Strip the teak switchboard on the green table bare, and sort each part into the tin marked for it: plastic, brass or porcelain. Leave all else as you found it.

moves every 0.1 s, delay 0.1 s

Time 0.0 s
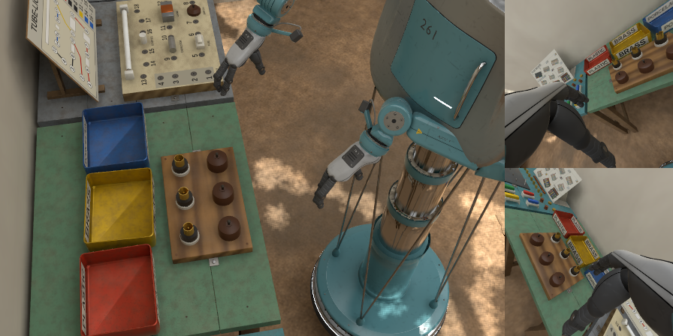C554 R496771511500600500417500445096t515488623i521606624m504606625e567709574 L550781437500600500584500555096t515512623i521394624m504394625e637736418

hold
B503498495
B511493483
B521487468
B530480453
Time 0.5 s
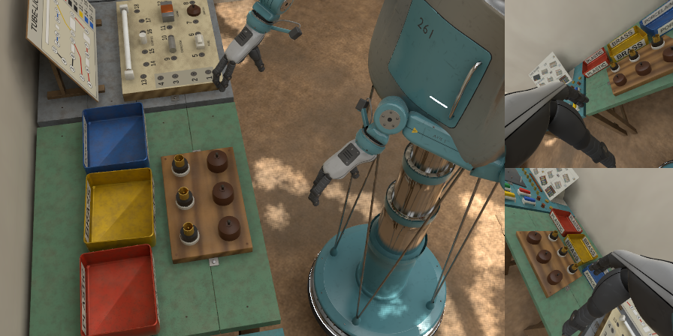C554 R492771519500600500413500451096t515488623i521606624m504606625e567709576 L541781441500600500587500549096t515512623i521394624m504394625e629736416

B537475442
B542472435
B543471433
B541472435
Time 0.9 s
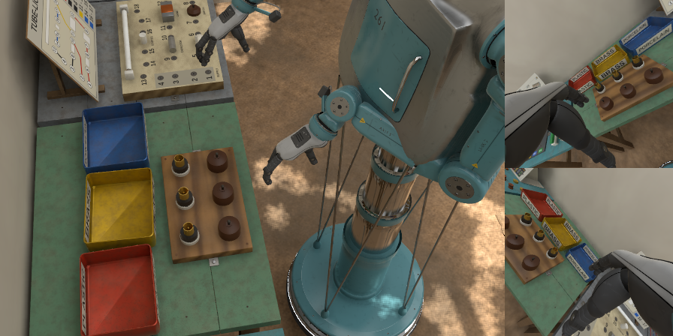C554 R483771540500600500406500467096t515488623i521606624m504606625e567709584 L517781455500600500594500533096t515512623i521394624m504394625e597736416

B536475441
B530480451
B522486465
B512492481
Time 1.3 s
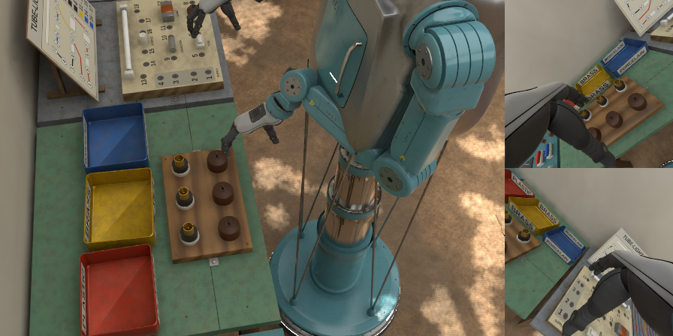C554 R478771560500600500402500482096t515488623i521606624m504606625e568709591 L499781471500600500598500518096t515512623i521394624m504394625e572736419

hold
hold
hold
hold
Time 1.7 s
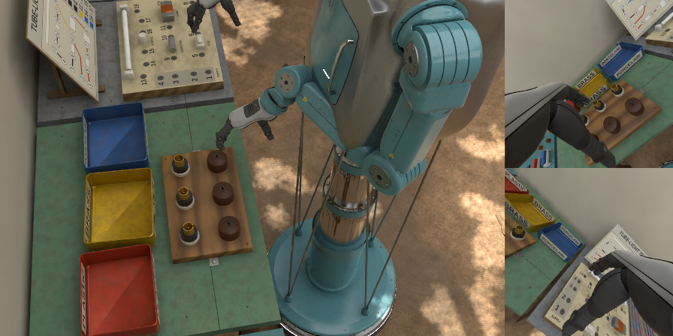C554 R479771561500600500401500483096t515488623i521606624m504606625e569709591 L499781471500600500599500517096t515512623i521394624m504394625e571736420

hold
hold
hold
hold
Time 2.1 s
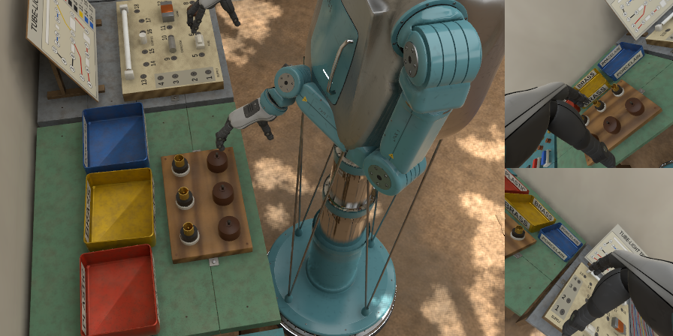C554 R478771561500600500401500483096t515488623i521606624m504606625e569709591 L498781472500600500599500517096t515512623i521394624m504394625e571736420

R495505494500499500500 L496508498500502500500t500496501i500505501m500505500
R488511488500498500500 L491517495500505500500t500490501i500510501m500511500
R480518481500496500500 L486528491500509500500t500490501i500512501m500512500
R475523475500495500500 L482535488500511500500t500488500i500512500m500512500
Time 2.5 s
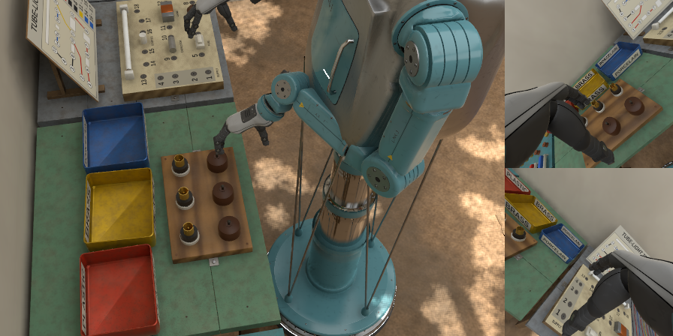C554 R472777555500600500402500479096t515488623i521606624m504606625e563713588 L494789469500600500600500508081t515502624i521406626m504405625e568735417

R471526470500494500500 L480539487500512500500t500495501i500502500m500501500
R469527469500494500500 L481538488501512500500t500480500i500512500m500506500
R469527469500494501500 L485530490501510500500t500497500i500503500m500504500
R469528468500494501500 L489521493500507500500t500490500i500507500m500505500
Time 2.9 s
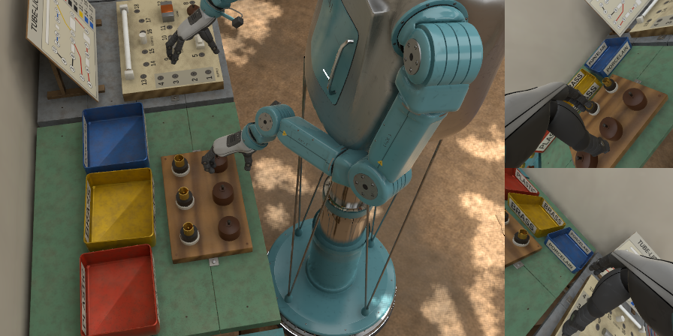C554 R461787544500600500404500471096t515488623i521606624m504606625e548722578 L487803465500600500600500493060t515488625i521415626m504411625e561734412

R469528468500494500500 L495511496t500506499i500497500m500501500
R470528469500494500500
R471526470500494501500 L500501500
R473524472500495501500
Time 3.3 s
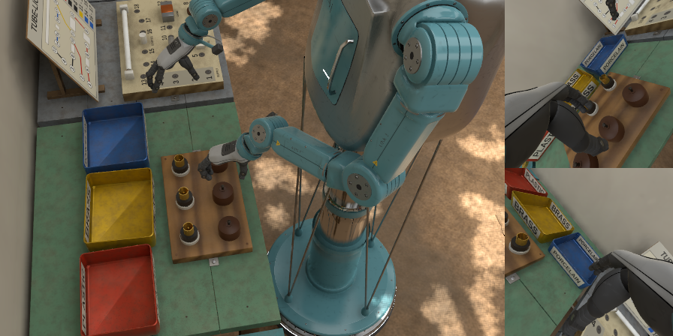C554 R446801529500600500408500462096t515488623i521606624m504606625e532727565 L486806464500600500600500491066t515494624i521413626m504412625e559734412

R479519478500496500500
R485513485500497500500
R492507493
hold
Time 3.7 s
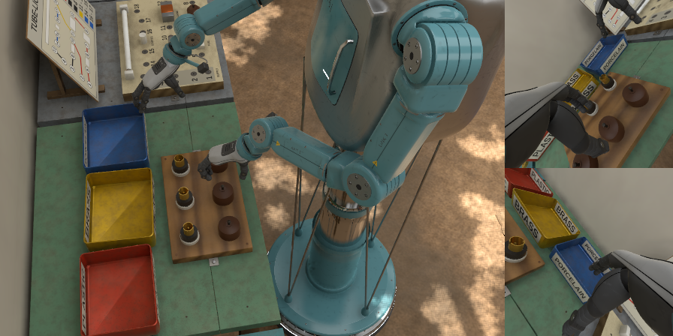C554 R440805524500600501409501459096t515488623i521606624m504606625e523726556 L486806464500600500600500491067t515494624i521413626m504412625e559734412

hold
hold
hold
L500499500
Le498502496
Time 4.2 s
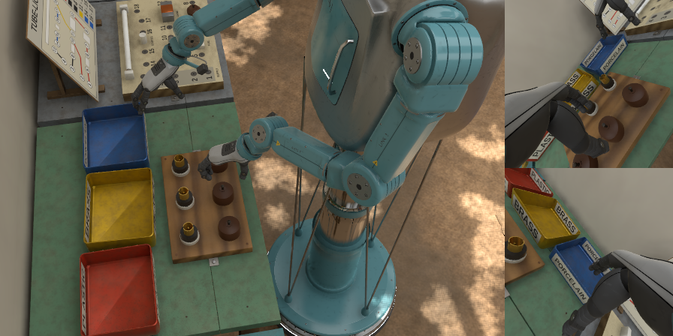C554 R440805524500600500409500459096t515488623i521606624m504606625e523726556 L486805464500600500600500491067t515494624i521413626m504412625e559734412

hold
Re503507503 Le500506496
R500499500e503508504 Le501508497
Re504510505 Le501510496
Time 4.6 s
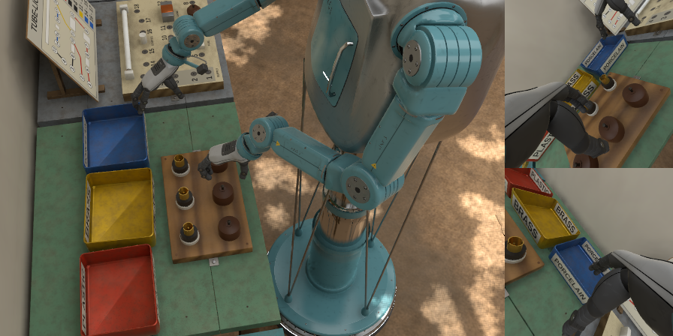C554 R440806524500600501409500459096t515488623i521606624m504606625e524729557 L486805464500600500600500491067t515494624i521413626m504412625e559736411

Re503510505 Le501510496
Re503512506 Le501512496
Re503513506 Le501514496
Re503514507 Le501515495
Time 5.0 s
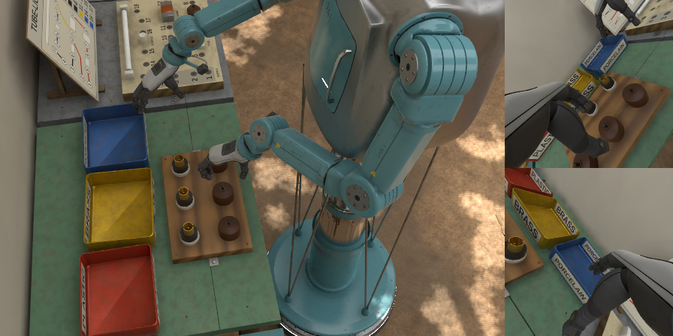C554 R440805524500600501409500459096t515488623i521606624m504606625e525734559 L486805464500600500600500491067t515494624i521413626m504412625e559741409

Re503515507 Le501516495
Re503516507 Le500517496
Re502517507 Le500518496
R499499500e501518508 L499499500e500519496
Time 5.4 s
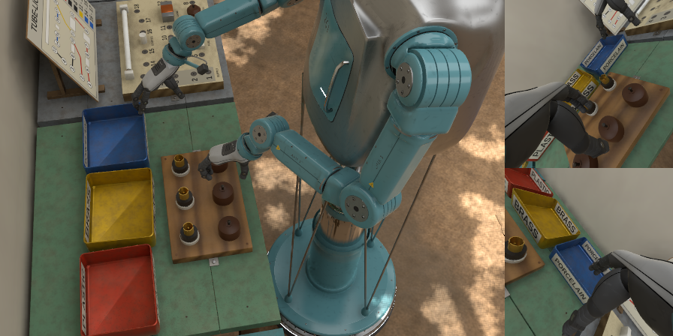C554 R441805524500600501409500459096t515488623i521606624m504606625e526740562 L486805464500600500600500491067t515494624i521413626m504412625e559749407

Re501518508 Le499520496
Re501519507 Le498521497
Re500519507 Le498521497
Re500518507 Le498521498
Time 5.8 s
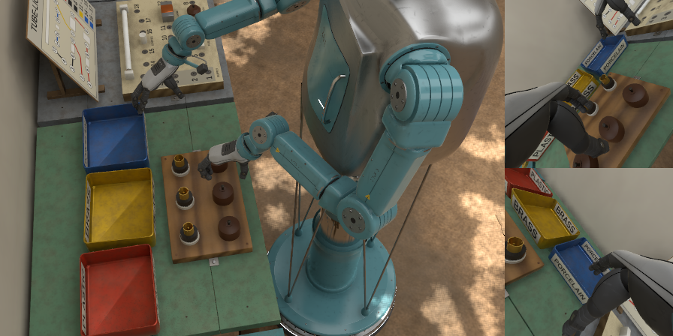C554 R440805524500600501409500459096t515488623i521606624m504606625e526749565 L486805464500600500600500491067t515494624i521413626m504412625e558758406

R500500500499500500500e499518507 Le497520498
Re499518507 Le497521499
Re498518506 Le496521500
Re497518505 Le496521500
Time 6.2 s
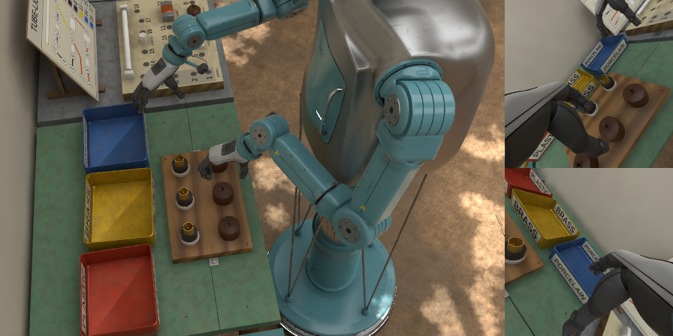C554 R440805524500600500409500459096t515488623i521606624m504606625e526756568 L486805464500600500600500490067t515494624i521413626m504412625e557767406

Re496517506 L500500500500500500500e495521500
Re495517506 Le495521501
Re495517505 Le494521502
Re495517504 Le493521502
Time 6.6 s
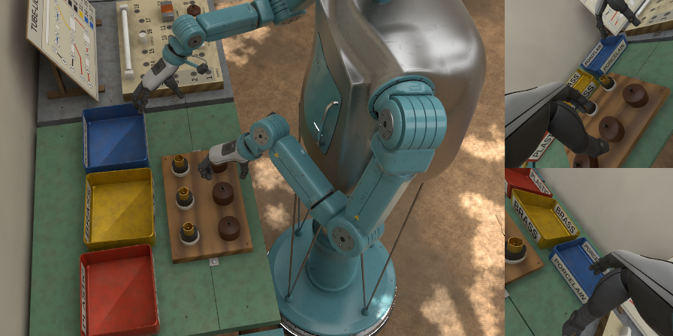C554 R440805524500600500409500459096t515488623i521606624m504606625e524764571 L486805464500600500600500490067t515494624i521413626m504412625e555776406

Re494517504 Le493521502
Re494517504 Le492521503
Re494517504 Le491521504
Re493517504 Le491521505
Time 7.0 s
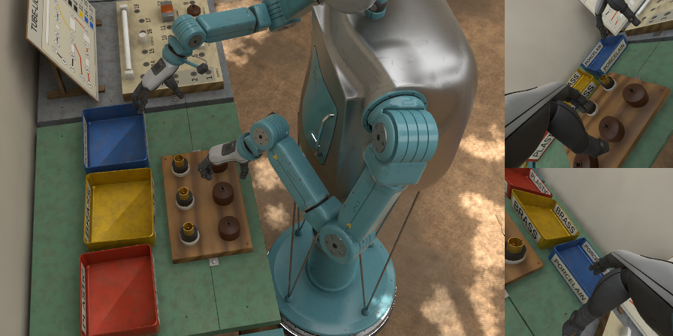C554 R440805524500600500409500459096t515488623i521606624m504606625e522771572 L486805464500600500600500490067t515494624i521413626m504412625e551784407

Re492517504 Le491521505
Re492517503 Le490520505
Re492516503 Le489519506
Re492515503 Le489519506
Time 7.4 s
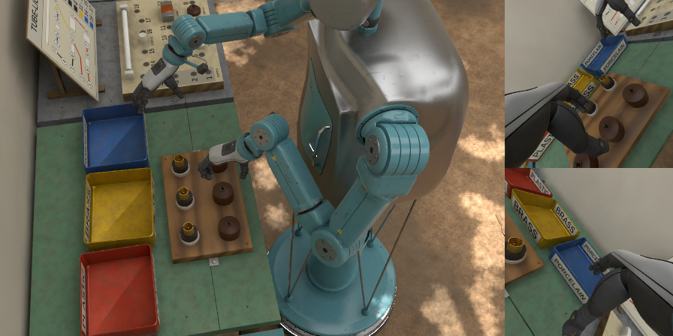C554 R440805524500600500409500459096t515488623i521606624m504606625e519778574 L486805464500600500600500490067t515494624i521413626m504412625e547793410

Re492513502 L500501500e490516505
R500501500e494511502 Le492513505
Re494509501 Le493511504
Re495508501 Le493509504
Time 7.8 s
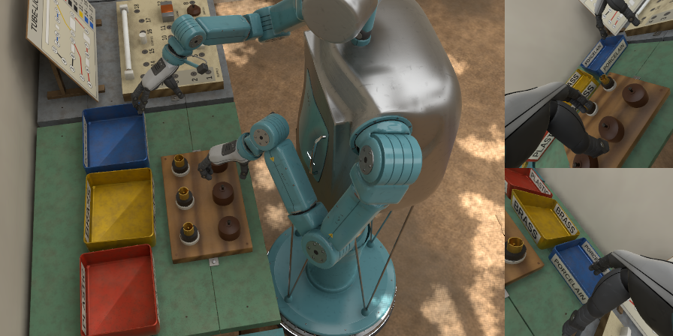C554 R440805524500600500409500459096t515488623i521606624m504606625e516783575 L486805464500600500600500490067t515494624i521413626m504412625e543799412

R500501500e496507501 Le494508503
Re496506501
L500501500
hold
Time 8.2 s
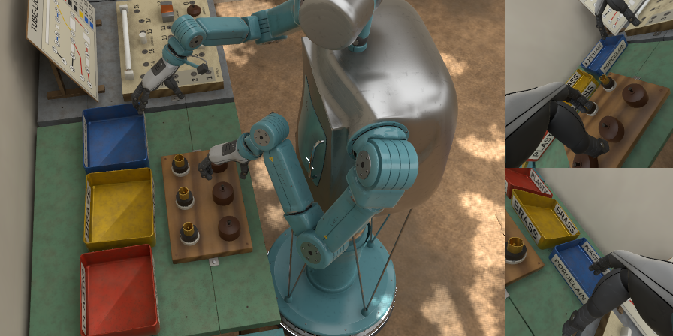C554 R440805524500600500409500459096t515488623i521606624m504606625e514786575 L486805464500600500600500490067t515494624i521413626m504412625e541802413

hold
hold
hold
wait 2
L498508500
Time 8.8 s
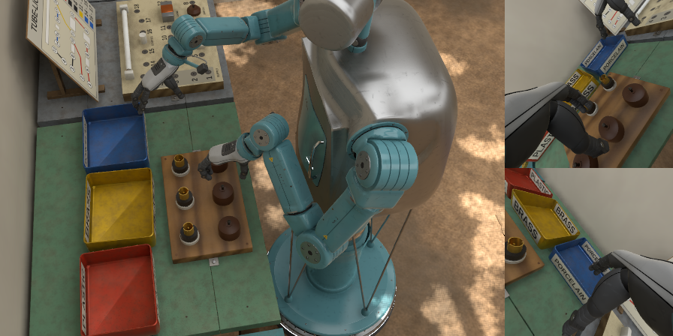C554 R440805524500600500409500459096t515488623i521606624m504606625e514786575 L486805464500600500600500490067t515494624i521413626m504412625e541802413

L496517500
L494526500
L494532501
L497531500
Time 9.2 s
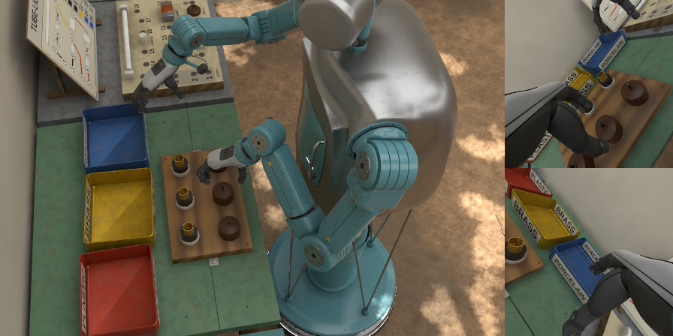C554 R440805524500600500409500459096t515488623i521606624m504606625e514786575 L484814464500600500600500490067t515494624i521413626m504412625e545803410

L500525500
L500519500
L500514500
L500509500
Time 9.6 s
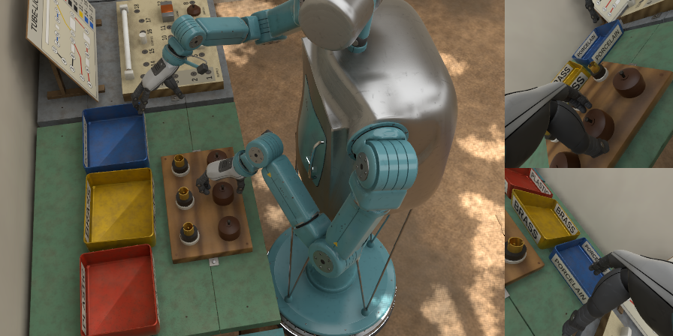C554 R440805524500600500409500459096t515488623i521606624m504606625e514786575 L483824464500600500600500490067t515494624i521413626m504412625e549803408

L500506500
hold
L500502500
hold
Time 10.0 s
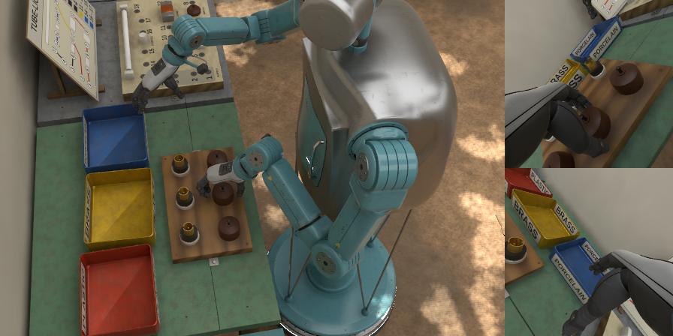C554 R440805524500600500409500459096t515488623i521606624m504606625e514786575 L483826464500600500600500490067t515494624i521413626m504412625e550804408

hold
Lt500496500i500501500m500503500
L500501501501501500500t500494500i500503500m500505500
Lt500494500m500505500
L500500500500500500500t500494500i500503500m500505500
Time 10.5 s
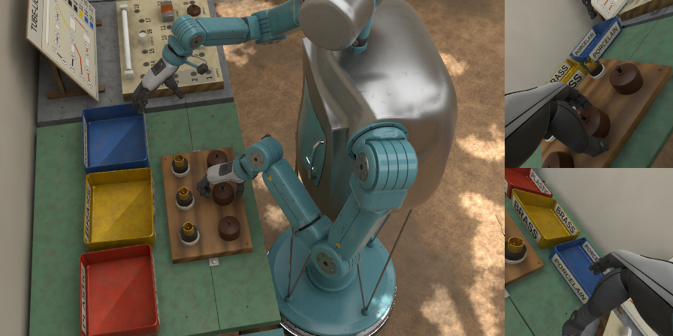C554 R440805524500600500409500459096t515488623i521606624m504606625e514786575 L483826464500600501599500490060t515490624i521414626m504416625e550804407

L500500500i500503500m500505500
Lt500496500i500504500m500505500
Lt500501500i500504500m500500499
Li500504500
Li500500499m500501500
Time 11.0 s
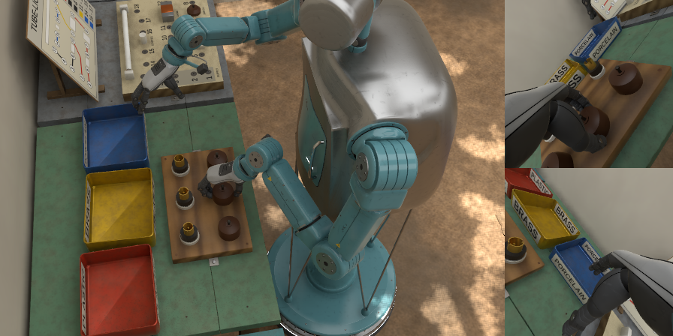C554 R440805524500600500409500459096t515488623i521606624m504606625e514786575 L483826464500600500599500490053t515488624i521419625m504419625e550804407

Lt500490499i500506499m500504500
Lt501479497i500512498m500508499
Lt502473495i499517498m500510498
L500497500
L500495500t502474495i499518497m500511498
L500491500
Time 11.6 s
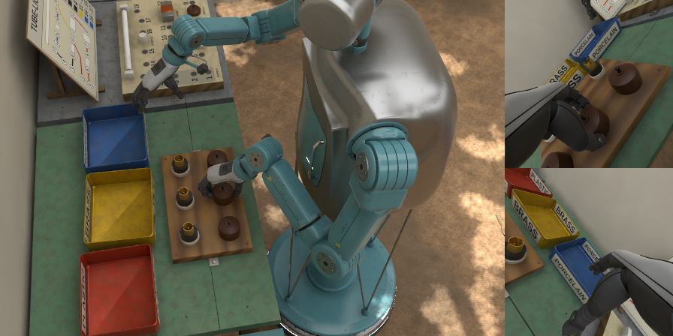C554 R440806524500600500409500459096t515488623i521606624m504606625e514786575 L483826464500600500599500490049t515484624i521421625m504420625e550804408

L500485500
L501482500e490501503
L499478499
L496475494
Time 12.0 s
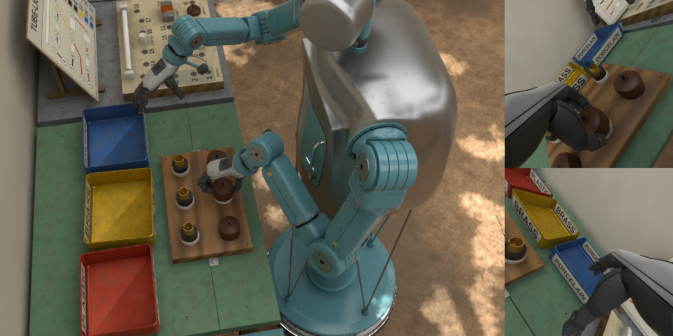C554 R440806524500600500409500459096t515488623i521606624m504606625e514786575 L483817464500600501599500490048t515485624i521421625m503421625e546804409

L492474487
L485480475
L478487464500501500500e481489469
L474493457e484487459
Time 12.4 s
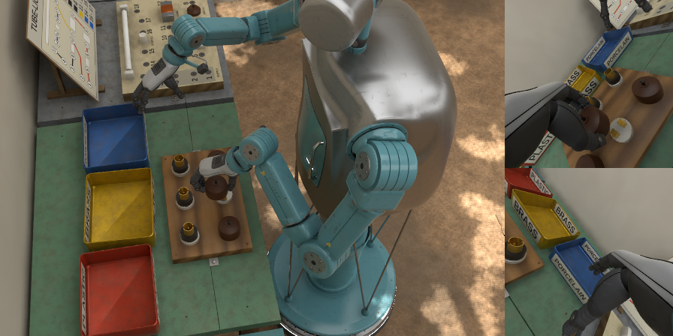C554 R440805524500600500409500459096t515488623i521606624m504606625e514786575 L477810455500600500599500489048t515485624i521421625m503421625e540801403

L472496454e491488464
L472499454
L472502454
L472503454500501500500
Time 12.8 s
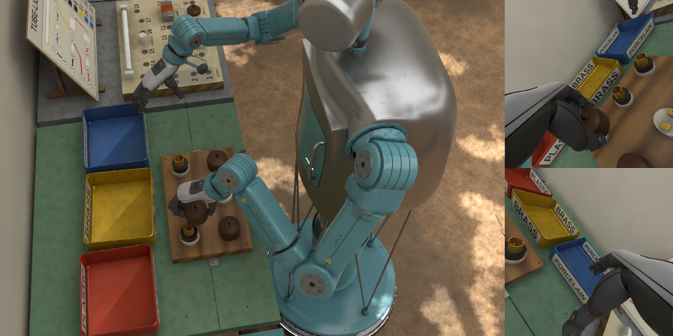C554 R440805524500600500409500459096t515488623i521606624m504606625e514786575 L465809435500600501599500489048t515485624i521421625m503421625e537796390

L472504454
L472504454
L472504454
L473505454500501501500
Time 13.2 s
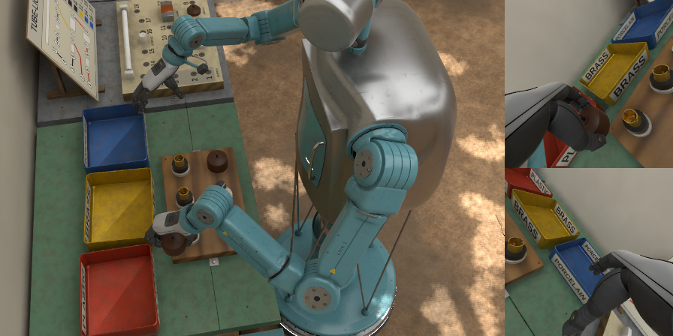C554 R440805524500600500409500459096t515488623i521606624m504606625e514786575 L453811415501600501599499488048t515485624i521421625m503421625e536791380

L473505455
L472505455
L472505455
L473504456
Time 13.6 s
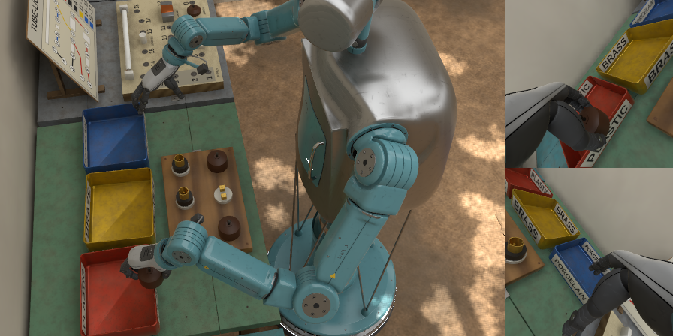C554 R440805524500600500409500459096t515488623i521606624m504606625e514786575 L441813396500600501599500487048t515485624i521421625m503421625e532785375

L476504459499501500500t501473494m501511498
L481503468
L487502478
L493501489500500501500
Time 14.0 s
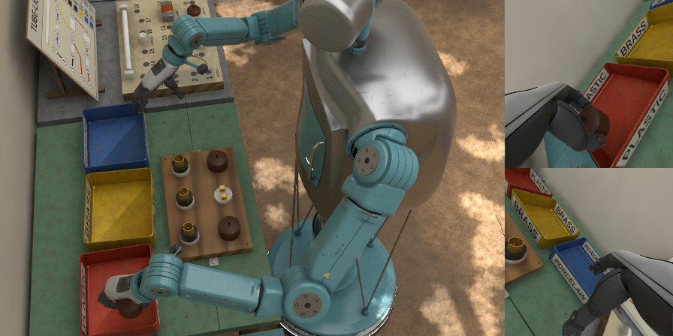C554 R440805524500600500409500459096t515488623i521606624m504606625e514786575 L433815382501600500599499486048t515485624i521421625m504421625e526780373

hold
hold
L500500500
L500502500
L500510500
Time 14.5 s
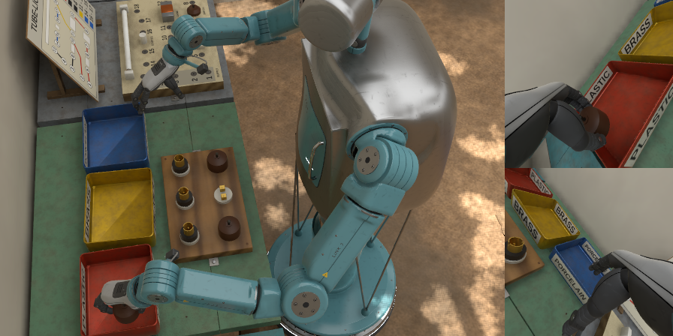C554 R440805524500600500409500459096t515488623i521606624m504606625e514786575 L432815381500600500599500486048t515485624i521421625m504421625e526780373

L500520500
L500527500499499500500
L500530500
L501526500
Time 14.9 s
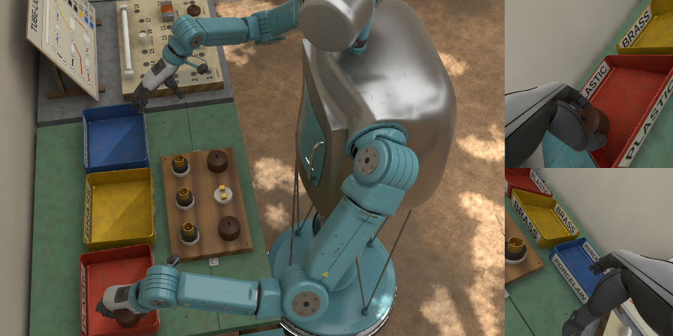C554 R440805524500600500409500459096t515488623i521606624m504606625e514786575 L432824381500600500599500487048t515485624i521421625m504421626e527782375

L500519500
L500512500
L500508501
L500504500
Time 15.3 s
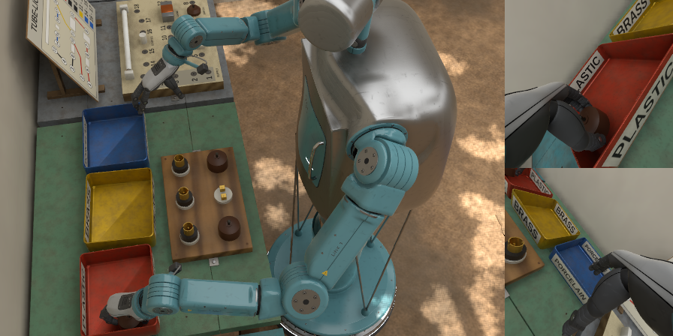C554 R440805524500600500409500459096t515488623i521606624m504606625e514786575 L432831381500600500599500487048t515485624i521421625m504421626e527784377

L500502500
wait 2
L500500500t500486498i499509499m501506499
L500499500t500501500i500501500m500501500
L500497500i500499500m500499500
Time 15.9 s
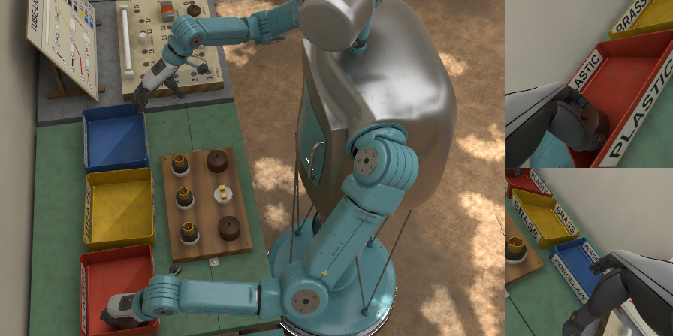C554 R440805524500600500409500459096t515488623i521606624m504606625e514786575 L432832381500600499599500487050t515486624i521421625m504420626e527784377

L500495500t500501500i500498500m500498500
L500491500t500501500i500497500m500497500
L500486500t500502500i500497500m500497500
L500476500t500508500i500492500m500492500
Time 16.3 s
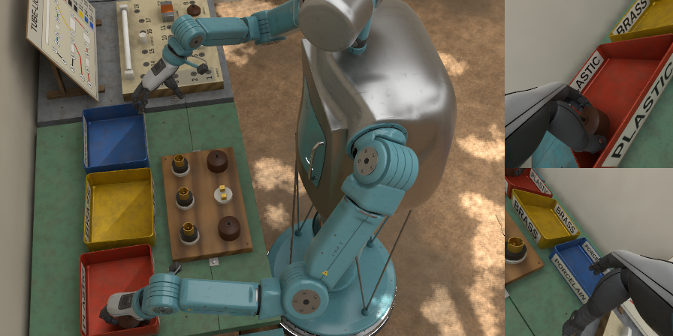C554 R440805524500600500409500459096t515488623i521606624m504606625e514786575 L432828381500600499599500487055t515488625i521418625m504417626e527783376

L501468502t500507500i500495500m500495500
L505468511t500504500i500497500
L510474523
L515480535
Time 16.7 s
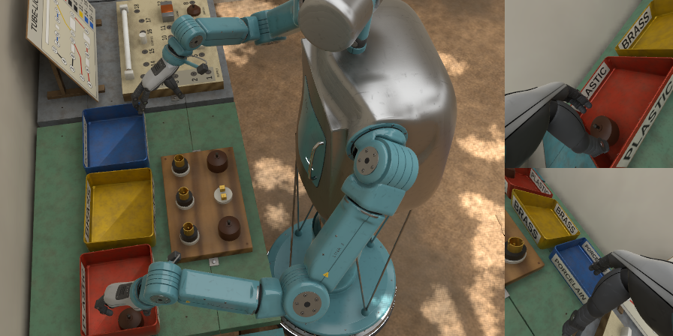C554 R440805524500600500409500459096t515488623i521606624m504606625e514786575 L433817384499600499599500487066t515494625i521413625m504412626e528782374

L519484545
L521489550501499499500
L521491551
L521493551
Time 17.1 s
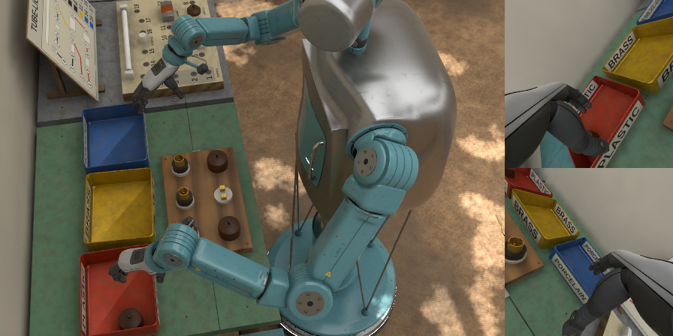C554 R440805524500600500409500459096t515488623i521606624m504606625e514786575 L443810406500600500599500488066t515494625i521413625m504412626e530787378

L521495551500500500500
L522496551
L522496551
L522497551500499499500
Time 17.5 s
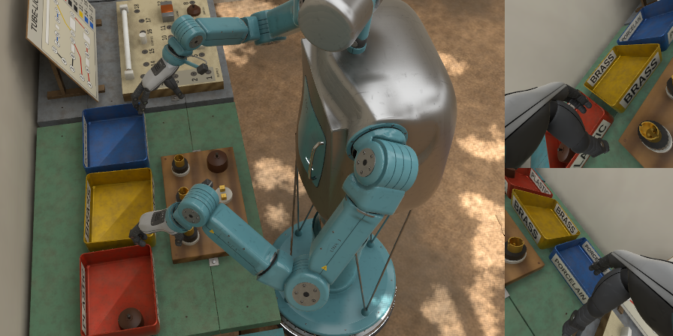C554 R440805524500600500409500459096t515488623i521606624m504606625e514786575 L451808425499600500599501488066t515494625i521413625m504412626e530792387

L521498551
L521498551e494506527
L521498552e489499519
L521499551e484494515
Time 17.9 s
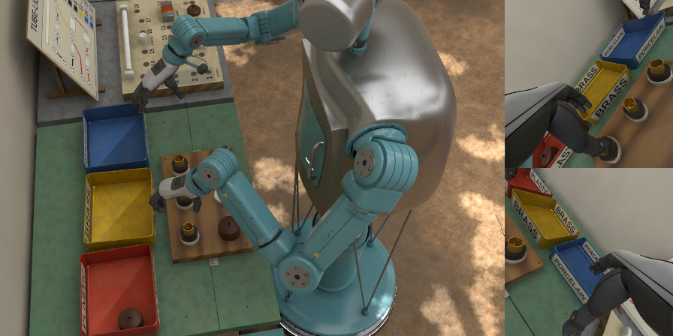C554 R440805524500600500409500459096t515488623i521606624m504606625e514786575 L462807450500600500599500489066t515494625i521413625m504412626e527794398

L522501551e487497522
L522502551500499500500e493502532
L522503551
L521505550
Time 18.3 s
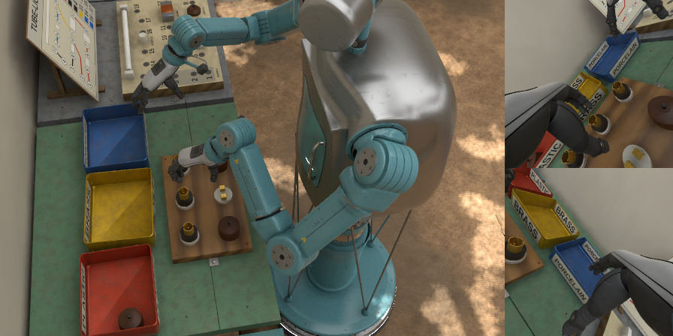C554 R440805524500600500409500459096t515488623i521606624m504606625e514786575 L471807471500600499600500490066t515494625i521413625m504412626e523794411

L520509549e494496530
L517515541e488491517
L513520529501500500500e487491507
L508525516e490493497
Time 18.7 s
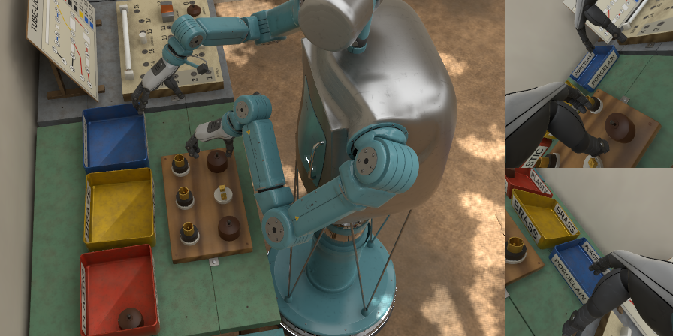C554 R440806524500600500409500459096t515488623i521606624m504606625e514786575 L478813489500600499600500490066t515494625i521413625m504412626e520791420

R500500500 L503528506e491493490
L500525500e491493489
L499519499e492494492
L500513499e496497496
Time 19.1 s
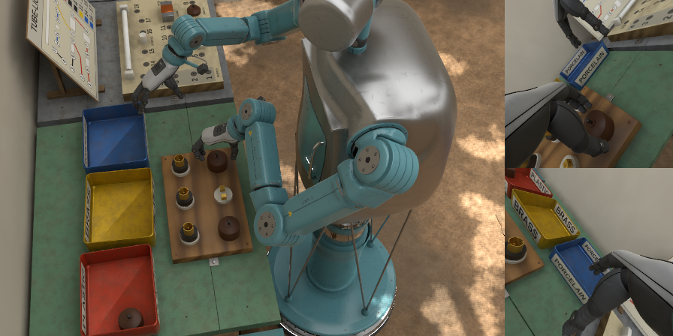C554 R440806524500600500409500459096t515488623i521606624m504606625e514786575 L479823490500600500600500490066t515494625i521413625m504412626e516788416

L500508500
L500504500
hold
hold
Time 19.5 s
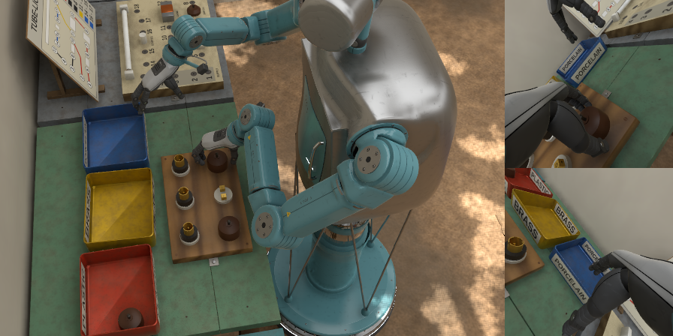C554 R440806524500600500409500459096t515488623i521606624m504606625e514786575 L479826490500600500600500490066t515494625i521413625m504412626e516788416

hold
Ri499500500m500493500
Ri497500500m500467494
Ri495500500m501445473
Ri495500500m502450457
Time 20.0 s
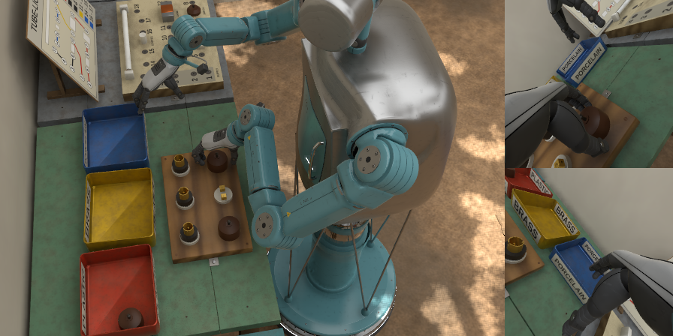C554 R440806524500600500409500459079t515488623i517605624m505560609e514786575 L479826490500600500600500490066t515494625i521413625m504412626e516788416

Rm502473461
hold
Rm500498492
Rm500499494
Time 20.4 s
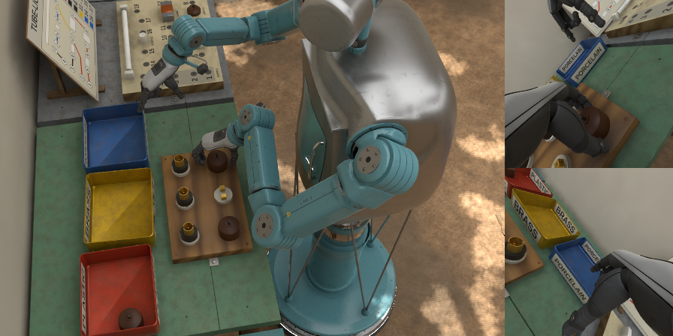C554 R440806524500600500409500459072t515488623i515605624m506544578e514786575 L479826490500600500600500490066t515494625i521413625m504412626e516788416

hold
hold
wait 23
Rt500505502i500490502 Lt500495500i500505500m500505500
Rt500510502i500484502 L500499500
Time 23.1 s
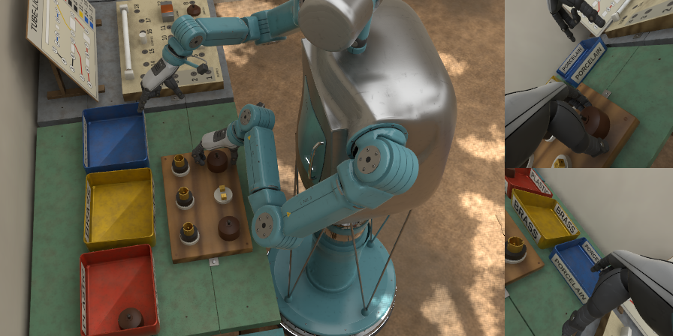C554 R440806524500600500409500459071t515488623i515605624m506543574e514786575 L479826490500600500600500490066t515494625i521413625m504413626e516788416

Rt500511501i500484501 L500500500i500505500m500505500
Rt500512500i500489500 L500501501500499500500t500496500i500505500m500505500
Rt500510500i500489500 Lt500496500i500505500m500505500
Rt500511500i500489500 L500501500t500496500i500501500m500502500
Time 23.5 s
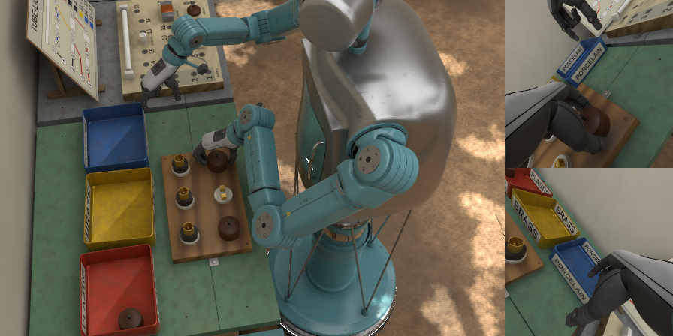C554 R440806524500600500409500459048t515502625i515586626m506543574e514786575 L479826490500600500600500491054t515488625i521419625m504419626e516789416

Rt500511500i500489500 Lt500496500i500499500m500500499
Rt500510500i500488500 Lt500496500i500504500m501503499
Rt500509500i500495500 Lt501486498i500511499m501507499
Rt500509500i500494500 Lt501477495i499517497m500510498
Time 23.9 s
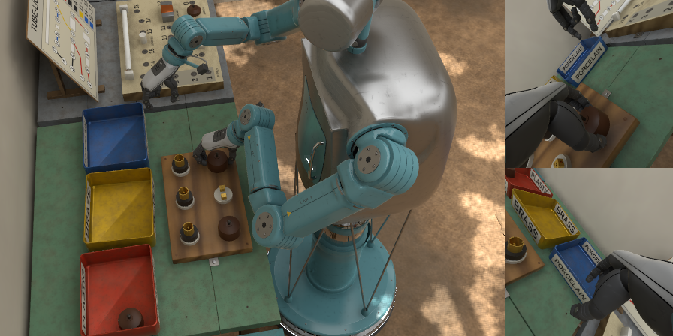C554 R440806524500600500409500459026t515516625i515571626m506543574e514786575 L479826490500600500600500491050t515486625i521420626m504420625e516789416

Rt500510500i500496500 Lt502475495i499518497m500511498
Rt500501499i500495499 Lt502474495i499519497m500512498
Rt500509498i501487497m500500498 L500497500
Rt500504500i500499500m500500501 L501494500
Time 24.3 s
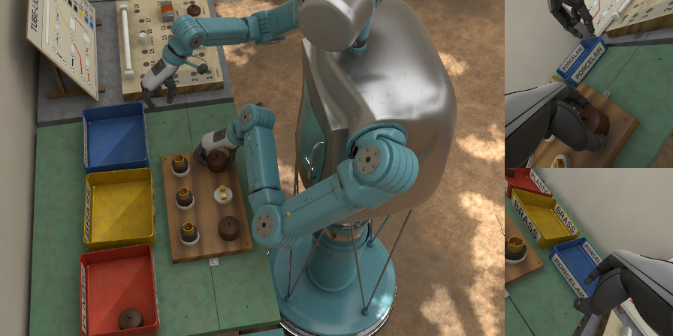C554 R440806524500600500409500459015t515523624i516564625m506543573e514786575 L479826490500600500600500491049t515485624i522421626m504421626e516789416

Rt500508499i500495499m500501500 L501490500t502474494e494495500
Rt500499501i499506501m500500501 L500486500e490491500
Rt500499501 L500482500e486487500
Rt500498501 L499476499e482483498
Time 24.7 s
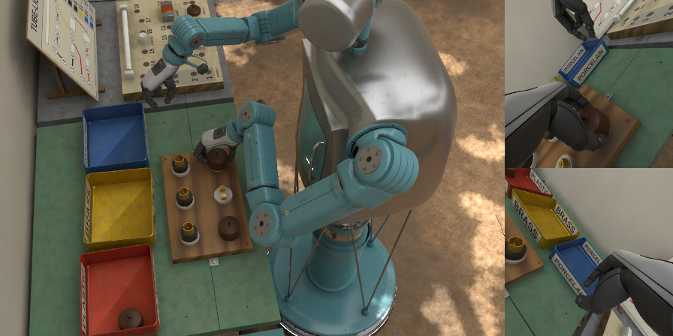C554 R440805524500600500409500459011t515528624i515564625m506544574e514786575 L479822490500600500600500491048t516485624i522422626m503421626e513785416

L495474493e481480493
R501500499 L490476484e486484486
R506500492500501500500 L483482470500499499500e492488474
R512501482500502500500 L477488460
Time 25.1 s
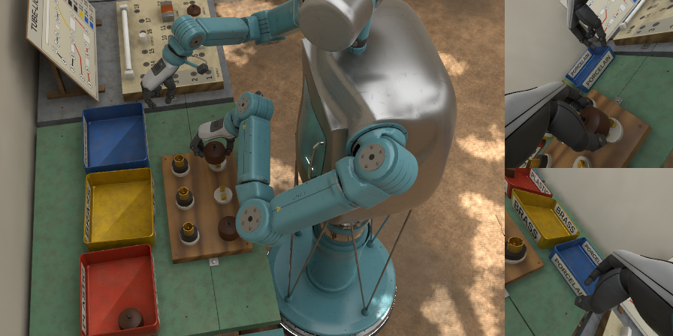C554 R441806523500600500409500459013t515527625i515567625m506543574e514787575 L476812486500600500600500491048t516485624i522422626m503421626e506778409

R520502471500504500500 L473493454500499500500
R526502462500505500500 L472497452
R530502457500505500500 L472499452499499500500
R531502454501505500500 L472501452499498500500
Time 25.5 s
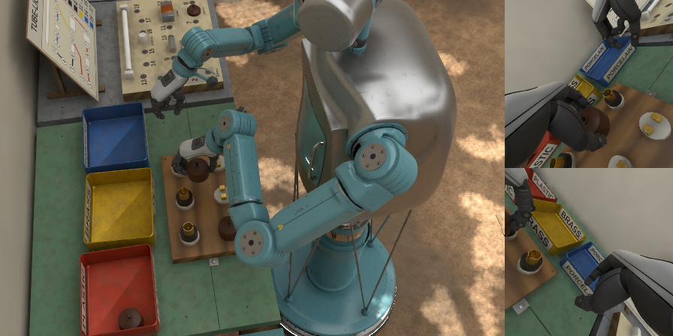C554 R452807507500600500406500465013t515527625i515567625m506543574e515792566 L463809463500600500600500493048t516485624i522422626m503421626e508775392

R532502454500505500500 L472502452500498500500
R532502454500505500500 L472503452
R533502454500506499500 L473503453500499500500
R532502454500506499500 L473504453500498500500
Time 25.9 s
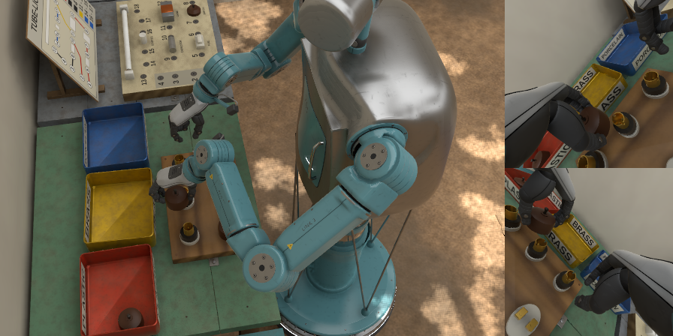C554 R465807488500600500404500473013t515527625i515567625m506543574e516799549 L451810443501600500600499495048t516485624i522422626m503421626e513771379

R532504454500505500500 L472504452
R532507455500505500500 L472504452500499501500
R530511457500505500500 L472504453500499501500
R527517462500504500500 L472504453500498500500t500473494
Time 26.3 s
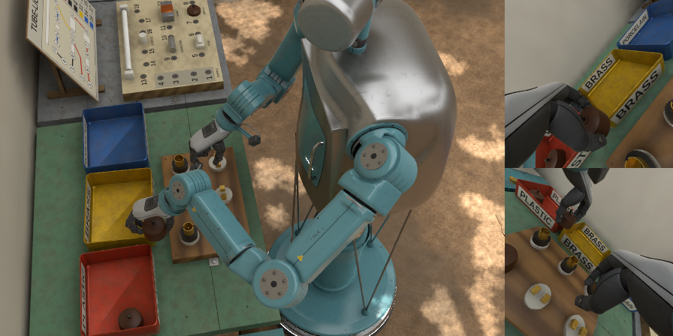C554 R479810468500600500402500481013t515527625i515567625m506543574e520802532 L439812423500600500600500497048t516485624i522422626m503421626e516768371

R518523474500503499500e512503486 L472504453
R509526486 L473504453500499501500
R504523495 L473504455500499501500
R502518499 L476504457
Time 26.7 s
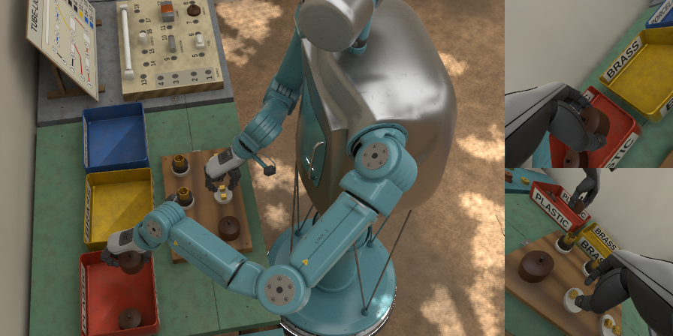C554 R484820461501600501401501484013t515527625i515567625m506543574e525803528 L427814403501600500600499498048t515485624i522422626m503421626e516764368

R500513500 L481503466499499501500
R500509500 L486501476
R500504501 L493501489500499500500
L498500497
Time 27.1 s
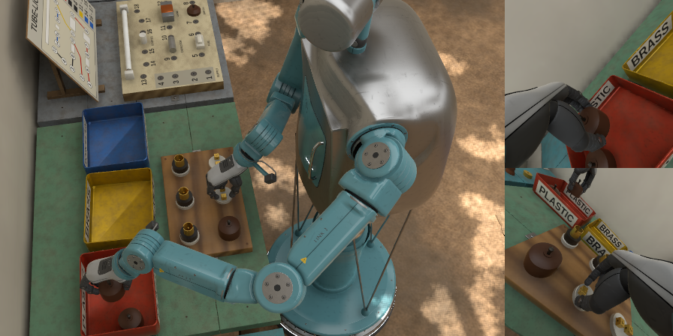C554 R484824461501600500401501484013t515527625i515567625m506543574e526804530 L421815392500600500600500499048t515485624i522422626m503421626e514762369

hold
hold
R499500500500500501500t500507499i500496500 L499510500t502476496i499516497m501510498
R499501500 L498520501500501501500t502478496i499514497m501509498
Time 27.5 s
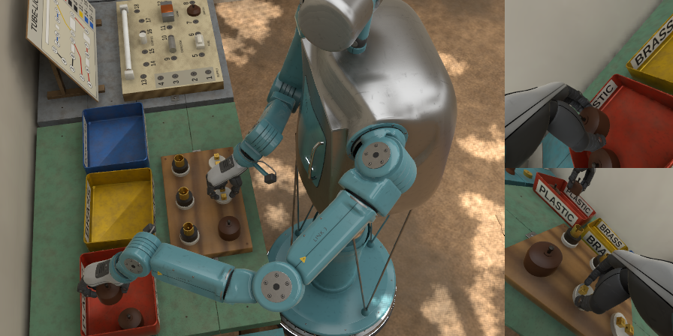C554 R484824461500600500401500484009t515530624i515565625m506543574e526804530 L421817392500600500600500500049t515486624i522422626m503421626e514763370

Rt500506500i500496500 L498528502t502480497i499513498e498507507
Rt500504500i501495500 L499530501t501481497i499512498m501508498
Rt500503500 L499525500
Rt500499500i501495500 L500519500t501482497i499511498m501507498
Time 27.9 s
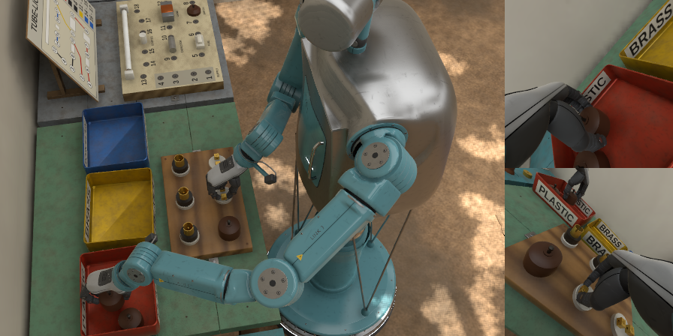C554 R484824461500600500401500484003t515534625i516561626m506543574e526804530 L420829392500600500600500499049t515486624i521422625m504421626e513766373

Rt500501500i500499500 L500512500
Rt500507498i500494498m500500499 L500508500
R500500500t501513496i501489496m500500497 L500504500
Rt501516494i502486494 Lt501483498
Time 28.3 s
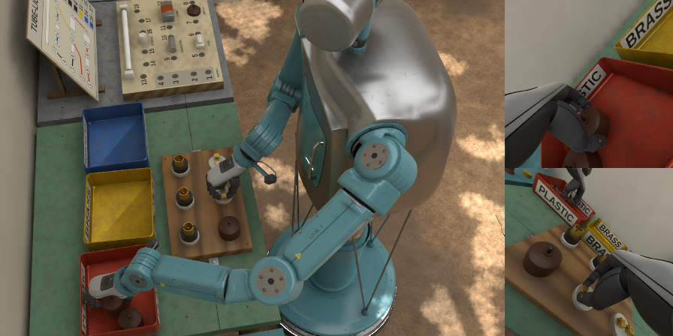C554 R484824461500600500401500484002t515535624i516559625m506543573e526804530 L420832392500600500600500499049t515486624i521422625m504421625e513768374

Rm500500497
Rt501515495i502486495m500500497 Li499510499m500506499
Rt501516495m500500497 Lt501487498i499508499m500505499
R500497500i503485495m500500497 L500499500t500495500i500503500m500502500
R500494500m500500497 L500498500t500501500i500499500m500499500
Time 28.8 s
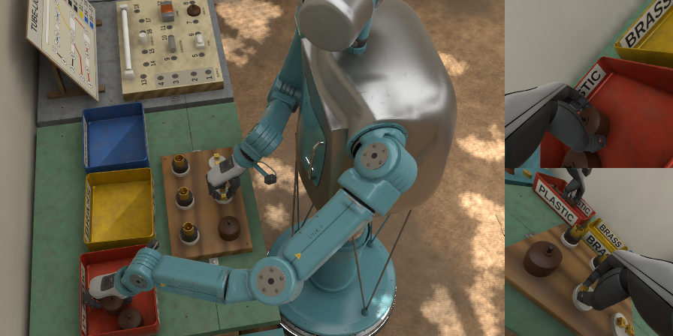C554 R484824461500600500401500484001t515536624i516559625m506544568e526804530 L420832392500600500600500499050t515487624i521422625m504421625e513768374

R499490500 L500497500t500501500
R500486500i502484494m500500497 L500495500t500501500i500498500m500498500
R500482500 L500492500t500502500i500498500m500497500
R499478499 L500487500t500505500i500494500m500494500
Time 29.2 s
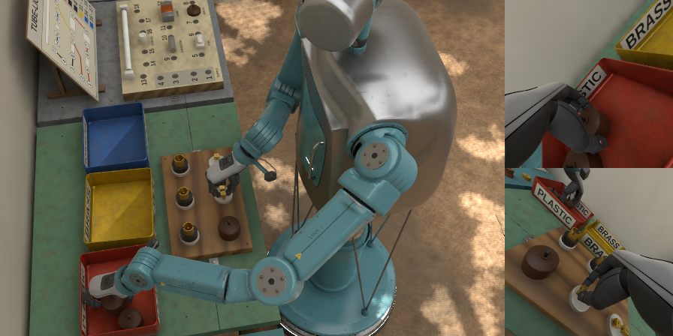C554 R484820461500600500401500484001t515536624i517559625m507544565e525803528 L420830392499600500600501499054t515489624i521420625m504420625e513767374

R495473500t503516495m500501498 L501478500t500506500i500493500m500493500
R488472502500499500500e482494490 L503470502t500504500
R474477505500498500500e476492496 L511469508500501500500
R460485508500498500500 L522473515
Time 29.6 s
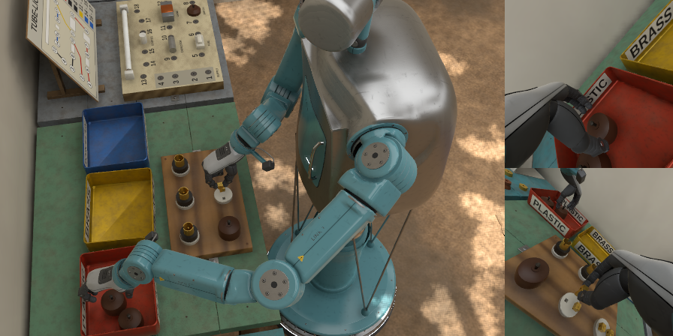C554 R480809461500600500402499482001t515536624i516559625m507545563e518801524 L421820393499600500600501499066t515494625i521413625m504413625e515764369

R451493510500498500500 L533479522500501499500
R448499510500497500500 L540483528500501499500
R447503510500497500500e471486514 L543488530500502499500
R446505510500497501500e463480523 L544491531
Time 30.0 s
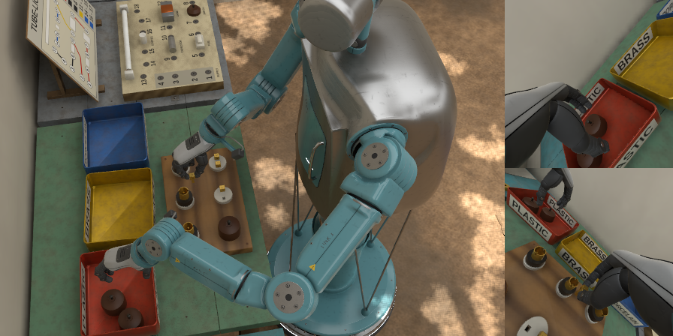C554 R456807466500600500402500478001t515536624i516559625m507545563e507796528 L438810404499600499600501497067t515494625i521413625m504412625e523764362

R446506510500497501500e460474527 L545494531500502499500e513501491
R447507510500497500500e466474522 L545495532500502499500
R448507510499497500500e476479512 L546497532500502499500
R452507509499497501500e483484504 L546498532
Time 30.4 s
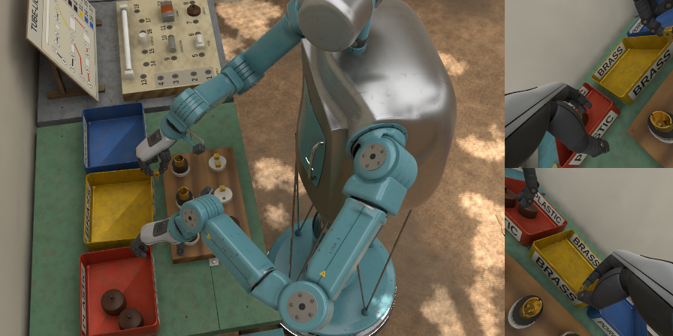C554 R434809470500600500403501474001t515536624i516559625m507545563e492786536 L457808418499600499600501494067t515494625i521413625m504412625e528765359

R462505507 L545499531501502499500
R474504505500499501500 L544500531
R487503503 L545504531500502499500
L543509530
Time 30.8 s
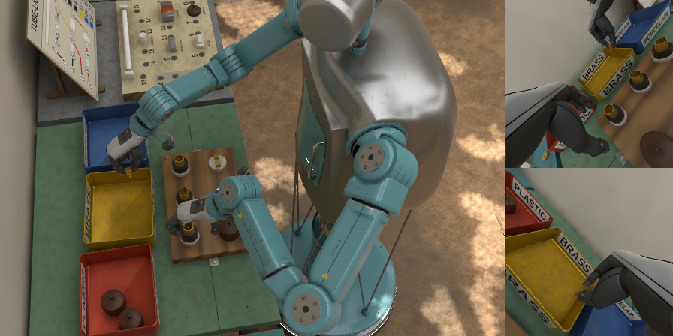C554 R422811473500600500404500472001t515536624i516559625m507545563e489782535 L476808431499600500600501492067t515494625i521413625m504412625e530771362

L534515524500501499500
L524521517500501499500
R500500499 L513527509e508511505
L505529503e508507501
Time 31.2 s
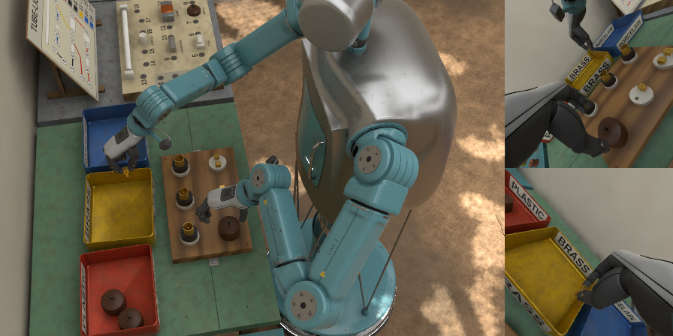C554 R422811473499600500404500472001t515536624i516559625m507545563e489782535 L487816438500600500600500491067t515494625i521413625m504412625e533778366

L501525500e508505500
L500518500e506504500
L500512500
L500508500
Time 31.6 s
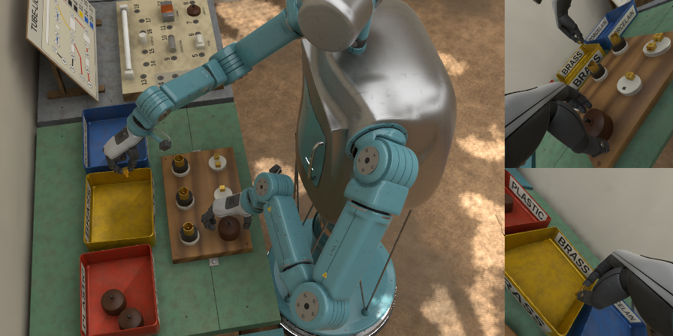C554 R422811473499600500404499472001t515536624i516559625m507545563e489782535 L488825438500600500600500491067t515494625i521413625m504412625e535780366

L500504500
hold
hold
R500510500499499500500t503516494 L499501500t500497500i500503500m500503500
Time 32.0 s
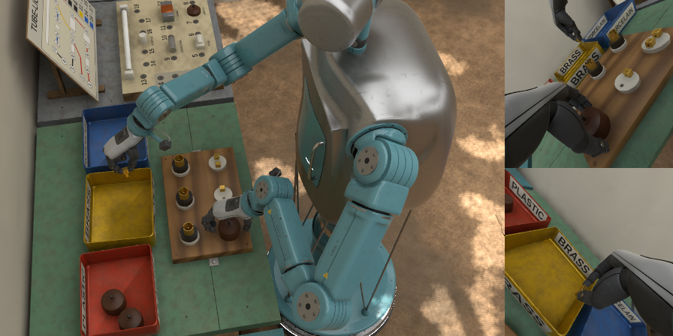C554 R422811473499600500404499472001t515536624i516559625m507545563e489782535 L488826438500600500600500490067t515494625i521413625m504412625e536780366

R500521500t503517493i502483493 L499502500t500495500i500505500m500505500
R500529501500500499500 L500502500t500495500i500505500m500505500
R500530500t502517494 Lt500496500i500505500m500505500
R501526500 Lt500496500i500505500m500505500
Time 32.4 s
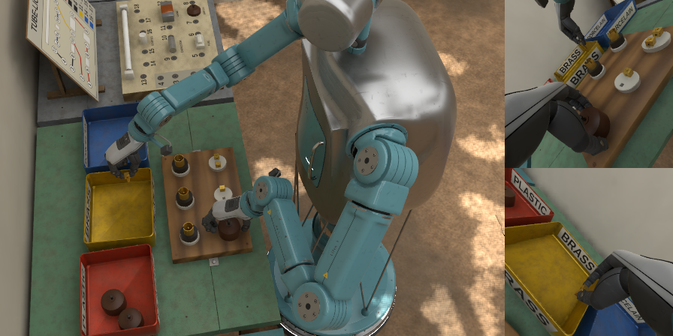C554 R421820473500600500404500471001t516536624i516559625m507545563e491785535 L487826438500600500600500491057t515490625i521418625m504417625e536780366

R500518500 Lt500496500i500505500m500505500
R500512500 Lt500496500i499500500m500502500
R500508500 Lt500498500i500502500
R500504500 Lt500491499i500507499m500503499
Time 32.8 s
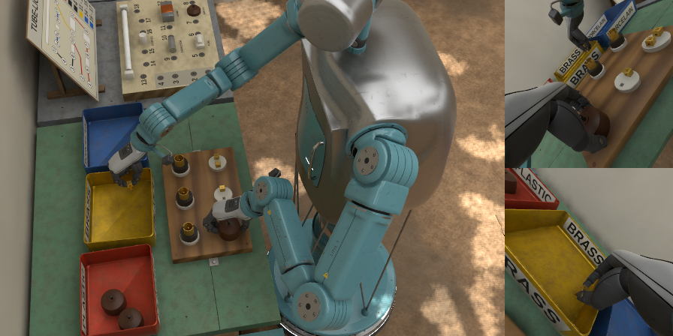C554 R422828473500600500404500471001t516535624i516559625m507545563e493786535 L487826438500600500600500491052t515487625i521420626m504420626e536780366

Lt501484498i500512499m500506499
Lt501482497i500513498m500507498
Lt501481497i499514498m501509498
Rt501513496i502488496 L500499500t501478496i499516497m501509498
Rt501504499i501496499 L500497500t502474495i499518497m501510498
R500499500t500499500i500501500 L500494500m500511498
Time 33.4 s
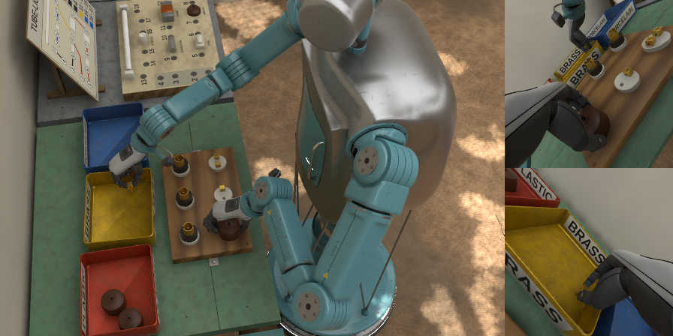C554 R421828473500600500404500471002t516535624i516559625m507545563e493786535 L487826438500600500600500491049t515485624i521421625m504421625e536780366

R500497500t500499500i500501500 L500489500i499519497
R500495500t500498500i500501500 L501485500t502473494
R500491500t500498500i499502500 L500481500
R501486500t500494500i499506500m500500502 L498476499
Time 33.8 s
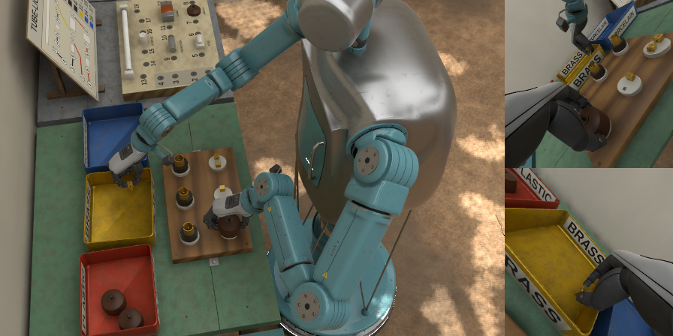C554 R422826473500600500404500471005t516532624i516561625m507545563e493786535 L488820438500600500600500491048t516486624i521422626m503422625e534779366

R507479499 L491473495
R516475498500501500500m500499507 L483474491500501500500
R530477497500502500500t499498500i500501500m500499504 L469481483e490479489
R543482497500502500500m500498505 L458489477500501500500e492478488
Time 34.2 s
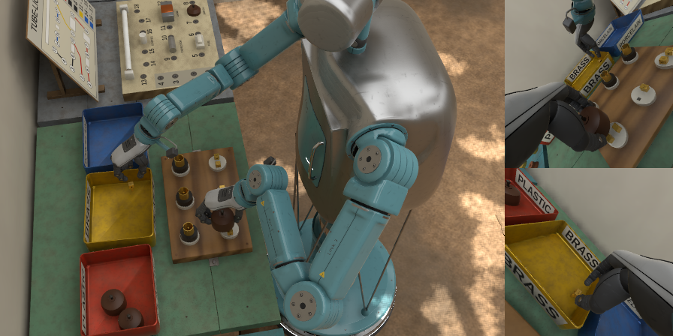C554 R431815472500600499404499473013t515527624i515567625m507543568e494787537 L478810433500600500599500489048t516486624i521422626m503422625e530773363

R551487496500503500500m500499504 L452496474e494482490
R555492495500503499500e516513504 L451501473500501500500
R556494495501503499500 L451504472
R555495495501503499500m500501502 L451506472500501501500
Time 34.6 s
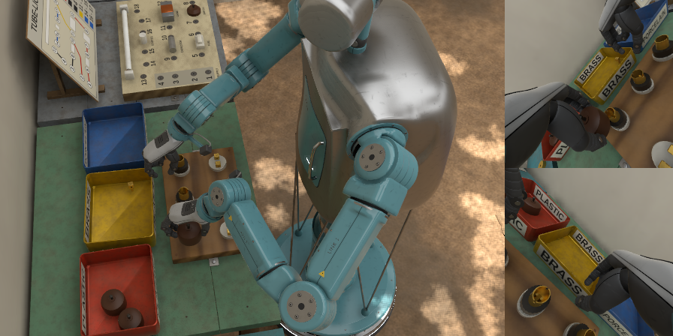C554 R451812470499600499403499477013t515527624i515567626m507542572e501792539 L459810423501600500599499488048t516486624i521422626m503422625e527767361

R556496495500503499500 L451507473
R555499495500503499500 L451508474500501501500
R551504495500503499500m499501501 L452507474500501501500
R545511496501503499500e520510496 L456507476500501500500
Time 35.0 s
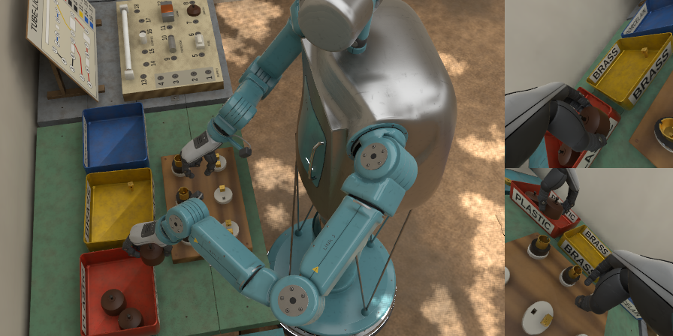C554 R476812468500600499402500482013t515527624i515567626m506543574e511798536 L436813410500600500599500487048t516486624i521422626m503422625e521765364

R531519497 L465506481500501500500
R515524498500501500500 L475504487500501501500t501473494i499518496
R506523499 L487503493
R502518500 L496501498
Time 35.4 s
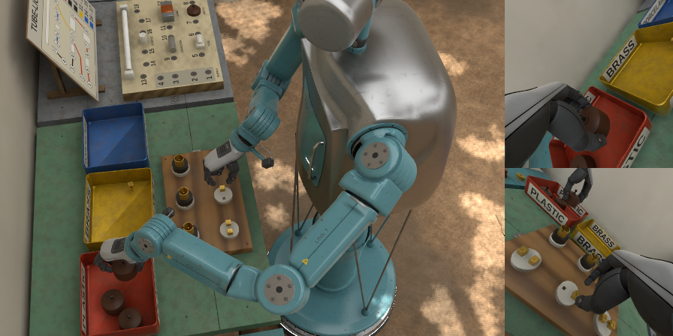C554 R483821467500600499401500483013t515527624i515567626m506544574e517801538 L427815406500600500599500485048t515486624i521422625m503422625e516763368

R500513500
R500509500
hold
R500501500
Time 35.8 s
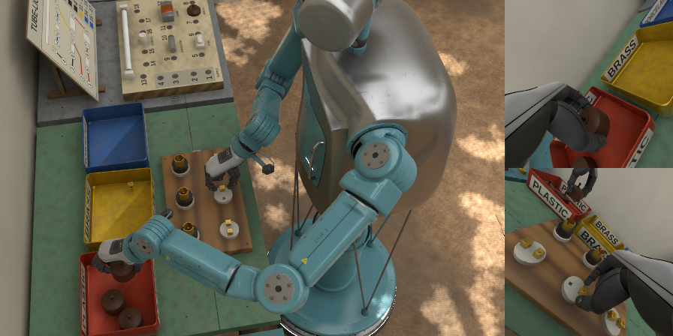C554 R483824467500600499401500483013t515527624i515567626m506544574e518801540 L427815406500600500599500485048t515486624i521422625m503422625e516764368

hold
hold
R500500500501500500500t500505500i500494500 L500510500t501476495i499516497m501509498
L500520500t500478496i499514497m501508498e500505503
Rt500505500i500494500 L500528501t500480497i499513498
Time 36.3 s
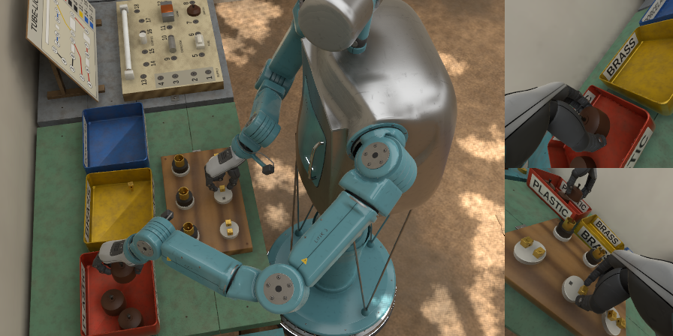C554 R483824467500600500401500483007t515531624i515562626m506544574e518801539 L427820405500600500599500486049t515486624i521422625m503422625e516765369

R500500500t500505500i501494500 L500530501t501481497m501507498
Rt500505500i501494500 L501526501i500512498
Rt500505500i500499500 L500518499t501482497
Rt500504499i500494498 L500512500
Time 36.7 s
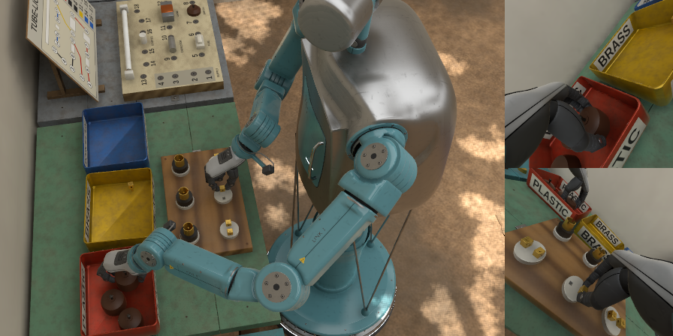C554 R483824467500600500401500483003t515534625i516560626m506544574e518801539 L427830406500600500599500486049t515486624i521422625m504422625e516769372

Rt501509497i502488496m500500498 L500508500i499511499m501506499
R500501500t502514494i503483493m500500497 L500504500
Rt502515494i503483493 Lt501483498
Rt502516495i503483494m500500497 L500500500i499511498
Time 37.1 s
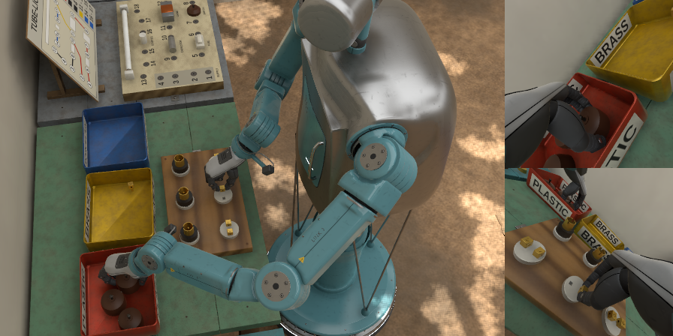C554 R482824467500600500401500483001t515534624i516558625m506544572e518801539 L427832406500600500599500485049t515486624i521422626m504421625e516770372

Rm500500497
Rt501517495i503483494m500500497 Lt501487499i500508499m500505499
R500498500t502517494i503482493m500500497 Lt500495500i500503500m500502500
R500495500 L500499500t500501500i500499500m500499500
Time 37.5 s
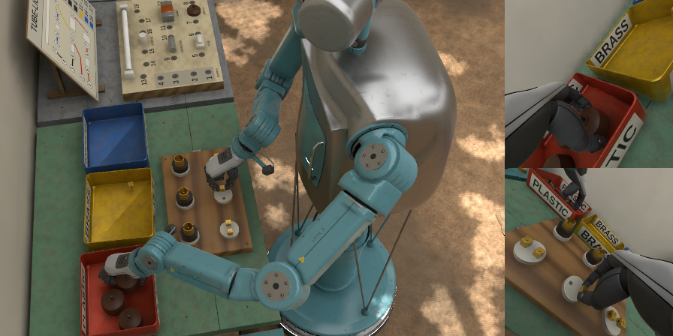C554 R482824467500600500401500483001t515535624i516558626m506544568e518801539 L427832406500600500599500485050t514487624i521422626m504421625e516770372

R500492500i503481493m500500497 L500497500i500498500m500498500
R500487499 L500494500t500501500i500498500m500498500
R501483500t501517494m500500497 L500491500t500502500i500498500m500497500
R499480500 L500486500t500505500i500494500m500495500
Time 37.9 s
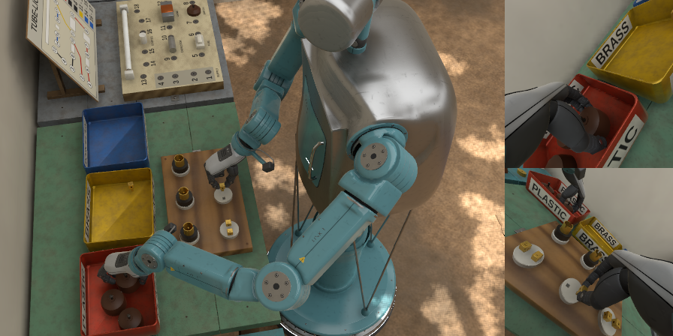C554 R483819467500600500401500483001t515535624i517558626m506544565e517801538 L427830406500600500599500486055t514489624i521419626m504419626e516769372

R494475500500499499500m500501497e486494491 L501476500i500494500m500494500
R486472500500498500500 L503467502500501500500t501503500m500496500
R473477499501495500500 L510468508500503500500
R461485498501493500500 L519474516500507499500
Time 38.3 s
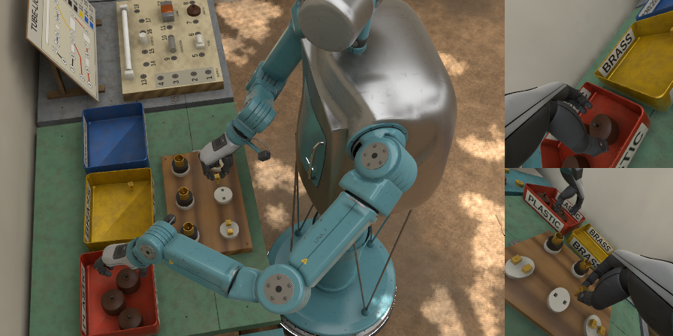C554 R476809467500600500402500480002t515535624i517558626m506545562e510798534 L429818407499600500599501484064t515493624i522414626m504413626e517765368

R453492498500491500500e474485505 L530484524500510499500e510494487
R450497499500491500500e468479513 L538492531500513500500e512498487
R448501499500491500500e470478514 L543499534500515500500
R448504498499491500500t503517494e477482509 L544504535500515499500
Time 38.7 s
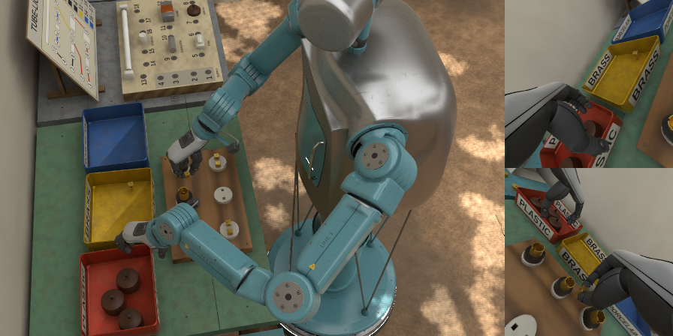C554 R456807466501600501406501467002t515535624i517558626m506545562e497790537 L444813419499600500594501466064t515493624i522414626m504413626e522764363

R448506498499490500500 L542505533500514499500
R449507499499490501500 L539506532500513499500
R450506499499491501500 L530504525500511499500
R455506499500492501500 L522503518501508499500
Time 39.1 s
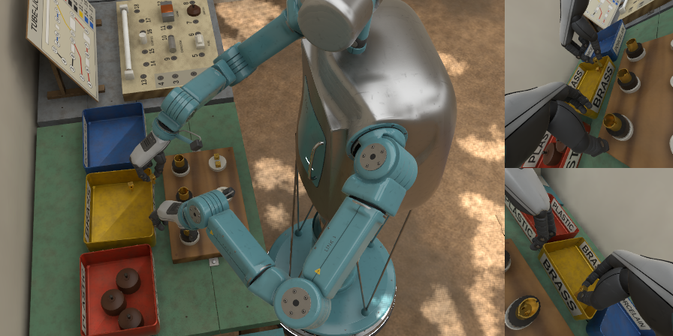C554 R434809466501600501411501454002t515535624i517558626m506545562e490783537 L460815432499600499586500449064t515493624i522414626m504413626e525767362

R464505499500494501500 L511502509
R475504499499495501500
R487502499
L500500500
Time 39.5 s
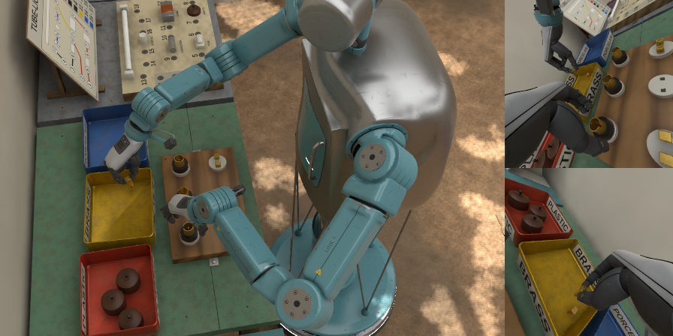C554 R422811465500600500415500447002t515535624i517558626m506545562e486778535 L463815434500600500584500446064t515493624i522414626m504413626e526767362

R500500500
hold
R500502500t504517494 L500501500t500497500i500502500m500503500
R500510500 L501508500t500495500i500504500m500505500
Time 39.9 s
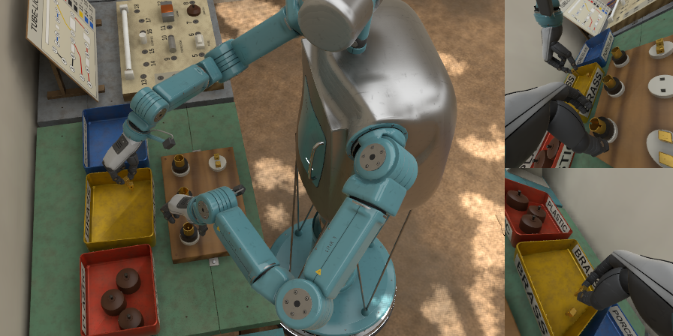C554 R422811465500600500415500448002t515535624i517558626m506545562e486779535 L463816434500600500584500447064t515493624i522414626m504414626e526767362

R500520500 L501516499499501500500t500495500i500504500m500505500
R500528500 L501517499t500499500i500501500m500501500
R500530500 L500514500t500493500i499504500m500502500
R501526500 L500511500t500499500i500501500
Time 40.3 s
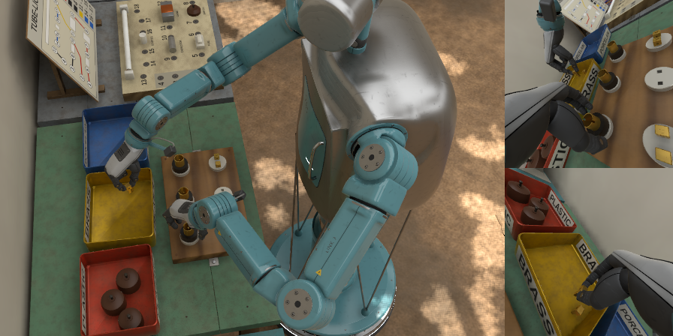C554 R422822465500600500415500448002t516535624i517558626m506545562e488782534 L463822434500600499584499446055t515488625i521418626m504418626e527770363

R500519500 L500508500t500493499i500505499m500504499
R500513500 Lt500501500i500500499m500500499
R500508500 Li500499500m500499500
R500504500 L500500500
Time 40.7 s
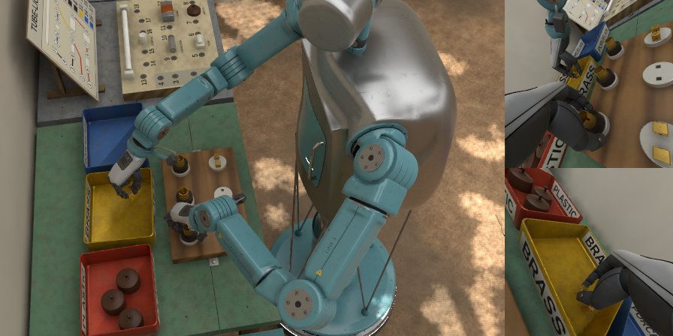C554 R422828465500600500415500448002t516535624i517558626m506545562e490783533 L463824434500600499584500446050t515486624i521420625m504420625e527771363

hold
hold
Rt501509498i501491497 L499501500501499500500t500495500i500505500m500505500
R500500500t500499500i500499500 L499502500
R500498500i500501500 Lt500495500i500505500m500505500
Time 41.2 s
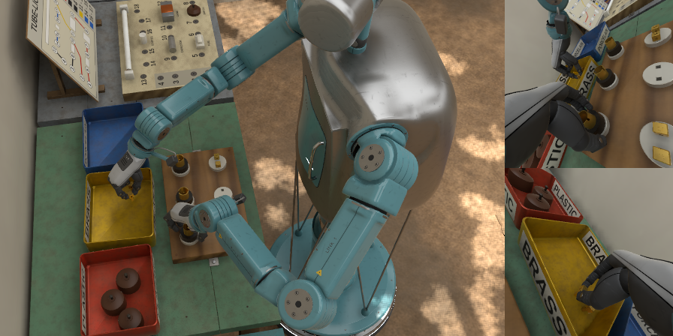C554 R422828465500600500415500448003t516534625i517558626m506545562e490783533 L463824434500600500584500446048t515484625i521421625m504421625e528771363

R500496500t500499500i500502500 Lt500496500i500505500m500505500
R500491501t500499500i500502500 Lt500496500i500505500m500505500
R501486501t501498500i500502500 Lt500496500i500505500m500505500
R506479502500501500500t500493499i499508499m500499504 Lt500501500i500501500m500505500
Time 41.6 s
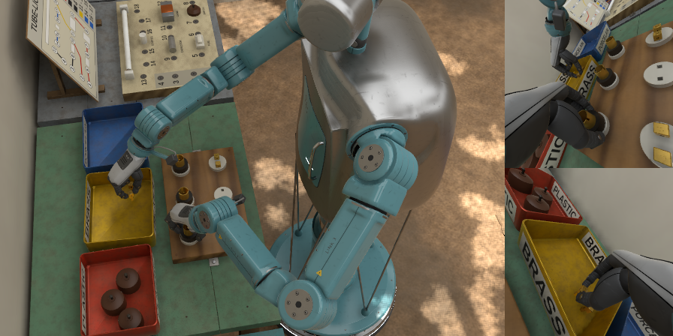C554 R423824465500600500415500448006t516532625i517561626m506545562e489783534 L463824434500600500584500447037t515480625i521427626m504428626e528771363

R514475505501503500500t500495499i499507499m500500505 Lt501488498i500508499m500504499
R528477511501506500500t499497500m500499504e506505518 Lt502475493i499516496m500507497
R541481516500508499500i499501500m500499506 Lt502472492i499517496m500508497
R548487519500509499500m500500504 Lt502476493i499515496
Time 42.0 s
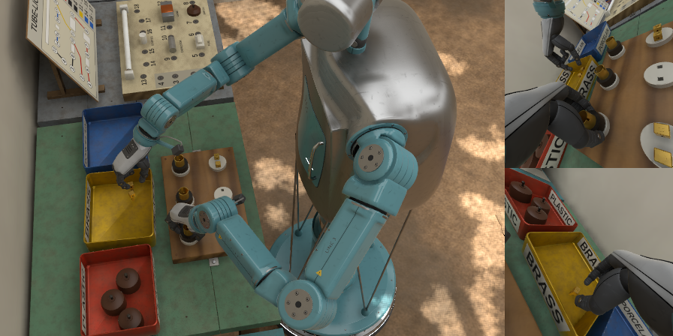C554 R434815469500600500411500454014t516527624i516568625m506544568e492785541 L463825434500600500584500446034t515478624i521428625m504429625e528771363

R551492520500510499500m500501504 L500500500500498500500t502474492i499518495m500510497
R552495520500510499500m500500502 L500500500500490500500
R552495520501510499500m500500502 L500500500500481500500t503472492i499520495
R552496520501510499500m500500502 L500500500500473500500t505468489i499521493m501512496
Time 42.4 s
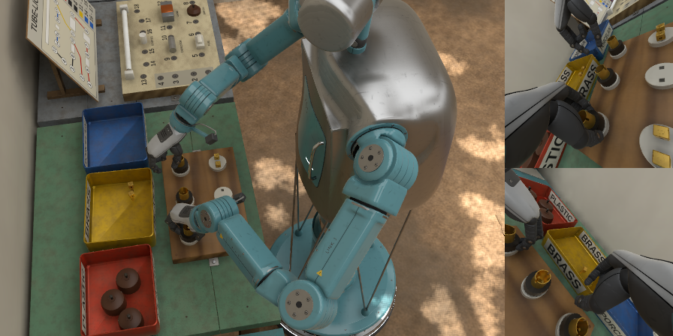C554 R455811478500600500405500468014t516527625i515567626m506544572e502792549 L463825434500600501591500459034t511478624i521429625m504429625e529774365

R551499519501511499500m500500502e524511513 L500500499500467500500t508465488i499523493m501513496e499517517
R548505518501510499500e525510512 L500500499500464500500t510465488
R542511516501508500500m500499501e526510512 L500500499499466500500i499522493
R528519510500505500500e523508512 L501500499499478500500
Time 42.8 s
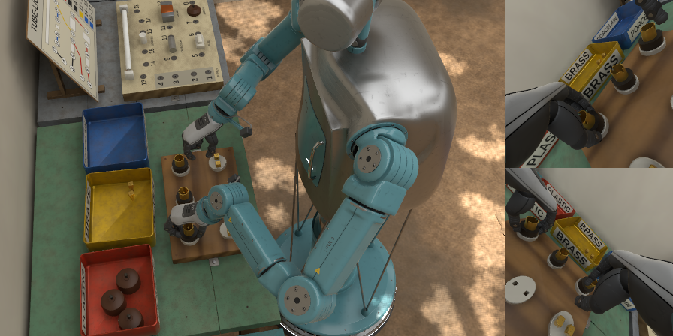C554 R475813485499600500402499481014t516527625i515567626m506544574e514796555 L463825434500600501600500506033t514478624i522429625m504429625e528781373

R515525505500503499500e518504511 L501500500
R506523501
R502518500
R500513500
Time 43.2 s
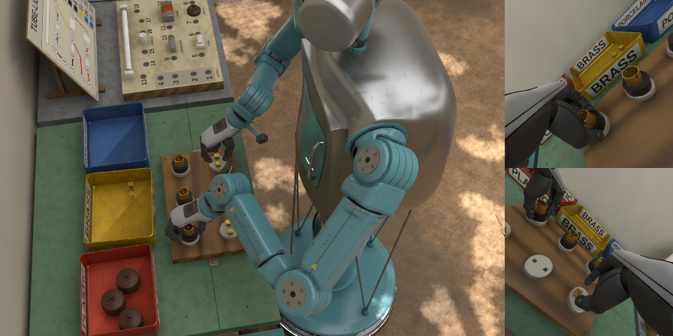C554 R479821486500600500401500484013t516527625i515567626m506543574e519798558 L463824434499600500599501514033t516477624i522428625m504429625e527782375

R500509500
R500504500
hold
hold
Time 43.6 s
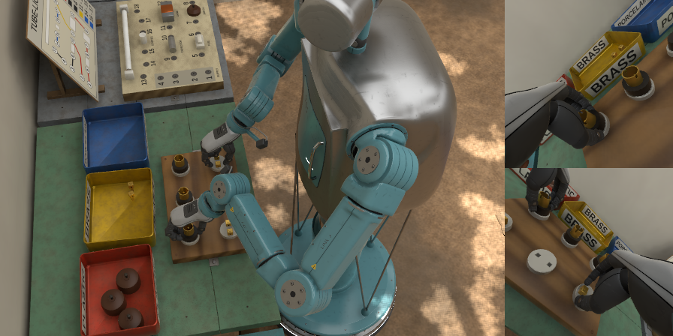C554 R479824487500600500401500484013t516527625i515567626m506543574e520798559 L463824434499600500599501513033t516477624i522428625m504429625e527782375

R500500500t500504500i500497500 L499498500499500507500t503474492i498518495m500509497
Rt499506500i500494500 L497495499498500515500t501491498i499506499m500503499
L495492499497500519500t500501500i500499500m500499500
Rt499505500i500494500 L491490500497500520500i501498500m500498500
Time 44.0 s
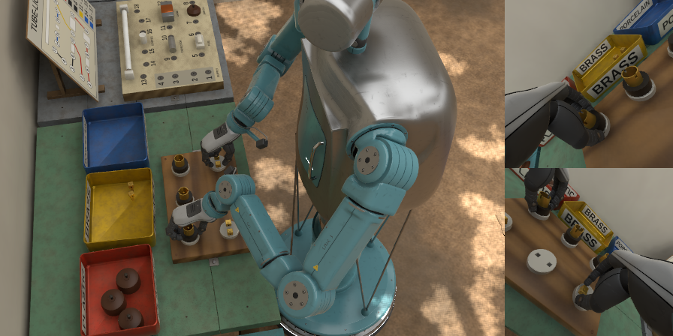C554 R480824487500600500401500484006t515532625i515563626m506543574e520798559 L462823434483599498598517513037t516483625i521430625m504431625e531784374

Rt500505500i501494500 L484491508498501516500t500498499i501496500m500496500
Rt500505500i500499500 L477492515499501512500t500494499i500496500m500496500
Rt500501499i500496499 L469493510499500507500t501492499i500494500m500494500
Rt501507497i501490497m500500499 L466495499t498494499i500490500m500490500e482494508
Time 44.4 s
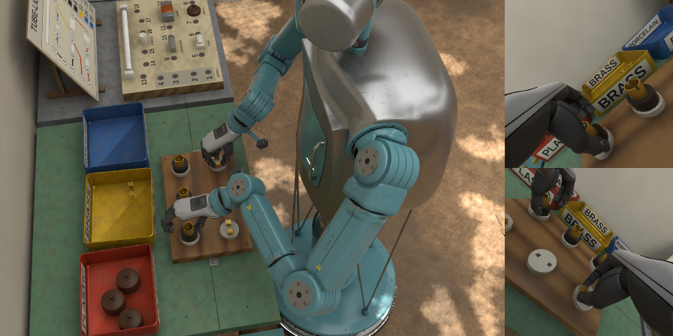C554 R479824487500600500401500484002t515535625i515561626m506543574e520798559 L453820438466594496593534513049t519489624i522424625m504425625e529786379

Rt502513495i503484495m500500497 L470497489t496504500i499486500m500486500e486490498
Rt502518494i503482493 L478497483t498513500i499484500m500483500e494490492
R500500500m500500497 L491498478t499518500i499483500m500483500e503492486
Rm500500497 L503499478t500518499i500484499m500483500e510493482
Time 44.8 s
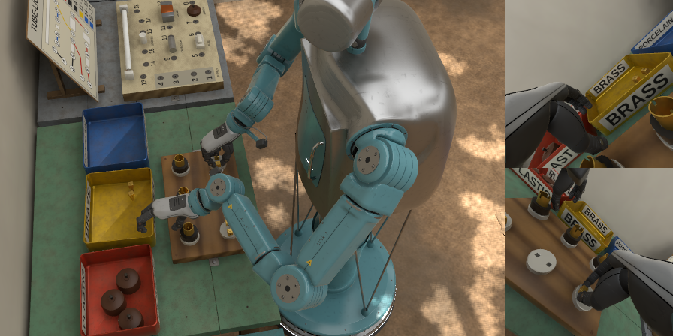C554 R479824487500600500401500484001t515535624i516558626m506543572e520798559 L444819433466594496593534513072t515496624i521408626m504409625e526782376

Rm500500497 L513500483t500514499m500488500
Rm500500497 L520501490t500511498i500495499
L524501502t500512497
Rm500500497 L522501513t503512496
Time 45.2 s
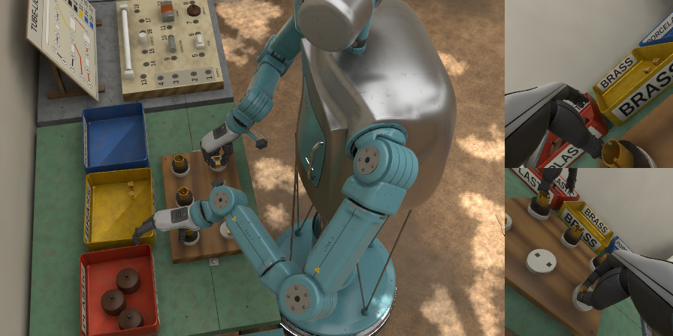C554 R479824487500600500401500484001t515535624i516558625m506544568e520798559 L451819427466594495593535512096t511508624i521395624m504394625e532782370

R500498500 L514500521t506510497
R500495500m500500497 L504500525t507506498
R500491500 L493500523t507501500
R500486500500500501500 L484500517t505498501e484502517
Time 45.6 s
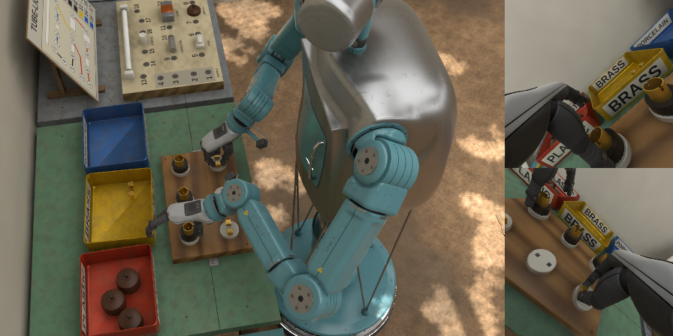C554 R479823487501600500401501484001t515535624i516559626m506544565e520798559 L453819435466594496593534512096t516520620i521395625m504394625e530785376

R500479500m500501498 L479499506t503496502e485497510
R500475499 L478500496t501495502e489495503
R496473498500499499500m500501499 L483500486t499494502e496494495
R490472498t499496502i499505502m500499511 L490500480t495493502e502493488
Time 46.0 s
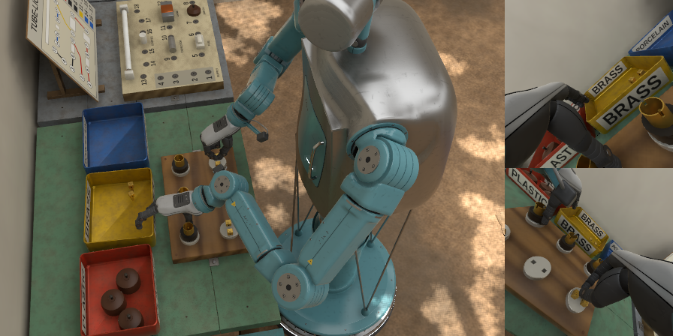C554 R479815487500600500401500484000t516542623i517552623m507545563e516797555 L446819436466594496593534512096t523518621i521395625m504394625e525784379

R491482498501499500500t499499502i499502502 L496500483t493494502
Rt500501501i500501502 Lt489498501
Rt500504500i500497500 Lt489500499
Lt490502498
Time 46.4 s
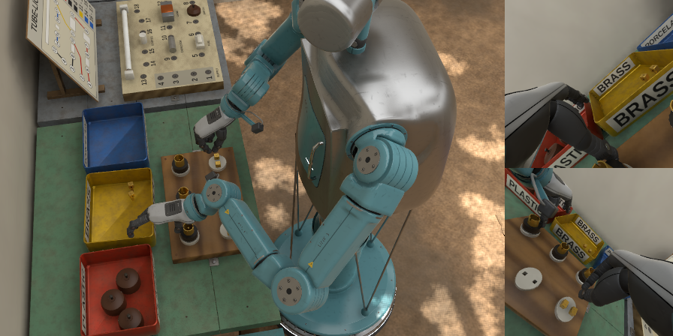C554 R476808486500600501402500482000t515541624i516554626m507543574e512796553 L444819431466594496593534513096t520507625i521395625m504394625e526782376

R500500500t501510497i502490497m500500498 L500500500500500500500t492503498
Rt502516494i503484494m500500497 Lt494505498
Rt502517493i503483493m500500497
Rm500500497 Lt499504499
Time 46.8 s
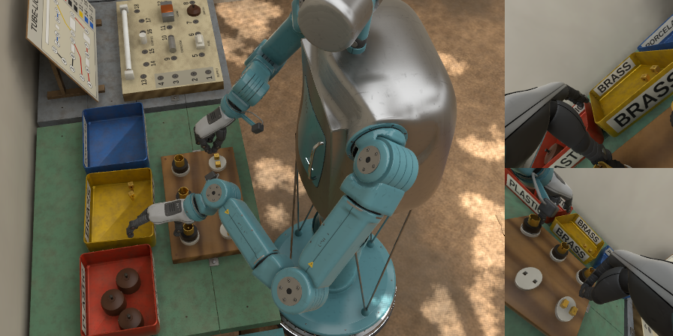C554 R476809486500600501402500482000t515543624i517552626m507544572e512796553 L443818431466594496593535513096t512506623i521395625m504394625e526782376

Rm500500497 Lt500503499
Rt502509496i502490496m500500497 Lt501502499
Rt501501499i501499499m500500497 Lt502501500
Rm500500497 Lt502500500
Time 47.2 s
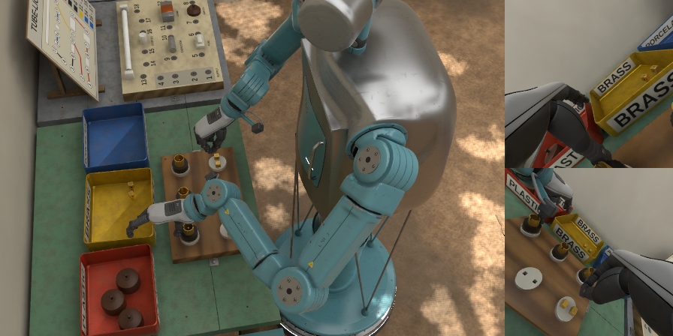C554 R476808486500600501402500482000t515543624i518552625m507544568e512796553 L443818431466594496593534513096t513506623i521395625m504394625e526782376

Rt500501499m500501498 Lt502501500
Rm500501500 Lt502501500
Rm500500501 Lt502502500
Rt500502499m500500502 Lt502502500
Ri500498500 Lt502502500
Rm500500501
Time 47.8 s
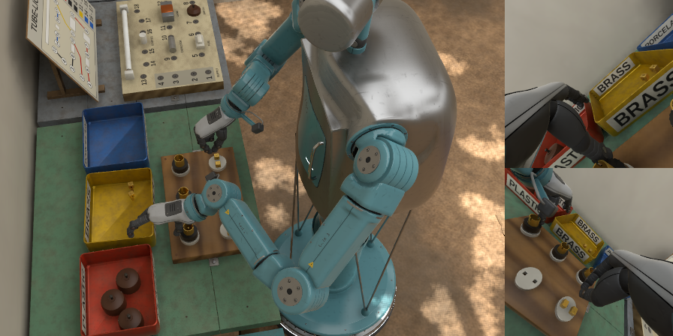C554 R476809486500600501402500482000t515541623i518553625m507544567e512796553 L443819431466594496593534513095t515505624i521395625m504394625e526782376

Lt502502499
hold
Rt500503499i500498499
Lt501502500
Ri500498499
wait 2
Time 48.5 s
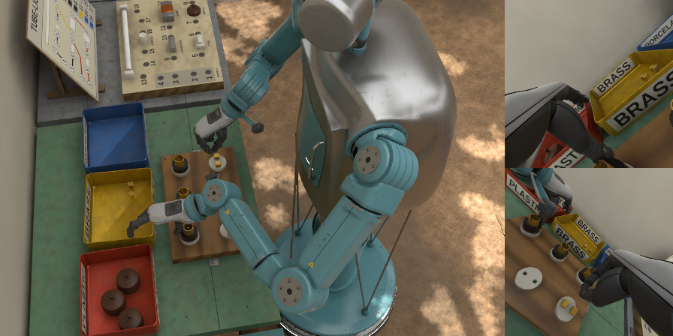C554 R476808486500600501402500482000t515541623i517553625m507544568e512796553 L444819431466594496593534513095t517505624i521395625m504394625e526782376

hold
hold
Lt500502499
hold
Ri500497499
Lt500502500
hold
hold
hold
Lt500502499
hold
Lt499502499
Lt499501500
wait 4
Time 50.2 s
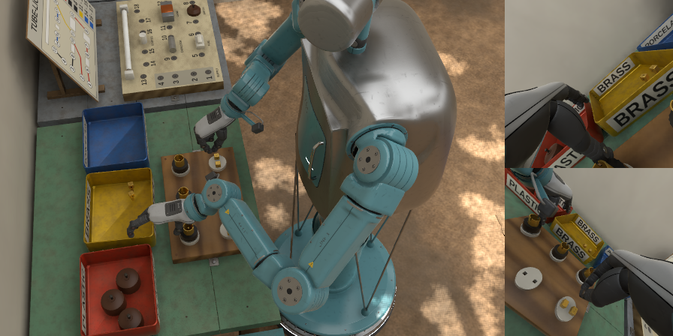C554 R476809486500600501402500482000t514542623i517553625m507544568e512796553 L443818431466594496593534513095t516505623i521395625m504394625e526782376

Lt499502499
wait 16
Rt501504499
hold
hold
hold
hold
hold
hold
hold
Rt500503499
hold
hold
hold
hold
Ri500498499
Rt501502499
hold
hold
hold
hold
Rt500498501i500499501m500499507
Rt500499501
hold
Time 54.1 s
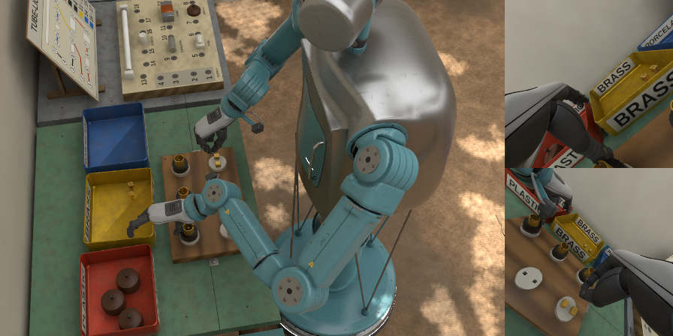C554 R476809486500600501402500482000t514540624i517553626m507543574e512796553 L443818431466594496593534513095t516505623i521395625m504394625e526782376

hold
Rt501504498i501492497m500500499
Rt502511496i503486495m500500497
Rt502513495i503485494
Rt501504498i500495498m500500497
Rt500501499i497499499m500500497
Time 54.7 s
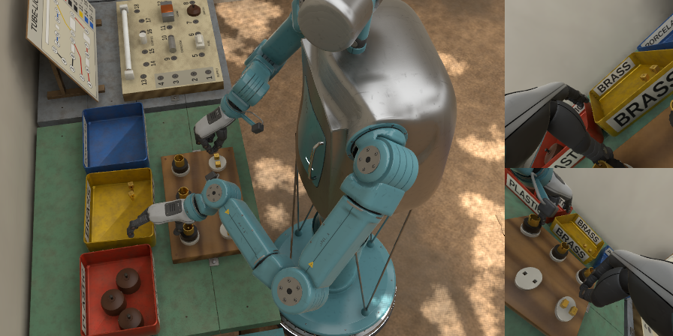C554 R476809486500600501402500482000t515541623i521549625m507543571e512796553 L443818431466594496593534513095t516505623i521395625m504394625e526782376

Ri497499499m500500497
Rm500500497
Rt501502499m500501498
hold
hold
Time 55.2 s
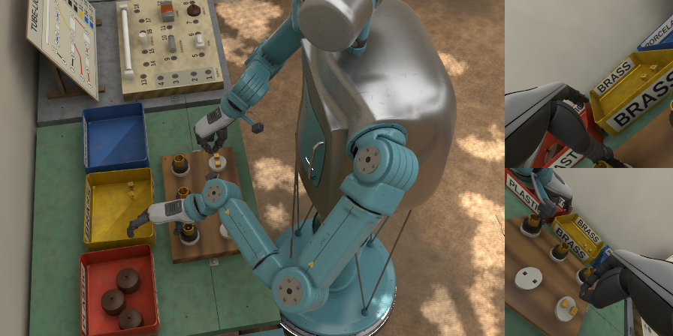C554 R476809486500600501402500482000t514539623i518551625m507544568e512796553 L443818431466594496593534513095t516505623i521395625m504394625e526782376

Rm500500501
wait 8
Rt500501500i500499500 L507500491
Rt500495500i499507501m500500503 L514501484499500500500
Rt500488501i498514501m500500505 L521502486
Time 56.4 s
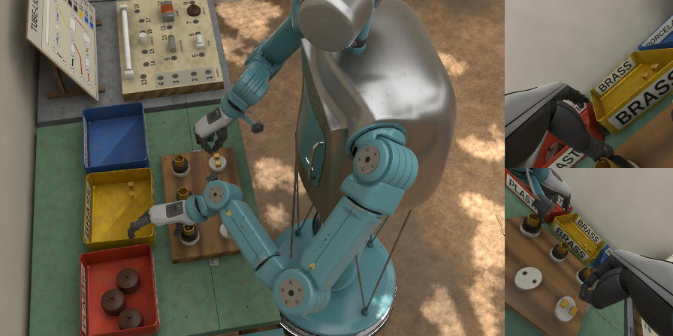C554 R476809486500600501402500482000t514537623i517554626m507544570e512796553 L447818427466594495593535513090t516501624i521395625m504394625e528782373

Rt501487501i498516500m500500505 L525501496
L523501508
R501501501t500496500 L517501518t504506499
R504509501t500499500 L507500524t507504500e492507514
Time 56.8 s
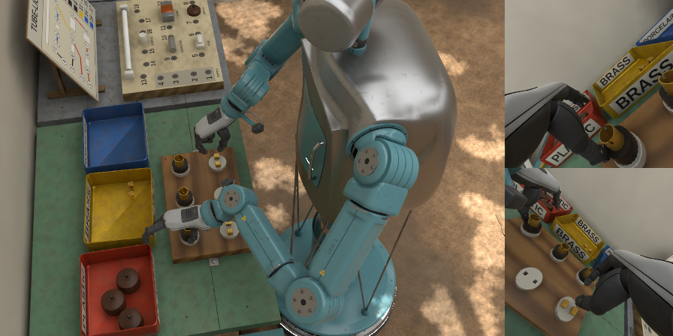C554 R477809486500600501402500482015t515526624i516568626m507544574e512796553 L455819430466594494593534512096t508507622i521395625m504394625e533783372

R506517502500501500500 L497499526t511501501
R506524502 L485499522t513498501
R504527502499501500500t500501500 L476499514501499501500
R503524501 L474499500
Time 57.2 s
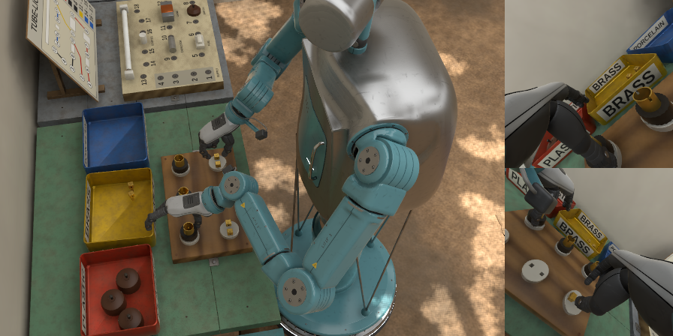C554 R479819487500600500401500484015t515526624i516568626m507544574e518798557 L449819437467594495593534513096t521509622i521395625m504394625e527785379

R502518500 L479499489t499497501
R501512499 L488500481t497499501
R500508500 L496500477
L507500477t492500500e511492480
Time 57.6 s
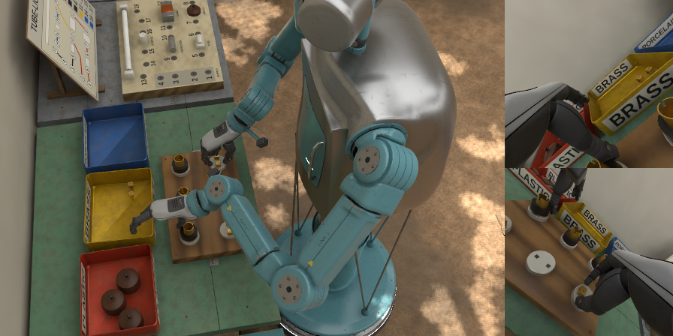C554 R479824487500600500401500484014t515527624i516568626m507544574e521798559 L444818431466594495593534514094t524504624i521395625m504394625e527783376

L517501482t492503499
L524502493t492506498
L526502505
R500500500 L523501517
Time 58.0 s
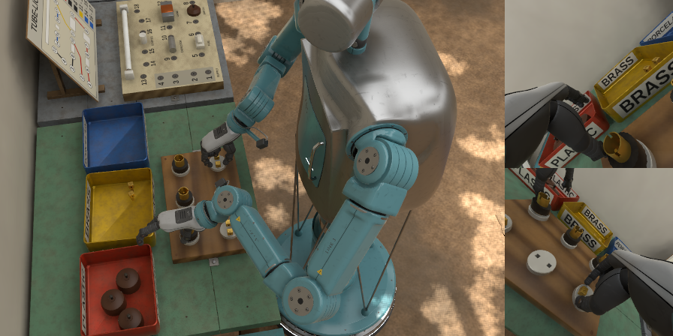C554 R479824486500600500401500484014t515527624i516568626m507544574e521798559 L454818427466594495593534513092t510502623i521395625m504394625e532782371

L519501523t505506499
L511500518t508503500
Lt509500501
Lt506500501
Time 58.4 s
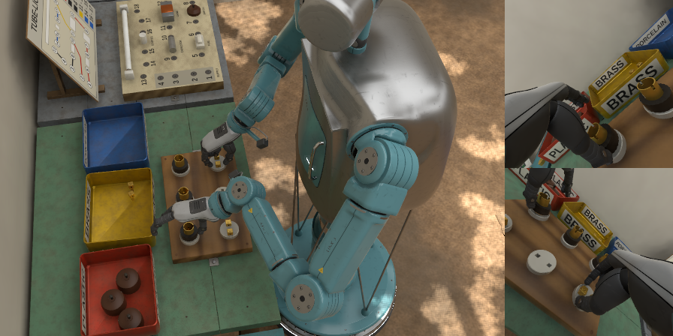C554 R479824487500600500401500484014t515527624i516568626m507544574e521798559 L457818433466594495593534513096t516507623i521395625m504394625e533785374

Lt501502501
hold
Lt498503500
Lt498503500
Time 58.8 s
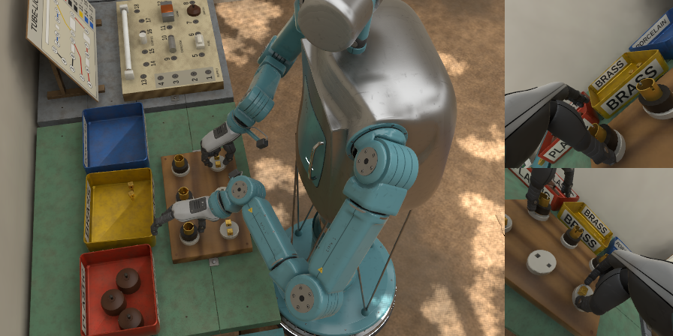C554 R479824487500600500401500484014t515527624i516568626m507544574e521798559 L457818433466594495593534513096t517510624i521395625m504394625e533785374

hold
hold
R500501500t500503500i499497500 L505500501t499494502i500504501m500504500
R500502500t500504500i499496500 L510500502500500499500t499489502i500510501m500509500
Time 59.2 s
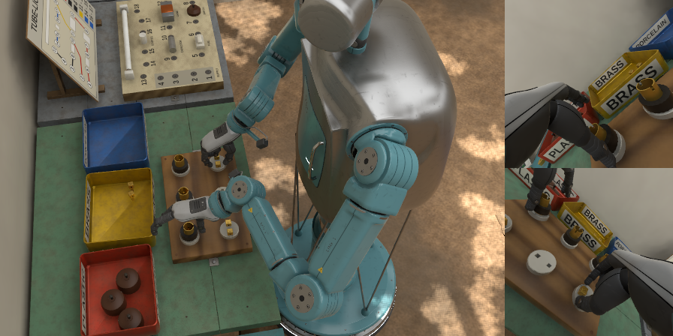C554 R479824486500600500401500484013t515527624i515567626m507544574e521798559 L458818433466594495593534513096t516511623i521397625m504395625e533785374

Ri500495500 L511502502501500496500t499487501i500511500m500512500
Rt500503500i501495500 L510503502501500492500t500490500m500512500e496497499
R500500500500500499500t500503500i501495500 L506505501501500487500t500492499i500508499m500512500
Rt500503500i501495500 L503506501502500483500t500490500i500511500m500512500
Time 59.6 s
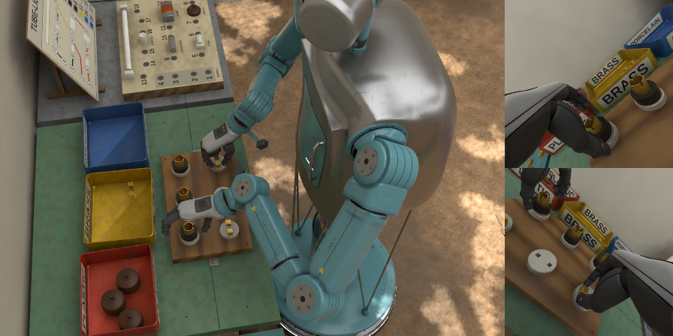C554 R479824486500600500401500484006t515531624i516561626m507544574e521798559 L463820434477597496596523513071t515496625i521410625m504410625e532785374

Rt500503500i500495500 L500507500503500481500t500499500i500502500m500501500
Rt500503501i500499500 L499506500503500483500t500492500i500505500m500502500
Rt500499500i500498499 L499504500502500489500t500497500m500504500
Rt500506498i501491497m500500499
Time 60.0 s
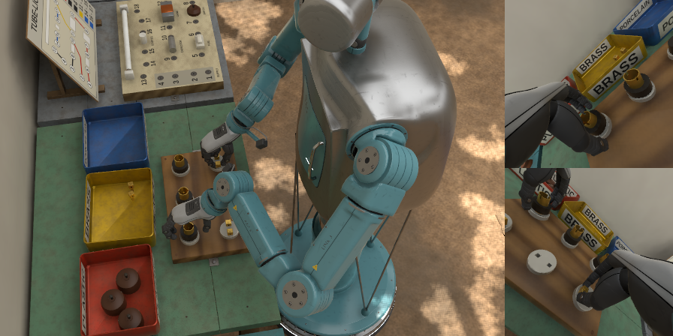C554 R479824486501600500401501484004t515533625i516560626m507544574e521798559 L463823434500600500599500514056t515489625i521418625m504417625e527783376

Rt501513495i503484494m500500497 Lt500498500i500502500m500501500
Rt502517494i504480493 Lt501490499i500507499m500502499
R500500500m500500497 Lt500496500i500503500m500503500
Rm500500497 L499500500t500496500i500505500m500505500
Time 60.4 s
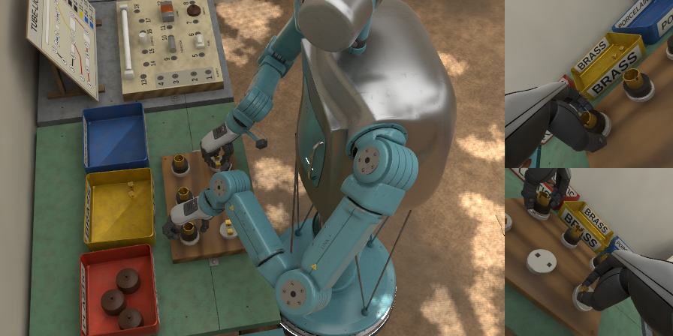C554 R479824487500600500401500484001t516534624i519558626m507544570e521798559 L463823434500600500599500514046t515483624i521423625m504420625e527783376

Ri500481492m500500497 Lt500497500i500504500m500505500
Rm500500497 L499500500500500501500t500496500i500505500m500505500
Lt500496500i500504500m500505500
R500498500t502517494i503482493m500500497 Lt500496500i500499500m500505500
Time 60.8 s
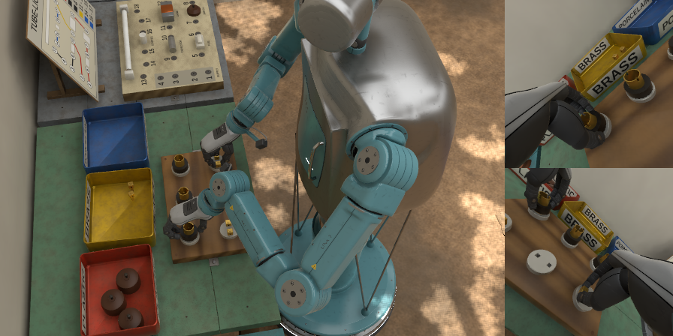C554 R479824486501600500401500484002t515534624i516557626m507544567e521798559 L463823434499600500599501514039t515480624i521426625m504426625e527783376

R500495500 Lt500501500i500499500m500505500
R501492500 Lt500499500i500501500m501500500
R501488500m500500497 Lt500492498i500506499m500502499
R500483500 Lt501486497i500509498m500504498
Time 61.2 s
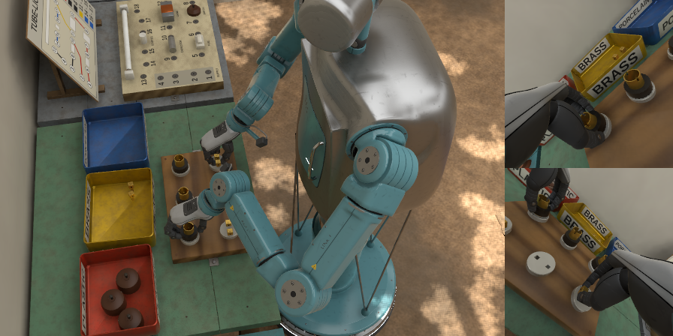C554 R479821486500600500401500484002t515534624i516557626m507544565e520798558 L463823434499600500599501514037t515479624i521427625m504428625e527783376

R499478500e488497493 Lt501489498i500507499m500504499
R496473499501499500500 Lt501488498i500508499m500504499
R490470498
R477475495500498500500
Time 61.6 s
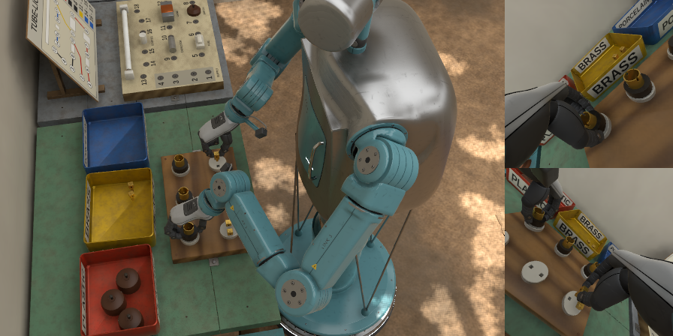C554 R477810486500600500401500483002t515534624i516557626m507544563e514797553 L463823434499600500599501514035t515478624i521427625m504428625e527783376

R463483491500496500500
R453492490500495500500 L500500501
R449498489500494500500
R448502489500494500500
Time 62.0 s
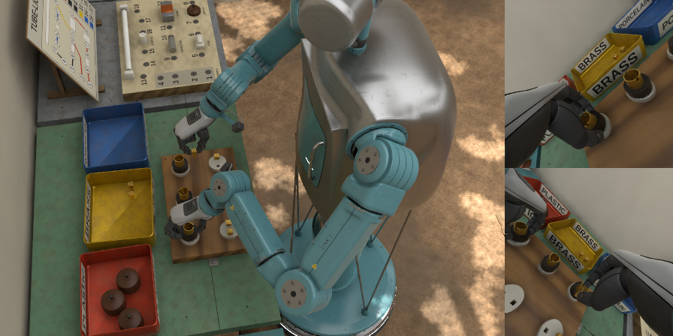C554 R456806481501600501403501475002t515534624i516557626m507544563e503792548 L463823434499600500599501514035t515478624i521427625m504428625e527783376

R448504488499495501500e478486492
R448505488499495501500
R448506489500495501500
R448506489500495501500
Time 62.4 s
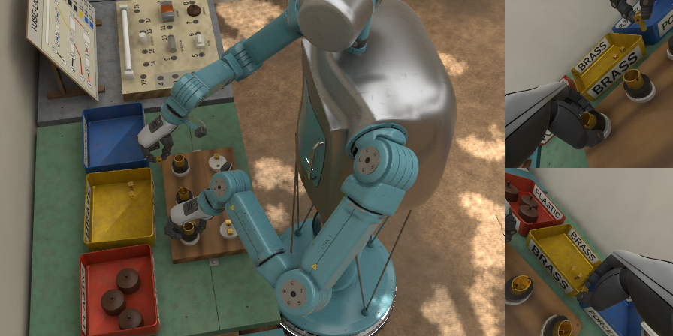C554 R434808476501600501405501468002t515534624i516557626m507544563e494786543 L463823434499600500599501514035t515478624i521427625m504428625e527783376

R449506488499494501500
R450506489499494501500
R454506491500495501500
R464505493500497501500
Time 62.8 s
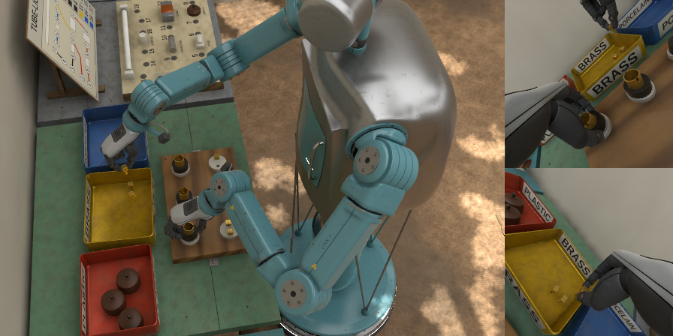C554 R414810472501600501408502460002t515534624i516557626m507544563e485778534 L463823434499600500599501514035t515478624i521427625m504428625e527783376

R475503495499498501500
R487502497
R495501500
R499501500 Li499509498
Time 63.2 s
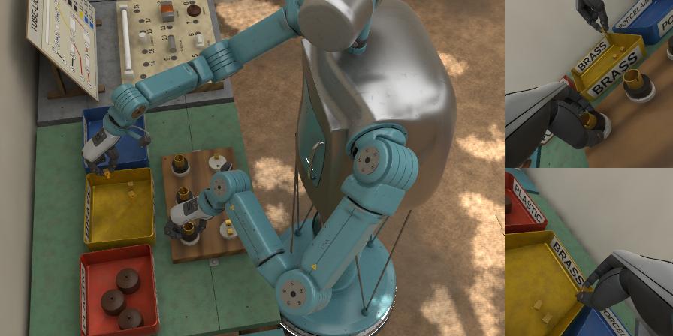C554 R409811471501600500409501459002t515534624i516557626m507544563e483774531 L463823434499600500599501514035t515478624i521427625m504428625e527783376

Lt502486497i499510498m501505499
R500502500 Lt502483496i499512497m501506498
R500510500500500501500
R500520501
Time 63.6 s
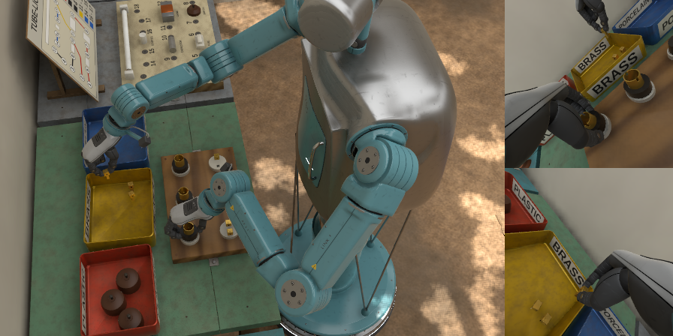C554 R409814471500600500409500459002t515534624i516557626m507544563e483775531 L463823434499600500599501514034t515478624i521428625m504428625e527783376

R501528501
R501530500
R500526500
R500519500
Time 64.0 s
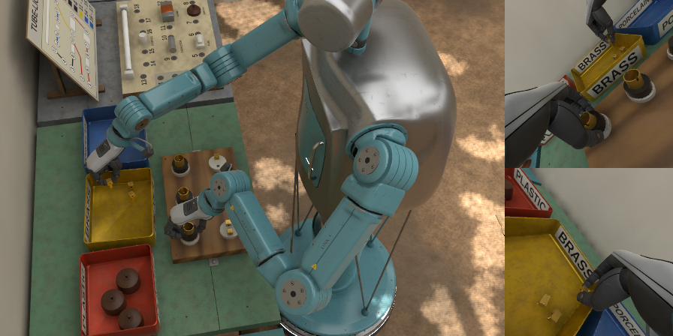C554 R409825471500600500409500459002t515534624i516557626m507544563e485778529 L463823434499600500599501514034t515478624i521428625m504428625e527783376

R500512500
R500508500
hold
hold
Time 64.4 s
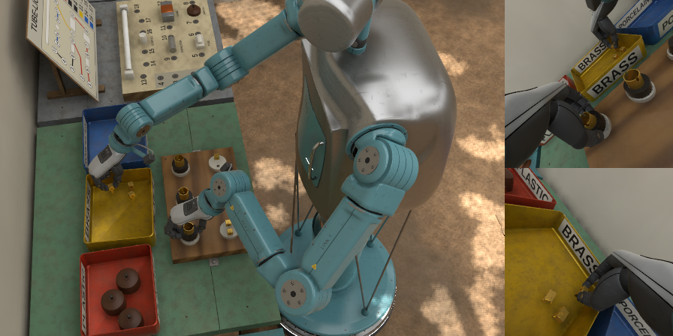C554 R409828471500600500409500459002t515534624i516557626m507544563e486779528 L463823434499600500599501514034t515478624i521428625m504428625e527783376

hold
Rt501509497i502491497 L500499500500493500500
R500500501t500499500i500499500 L500498500500488500500t502482496m500506499
R500498501i500501500 L500496500500490500500
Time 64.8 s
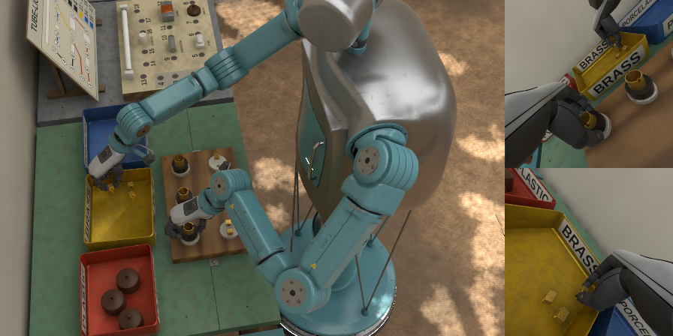C554 R409828471500600500409500459003t515533624i516558626m507544563e486779529 L463823434500600500597500522035t515478624i521428625m504428625e527784378

R500495500t500499500i499502500 L500493500
R501490500t500499500i499502500 L500489500
R501484500t500498500i499502500 L500483500
R504477501t500493500i499508499m500500503 L500475501e490491498
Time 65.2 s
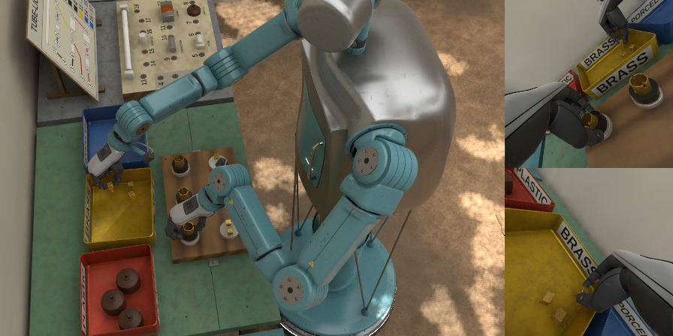C554 R409823471500600500409500459007t515531624i515561626m507544563e486778529 L463818434499600500597501526019t516468623i520435624m504432624e526784379

R509471503t500495500i500507499m500499504e497497512 L500473500t501485496i500510498m500506498
R522473508500502500500t500497500m500499508e503504520 L495473497t500492498m500504499
R536477512501504500500i500501500m499500505e511512525 L489474495t499498500i500502500m500503500
R547485515500505500500m500500503 L476482489500498499500t498511504i501493503m500498502
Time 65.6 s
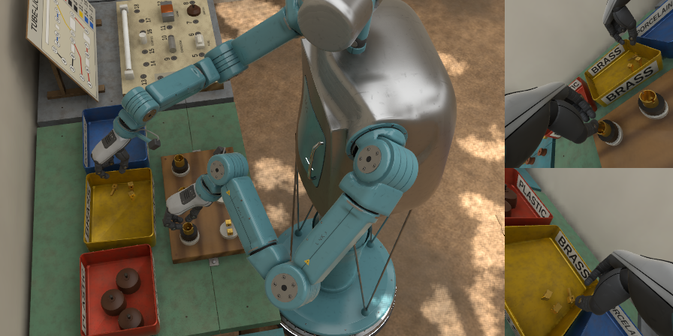C554 R421812475499600500407499463014t515526624i515567625m506543570e487780537 L459806433499600500596501526006t516460621i520441623m504437624e521779378

R541492513500504499500m500500502 L471493486t499507504i501496503m500501502
R521498507m500500502 L482499491500499500500t499504503i500499502m500503501
R505499502501501499500m500500502 Lt500498501i500503500
Rm500500502 Lt500495500i500505500m500505500
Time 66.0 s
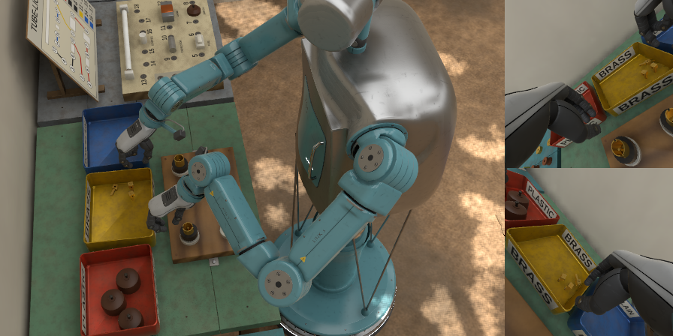C554 R429810477499600500406500466014t515526624i515567625m507543572e492784543 L453806430500600500596500528012t515466624i521438625m504439625e518777379

Rm500500502 Lt500495500i500505500m500505500
R500500500 L500500500t500496500i500504500m500505500
Lt500496500i500505500m500505500
Rm500501501 Lt500499500i500501500m500499500
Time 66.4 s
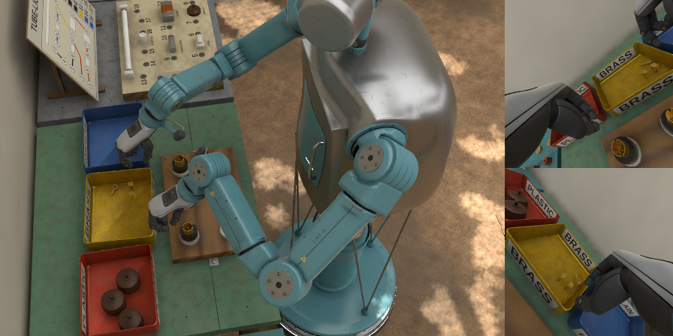C554 R429810477500600501406500466013t515526624i515567625m507543573e492784543 L453806430500600500596500528001t515461624i521443625m504444625e518777379

R507500502500501500500 L501500500500502500500t500509500i500493500m500492500
R516500505500502500500 L502501501500506500500t500516500i500487500m500486500
R529499510500503500500 L504503502500511500500t500519500i500483500m500483500
R541498513500504500500 L506504503500515500500t500519500i500482500m500482500
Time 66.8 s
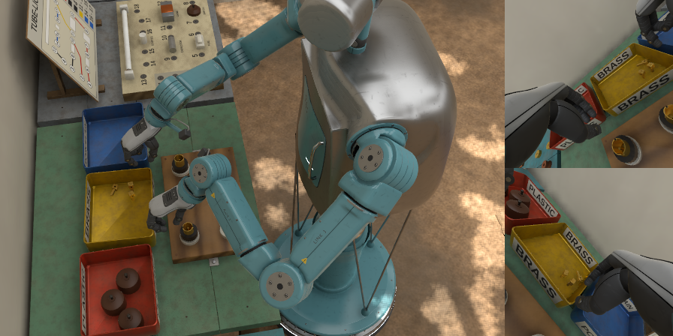C554 R435810480499600500405500468014t515526624i515567625m507544574e495787546 L454806430500600500598500520027t515474625i521432625m504432625e519777377

R548499516500505500500 L507504503500517500500t500514500
R552499517500506499500 L507504503500519500500t500508500
R553500517500506499500 L507505503500519500500
R553502517500506499500 L507505503500519500500
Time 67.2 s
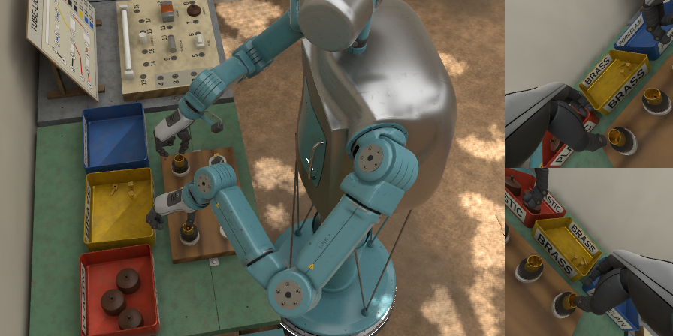C554 R457810486499600500403499476014t515526624i515567625m507544574e506793554 L457808431500600500600500493052t515487625i521420625m504419625e523776371

R551506516500505499500e527509518 L507504503500519500500
R547511515501505499500e527507518 L507504503500519500500
R534519511501504499500 L507505503501519499500
R520524506 L507506503501519499500
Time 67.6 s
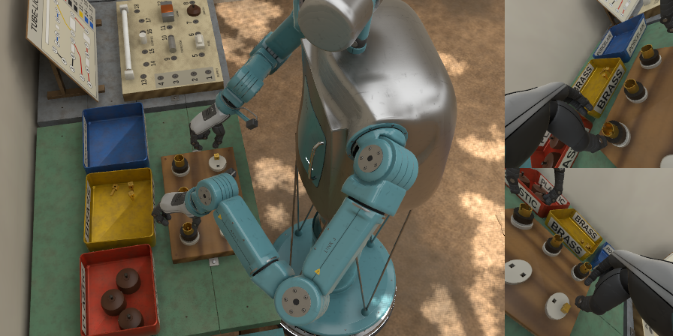C554 R476814492500600500401500483014t515526624i515567625m507544574e518796561 L460810433500600500594500465053t515487625i521420625m504419625e526773366

R509524502 L507507503500519500500
R503520501 L506508503500518500500
R500514500500500500500 L505513502500515500500
R500509500 L504519501500511500500
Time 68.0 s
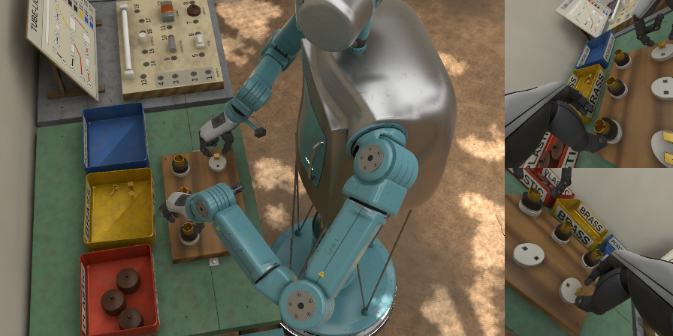C554 R478823493500600500401500483014t515526624i515567625m507544574e524797564 L463815434500600500580500440053t515487625i521420625m504419625e528772364

R500505500 L503520501500506500500
R500502500 L501518501
L500514500
L500510500
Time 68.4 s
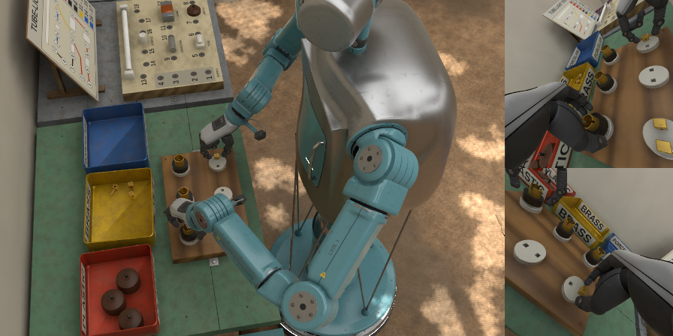C554 R478824493500600500401500483014t515526624i515567625m507544574e524797564 L463822434500600500578500437053t515487625i521420625m504419625e530774364

L500505500
hold
hold
R500501500t500501500 Lt500498500i500501500m500501500
R500502500500501500500t500505500i500496500 L500501499501500500500t500494500i500505500m500505500
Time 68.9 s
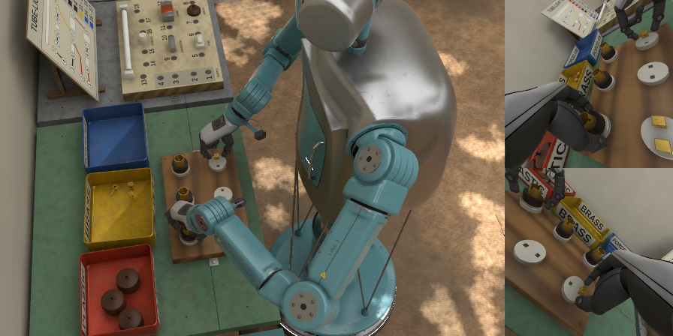C554 R478824493500600500401500483014t515527624i515567625m507544574e524797564 L463823434500600500578500438052t515487625i521420625m504419625e530774365

hold
Rt500504500i500495500 Lt500495500i500505500m500505500
Rt500504500i500495500 Lt500496500i500505500m500505500
Rt500504500i501495500 Lt500496500i500505500m500505500
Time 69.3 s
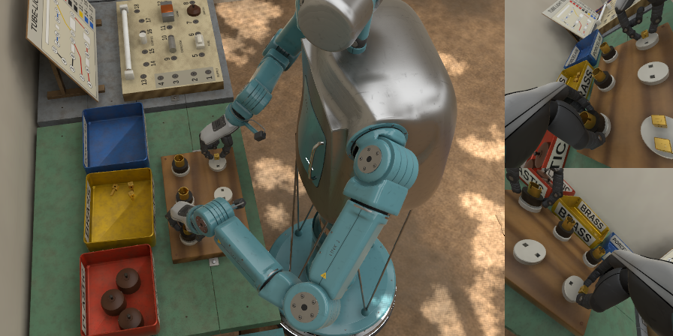C554 R478824493500600500401500484006t515532624i515561625m507544574e524797564 L463823434500600501578501438040t515481625i521426625m504426625e530774364

Rt500504500i501495500 Lt500496500i500505500m500505500
Rt500500499i500499500 Lt500499500i500501500m500501500
Rt501506498i501493498m500500499 Lt500492498i500505499m500502499
Rt501513496i502486495m500500497 L500500500500499499500t501485497i500509498m500504499
Rt502518494i503482493 L500500500500492499500t501481495i499512497m500506498
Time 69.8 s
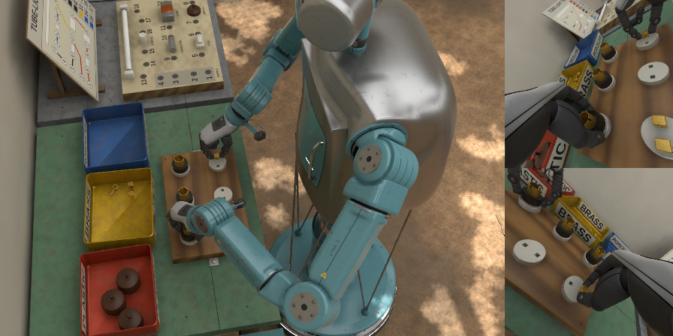C554 R478824493500600500401500484003t515534624i516559626m507544574e524797564 L463823434500600500578500438036t515479624i521428626m504428625e530774364

Rm500500497 L500500500500484500500
Ri503482493m500500497 L500499500500476501500t501481496i499513497m500507498e503511509
Rm500500497 L499499500500469500500
Rm500500497 L499499500500465500500t502482496
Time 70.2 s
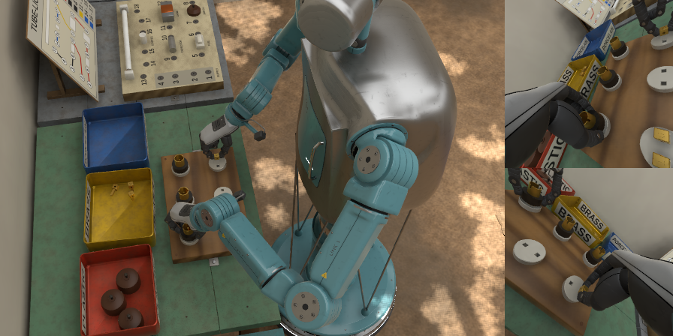C554 R478824493500600500401500484001t515535624i516558625m507544569e524797564 L463823434500600501594500467035t515478624i521428625m504428625e531779368

Rm500500497 L499499500500464500500t501485497i500511498
L500499500499464500500
Rm500500497 L500499500499464500500m501506499
L500498500499464500500e491514532
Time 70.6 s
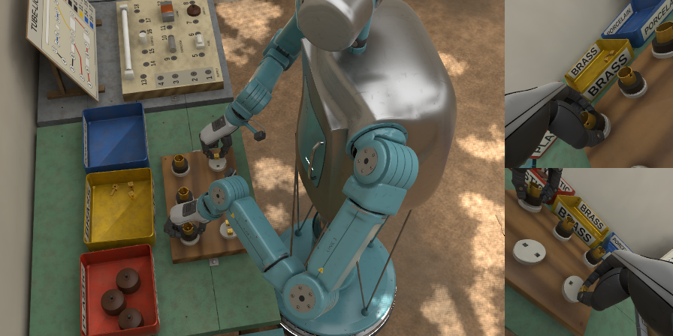C554 R478824493500600500401500484001t515535624i516558625m507544566e524797564 L463823434500600501598500520035t515479624i522429625m504429625e530788380

Rm500500497 L500499500500465500500t502482496i499512497m500506498
L500500500500466500500t502481496m500507498
L500500500499468500500
L500500500499474500500
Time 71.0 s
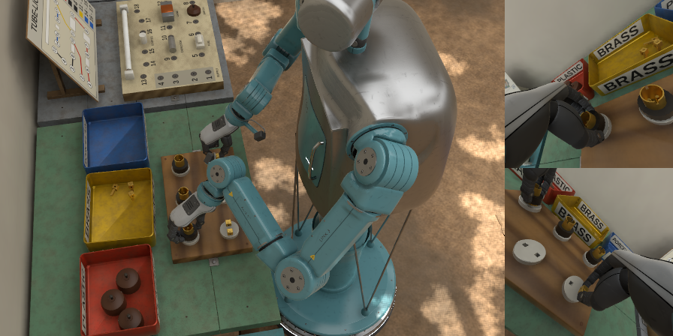C554 R478824493500600500401500484001t515535624i516558625m507544563e524797564 L463822434499600501576500565034t515479624i522429625m504429625e527792395

L500500500500480500500e499508527
L500500500500489500500t501484496i499510497m500506498
Lt501487497i499509498m500505498e502503509
hold
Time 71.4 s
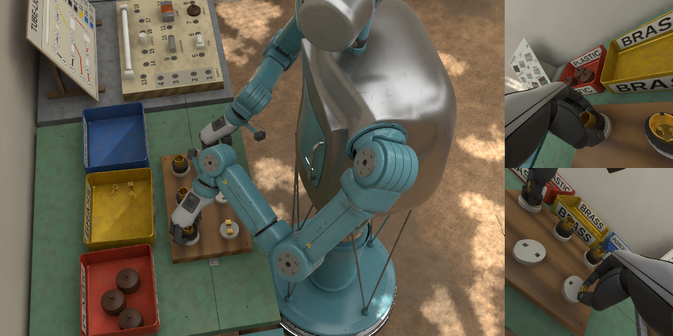C554 R478824493500600500401500484001t515535624i516558625m507544563e524797564 L463822434499600501562500578035t516479624i521429625m504429625e527795402

Lm501504499
L500499501500499500500e503503506
R500497500 L500499501500493500500e515513532
R500494500 L500499500500488500500e517514544
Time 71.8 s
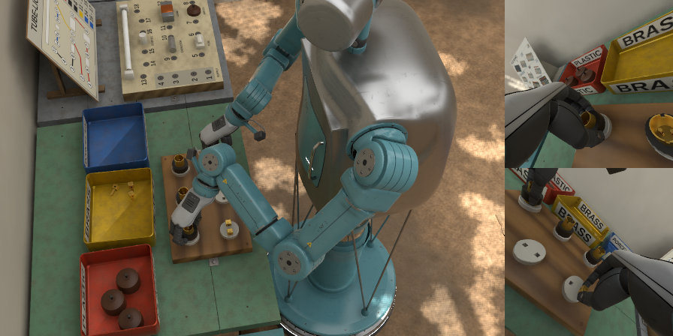C554 R478824493500600500401500484001t515535624i516558625m507544563e524797564 L462822434499600501559500581035t515479624i521429625m504429625e530797408

R500490500 L502498500499491499500t501485497m500505499e511507531
R500485499 L501494499499497500500t501484497i499511498e505502516
R500483499 L500491500t501482496i499512497m500507498e504501513
R499478499 L500487501t501481496i499513497e504501517
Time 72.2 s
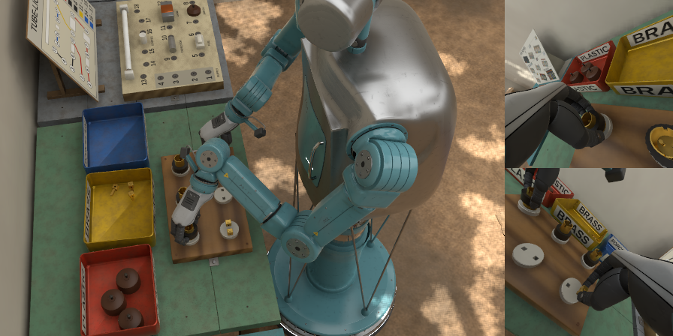C554 R478820493500600500401500484001t515535624i516558625m507544563e522797563 L463820434500600500553500585035t516479624i521428625m504428625e533799418

R493474496500499500500 L500481500e504500523
R487474492500498500500 L500481500t501484497i500510498m500506499e503499523
R490483493 L500489500t501482496i500512497m500506498e501499514
R496494497 Lt501484496i500510498
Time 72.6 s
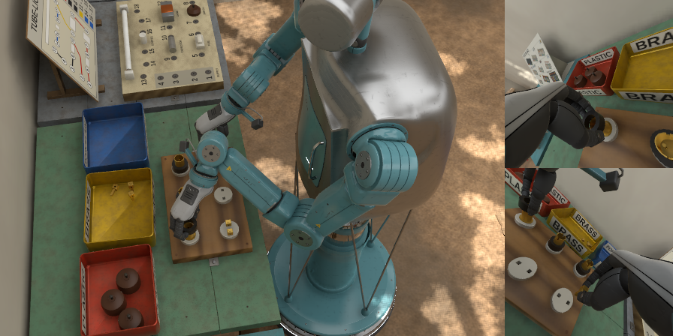C554 R475809491500600500402500482001t515535624i516558625m507544563e515796557 L463813434500600500553500585035t515479624i521429625m504429626e534799426

L501500500t501487497i499509498m501505498
hold
L500499500500501500500
L499497499500506500500e498500489
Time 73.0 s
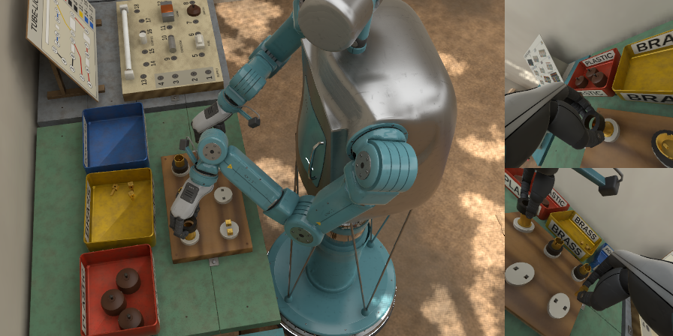C554 R474809490500600500402500482001t515535624i516558625m507544563e515796557 L463813434500600500553500585035t515479624i521429625m504429625e534799426

R499500499 L497494498500512500500
R492499495500499500500 L494486496500511500500
R484497489500497500500 L488479495500507500500e487494501
R473495482500496500500 L475483489500508500500e479490490
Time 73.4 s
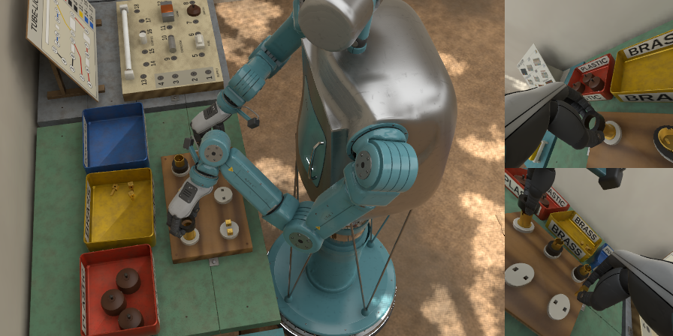C554 R472809489500600500402500481001t515535624i516558625m507544563e513796555 L461809433500600500564500577035t515479624i521429625m504429625e531798422

R464494477500495500500 L463494483500511500500e472486472
R458493473500495500500 L455504478500513500500t501485497e474485468
R456493472500494500500 L451510477500515500500t501483497i500510498
R456493472499494500500 L450512478500516500500t501481496i500511498m500506499e480483475
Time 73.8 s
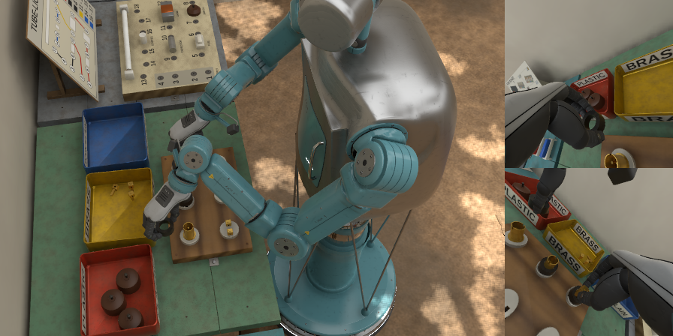C554 R454806478501600501404501473001t515535624i516558625m507544563e501792544 L442808425501600500578500563035t515479624i521429625m504429625e520792412

R456493471499494501500 L450514477501515501500i500512497m500506498e477477468
R455495470499494501500e471476479 L451514477501515501500m500507498e477474470
R456498471500494501500e471472482 L455513478501514501500e479476482
R458504474500494501500e478477480 L464510483501511501500
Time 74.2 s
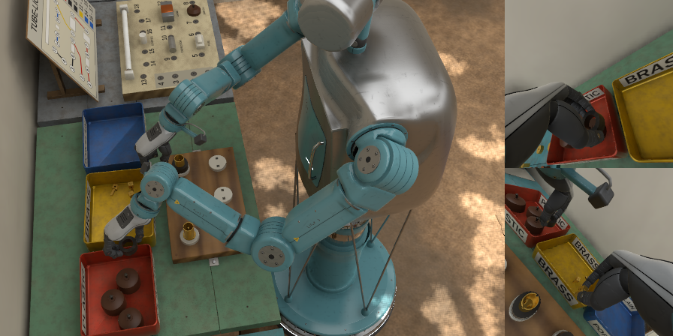C554 R435804465501600501406501465001t515535624i516558625m507544563e489782534 L422813416501600500590499545034t515479624i522429625m504429625e510781402

R464510477499495501500 L475507488500508501500
R476516484499497500500 L487504493
R487517492499498501500
R495512497 Lt502484496i499510498m500506498
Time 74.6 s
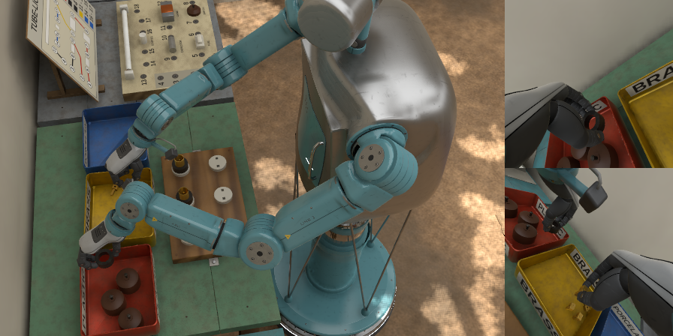C554 R424810458501600500409501460001t515535624i516558625m507544563e485778527 L415815412501600500592499538034t515479624i522429625m504429625e507777401

L500500500500500501500t502487497i499508498m500505498
hold
hold
R500510501 L500510500m501504499
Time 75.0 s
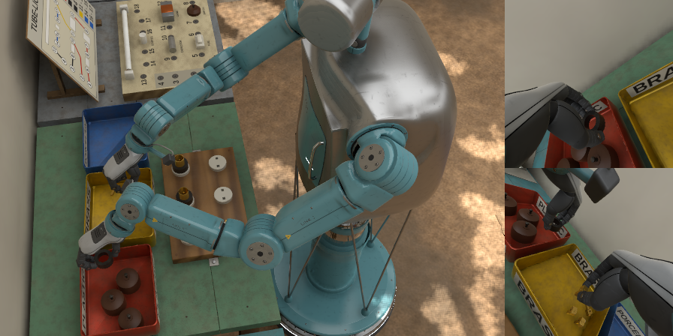C554 R424811458500600500409500459001t515535624i516558625m507544563e486778527 L415815412500600500592500538035t516479624i521429625m504429625e507778401

R499520501 L500521501
R500528500 L500530501
R500531500 L500532500
R500526500 L500527500
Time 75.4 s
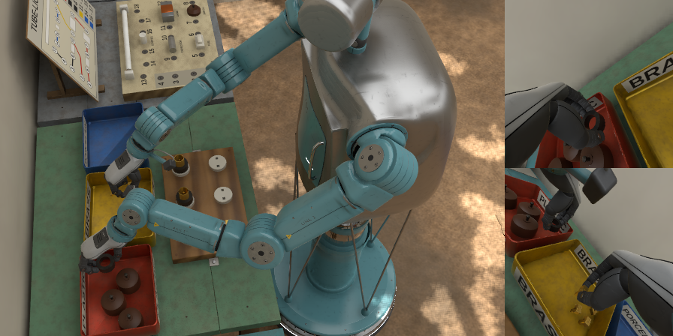C554 R423820458500600500409500459001t515535624i516558625m507544563e488781527 L415825412500600500592500538035t516479624i521429625m504429625e508780403

R500518500 L500519500
R500512500 L500512500
R500508500 L501508500501501500500
R500504499 L501505500
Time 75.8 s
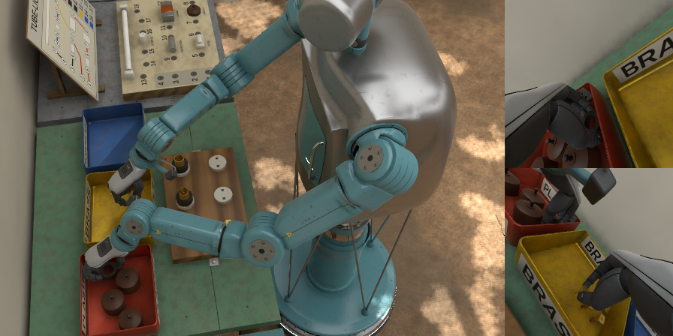C554 R423828458500600500409500459001t515535624i516558625m507544563e490783526 L415833412500600500593500538035t516479624i521429625m504429625e509780404

L500502500500500500500
hold
hold
R500500500t501509498i502491497 L500500500t500493499i500504499m500502499
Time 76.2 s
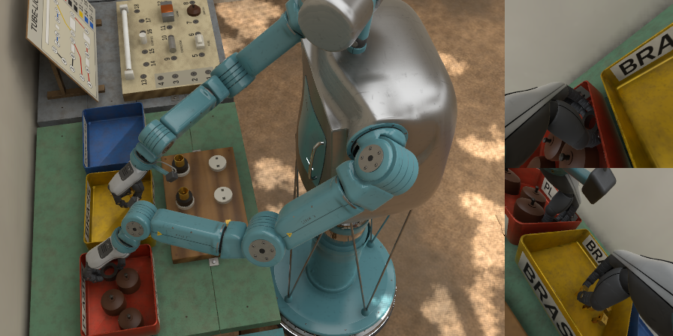C554 R423828458500600500409500459001t515535624i516558625m507544563e490783526 L415833412500600500593500538035t516479624i521429625m504429625e509780404

R500499500t501500500i500499500 L500499500t500499500i500500501m500501500
R500497501t500499500i500501500 L500498500t500501500i500499500m500499500
R500495501t500499500i500502500 L500496500t500502500i500499500m500498500
R500490500t500499500i500502500 L500493500t500502500i500498500m500498500
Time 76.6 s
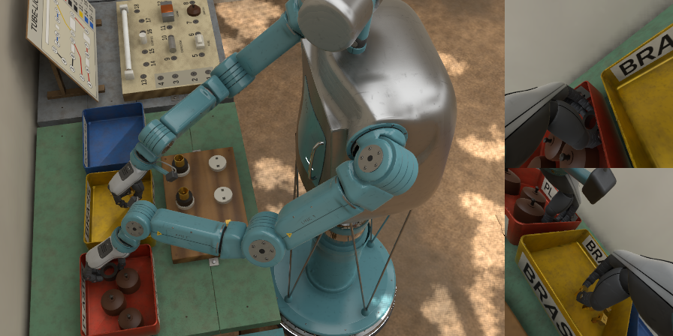C554 R423827458500600500409500459004t516533624i516560626m507544563e490783526 L415832412500600500593500538038t516481624i521427625m504427625e509780404

R500484500t500498500i500502500 L500490500t500502500i500497500m500497500
R502476500t500491500i499509500m500500503 L500481500t500505500i500494500m500494500
R507471501t499486500i499514500m500499504 L499473500t500504500
R522473502t500483500i500517500m500498505e499500511 L499464499
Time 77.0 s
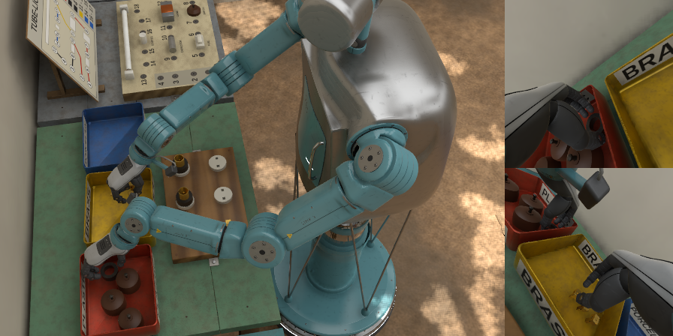C554 R425817458499600500409499459016t515525624i515569626m507544566e488781528 L415824412500600500593500538048t515485624i521422625m504422625e508780403

R537479504t500485500i500515500m499499507 L500461500
R548486505m499500506 L500466500
R554491506m500501505 L500476500
R556496506 L500487500
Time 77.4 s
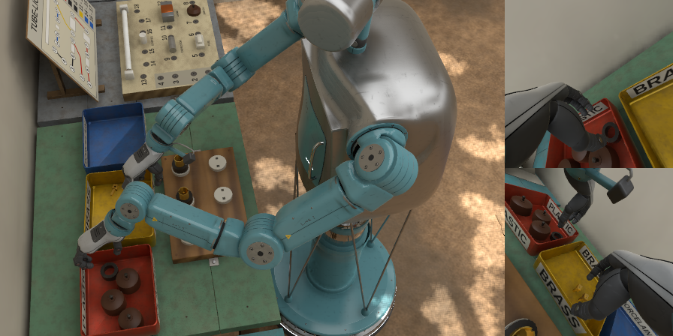C554 R440811460499600500409499459037t515511624i515583626m506543572e493786534 L415812412500600500593500538050t515486624i521421625m504421625e507777401

R557499505
R557502506
R556506506e520514509
R553512505501499499500 L500500500
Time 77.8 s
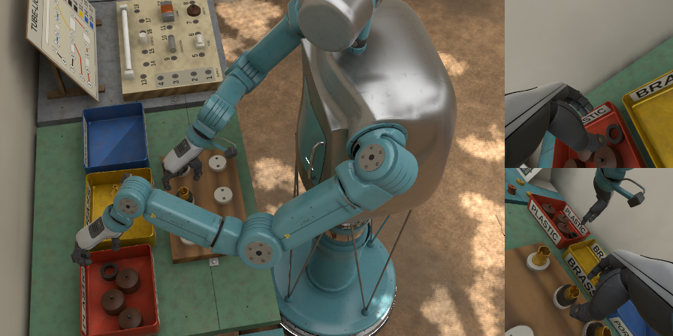C554 R464810462499600500409499459038t515510624i515583626m507543574e502793538 L415809412500600500593500538050t515486624i521421625m504421625e506776401

R547518505
R534525503
R520528502500500499500
R509526501
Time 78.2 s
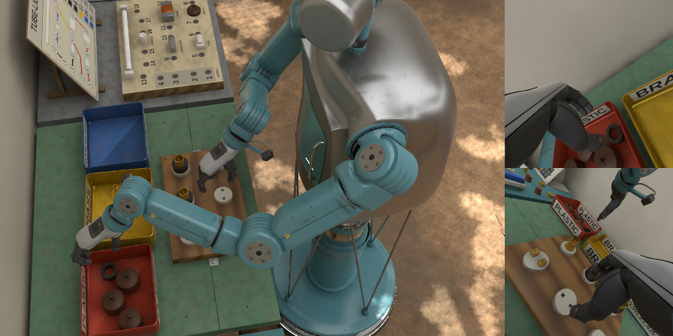C554 R482820464500600500409500459038t515510624i515583626m507543574e511798543 L415809412500600500593500538050t515486624i521421625m504421625e506776401

R503520500
R500513499
R500508500
R500504500
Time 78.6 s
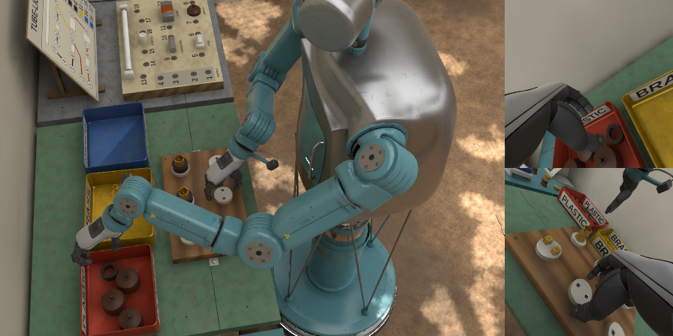C554 R483826464500600500409500459038t515510624i515583626m507543574e514799544 L415809412500600500593500538050t515486624i521421625m504421625e506776401

hold
hold
hold
Rt500506500i500497500 L500499500t500501500i500498500m500499500
R500501500
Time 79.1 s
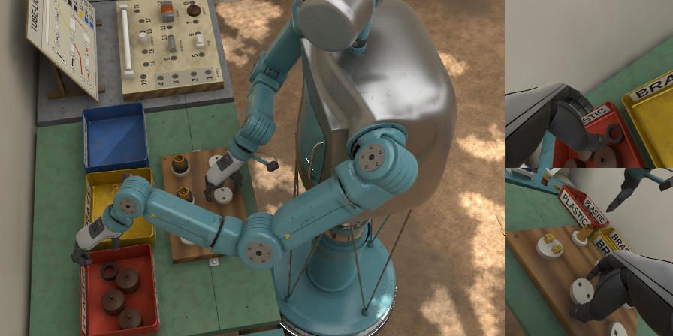C554 R483827464500600500409500459037t515511624i515583626m507543574e514799544 L415809412500600500593500538050t515486624i522420625m504420625e506776401

Rt500506500i500497500 Lm500499500
Rt500504500i500495500 L500501500
Rt500503500
Rt500499500i500494500
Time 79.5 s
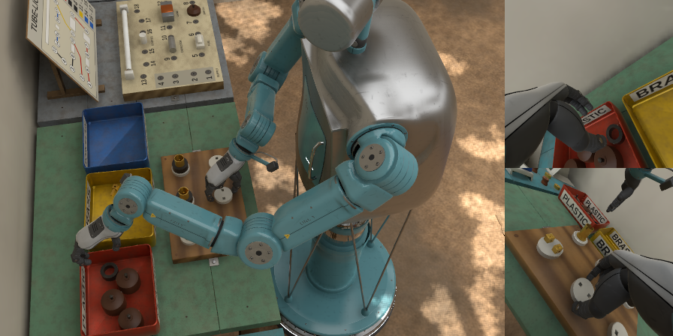C554 R483827464500600500409500459029t515516625i515577626m507543574e514799544 L415809412500600500593500538052t515487624i522419625m504419625e506776401

Ri500493500
Rt500503499i500495499
Rt500511499i501489498m500500498
Rt501518497i502483496m500500497 L501500501
Rt501519497i502481496m500500497 L505499505500503500500
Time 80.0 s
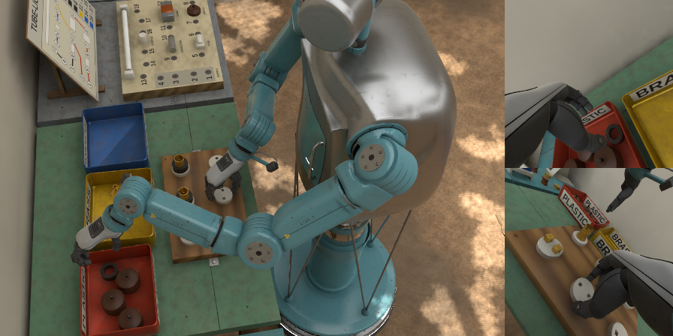C554 R483827464500600500409500459026t515518624i515575626m507543572e514799544 L415809412500600500593500538052t515487624i522419625m504419625e506776401

R500499500t501519496i502480495m500500497 L511499511500507500500
R500497500m500500497 L518499519500511500500e511509490
R500494500m500500497 L523499525500514500500e512507483
R500489500m500500497 L527499529500517500500e513508485
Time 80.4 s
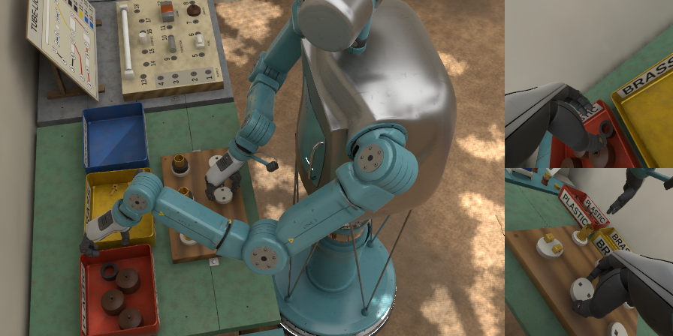C554 R483826464500600500409500459026t515518624i514574625m507544568e514799544 L423809421499600500598501520052t515487624i522419625m504419625e510780397

R500487500 L529500531500518499500e513511491
R498481502m500500497e491496498 L529499532500518499500
R494477505e488494499 L529499532500518499500
R484474513m500500497e485492506 L529499532501518500500
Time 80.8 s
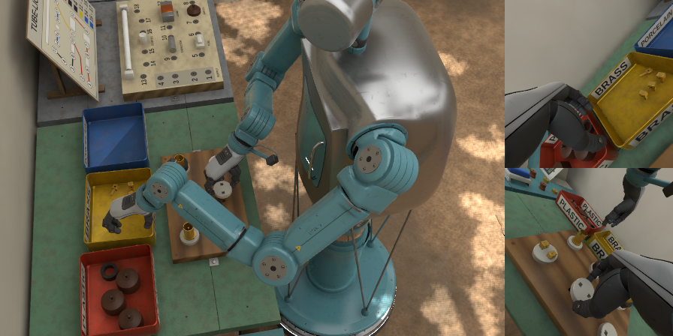C554 R481817465500600500409500459026t515518624i514574625m507544565e510797543 L436808435500600499600500494052t515487624i522419625m504419625e516784394

R474475522 L529500532501518500500
R464481530500501500500 L529500531500518499500
R460488534m500501499 L528501531500518499500
R458494537500502500500 L528504532500518499500
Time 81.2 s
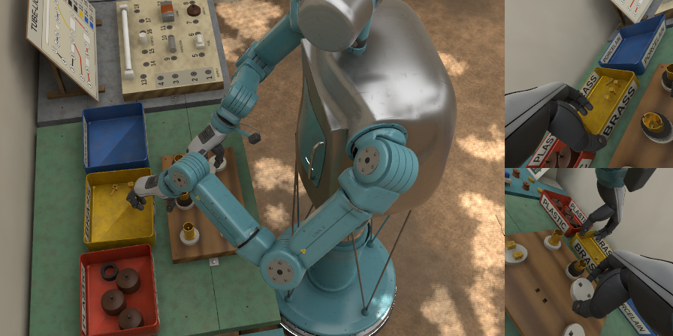C554 R468810477500600500409500459026t515518624i514574625m507544563e505792552 L447809446500600500596500471052t515487624i522419625m504419625e520787394

R457498537 L528506531500518499500
R457501536 L526511528500517500500
R457503536500501501500 L521516523501514500500
R457504536500502501500 L513522514501508499500
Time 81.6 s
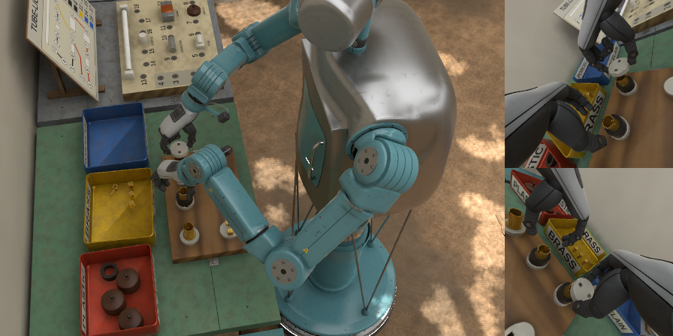C554 R450810492500600500408500461026t515518624i514574625m507545563e503786564 L458813458500600500586500449052t515487624i522419625m504419625e523790395

R457505537 L506524506
R458505537500501500500e495484517 L502522501500501500500
R458505536500502500500e493484513 L500516500
R458505536 L500511500
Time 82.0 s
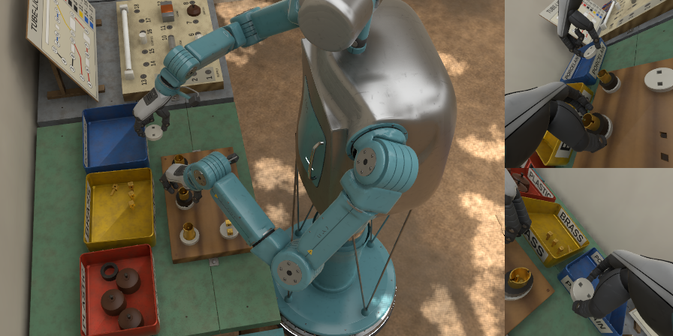C554 R429813510500600500407500464026t515518624i514574625m507545563e501780571 L459823460500600500584500446052t515487624i522419625m504419625e527793395

R458505536 L500508500
R459505535500501501500
R462505533500502501500
R470504526
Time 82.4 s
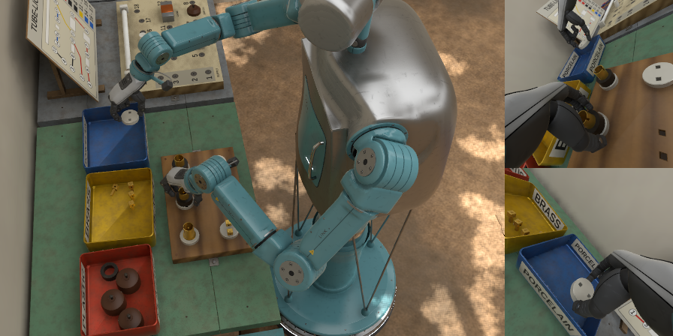C554 R413815525500600499406500465026t515518624i514574625m507545563e497775572 L459824460500600500584500446052t515487624i522419625m504419625e527793395

R479503518
R489501509
hold
R500500500
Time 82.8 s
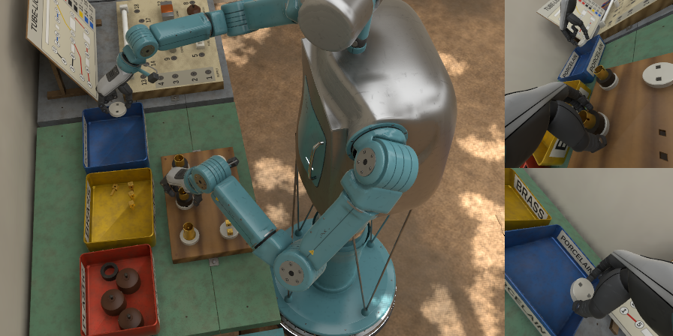C554 R408815528500600499406499465026t515518624i514574625m507545563e495773571 L459824460500600500584500446052t515487624i522419625m504419625e527793395

hold
Lt500497500i500503500m500503500
L499501500t500495500i500505500m500505500
Rt500519496 L499502500t500495500
L499501501t500496500i500505500m500505500
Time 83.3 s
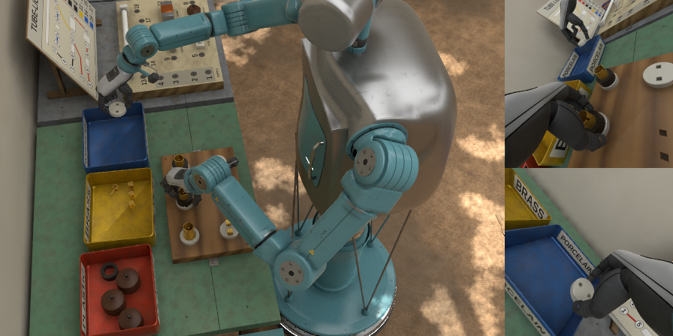C554 R408816528499600500406499465026t515518624i514574625m507545563e495774571 L459824460500600500584500446044t515483624i521423625m504424625e527793395

Lt500496500i500505500m500505500
L500500500t500496500i500505500m500505500
Lt500501500i500505500m500505500
Lt500495499m500501499
Lt501481496i499511497m500505498
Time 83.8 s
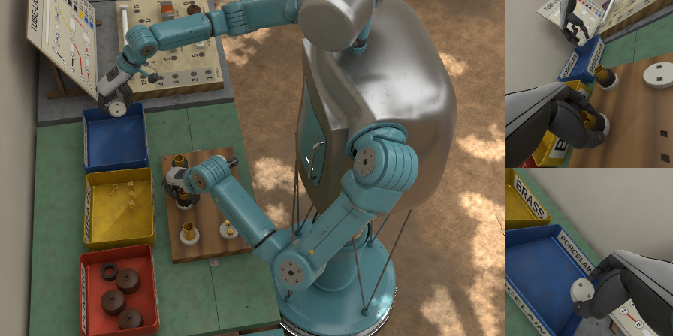C554 R408816528500600500406499465026t514518624i514574625m507545563e495774571 L459825460500600500584500446035t515479624i522429625m504428625e527793395

Lt502468490i499519494m500509496
Lt503469490i499520494m500510497
Lt502475493i499516496m500508498
L499499500500498500500t502478494i499515496
L499500500500490500500
L500500500500480500500t503476493i498516496
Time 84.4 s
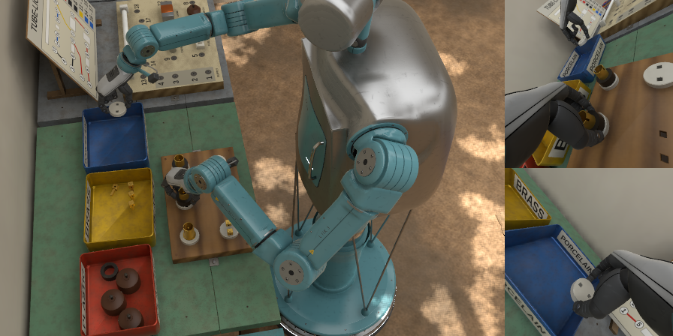C554 R409816528499600500406499465026t514518624i514574625m507545563e495774571 L459825460500600500589500454034t513478624i522429625m504429625e528794397

L500500499500472500500t504472491i498518495m501509497
L499500499500467500500t507469490i498520494m501511497
L500500499500464500500t509467489i498521493m500512496
L500500499499466500500
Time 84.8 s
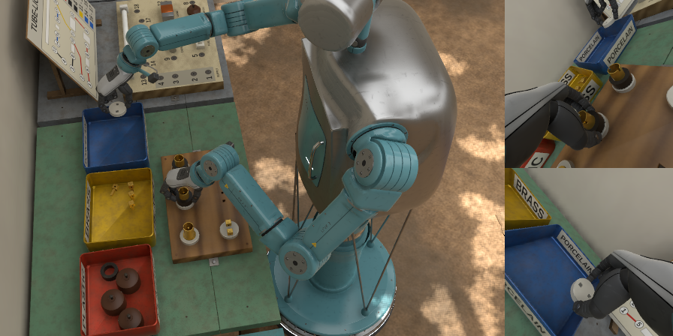C554 R408816528500600500406499465026t514518624i514574625m507545563e495774571 L459824460500600501600500501033t514478624i522429625m504429625e532798408

L500500499499479500500
L501500500500492500500
Lt502471490i499520494m501509497
Lt501477493i499517495m502507498
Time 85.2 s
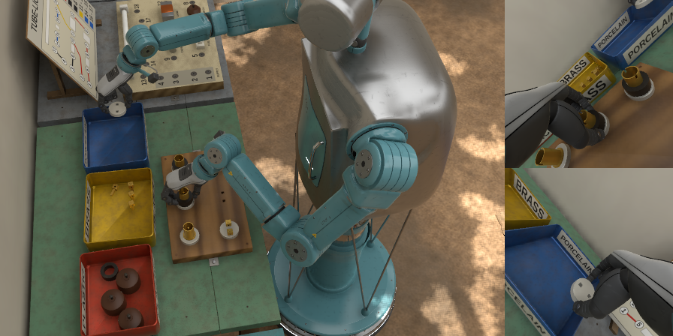C554 R408816528500600500406499465026t514518624i514574625m507545563e495774571 L459825460500600501599500514033t517477624i522428625m503430625e532799413

R500502500 L500499500499500501500t501481495i499514496m501506498
R500510500 L499497500498500508500t500493499i499505499m500502499e503501493
R501520500501500499500 L497495499498501515500t500501500i499500500m499500500
R501527499 L494492498498501518500i500499500m500499500
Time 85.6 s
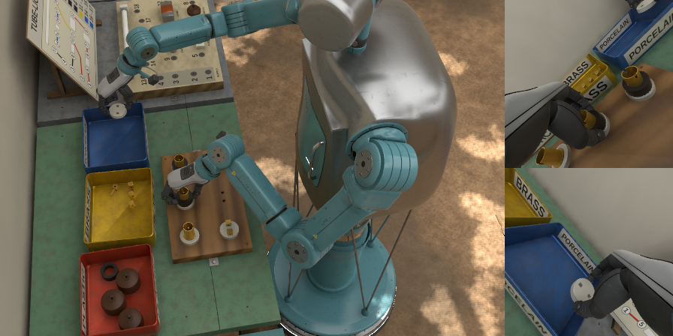C554 R409820528500600500406500465026t514518624i514574625m507545563e495775570 L458824460489599499599511513036t517481625i521429625m503430625e534799411

R500530499 L492492500498500518500t500499499i500497500m500497500
R499526500 L486492508498500516500t500497499i500496500m500496500
R500520500 L478492515498500512500t500496499i500494500m500494500
R499513500 L470493510499500507500t498497499i500489500m501489500
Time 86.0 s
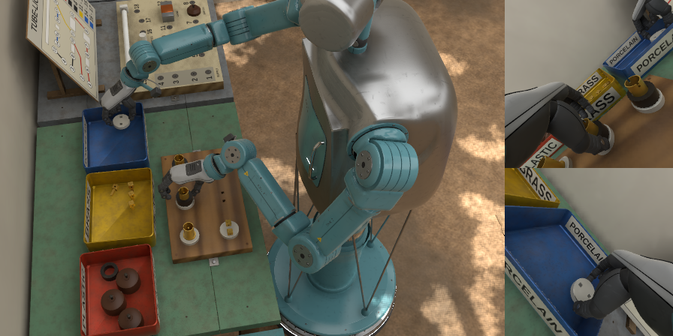C554 R409831528501600500406501465026t514518624i514574625m507545563e496778567 L451820464467594496594533512052t520491624i521423625m503424625e535800412

R499509500 L467495500t495503500i500485500m501485500
L471497489t494512500i500483500m501483500
R501501500 L478497482t496519500i500483500m500482501e487493489
L490498478t499518499i500485499m500483501e496497482
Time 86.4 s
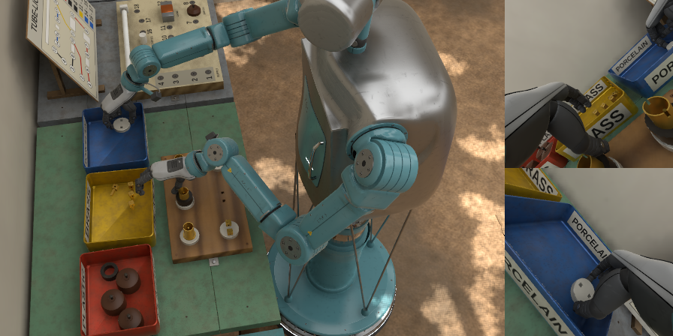C554 R409833528500600500406500465026t514518624i514574625m507545563e496779567 L440819459466594496593534512087t515504625i521401626m504402626e528797412

L502500477t500514498e505502480
L514501483t499511497i500496499e513505483
Rt502520496i503481496 L522501490t498512496e516506487
L525501502t500513495e515506495
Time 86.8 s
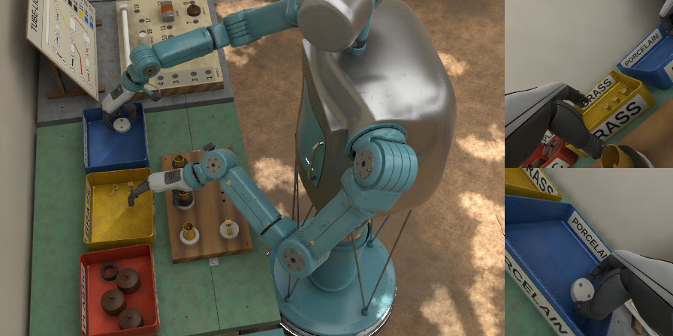C554 R409833528500600501406501465026t514518624i515574625m507545563e496779567 L444819452466594496593535512096t512507624i521394624m504394626e532798404

L522501513t503512496
L514500521t505508497
L504499524t506504499
L493500521t505500500
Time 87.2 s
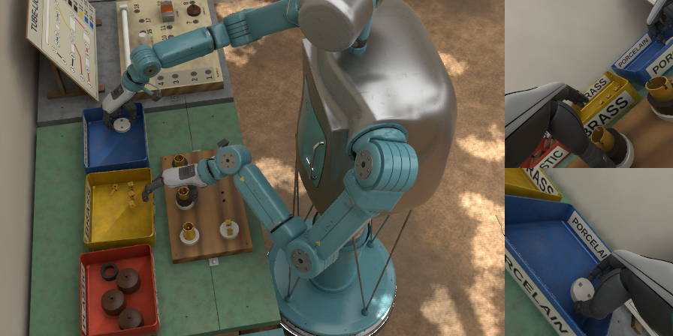C554 R409833528500600500406500465026t514518624i515574625m507545563e496779567 L450819459466594496593534512096t515520620i521394624m504394626e534799408

L484500516t501495502
L479500506t499493503
L478500496t501493503
L483500486t500492503
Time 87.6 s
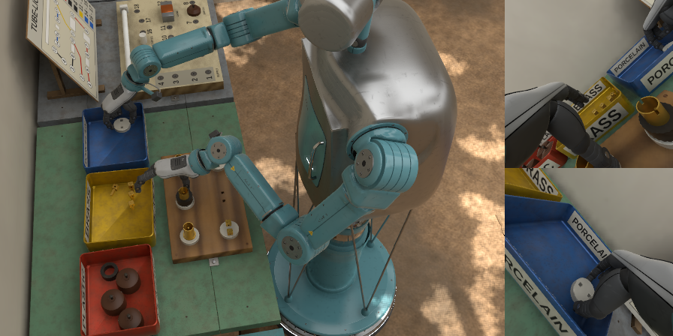C554 R409833528500600500406500465026t514518624i515574625m507545563e496779567 L441819462466594496593534512096t521516622i521394624m504394626e529797414

L490500478t494492503
Rt503520496i502481496 L500500475t491494501e503500478
L510501477t487499500
L519501486t490504498
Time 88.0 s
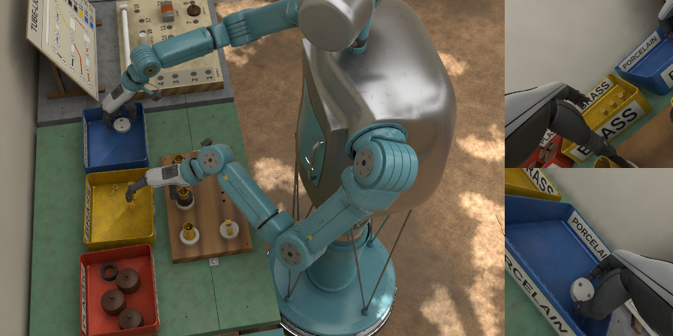C554 R409833528500600501406500465026t515518624i515574625m507545563e496779567 L441818454466594496593534513093t517503626i521394624m504394626e530797407

L524501496t493508497
L523501508t497510496
L518501517t502511497
L508500523t505509498
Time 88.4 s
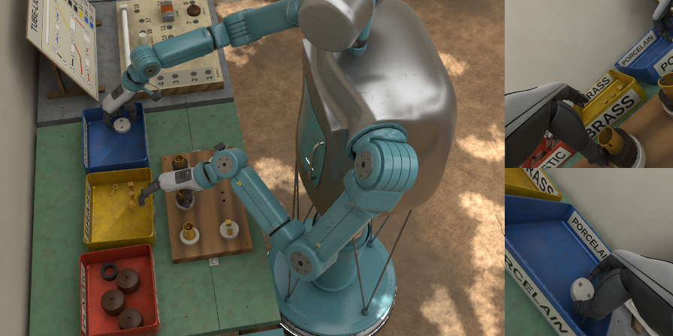C554 R409833528500600501406500465026t515518624i515574625m507545563e496779567 L450819457466594496593534512096t506513621i521394624m504394626e535799406

L497500524t507505499
L487500519t508500501
L480500511t509496502
L477500499t507493503e484492503
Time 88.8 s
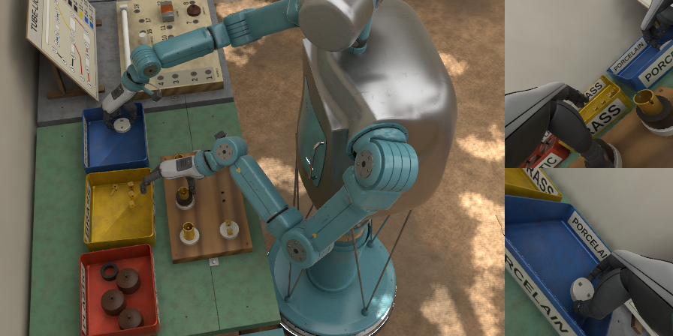C554 R409833528500600500406500465026t515518624i515574625m507545563e496779567 L445819464467594496593534512096t517519620i521394624m504394626e531798413

L478500489t503491503
L486500480t500491503
L496500476t496493502
L508501476t492495501
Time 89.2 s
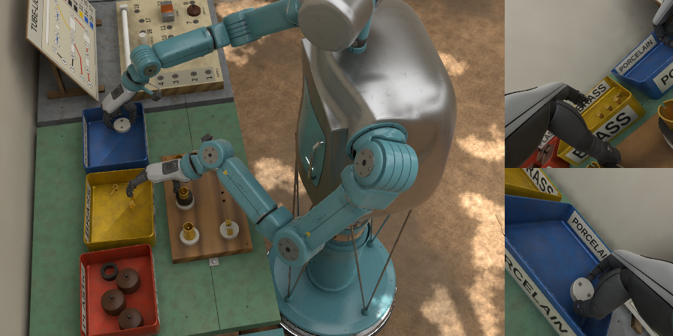C554 R409833528500600500406500465026t516518624i515574625m507545563e496779567 L440818456466594496593534513095t524504625i521394624m504394626e528797410

L517501482t489500500
L523502493t490505498
L525502504t494509497
L524502515t499511497
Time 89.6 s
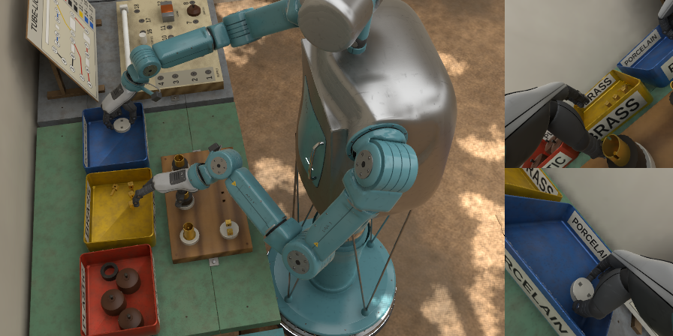C554 R409833528500600501406500465026t516518624i515574625m507545563e496779567 L448818454466594496593534512093t507502623i521394624m504394626e534799405

L520501521t504511498e506504510
L512500517t509505500
Lt510499501
Lt504501501
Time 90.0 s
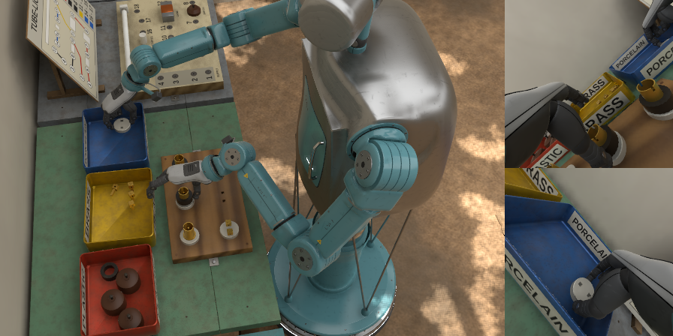C554 R409833528500600500406500465026t516518624i515574625m507545563e496779567 L453818459466594496593534512096t515510623i521394624m504394626e536800408

hold
Lt500502500
hold
L498500501
L491500508
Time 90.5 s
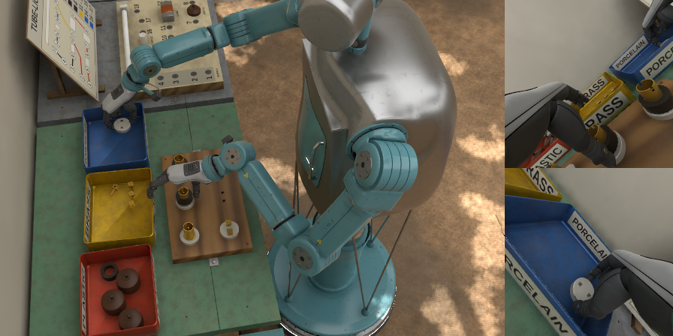C554 R409833528500600500406500465026t516518624i515574625m507545563e496779567 L453818459466594496593534512096t516512623i521394624m504394626e536800408

L483500514
L478499512
L476500504
L478500493t499495502
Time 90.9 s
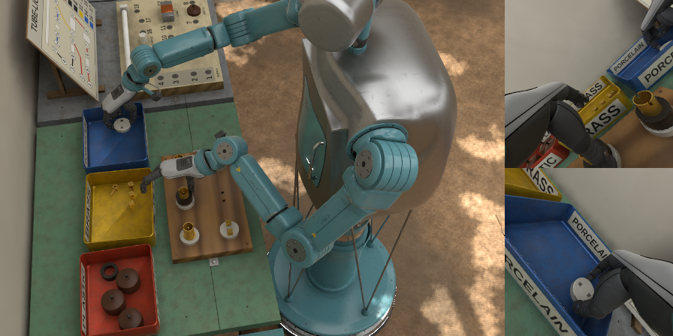C554 R409833528500600500406500465026t516518624i515574625m507545563e496779567 L444818464466594496593534512096t518515622i521394624m504394626e530798414

L483500485t496496501
L492501479t495497501
L501501476t493500499m500499499
L511501480t494504498e510503479
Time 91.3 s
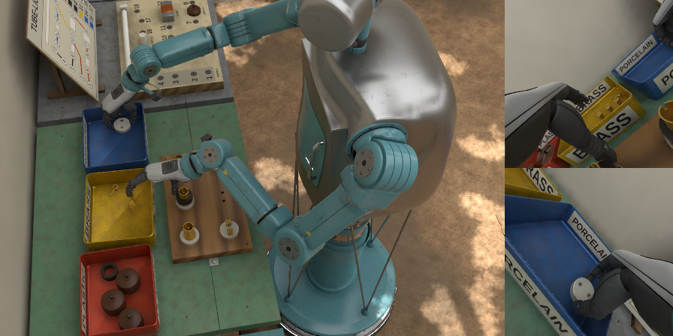C554 R409833528500600500406500465026t516518624i515574625m507545563e496779567 L439818458466594496593534513096t517506625i521394624m504394626e529797409

L518501486t496507498e513504482
L523502496t499509497e514506490
L523501506t503508497e513506499
L521501515t504506498e510505507
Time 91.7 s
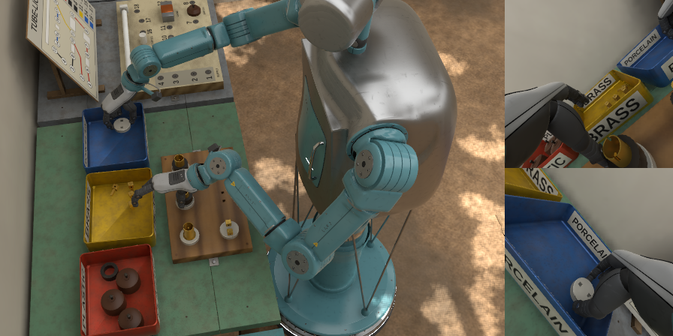C554 R409833528500600500406500465026t516518624i515574625m507545563e496779567 L448818453466594496593534512096t509512622i521394624m504393625e534799405

L517500520t506503499
L510500514t506498501
L504500506t503498502
Lt501498502
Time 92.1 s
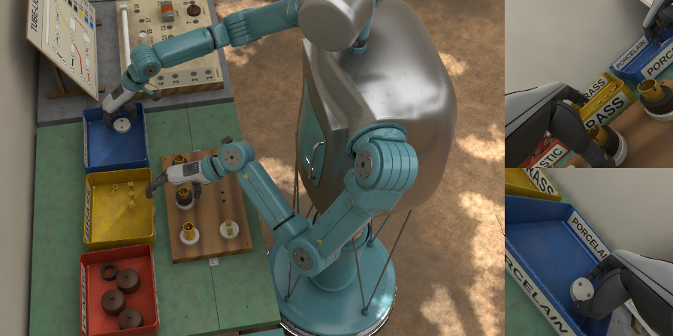C554 R409833528500600500406500465026t516518624i515574625m507545563e496779567 L452818459466594496593534512096t516514622i521394624m504393625e536800408

Lt499498501
hold
L501500500t499496501i500502501m500504500
L505500500t500492501i500508501m500509500
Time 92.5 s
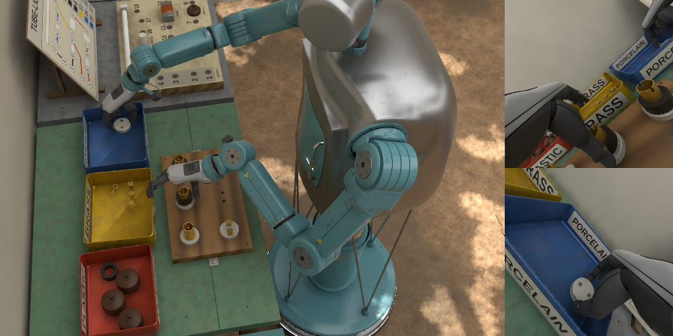C554 R409833528500600500406500465026t516518624i515574625m507545563e496779567 L453818459466594496593534512096t515512623i521395624m504394625e536800408

L509501501t500487501i500511501m500513500
L511502502500500496500t500487501i500513500m500513500
L509504502501500492500i500511500m500513501
L506505502502500487500i500511500m500512500
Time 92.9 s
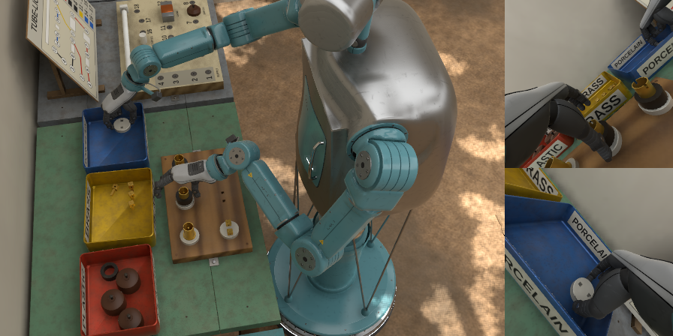C554 R409833528500600500406500465026t516518624i515574625m507545563e496779567 L457819460470595496594530512074t515498627i521409625m504408625e538801409

L503506501502500483500t500498498i500505500m500505500
L500506500502500482500t500492499i500504500m500505500
L499507500502500483500t500498500i500502500m500502500
L499504500502500489500t501487500i500511499m500507499
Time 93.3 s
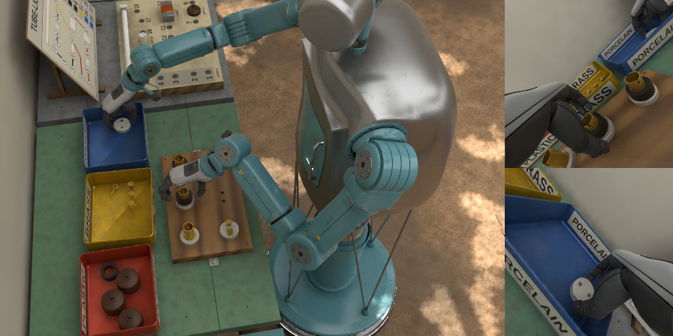C554 R409833528500600500406500465026t516518624i515574625m507545563e496779567 L458822460493600499599507513059t515492624i521417625m504418625e533799413

Lt500497500i500502500m500501500
Lt500491500i500504500m500503500
Lt500501500i500496501m500498501
Rt501515497i501486497 Lt500499500i500503500m500502500
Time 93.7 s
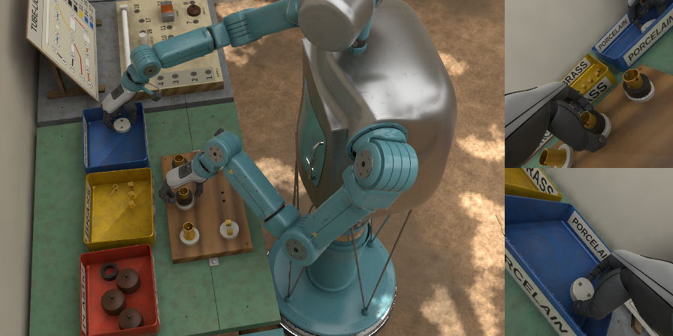C554 R409833528500600500406500465026t516518624i515574625m507545563e496779567 L459823460500600500599500513048t515484625i521422625m504421625e532799414

Rt500505499i500495499 L499499500t500496500i500505500m500505500
Rt500499500i500501500
R500500500t500499500 L500500500t500495500i500506500m500505500
R500499500t500498500i500502500 L500501500t500495500i500506500m500505500
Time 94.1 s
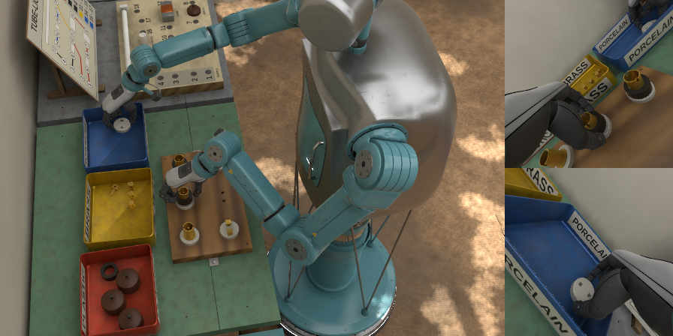C554 R409833528500600500406500465029t516516624i515576625m507545563e496779567 L458822460500600500599500513039t515481625i521427626m504426625e532799414

R500498500t500498500i500502500 Li500506500m500505500
R500496500t500495500i500506500m500500502 L500501500t500499500i500502500m501500500
R499491500t500494500i500507500m500499506 L500501500499500499500t500492498i500506498m500502499
R500486500t500496500 L501501500499499499500t501484496i499510497m500504498
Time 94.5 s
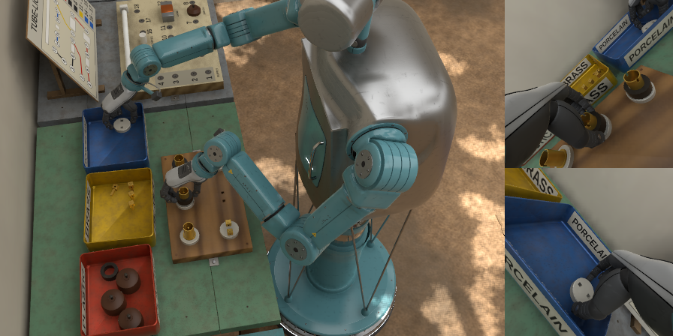C554 R409831528500600501406501465036t515512624i515582625m507544565e496778567 L458822460500600500599500513036t515480625i521429626m504428625e532798414

R501477499i500502500m500500506 L500500500500493500500t501479495i499514496m500506498
R504470498500501500500m500500506 L500499500500488500500
R513468493 L500497500500491500500m500507499
R525471487500502500500 L500494500e496498501
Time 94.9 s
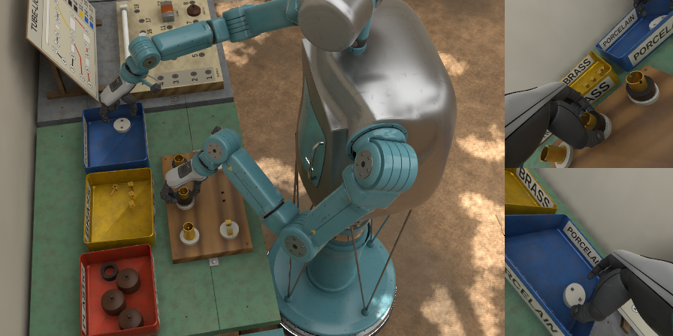C554 R410821527500600500406500466039t516510624i515584625m507544572e496776571 L458822460500600500597500524034t515478624i521429625m504428625e532798418

R536478481500503500500 L501491500e493497496
R543485477500503499500 L500487500e490495495
R547492475500503499500 L500481500e487493495
R548496474500504499500 L499475499e486492497
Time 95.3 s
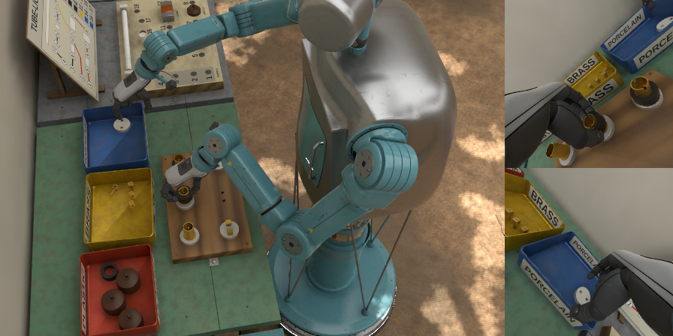C554 R426812519500600500405500470039t516510624i515584625m507544574e502778575 L458818460500600500597500525034t515479624i521429625m503429626e528796416

R548499474500504499500 L496472495500499500500e486492500
R548501473500504499500 L491473490500498500500e485491500
R548503473500503500500 L481482479500496500500e486490494
R548504474500503500500 L472492469500495500500
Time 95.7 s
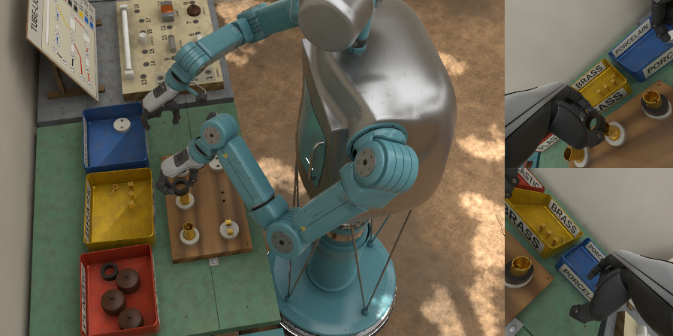C554 R446812508500600500403500476039t516510624i515584625m507544574e508784573 L456807457500600500596500527034t515479624i521430625m503429626e522793415

R548505474500504499500 L466501462500494500500
R547507474500504499500 L464507459500494500500
R546510475500503499500e513518481 L463510459500494500500
R543513477500503499500e514517482 L463511459500493500500e486487480
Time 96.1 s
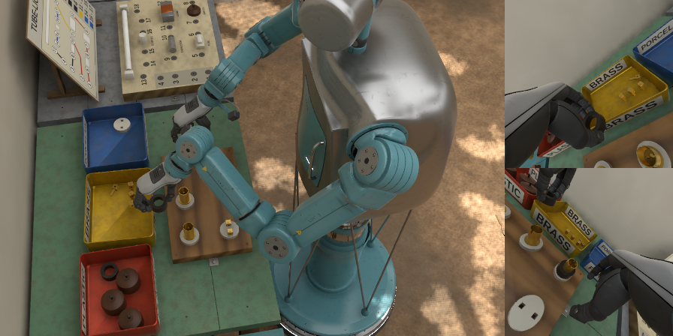C554 R467815496500600500402500481039t516510624i515584625m507544574e514792566 L441808441501600500594499535034t515479624i521430625m503429626e517789409

R532518483 L463511459500493501500e484483478
R519521489500501500500 L463511458500493501500e486483484
R509521495 L465511460500494501500e486483491
R503517499 L467510464500494501500
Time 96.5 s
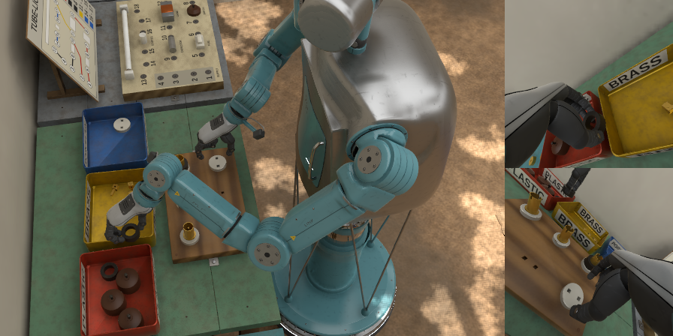C554 R479823490500600500401500484039t516510624i515584625m507544574e520796562 L423813421501600500589499545034t515479624i521430625m503429626e510781402

R500512500 L474508471499495501500
R500508500 L482506480499497501500
L490503490
hold
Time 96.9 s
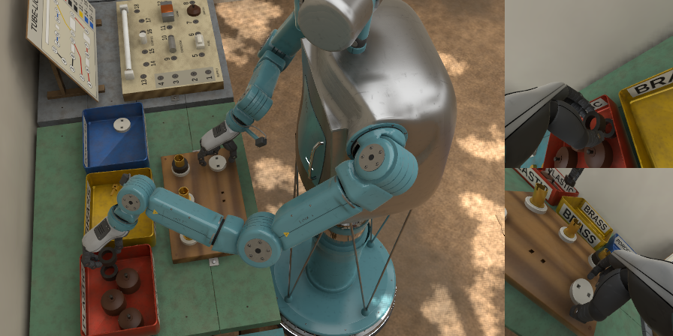C554 R479827490500600500401500484039t516510624i515584625m507544574e521796563 L415815412500600500587500550034t515479624i521430625m503429626e506776402

R500500500 L500501500
hold
hold
hold
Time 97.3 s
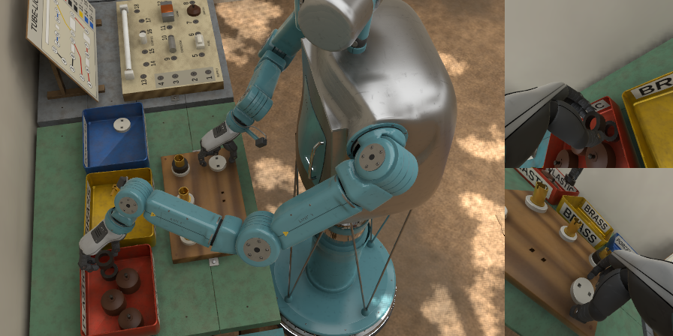C554 R479827490500600500401500483039t516510624i515584625m507544574e521796563 L415816412500600499587500550034t515479624i521430625m503429626e506776402

Rt499505500i500495500 L500508500t502479495i499514497m501507497
R499501500 L500516500501499500500
Rt500505500i500495500 L500521500
Rt500504500i500495500 L500521500
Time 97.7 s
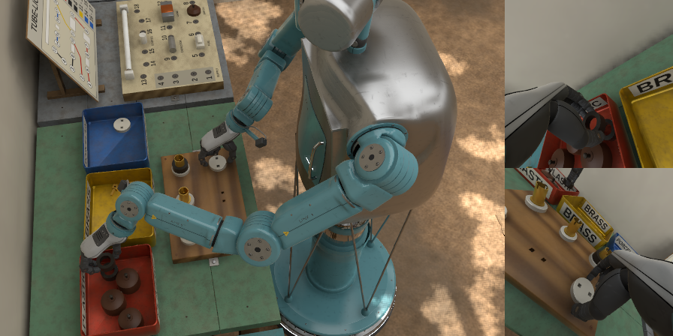C554 R479827490500600500401500483032t515514624i515579626m507544574e521796563 L415821412500600500586500550034t515479624i521430625m504429625e507777403

Rt500504500i500495500 L500517500
Ri500495500 L500513500
L500509500
Rt501511499i501488498m500500498 L500507500
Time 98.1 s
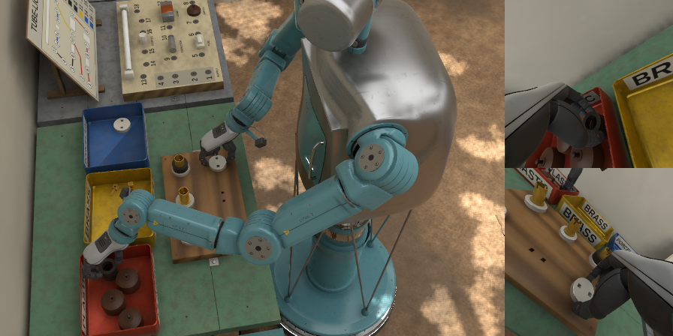C554 R479827490500600500401500483029t515516624i515576626m507544574e521796563 L415827412500600500586500550034t515479624i521430625m504429625e507778404

Rt502519497i503481496m500500497
Rt502521496i503479495m500500497
Rt502522495i503477494m500500497
Rm500500497 L501501500
Rm500500497
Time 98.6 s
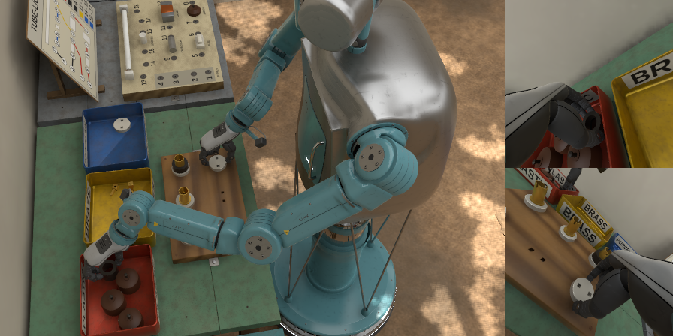C554 R479827490500600500401500484026t515518624i515575625m507544570e521796563 L415828412500600500586500550034t515479624i521430625m504429625e507778404

R500499499m500500497 Lt501484497i500511498m501505499
R500497499t502520496i503479495m500500497 L500500500t500495499i500504499m500502499
R500495499 Lt500501500i500499500m500499500
R500491499i502479495m500500497 L500498500t500501500m500499500
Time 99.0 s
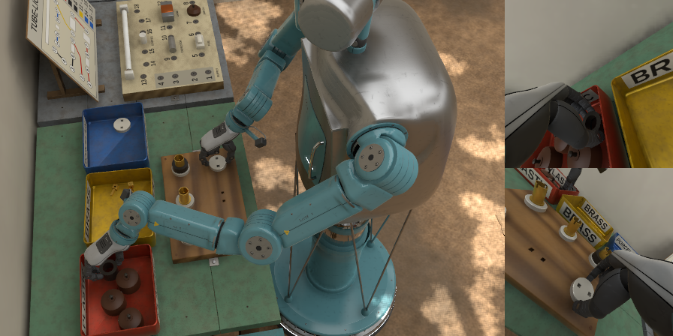C554 R479826490500600500401500483026t515518624i516575625m507544566e521796563 L415828412500600500586500550036t515480624i521429626m504428625e507778404

R500489500 L500495500t500501500i500498500m500498500
R498485502t502519496i502480495m500501498 L500490500t500502500i500498500m500498500
R494481503t501519496 L500485501500501500500t500505500i500493500m500494500
R481480506500499500500 L502479505500503500500t500506500i500493500m500494500
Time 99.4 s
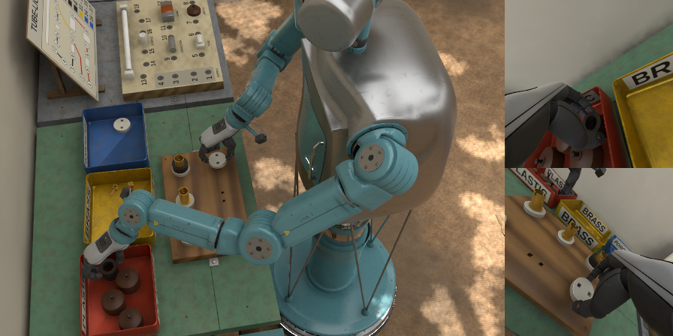C554 R478821490500600500401500483027t515518624i515574625m507544563e519796562 L415825412500600500586500550040t515482624i521426626m504426625e507778404

R469482510500498500500 L506475511500505500500t500503500
R459486515500497500500 L513477524500510500500
R453491517500497500500e479483513 L519483537500515500500
R451496517500497500500e480482513 L523489544500518499500e509510499
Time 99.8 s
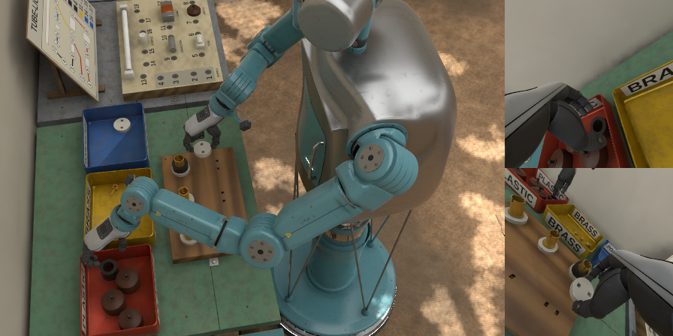C554 R461814496500600500402500480027t515518624i516574625m507545563e510790566 L420815422499600500593501537050t515486624i521420626m504420625e510781403

R450498517500497500500 L524494545500519499500
R450500517500496501500 L524498545500520499500
R450501518500496501500 L525500546500520499500
R451502518500497501500 L524501547501519500500
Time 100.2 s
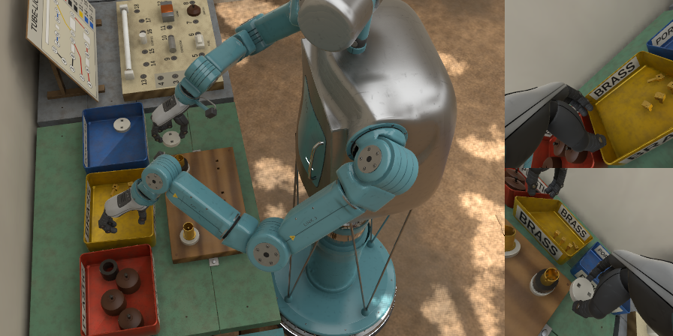C554 R440814503501600500403501474027t515517624i516574625m507545563e503784568 L431813441500600500600500509050t515486624i521420626m504420625e513785404

R451502517500497501500 L524502547501519500500
R451502517500496500500 L524502546500520499500
R451503517500496500500 L524502545500520499500
R453503516500497501500 L524502546501519500500
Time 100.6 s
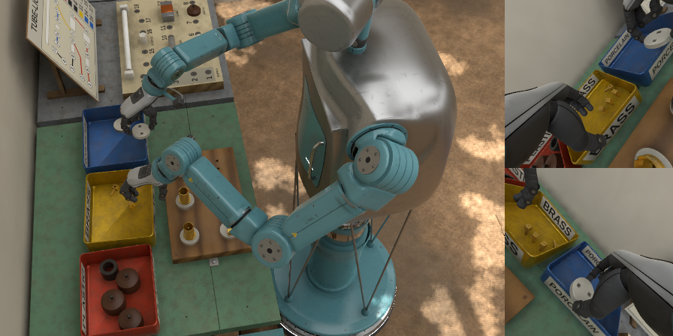C554 R422815510501600500405501470027t515517624i516574625m507545563e495778566 L440813458500600500599500484050t515486624i521420626m504420625e516788408

R457502514500497501500 L524503545501519500500
R466502511 L523502544500519500500
R476502508500498501500 L521502541500518500500e497498511
R488501504 L518501533500514499500e493494505
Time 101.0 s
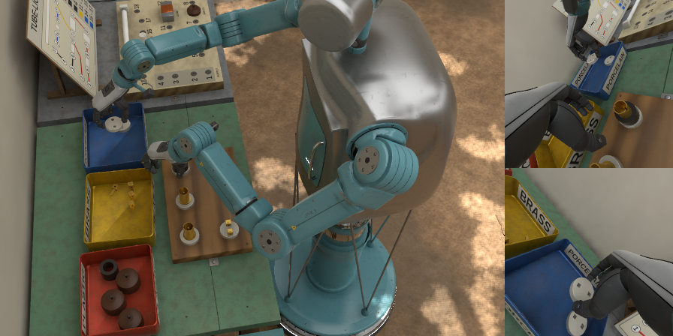C554 R404816516501600500406501466027t515517624i516574625m507545563e489774561 L451815480500600500589500454050t515486624i521420626m504420625e516788414

L512501522500509499500e491492500
L506501511501505500500e495495499
L502500503e499499499
R500501500 Le500500499
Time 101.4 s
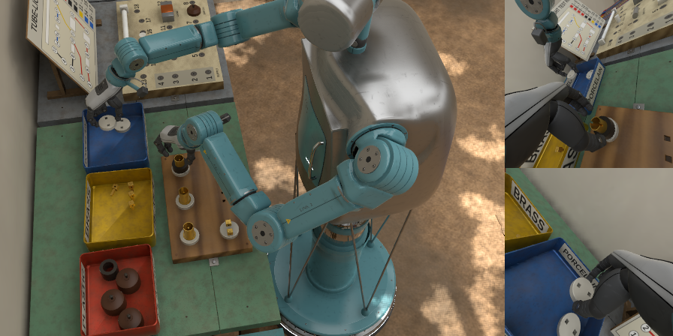C554 R403816516500600500406500466027t515517624i516574625m507545563e488774561 L455815486500600500584500446050t515486624i521420626m504420625e514786414

L500500500
R500502500 L500502500t500501500i500499500m500499500
R501510500500501500500 L500509500
R501519499 L500516500
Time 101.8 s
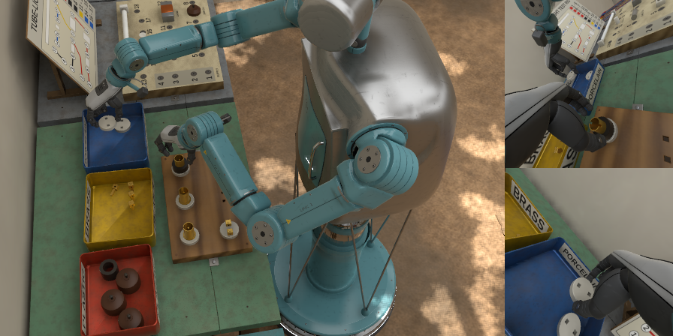C554 R403818516500600500406500466027t515517624i516574625m507545563e489774560 L455816486500600500584500446051t515486624i521420626m504420625e514787414

R501527499500501500500 L500518500
R501529499500501500500 L499516499
R501526499 L500512500
R500518500 L500508500499500500500
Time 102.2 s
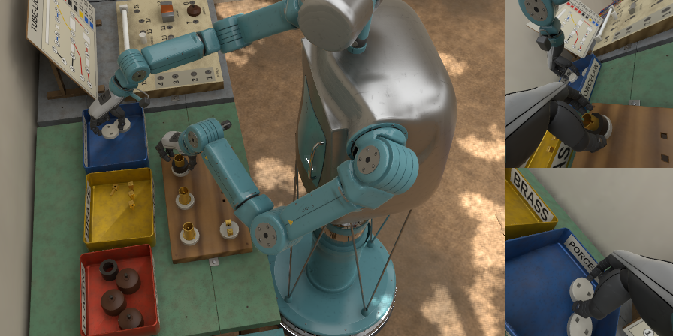C554 R403828516501600500405501467027t515517624i516574625m507545563e490778557 L454823486500600500584500446052t515487624i521419626m504420625e516788414

R500512500 L500504500
R500508500 L500501500500500500500
R500504500
hold
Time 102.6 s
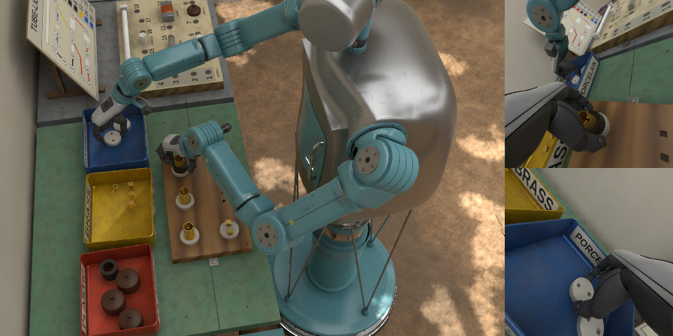C554 R403833516500600500405500467027t515517624i516574625m507545563e490779556 L455824486500600500584500446052t515487624i521419626m504420625e516788414

hold
Rt502515497i501486497 L500499500t500497500i500503500m500502500
R500499500t500505499i500495499 Lt500495500i500505500m500505500
R500498500t500499500i500501500 L500500500t500495500i500505500
R500496500t500499500 L500501500t500495500i500506500m500505500
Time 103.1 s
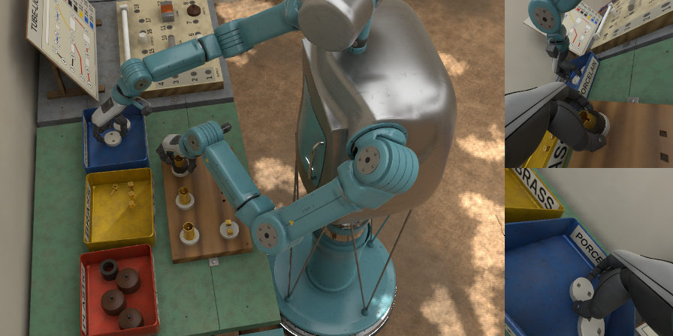C554 R403833516500600500405500467029t515516624i515576625m507545563e490779556 L455824486500600500584500446044t515483624i521424626m504424625e516788414

R500493500t500498500i501501500 Lt500496500i500506500m500505500
R500489500t500498500i500502500 L500501500t500496500i500506500
R500481500t500495500i500506500m500500502 Lt500496500i500501500m500504501
R500473500t500496500m500499506 Lt500494499i500505499m500501500
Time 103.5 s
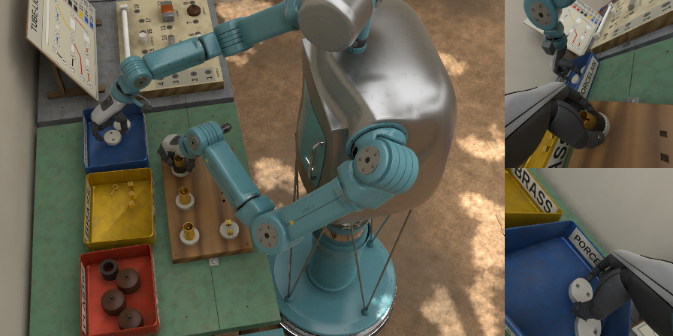C554 R403829516500600500405500467032t515514624i516577625m507545563e490778558 L454824486500600500584500446037t515480625i521427626m504428625e516788414

R500465500 Lt502481495i499514496m501505498
R500461500m500500506 Lt503469490i499522493m501510496
R500466500m499500506 Lt503466488i499524492m501511496
R499476500e494490505 L500500500500499500500i499525492m500512496
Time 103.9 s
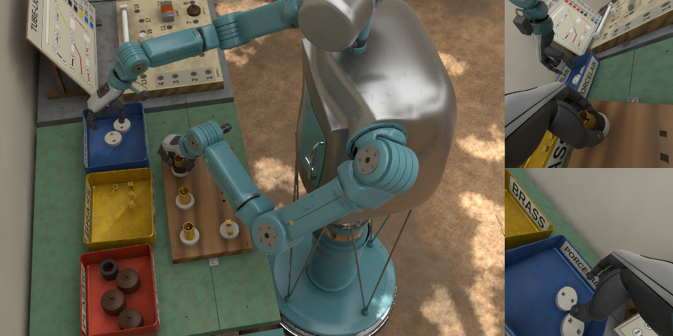C554 R403813516500600500405500467037t515511624i516582625m506544571e488773561 L455824486500600500584500446033t515477624i522429625m504428625e516788414

R500488500m500500503e496493504 L500500500500490500500t504467488e500501503
L500500500500480500500e498498505
L500500499500472500500t506467488e493493507
Rt500501500 L500500499500467500500e489490510
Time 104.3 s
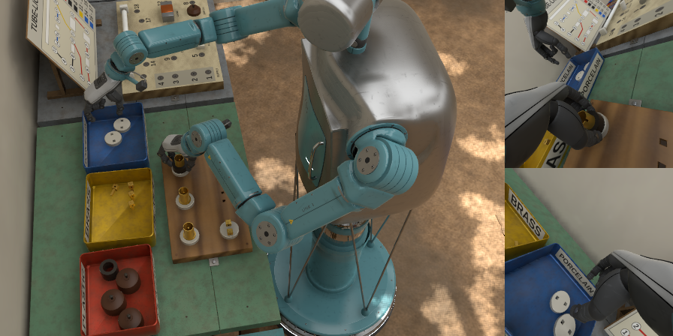C554 R403809516500600500405500467038t515510624i516582625m506544574e487772562 L455824486500600500593500463033t511477624i522429625m504428625e515787416

L500500499500465500500e487487515
L500500499500466500500t510467488m501513496e487486518
L500500499499478500500
L501500499499491500500
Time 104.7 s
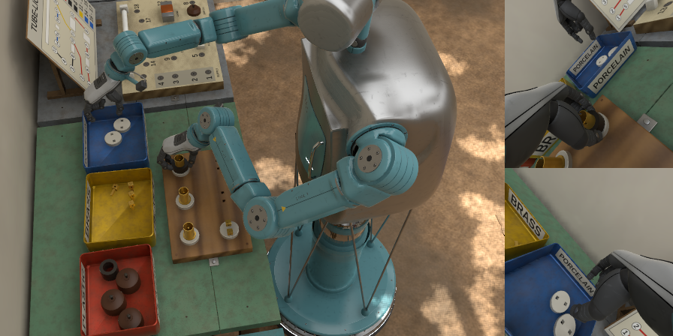C554 R403810516500600500405500467037t515511624i516582625m506544574e487772562 L454824486500600501600500510033t515477624i522429625m504429625e510783422

hold
hold
L499498500499500507500t502475493i498519495m500509498e496496494
L497495499498500515500t500491498i499507499m500503499e493494490
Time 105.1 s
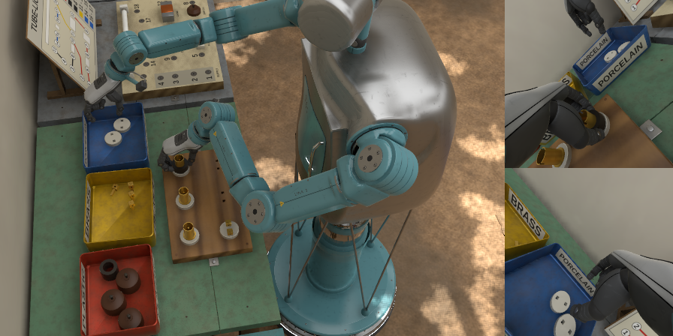C554 R403810516500600500405500467037t515511624i516582625m506544574e487772562 L454824486496600499599504514033t517477624i522429626m504429625e510782422

L495492499498501519500t500501500i500499500m500499500e492493490
L491491500498500519500i500498500m500498500e492491494
R499500500 L485491507498500516500t500498499i501496500m500496500e493491507
L477492514498500512500t500494499i500496500m500496500e494491518
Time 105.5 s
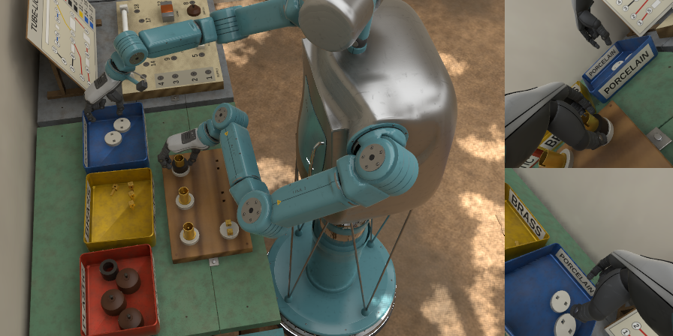C554 R404809516500600500405500467037t515511624i516582625m506544574e487772562 L452822486474596497596526513046t517489625i522428626m504428625e507779420

L469494510t500493499i500494500m500494500
L466494500t497496499i499490500m500489500
L471496489t495507500i499486500m500485500
L478497482t497515500i499484500m501483500
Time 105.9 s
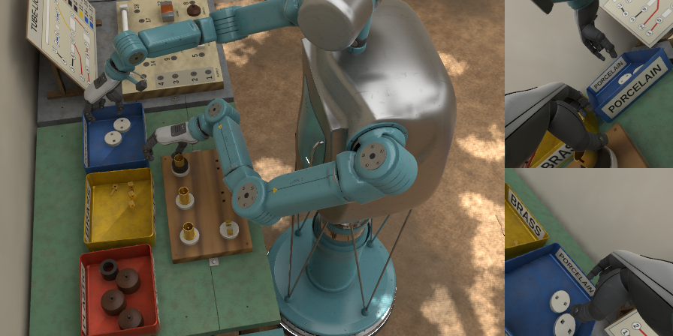C554 R403810516500600500405500467037t515511624i516582625m506544574e487772562 L440819489467594495593534513052t517486624i522419626m503419625e505775425

L491499478t499518500i500483499m501483500
L503499479t500518499i500484499m500483500
L513500483t500513499i500489499e502503478
L520501490t499512497
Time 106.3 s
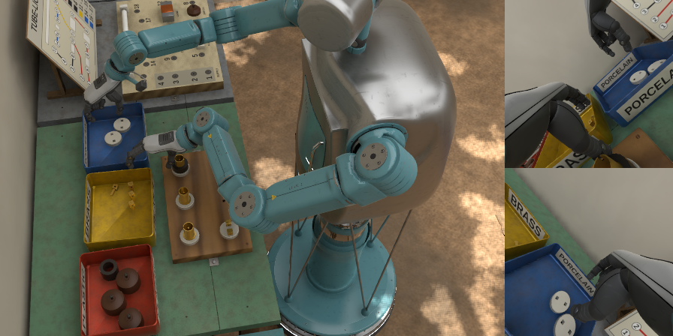C554 R403810516500600500405500467037t515511624i516582625m506544574e487772562 L437818480466594496593534513091t516503625i522397625m504397625e504776416

L524501502t500513496
L522501513t502513496
L514500522500500500500t504510497
L504499525t506505498
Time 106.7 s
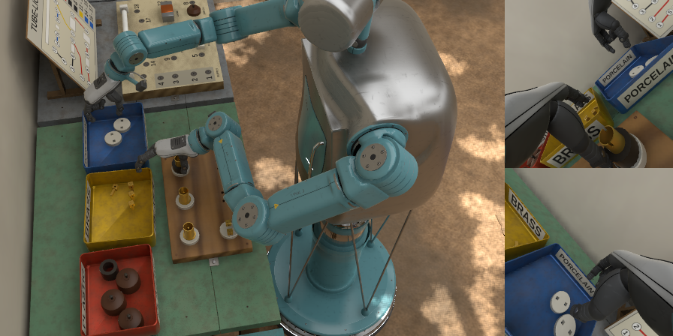C554 R403809516500600500405500467037t515511624i516582625m506544574e487772562 L446819482466594496593534512096t512518621i521395624m504394625e506778417

L493500522t505500500
L485500516t503497501
L480500506t500495502e494491511
L478500496t500494503
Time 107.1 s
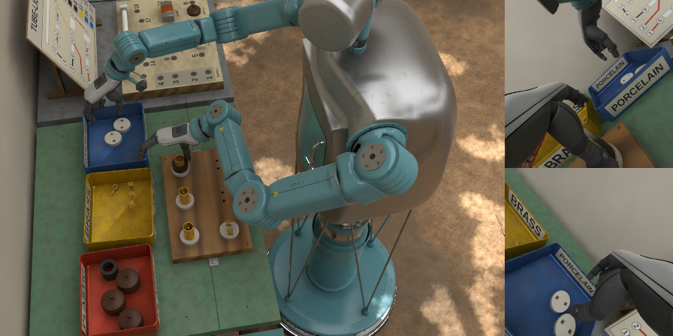C554 R403809516500600500405500467037t515511624i516582625m506544574e487772562 L442819489467594495593534512096t518519620i521395624m504394625e505776425

L482499486t500493502
L489500478t498492502
L500500475t493493502
L510501476t489498501
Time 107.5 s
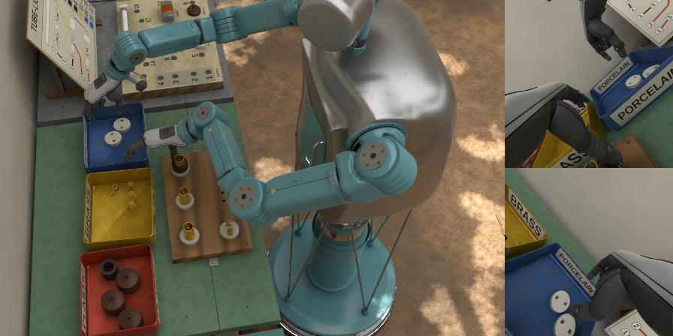C554 R403810516500600500405500467037t515511624i516582625m506544574e487772562 L436818483466594496593534513095t525505624i521395624m504394625e504775420

L520501485t489503499
L525502496t491507497e504505487
L523502509t495509497
L518501518t500510497
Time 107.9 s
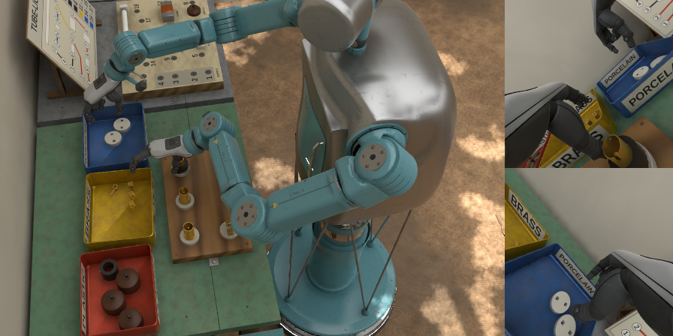C554 R403809516500600500405500467037t515511624i516582625m506544574e487772562 L443818478466594496593534513093t510502624i521395624m504394625e505777414

L509500524t505507499
L498499525t510502501
L487499520t513496503
L478500511t515491504
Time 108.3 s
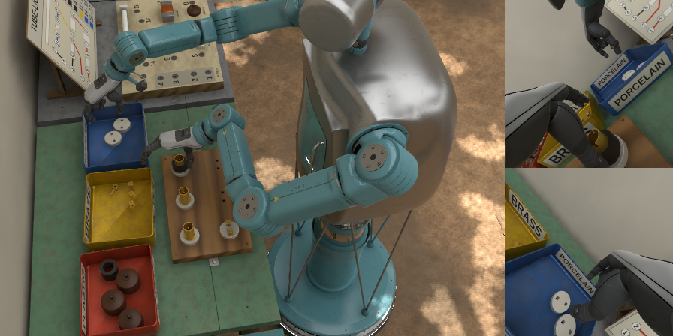C554 R404809516500600500405500467037t515511624i516582625m506544574e487772562 L444818488467594496594533512096t513516621i521395624m504394625e506777423

L475501498t508491503
L478500489t502494501
L487499481t498499500e495496485
L497500477
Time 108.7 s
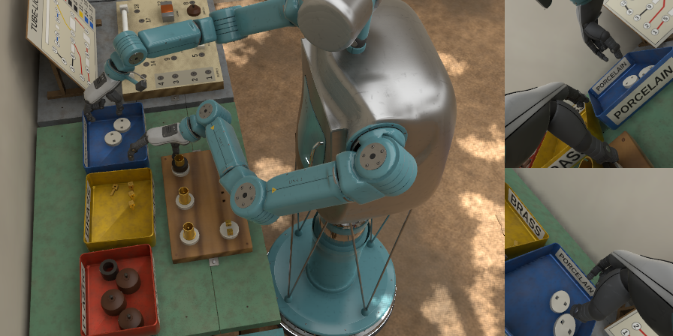C554 R403809516500600500405500467037t515511624i516582625m506544574e487772562 L436818486467594495593534513096t522507623i521395624m504394625e504775423

L508501478t495500500
L517501483t493502500
L524501494t492505499
L526502505t494507498
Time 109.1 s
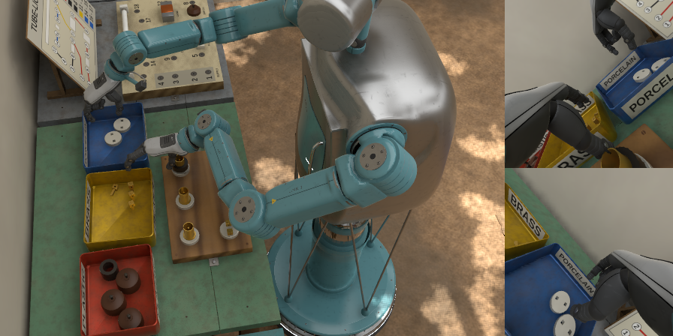C554 R403810516500600500405500467037t515511624i516582625m506544574e487772562 L440818478466594495593534513089t514499625i521395624m504394625e505777414

L524502517
L520500523t504507499e502503516
L513500519t509505500e501500513
Lt512501501
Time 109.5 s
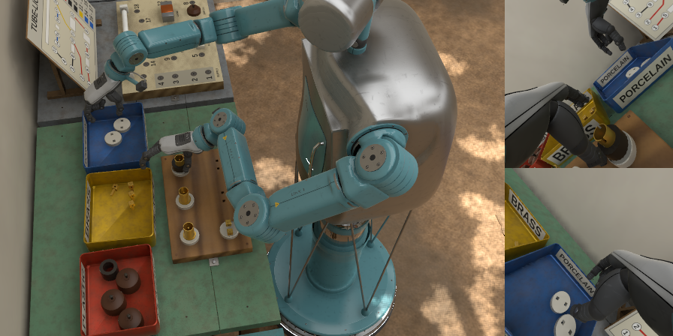C554 R404809516500600500405500467037t515511624i516582625m506544574e487772562 L448818484466594495593534512096t510509622i521395624m504394625e506779418

L501500502t509499500
Lt507499501
Lt504498501
hold
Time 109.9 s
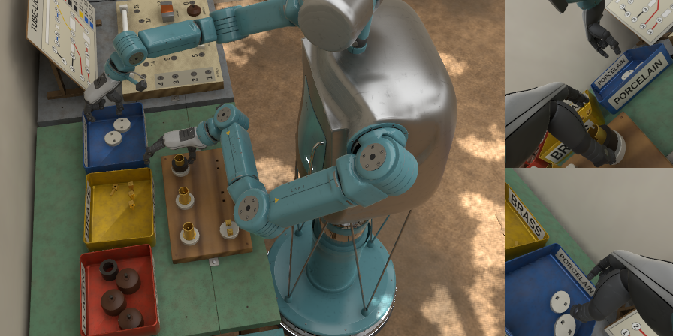C554 R403809516500600500405500467037t515511624i516582625m506544574e487772562 L448818485466594496593534512096t519509623i521395624m504394625e506779419

Lt500498500
Lt499499500
Lt498499500
Lt497499500
Lt497499500
Lt497499500
Lt497498500
Lt497498500
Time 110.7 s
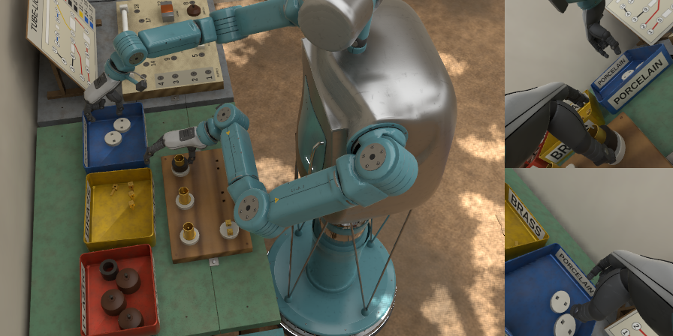C554 R403809516500600500405500467037t515511624i516582625m506544574e487772562 L448818485466594496593534513096t516508623i521395624m504394625e507779419

hold
Lt497499500
hold
Lt497498500
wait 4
Lt499498501
hold
hold
L505500500t500493502i500507501m500505500
L510501501t500494502i500513501m500511500
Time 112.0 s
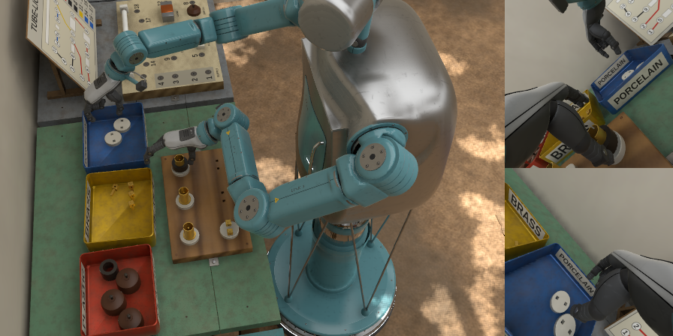C554 R403809516500600500405500467037t515511624i516582625m506544574e487772562 L450818485466594496593534513091t515505624i521400625m504397625e507779419

L511502502501500496500t500496501i500514500m500512500
L509503502501500492500t501500500i500511500m500512500
L507505502502500487500t500501500i500511500m500512500
L504507502502501483500i500505500m500512500e493492501
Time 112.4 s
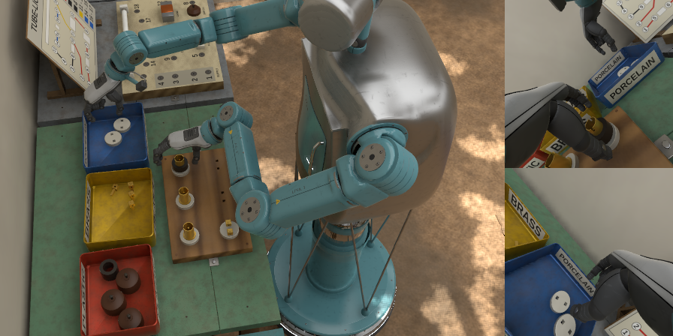C554 R403809516500600500405500467037t515511624i516582625m506544574e487772562 L454820486480598498597520513074t515504625i521416626m504413625e507780419

L500507501502501481500i500505500m500505500e488486501
L498506500502500483500i499500500e488485501
L499504500502500489500t500491501i500506500m500501500e493490501
Lt500499500i500502500m500502500
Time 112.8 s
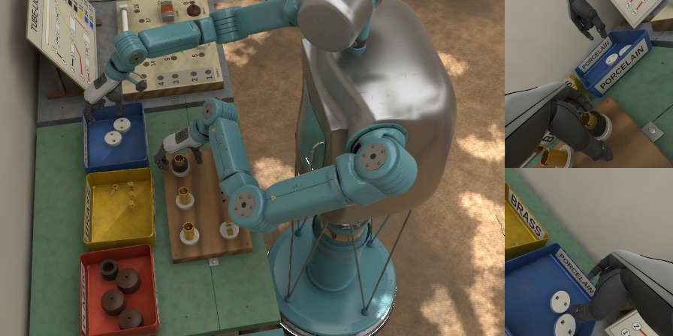C554 R403809516500600500405500467037t515511624i516582625m506544574e487772562 L454823486500600500599500513066t515500625i521420625m504417625e503774419

Lt500495499m500503500
Lt500492499
Lt500491499
Lt500496500i500501500m500501500
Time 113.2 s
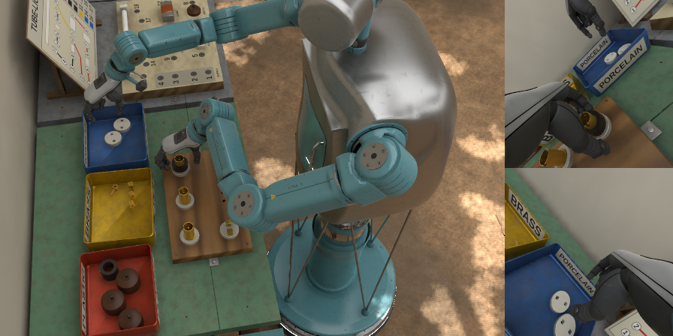C554 R403810516500600500405500467037t515511624i516582625m506544574e487772562 L454823486500600500599500513057t515492624i521420625m504419625e503774419

Lt501486500i500510499m500506499
Rt500503500i500497500 Lt500497500i500503500m500503500
Rt500508500i500492500 L500499500t500495500i500505500m500505500
Rt500502500i500498500 Lt499496500i500504500m500504500e496495499
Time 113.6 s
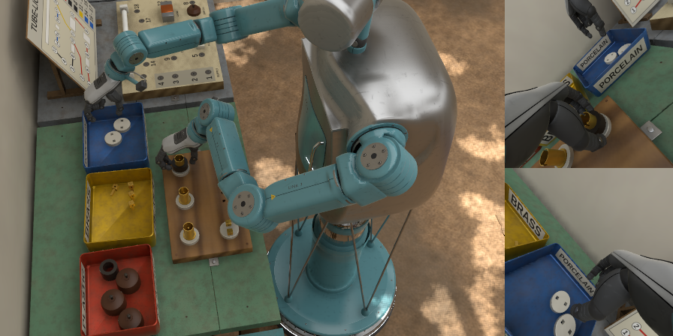C554 R403809516500600500405500467032t515514624i516579625m506544574e487772562 L454822486500600500599500513047t515486624i521425625m504423625e503774419

Rt500508499i500493499m500500499 Lt500496500m500505500
Rt500502500i500496500m499500500 L501501500t500495500i500499500m500505500e496494499
Rt500504500i500496500 L501501500t500495500i500499500m500504500e497495499
Rt500503501i500497501m500500501 Lt500495500m500499500
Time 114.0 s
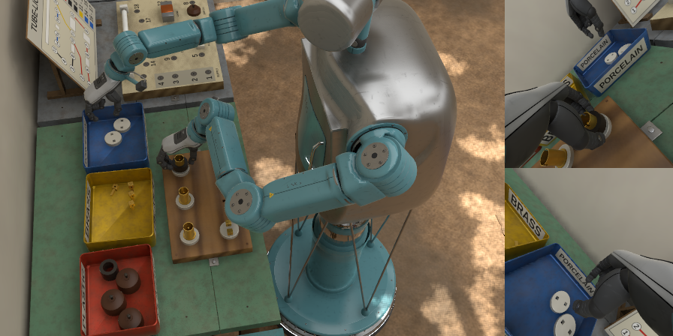C554 R403809516500600500405500467025t515519624i516574625m506544574e487771562 L454822486500600500599500513038t515481625i521426625m504428625e502772419

Rt500501500i500499500 Lt500495500m500499500
Rt500508499i500491499m500500498 L500500500500499500500t500493499i500505499m500504499
Rt500502500i500499500m501500500 L500500500500493500500t501487497i500510498m500508498
Rt500505499i500495499m500500499 L500499500500488500500
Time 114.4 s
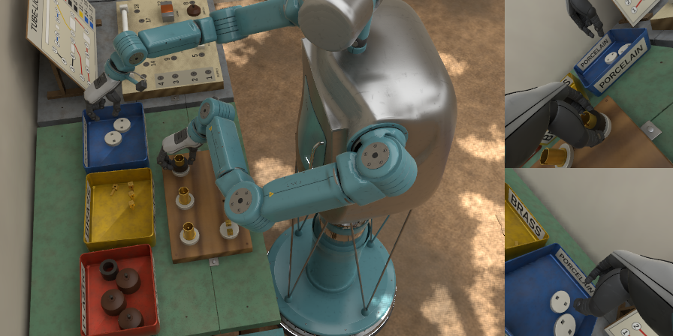C554 R403809516500600500405500467017t516524624i516568625m506544573e487772562 L454822486500600500599500517035t515478625i521427625m504428625e502772420

Rt500498500i500503500m500500501 L500497500500491500500t501487497i499509498
L500494500t501485497i499510498m501508498
L500490500500499500500t501483496i499512498e495493500
L500485500t501481495i499513497m500509497e492489499
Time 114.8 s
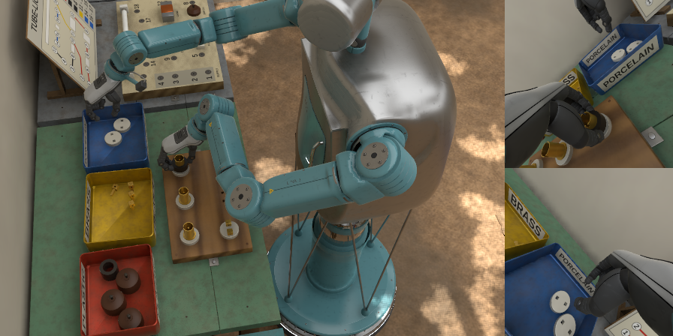C554 R403810516500600500405500467019t515523624i516571625m506544574e487772562 L454822486500600500597499525035t516478624i521428625m504428626e501772422

L500478500m500509497e490484498
L501475499i500511498m500508498e490483497
L498473496t500492498i500506499e488479493
L495473491500501500500t500495499i500504499m500503500e488478489
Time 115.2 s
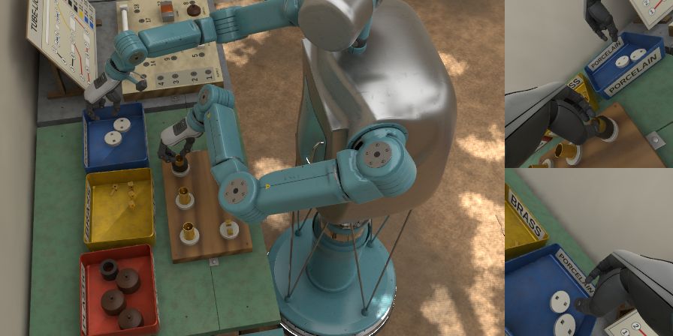C554 R403810516500600500405500467020t515523624i516571625m506544574e487772562 L454810485500600500597500525006t516460620i521441623m504437623e497764420

L488480479499503500500t500495499i500504499m500504500e492483477
L487489474500504500500t499509504i500497503m500500502
L492496484t499508504m500501502
Lt499506504i500498503m500502502
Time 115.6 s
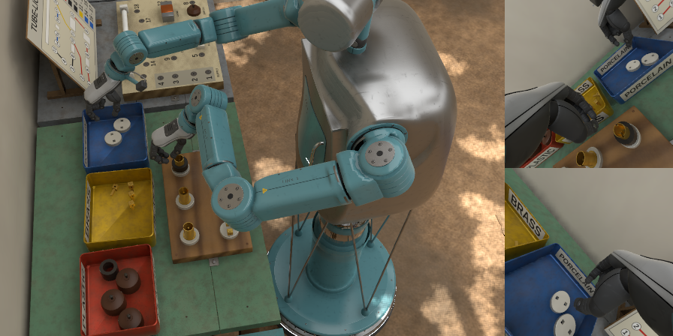C554 R403809516500600500405500467020t515523624i516571625m506544574e487772562 L450805477500600500598500521011t515465623i521439625m504439625e495760412

L500500501t499499501i500504500m500504500
Lt500496501i500506500m500505500
Lt500495500i500506500m500505500
Lt500496500i500505500m500505500
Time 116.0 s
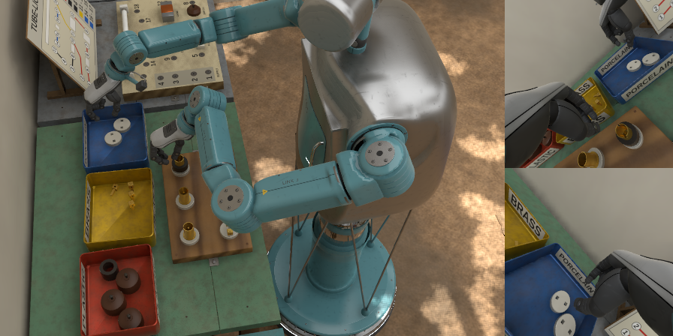C554 R403809516500600500405500467020t515523624i516571625m506544574e487772562 L450805477500600500598500521003t515462625i521444626m504444625e495760412

L500500501500501500500t500505500i500495500m500495500
L501501501500504500500t500512500i500488500m500488500
L501502502500508500500t500517500i500483500m500484500
L502503504500513500500t500518500i500482500m500482500
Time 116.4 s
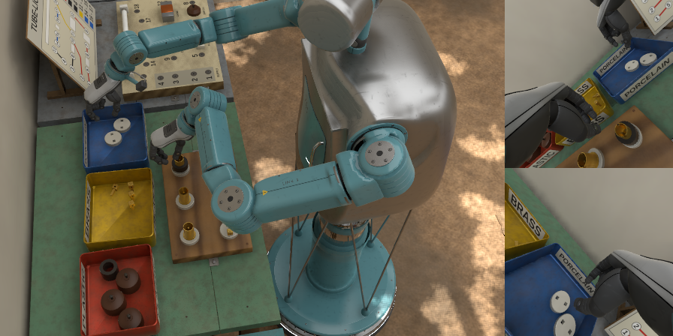C554 R403809516500600500405500467020t515523624i516571625m506544574e487772562 L450806478500600500599500513027t515474625i521432626m504432625e495760411

L503504505500516500500t500516500i500484500m500484500
L503505505500518500500
L503505505500519500500
L503505506500519500500
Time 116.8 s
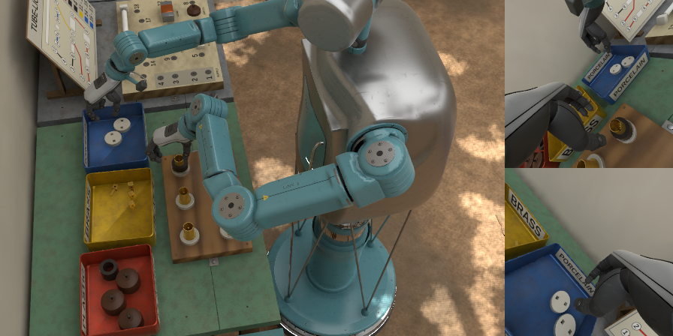C554 R403809516500600500405500467020t515523624i516571625m506544574e487772562 L452808481500600500599500486052t515487625i521419626m504419625e495760406

L503505506500519500500e500496490
L503505506500519500500
L503505506500519499500
L503505506501519499500
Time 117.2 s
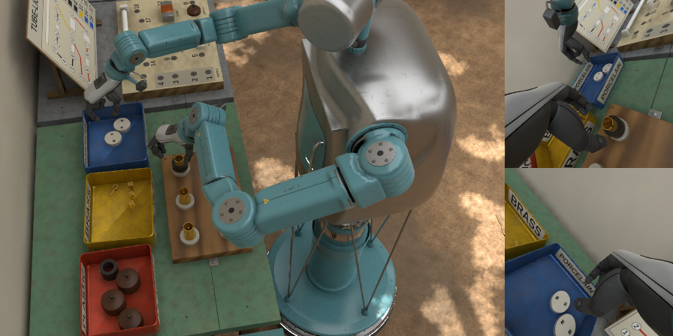C554 R403809516500600500405500467020t515523624i516571625m506544574e487772562 L453810483500600500592500462053t515487625i521419626m504419625e496759403

L503506506501519500500
L503507505500519500500
L503510505500517500500
L502514504500513500500
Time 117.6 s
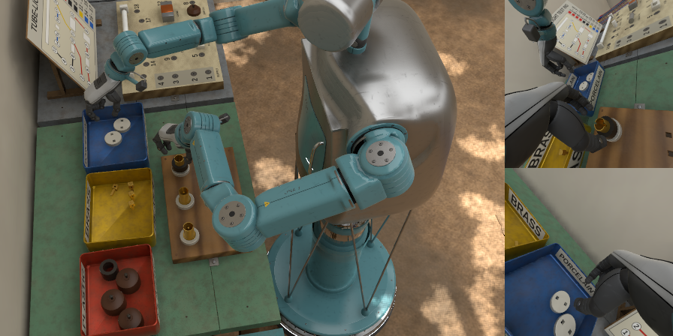C554 R403809516500600500405500467020t515523624i516571625m506544574e487772562 L454814486500600500577500436053t515487625i521419626m504419625e496758401

L502518503500508500500
L501518501500504500500e502505502
L501516501e501504502
L500511500
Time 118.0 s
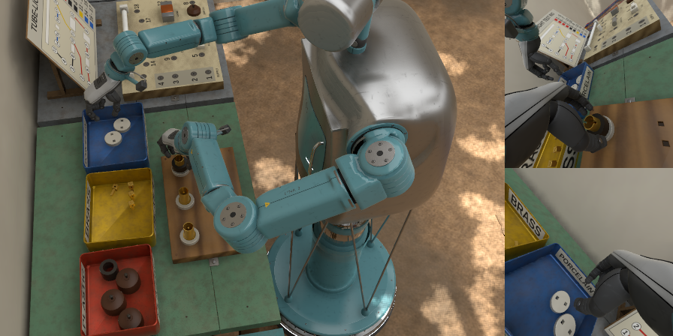C554 R403810516500600500405500467020t515523624i516571625m506544574e487772562 L455821486500600500573500432053t515487625i521419626m504419625e497760401

L500508500
hold
hold
hold
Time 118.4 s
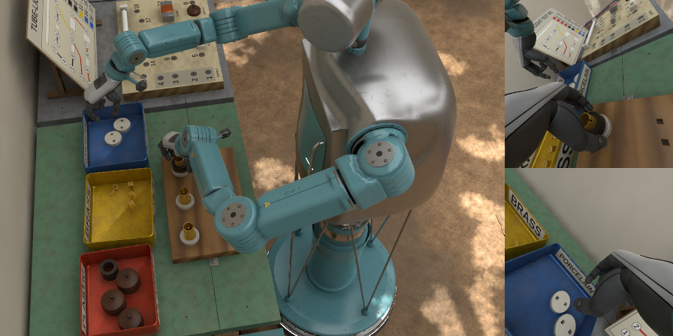C554 R403809516500600500405500467020t515523624i516571625m506544574e487772562 L455822486500600500573500432053t515487625i521419626m504419625e497761402

L500501499t500494500i500504500m500504500
Lt500493500i500505500m500505500
L500501499i500505500m500505500
Lt500495500i500506500m500505500
Lt500496500i500506500m500505500
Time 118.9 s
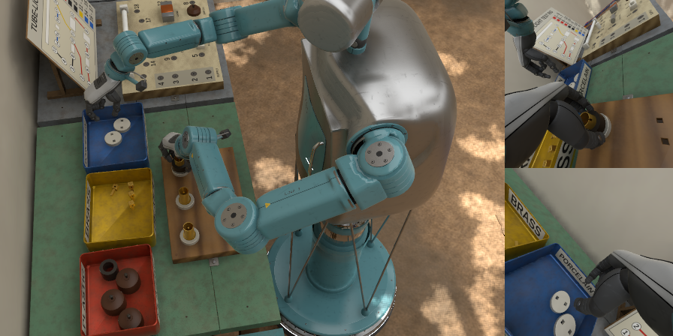C554 R403809516500600500405500467020t515523624i516571625m506544574e487772562 L455823486500600500573500432039t515480625i521426626m504426625e497762402

Lt500496500i500507500m500505500
Lt500501500i500502500m500505500
Lt500493498i500506498m500502499
Lt501485496i500510497m500503498
L501500499501499499500t501479495i500514497m500505498
L500499500501493500500m500506498
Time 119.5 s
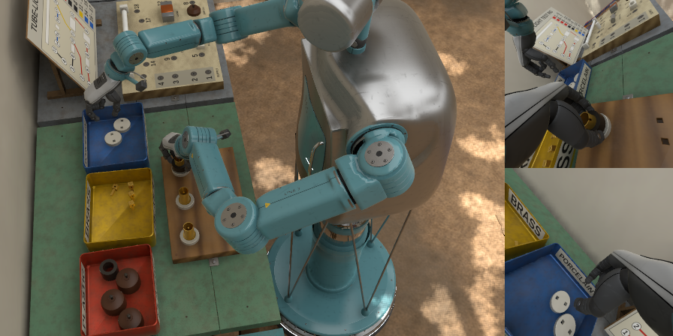C554 R403810516500600500405500467020t515523624i516571625m506544574e487772562 L455823486500600500574500433034t515478624i521428625m504428625e497762401

L500499500500486500500i499514497
L500499500500478500500
L500499500500472500500
L500499500500468500500
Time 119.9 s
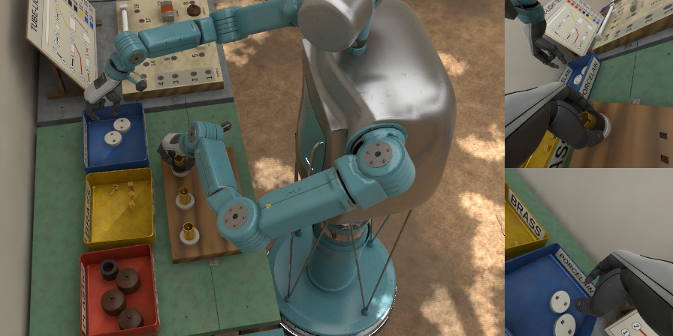C554 R403810516500600500405500467020t515523624i516571625m506544574e487772562 L455823486500600501590500457034t515478624i521429626m504428625e499766405

L500499500499468500500e502508523
L500498499499468500500
L500498500499468500500
L500500500500469500500
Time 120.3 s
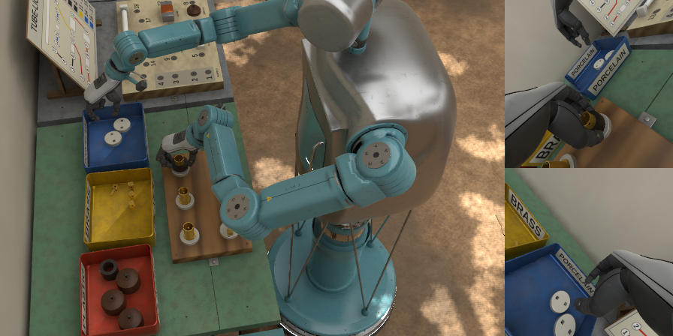C554 R403809516500600500405500467020t515523624i516571625m506544574e487772562 L454822486500600501600499510034t515478624i521429626m504428625e500770416

L500500500500471500500
L500500500499475500500
L500499500499481500500e502498520
L501500500500489500500
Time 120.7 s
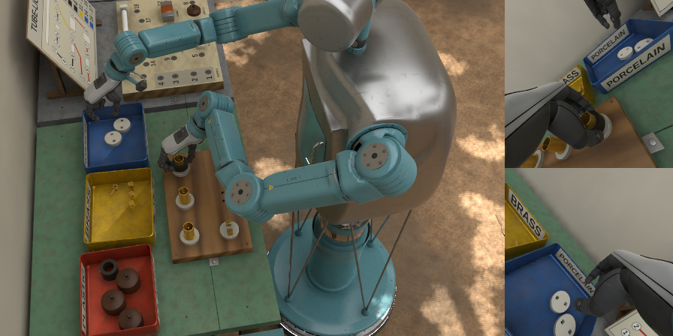C554 R403809516500600500405500467020t515523624i516571625m506544574e487772562 L454822486500600501592499540034t515478624i521429626m504428625e502771426

hold
hold
hold
L500497499499504500500t503481495
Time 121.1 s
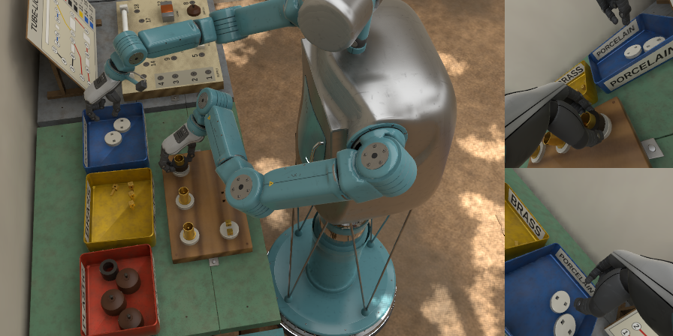C554 R403810516500600500405500467020t515523624i516571625m506544574e487772562 L454822486500600501590500543034t515478624i521429626m504428625e502771427

L501494499499507500500
L501491500500509500500
L500488500500509500500
L500482500500509500500e491487489
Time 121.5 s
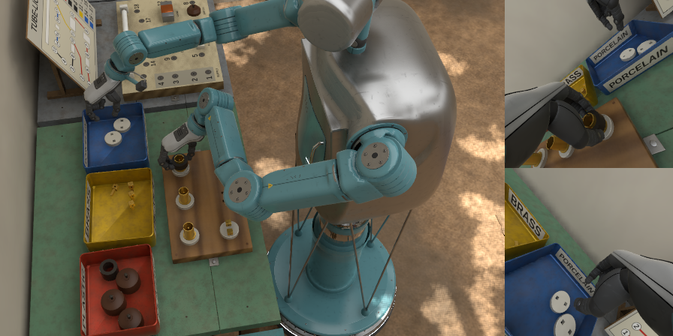C554 R403809516500600500405500467020t515523624i516571625m506544574e487772562 L454818486500600500595500531034t516478624i521429626m504428625e501770424

L499478499500508500500e488480488
L498474496500508500500t500482495e489481486
L495474490500508500500e493489483
L488480478500508500500e496494473
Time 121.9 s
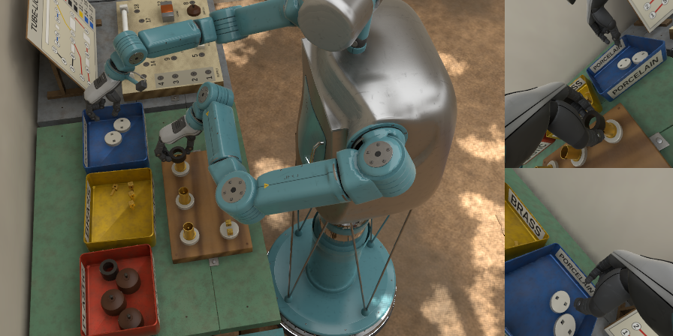C554 R403810516500600500405500467020t515523624i516571625m506544574e487772562 L453807483500600500598500520034t515478624i521429626m504428625e496763418

R501500499 L482489466500508500500
R506499493 L478497458500508499500
R514498486500499500500 L476502454500508499500
R524497477 L475505453500508500500
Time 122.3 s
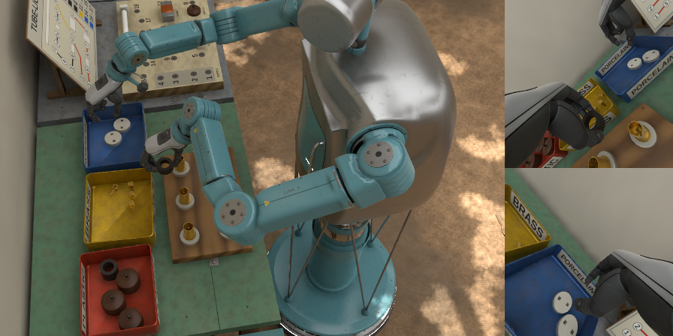C554 R407809512500600500406500467020t515523624i516571625m506544574e488773562 L443806465500600500600500508034t515478624i521429626m504428625e497761401

R530496470500499500500 L475507453501508500500e509494461
R535496464500498500500 L476508453500508500500
R537495462500498500500 L476508453500508500500
R538496462500498499500 L476509453500508500500
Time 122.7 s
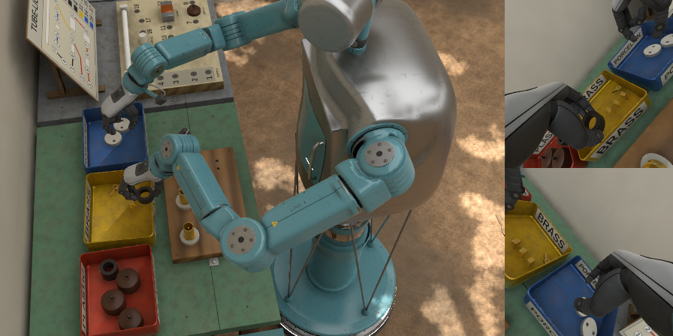C554 R420807499500600500406500465020t515523624i516571625m506544574e491777560 L434809447501600500600499497034t515478624i521429626m504428625e501759386

R537495462500498499500 L475509453500508501500
R537496462500498500500 L476508453500506501500
R538496462500498500500 L476508454500504500500e505493487
R538496462500498499500 L477508456e502493492
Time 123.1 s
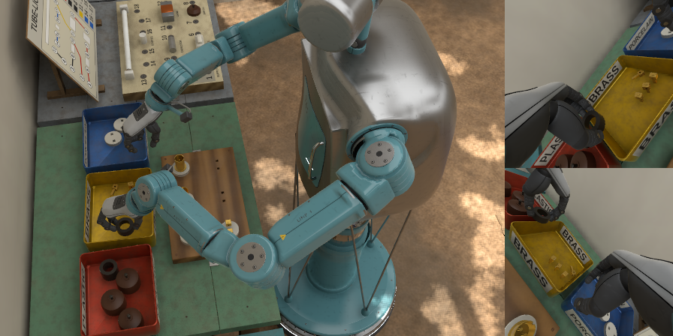C554 R437805482499600500407500462020t515523624i516571625m506544574e492782552 L423813427501600500599500488034t515478624i521429626m504428625e504757378

R537497462500498499500 L478507459
R537500462500498500500 L483506467
R536504463500498500500 L488504477
R530511470500498500500 L494502488
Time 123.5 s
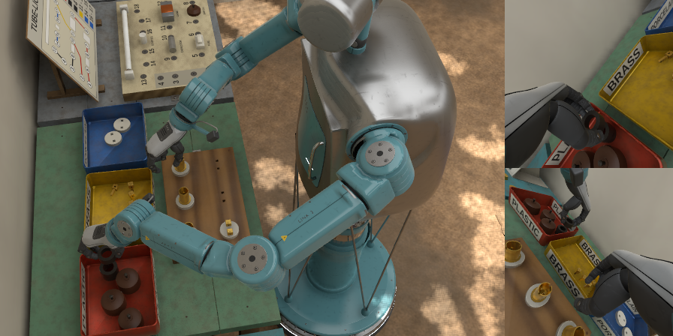C554 R454806464500600500409500459020t515523624i516571625m506544574e493786541 L415816412501600500599499487034t515478624i521429626m504428625e504756378

R522517478e507507487
R512524488
R504527496
R501524500
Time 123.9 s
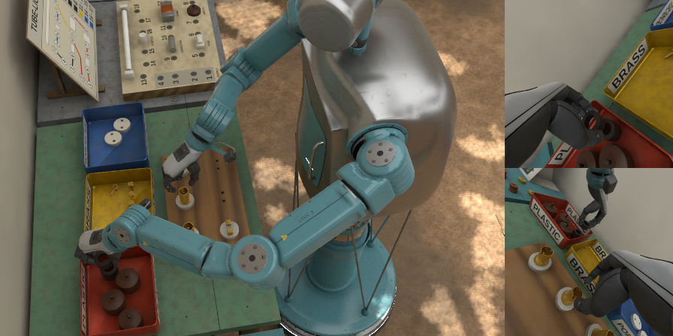C554 R458815460500600500409500459020t515523624i516571625m506544574e497789538 L415816412500600500599500487034t515478624i521429626m504428625e504756378

R500518501
R500511500
R500508500
hold
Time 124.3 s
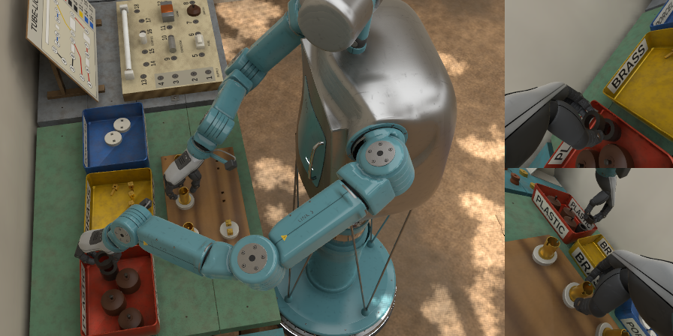C554 R458821460500600500409500459020t515523624i516571625m506544574e499791539 L415816412500600500599500487034t515478624i521429626m504428625e504756378

hold
hold
R500501499t500504500i500496500 L500507500500501500500t503477494i499518495m501508498
L500515500t503476494
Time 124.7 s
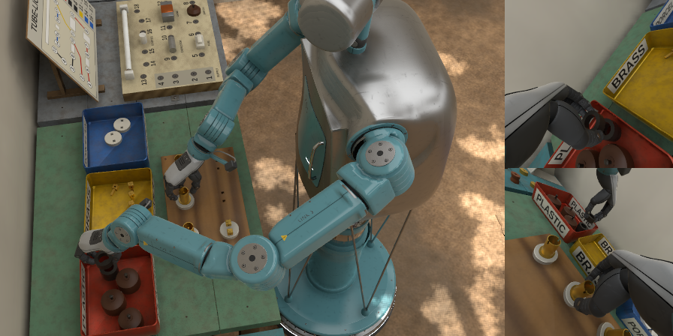C554 R458821460500600500409500459019t515523624i516570625m506544574e499791539 L415817412500600500599500487034t515478624i521429626m504428625e504757378

R500501499500499500500 L500517501t503475493i499519494m501509497
Rt499503500i499496500 L500513501500500501500t502474493m500509498
L500510500
Rt500503500i500496500 L500507499
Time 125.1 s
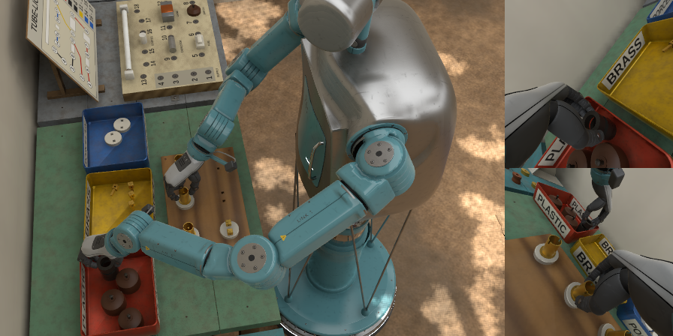C554 R458821460500600500409500458012t515527624i515565625m506544574e499791539 L415823412500600500599500487033t515478624i521430625m504429625e504759380

Rt500503500i500496500
Rt500499500i500499500 L500501500
Rt501508498i501491497m500500499
Rt502518495i503482494m500500497
Rt502525491i504476490
Ri504477491m500500497
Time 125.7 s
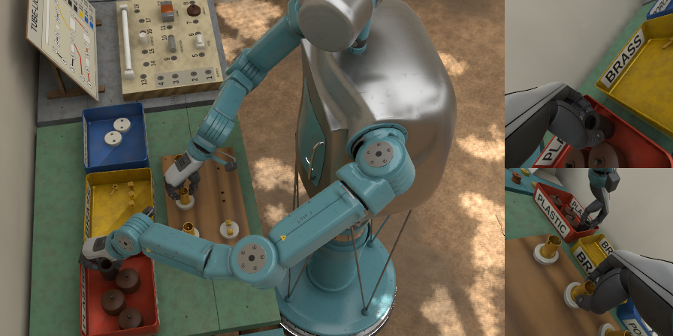C554 R458821460500600500409500458008t515530624i515563625m506544571e499791539 L415824412500600500599500487033t515478624i521430625m504429625e504760380

Rt503526491i505475490m500500497 Lt502480495i500514497m501506498
Rt503526490m500500497 Lt500493499i500505499m500502499
Ri505474489m500500497 L500499500t500501500i500499500m500499500
L500497500t500501500m500499500
Rm500500497 L500496500t500501500i500498500m500498500
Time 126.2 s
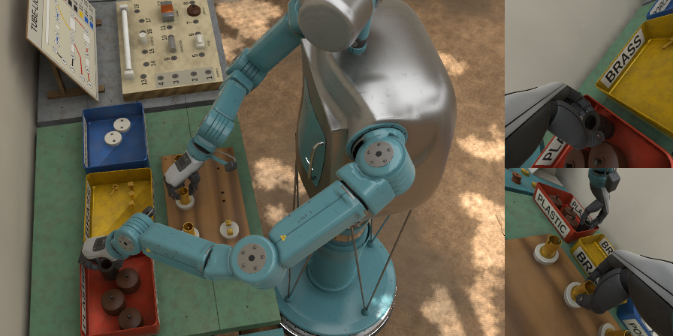C554 R458821460500600500409500458008t515530624i515562625m507544567e499791539 L415823412500600500599500487037t515481624i521428625m504428625e504760380

R500498500 L500493500t500502500i500498500m500498500
R500495500m500500497 L500489500t500505500i500494500m500495500
R500491500 L500481500t500506500i500494500m500494500
R500486499 L500475500t500504500
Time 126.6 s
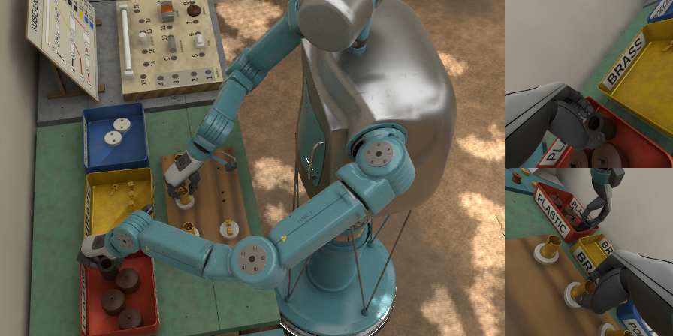C554 R458821460500600500409500458008t515530624i515563625m507544565e499791539 L415820412500600500599500487044t515484624i521424626m504424625e505758378

R501479499m500501498 L501474500
R499473499 L501478500i500499500e498487494
R494473501 L500487501
R485478501500499499500
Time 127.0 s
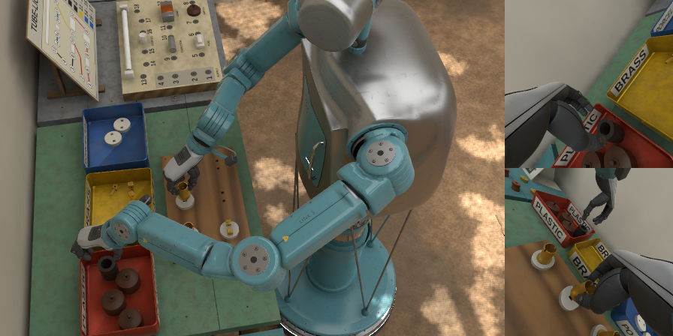C554 R458812460499600500409499458009t516530624i515563625m507545562e496789537 L415809412499600500599501487050t515486624i521421625m504420625e504753376

R471486502500498499500 L500500500
R459493502500497500500e483483500
R451496502500497500500
R449499503500497500500
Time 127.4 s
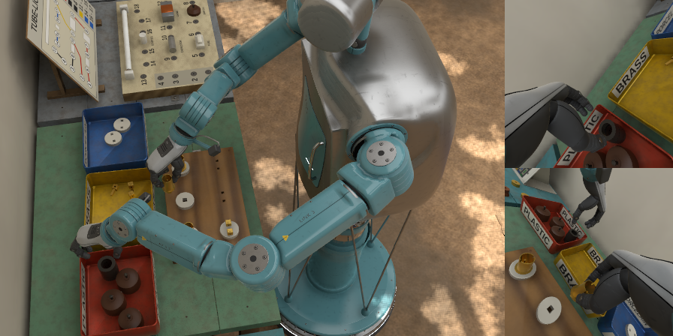C554 R441806460500600500411500455009t516530624i515563625m507545562e489782536 L415809412499600500599501487050t515486624i521421625m504420625e504753376

R449502503500497500500
R449502503500496501500
R451502502500496501500
R455502502500497501500
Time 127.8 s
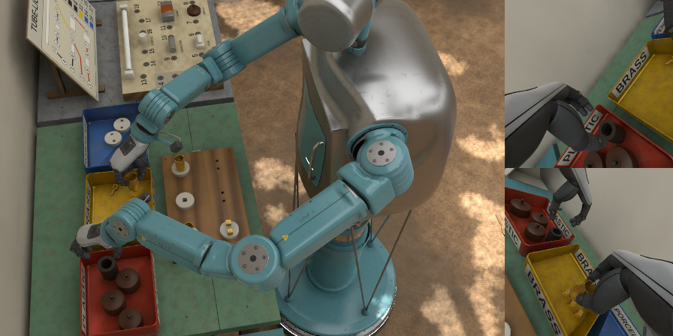C554 R420807462501600500414501450009t516530624i515563625m507545562e482774532 L415809412500600500599500487050t515486624i521421625m504420625e504753376

R465501502499498501500
R475501502
R487501501500499501500
hold
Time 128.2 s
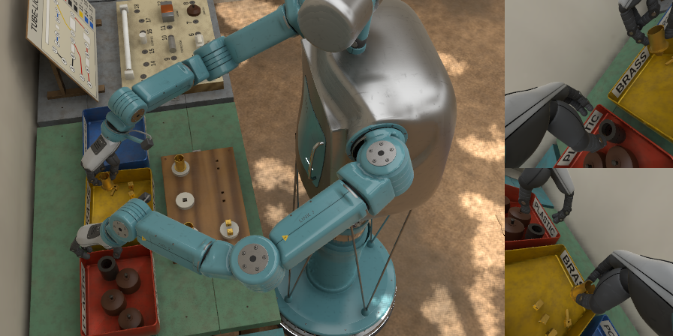C554 R409808462500600500415500448009t516530624i515563625m507545562e479769527 L415809412500600500599500487050t515486624i521421625m504420625e504753376

R500500500500500500500t502526490
R500500500
hold
R500501499
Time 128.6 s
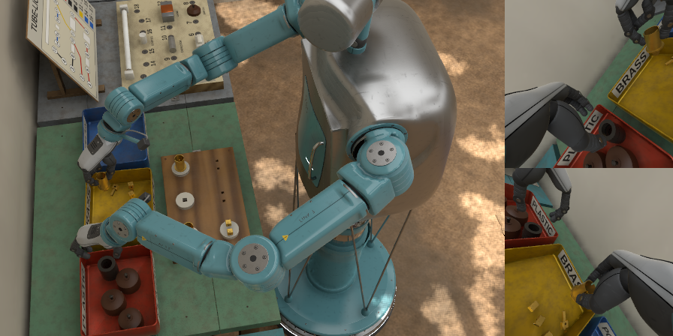C554 R409808462500600500415500448009t515530624i515563625m507545562e479768527 L415809412500600500599500487050t515486624i521421625m504420625e504753376

R500510499
R500520500
R500527500
R500530500
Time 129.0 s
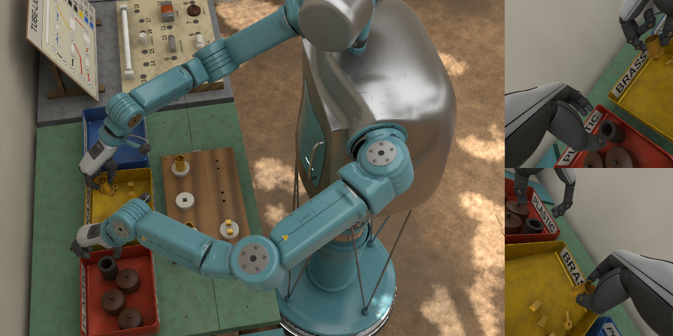C554 R409817462500600500415500448009t515530624i515563625m507545562e480771526 L415809412500600500599500487050t515486624i521421625m504420625e504753376

R500526500
R500519500
R500512500
R500507500500500501500
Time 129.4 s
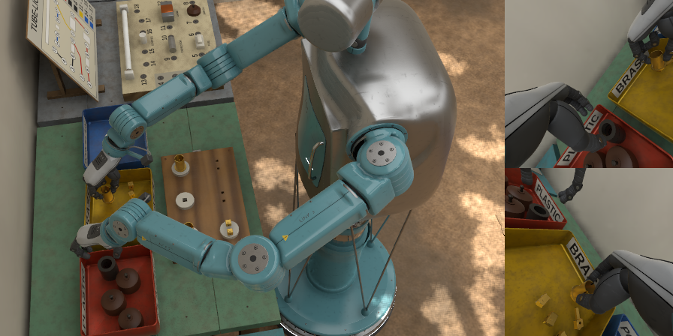C554 R408824462500600500415500448009t515530624i515563625m507545562e482773524 L415809412500600500599500487050t515486624i521421625m504420625e504753376

R500504500
hold
hold
Rt502520493i504480492
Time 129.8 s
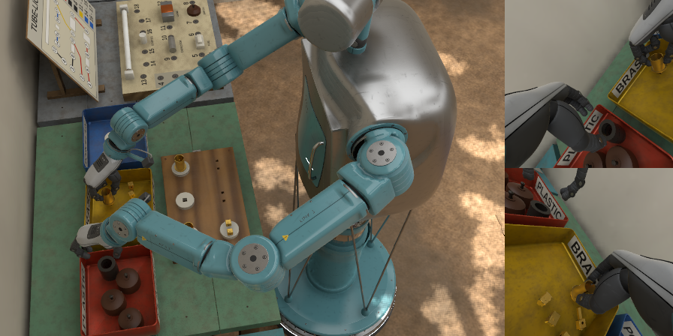C554 R408825462500600500415500448009t515530624i515563625m507545562e482773524 L415809412500600500599500487050t515486624i521421625m504420625e504753376

R500499500t500507498i501493498
R500497501t500499500i499500500
R500495500t500499500i499501500
R500491500t501499500i500502500
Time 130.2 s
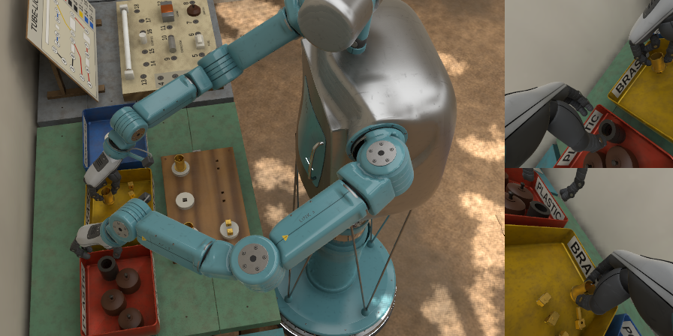C554 R408824462500600500415500448012t515528624i515565625m507545562e482773524 L415809412500600500599500487050t515486624i521421625m504420625e504753376

R501486500t500498500i500502500
R505480500500501500500t500494500i500505500m500499502
R511476499t500489500i500511500m500499506e498498512
R526479499500502500500t500485500i500515500m500498507
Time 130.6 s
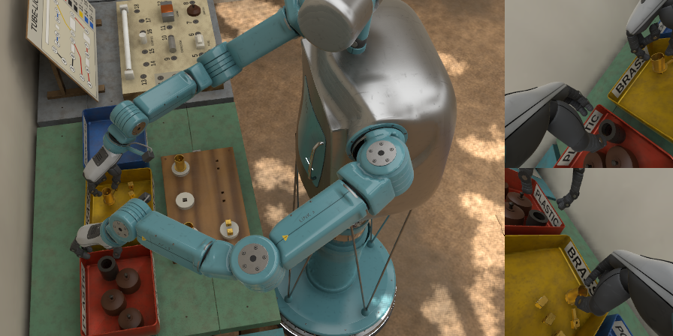C554 R411816462499600500414499449020t515522624i515571625m507544565e482772527 L415809412500600500599500487050t515486624i521421625m504420625e504753376

R541486498500503499500t500487500i500513500m500499507
R551494498500503499500m500500506
R554498498500504499500
R555503498500504499500
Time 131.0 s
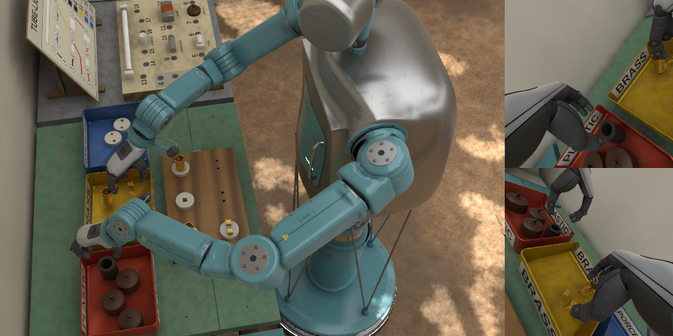C554 R431812461499600499412499453038t515510624i515583626m507543573e487780535 L415809412500600500599500487050t515486624i521421625m504420625e504753376

R555506497501504499500m500500501
R553511497501503499500
R549516497500503499500e520518505
R536522499
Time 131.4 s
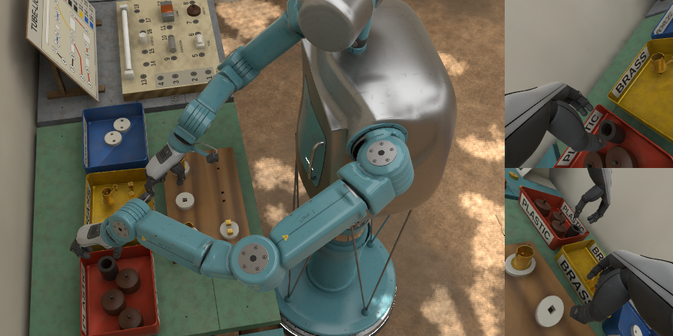C554 R453816460499600499410499457039t515509624i515584625m507543574e496789538 L415809412500600500599500487050t515486624i521421625m504420625e504753376

R521524499500501500500
R509522499501501500500
R503517499
R500513500
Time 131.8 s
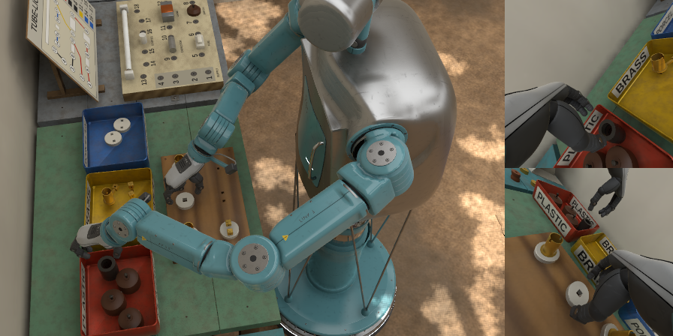C554 R458825459500600500409500459039t515509624i515584625m507543574e501793538 L415809412500600500599500487050t515486624i521421625m504420625e504753376

R500508500
R500504501
hold
hold
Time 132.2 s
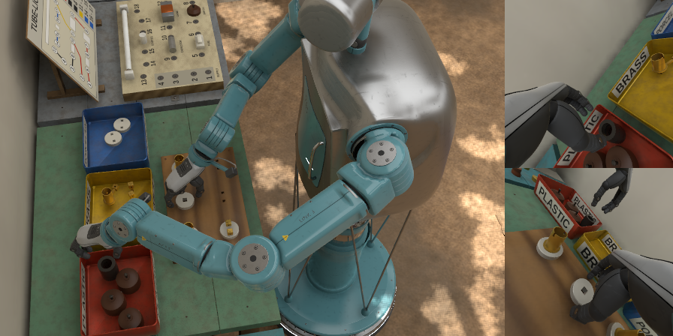C554 R458827460500600500409500459039t515509624i515584625m507543574e502793539 L415809412500600500599500487050t515486624i521421625m504420625e504753376

hold
Li500498500m500501500
Lt500506501i499492501m500510497
Lt500515501i497483501m501526481
Lt500522499i495478498m502532462
Lt500519498i495483497m502523458
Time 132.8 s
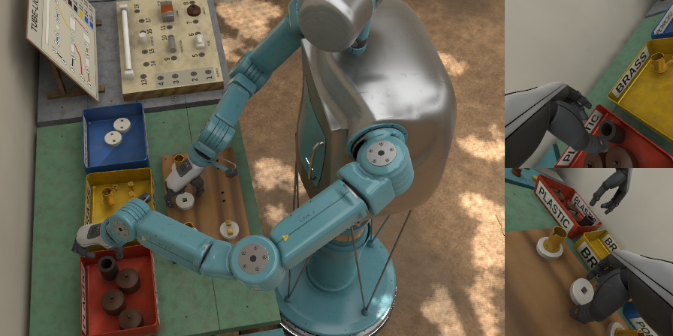C554 R458827460500600500409500459039t515509624i515584625m507543574e502793539 L415809412500600500599500487063t515505625i517400625m505452596e504753376

Lm501509470
Li499497499m500501488
Lm500501495
hold
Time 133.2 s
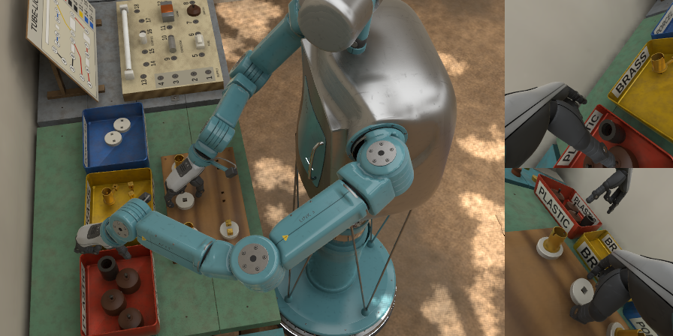C554 R458827460500600500409500459039t515509624i515584625m507543574e502793539 L415809412500600500599500487071t515512623i515395624m506456576e504753376

R500501500t500506501i500495500 L505500502t500491501i500505501
L514500505500499500500t500485501i500510501
R500501500499500499500t500505500i500495500 L527500508500497500500t500485501i500515501
R500501500t500503500i500495500 L540500512501495500500t500488500i500514500
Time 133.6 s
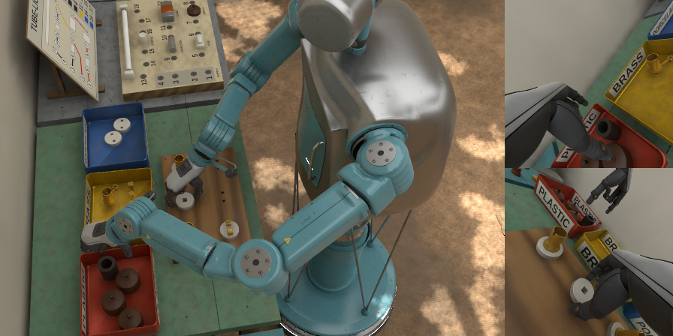C554 R458827460500600500409500459031t515515625i515579626m507543574e502793539 L421809414499600500599501488052t515498624i515405625m506457574e507754372

Rt500503500i500495500 L548500514500494499500t500488500i500514500
Rt500503500i500495500 L552500516500494499500t500486500i500513500
Rt500499500i500499500 L553500517500494499500t500487500i500513500
Rt500506499i500493499 L553500517500493499500t500490500i500512500e515505489
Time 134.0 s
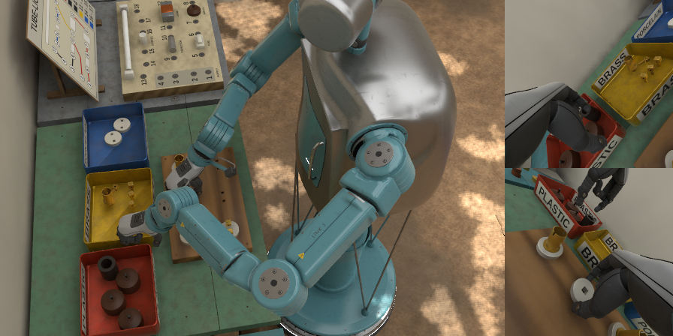C554 R458827460500600499409500459029t515516625i515576626m507543574e502793539 L443809421499600500600501497028t515483625i515423625m506457574e516757364

Rt501514498i501486497m500500497 L553500517500493499500t500491500i500511500e512505492
Rt501519497i502481496 L554500517500494499500t500493500i500504500e510507495
Rm500500497 L554501517500494499500t500497500i500504500
Rt501519496i502480495m500500497 L554503517500494499500i500501500
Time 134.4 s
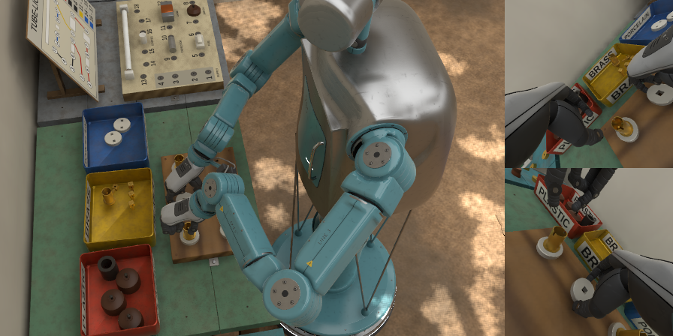C554 R458827460500600499409500459026t515518624i515574625m507543570e502793539 L468809428499600501600501508015t515475625i516432625m506457574e521761361

R501499500i502480496m500500497 L552507516500494499500t501494499i501508499m500499499
R501496500m500500497 L548511515500494499500t500498500i500501500m500499500e503519510
R500493500 L538518512499495499500t500492498i500507498m500500499e503518510
R500490500m500500497 L523524508t500502500i499497500m500500501
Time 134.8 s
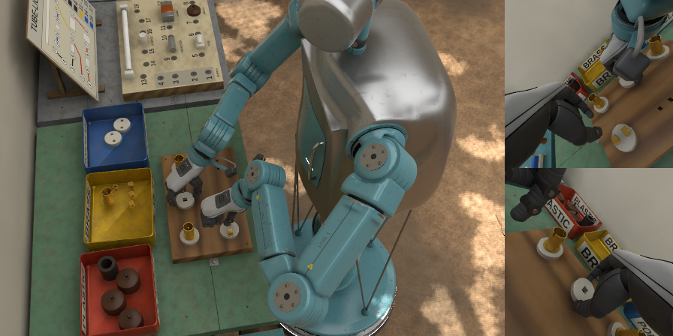C554 R459826460500600499409500459026t515518624i515574626m507543567e502793539 L485813434499600501599501515009t515471624i516436625m506456574e523769365

R499487500 L511525504500499499500i499497501
R498483501 L504521501t500504501
R494479506500499500500m500501498 L501515500
R487477514501498500500 L500511500
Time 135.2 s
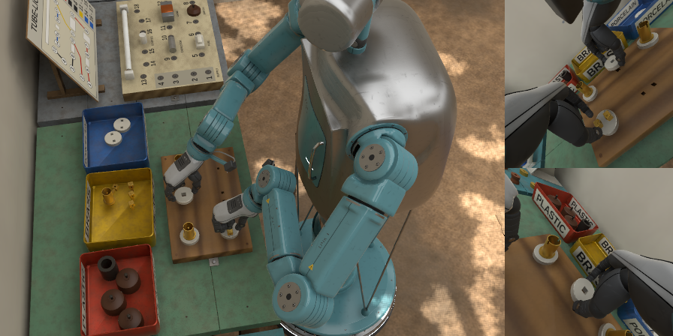C554 R457819461500600499409500458026t515518624i515574626m507543565e499791539 L488822434500600500599500516013t515473624i515433626m506456574e526773366

R479480523501498500500 L500507500
R471486531500497500500m500501499e488486526
R467492536500497500500e490485531
R465497538500497500500
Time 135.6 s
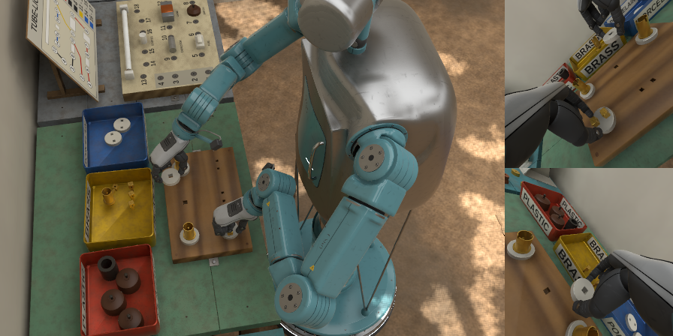C554 R446813473500600500411500455027t515518624i515574626m507545563e495786549 L488824434500600500599500516013t515473624i515433626m506456574e527773366

R465501537500496500500
R465503538500496500500
R465504538500497500500
R465505538500497500500
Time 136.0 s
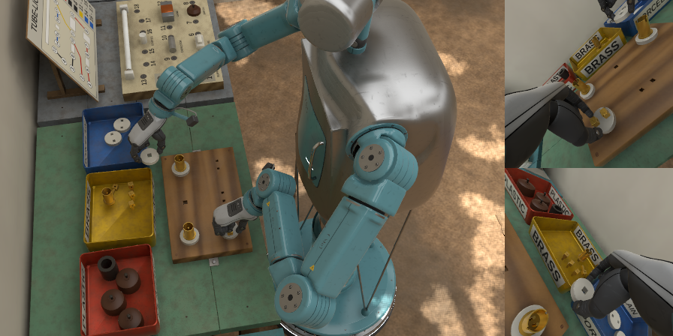C554 R430814491501600500414501449027t515518624i515574626m507545563e493780560 L488824434500600501599500516013t515473624i515433626m506456574e527773366

R466504537500496500500
R467504535500497500500
R473504530500498501500
R480502522500498501500
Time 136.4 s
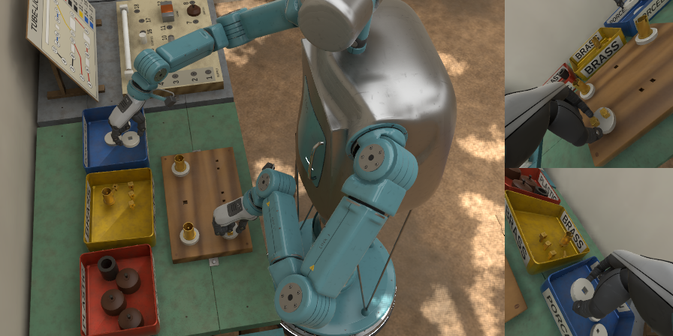C554 R418815504501600500416500446027t515518624i515574626m507545563e492776565 L488824434500600501599500516013t515473624i515433626m506456574e527773366

R488501513
R494500505
R499500501
hold
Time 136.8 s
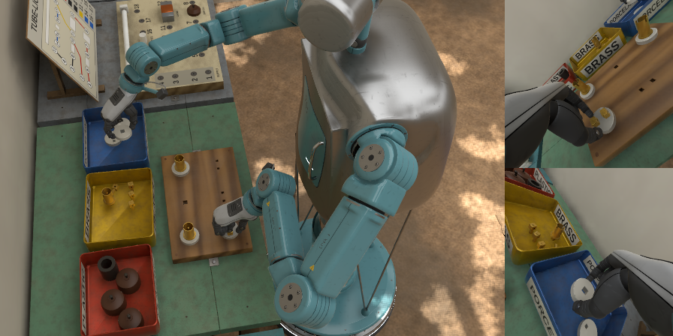C554 R415816507500600500417500445027t515518624i515574626m507545563e491774565 L488824434500600501599500516013t515473624i515433626m506456574e527773366

hold
hold
R499510499500499500500t500518497 L499500501t500496500i500504500
R498521499 L498501502499500500500t500494500i500506500
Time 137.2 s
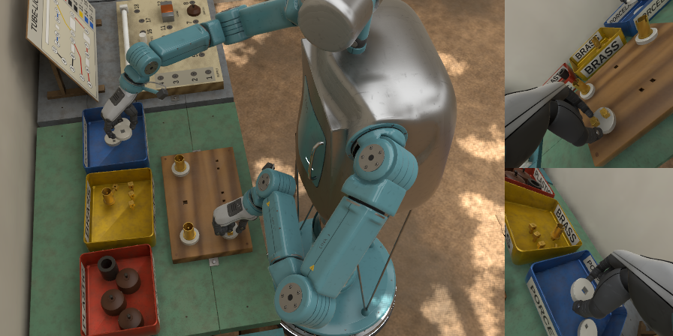C554 R414819507500600500417500444027t514518624i515574626m507545563e491775565 L488824435500600500599500516010t515471624i515435626m506456574e527773366

R498528499t500517497i503482496 Li501506500
R499530499 L500500500t500495500i501507500
R500526499t501517497i502483496 Lt500496500i501507500
R500518500t502517497 Lt500495500i501507500
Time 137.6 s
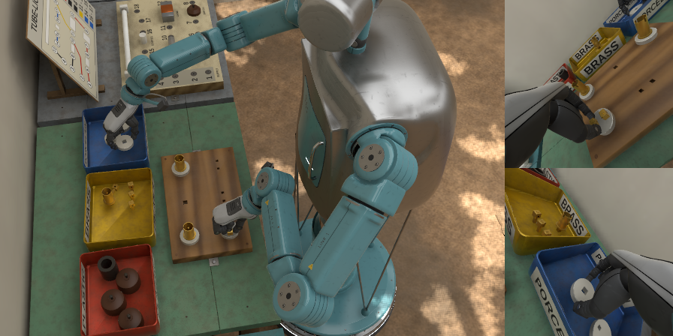C554 R414829507500600500417500444027t513517624i516574626m507545563e493778562 L488824435500600500599500516003t516467625i516440626m506456574e526774367

R500512500 Lt500496499i501505498m500500499
R500508500 Lt500491496i501511495m500500497
R500504500 Lt501485494i502516493
Lm500500497
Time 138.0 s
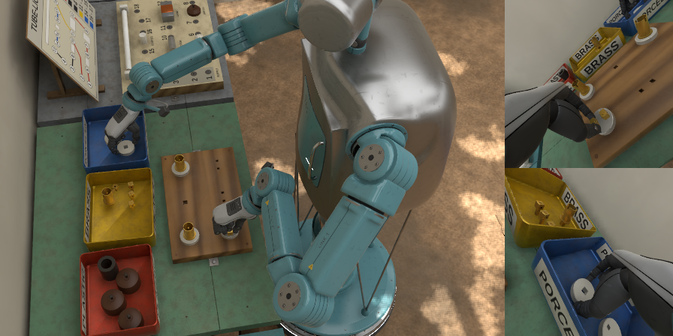C554 R414833507500600500417500444027t514517624i515574625m507545563e493779561 L488824435500600500599500516001t516466624i516442626m506456572e526774367

Lm500500497
Lm500500497
Rt501512498i501488498 Lt501484495i503517494m500500497
Rt500504500i500496500 Lt501483494i503518493m500500497
R500499500t500499500i500501500 L500499500m500500497
R500498500t500499500i500501500 L500497500m500500497
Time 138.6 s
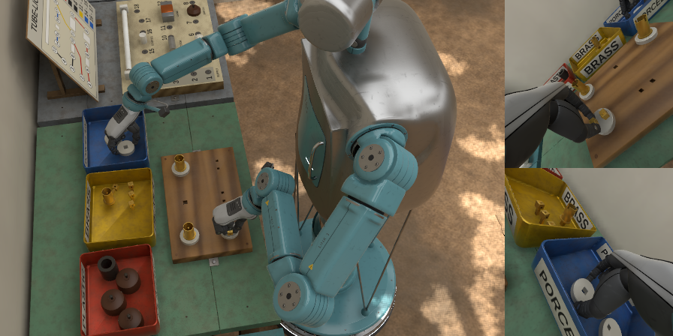C554 R414833507500600500417500444028t514516625i515575626m507545563e493779561 L488824435500600500599500516001t515465624i516442626m506456567e526774367

R500496500t500498500i500501500 L500494500
R500491500t500498500i500502500 L500490500m500500497
R500486500t500495500i500506500m500499502 L501487500
R500478500t501496500i500507500m500499505 L500483500
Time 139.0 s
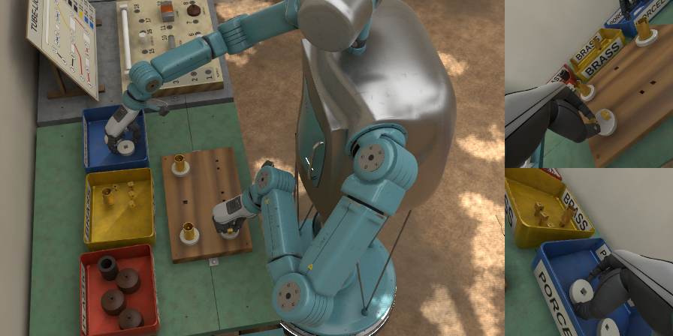C554 R414829507500600500417500444033t514513625i515578626m507545563e493779562 L488821435500600500599500516001t515465624i516442626m506456564e525773366

R503471499i500505500m500498507 L499477500e491490499
R512469494500501500500m500499507 L494471500e487486500
R522473488500502500500t501500500m500500506 L488469500500501500500
R534481482500504499500 L474475500500503500500
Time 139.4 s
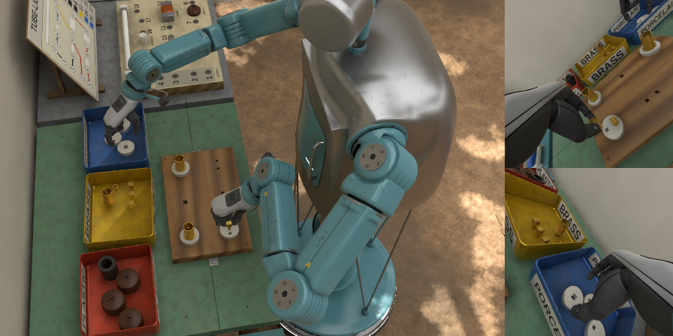C554 R419817504500600500416500445037t515511625i515583626m507543572e493777565 L485809435500600500599500516001t515465624i516442626m506456563e521768366

R542487478500505499500e510507507 L460483500500504500500
R547492476500505499500e510509503 L451492500500505500500
R547495475500505500500 L447498500500506500500
R547498475500506500500 L446503500500506500500
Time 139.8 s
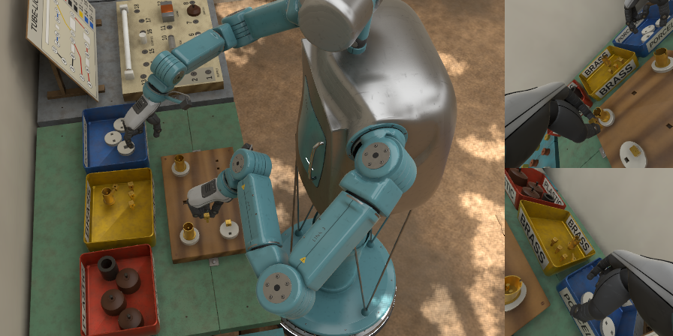C554 R438813494500600500412500452037t515511625i515583626m507543574e498781566 L466805435501600499600499509001t515465624i516442626m506456563e515762368

R545501476500505499500 L446506500500506501500e486493511
R535507481500504499500 L445508500501506501500e485493513
R524514487 L446509499501505501500e484495516
R512516493500501500500 L448509499500505501500e484496519
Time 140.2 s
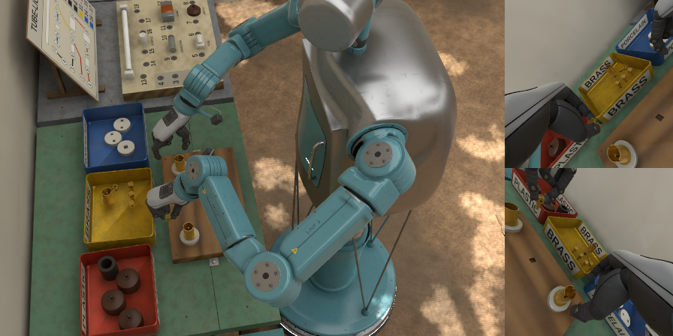C554 R453816486500600500409500458037t515511625i515583626m507543574e502787562 L443808435501600500600499500001t515465624i516442626m506456563e508760374

R504515498 L451508500500505501500
R501512500 L461506500500504501500
R500508500 L473505499500503501500
R500504500 L486503499
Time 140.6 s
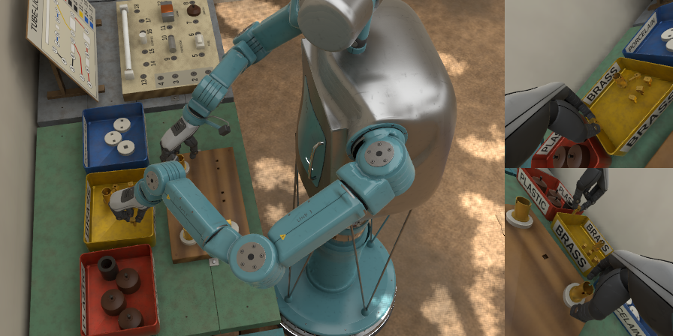C554 R454820486500600500409500458037t515511625i515583626m507543574e504788562 L427810435501600500600499495001t515465624i516442626m506456563e503758382

hold
hold
hold
hold
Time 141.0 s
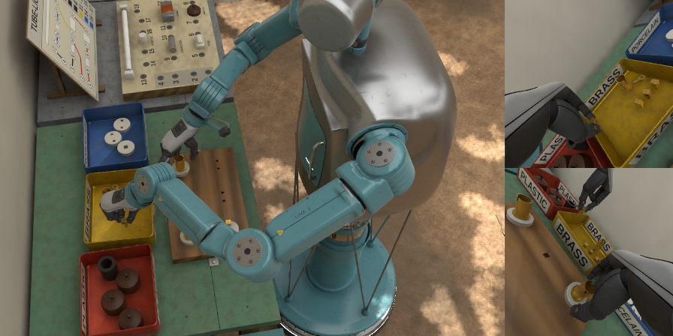C554 R454821486500600500409500458037t515511625i515583626m507543574e505789562 L425811435500600500600500494001t515465624i516442626m506456563e502758383

hold
R499500500500501500500t500505500i500496500 L501510500
L501520500
Ri500496500 L500528500500501501500
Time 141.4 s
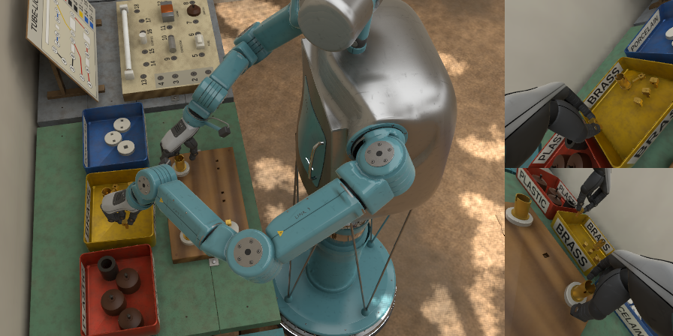C554 R454821486500600500409500459033t515514625i515580626m507543574e505789562 L425815435500600500600500494001t515465624i516442626m506456563e503760383

Rt500504500i500495500 L500530500
Rt500504500i500495500 L500526500
Rt500504500i500494500 L500519500
Rt500504500i500493500 L500512500
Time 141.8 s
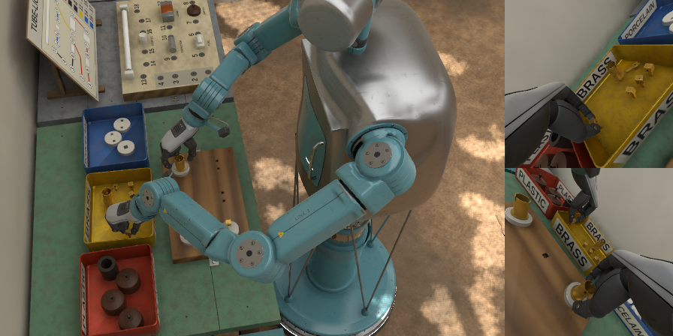C554 R454821486500600500409500459024t515519625i515573626m507543574e505789562 L425826435500600500600500493001t515465624i516442626m506456563e504765386

Rt500504500i500493500 L501509500
Rt500504500i500493500 L500504500
Rt500505500i500493500 Le498497500
Rt500505500i501493500
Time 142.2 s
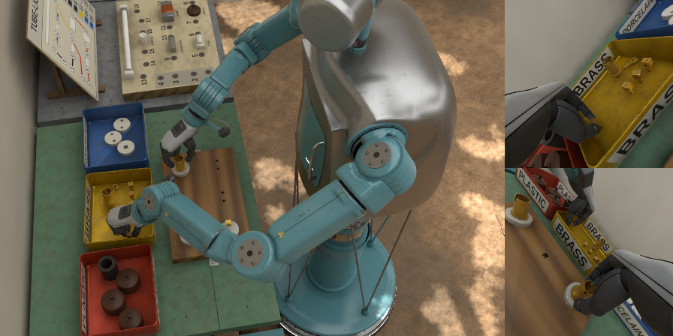C554 R454821486500600500409500459016t515523625i515566626m507543574e505789562 L425828435499600500600501493001t515465624i516442626m506456563e504766386

Rt500505500i501493500
Rt500505500i500498499
Rt500505500 Lt503484494m500499499
Rt500504499i501492498
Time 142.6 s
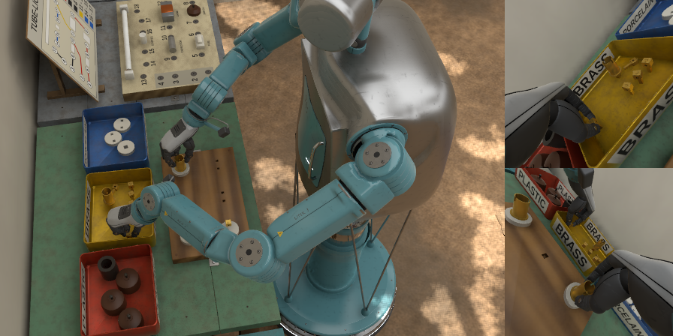C554 R454821486500600500409500459011t515528625i515564626m507544574e505789562 L425828435499600500600501493001t515465624i516442626m506455563e504766386

Rt500510497i502484496m500500498
Rt501516495i503478493m500500497
Rt502518494i504477492m500500497
Rm500500497
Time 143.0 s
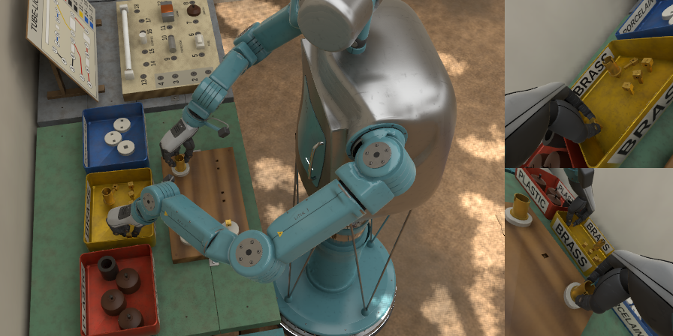C554 R454821486500600500409500459009t515528624i516562626m507544571e505789562 L425828435499600500600501493001t516465624i516442626m506455562e504766386

Ri504479492m500500497
Rt502521493i504476490m500500497 Lt501488496i502514495
Rt502527490i504470487m500500497 Lt501496499i501505499
Ri501470486m500500497 L500499500t500501500i500499500
R501497500t504527490i496471486m500500497 L500497500t500501500i500499500
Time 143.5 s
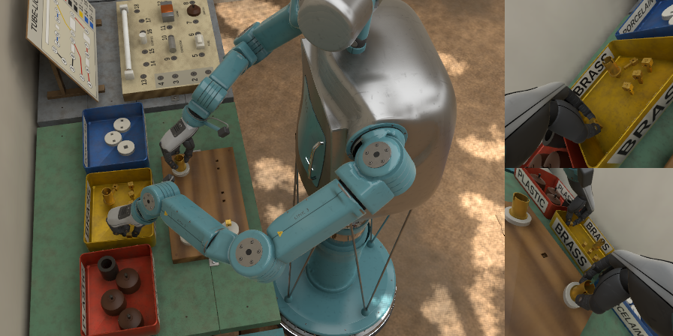C554 R454821485500600500409500459007t513529624i522560626m507544567e505789562 L425828435499600500600501493003t516466624i516441626m506455562e504766386

R499494502t508528490m500500497 L500495500t500501500i500498500
R499490503 L500491501t500502500i500498500
R499485502t510528489i504471486m500501498 L502486501t500506500i499493499m500500502
R499476501 L507479501500499500500t500506500
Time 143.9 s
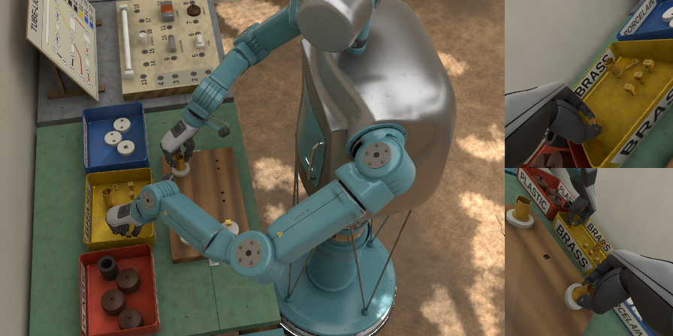C554 R454820485501600500409501458007t515530624i517560626m507544563e504788561 L425824435499600500600501493008t515469624i516438626m506455563e504764385

R497470501 L515474501500498500500t500503500m500501507
R490473499501500500500t497515493i503479489 L529476503500497500500t500501500m500502508
R482476489t497514494 L543481506500495499500e512498479
R472483478500498500500t493491504i498506503m499499512 L550487505500495499500m500499503e513501481
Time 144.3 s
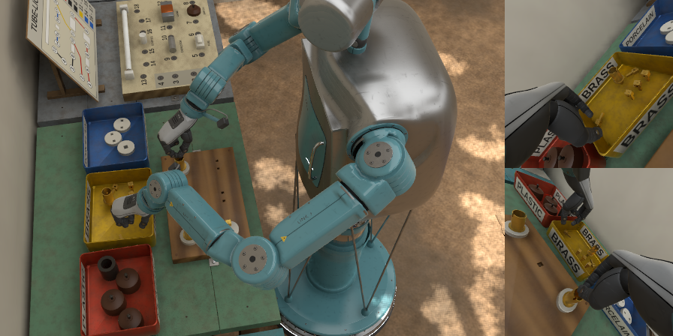C554 R452809484500600500409500458000t522542620i518550623m507545563e498785557 L434815436499600500600501496013t515473624i515432625m506457570e507762378

R478492482t494496504i499503503 L533494502500497499500i500501500m500500502e509502489
R491498493500499500500i499501502 L512499501m500500502e503501497
Rt498503501i500497500 L501500502500499499500e499500500
Rt499505500 L500501501m500500502
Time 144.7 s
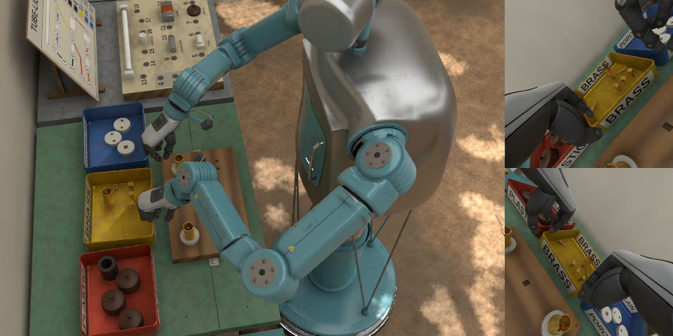C554 R445806479500600500410500456000t516538624i516553626m506544574e494784552 L445812437499600500600501501013t515473624i515433625m507457573e510763375

Rt500505500
Rt501512496i502487495m500500498 L500500500
Rm500500497
Rt501507497i502491497 L502500500
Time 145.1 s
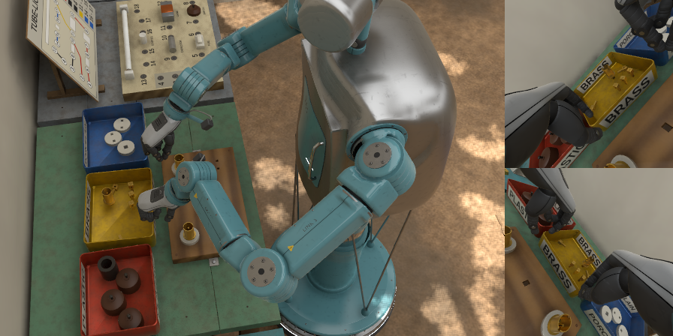C554 R445806479500600500410500456000t515541625i517551625m506544573e493784552 L446813437500600500600500501013t515473624i515433625m507457574e509763375

Rt500500499i500501500m500500499 L510499501500499500500
Rt500488500i499514501m500500502 L521497502500498500500
Rt500482500i498524501 L532495503500496500500
Ri499518500m500500502 L541494504500495500500
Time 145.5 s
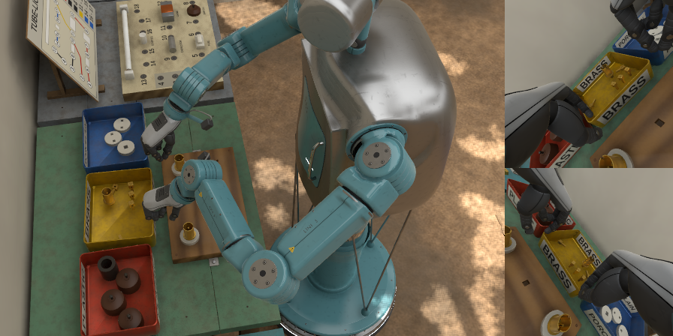C554 R445806479500600500410500456007t515531624i516562626m506544573e494784552 L454811438500600500600500504013t515473624i515433625m507457574e512764373

Ri499510499 L546494505500495500500e508505494
L549495505499495499500
L550498505499495499500
R502500502 L548503505500495499500
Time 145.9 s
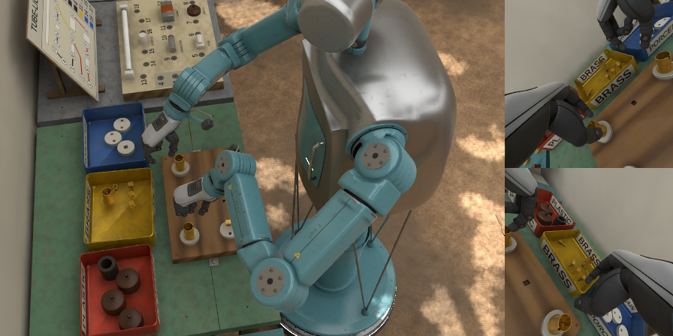C554 R445806479500600500410500456020t515522624i515572625m506544574e493784552 L471809440499600500599501511013t515473624i515433625m507457574e516768371

R510501507500501500500 L539511504500496499500
R517503513 L528519504500497499500e508513504
R521507516500501500500 L515524502
R520513515500502500500 L506524501
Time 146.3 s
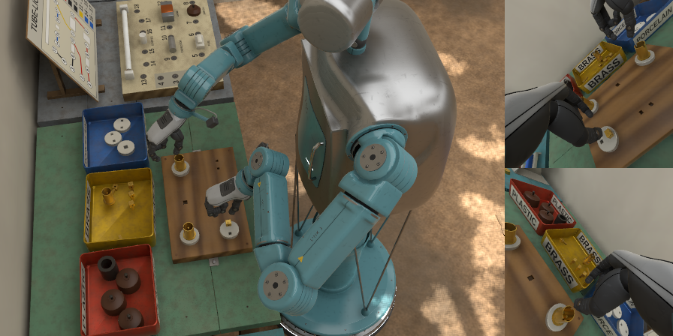C554 R451808483500600500409500458021t515522624i515572625m506544574e498786558 L487816441500600500599500516013t515473624i515433625m507457574e520774372

R512523509 L502520500
R504528503 L500514500
R500525501 L500510500
R500518500 L500507500
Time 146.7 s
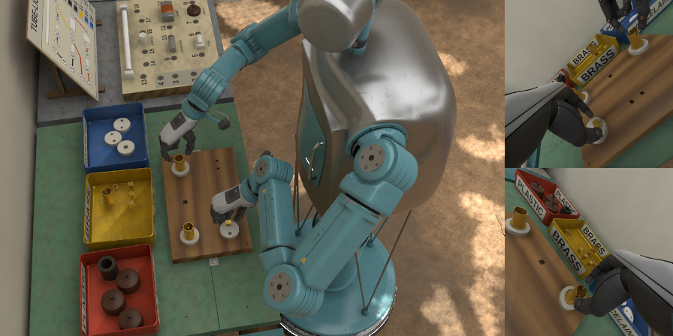C554 R454817486500600500409500459021t515522624i515572625m506544574e504789561 L487823441500600500599500516013t515473624i515433625m507457574e522776372

R500512500
R500507500
R500504500
hold
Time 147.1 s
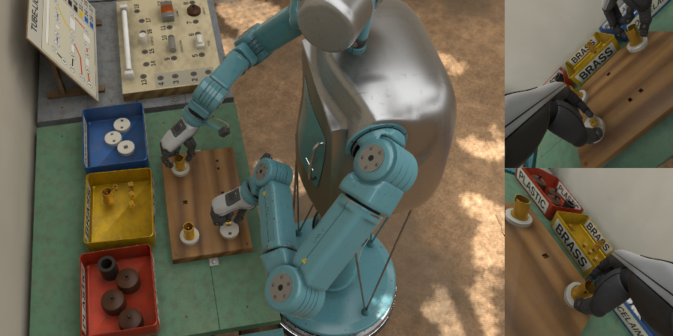C554 R454821486500600500409500459021t515522624i515572625m506544574e505789561 L487824441500600500599500516013t515473624i515433625m507457574e522777372

hold
R500499500t500501500
R500498499t500505500i500496500
R500499499
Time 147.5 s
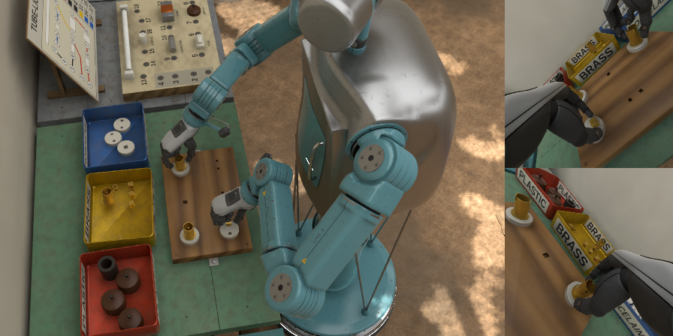C554 R454821485500600500409500459017t515525624i515571625m506544574e505789561 L487824441500600500599500516013t515473624i515433625m507457574e522777372

R500502499t500505500i500496500
R500502500t500504500i500495500
Rt500504500
Rt500499500i500495500
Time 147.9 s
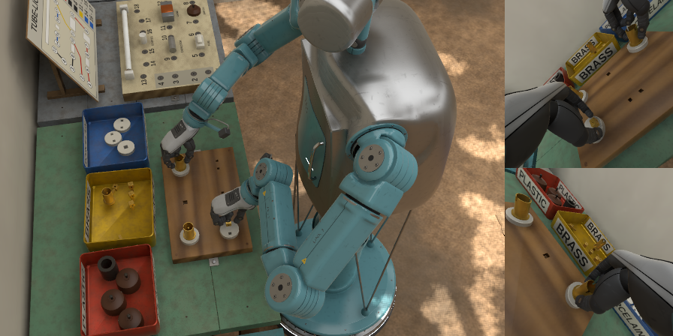C554 R454821485500600500409500459011t515528624i515566626m506544574e505790561 L487824441500600500599500516013t515473624i515433625m507457574e522777372

Ri500495500
Rt500504499i500496499
Rt501515496i502487495m500500498
Rt502524492i503478491m500500497
Rt502526491i504476490m500500497
Rt503526491i505475490m500500497
Rt503526490i505475489m500500497
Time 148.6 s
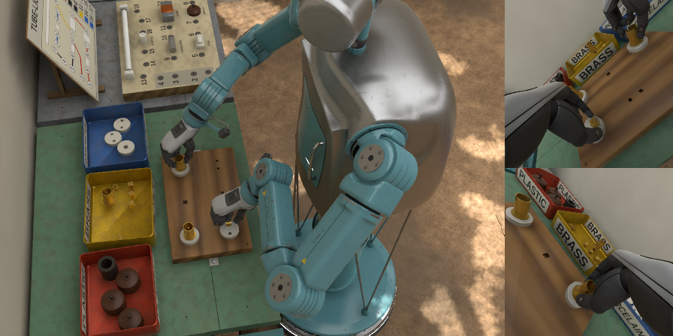C554 R454822485500600500409500459008t515530624i515563625m506544571e505790561 L487824441500600500599500516013t515473624i515433625m507457574e522777372

Rt503526490i504474489m500500497
Rm500500497
hold
Rm500500497
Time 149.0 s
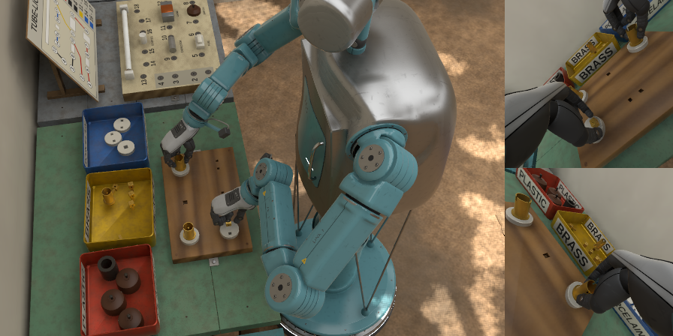C554 R454822485500600500409500459008t515530624i515563625m506544567e505790561 L487824441500600500599500516013t515473624i515433625m507457574e522777372

hold
R500497500m500500497
R500495500
R499491500
R500485500m500501499 L500500500
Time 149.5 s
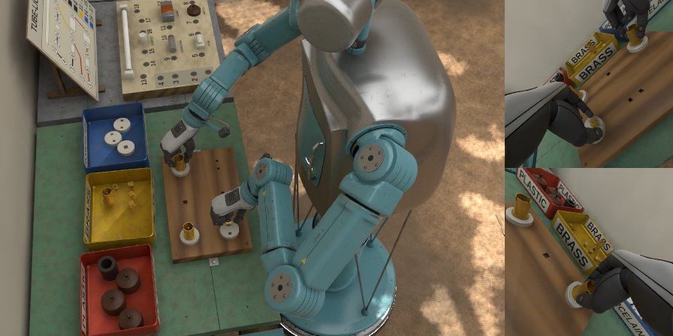C554 R454821486501600500409501459008t515530624i515563625m506544564e505789561 L487824441500600500599500516013t515473624i515433625m507457574e522777372

R500477499
R499474499
R494475495501501499500
R486479489501504499500
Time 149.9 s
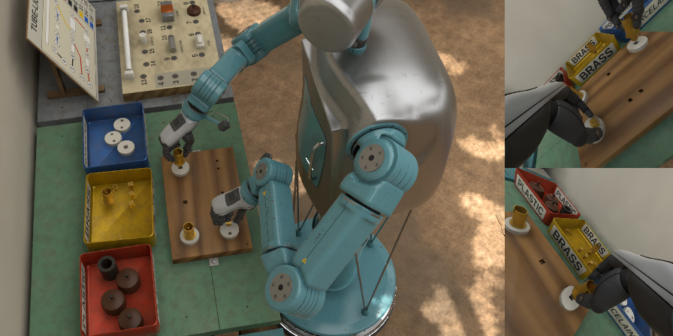C554 R454812485500600500409500459009t515530624i515563625m506545563e501787559 L487824441500600500599500516013t515473624i515433625m507457574e522776372

R475486480501507500500
R466492472500510500500e477492462
R461497468500511500500
R459500467500512501500
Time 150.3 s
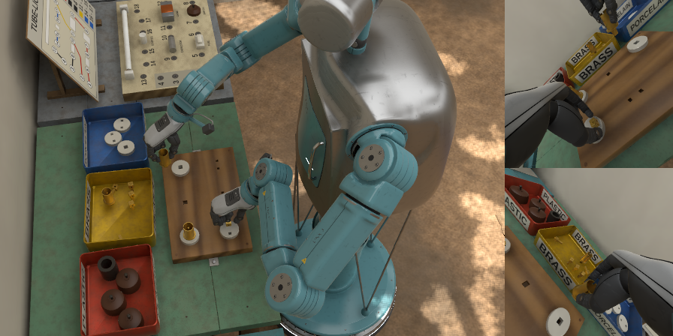C554 R440807474501600500404501472009t515530624i515563625m506545563e491784543 L487824441500600500599500516013t515473624i515433625m507457574e522777372

R459502466500512501500
R459502466500511501500
R461502467500511501500
R464502470500510501500
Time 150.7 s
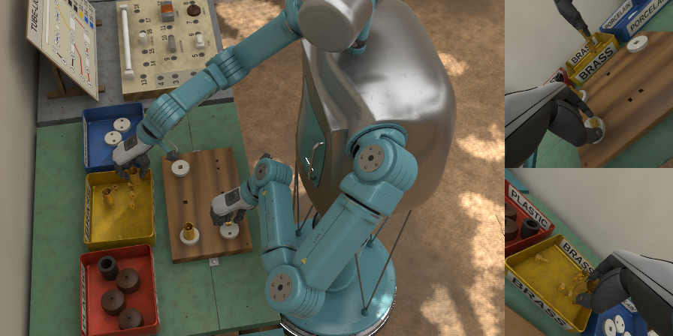C554 R424807461501600500401501486009t515530624i515563625m506545563e485776522 L487824441500600500599500516013t515473624i515433625m507457574e522777372

R471502476500508501500e490473466
R479501484499506501500e491475478
R488501492e496486490
R496500498500501501500
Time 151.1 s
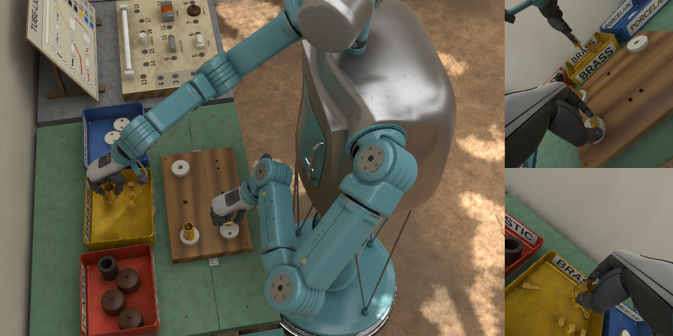C554 R413808452501600500400501497009t515530624i515563625m506545563e481766511 L487824441500600500599500516013t515473624i515433625m507457574e522776372

Rt503527489
R500500500500500501500
R500502500t503525491i504476491 Lt500498500i500502500
R500510500t502522492i503479492e500501503 L500501500499499501500t500496500i500504500
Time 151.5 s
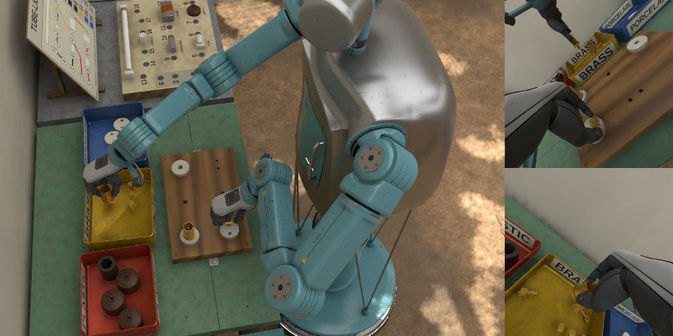C554 R413808452500600500400500497008t515531624i515563625m506545563e481767511 L487824441500600500599500516012t515473624i515433625m507457574e522776372

R500520501t502519493i503481493e499501504 L499502499
R500527501499500501500t502518494i503482494e499501504 Lt500496500i501504500
R500530500t502517495i503483495e500500502 Lt500497500i501504500
R500526500t502516495i503484495e499498499 Lt500497500i501504500
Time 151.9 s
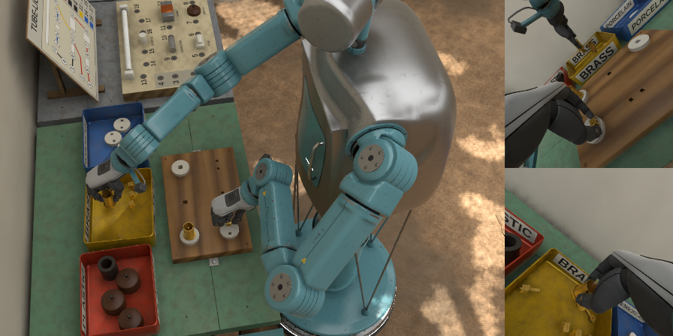C554 R413819452499600500400499497009t515530624i515564625m506545563e481767512 L487824441499600499599501517005t516468624i516438625m507457574e522777373

R500519500e499498499 Lt500496500i500504500
R500512500t501515495i502485495e499498499 Lt500501500i500504500
R500508500e499498499 Lt499500500i500501500
Re499499499 Lt500494498i501505498m500500499
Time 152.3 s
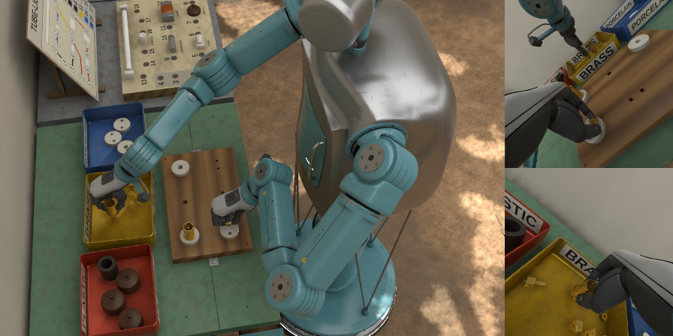C554 R413825452499600500400499498009t515530624i516564625m506545563e481766512 L487824441499600499599501517004t515468624i516441626m507457574e522777373

Lt501487496i502510496m500500497
Rt501514496 Lt501483495i502514495
Lt501485495m500500497
Rt501511497i502489497 Lt501484495i502515495m500500497
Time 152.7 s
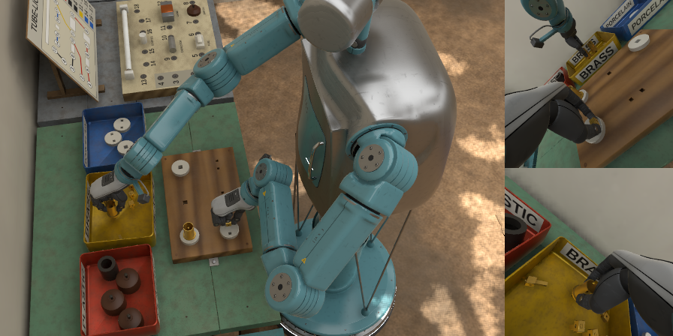C554 R413825452499600500400499497009t515530624i515564625m506545563e481766512 L487824441499600499599501517001t515466624i516442625m507457571e522777373

Rt500504499i500496499 Lt502483494i503516494m500500497
R500499500t500499500i500501500 Lm500500497
R500497500i500501500e496495502 Lm500500497
R500495500t500499500i500502500e495493503
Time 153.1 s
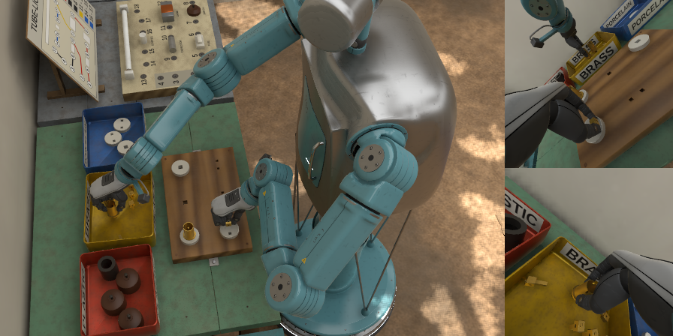C554 R413825452499600500400499497012t515528624i515566626m506545563e480765512 L487824441499600499599501517001t515466624i517442625m507456568e522777373

R500491501t500498500i500502500e495494503 L500497500m500500497
R501486501t500494500i500506500m500500502e495495506 L500495500
R506481505500499499500t500489500i500510500m500501504 L500491501
R513478510500497499500t500485500i500514500m500500506 L500487501m500499498
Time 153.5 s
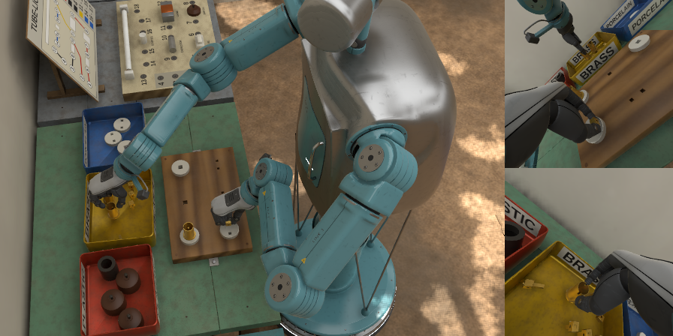C554 R415818454499600500400499496024t515520624i515574626m506545566e478763516 L487822441499600499599501517001t515466624i517442625m507456565e522776373

R524480520500493500500t500487500i500512500m500500506 L500484501
R535487529500490500500m500499505 L499481500e492492499
R541494534500489499500m500499504 L492478500500501500500
R543498536500488499500m500499504 L482478500500502500500
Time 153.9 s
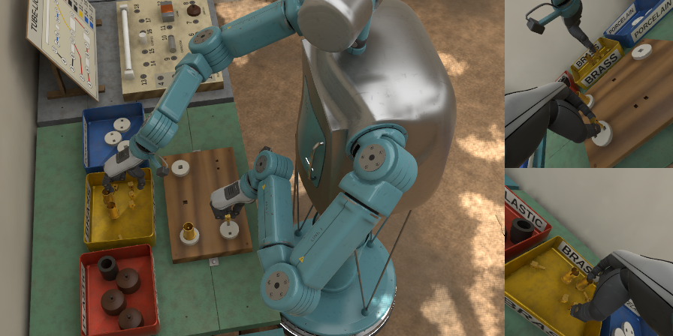C554 R429813466499600499402499482039t515510624i515583626m506544572e478766537 L484814441499600500599501516001t515466624i517442625m507455563e519773372

R543501536501487499500 L468483501500503499500
R543505535501487499500 L456489501500505499500
R542510534500488499500 L450494501500505500500e486484502
R539514531500489499500 L449497500500505501500e486485505
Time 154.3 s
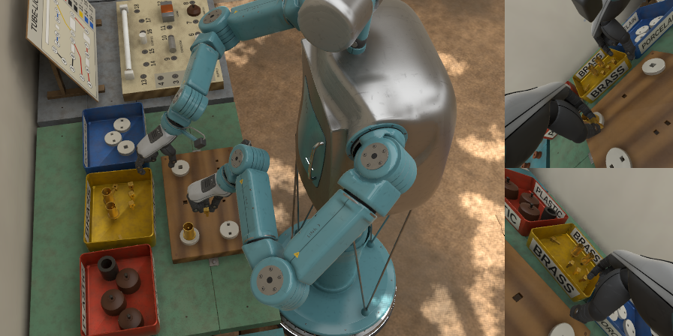C554 R445814478499600499406498466039t515510624i515584626m506544574e484769559 L469809442500600499599500510001t515466624i517442625m507455563e513767374

R529520523500492499500 L448500500500506501500e487489507
R518524514500495499500 L448502500500506500500e487491510
R508522506 L448503500500505500500e486492513
R502517502 L448502501501505501500e485492516
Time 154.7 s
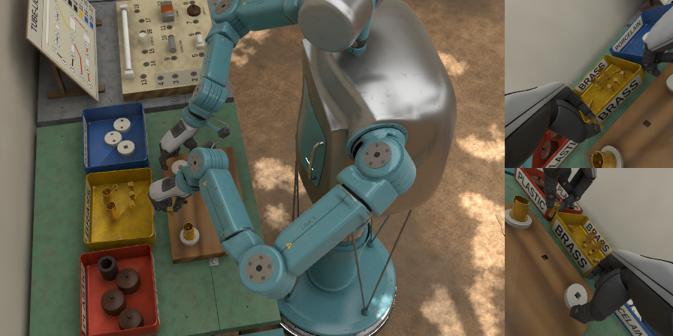C554 R454824485499600499409499459039t515509624i515584626m506544574e491771568 L444810442501600499600499501001t515466624i517442625m507455563e507763378

R500513501 L451503501501506501500e486493517
R500508500 L455503500500505501500e486493519
R500504500 L464502500500504501500
L475501500
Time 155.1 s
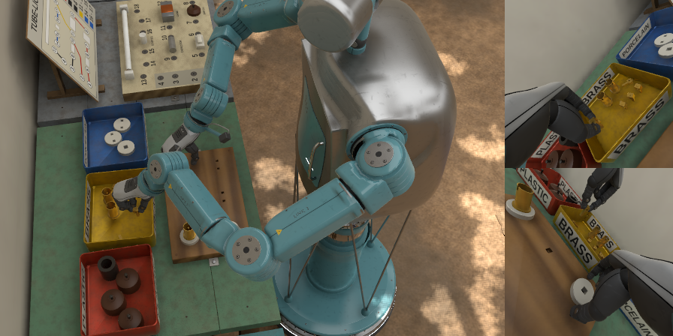C554 R454827486499600499409499459039t515509624i515584626m506544574e491773568 L426811442501600500600499495001t515466624i517442625m507455563e501760386

L487501500500501501500
L496501500t503483494i502516493
hold
hold
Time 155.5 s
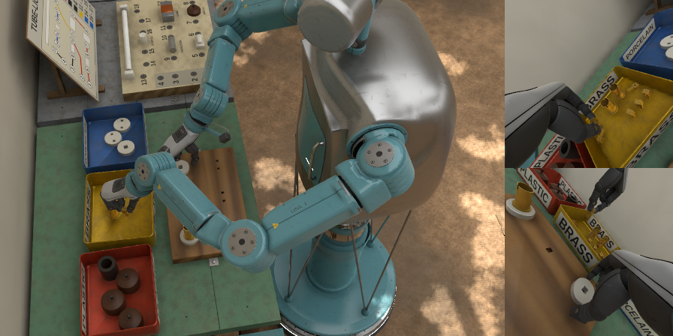C554 R454827486499600499409499459039t515509624i515584626m506544574e491773568 L424811442500600500600500494001t516466624i516442625m507455563e500759388

hold
hold
R499501500501500499500t500506500i500496500 L500510500
L500520500500501500500
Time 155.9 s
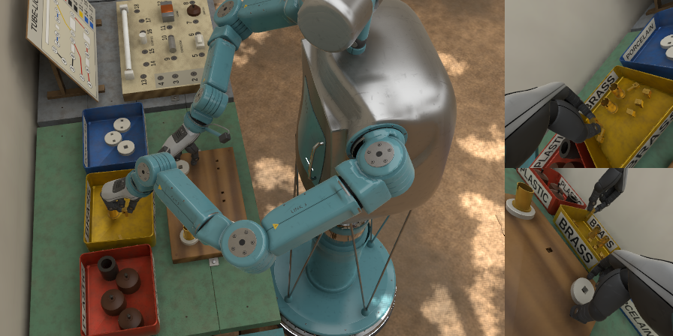C554 R454827486500600500409500459035t515512624i515582626m506544574e491773568 L424814442500600500600500494001t516466624i516442625m507455563e500760388

R499501499i500496500 L501528501
Rt500504500i500495500 L500530501
Rt500503500i500495500 L500526500
Rt500499500i500494500 L500519500
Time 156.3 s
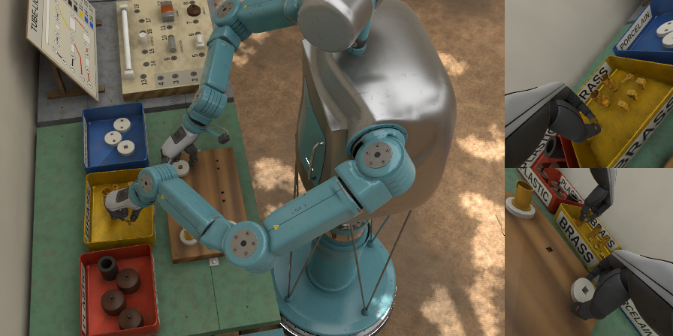C554 R454827485500600500409500459029t515516624i515577626m506544574e491773568 L424824443500600500600500493001t516466624i516442625m507455563e502765391

Ri500494500 L500512500
Rt500503500i500496499 L501508500
Rt501513499i501491498m500500498 L500504500
Rt502520497i502485496m500500497
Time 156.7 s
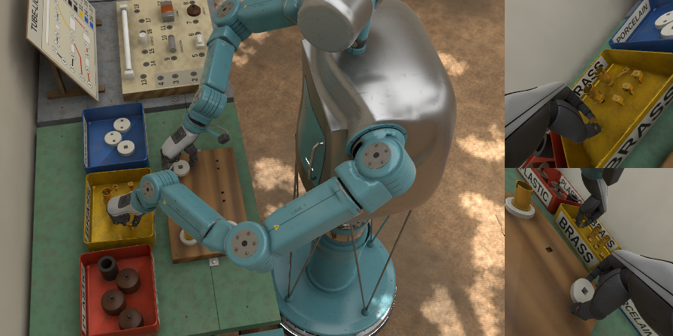C554 R454827485500600500409500459028t515516624i515574625m506544574e491773568 L424828442500600500600500493001t516466624i516442625m507455563e502767392

Rt502520496i502483496m500500497
Rt501520496i502482496m500500497
Rm500500497 Lt502487496i502512496
R500497500m500500497 L500499500t501496499i501504499
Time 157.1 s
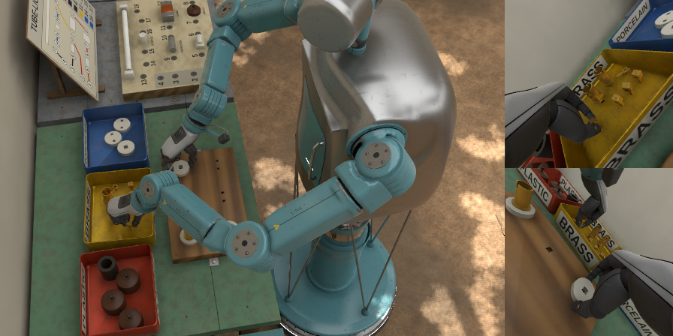C554 R454827485500600500409500459026t515517624i515574625m506544569e491773568 L424828443500600500600500493002t516466624i516442625m507455563e502767392

R500495500m500500497 L500498500t500501500i500499500
R500491500 L500497500t500501500
R500488500i502481496m500500497 L500496500t500502500i500499500
R497483501 L500492500t500502500i499498500
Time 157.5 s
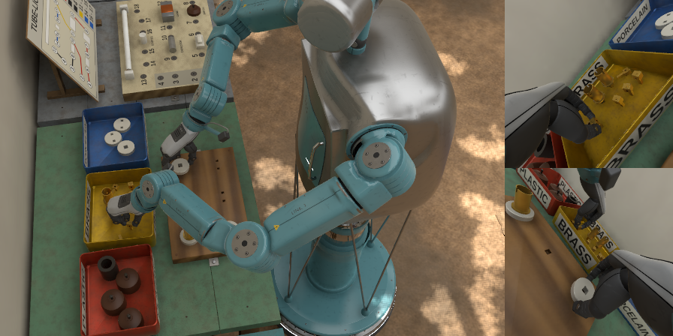C554 R454823486500600500409500459026t515517624i515574625m506544566e490772568 L424827443500600500600500493005t516468624i516440625m507455563e502767392

R491480502500502500500m500500497 L501487500t500506500i499494500m500500502e498492494
R477481505500505500500 L505479499t500509500i499489500m500501505e499489489
R463484508501508500500 L511473497m500501504e501489484
R454489510501510500500m500501499 L524471495m500503505e507491476
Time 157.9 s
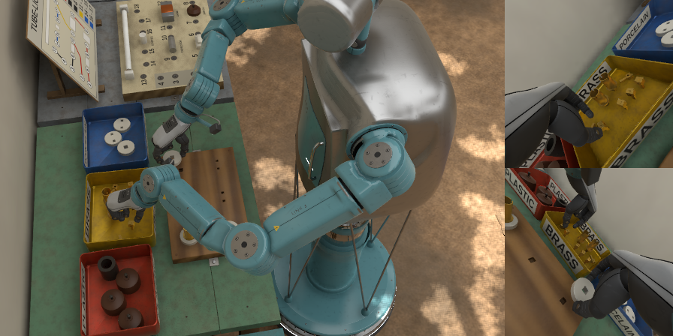C554 R442816488500600501406501467026t515517624i515574625m506544564e487768567 L428817442499600500600501493018t515476624i515430625m507457568e502763387

R449495511500511500500 L536475491500501500500m499500506e514494469
R447499511500511500500 L545480489e519496466
R448501511500511501500 L550485489500502499500m500500502
R449502512500511501500 L551489489m500499502
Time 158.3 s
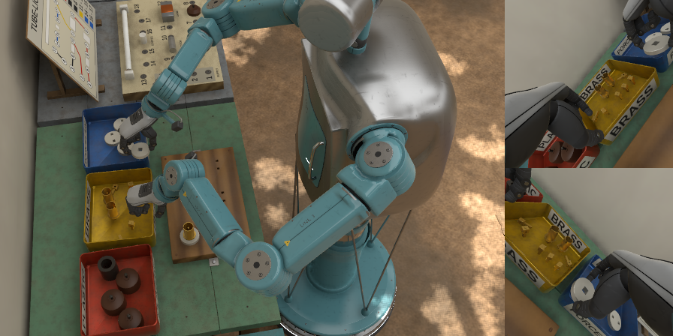C554 R423815492501600500402501481027t515517624i515574625m506545563e483765561 L445809438499600500600501492019t515477624i515428625m506457573e509761374

R452501511500510501500 L549493490
R462501508500508501500 L540502492500501499500
R474501506500505501500 L529513494
R487501503500503501500 L515522496
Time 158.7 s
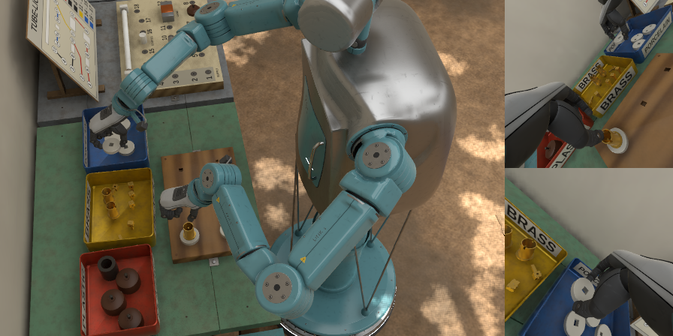C554 R406816497501600500400501493027t515517624i515574625m506545563e479763553 L462811434499600500600501490020t515478624i515428625m506456574e518763365

L505527499e506508500
R499500500 L501524500
L500518500
L500512500
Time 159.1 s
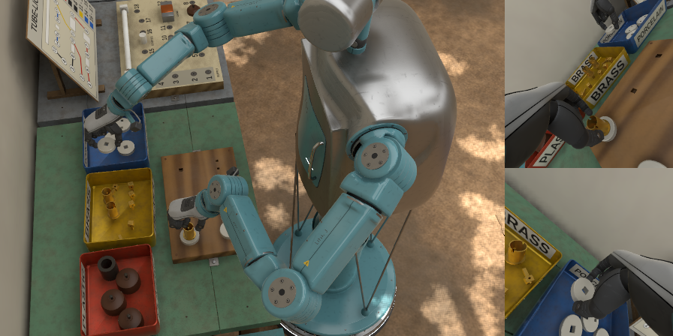C554 R405816497500600500400500493027t515517624i515574625m506545563e479763553 L463819434500600500600500490020t515478624i515428625m506456574e520766365

L500508500
L500504500
hold
hold
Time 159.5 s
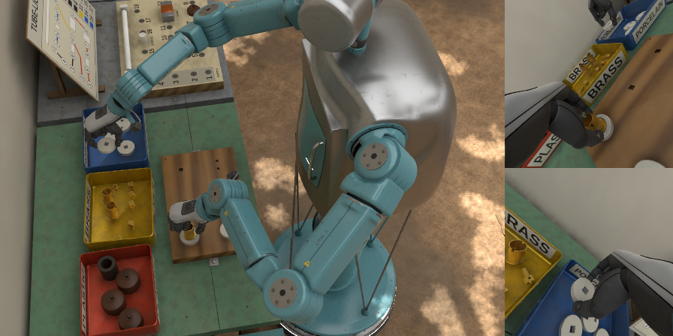C554 R405816497500600500400500493027t515517624i515574625m506545563e479763553 L463821434500600500600500490020t515478624i515428625m506456574e521767366

hold
R500509500t503525494i503476493 L501501500t500496500i500505500
R500520500t503526494i503474493
R501528500t503527494 Lt500496500i500505500
R501530500e503509495 Lt500496500i500505500
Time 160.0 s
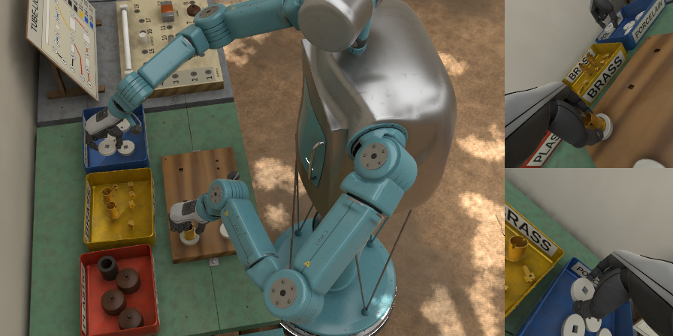C554 R405821497500600500400500493026t515518624i516573625m506545563e480766551 L463822434500600500600500490015t516474624i515432626m506456574e521767366

R500525500 Li500505500
R500518500 L500500500t500496500i500503500
R501512500 Lt499500500
R500508500 Lt500491498i501511497m500500499
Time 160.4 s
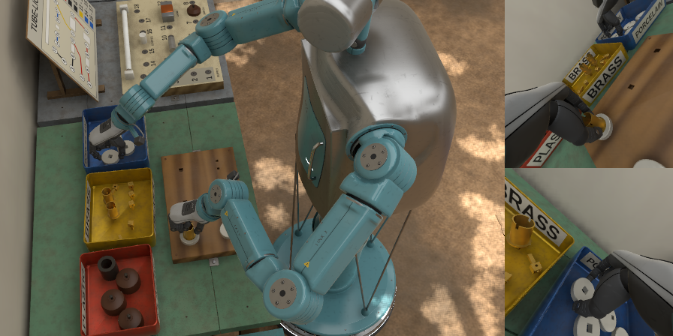C554 R405831497500600500400500493026t515518624i515574625m506545563e481769549 L463822434500600500600500490011t516472624i515435626m506456574e521767366

R500504500 Lt501482494i503521493m500500497
Lt503475491i505527489
Li505525489m500500497
Lt502475491i505526489m500500497
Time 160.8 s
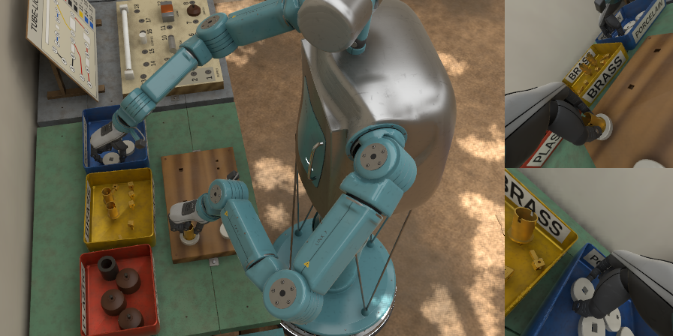C554 R405833497500600500400500493026t515518624i515574625m506545563e481769549 L463822434500600500600500490008t515470624i515437625m506456571e521767366

R500500500t502520496i502480495 Lt502474490i504527488m500500497
Rt501507499i501493499 Lt502473490i501528488m500500497
R500498500t500499500i500501500
R500497500t500499500i500501500 L500498500t504473489m500500497
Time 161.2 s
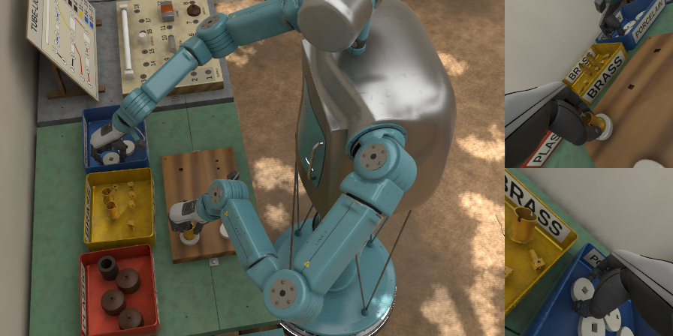C554 R405833497500600500400500493028t515517624i515574625m506545563e481769549 L463822434500600500600500490008t515470624i516437625m506456568e521768366

R500495500t500499500i500502500 L500495500
R500492500t500498500i500502500 L500491500m500500497
R500487500t500495500i500505500m500500502 L500486500
R501478500t500493500i500507500m500499505 L500478500
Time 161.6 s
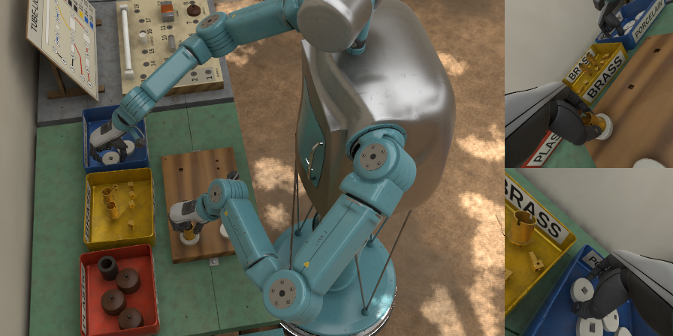C554 R405830497500600500400500493031t515515625i515577626m506545563e480768550 L463821434500600500600500490008t515469624i516436626m506456565e521767365

R503471499t500495500m500498507 L498471501t504474490i504530487m500499498
R510472494500499500500t500498500m500499507 L493472501500501499500
R518478487500497500500m500500506 L484479500500502499500
R529484479500496500500e500497506 L470484501500503500500e485486506
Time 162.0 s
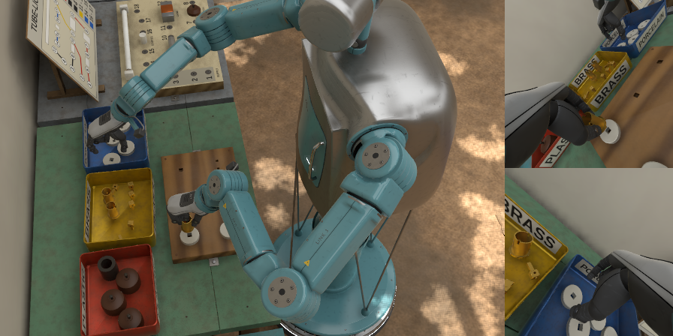C554 R408819495500600500400500492039t515509625i515583626m506543571e480765553 L461810434500600500599500489008t515469624i517437626m506455562e517762365

R538489473500495499500 L458490502500505500500
R542493470500495499500m500500501 L450496503500507500500
R544497469500495499500 L448501502500507500500
R544499468500494500500 L447502502500507500500
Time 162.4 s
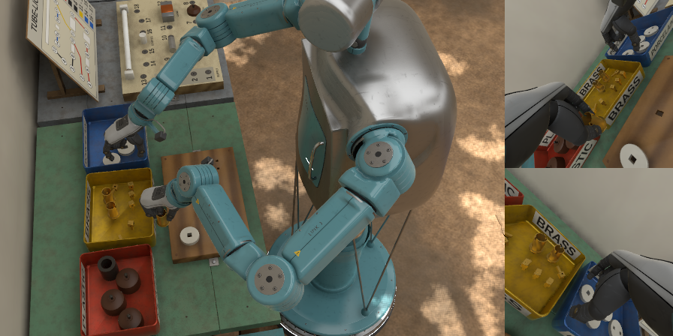C554 R426815481500600500401500484039t515509625i515584626m506543574e481767553 L440807435501600500598499480008t515469624i517437626m506455562e509758372

R544501469500494500500 L448502502500507501500
R544502469500495499500e501508485 L449502503500506501500
R544503469500495499500 L453502502500506501500
R543502469500494500500 L463501501500505501500t505474490
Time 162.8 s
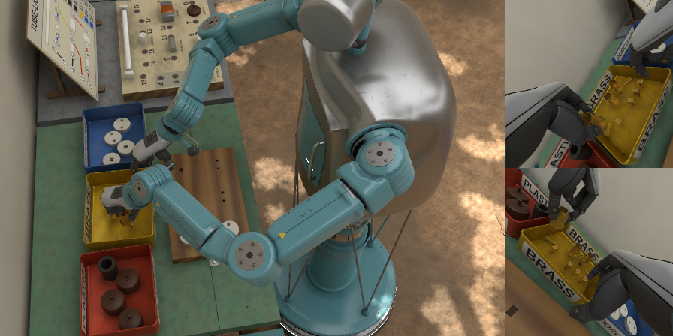C554 R445815468500600500403500476039t515509625i515584626m506543574e481771547 L418808436501600500596499471008t515469624i517437626m506455562e499755386

R544503469500494499500 L475501501500503501500
R544503469500495499500 L487501500
R543503469500495500500
R544503469500494500500e506508471
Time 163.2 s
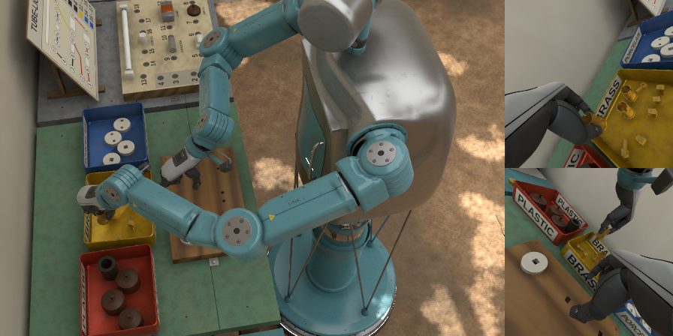C554 R461816456500600500405500469039t515509625i515584626m506543574e484777536 L412808437501600500595499468008t517469624i517437626m506455562e497754392

R544503470500494500500e507507470
R541503471500495500500e509507469
R539503473500495500500e510507470
R531502478500496500500
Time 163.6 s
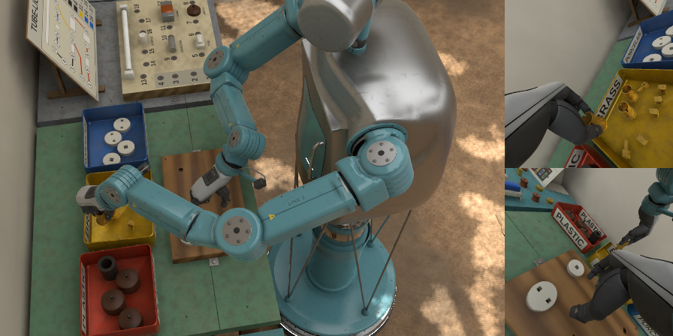C554 R481818442500600500408500461039t515509625i515584626m506543574e487779523 L412808436500600500595500468008t517469624i517437626m506455562e497754392

R521501485500497499500
R510501492 L500500501
hold
R500500500
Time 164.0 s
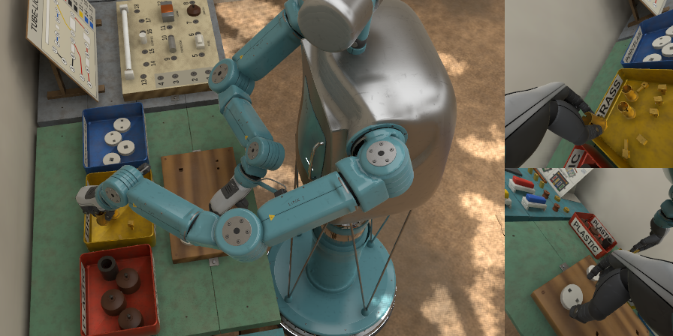C554 R487818438500600500409500458039t515509625i515584626m506543574e489781518 L412808437500600500595500468008t517469624i517437626m506455562e497754392

hold
R500501501 L500501500
R501508501 L500510500
R502516501500500501500 L499519500e501506504
R501518501 L499527499e501508507
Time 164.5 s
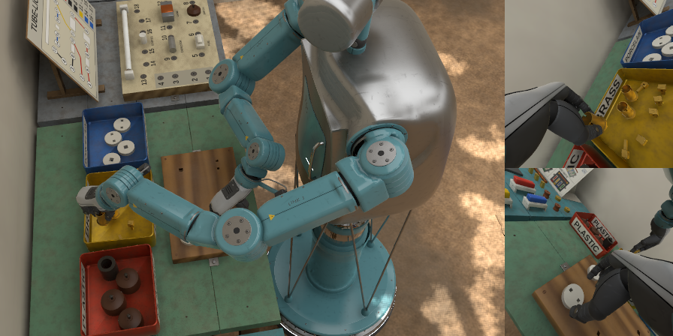C554 R488821438500600500409500458039t515509625i515584626m506543574e490782519 L412813437500600500595500468008t517469624i517437626m506455562e497756393

R500515500 L499529499
R500511500 L500525500
R501508500 L500519500500501501500
L500512500
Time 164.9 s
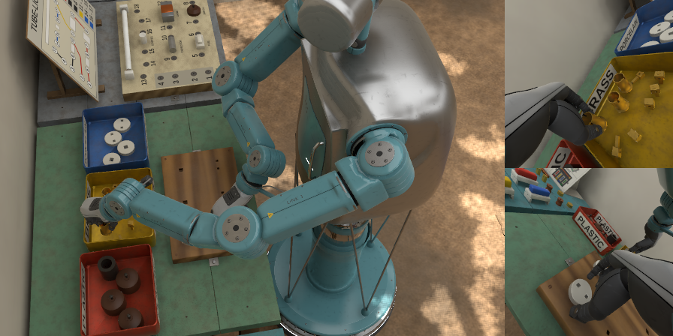C554 R487827438500600500409500459039t515509625i515584626m506543574e492783520 L411823436500600500595500468008t517469624i517437626m506455562e497760397

R500501500 L501508500
R500500500 L500503500
hold
hold
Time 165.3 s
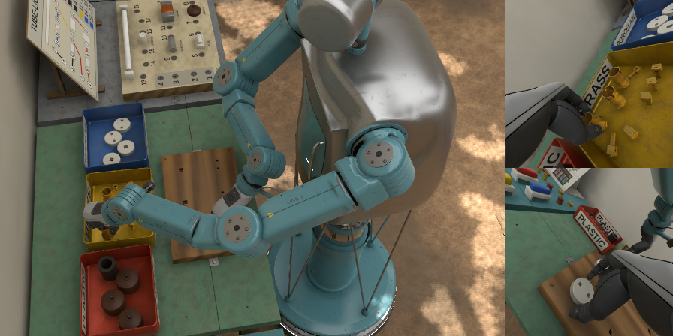C554 R488827438500600500409500459039t515509625i515584626m506543574e492784520 L411825437500600500594500467008t517469624i517437626m506455562e498761397

hold
R500500499t500504500i500495500 Lt502486496i501516495
R499501499 L500499500t499500500i500501500
Rt500504500i500495500 L500497500t500501500i500499500
Rt500504500i500495500 L500495500t500501500i501499500
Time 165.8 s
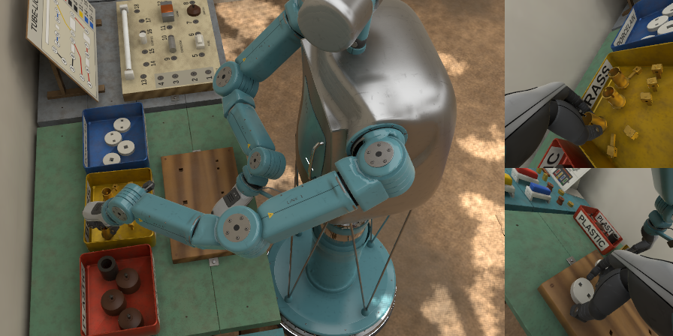C554 R487827438500600500409500458034t515512625i515579626m506543574e492784520 L411825437500600500594500467010t517471624i517436626m506455562e498761397

Ri500495500 L500492500t500501500i500498500
Rt500504500i500495500 L501487499t500502500i500498500
Rt500504500i499500500 L505480496500499500500t499508500i499492499m500501504
Rt500500499 L511475491500498500500t499513500i499488499m500502507
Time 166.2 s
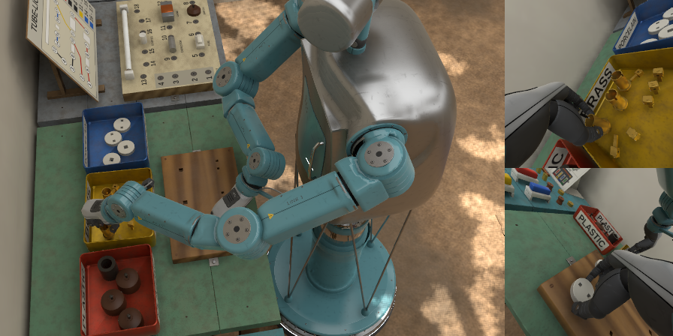C554 R487827438500600500409500458029t515516625i515576626m506543574e492784520 L412820436499600500595501467014t517473624i517433626m506455562e498759393

Rt500506499i501492499m500500499 L523475482500497499500t499513500i499487499m500502508
Rt501512498i502484497m500500497 L533477474500497499500i499492500m500500506e520492452
Rt501518497i503479495 L539482470501496500500m500499505e527492450
Ri502481496m500500497 L542486468500495499500
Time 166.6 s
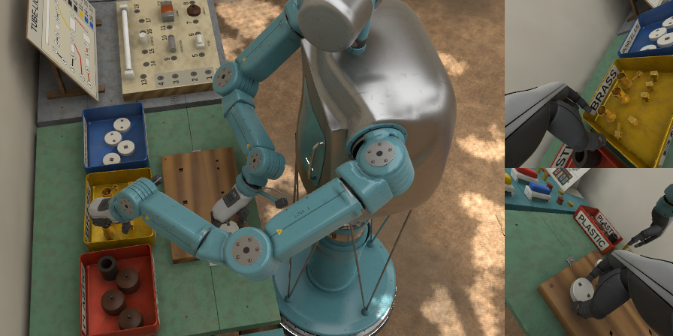C554 R487827438500600500409500459027t515517624i515574625m506544572e492784520 L422810428499600500596501472033t515486624i516419626m506457571e506756375

R501500500500500499500t501519497i502481496m500500497 L543489468500495499500m500500502
Rm500500497 L543490467500496499500
R501497500t501518497m500500497 L543491467500496499500
R501495500m500500497 L543491467500495499500
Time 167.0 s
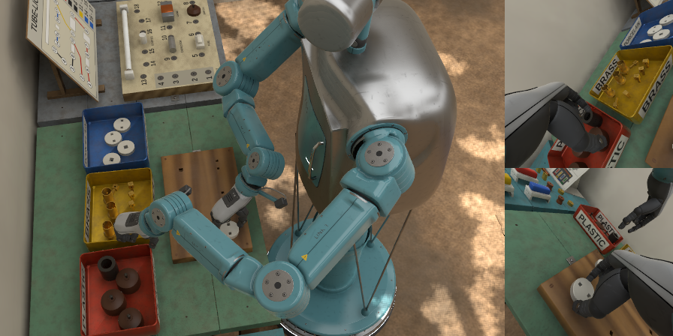C554 R487827438501600500409500459026t515518624i515575625m506544568e492783520 L440805414499600500598501478034t515487624i515419626m506456574e521753358

R500491499 L543491467501495499500
R499488500i502480495m500500497 L543491467500495499500
R497483503 L541491468500496499500
R493481508 L538492470500496499500
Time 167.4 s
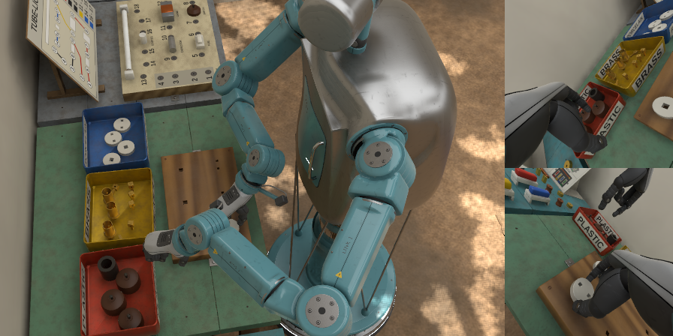C554 R487823438500600500409500458026t515518624i515574625m506544565e491782520 L458801400499600500599501486034t515487624i515419626m506456574e540748346

R484482518500501500500m500501498e487490516 L530494477500497499500
R474484529e484488529 L521496484500498499500
R468488536500501500500e486489538 L510498492
R465492539e489489543 L503499497
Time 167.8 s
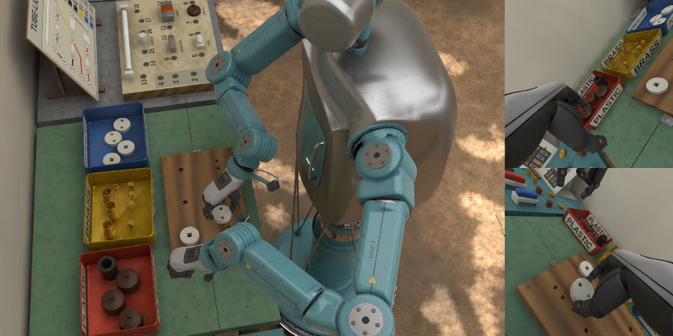C554 R479816447500600500409500459027t515518624i515574625m506545563e485778531 L470798391499600500599501490034t515487624i515419626m506456574e551743342

R465495540501501500500e493488544
R464497541e496488544 L500500500
R464498541500502500500e499487543
R464499541e501486542
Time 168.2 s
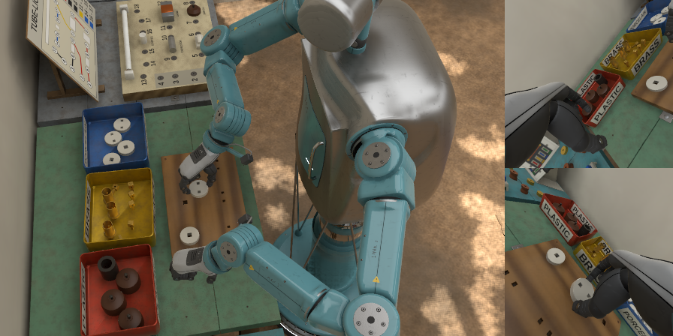C554 R464814465500600500408500461027t515518624i515574625m506545563e483773550 L470798391499600500599501490034t515487624i515419626m506456574e551743342

R464500540e504485539
R464501541500501500500e506486536
R464501541e507486533
R465501540500501500500e507486529
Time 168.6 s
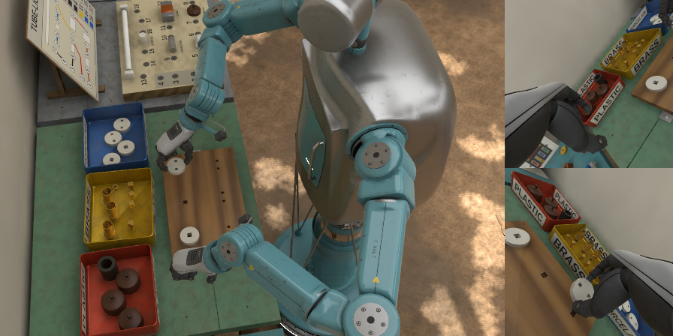C554 R447814484500600500407500462027t515518624i515574625m506545563e486767566 L470798391500600500599500490034t515487624i515419626m506456574e551743342

R464501540500502500500e507486526
R464502541e507486522
R464502541500501501500
R465501541500501501500
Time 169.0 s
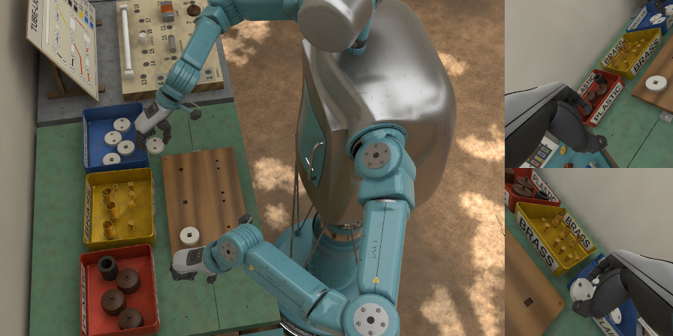C554 R434814500501600500407500464027t515518624i515574625m506545563e489761576 L470798391499600500599501490034t515487624i515419626m506456574e551743342

R465501541
R464501540500501500500
R465501539500502500500
R469501536t500518496
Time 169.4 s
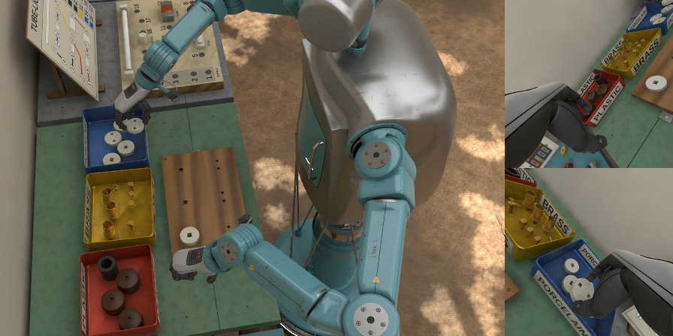C554 R417815519500600500406500466027t515518624i515574625m506545563e490757579 L470798391500600500599500490034t515487624i515419626m506456574e551743342

R476501528
R482501520
R490500510
hold
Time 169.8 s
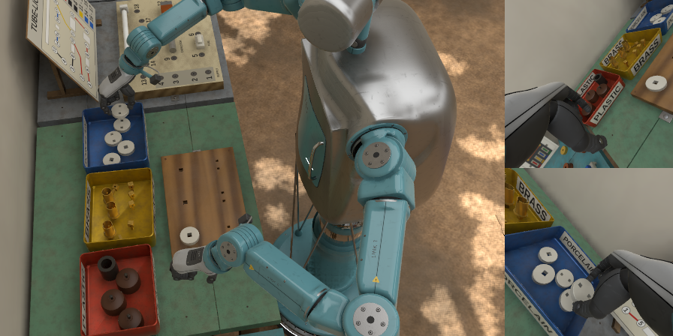C554 R409815528500600500406500466027t514517624i515573625m506545563e489756579 L470798391500600500599500490034t515487624i515419626m506456574e551743342

hold
hold
R501509500501501500500
R501518499501502500500
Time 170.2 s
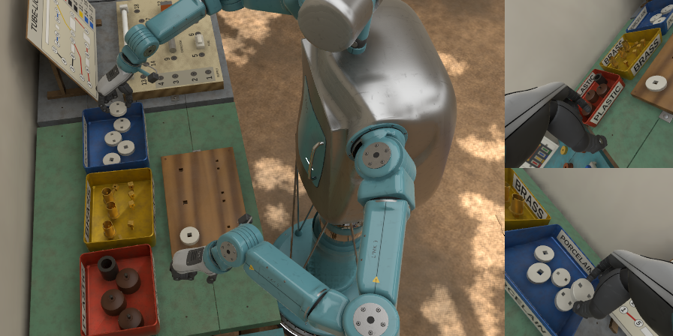C554 R409817528500600500406500467027t514517624i515573625m506545563e489757579 L470798391500600500599500490034t515487624i515419626m506456574e551743342

R501524499500502501500e500507496
R501525500
R501521500
R501516500
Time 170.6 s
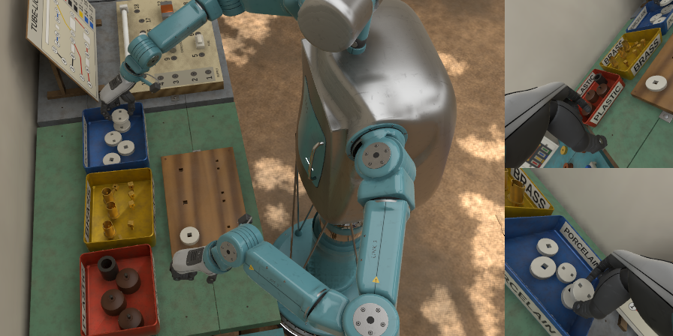C554 R409826528500600500405500468027t514517624i515573625m506545563e489760577 L470798391500600500599500490034t515487624i515419626m506456574e551743342

R500510499
R500507500
R500504500
hold
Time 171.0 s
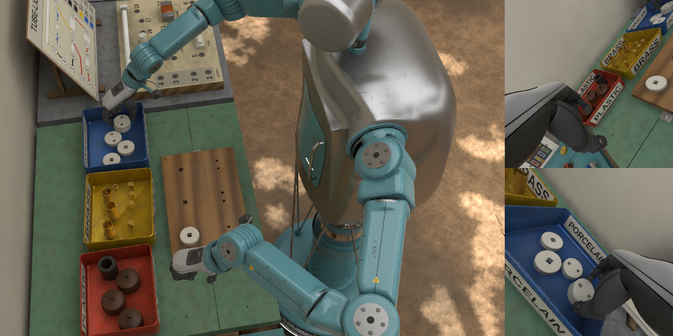C554 R409830528499600500405499468027t514517624i515573625m506545563e489762576 L470798391500600500599500490034t515487624i515419626m506456574e551743342

hold
R500500500t501510499i501491499
R500499500t501500500i500499500
R500498500t500499500i500501500
R500496500t500498500i500501500
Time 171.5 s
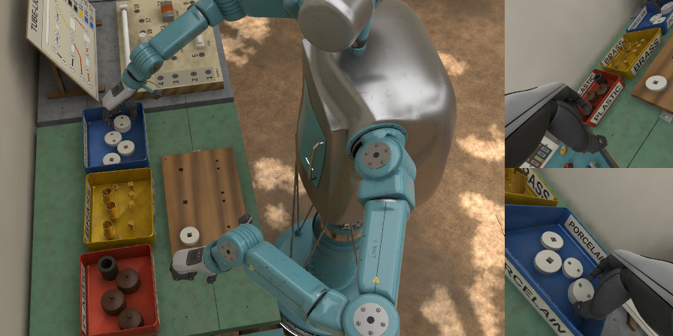C554 R409830528500600500405500468029t514516624i515575625m506545563e489761576 L470798391500600500599500490034t515487624i515419626m506456574e551743342

R499492500t500498500i500502500
R500487500t500498500i500502500
R503480496t500495500i500506500m500499504
R506475490t500497500m500498507
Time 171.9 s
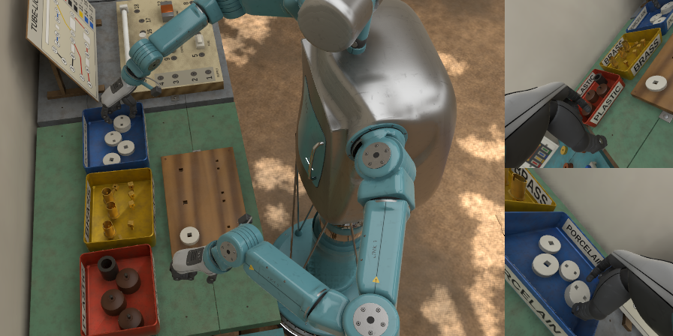C554 R410823527499600500405499468035t514512624i515580625m506544565e490759578 L470798391500600500599500490034t515487624i515419626m506456574e551743342

R513475478t501498500m500498507
R519479466500499499500m500500506
R524485458500498499500m500501505
R526491455e492503488
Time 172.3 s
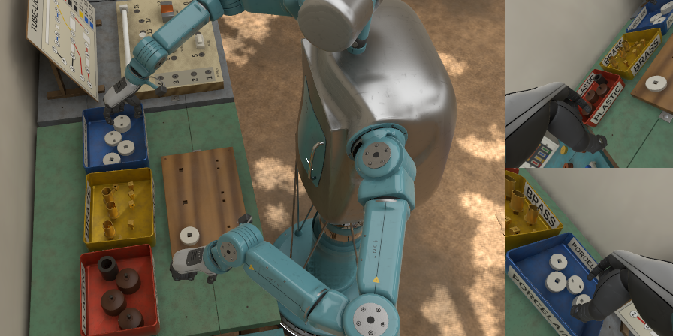C554 R418814512500600500406500467036t515511624i515582625m506543573e488759577 L470798391500600500599500490034t515487624i515419626m506456574e551743342

R527496453500499500500
R527498453500498500500
R527500453
R527501454500498500500
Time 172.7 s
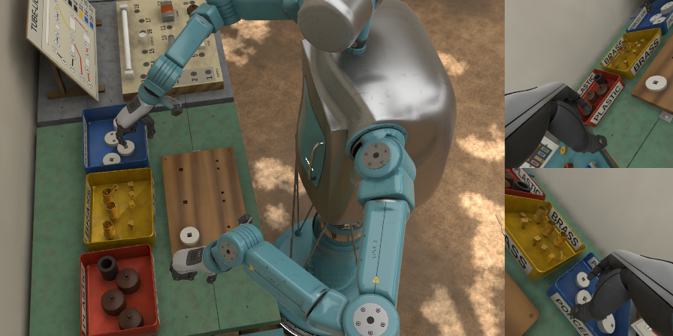C554 R430814492500600500406500465037t515511624i515582625m506544574e485762568 L470798391500600500599500490034t515487624i515419626m506456574e551743342

R527503453e491510470
R527503453500498500500
R527503453
R528504454500498499500
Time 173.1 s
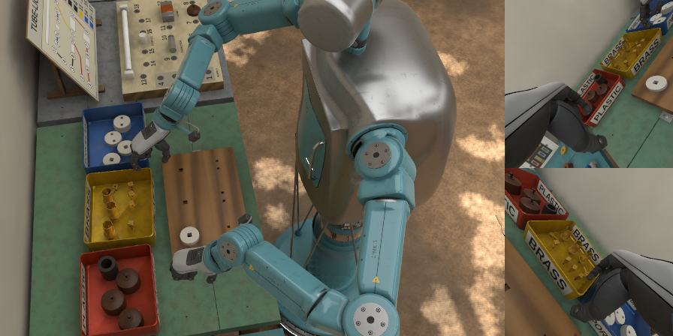C554 R441815472500600500407500463037t515511624i515582625m506544574e481767555 L470798391500600500599500490034t515487624i515419626m506456574e551743342

R527504454
R526504454500499500500e497508459
R527504453500499500500e499506458
R527503454500498500500
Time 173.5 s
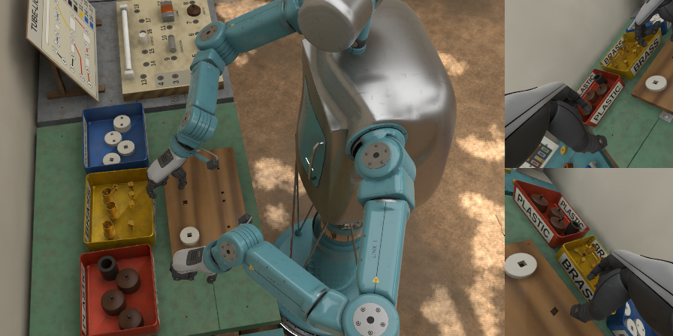C554 R451817454500600501408500461037t515511624i515582625m506544574e480771537 L470798391500600500599500490034t515487624i515419626m506456574e551743342

R526503455
R524503459500498500500
R519503468
R514502478
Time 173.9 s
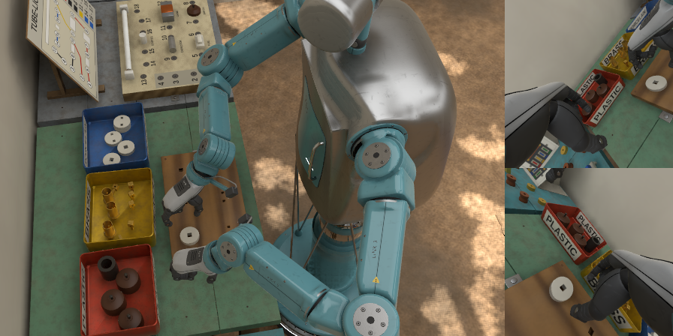C554 R462818436500600501409501459037t515511624i515582625m506544574e483774521 L470798391500600500599500490034t515487624i515419626m506456574e551743342

R507501488
R502500496
hold
hold
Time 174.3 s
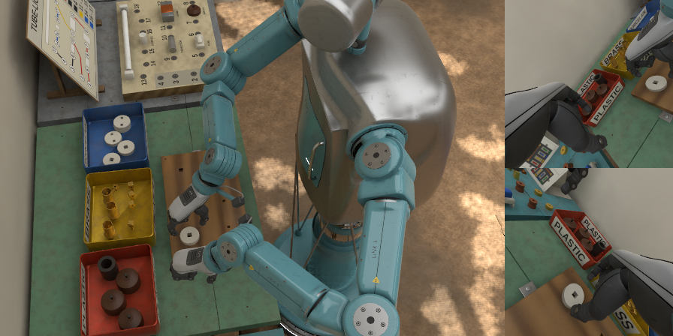C554 R463818434500600501409500459037t515511624i515582625m506544574e484774517 L470798391500600500599500490034t515487624i515419626m506456574e551743342

R500508500499499501500t500499500i500502500
R499516500e502504503
R499518501e502504502
R500515500e503504501
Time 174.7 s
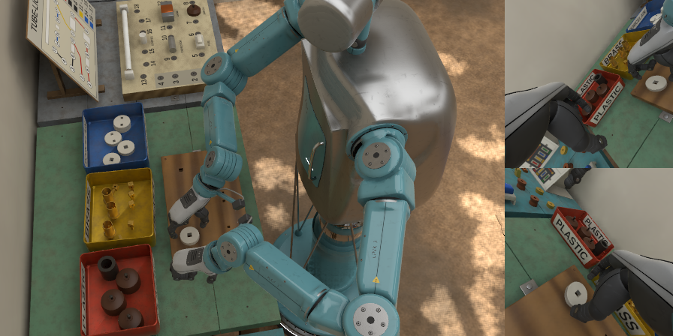C554 R463823434499600500409499458038t515510624i515583625m506544574e485775518 L470798391500600500599500490034t515487624i515419626m506456574e551743342

R501511500
R500508500
hold
hold
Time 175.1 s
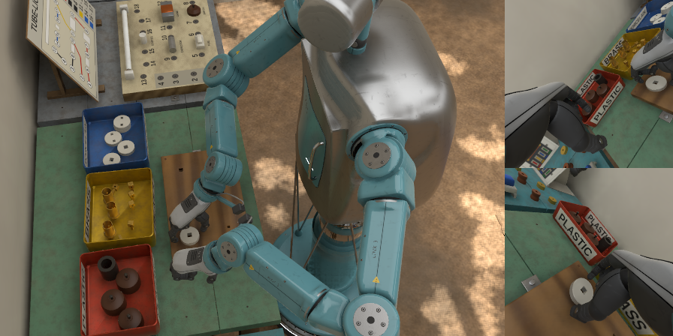C554 R463827434499600500409499458038t515510624i515584625m506544574e486777518 L470798391500600500599500490034t515487624i515419626m506456574e551743342

hold
R500500500500500499500t500505500i500495500
R500501499
Rt500505500i500495500
Rt500504500i500495500
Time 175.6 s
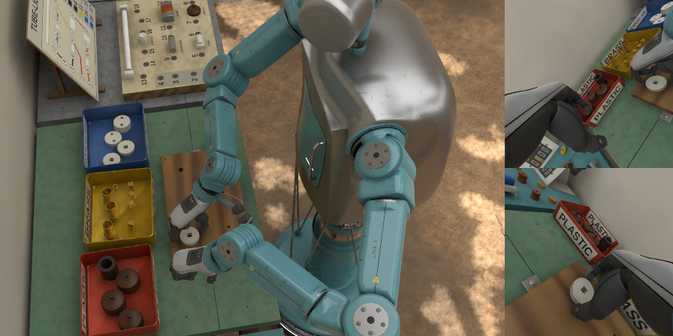C554 R463827434500600500409500458032t515514624i515579625m506544574e486777518 L470798391500600500599500490034t515487624i515419626m506456574e551743342

Rt500503500i500495500
Rt500503500i500495500
Ri501496500
Rt501509499i502490499m500500498
Rt501516497i502483496m500500497
Rt501518497i502482496m500500497
Rt501519496i502480495m500500497
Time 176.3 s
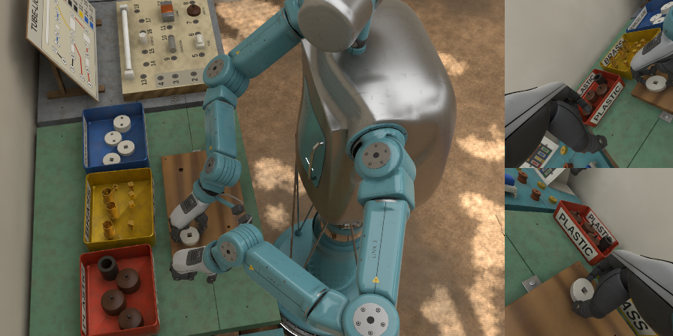C554 R463827434500600500409500458026t515518624i515574625m506544571e486777518 L470798391500600500599500490034t515487624i515419626m506456574e551743342

Rm500500497
Rm500500497
Rm500500497
R501497500
R501494500m500500497
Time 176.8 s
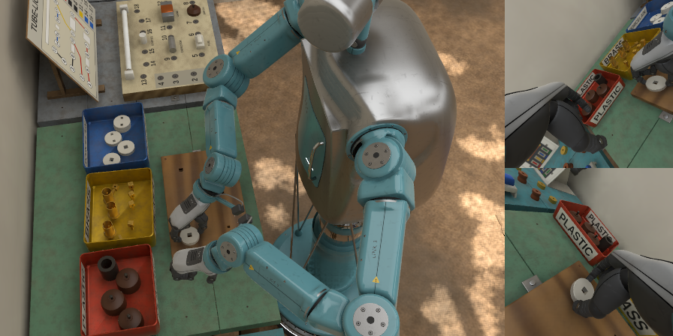C554 R463827434500600500409500458026t515518624i515575625m506544567e486777518 L470798391500600500599500490034t515487624i515419626m506456574e551743342

R500490500
R499487501
R497483504m500501498
R493480510500501500500
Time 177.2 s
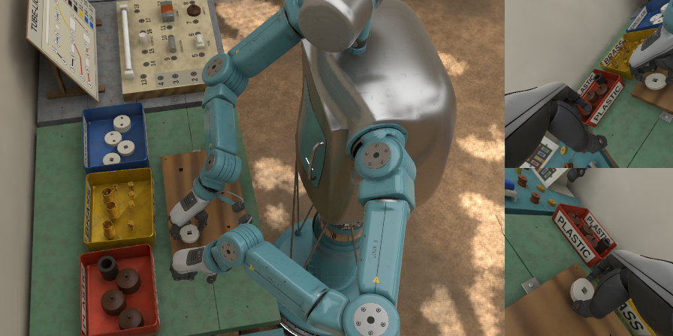C554 R462822434500600500409500458026t515518624i515574625m506544564e485775519 L470798391500600500599500490034t515487624i515419626m506456574e551743342

R484481522
R476483533500501500500e487489532
R470489541500502499500e489489539
R468493544e493491541
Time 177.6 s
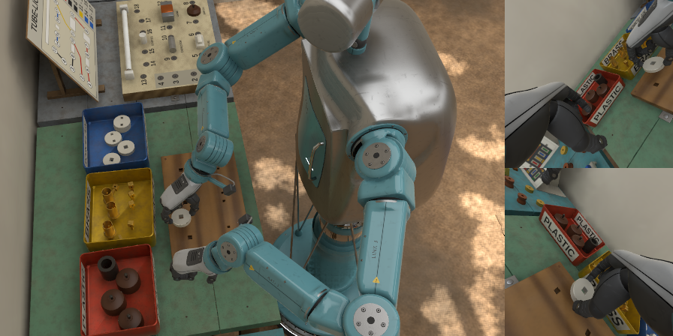C554 R453815447500600500408500460026t515518624i515574625m506545563e480771531 L470798391500600500599500490034t515487624i515419626m506456574e551743342

R468496545500502500500e496492541
R468498545e498491539
R467500545500502500500
R466500545
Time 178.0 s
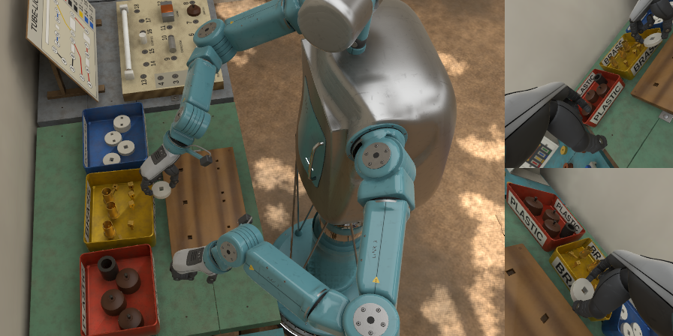C554 R441814464500600499407500462026t515518624i515574625m506545563e479767548 L470798391500600500599500490034t515487624i515419626m506456574e551743342

R467502546501502500500
R467502546
R468502545500502500500
R467502545e504488524
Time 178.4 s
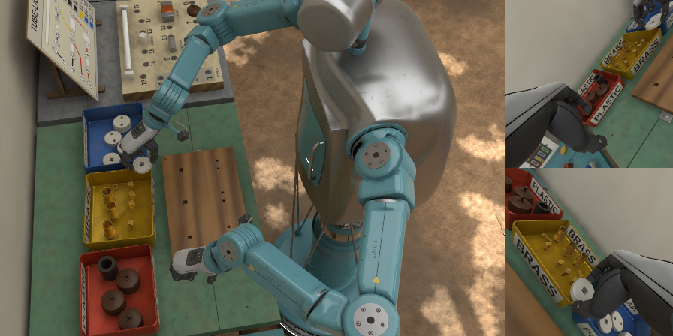C554 R427814484500600500407500464026t515518624i515574625m506545563e482764560 L470798391500600500599501490034t515487624i515419626m506456574e551743342

R467502545500502500500
R467501545500502500500
R469502544500502500500
R470502541
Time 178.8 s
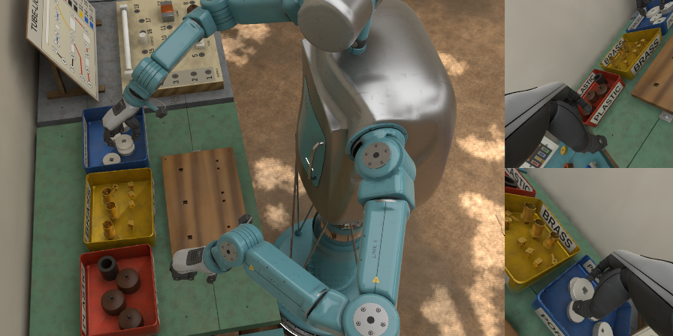C554 R412815505501600500406501467026t515518624i515574625m506545563e483760568 L470798391500600500599500490034t515487624i515419626m506456574e551743342

R477502533500501501500
R484501523500501501500
R492500512
hold
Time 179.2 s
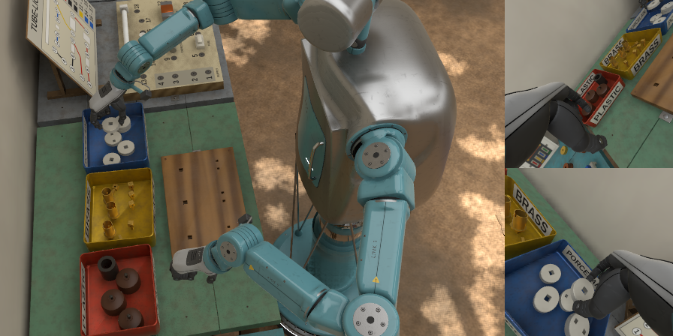C554 R404816516500600499405500468026t515518624i515574625m506545563e484759569 L470798391500600500599500490034t515487624i515419626m506456574e551743342

hold
hold
R500509499
R500518499501500500500
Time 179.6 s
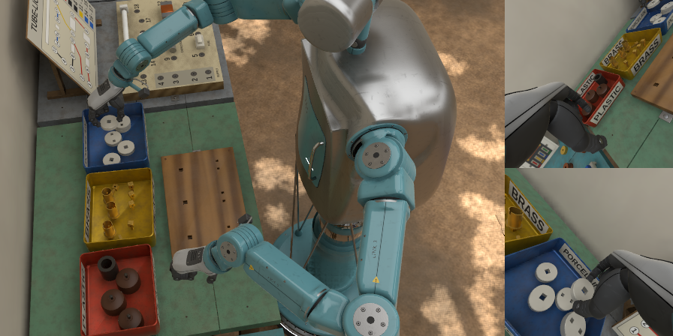C554 R404817516500600500405500468026t515518624i515574625m506545563e484759569 L470798391500600500599500490034t515487624i515419626m506456574e551743342

R500523499
R500524499
R500520500
R500515499
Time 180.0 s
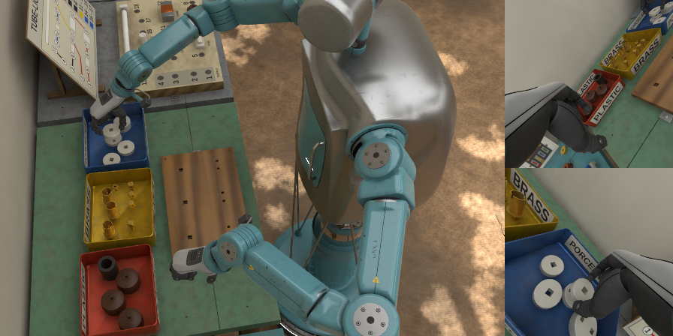C554 R404827516500600500405500468026t515518624i515574625m506545563e484763566 L470798391500600500599500490034t515487624i515419626m506456574e551743342

R500510499e499501497
R500507500
R500503500
hold
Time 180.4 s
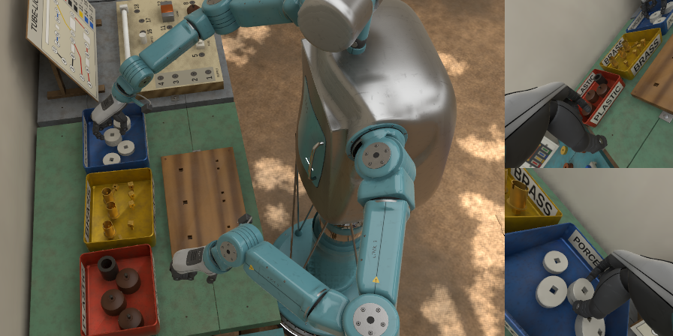C554 R404830516500600500405500468026t515518624i515574625m506545563e484764565 L470798391500600500599500490034t515487624i515419626m506456574e551743342

hold
R500500501t501510499i501490499
R500499501t501500500i500499500
R500498500t500499500i500501500
R500496500t500498500i500501500
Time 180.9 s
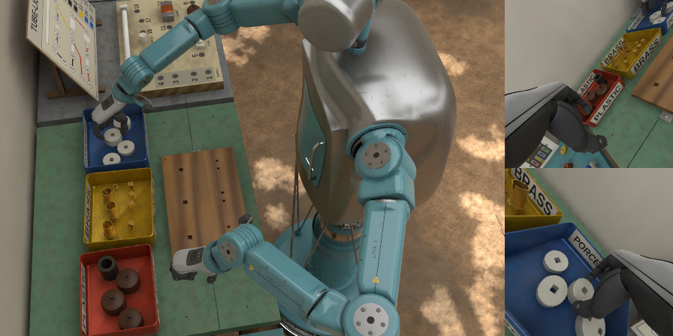C554 R404829516500600500405500468029t515516624i515576626m506545563e484764565 L470798391500600500599500490034t515487624i515419626m506456574e551743342

R500492500t500498500i500502500
R500488500t500498500i500502500
R504481501t500493500i500508500m500499504
R510475503t500491500i500510500m500498507
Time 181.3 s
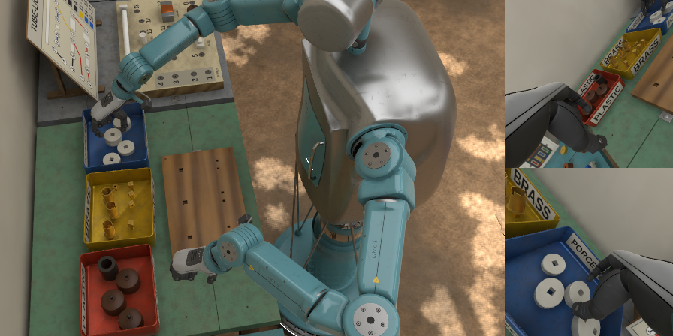C554 R405824516500600500405500468034t515513624i515579626m506544564e484762568 L470798391500600500599500490034t515487624i515419626m506456574e551743342

R522471507500498500500m500498507
R534471511500497499500m500500506
R542474513500497499500m500501504
R545477513500497499500m500501503
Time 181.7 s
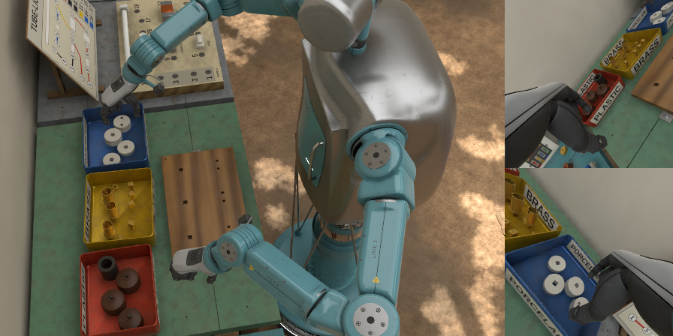C554 R418812520499600500406500465044t515506624i515587626m506543572e491757581 L470798391500600500599500490034t515487624i515419626m506456574e551743342

R546479514500497499500e525481534
R545478514500497499500
R544479514500497499500
R541482512500497499500
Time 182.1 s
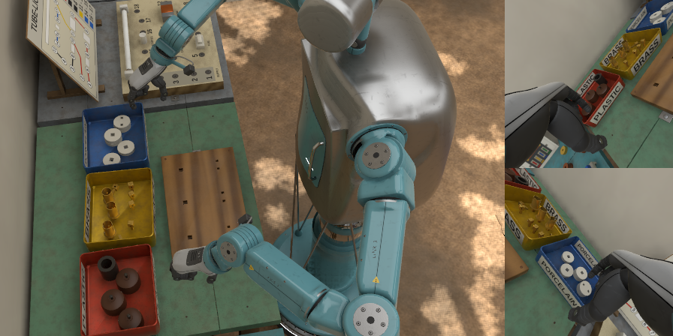C554 R439802526499600501408500461045t515505624i515587626m506544574e502749594 L470798391500600500599500490034t515487624i515419626m506456574e551743342

R532486510500497499500
R522490507
R512495503
hold
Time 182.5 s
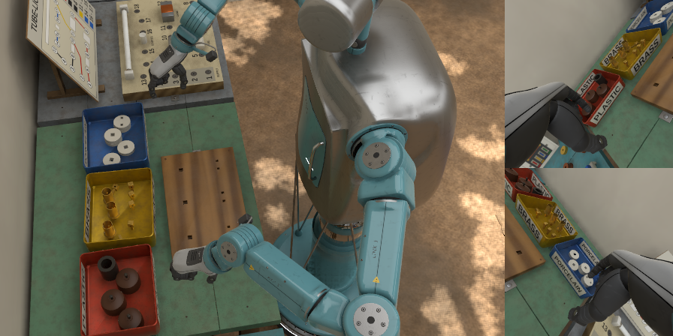C554 R447798528500600501409500459045t515505624i515587626m506544574e509744600 L470798391500600500599500490034t515487624i515419626m506456574e551743342

hold
hold
hold
hold
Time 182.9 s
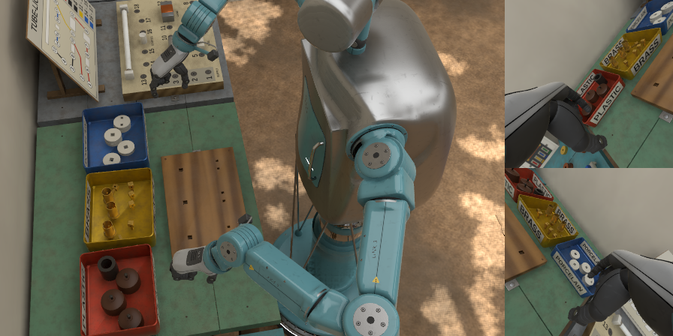C554 R447798528500600501409500459045t515505624i515587626m506544574e509744600 L470798391500600500599500490034t515487624i515419626m506456574e551743342

hold
hold
hold
hold
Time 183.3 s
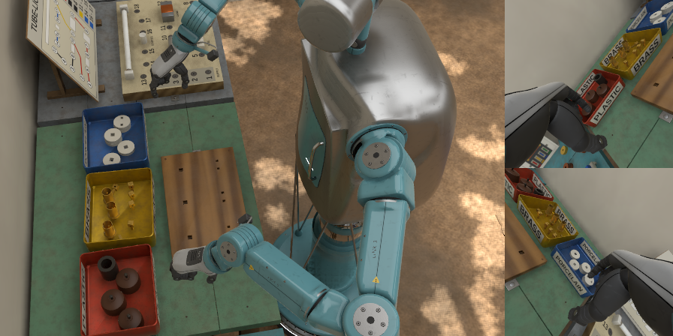C554 R447798528500600501409500459045t515505624i515587626m506544574e509744600 L470798391500600500599500490034t515487624i515419626m506456574e551743342

hold
hold
hold
hold
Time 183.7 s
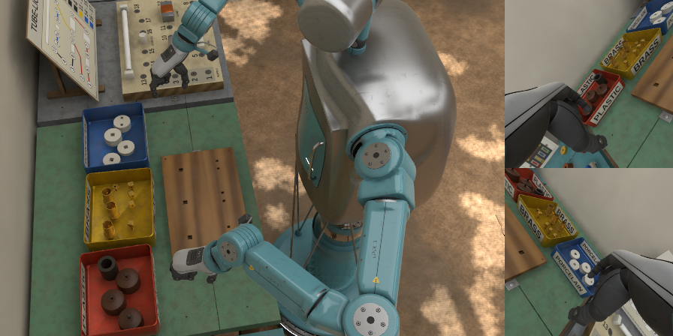C554 R447798528500600501409500459045t515505624i515587626m506544574e509744600 L470798391500600500599500490034t515487624i515419626m506456574e551743342

done
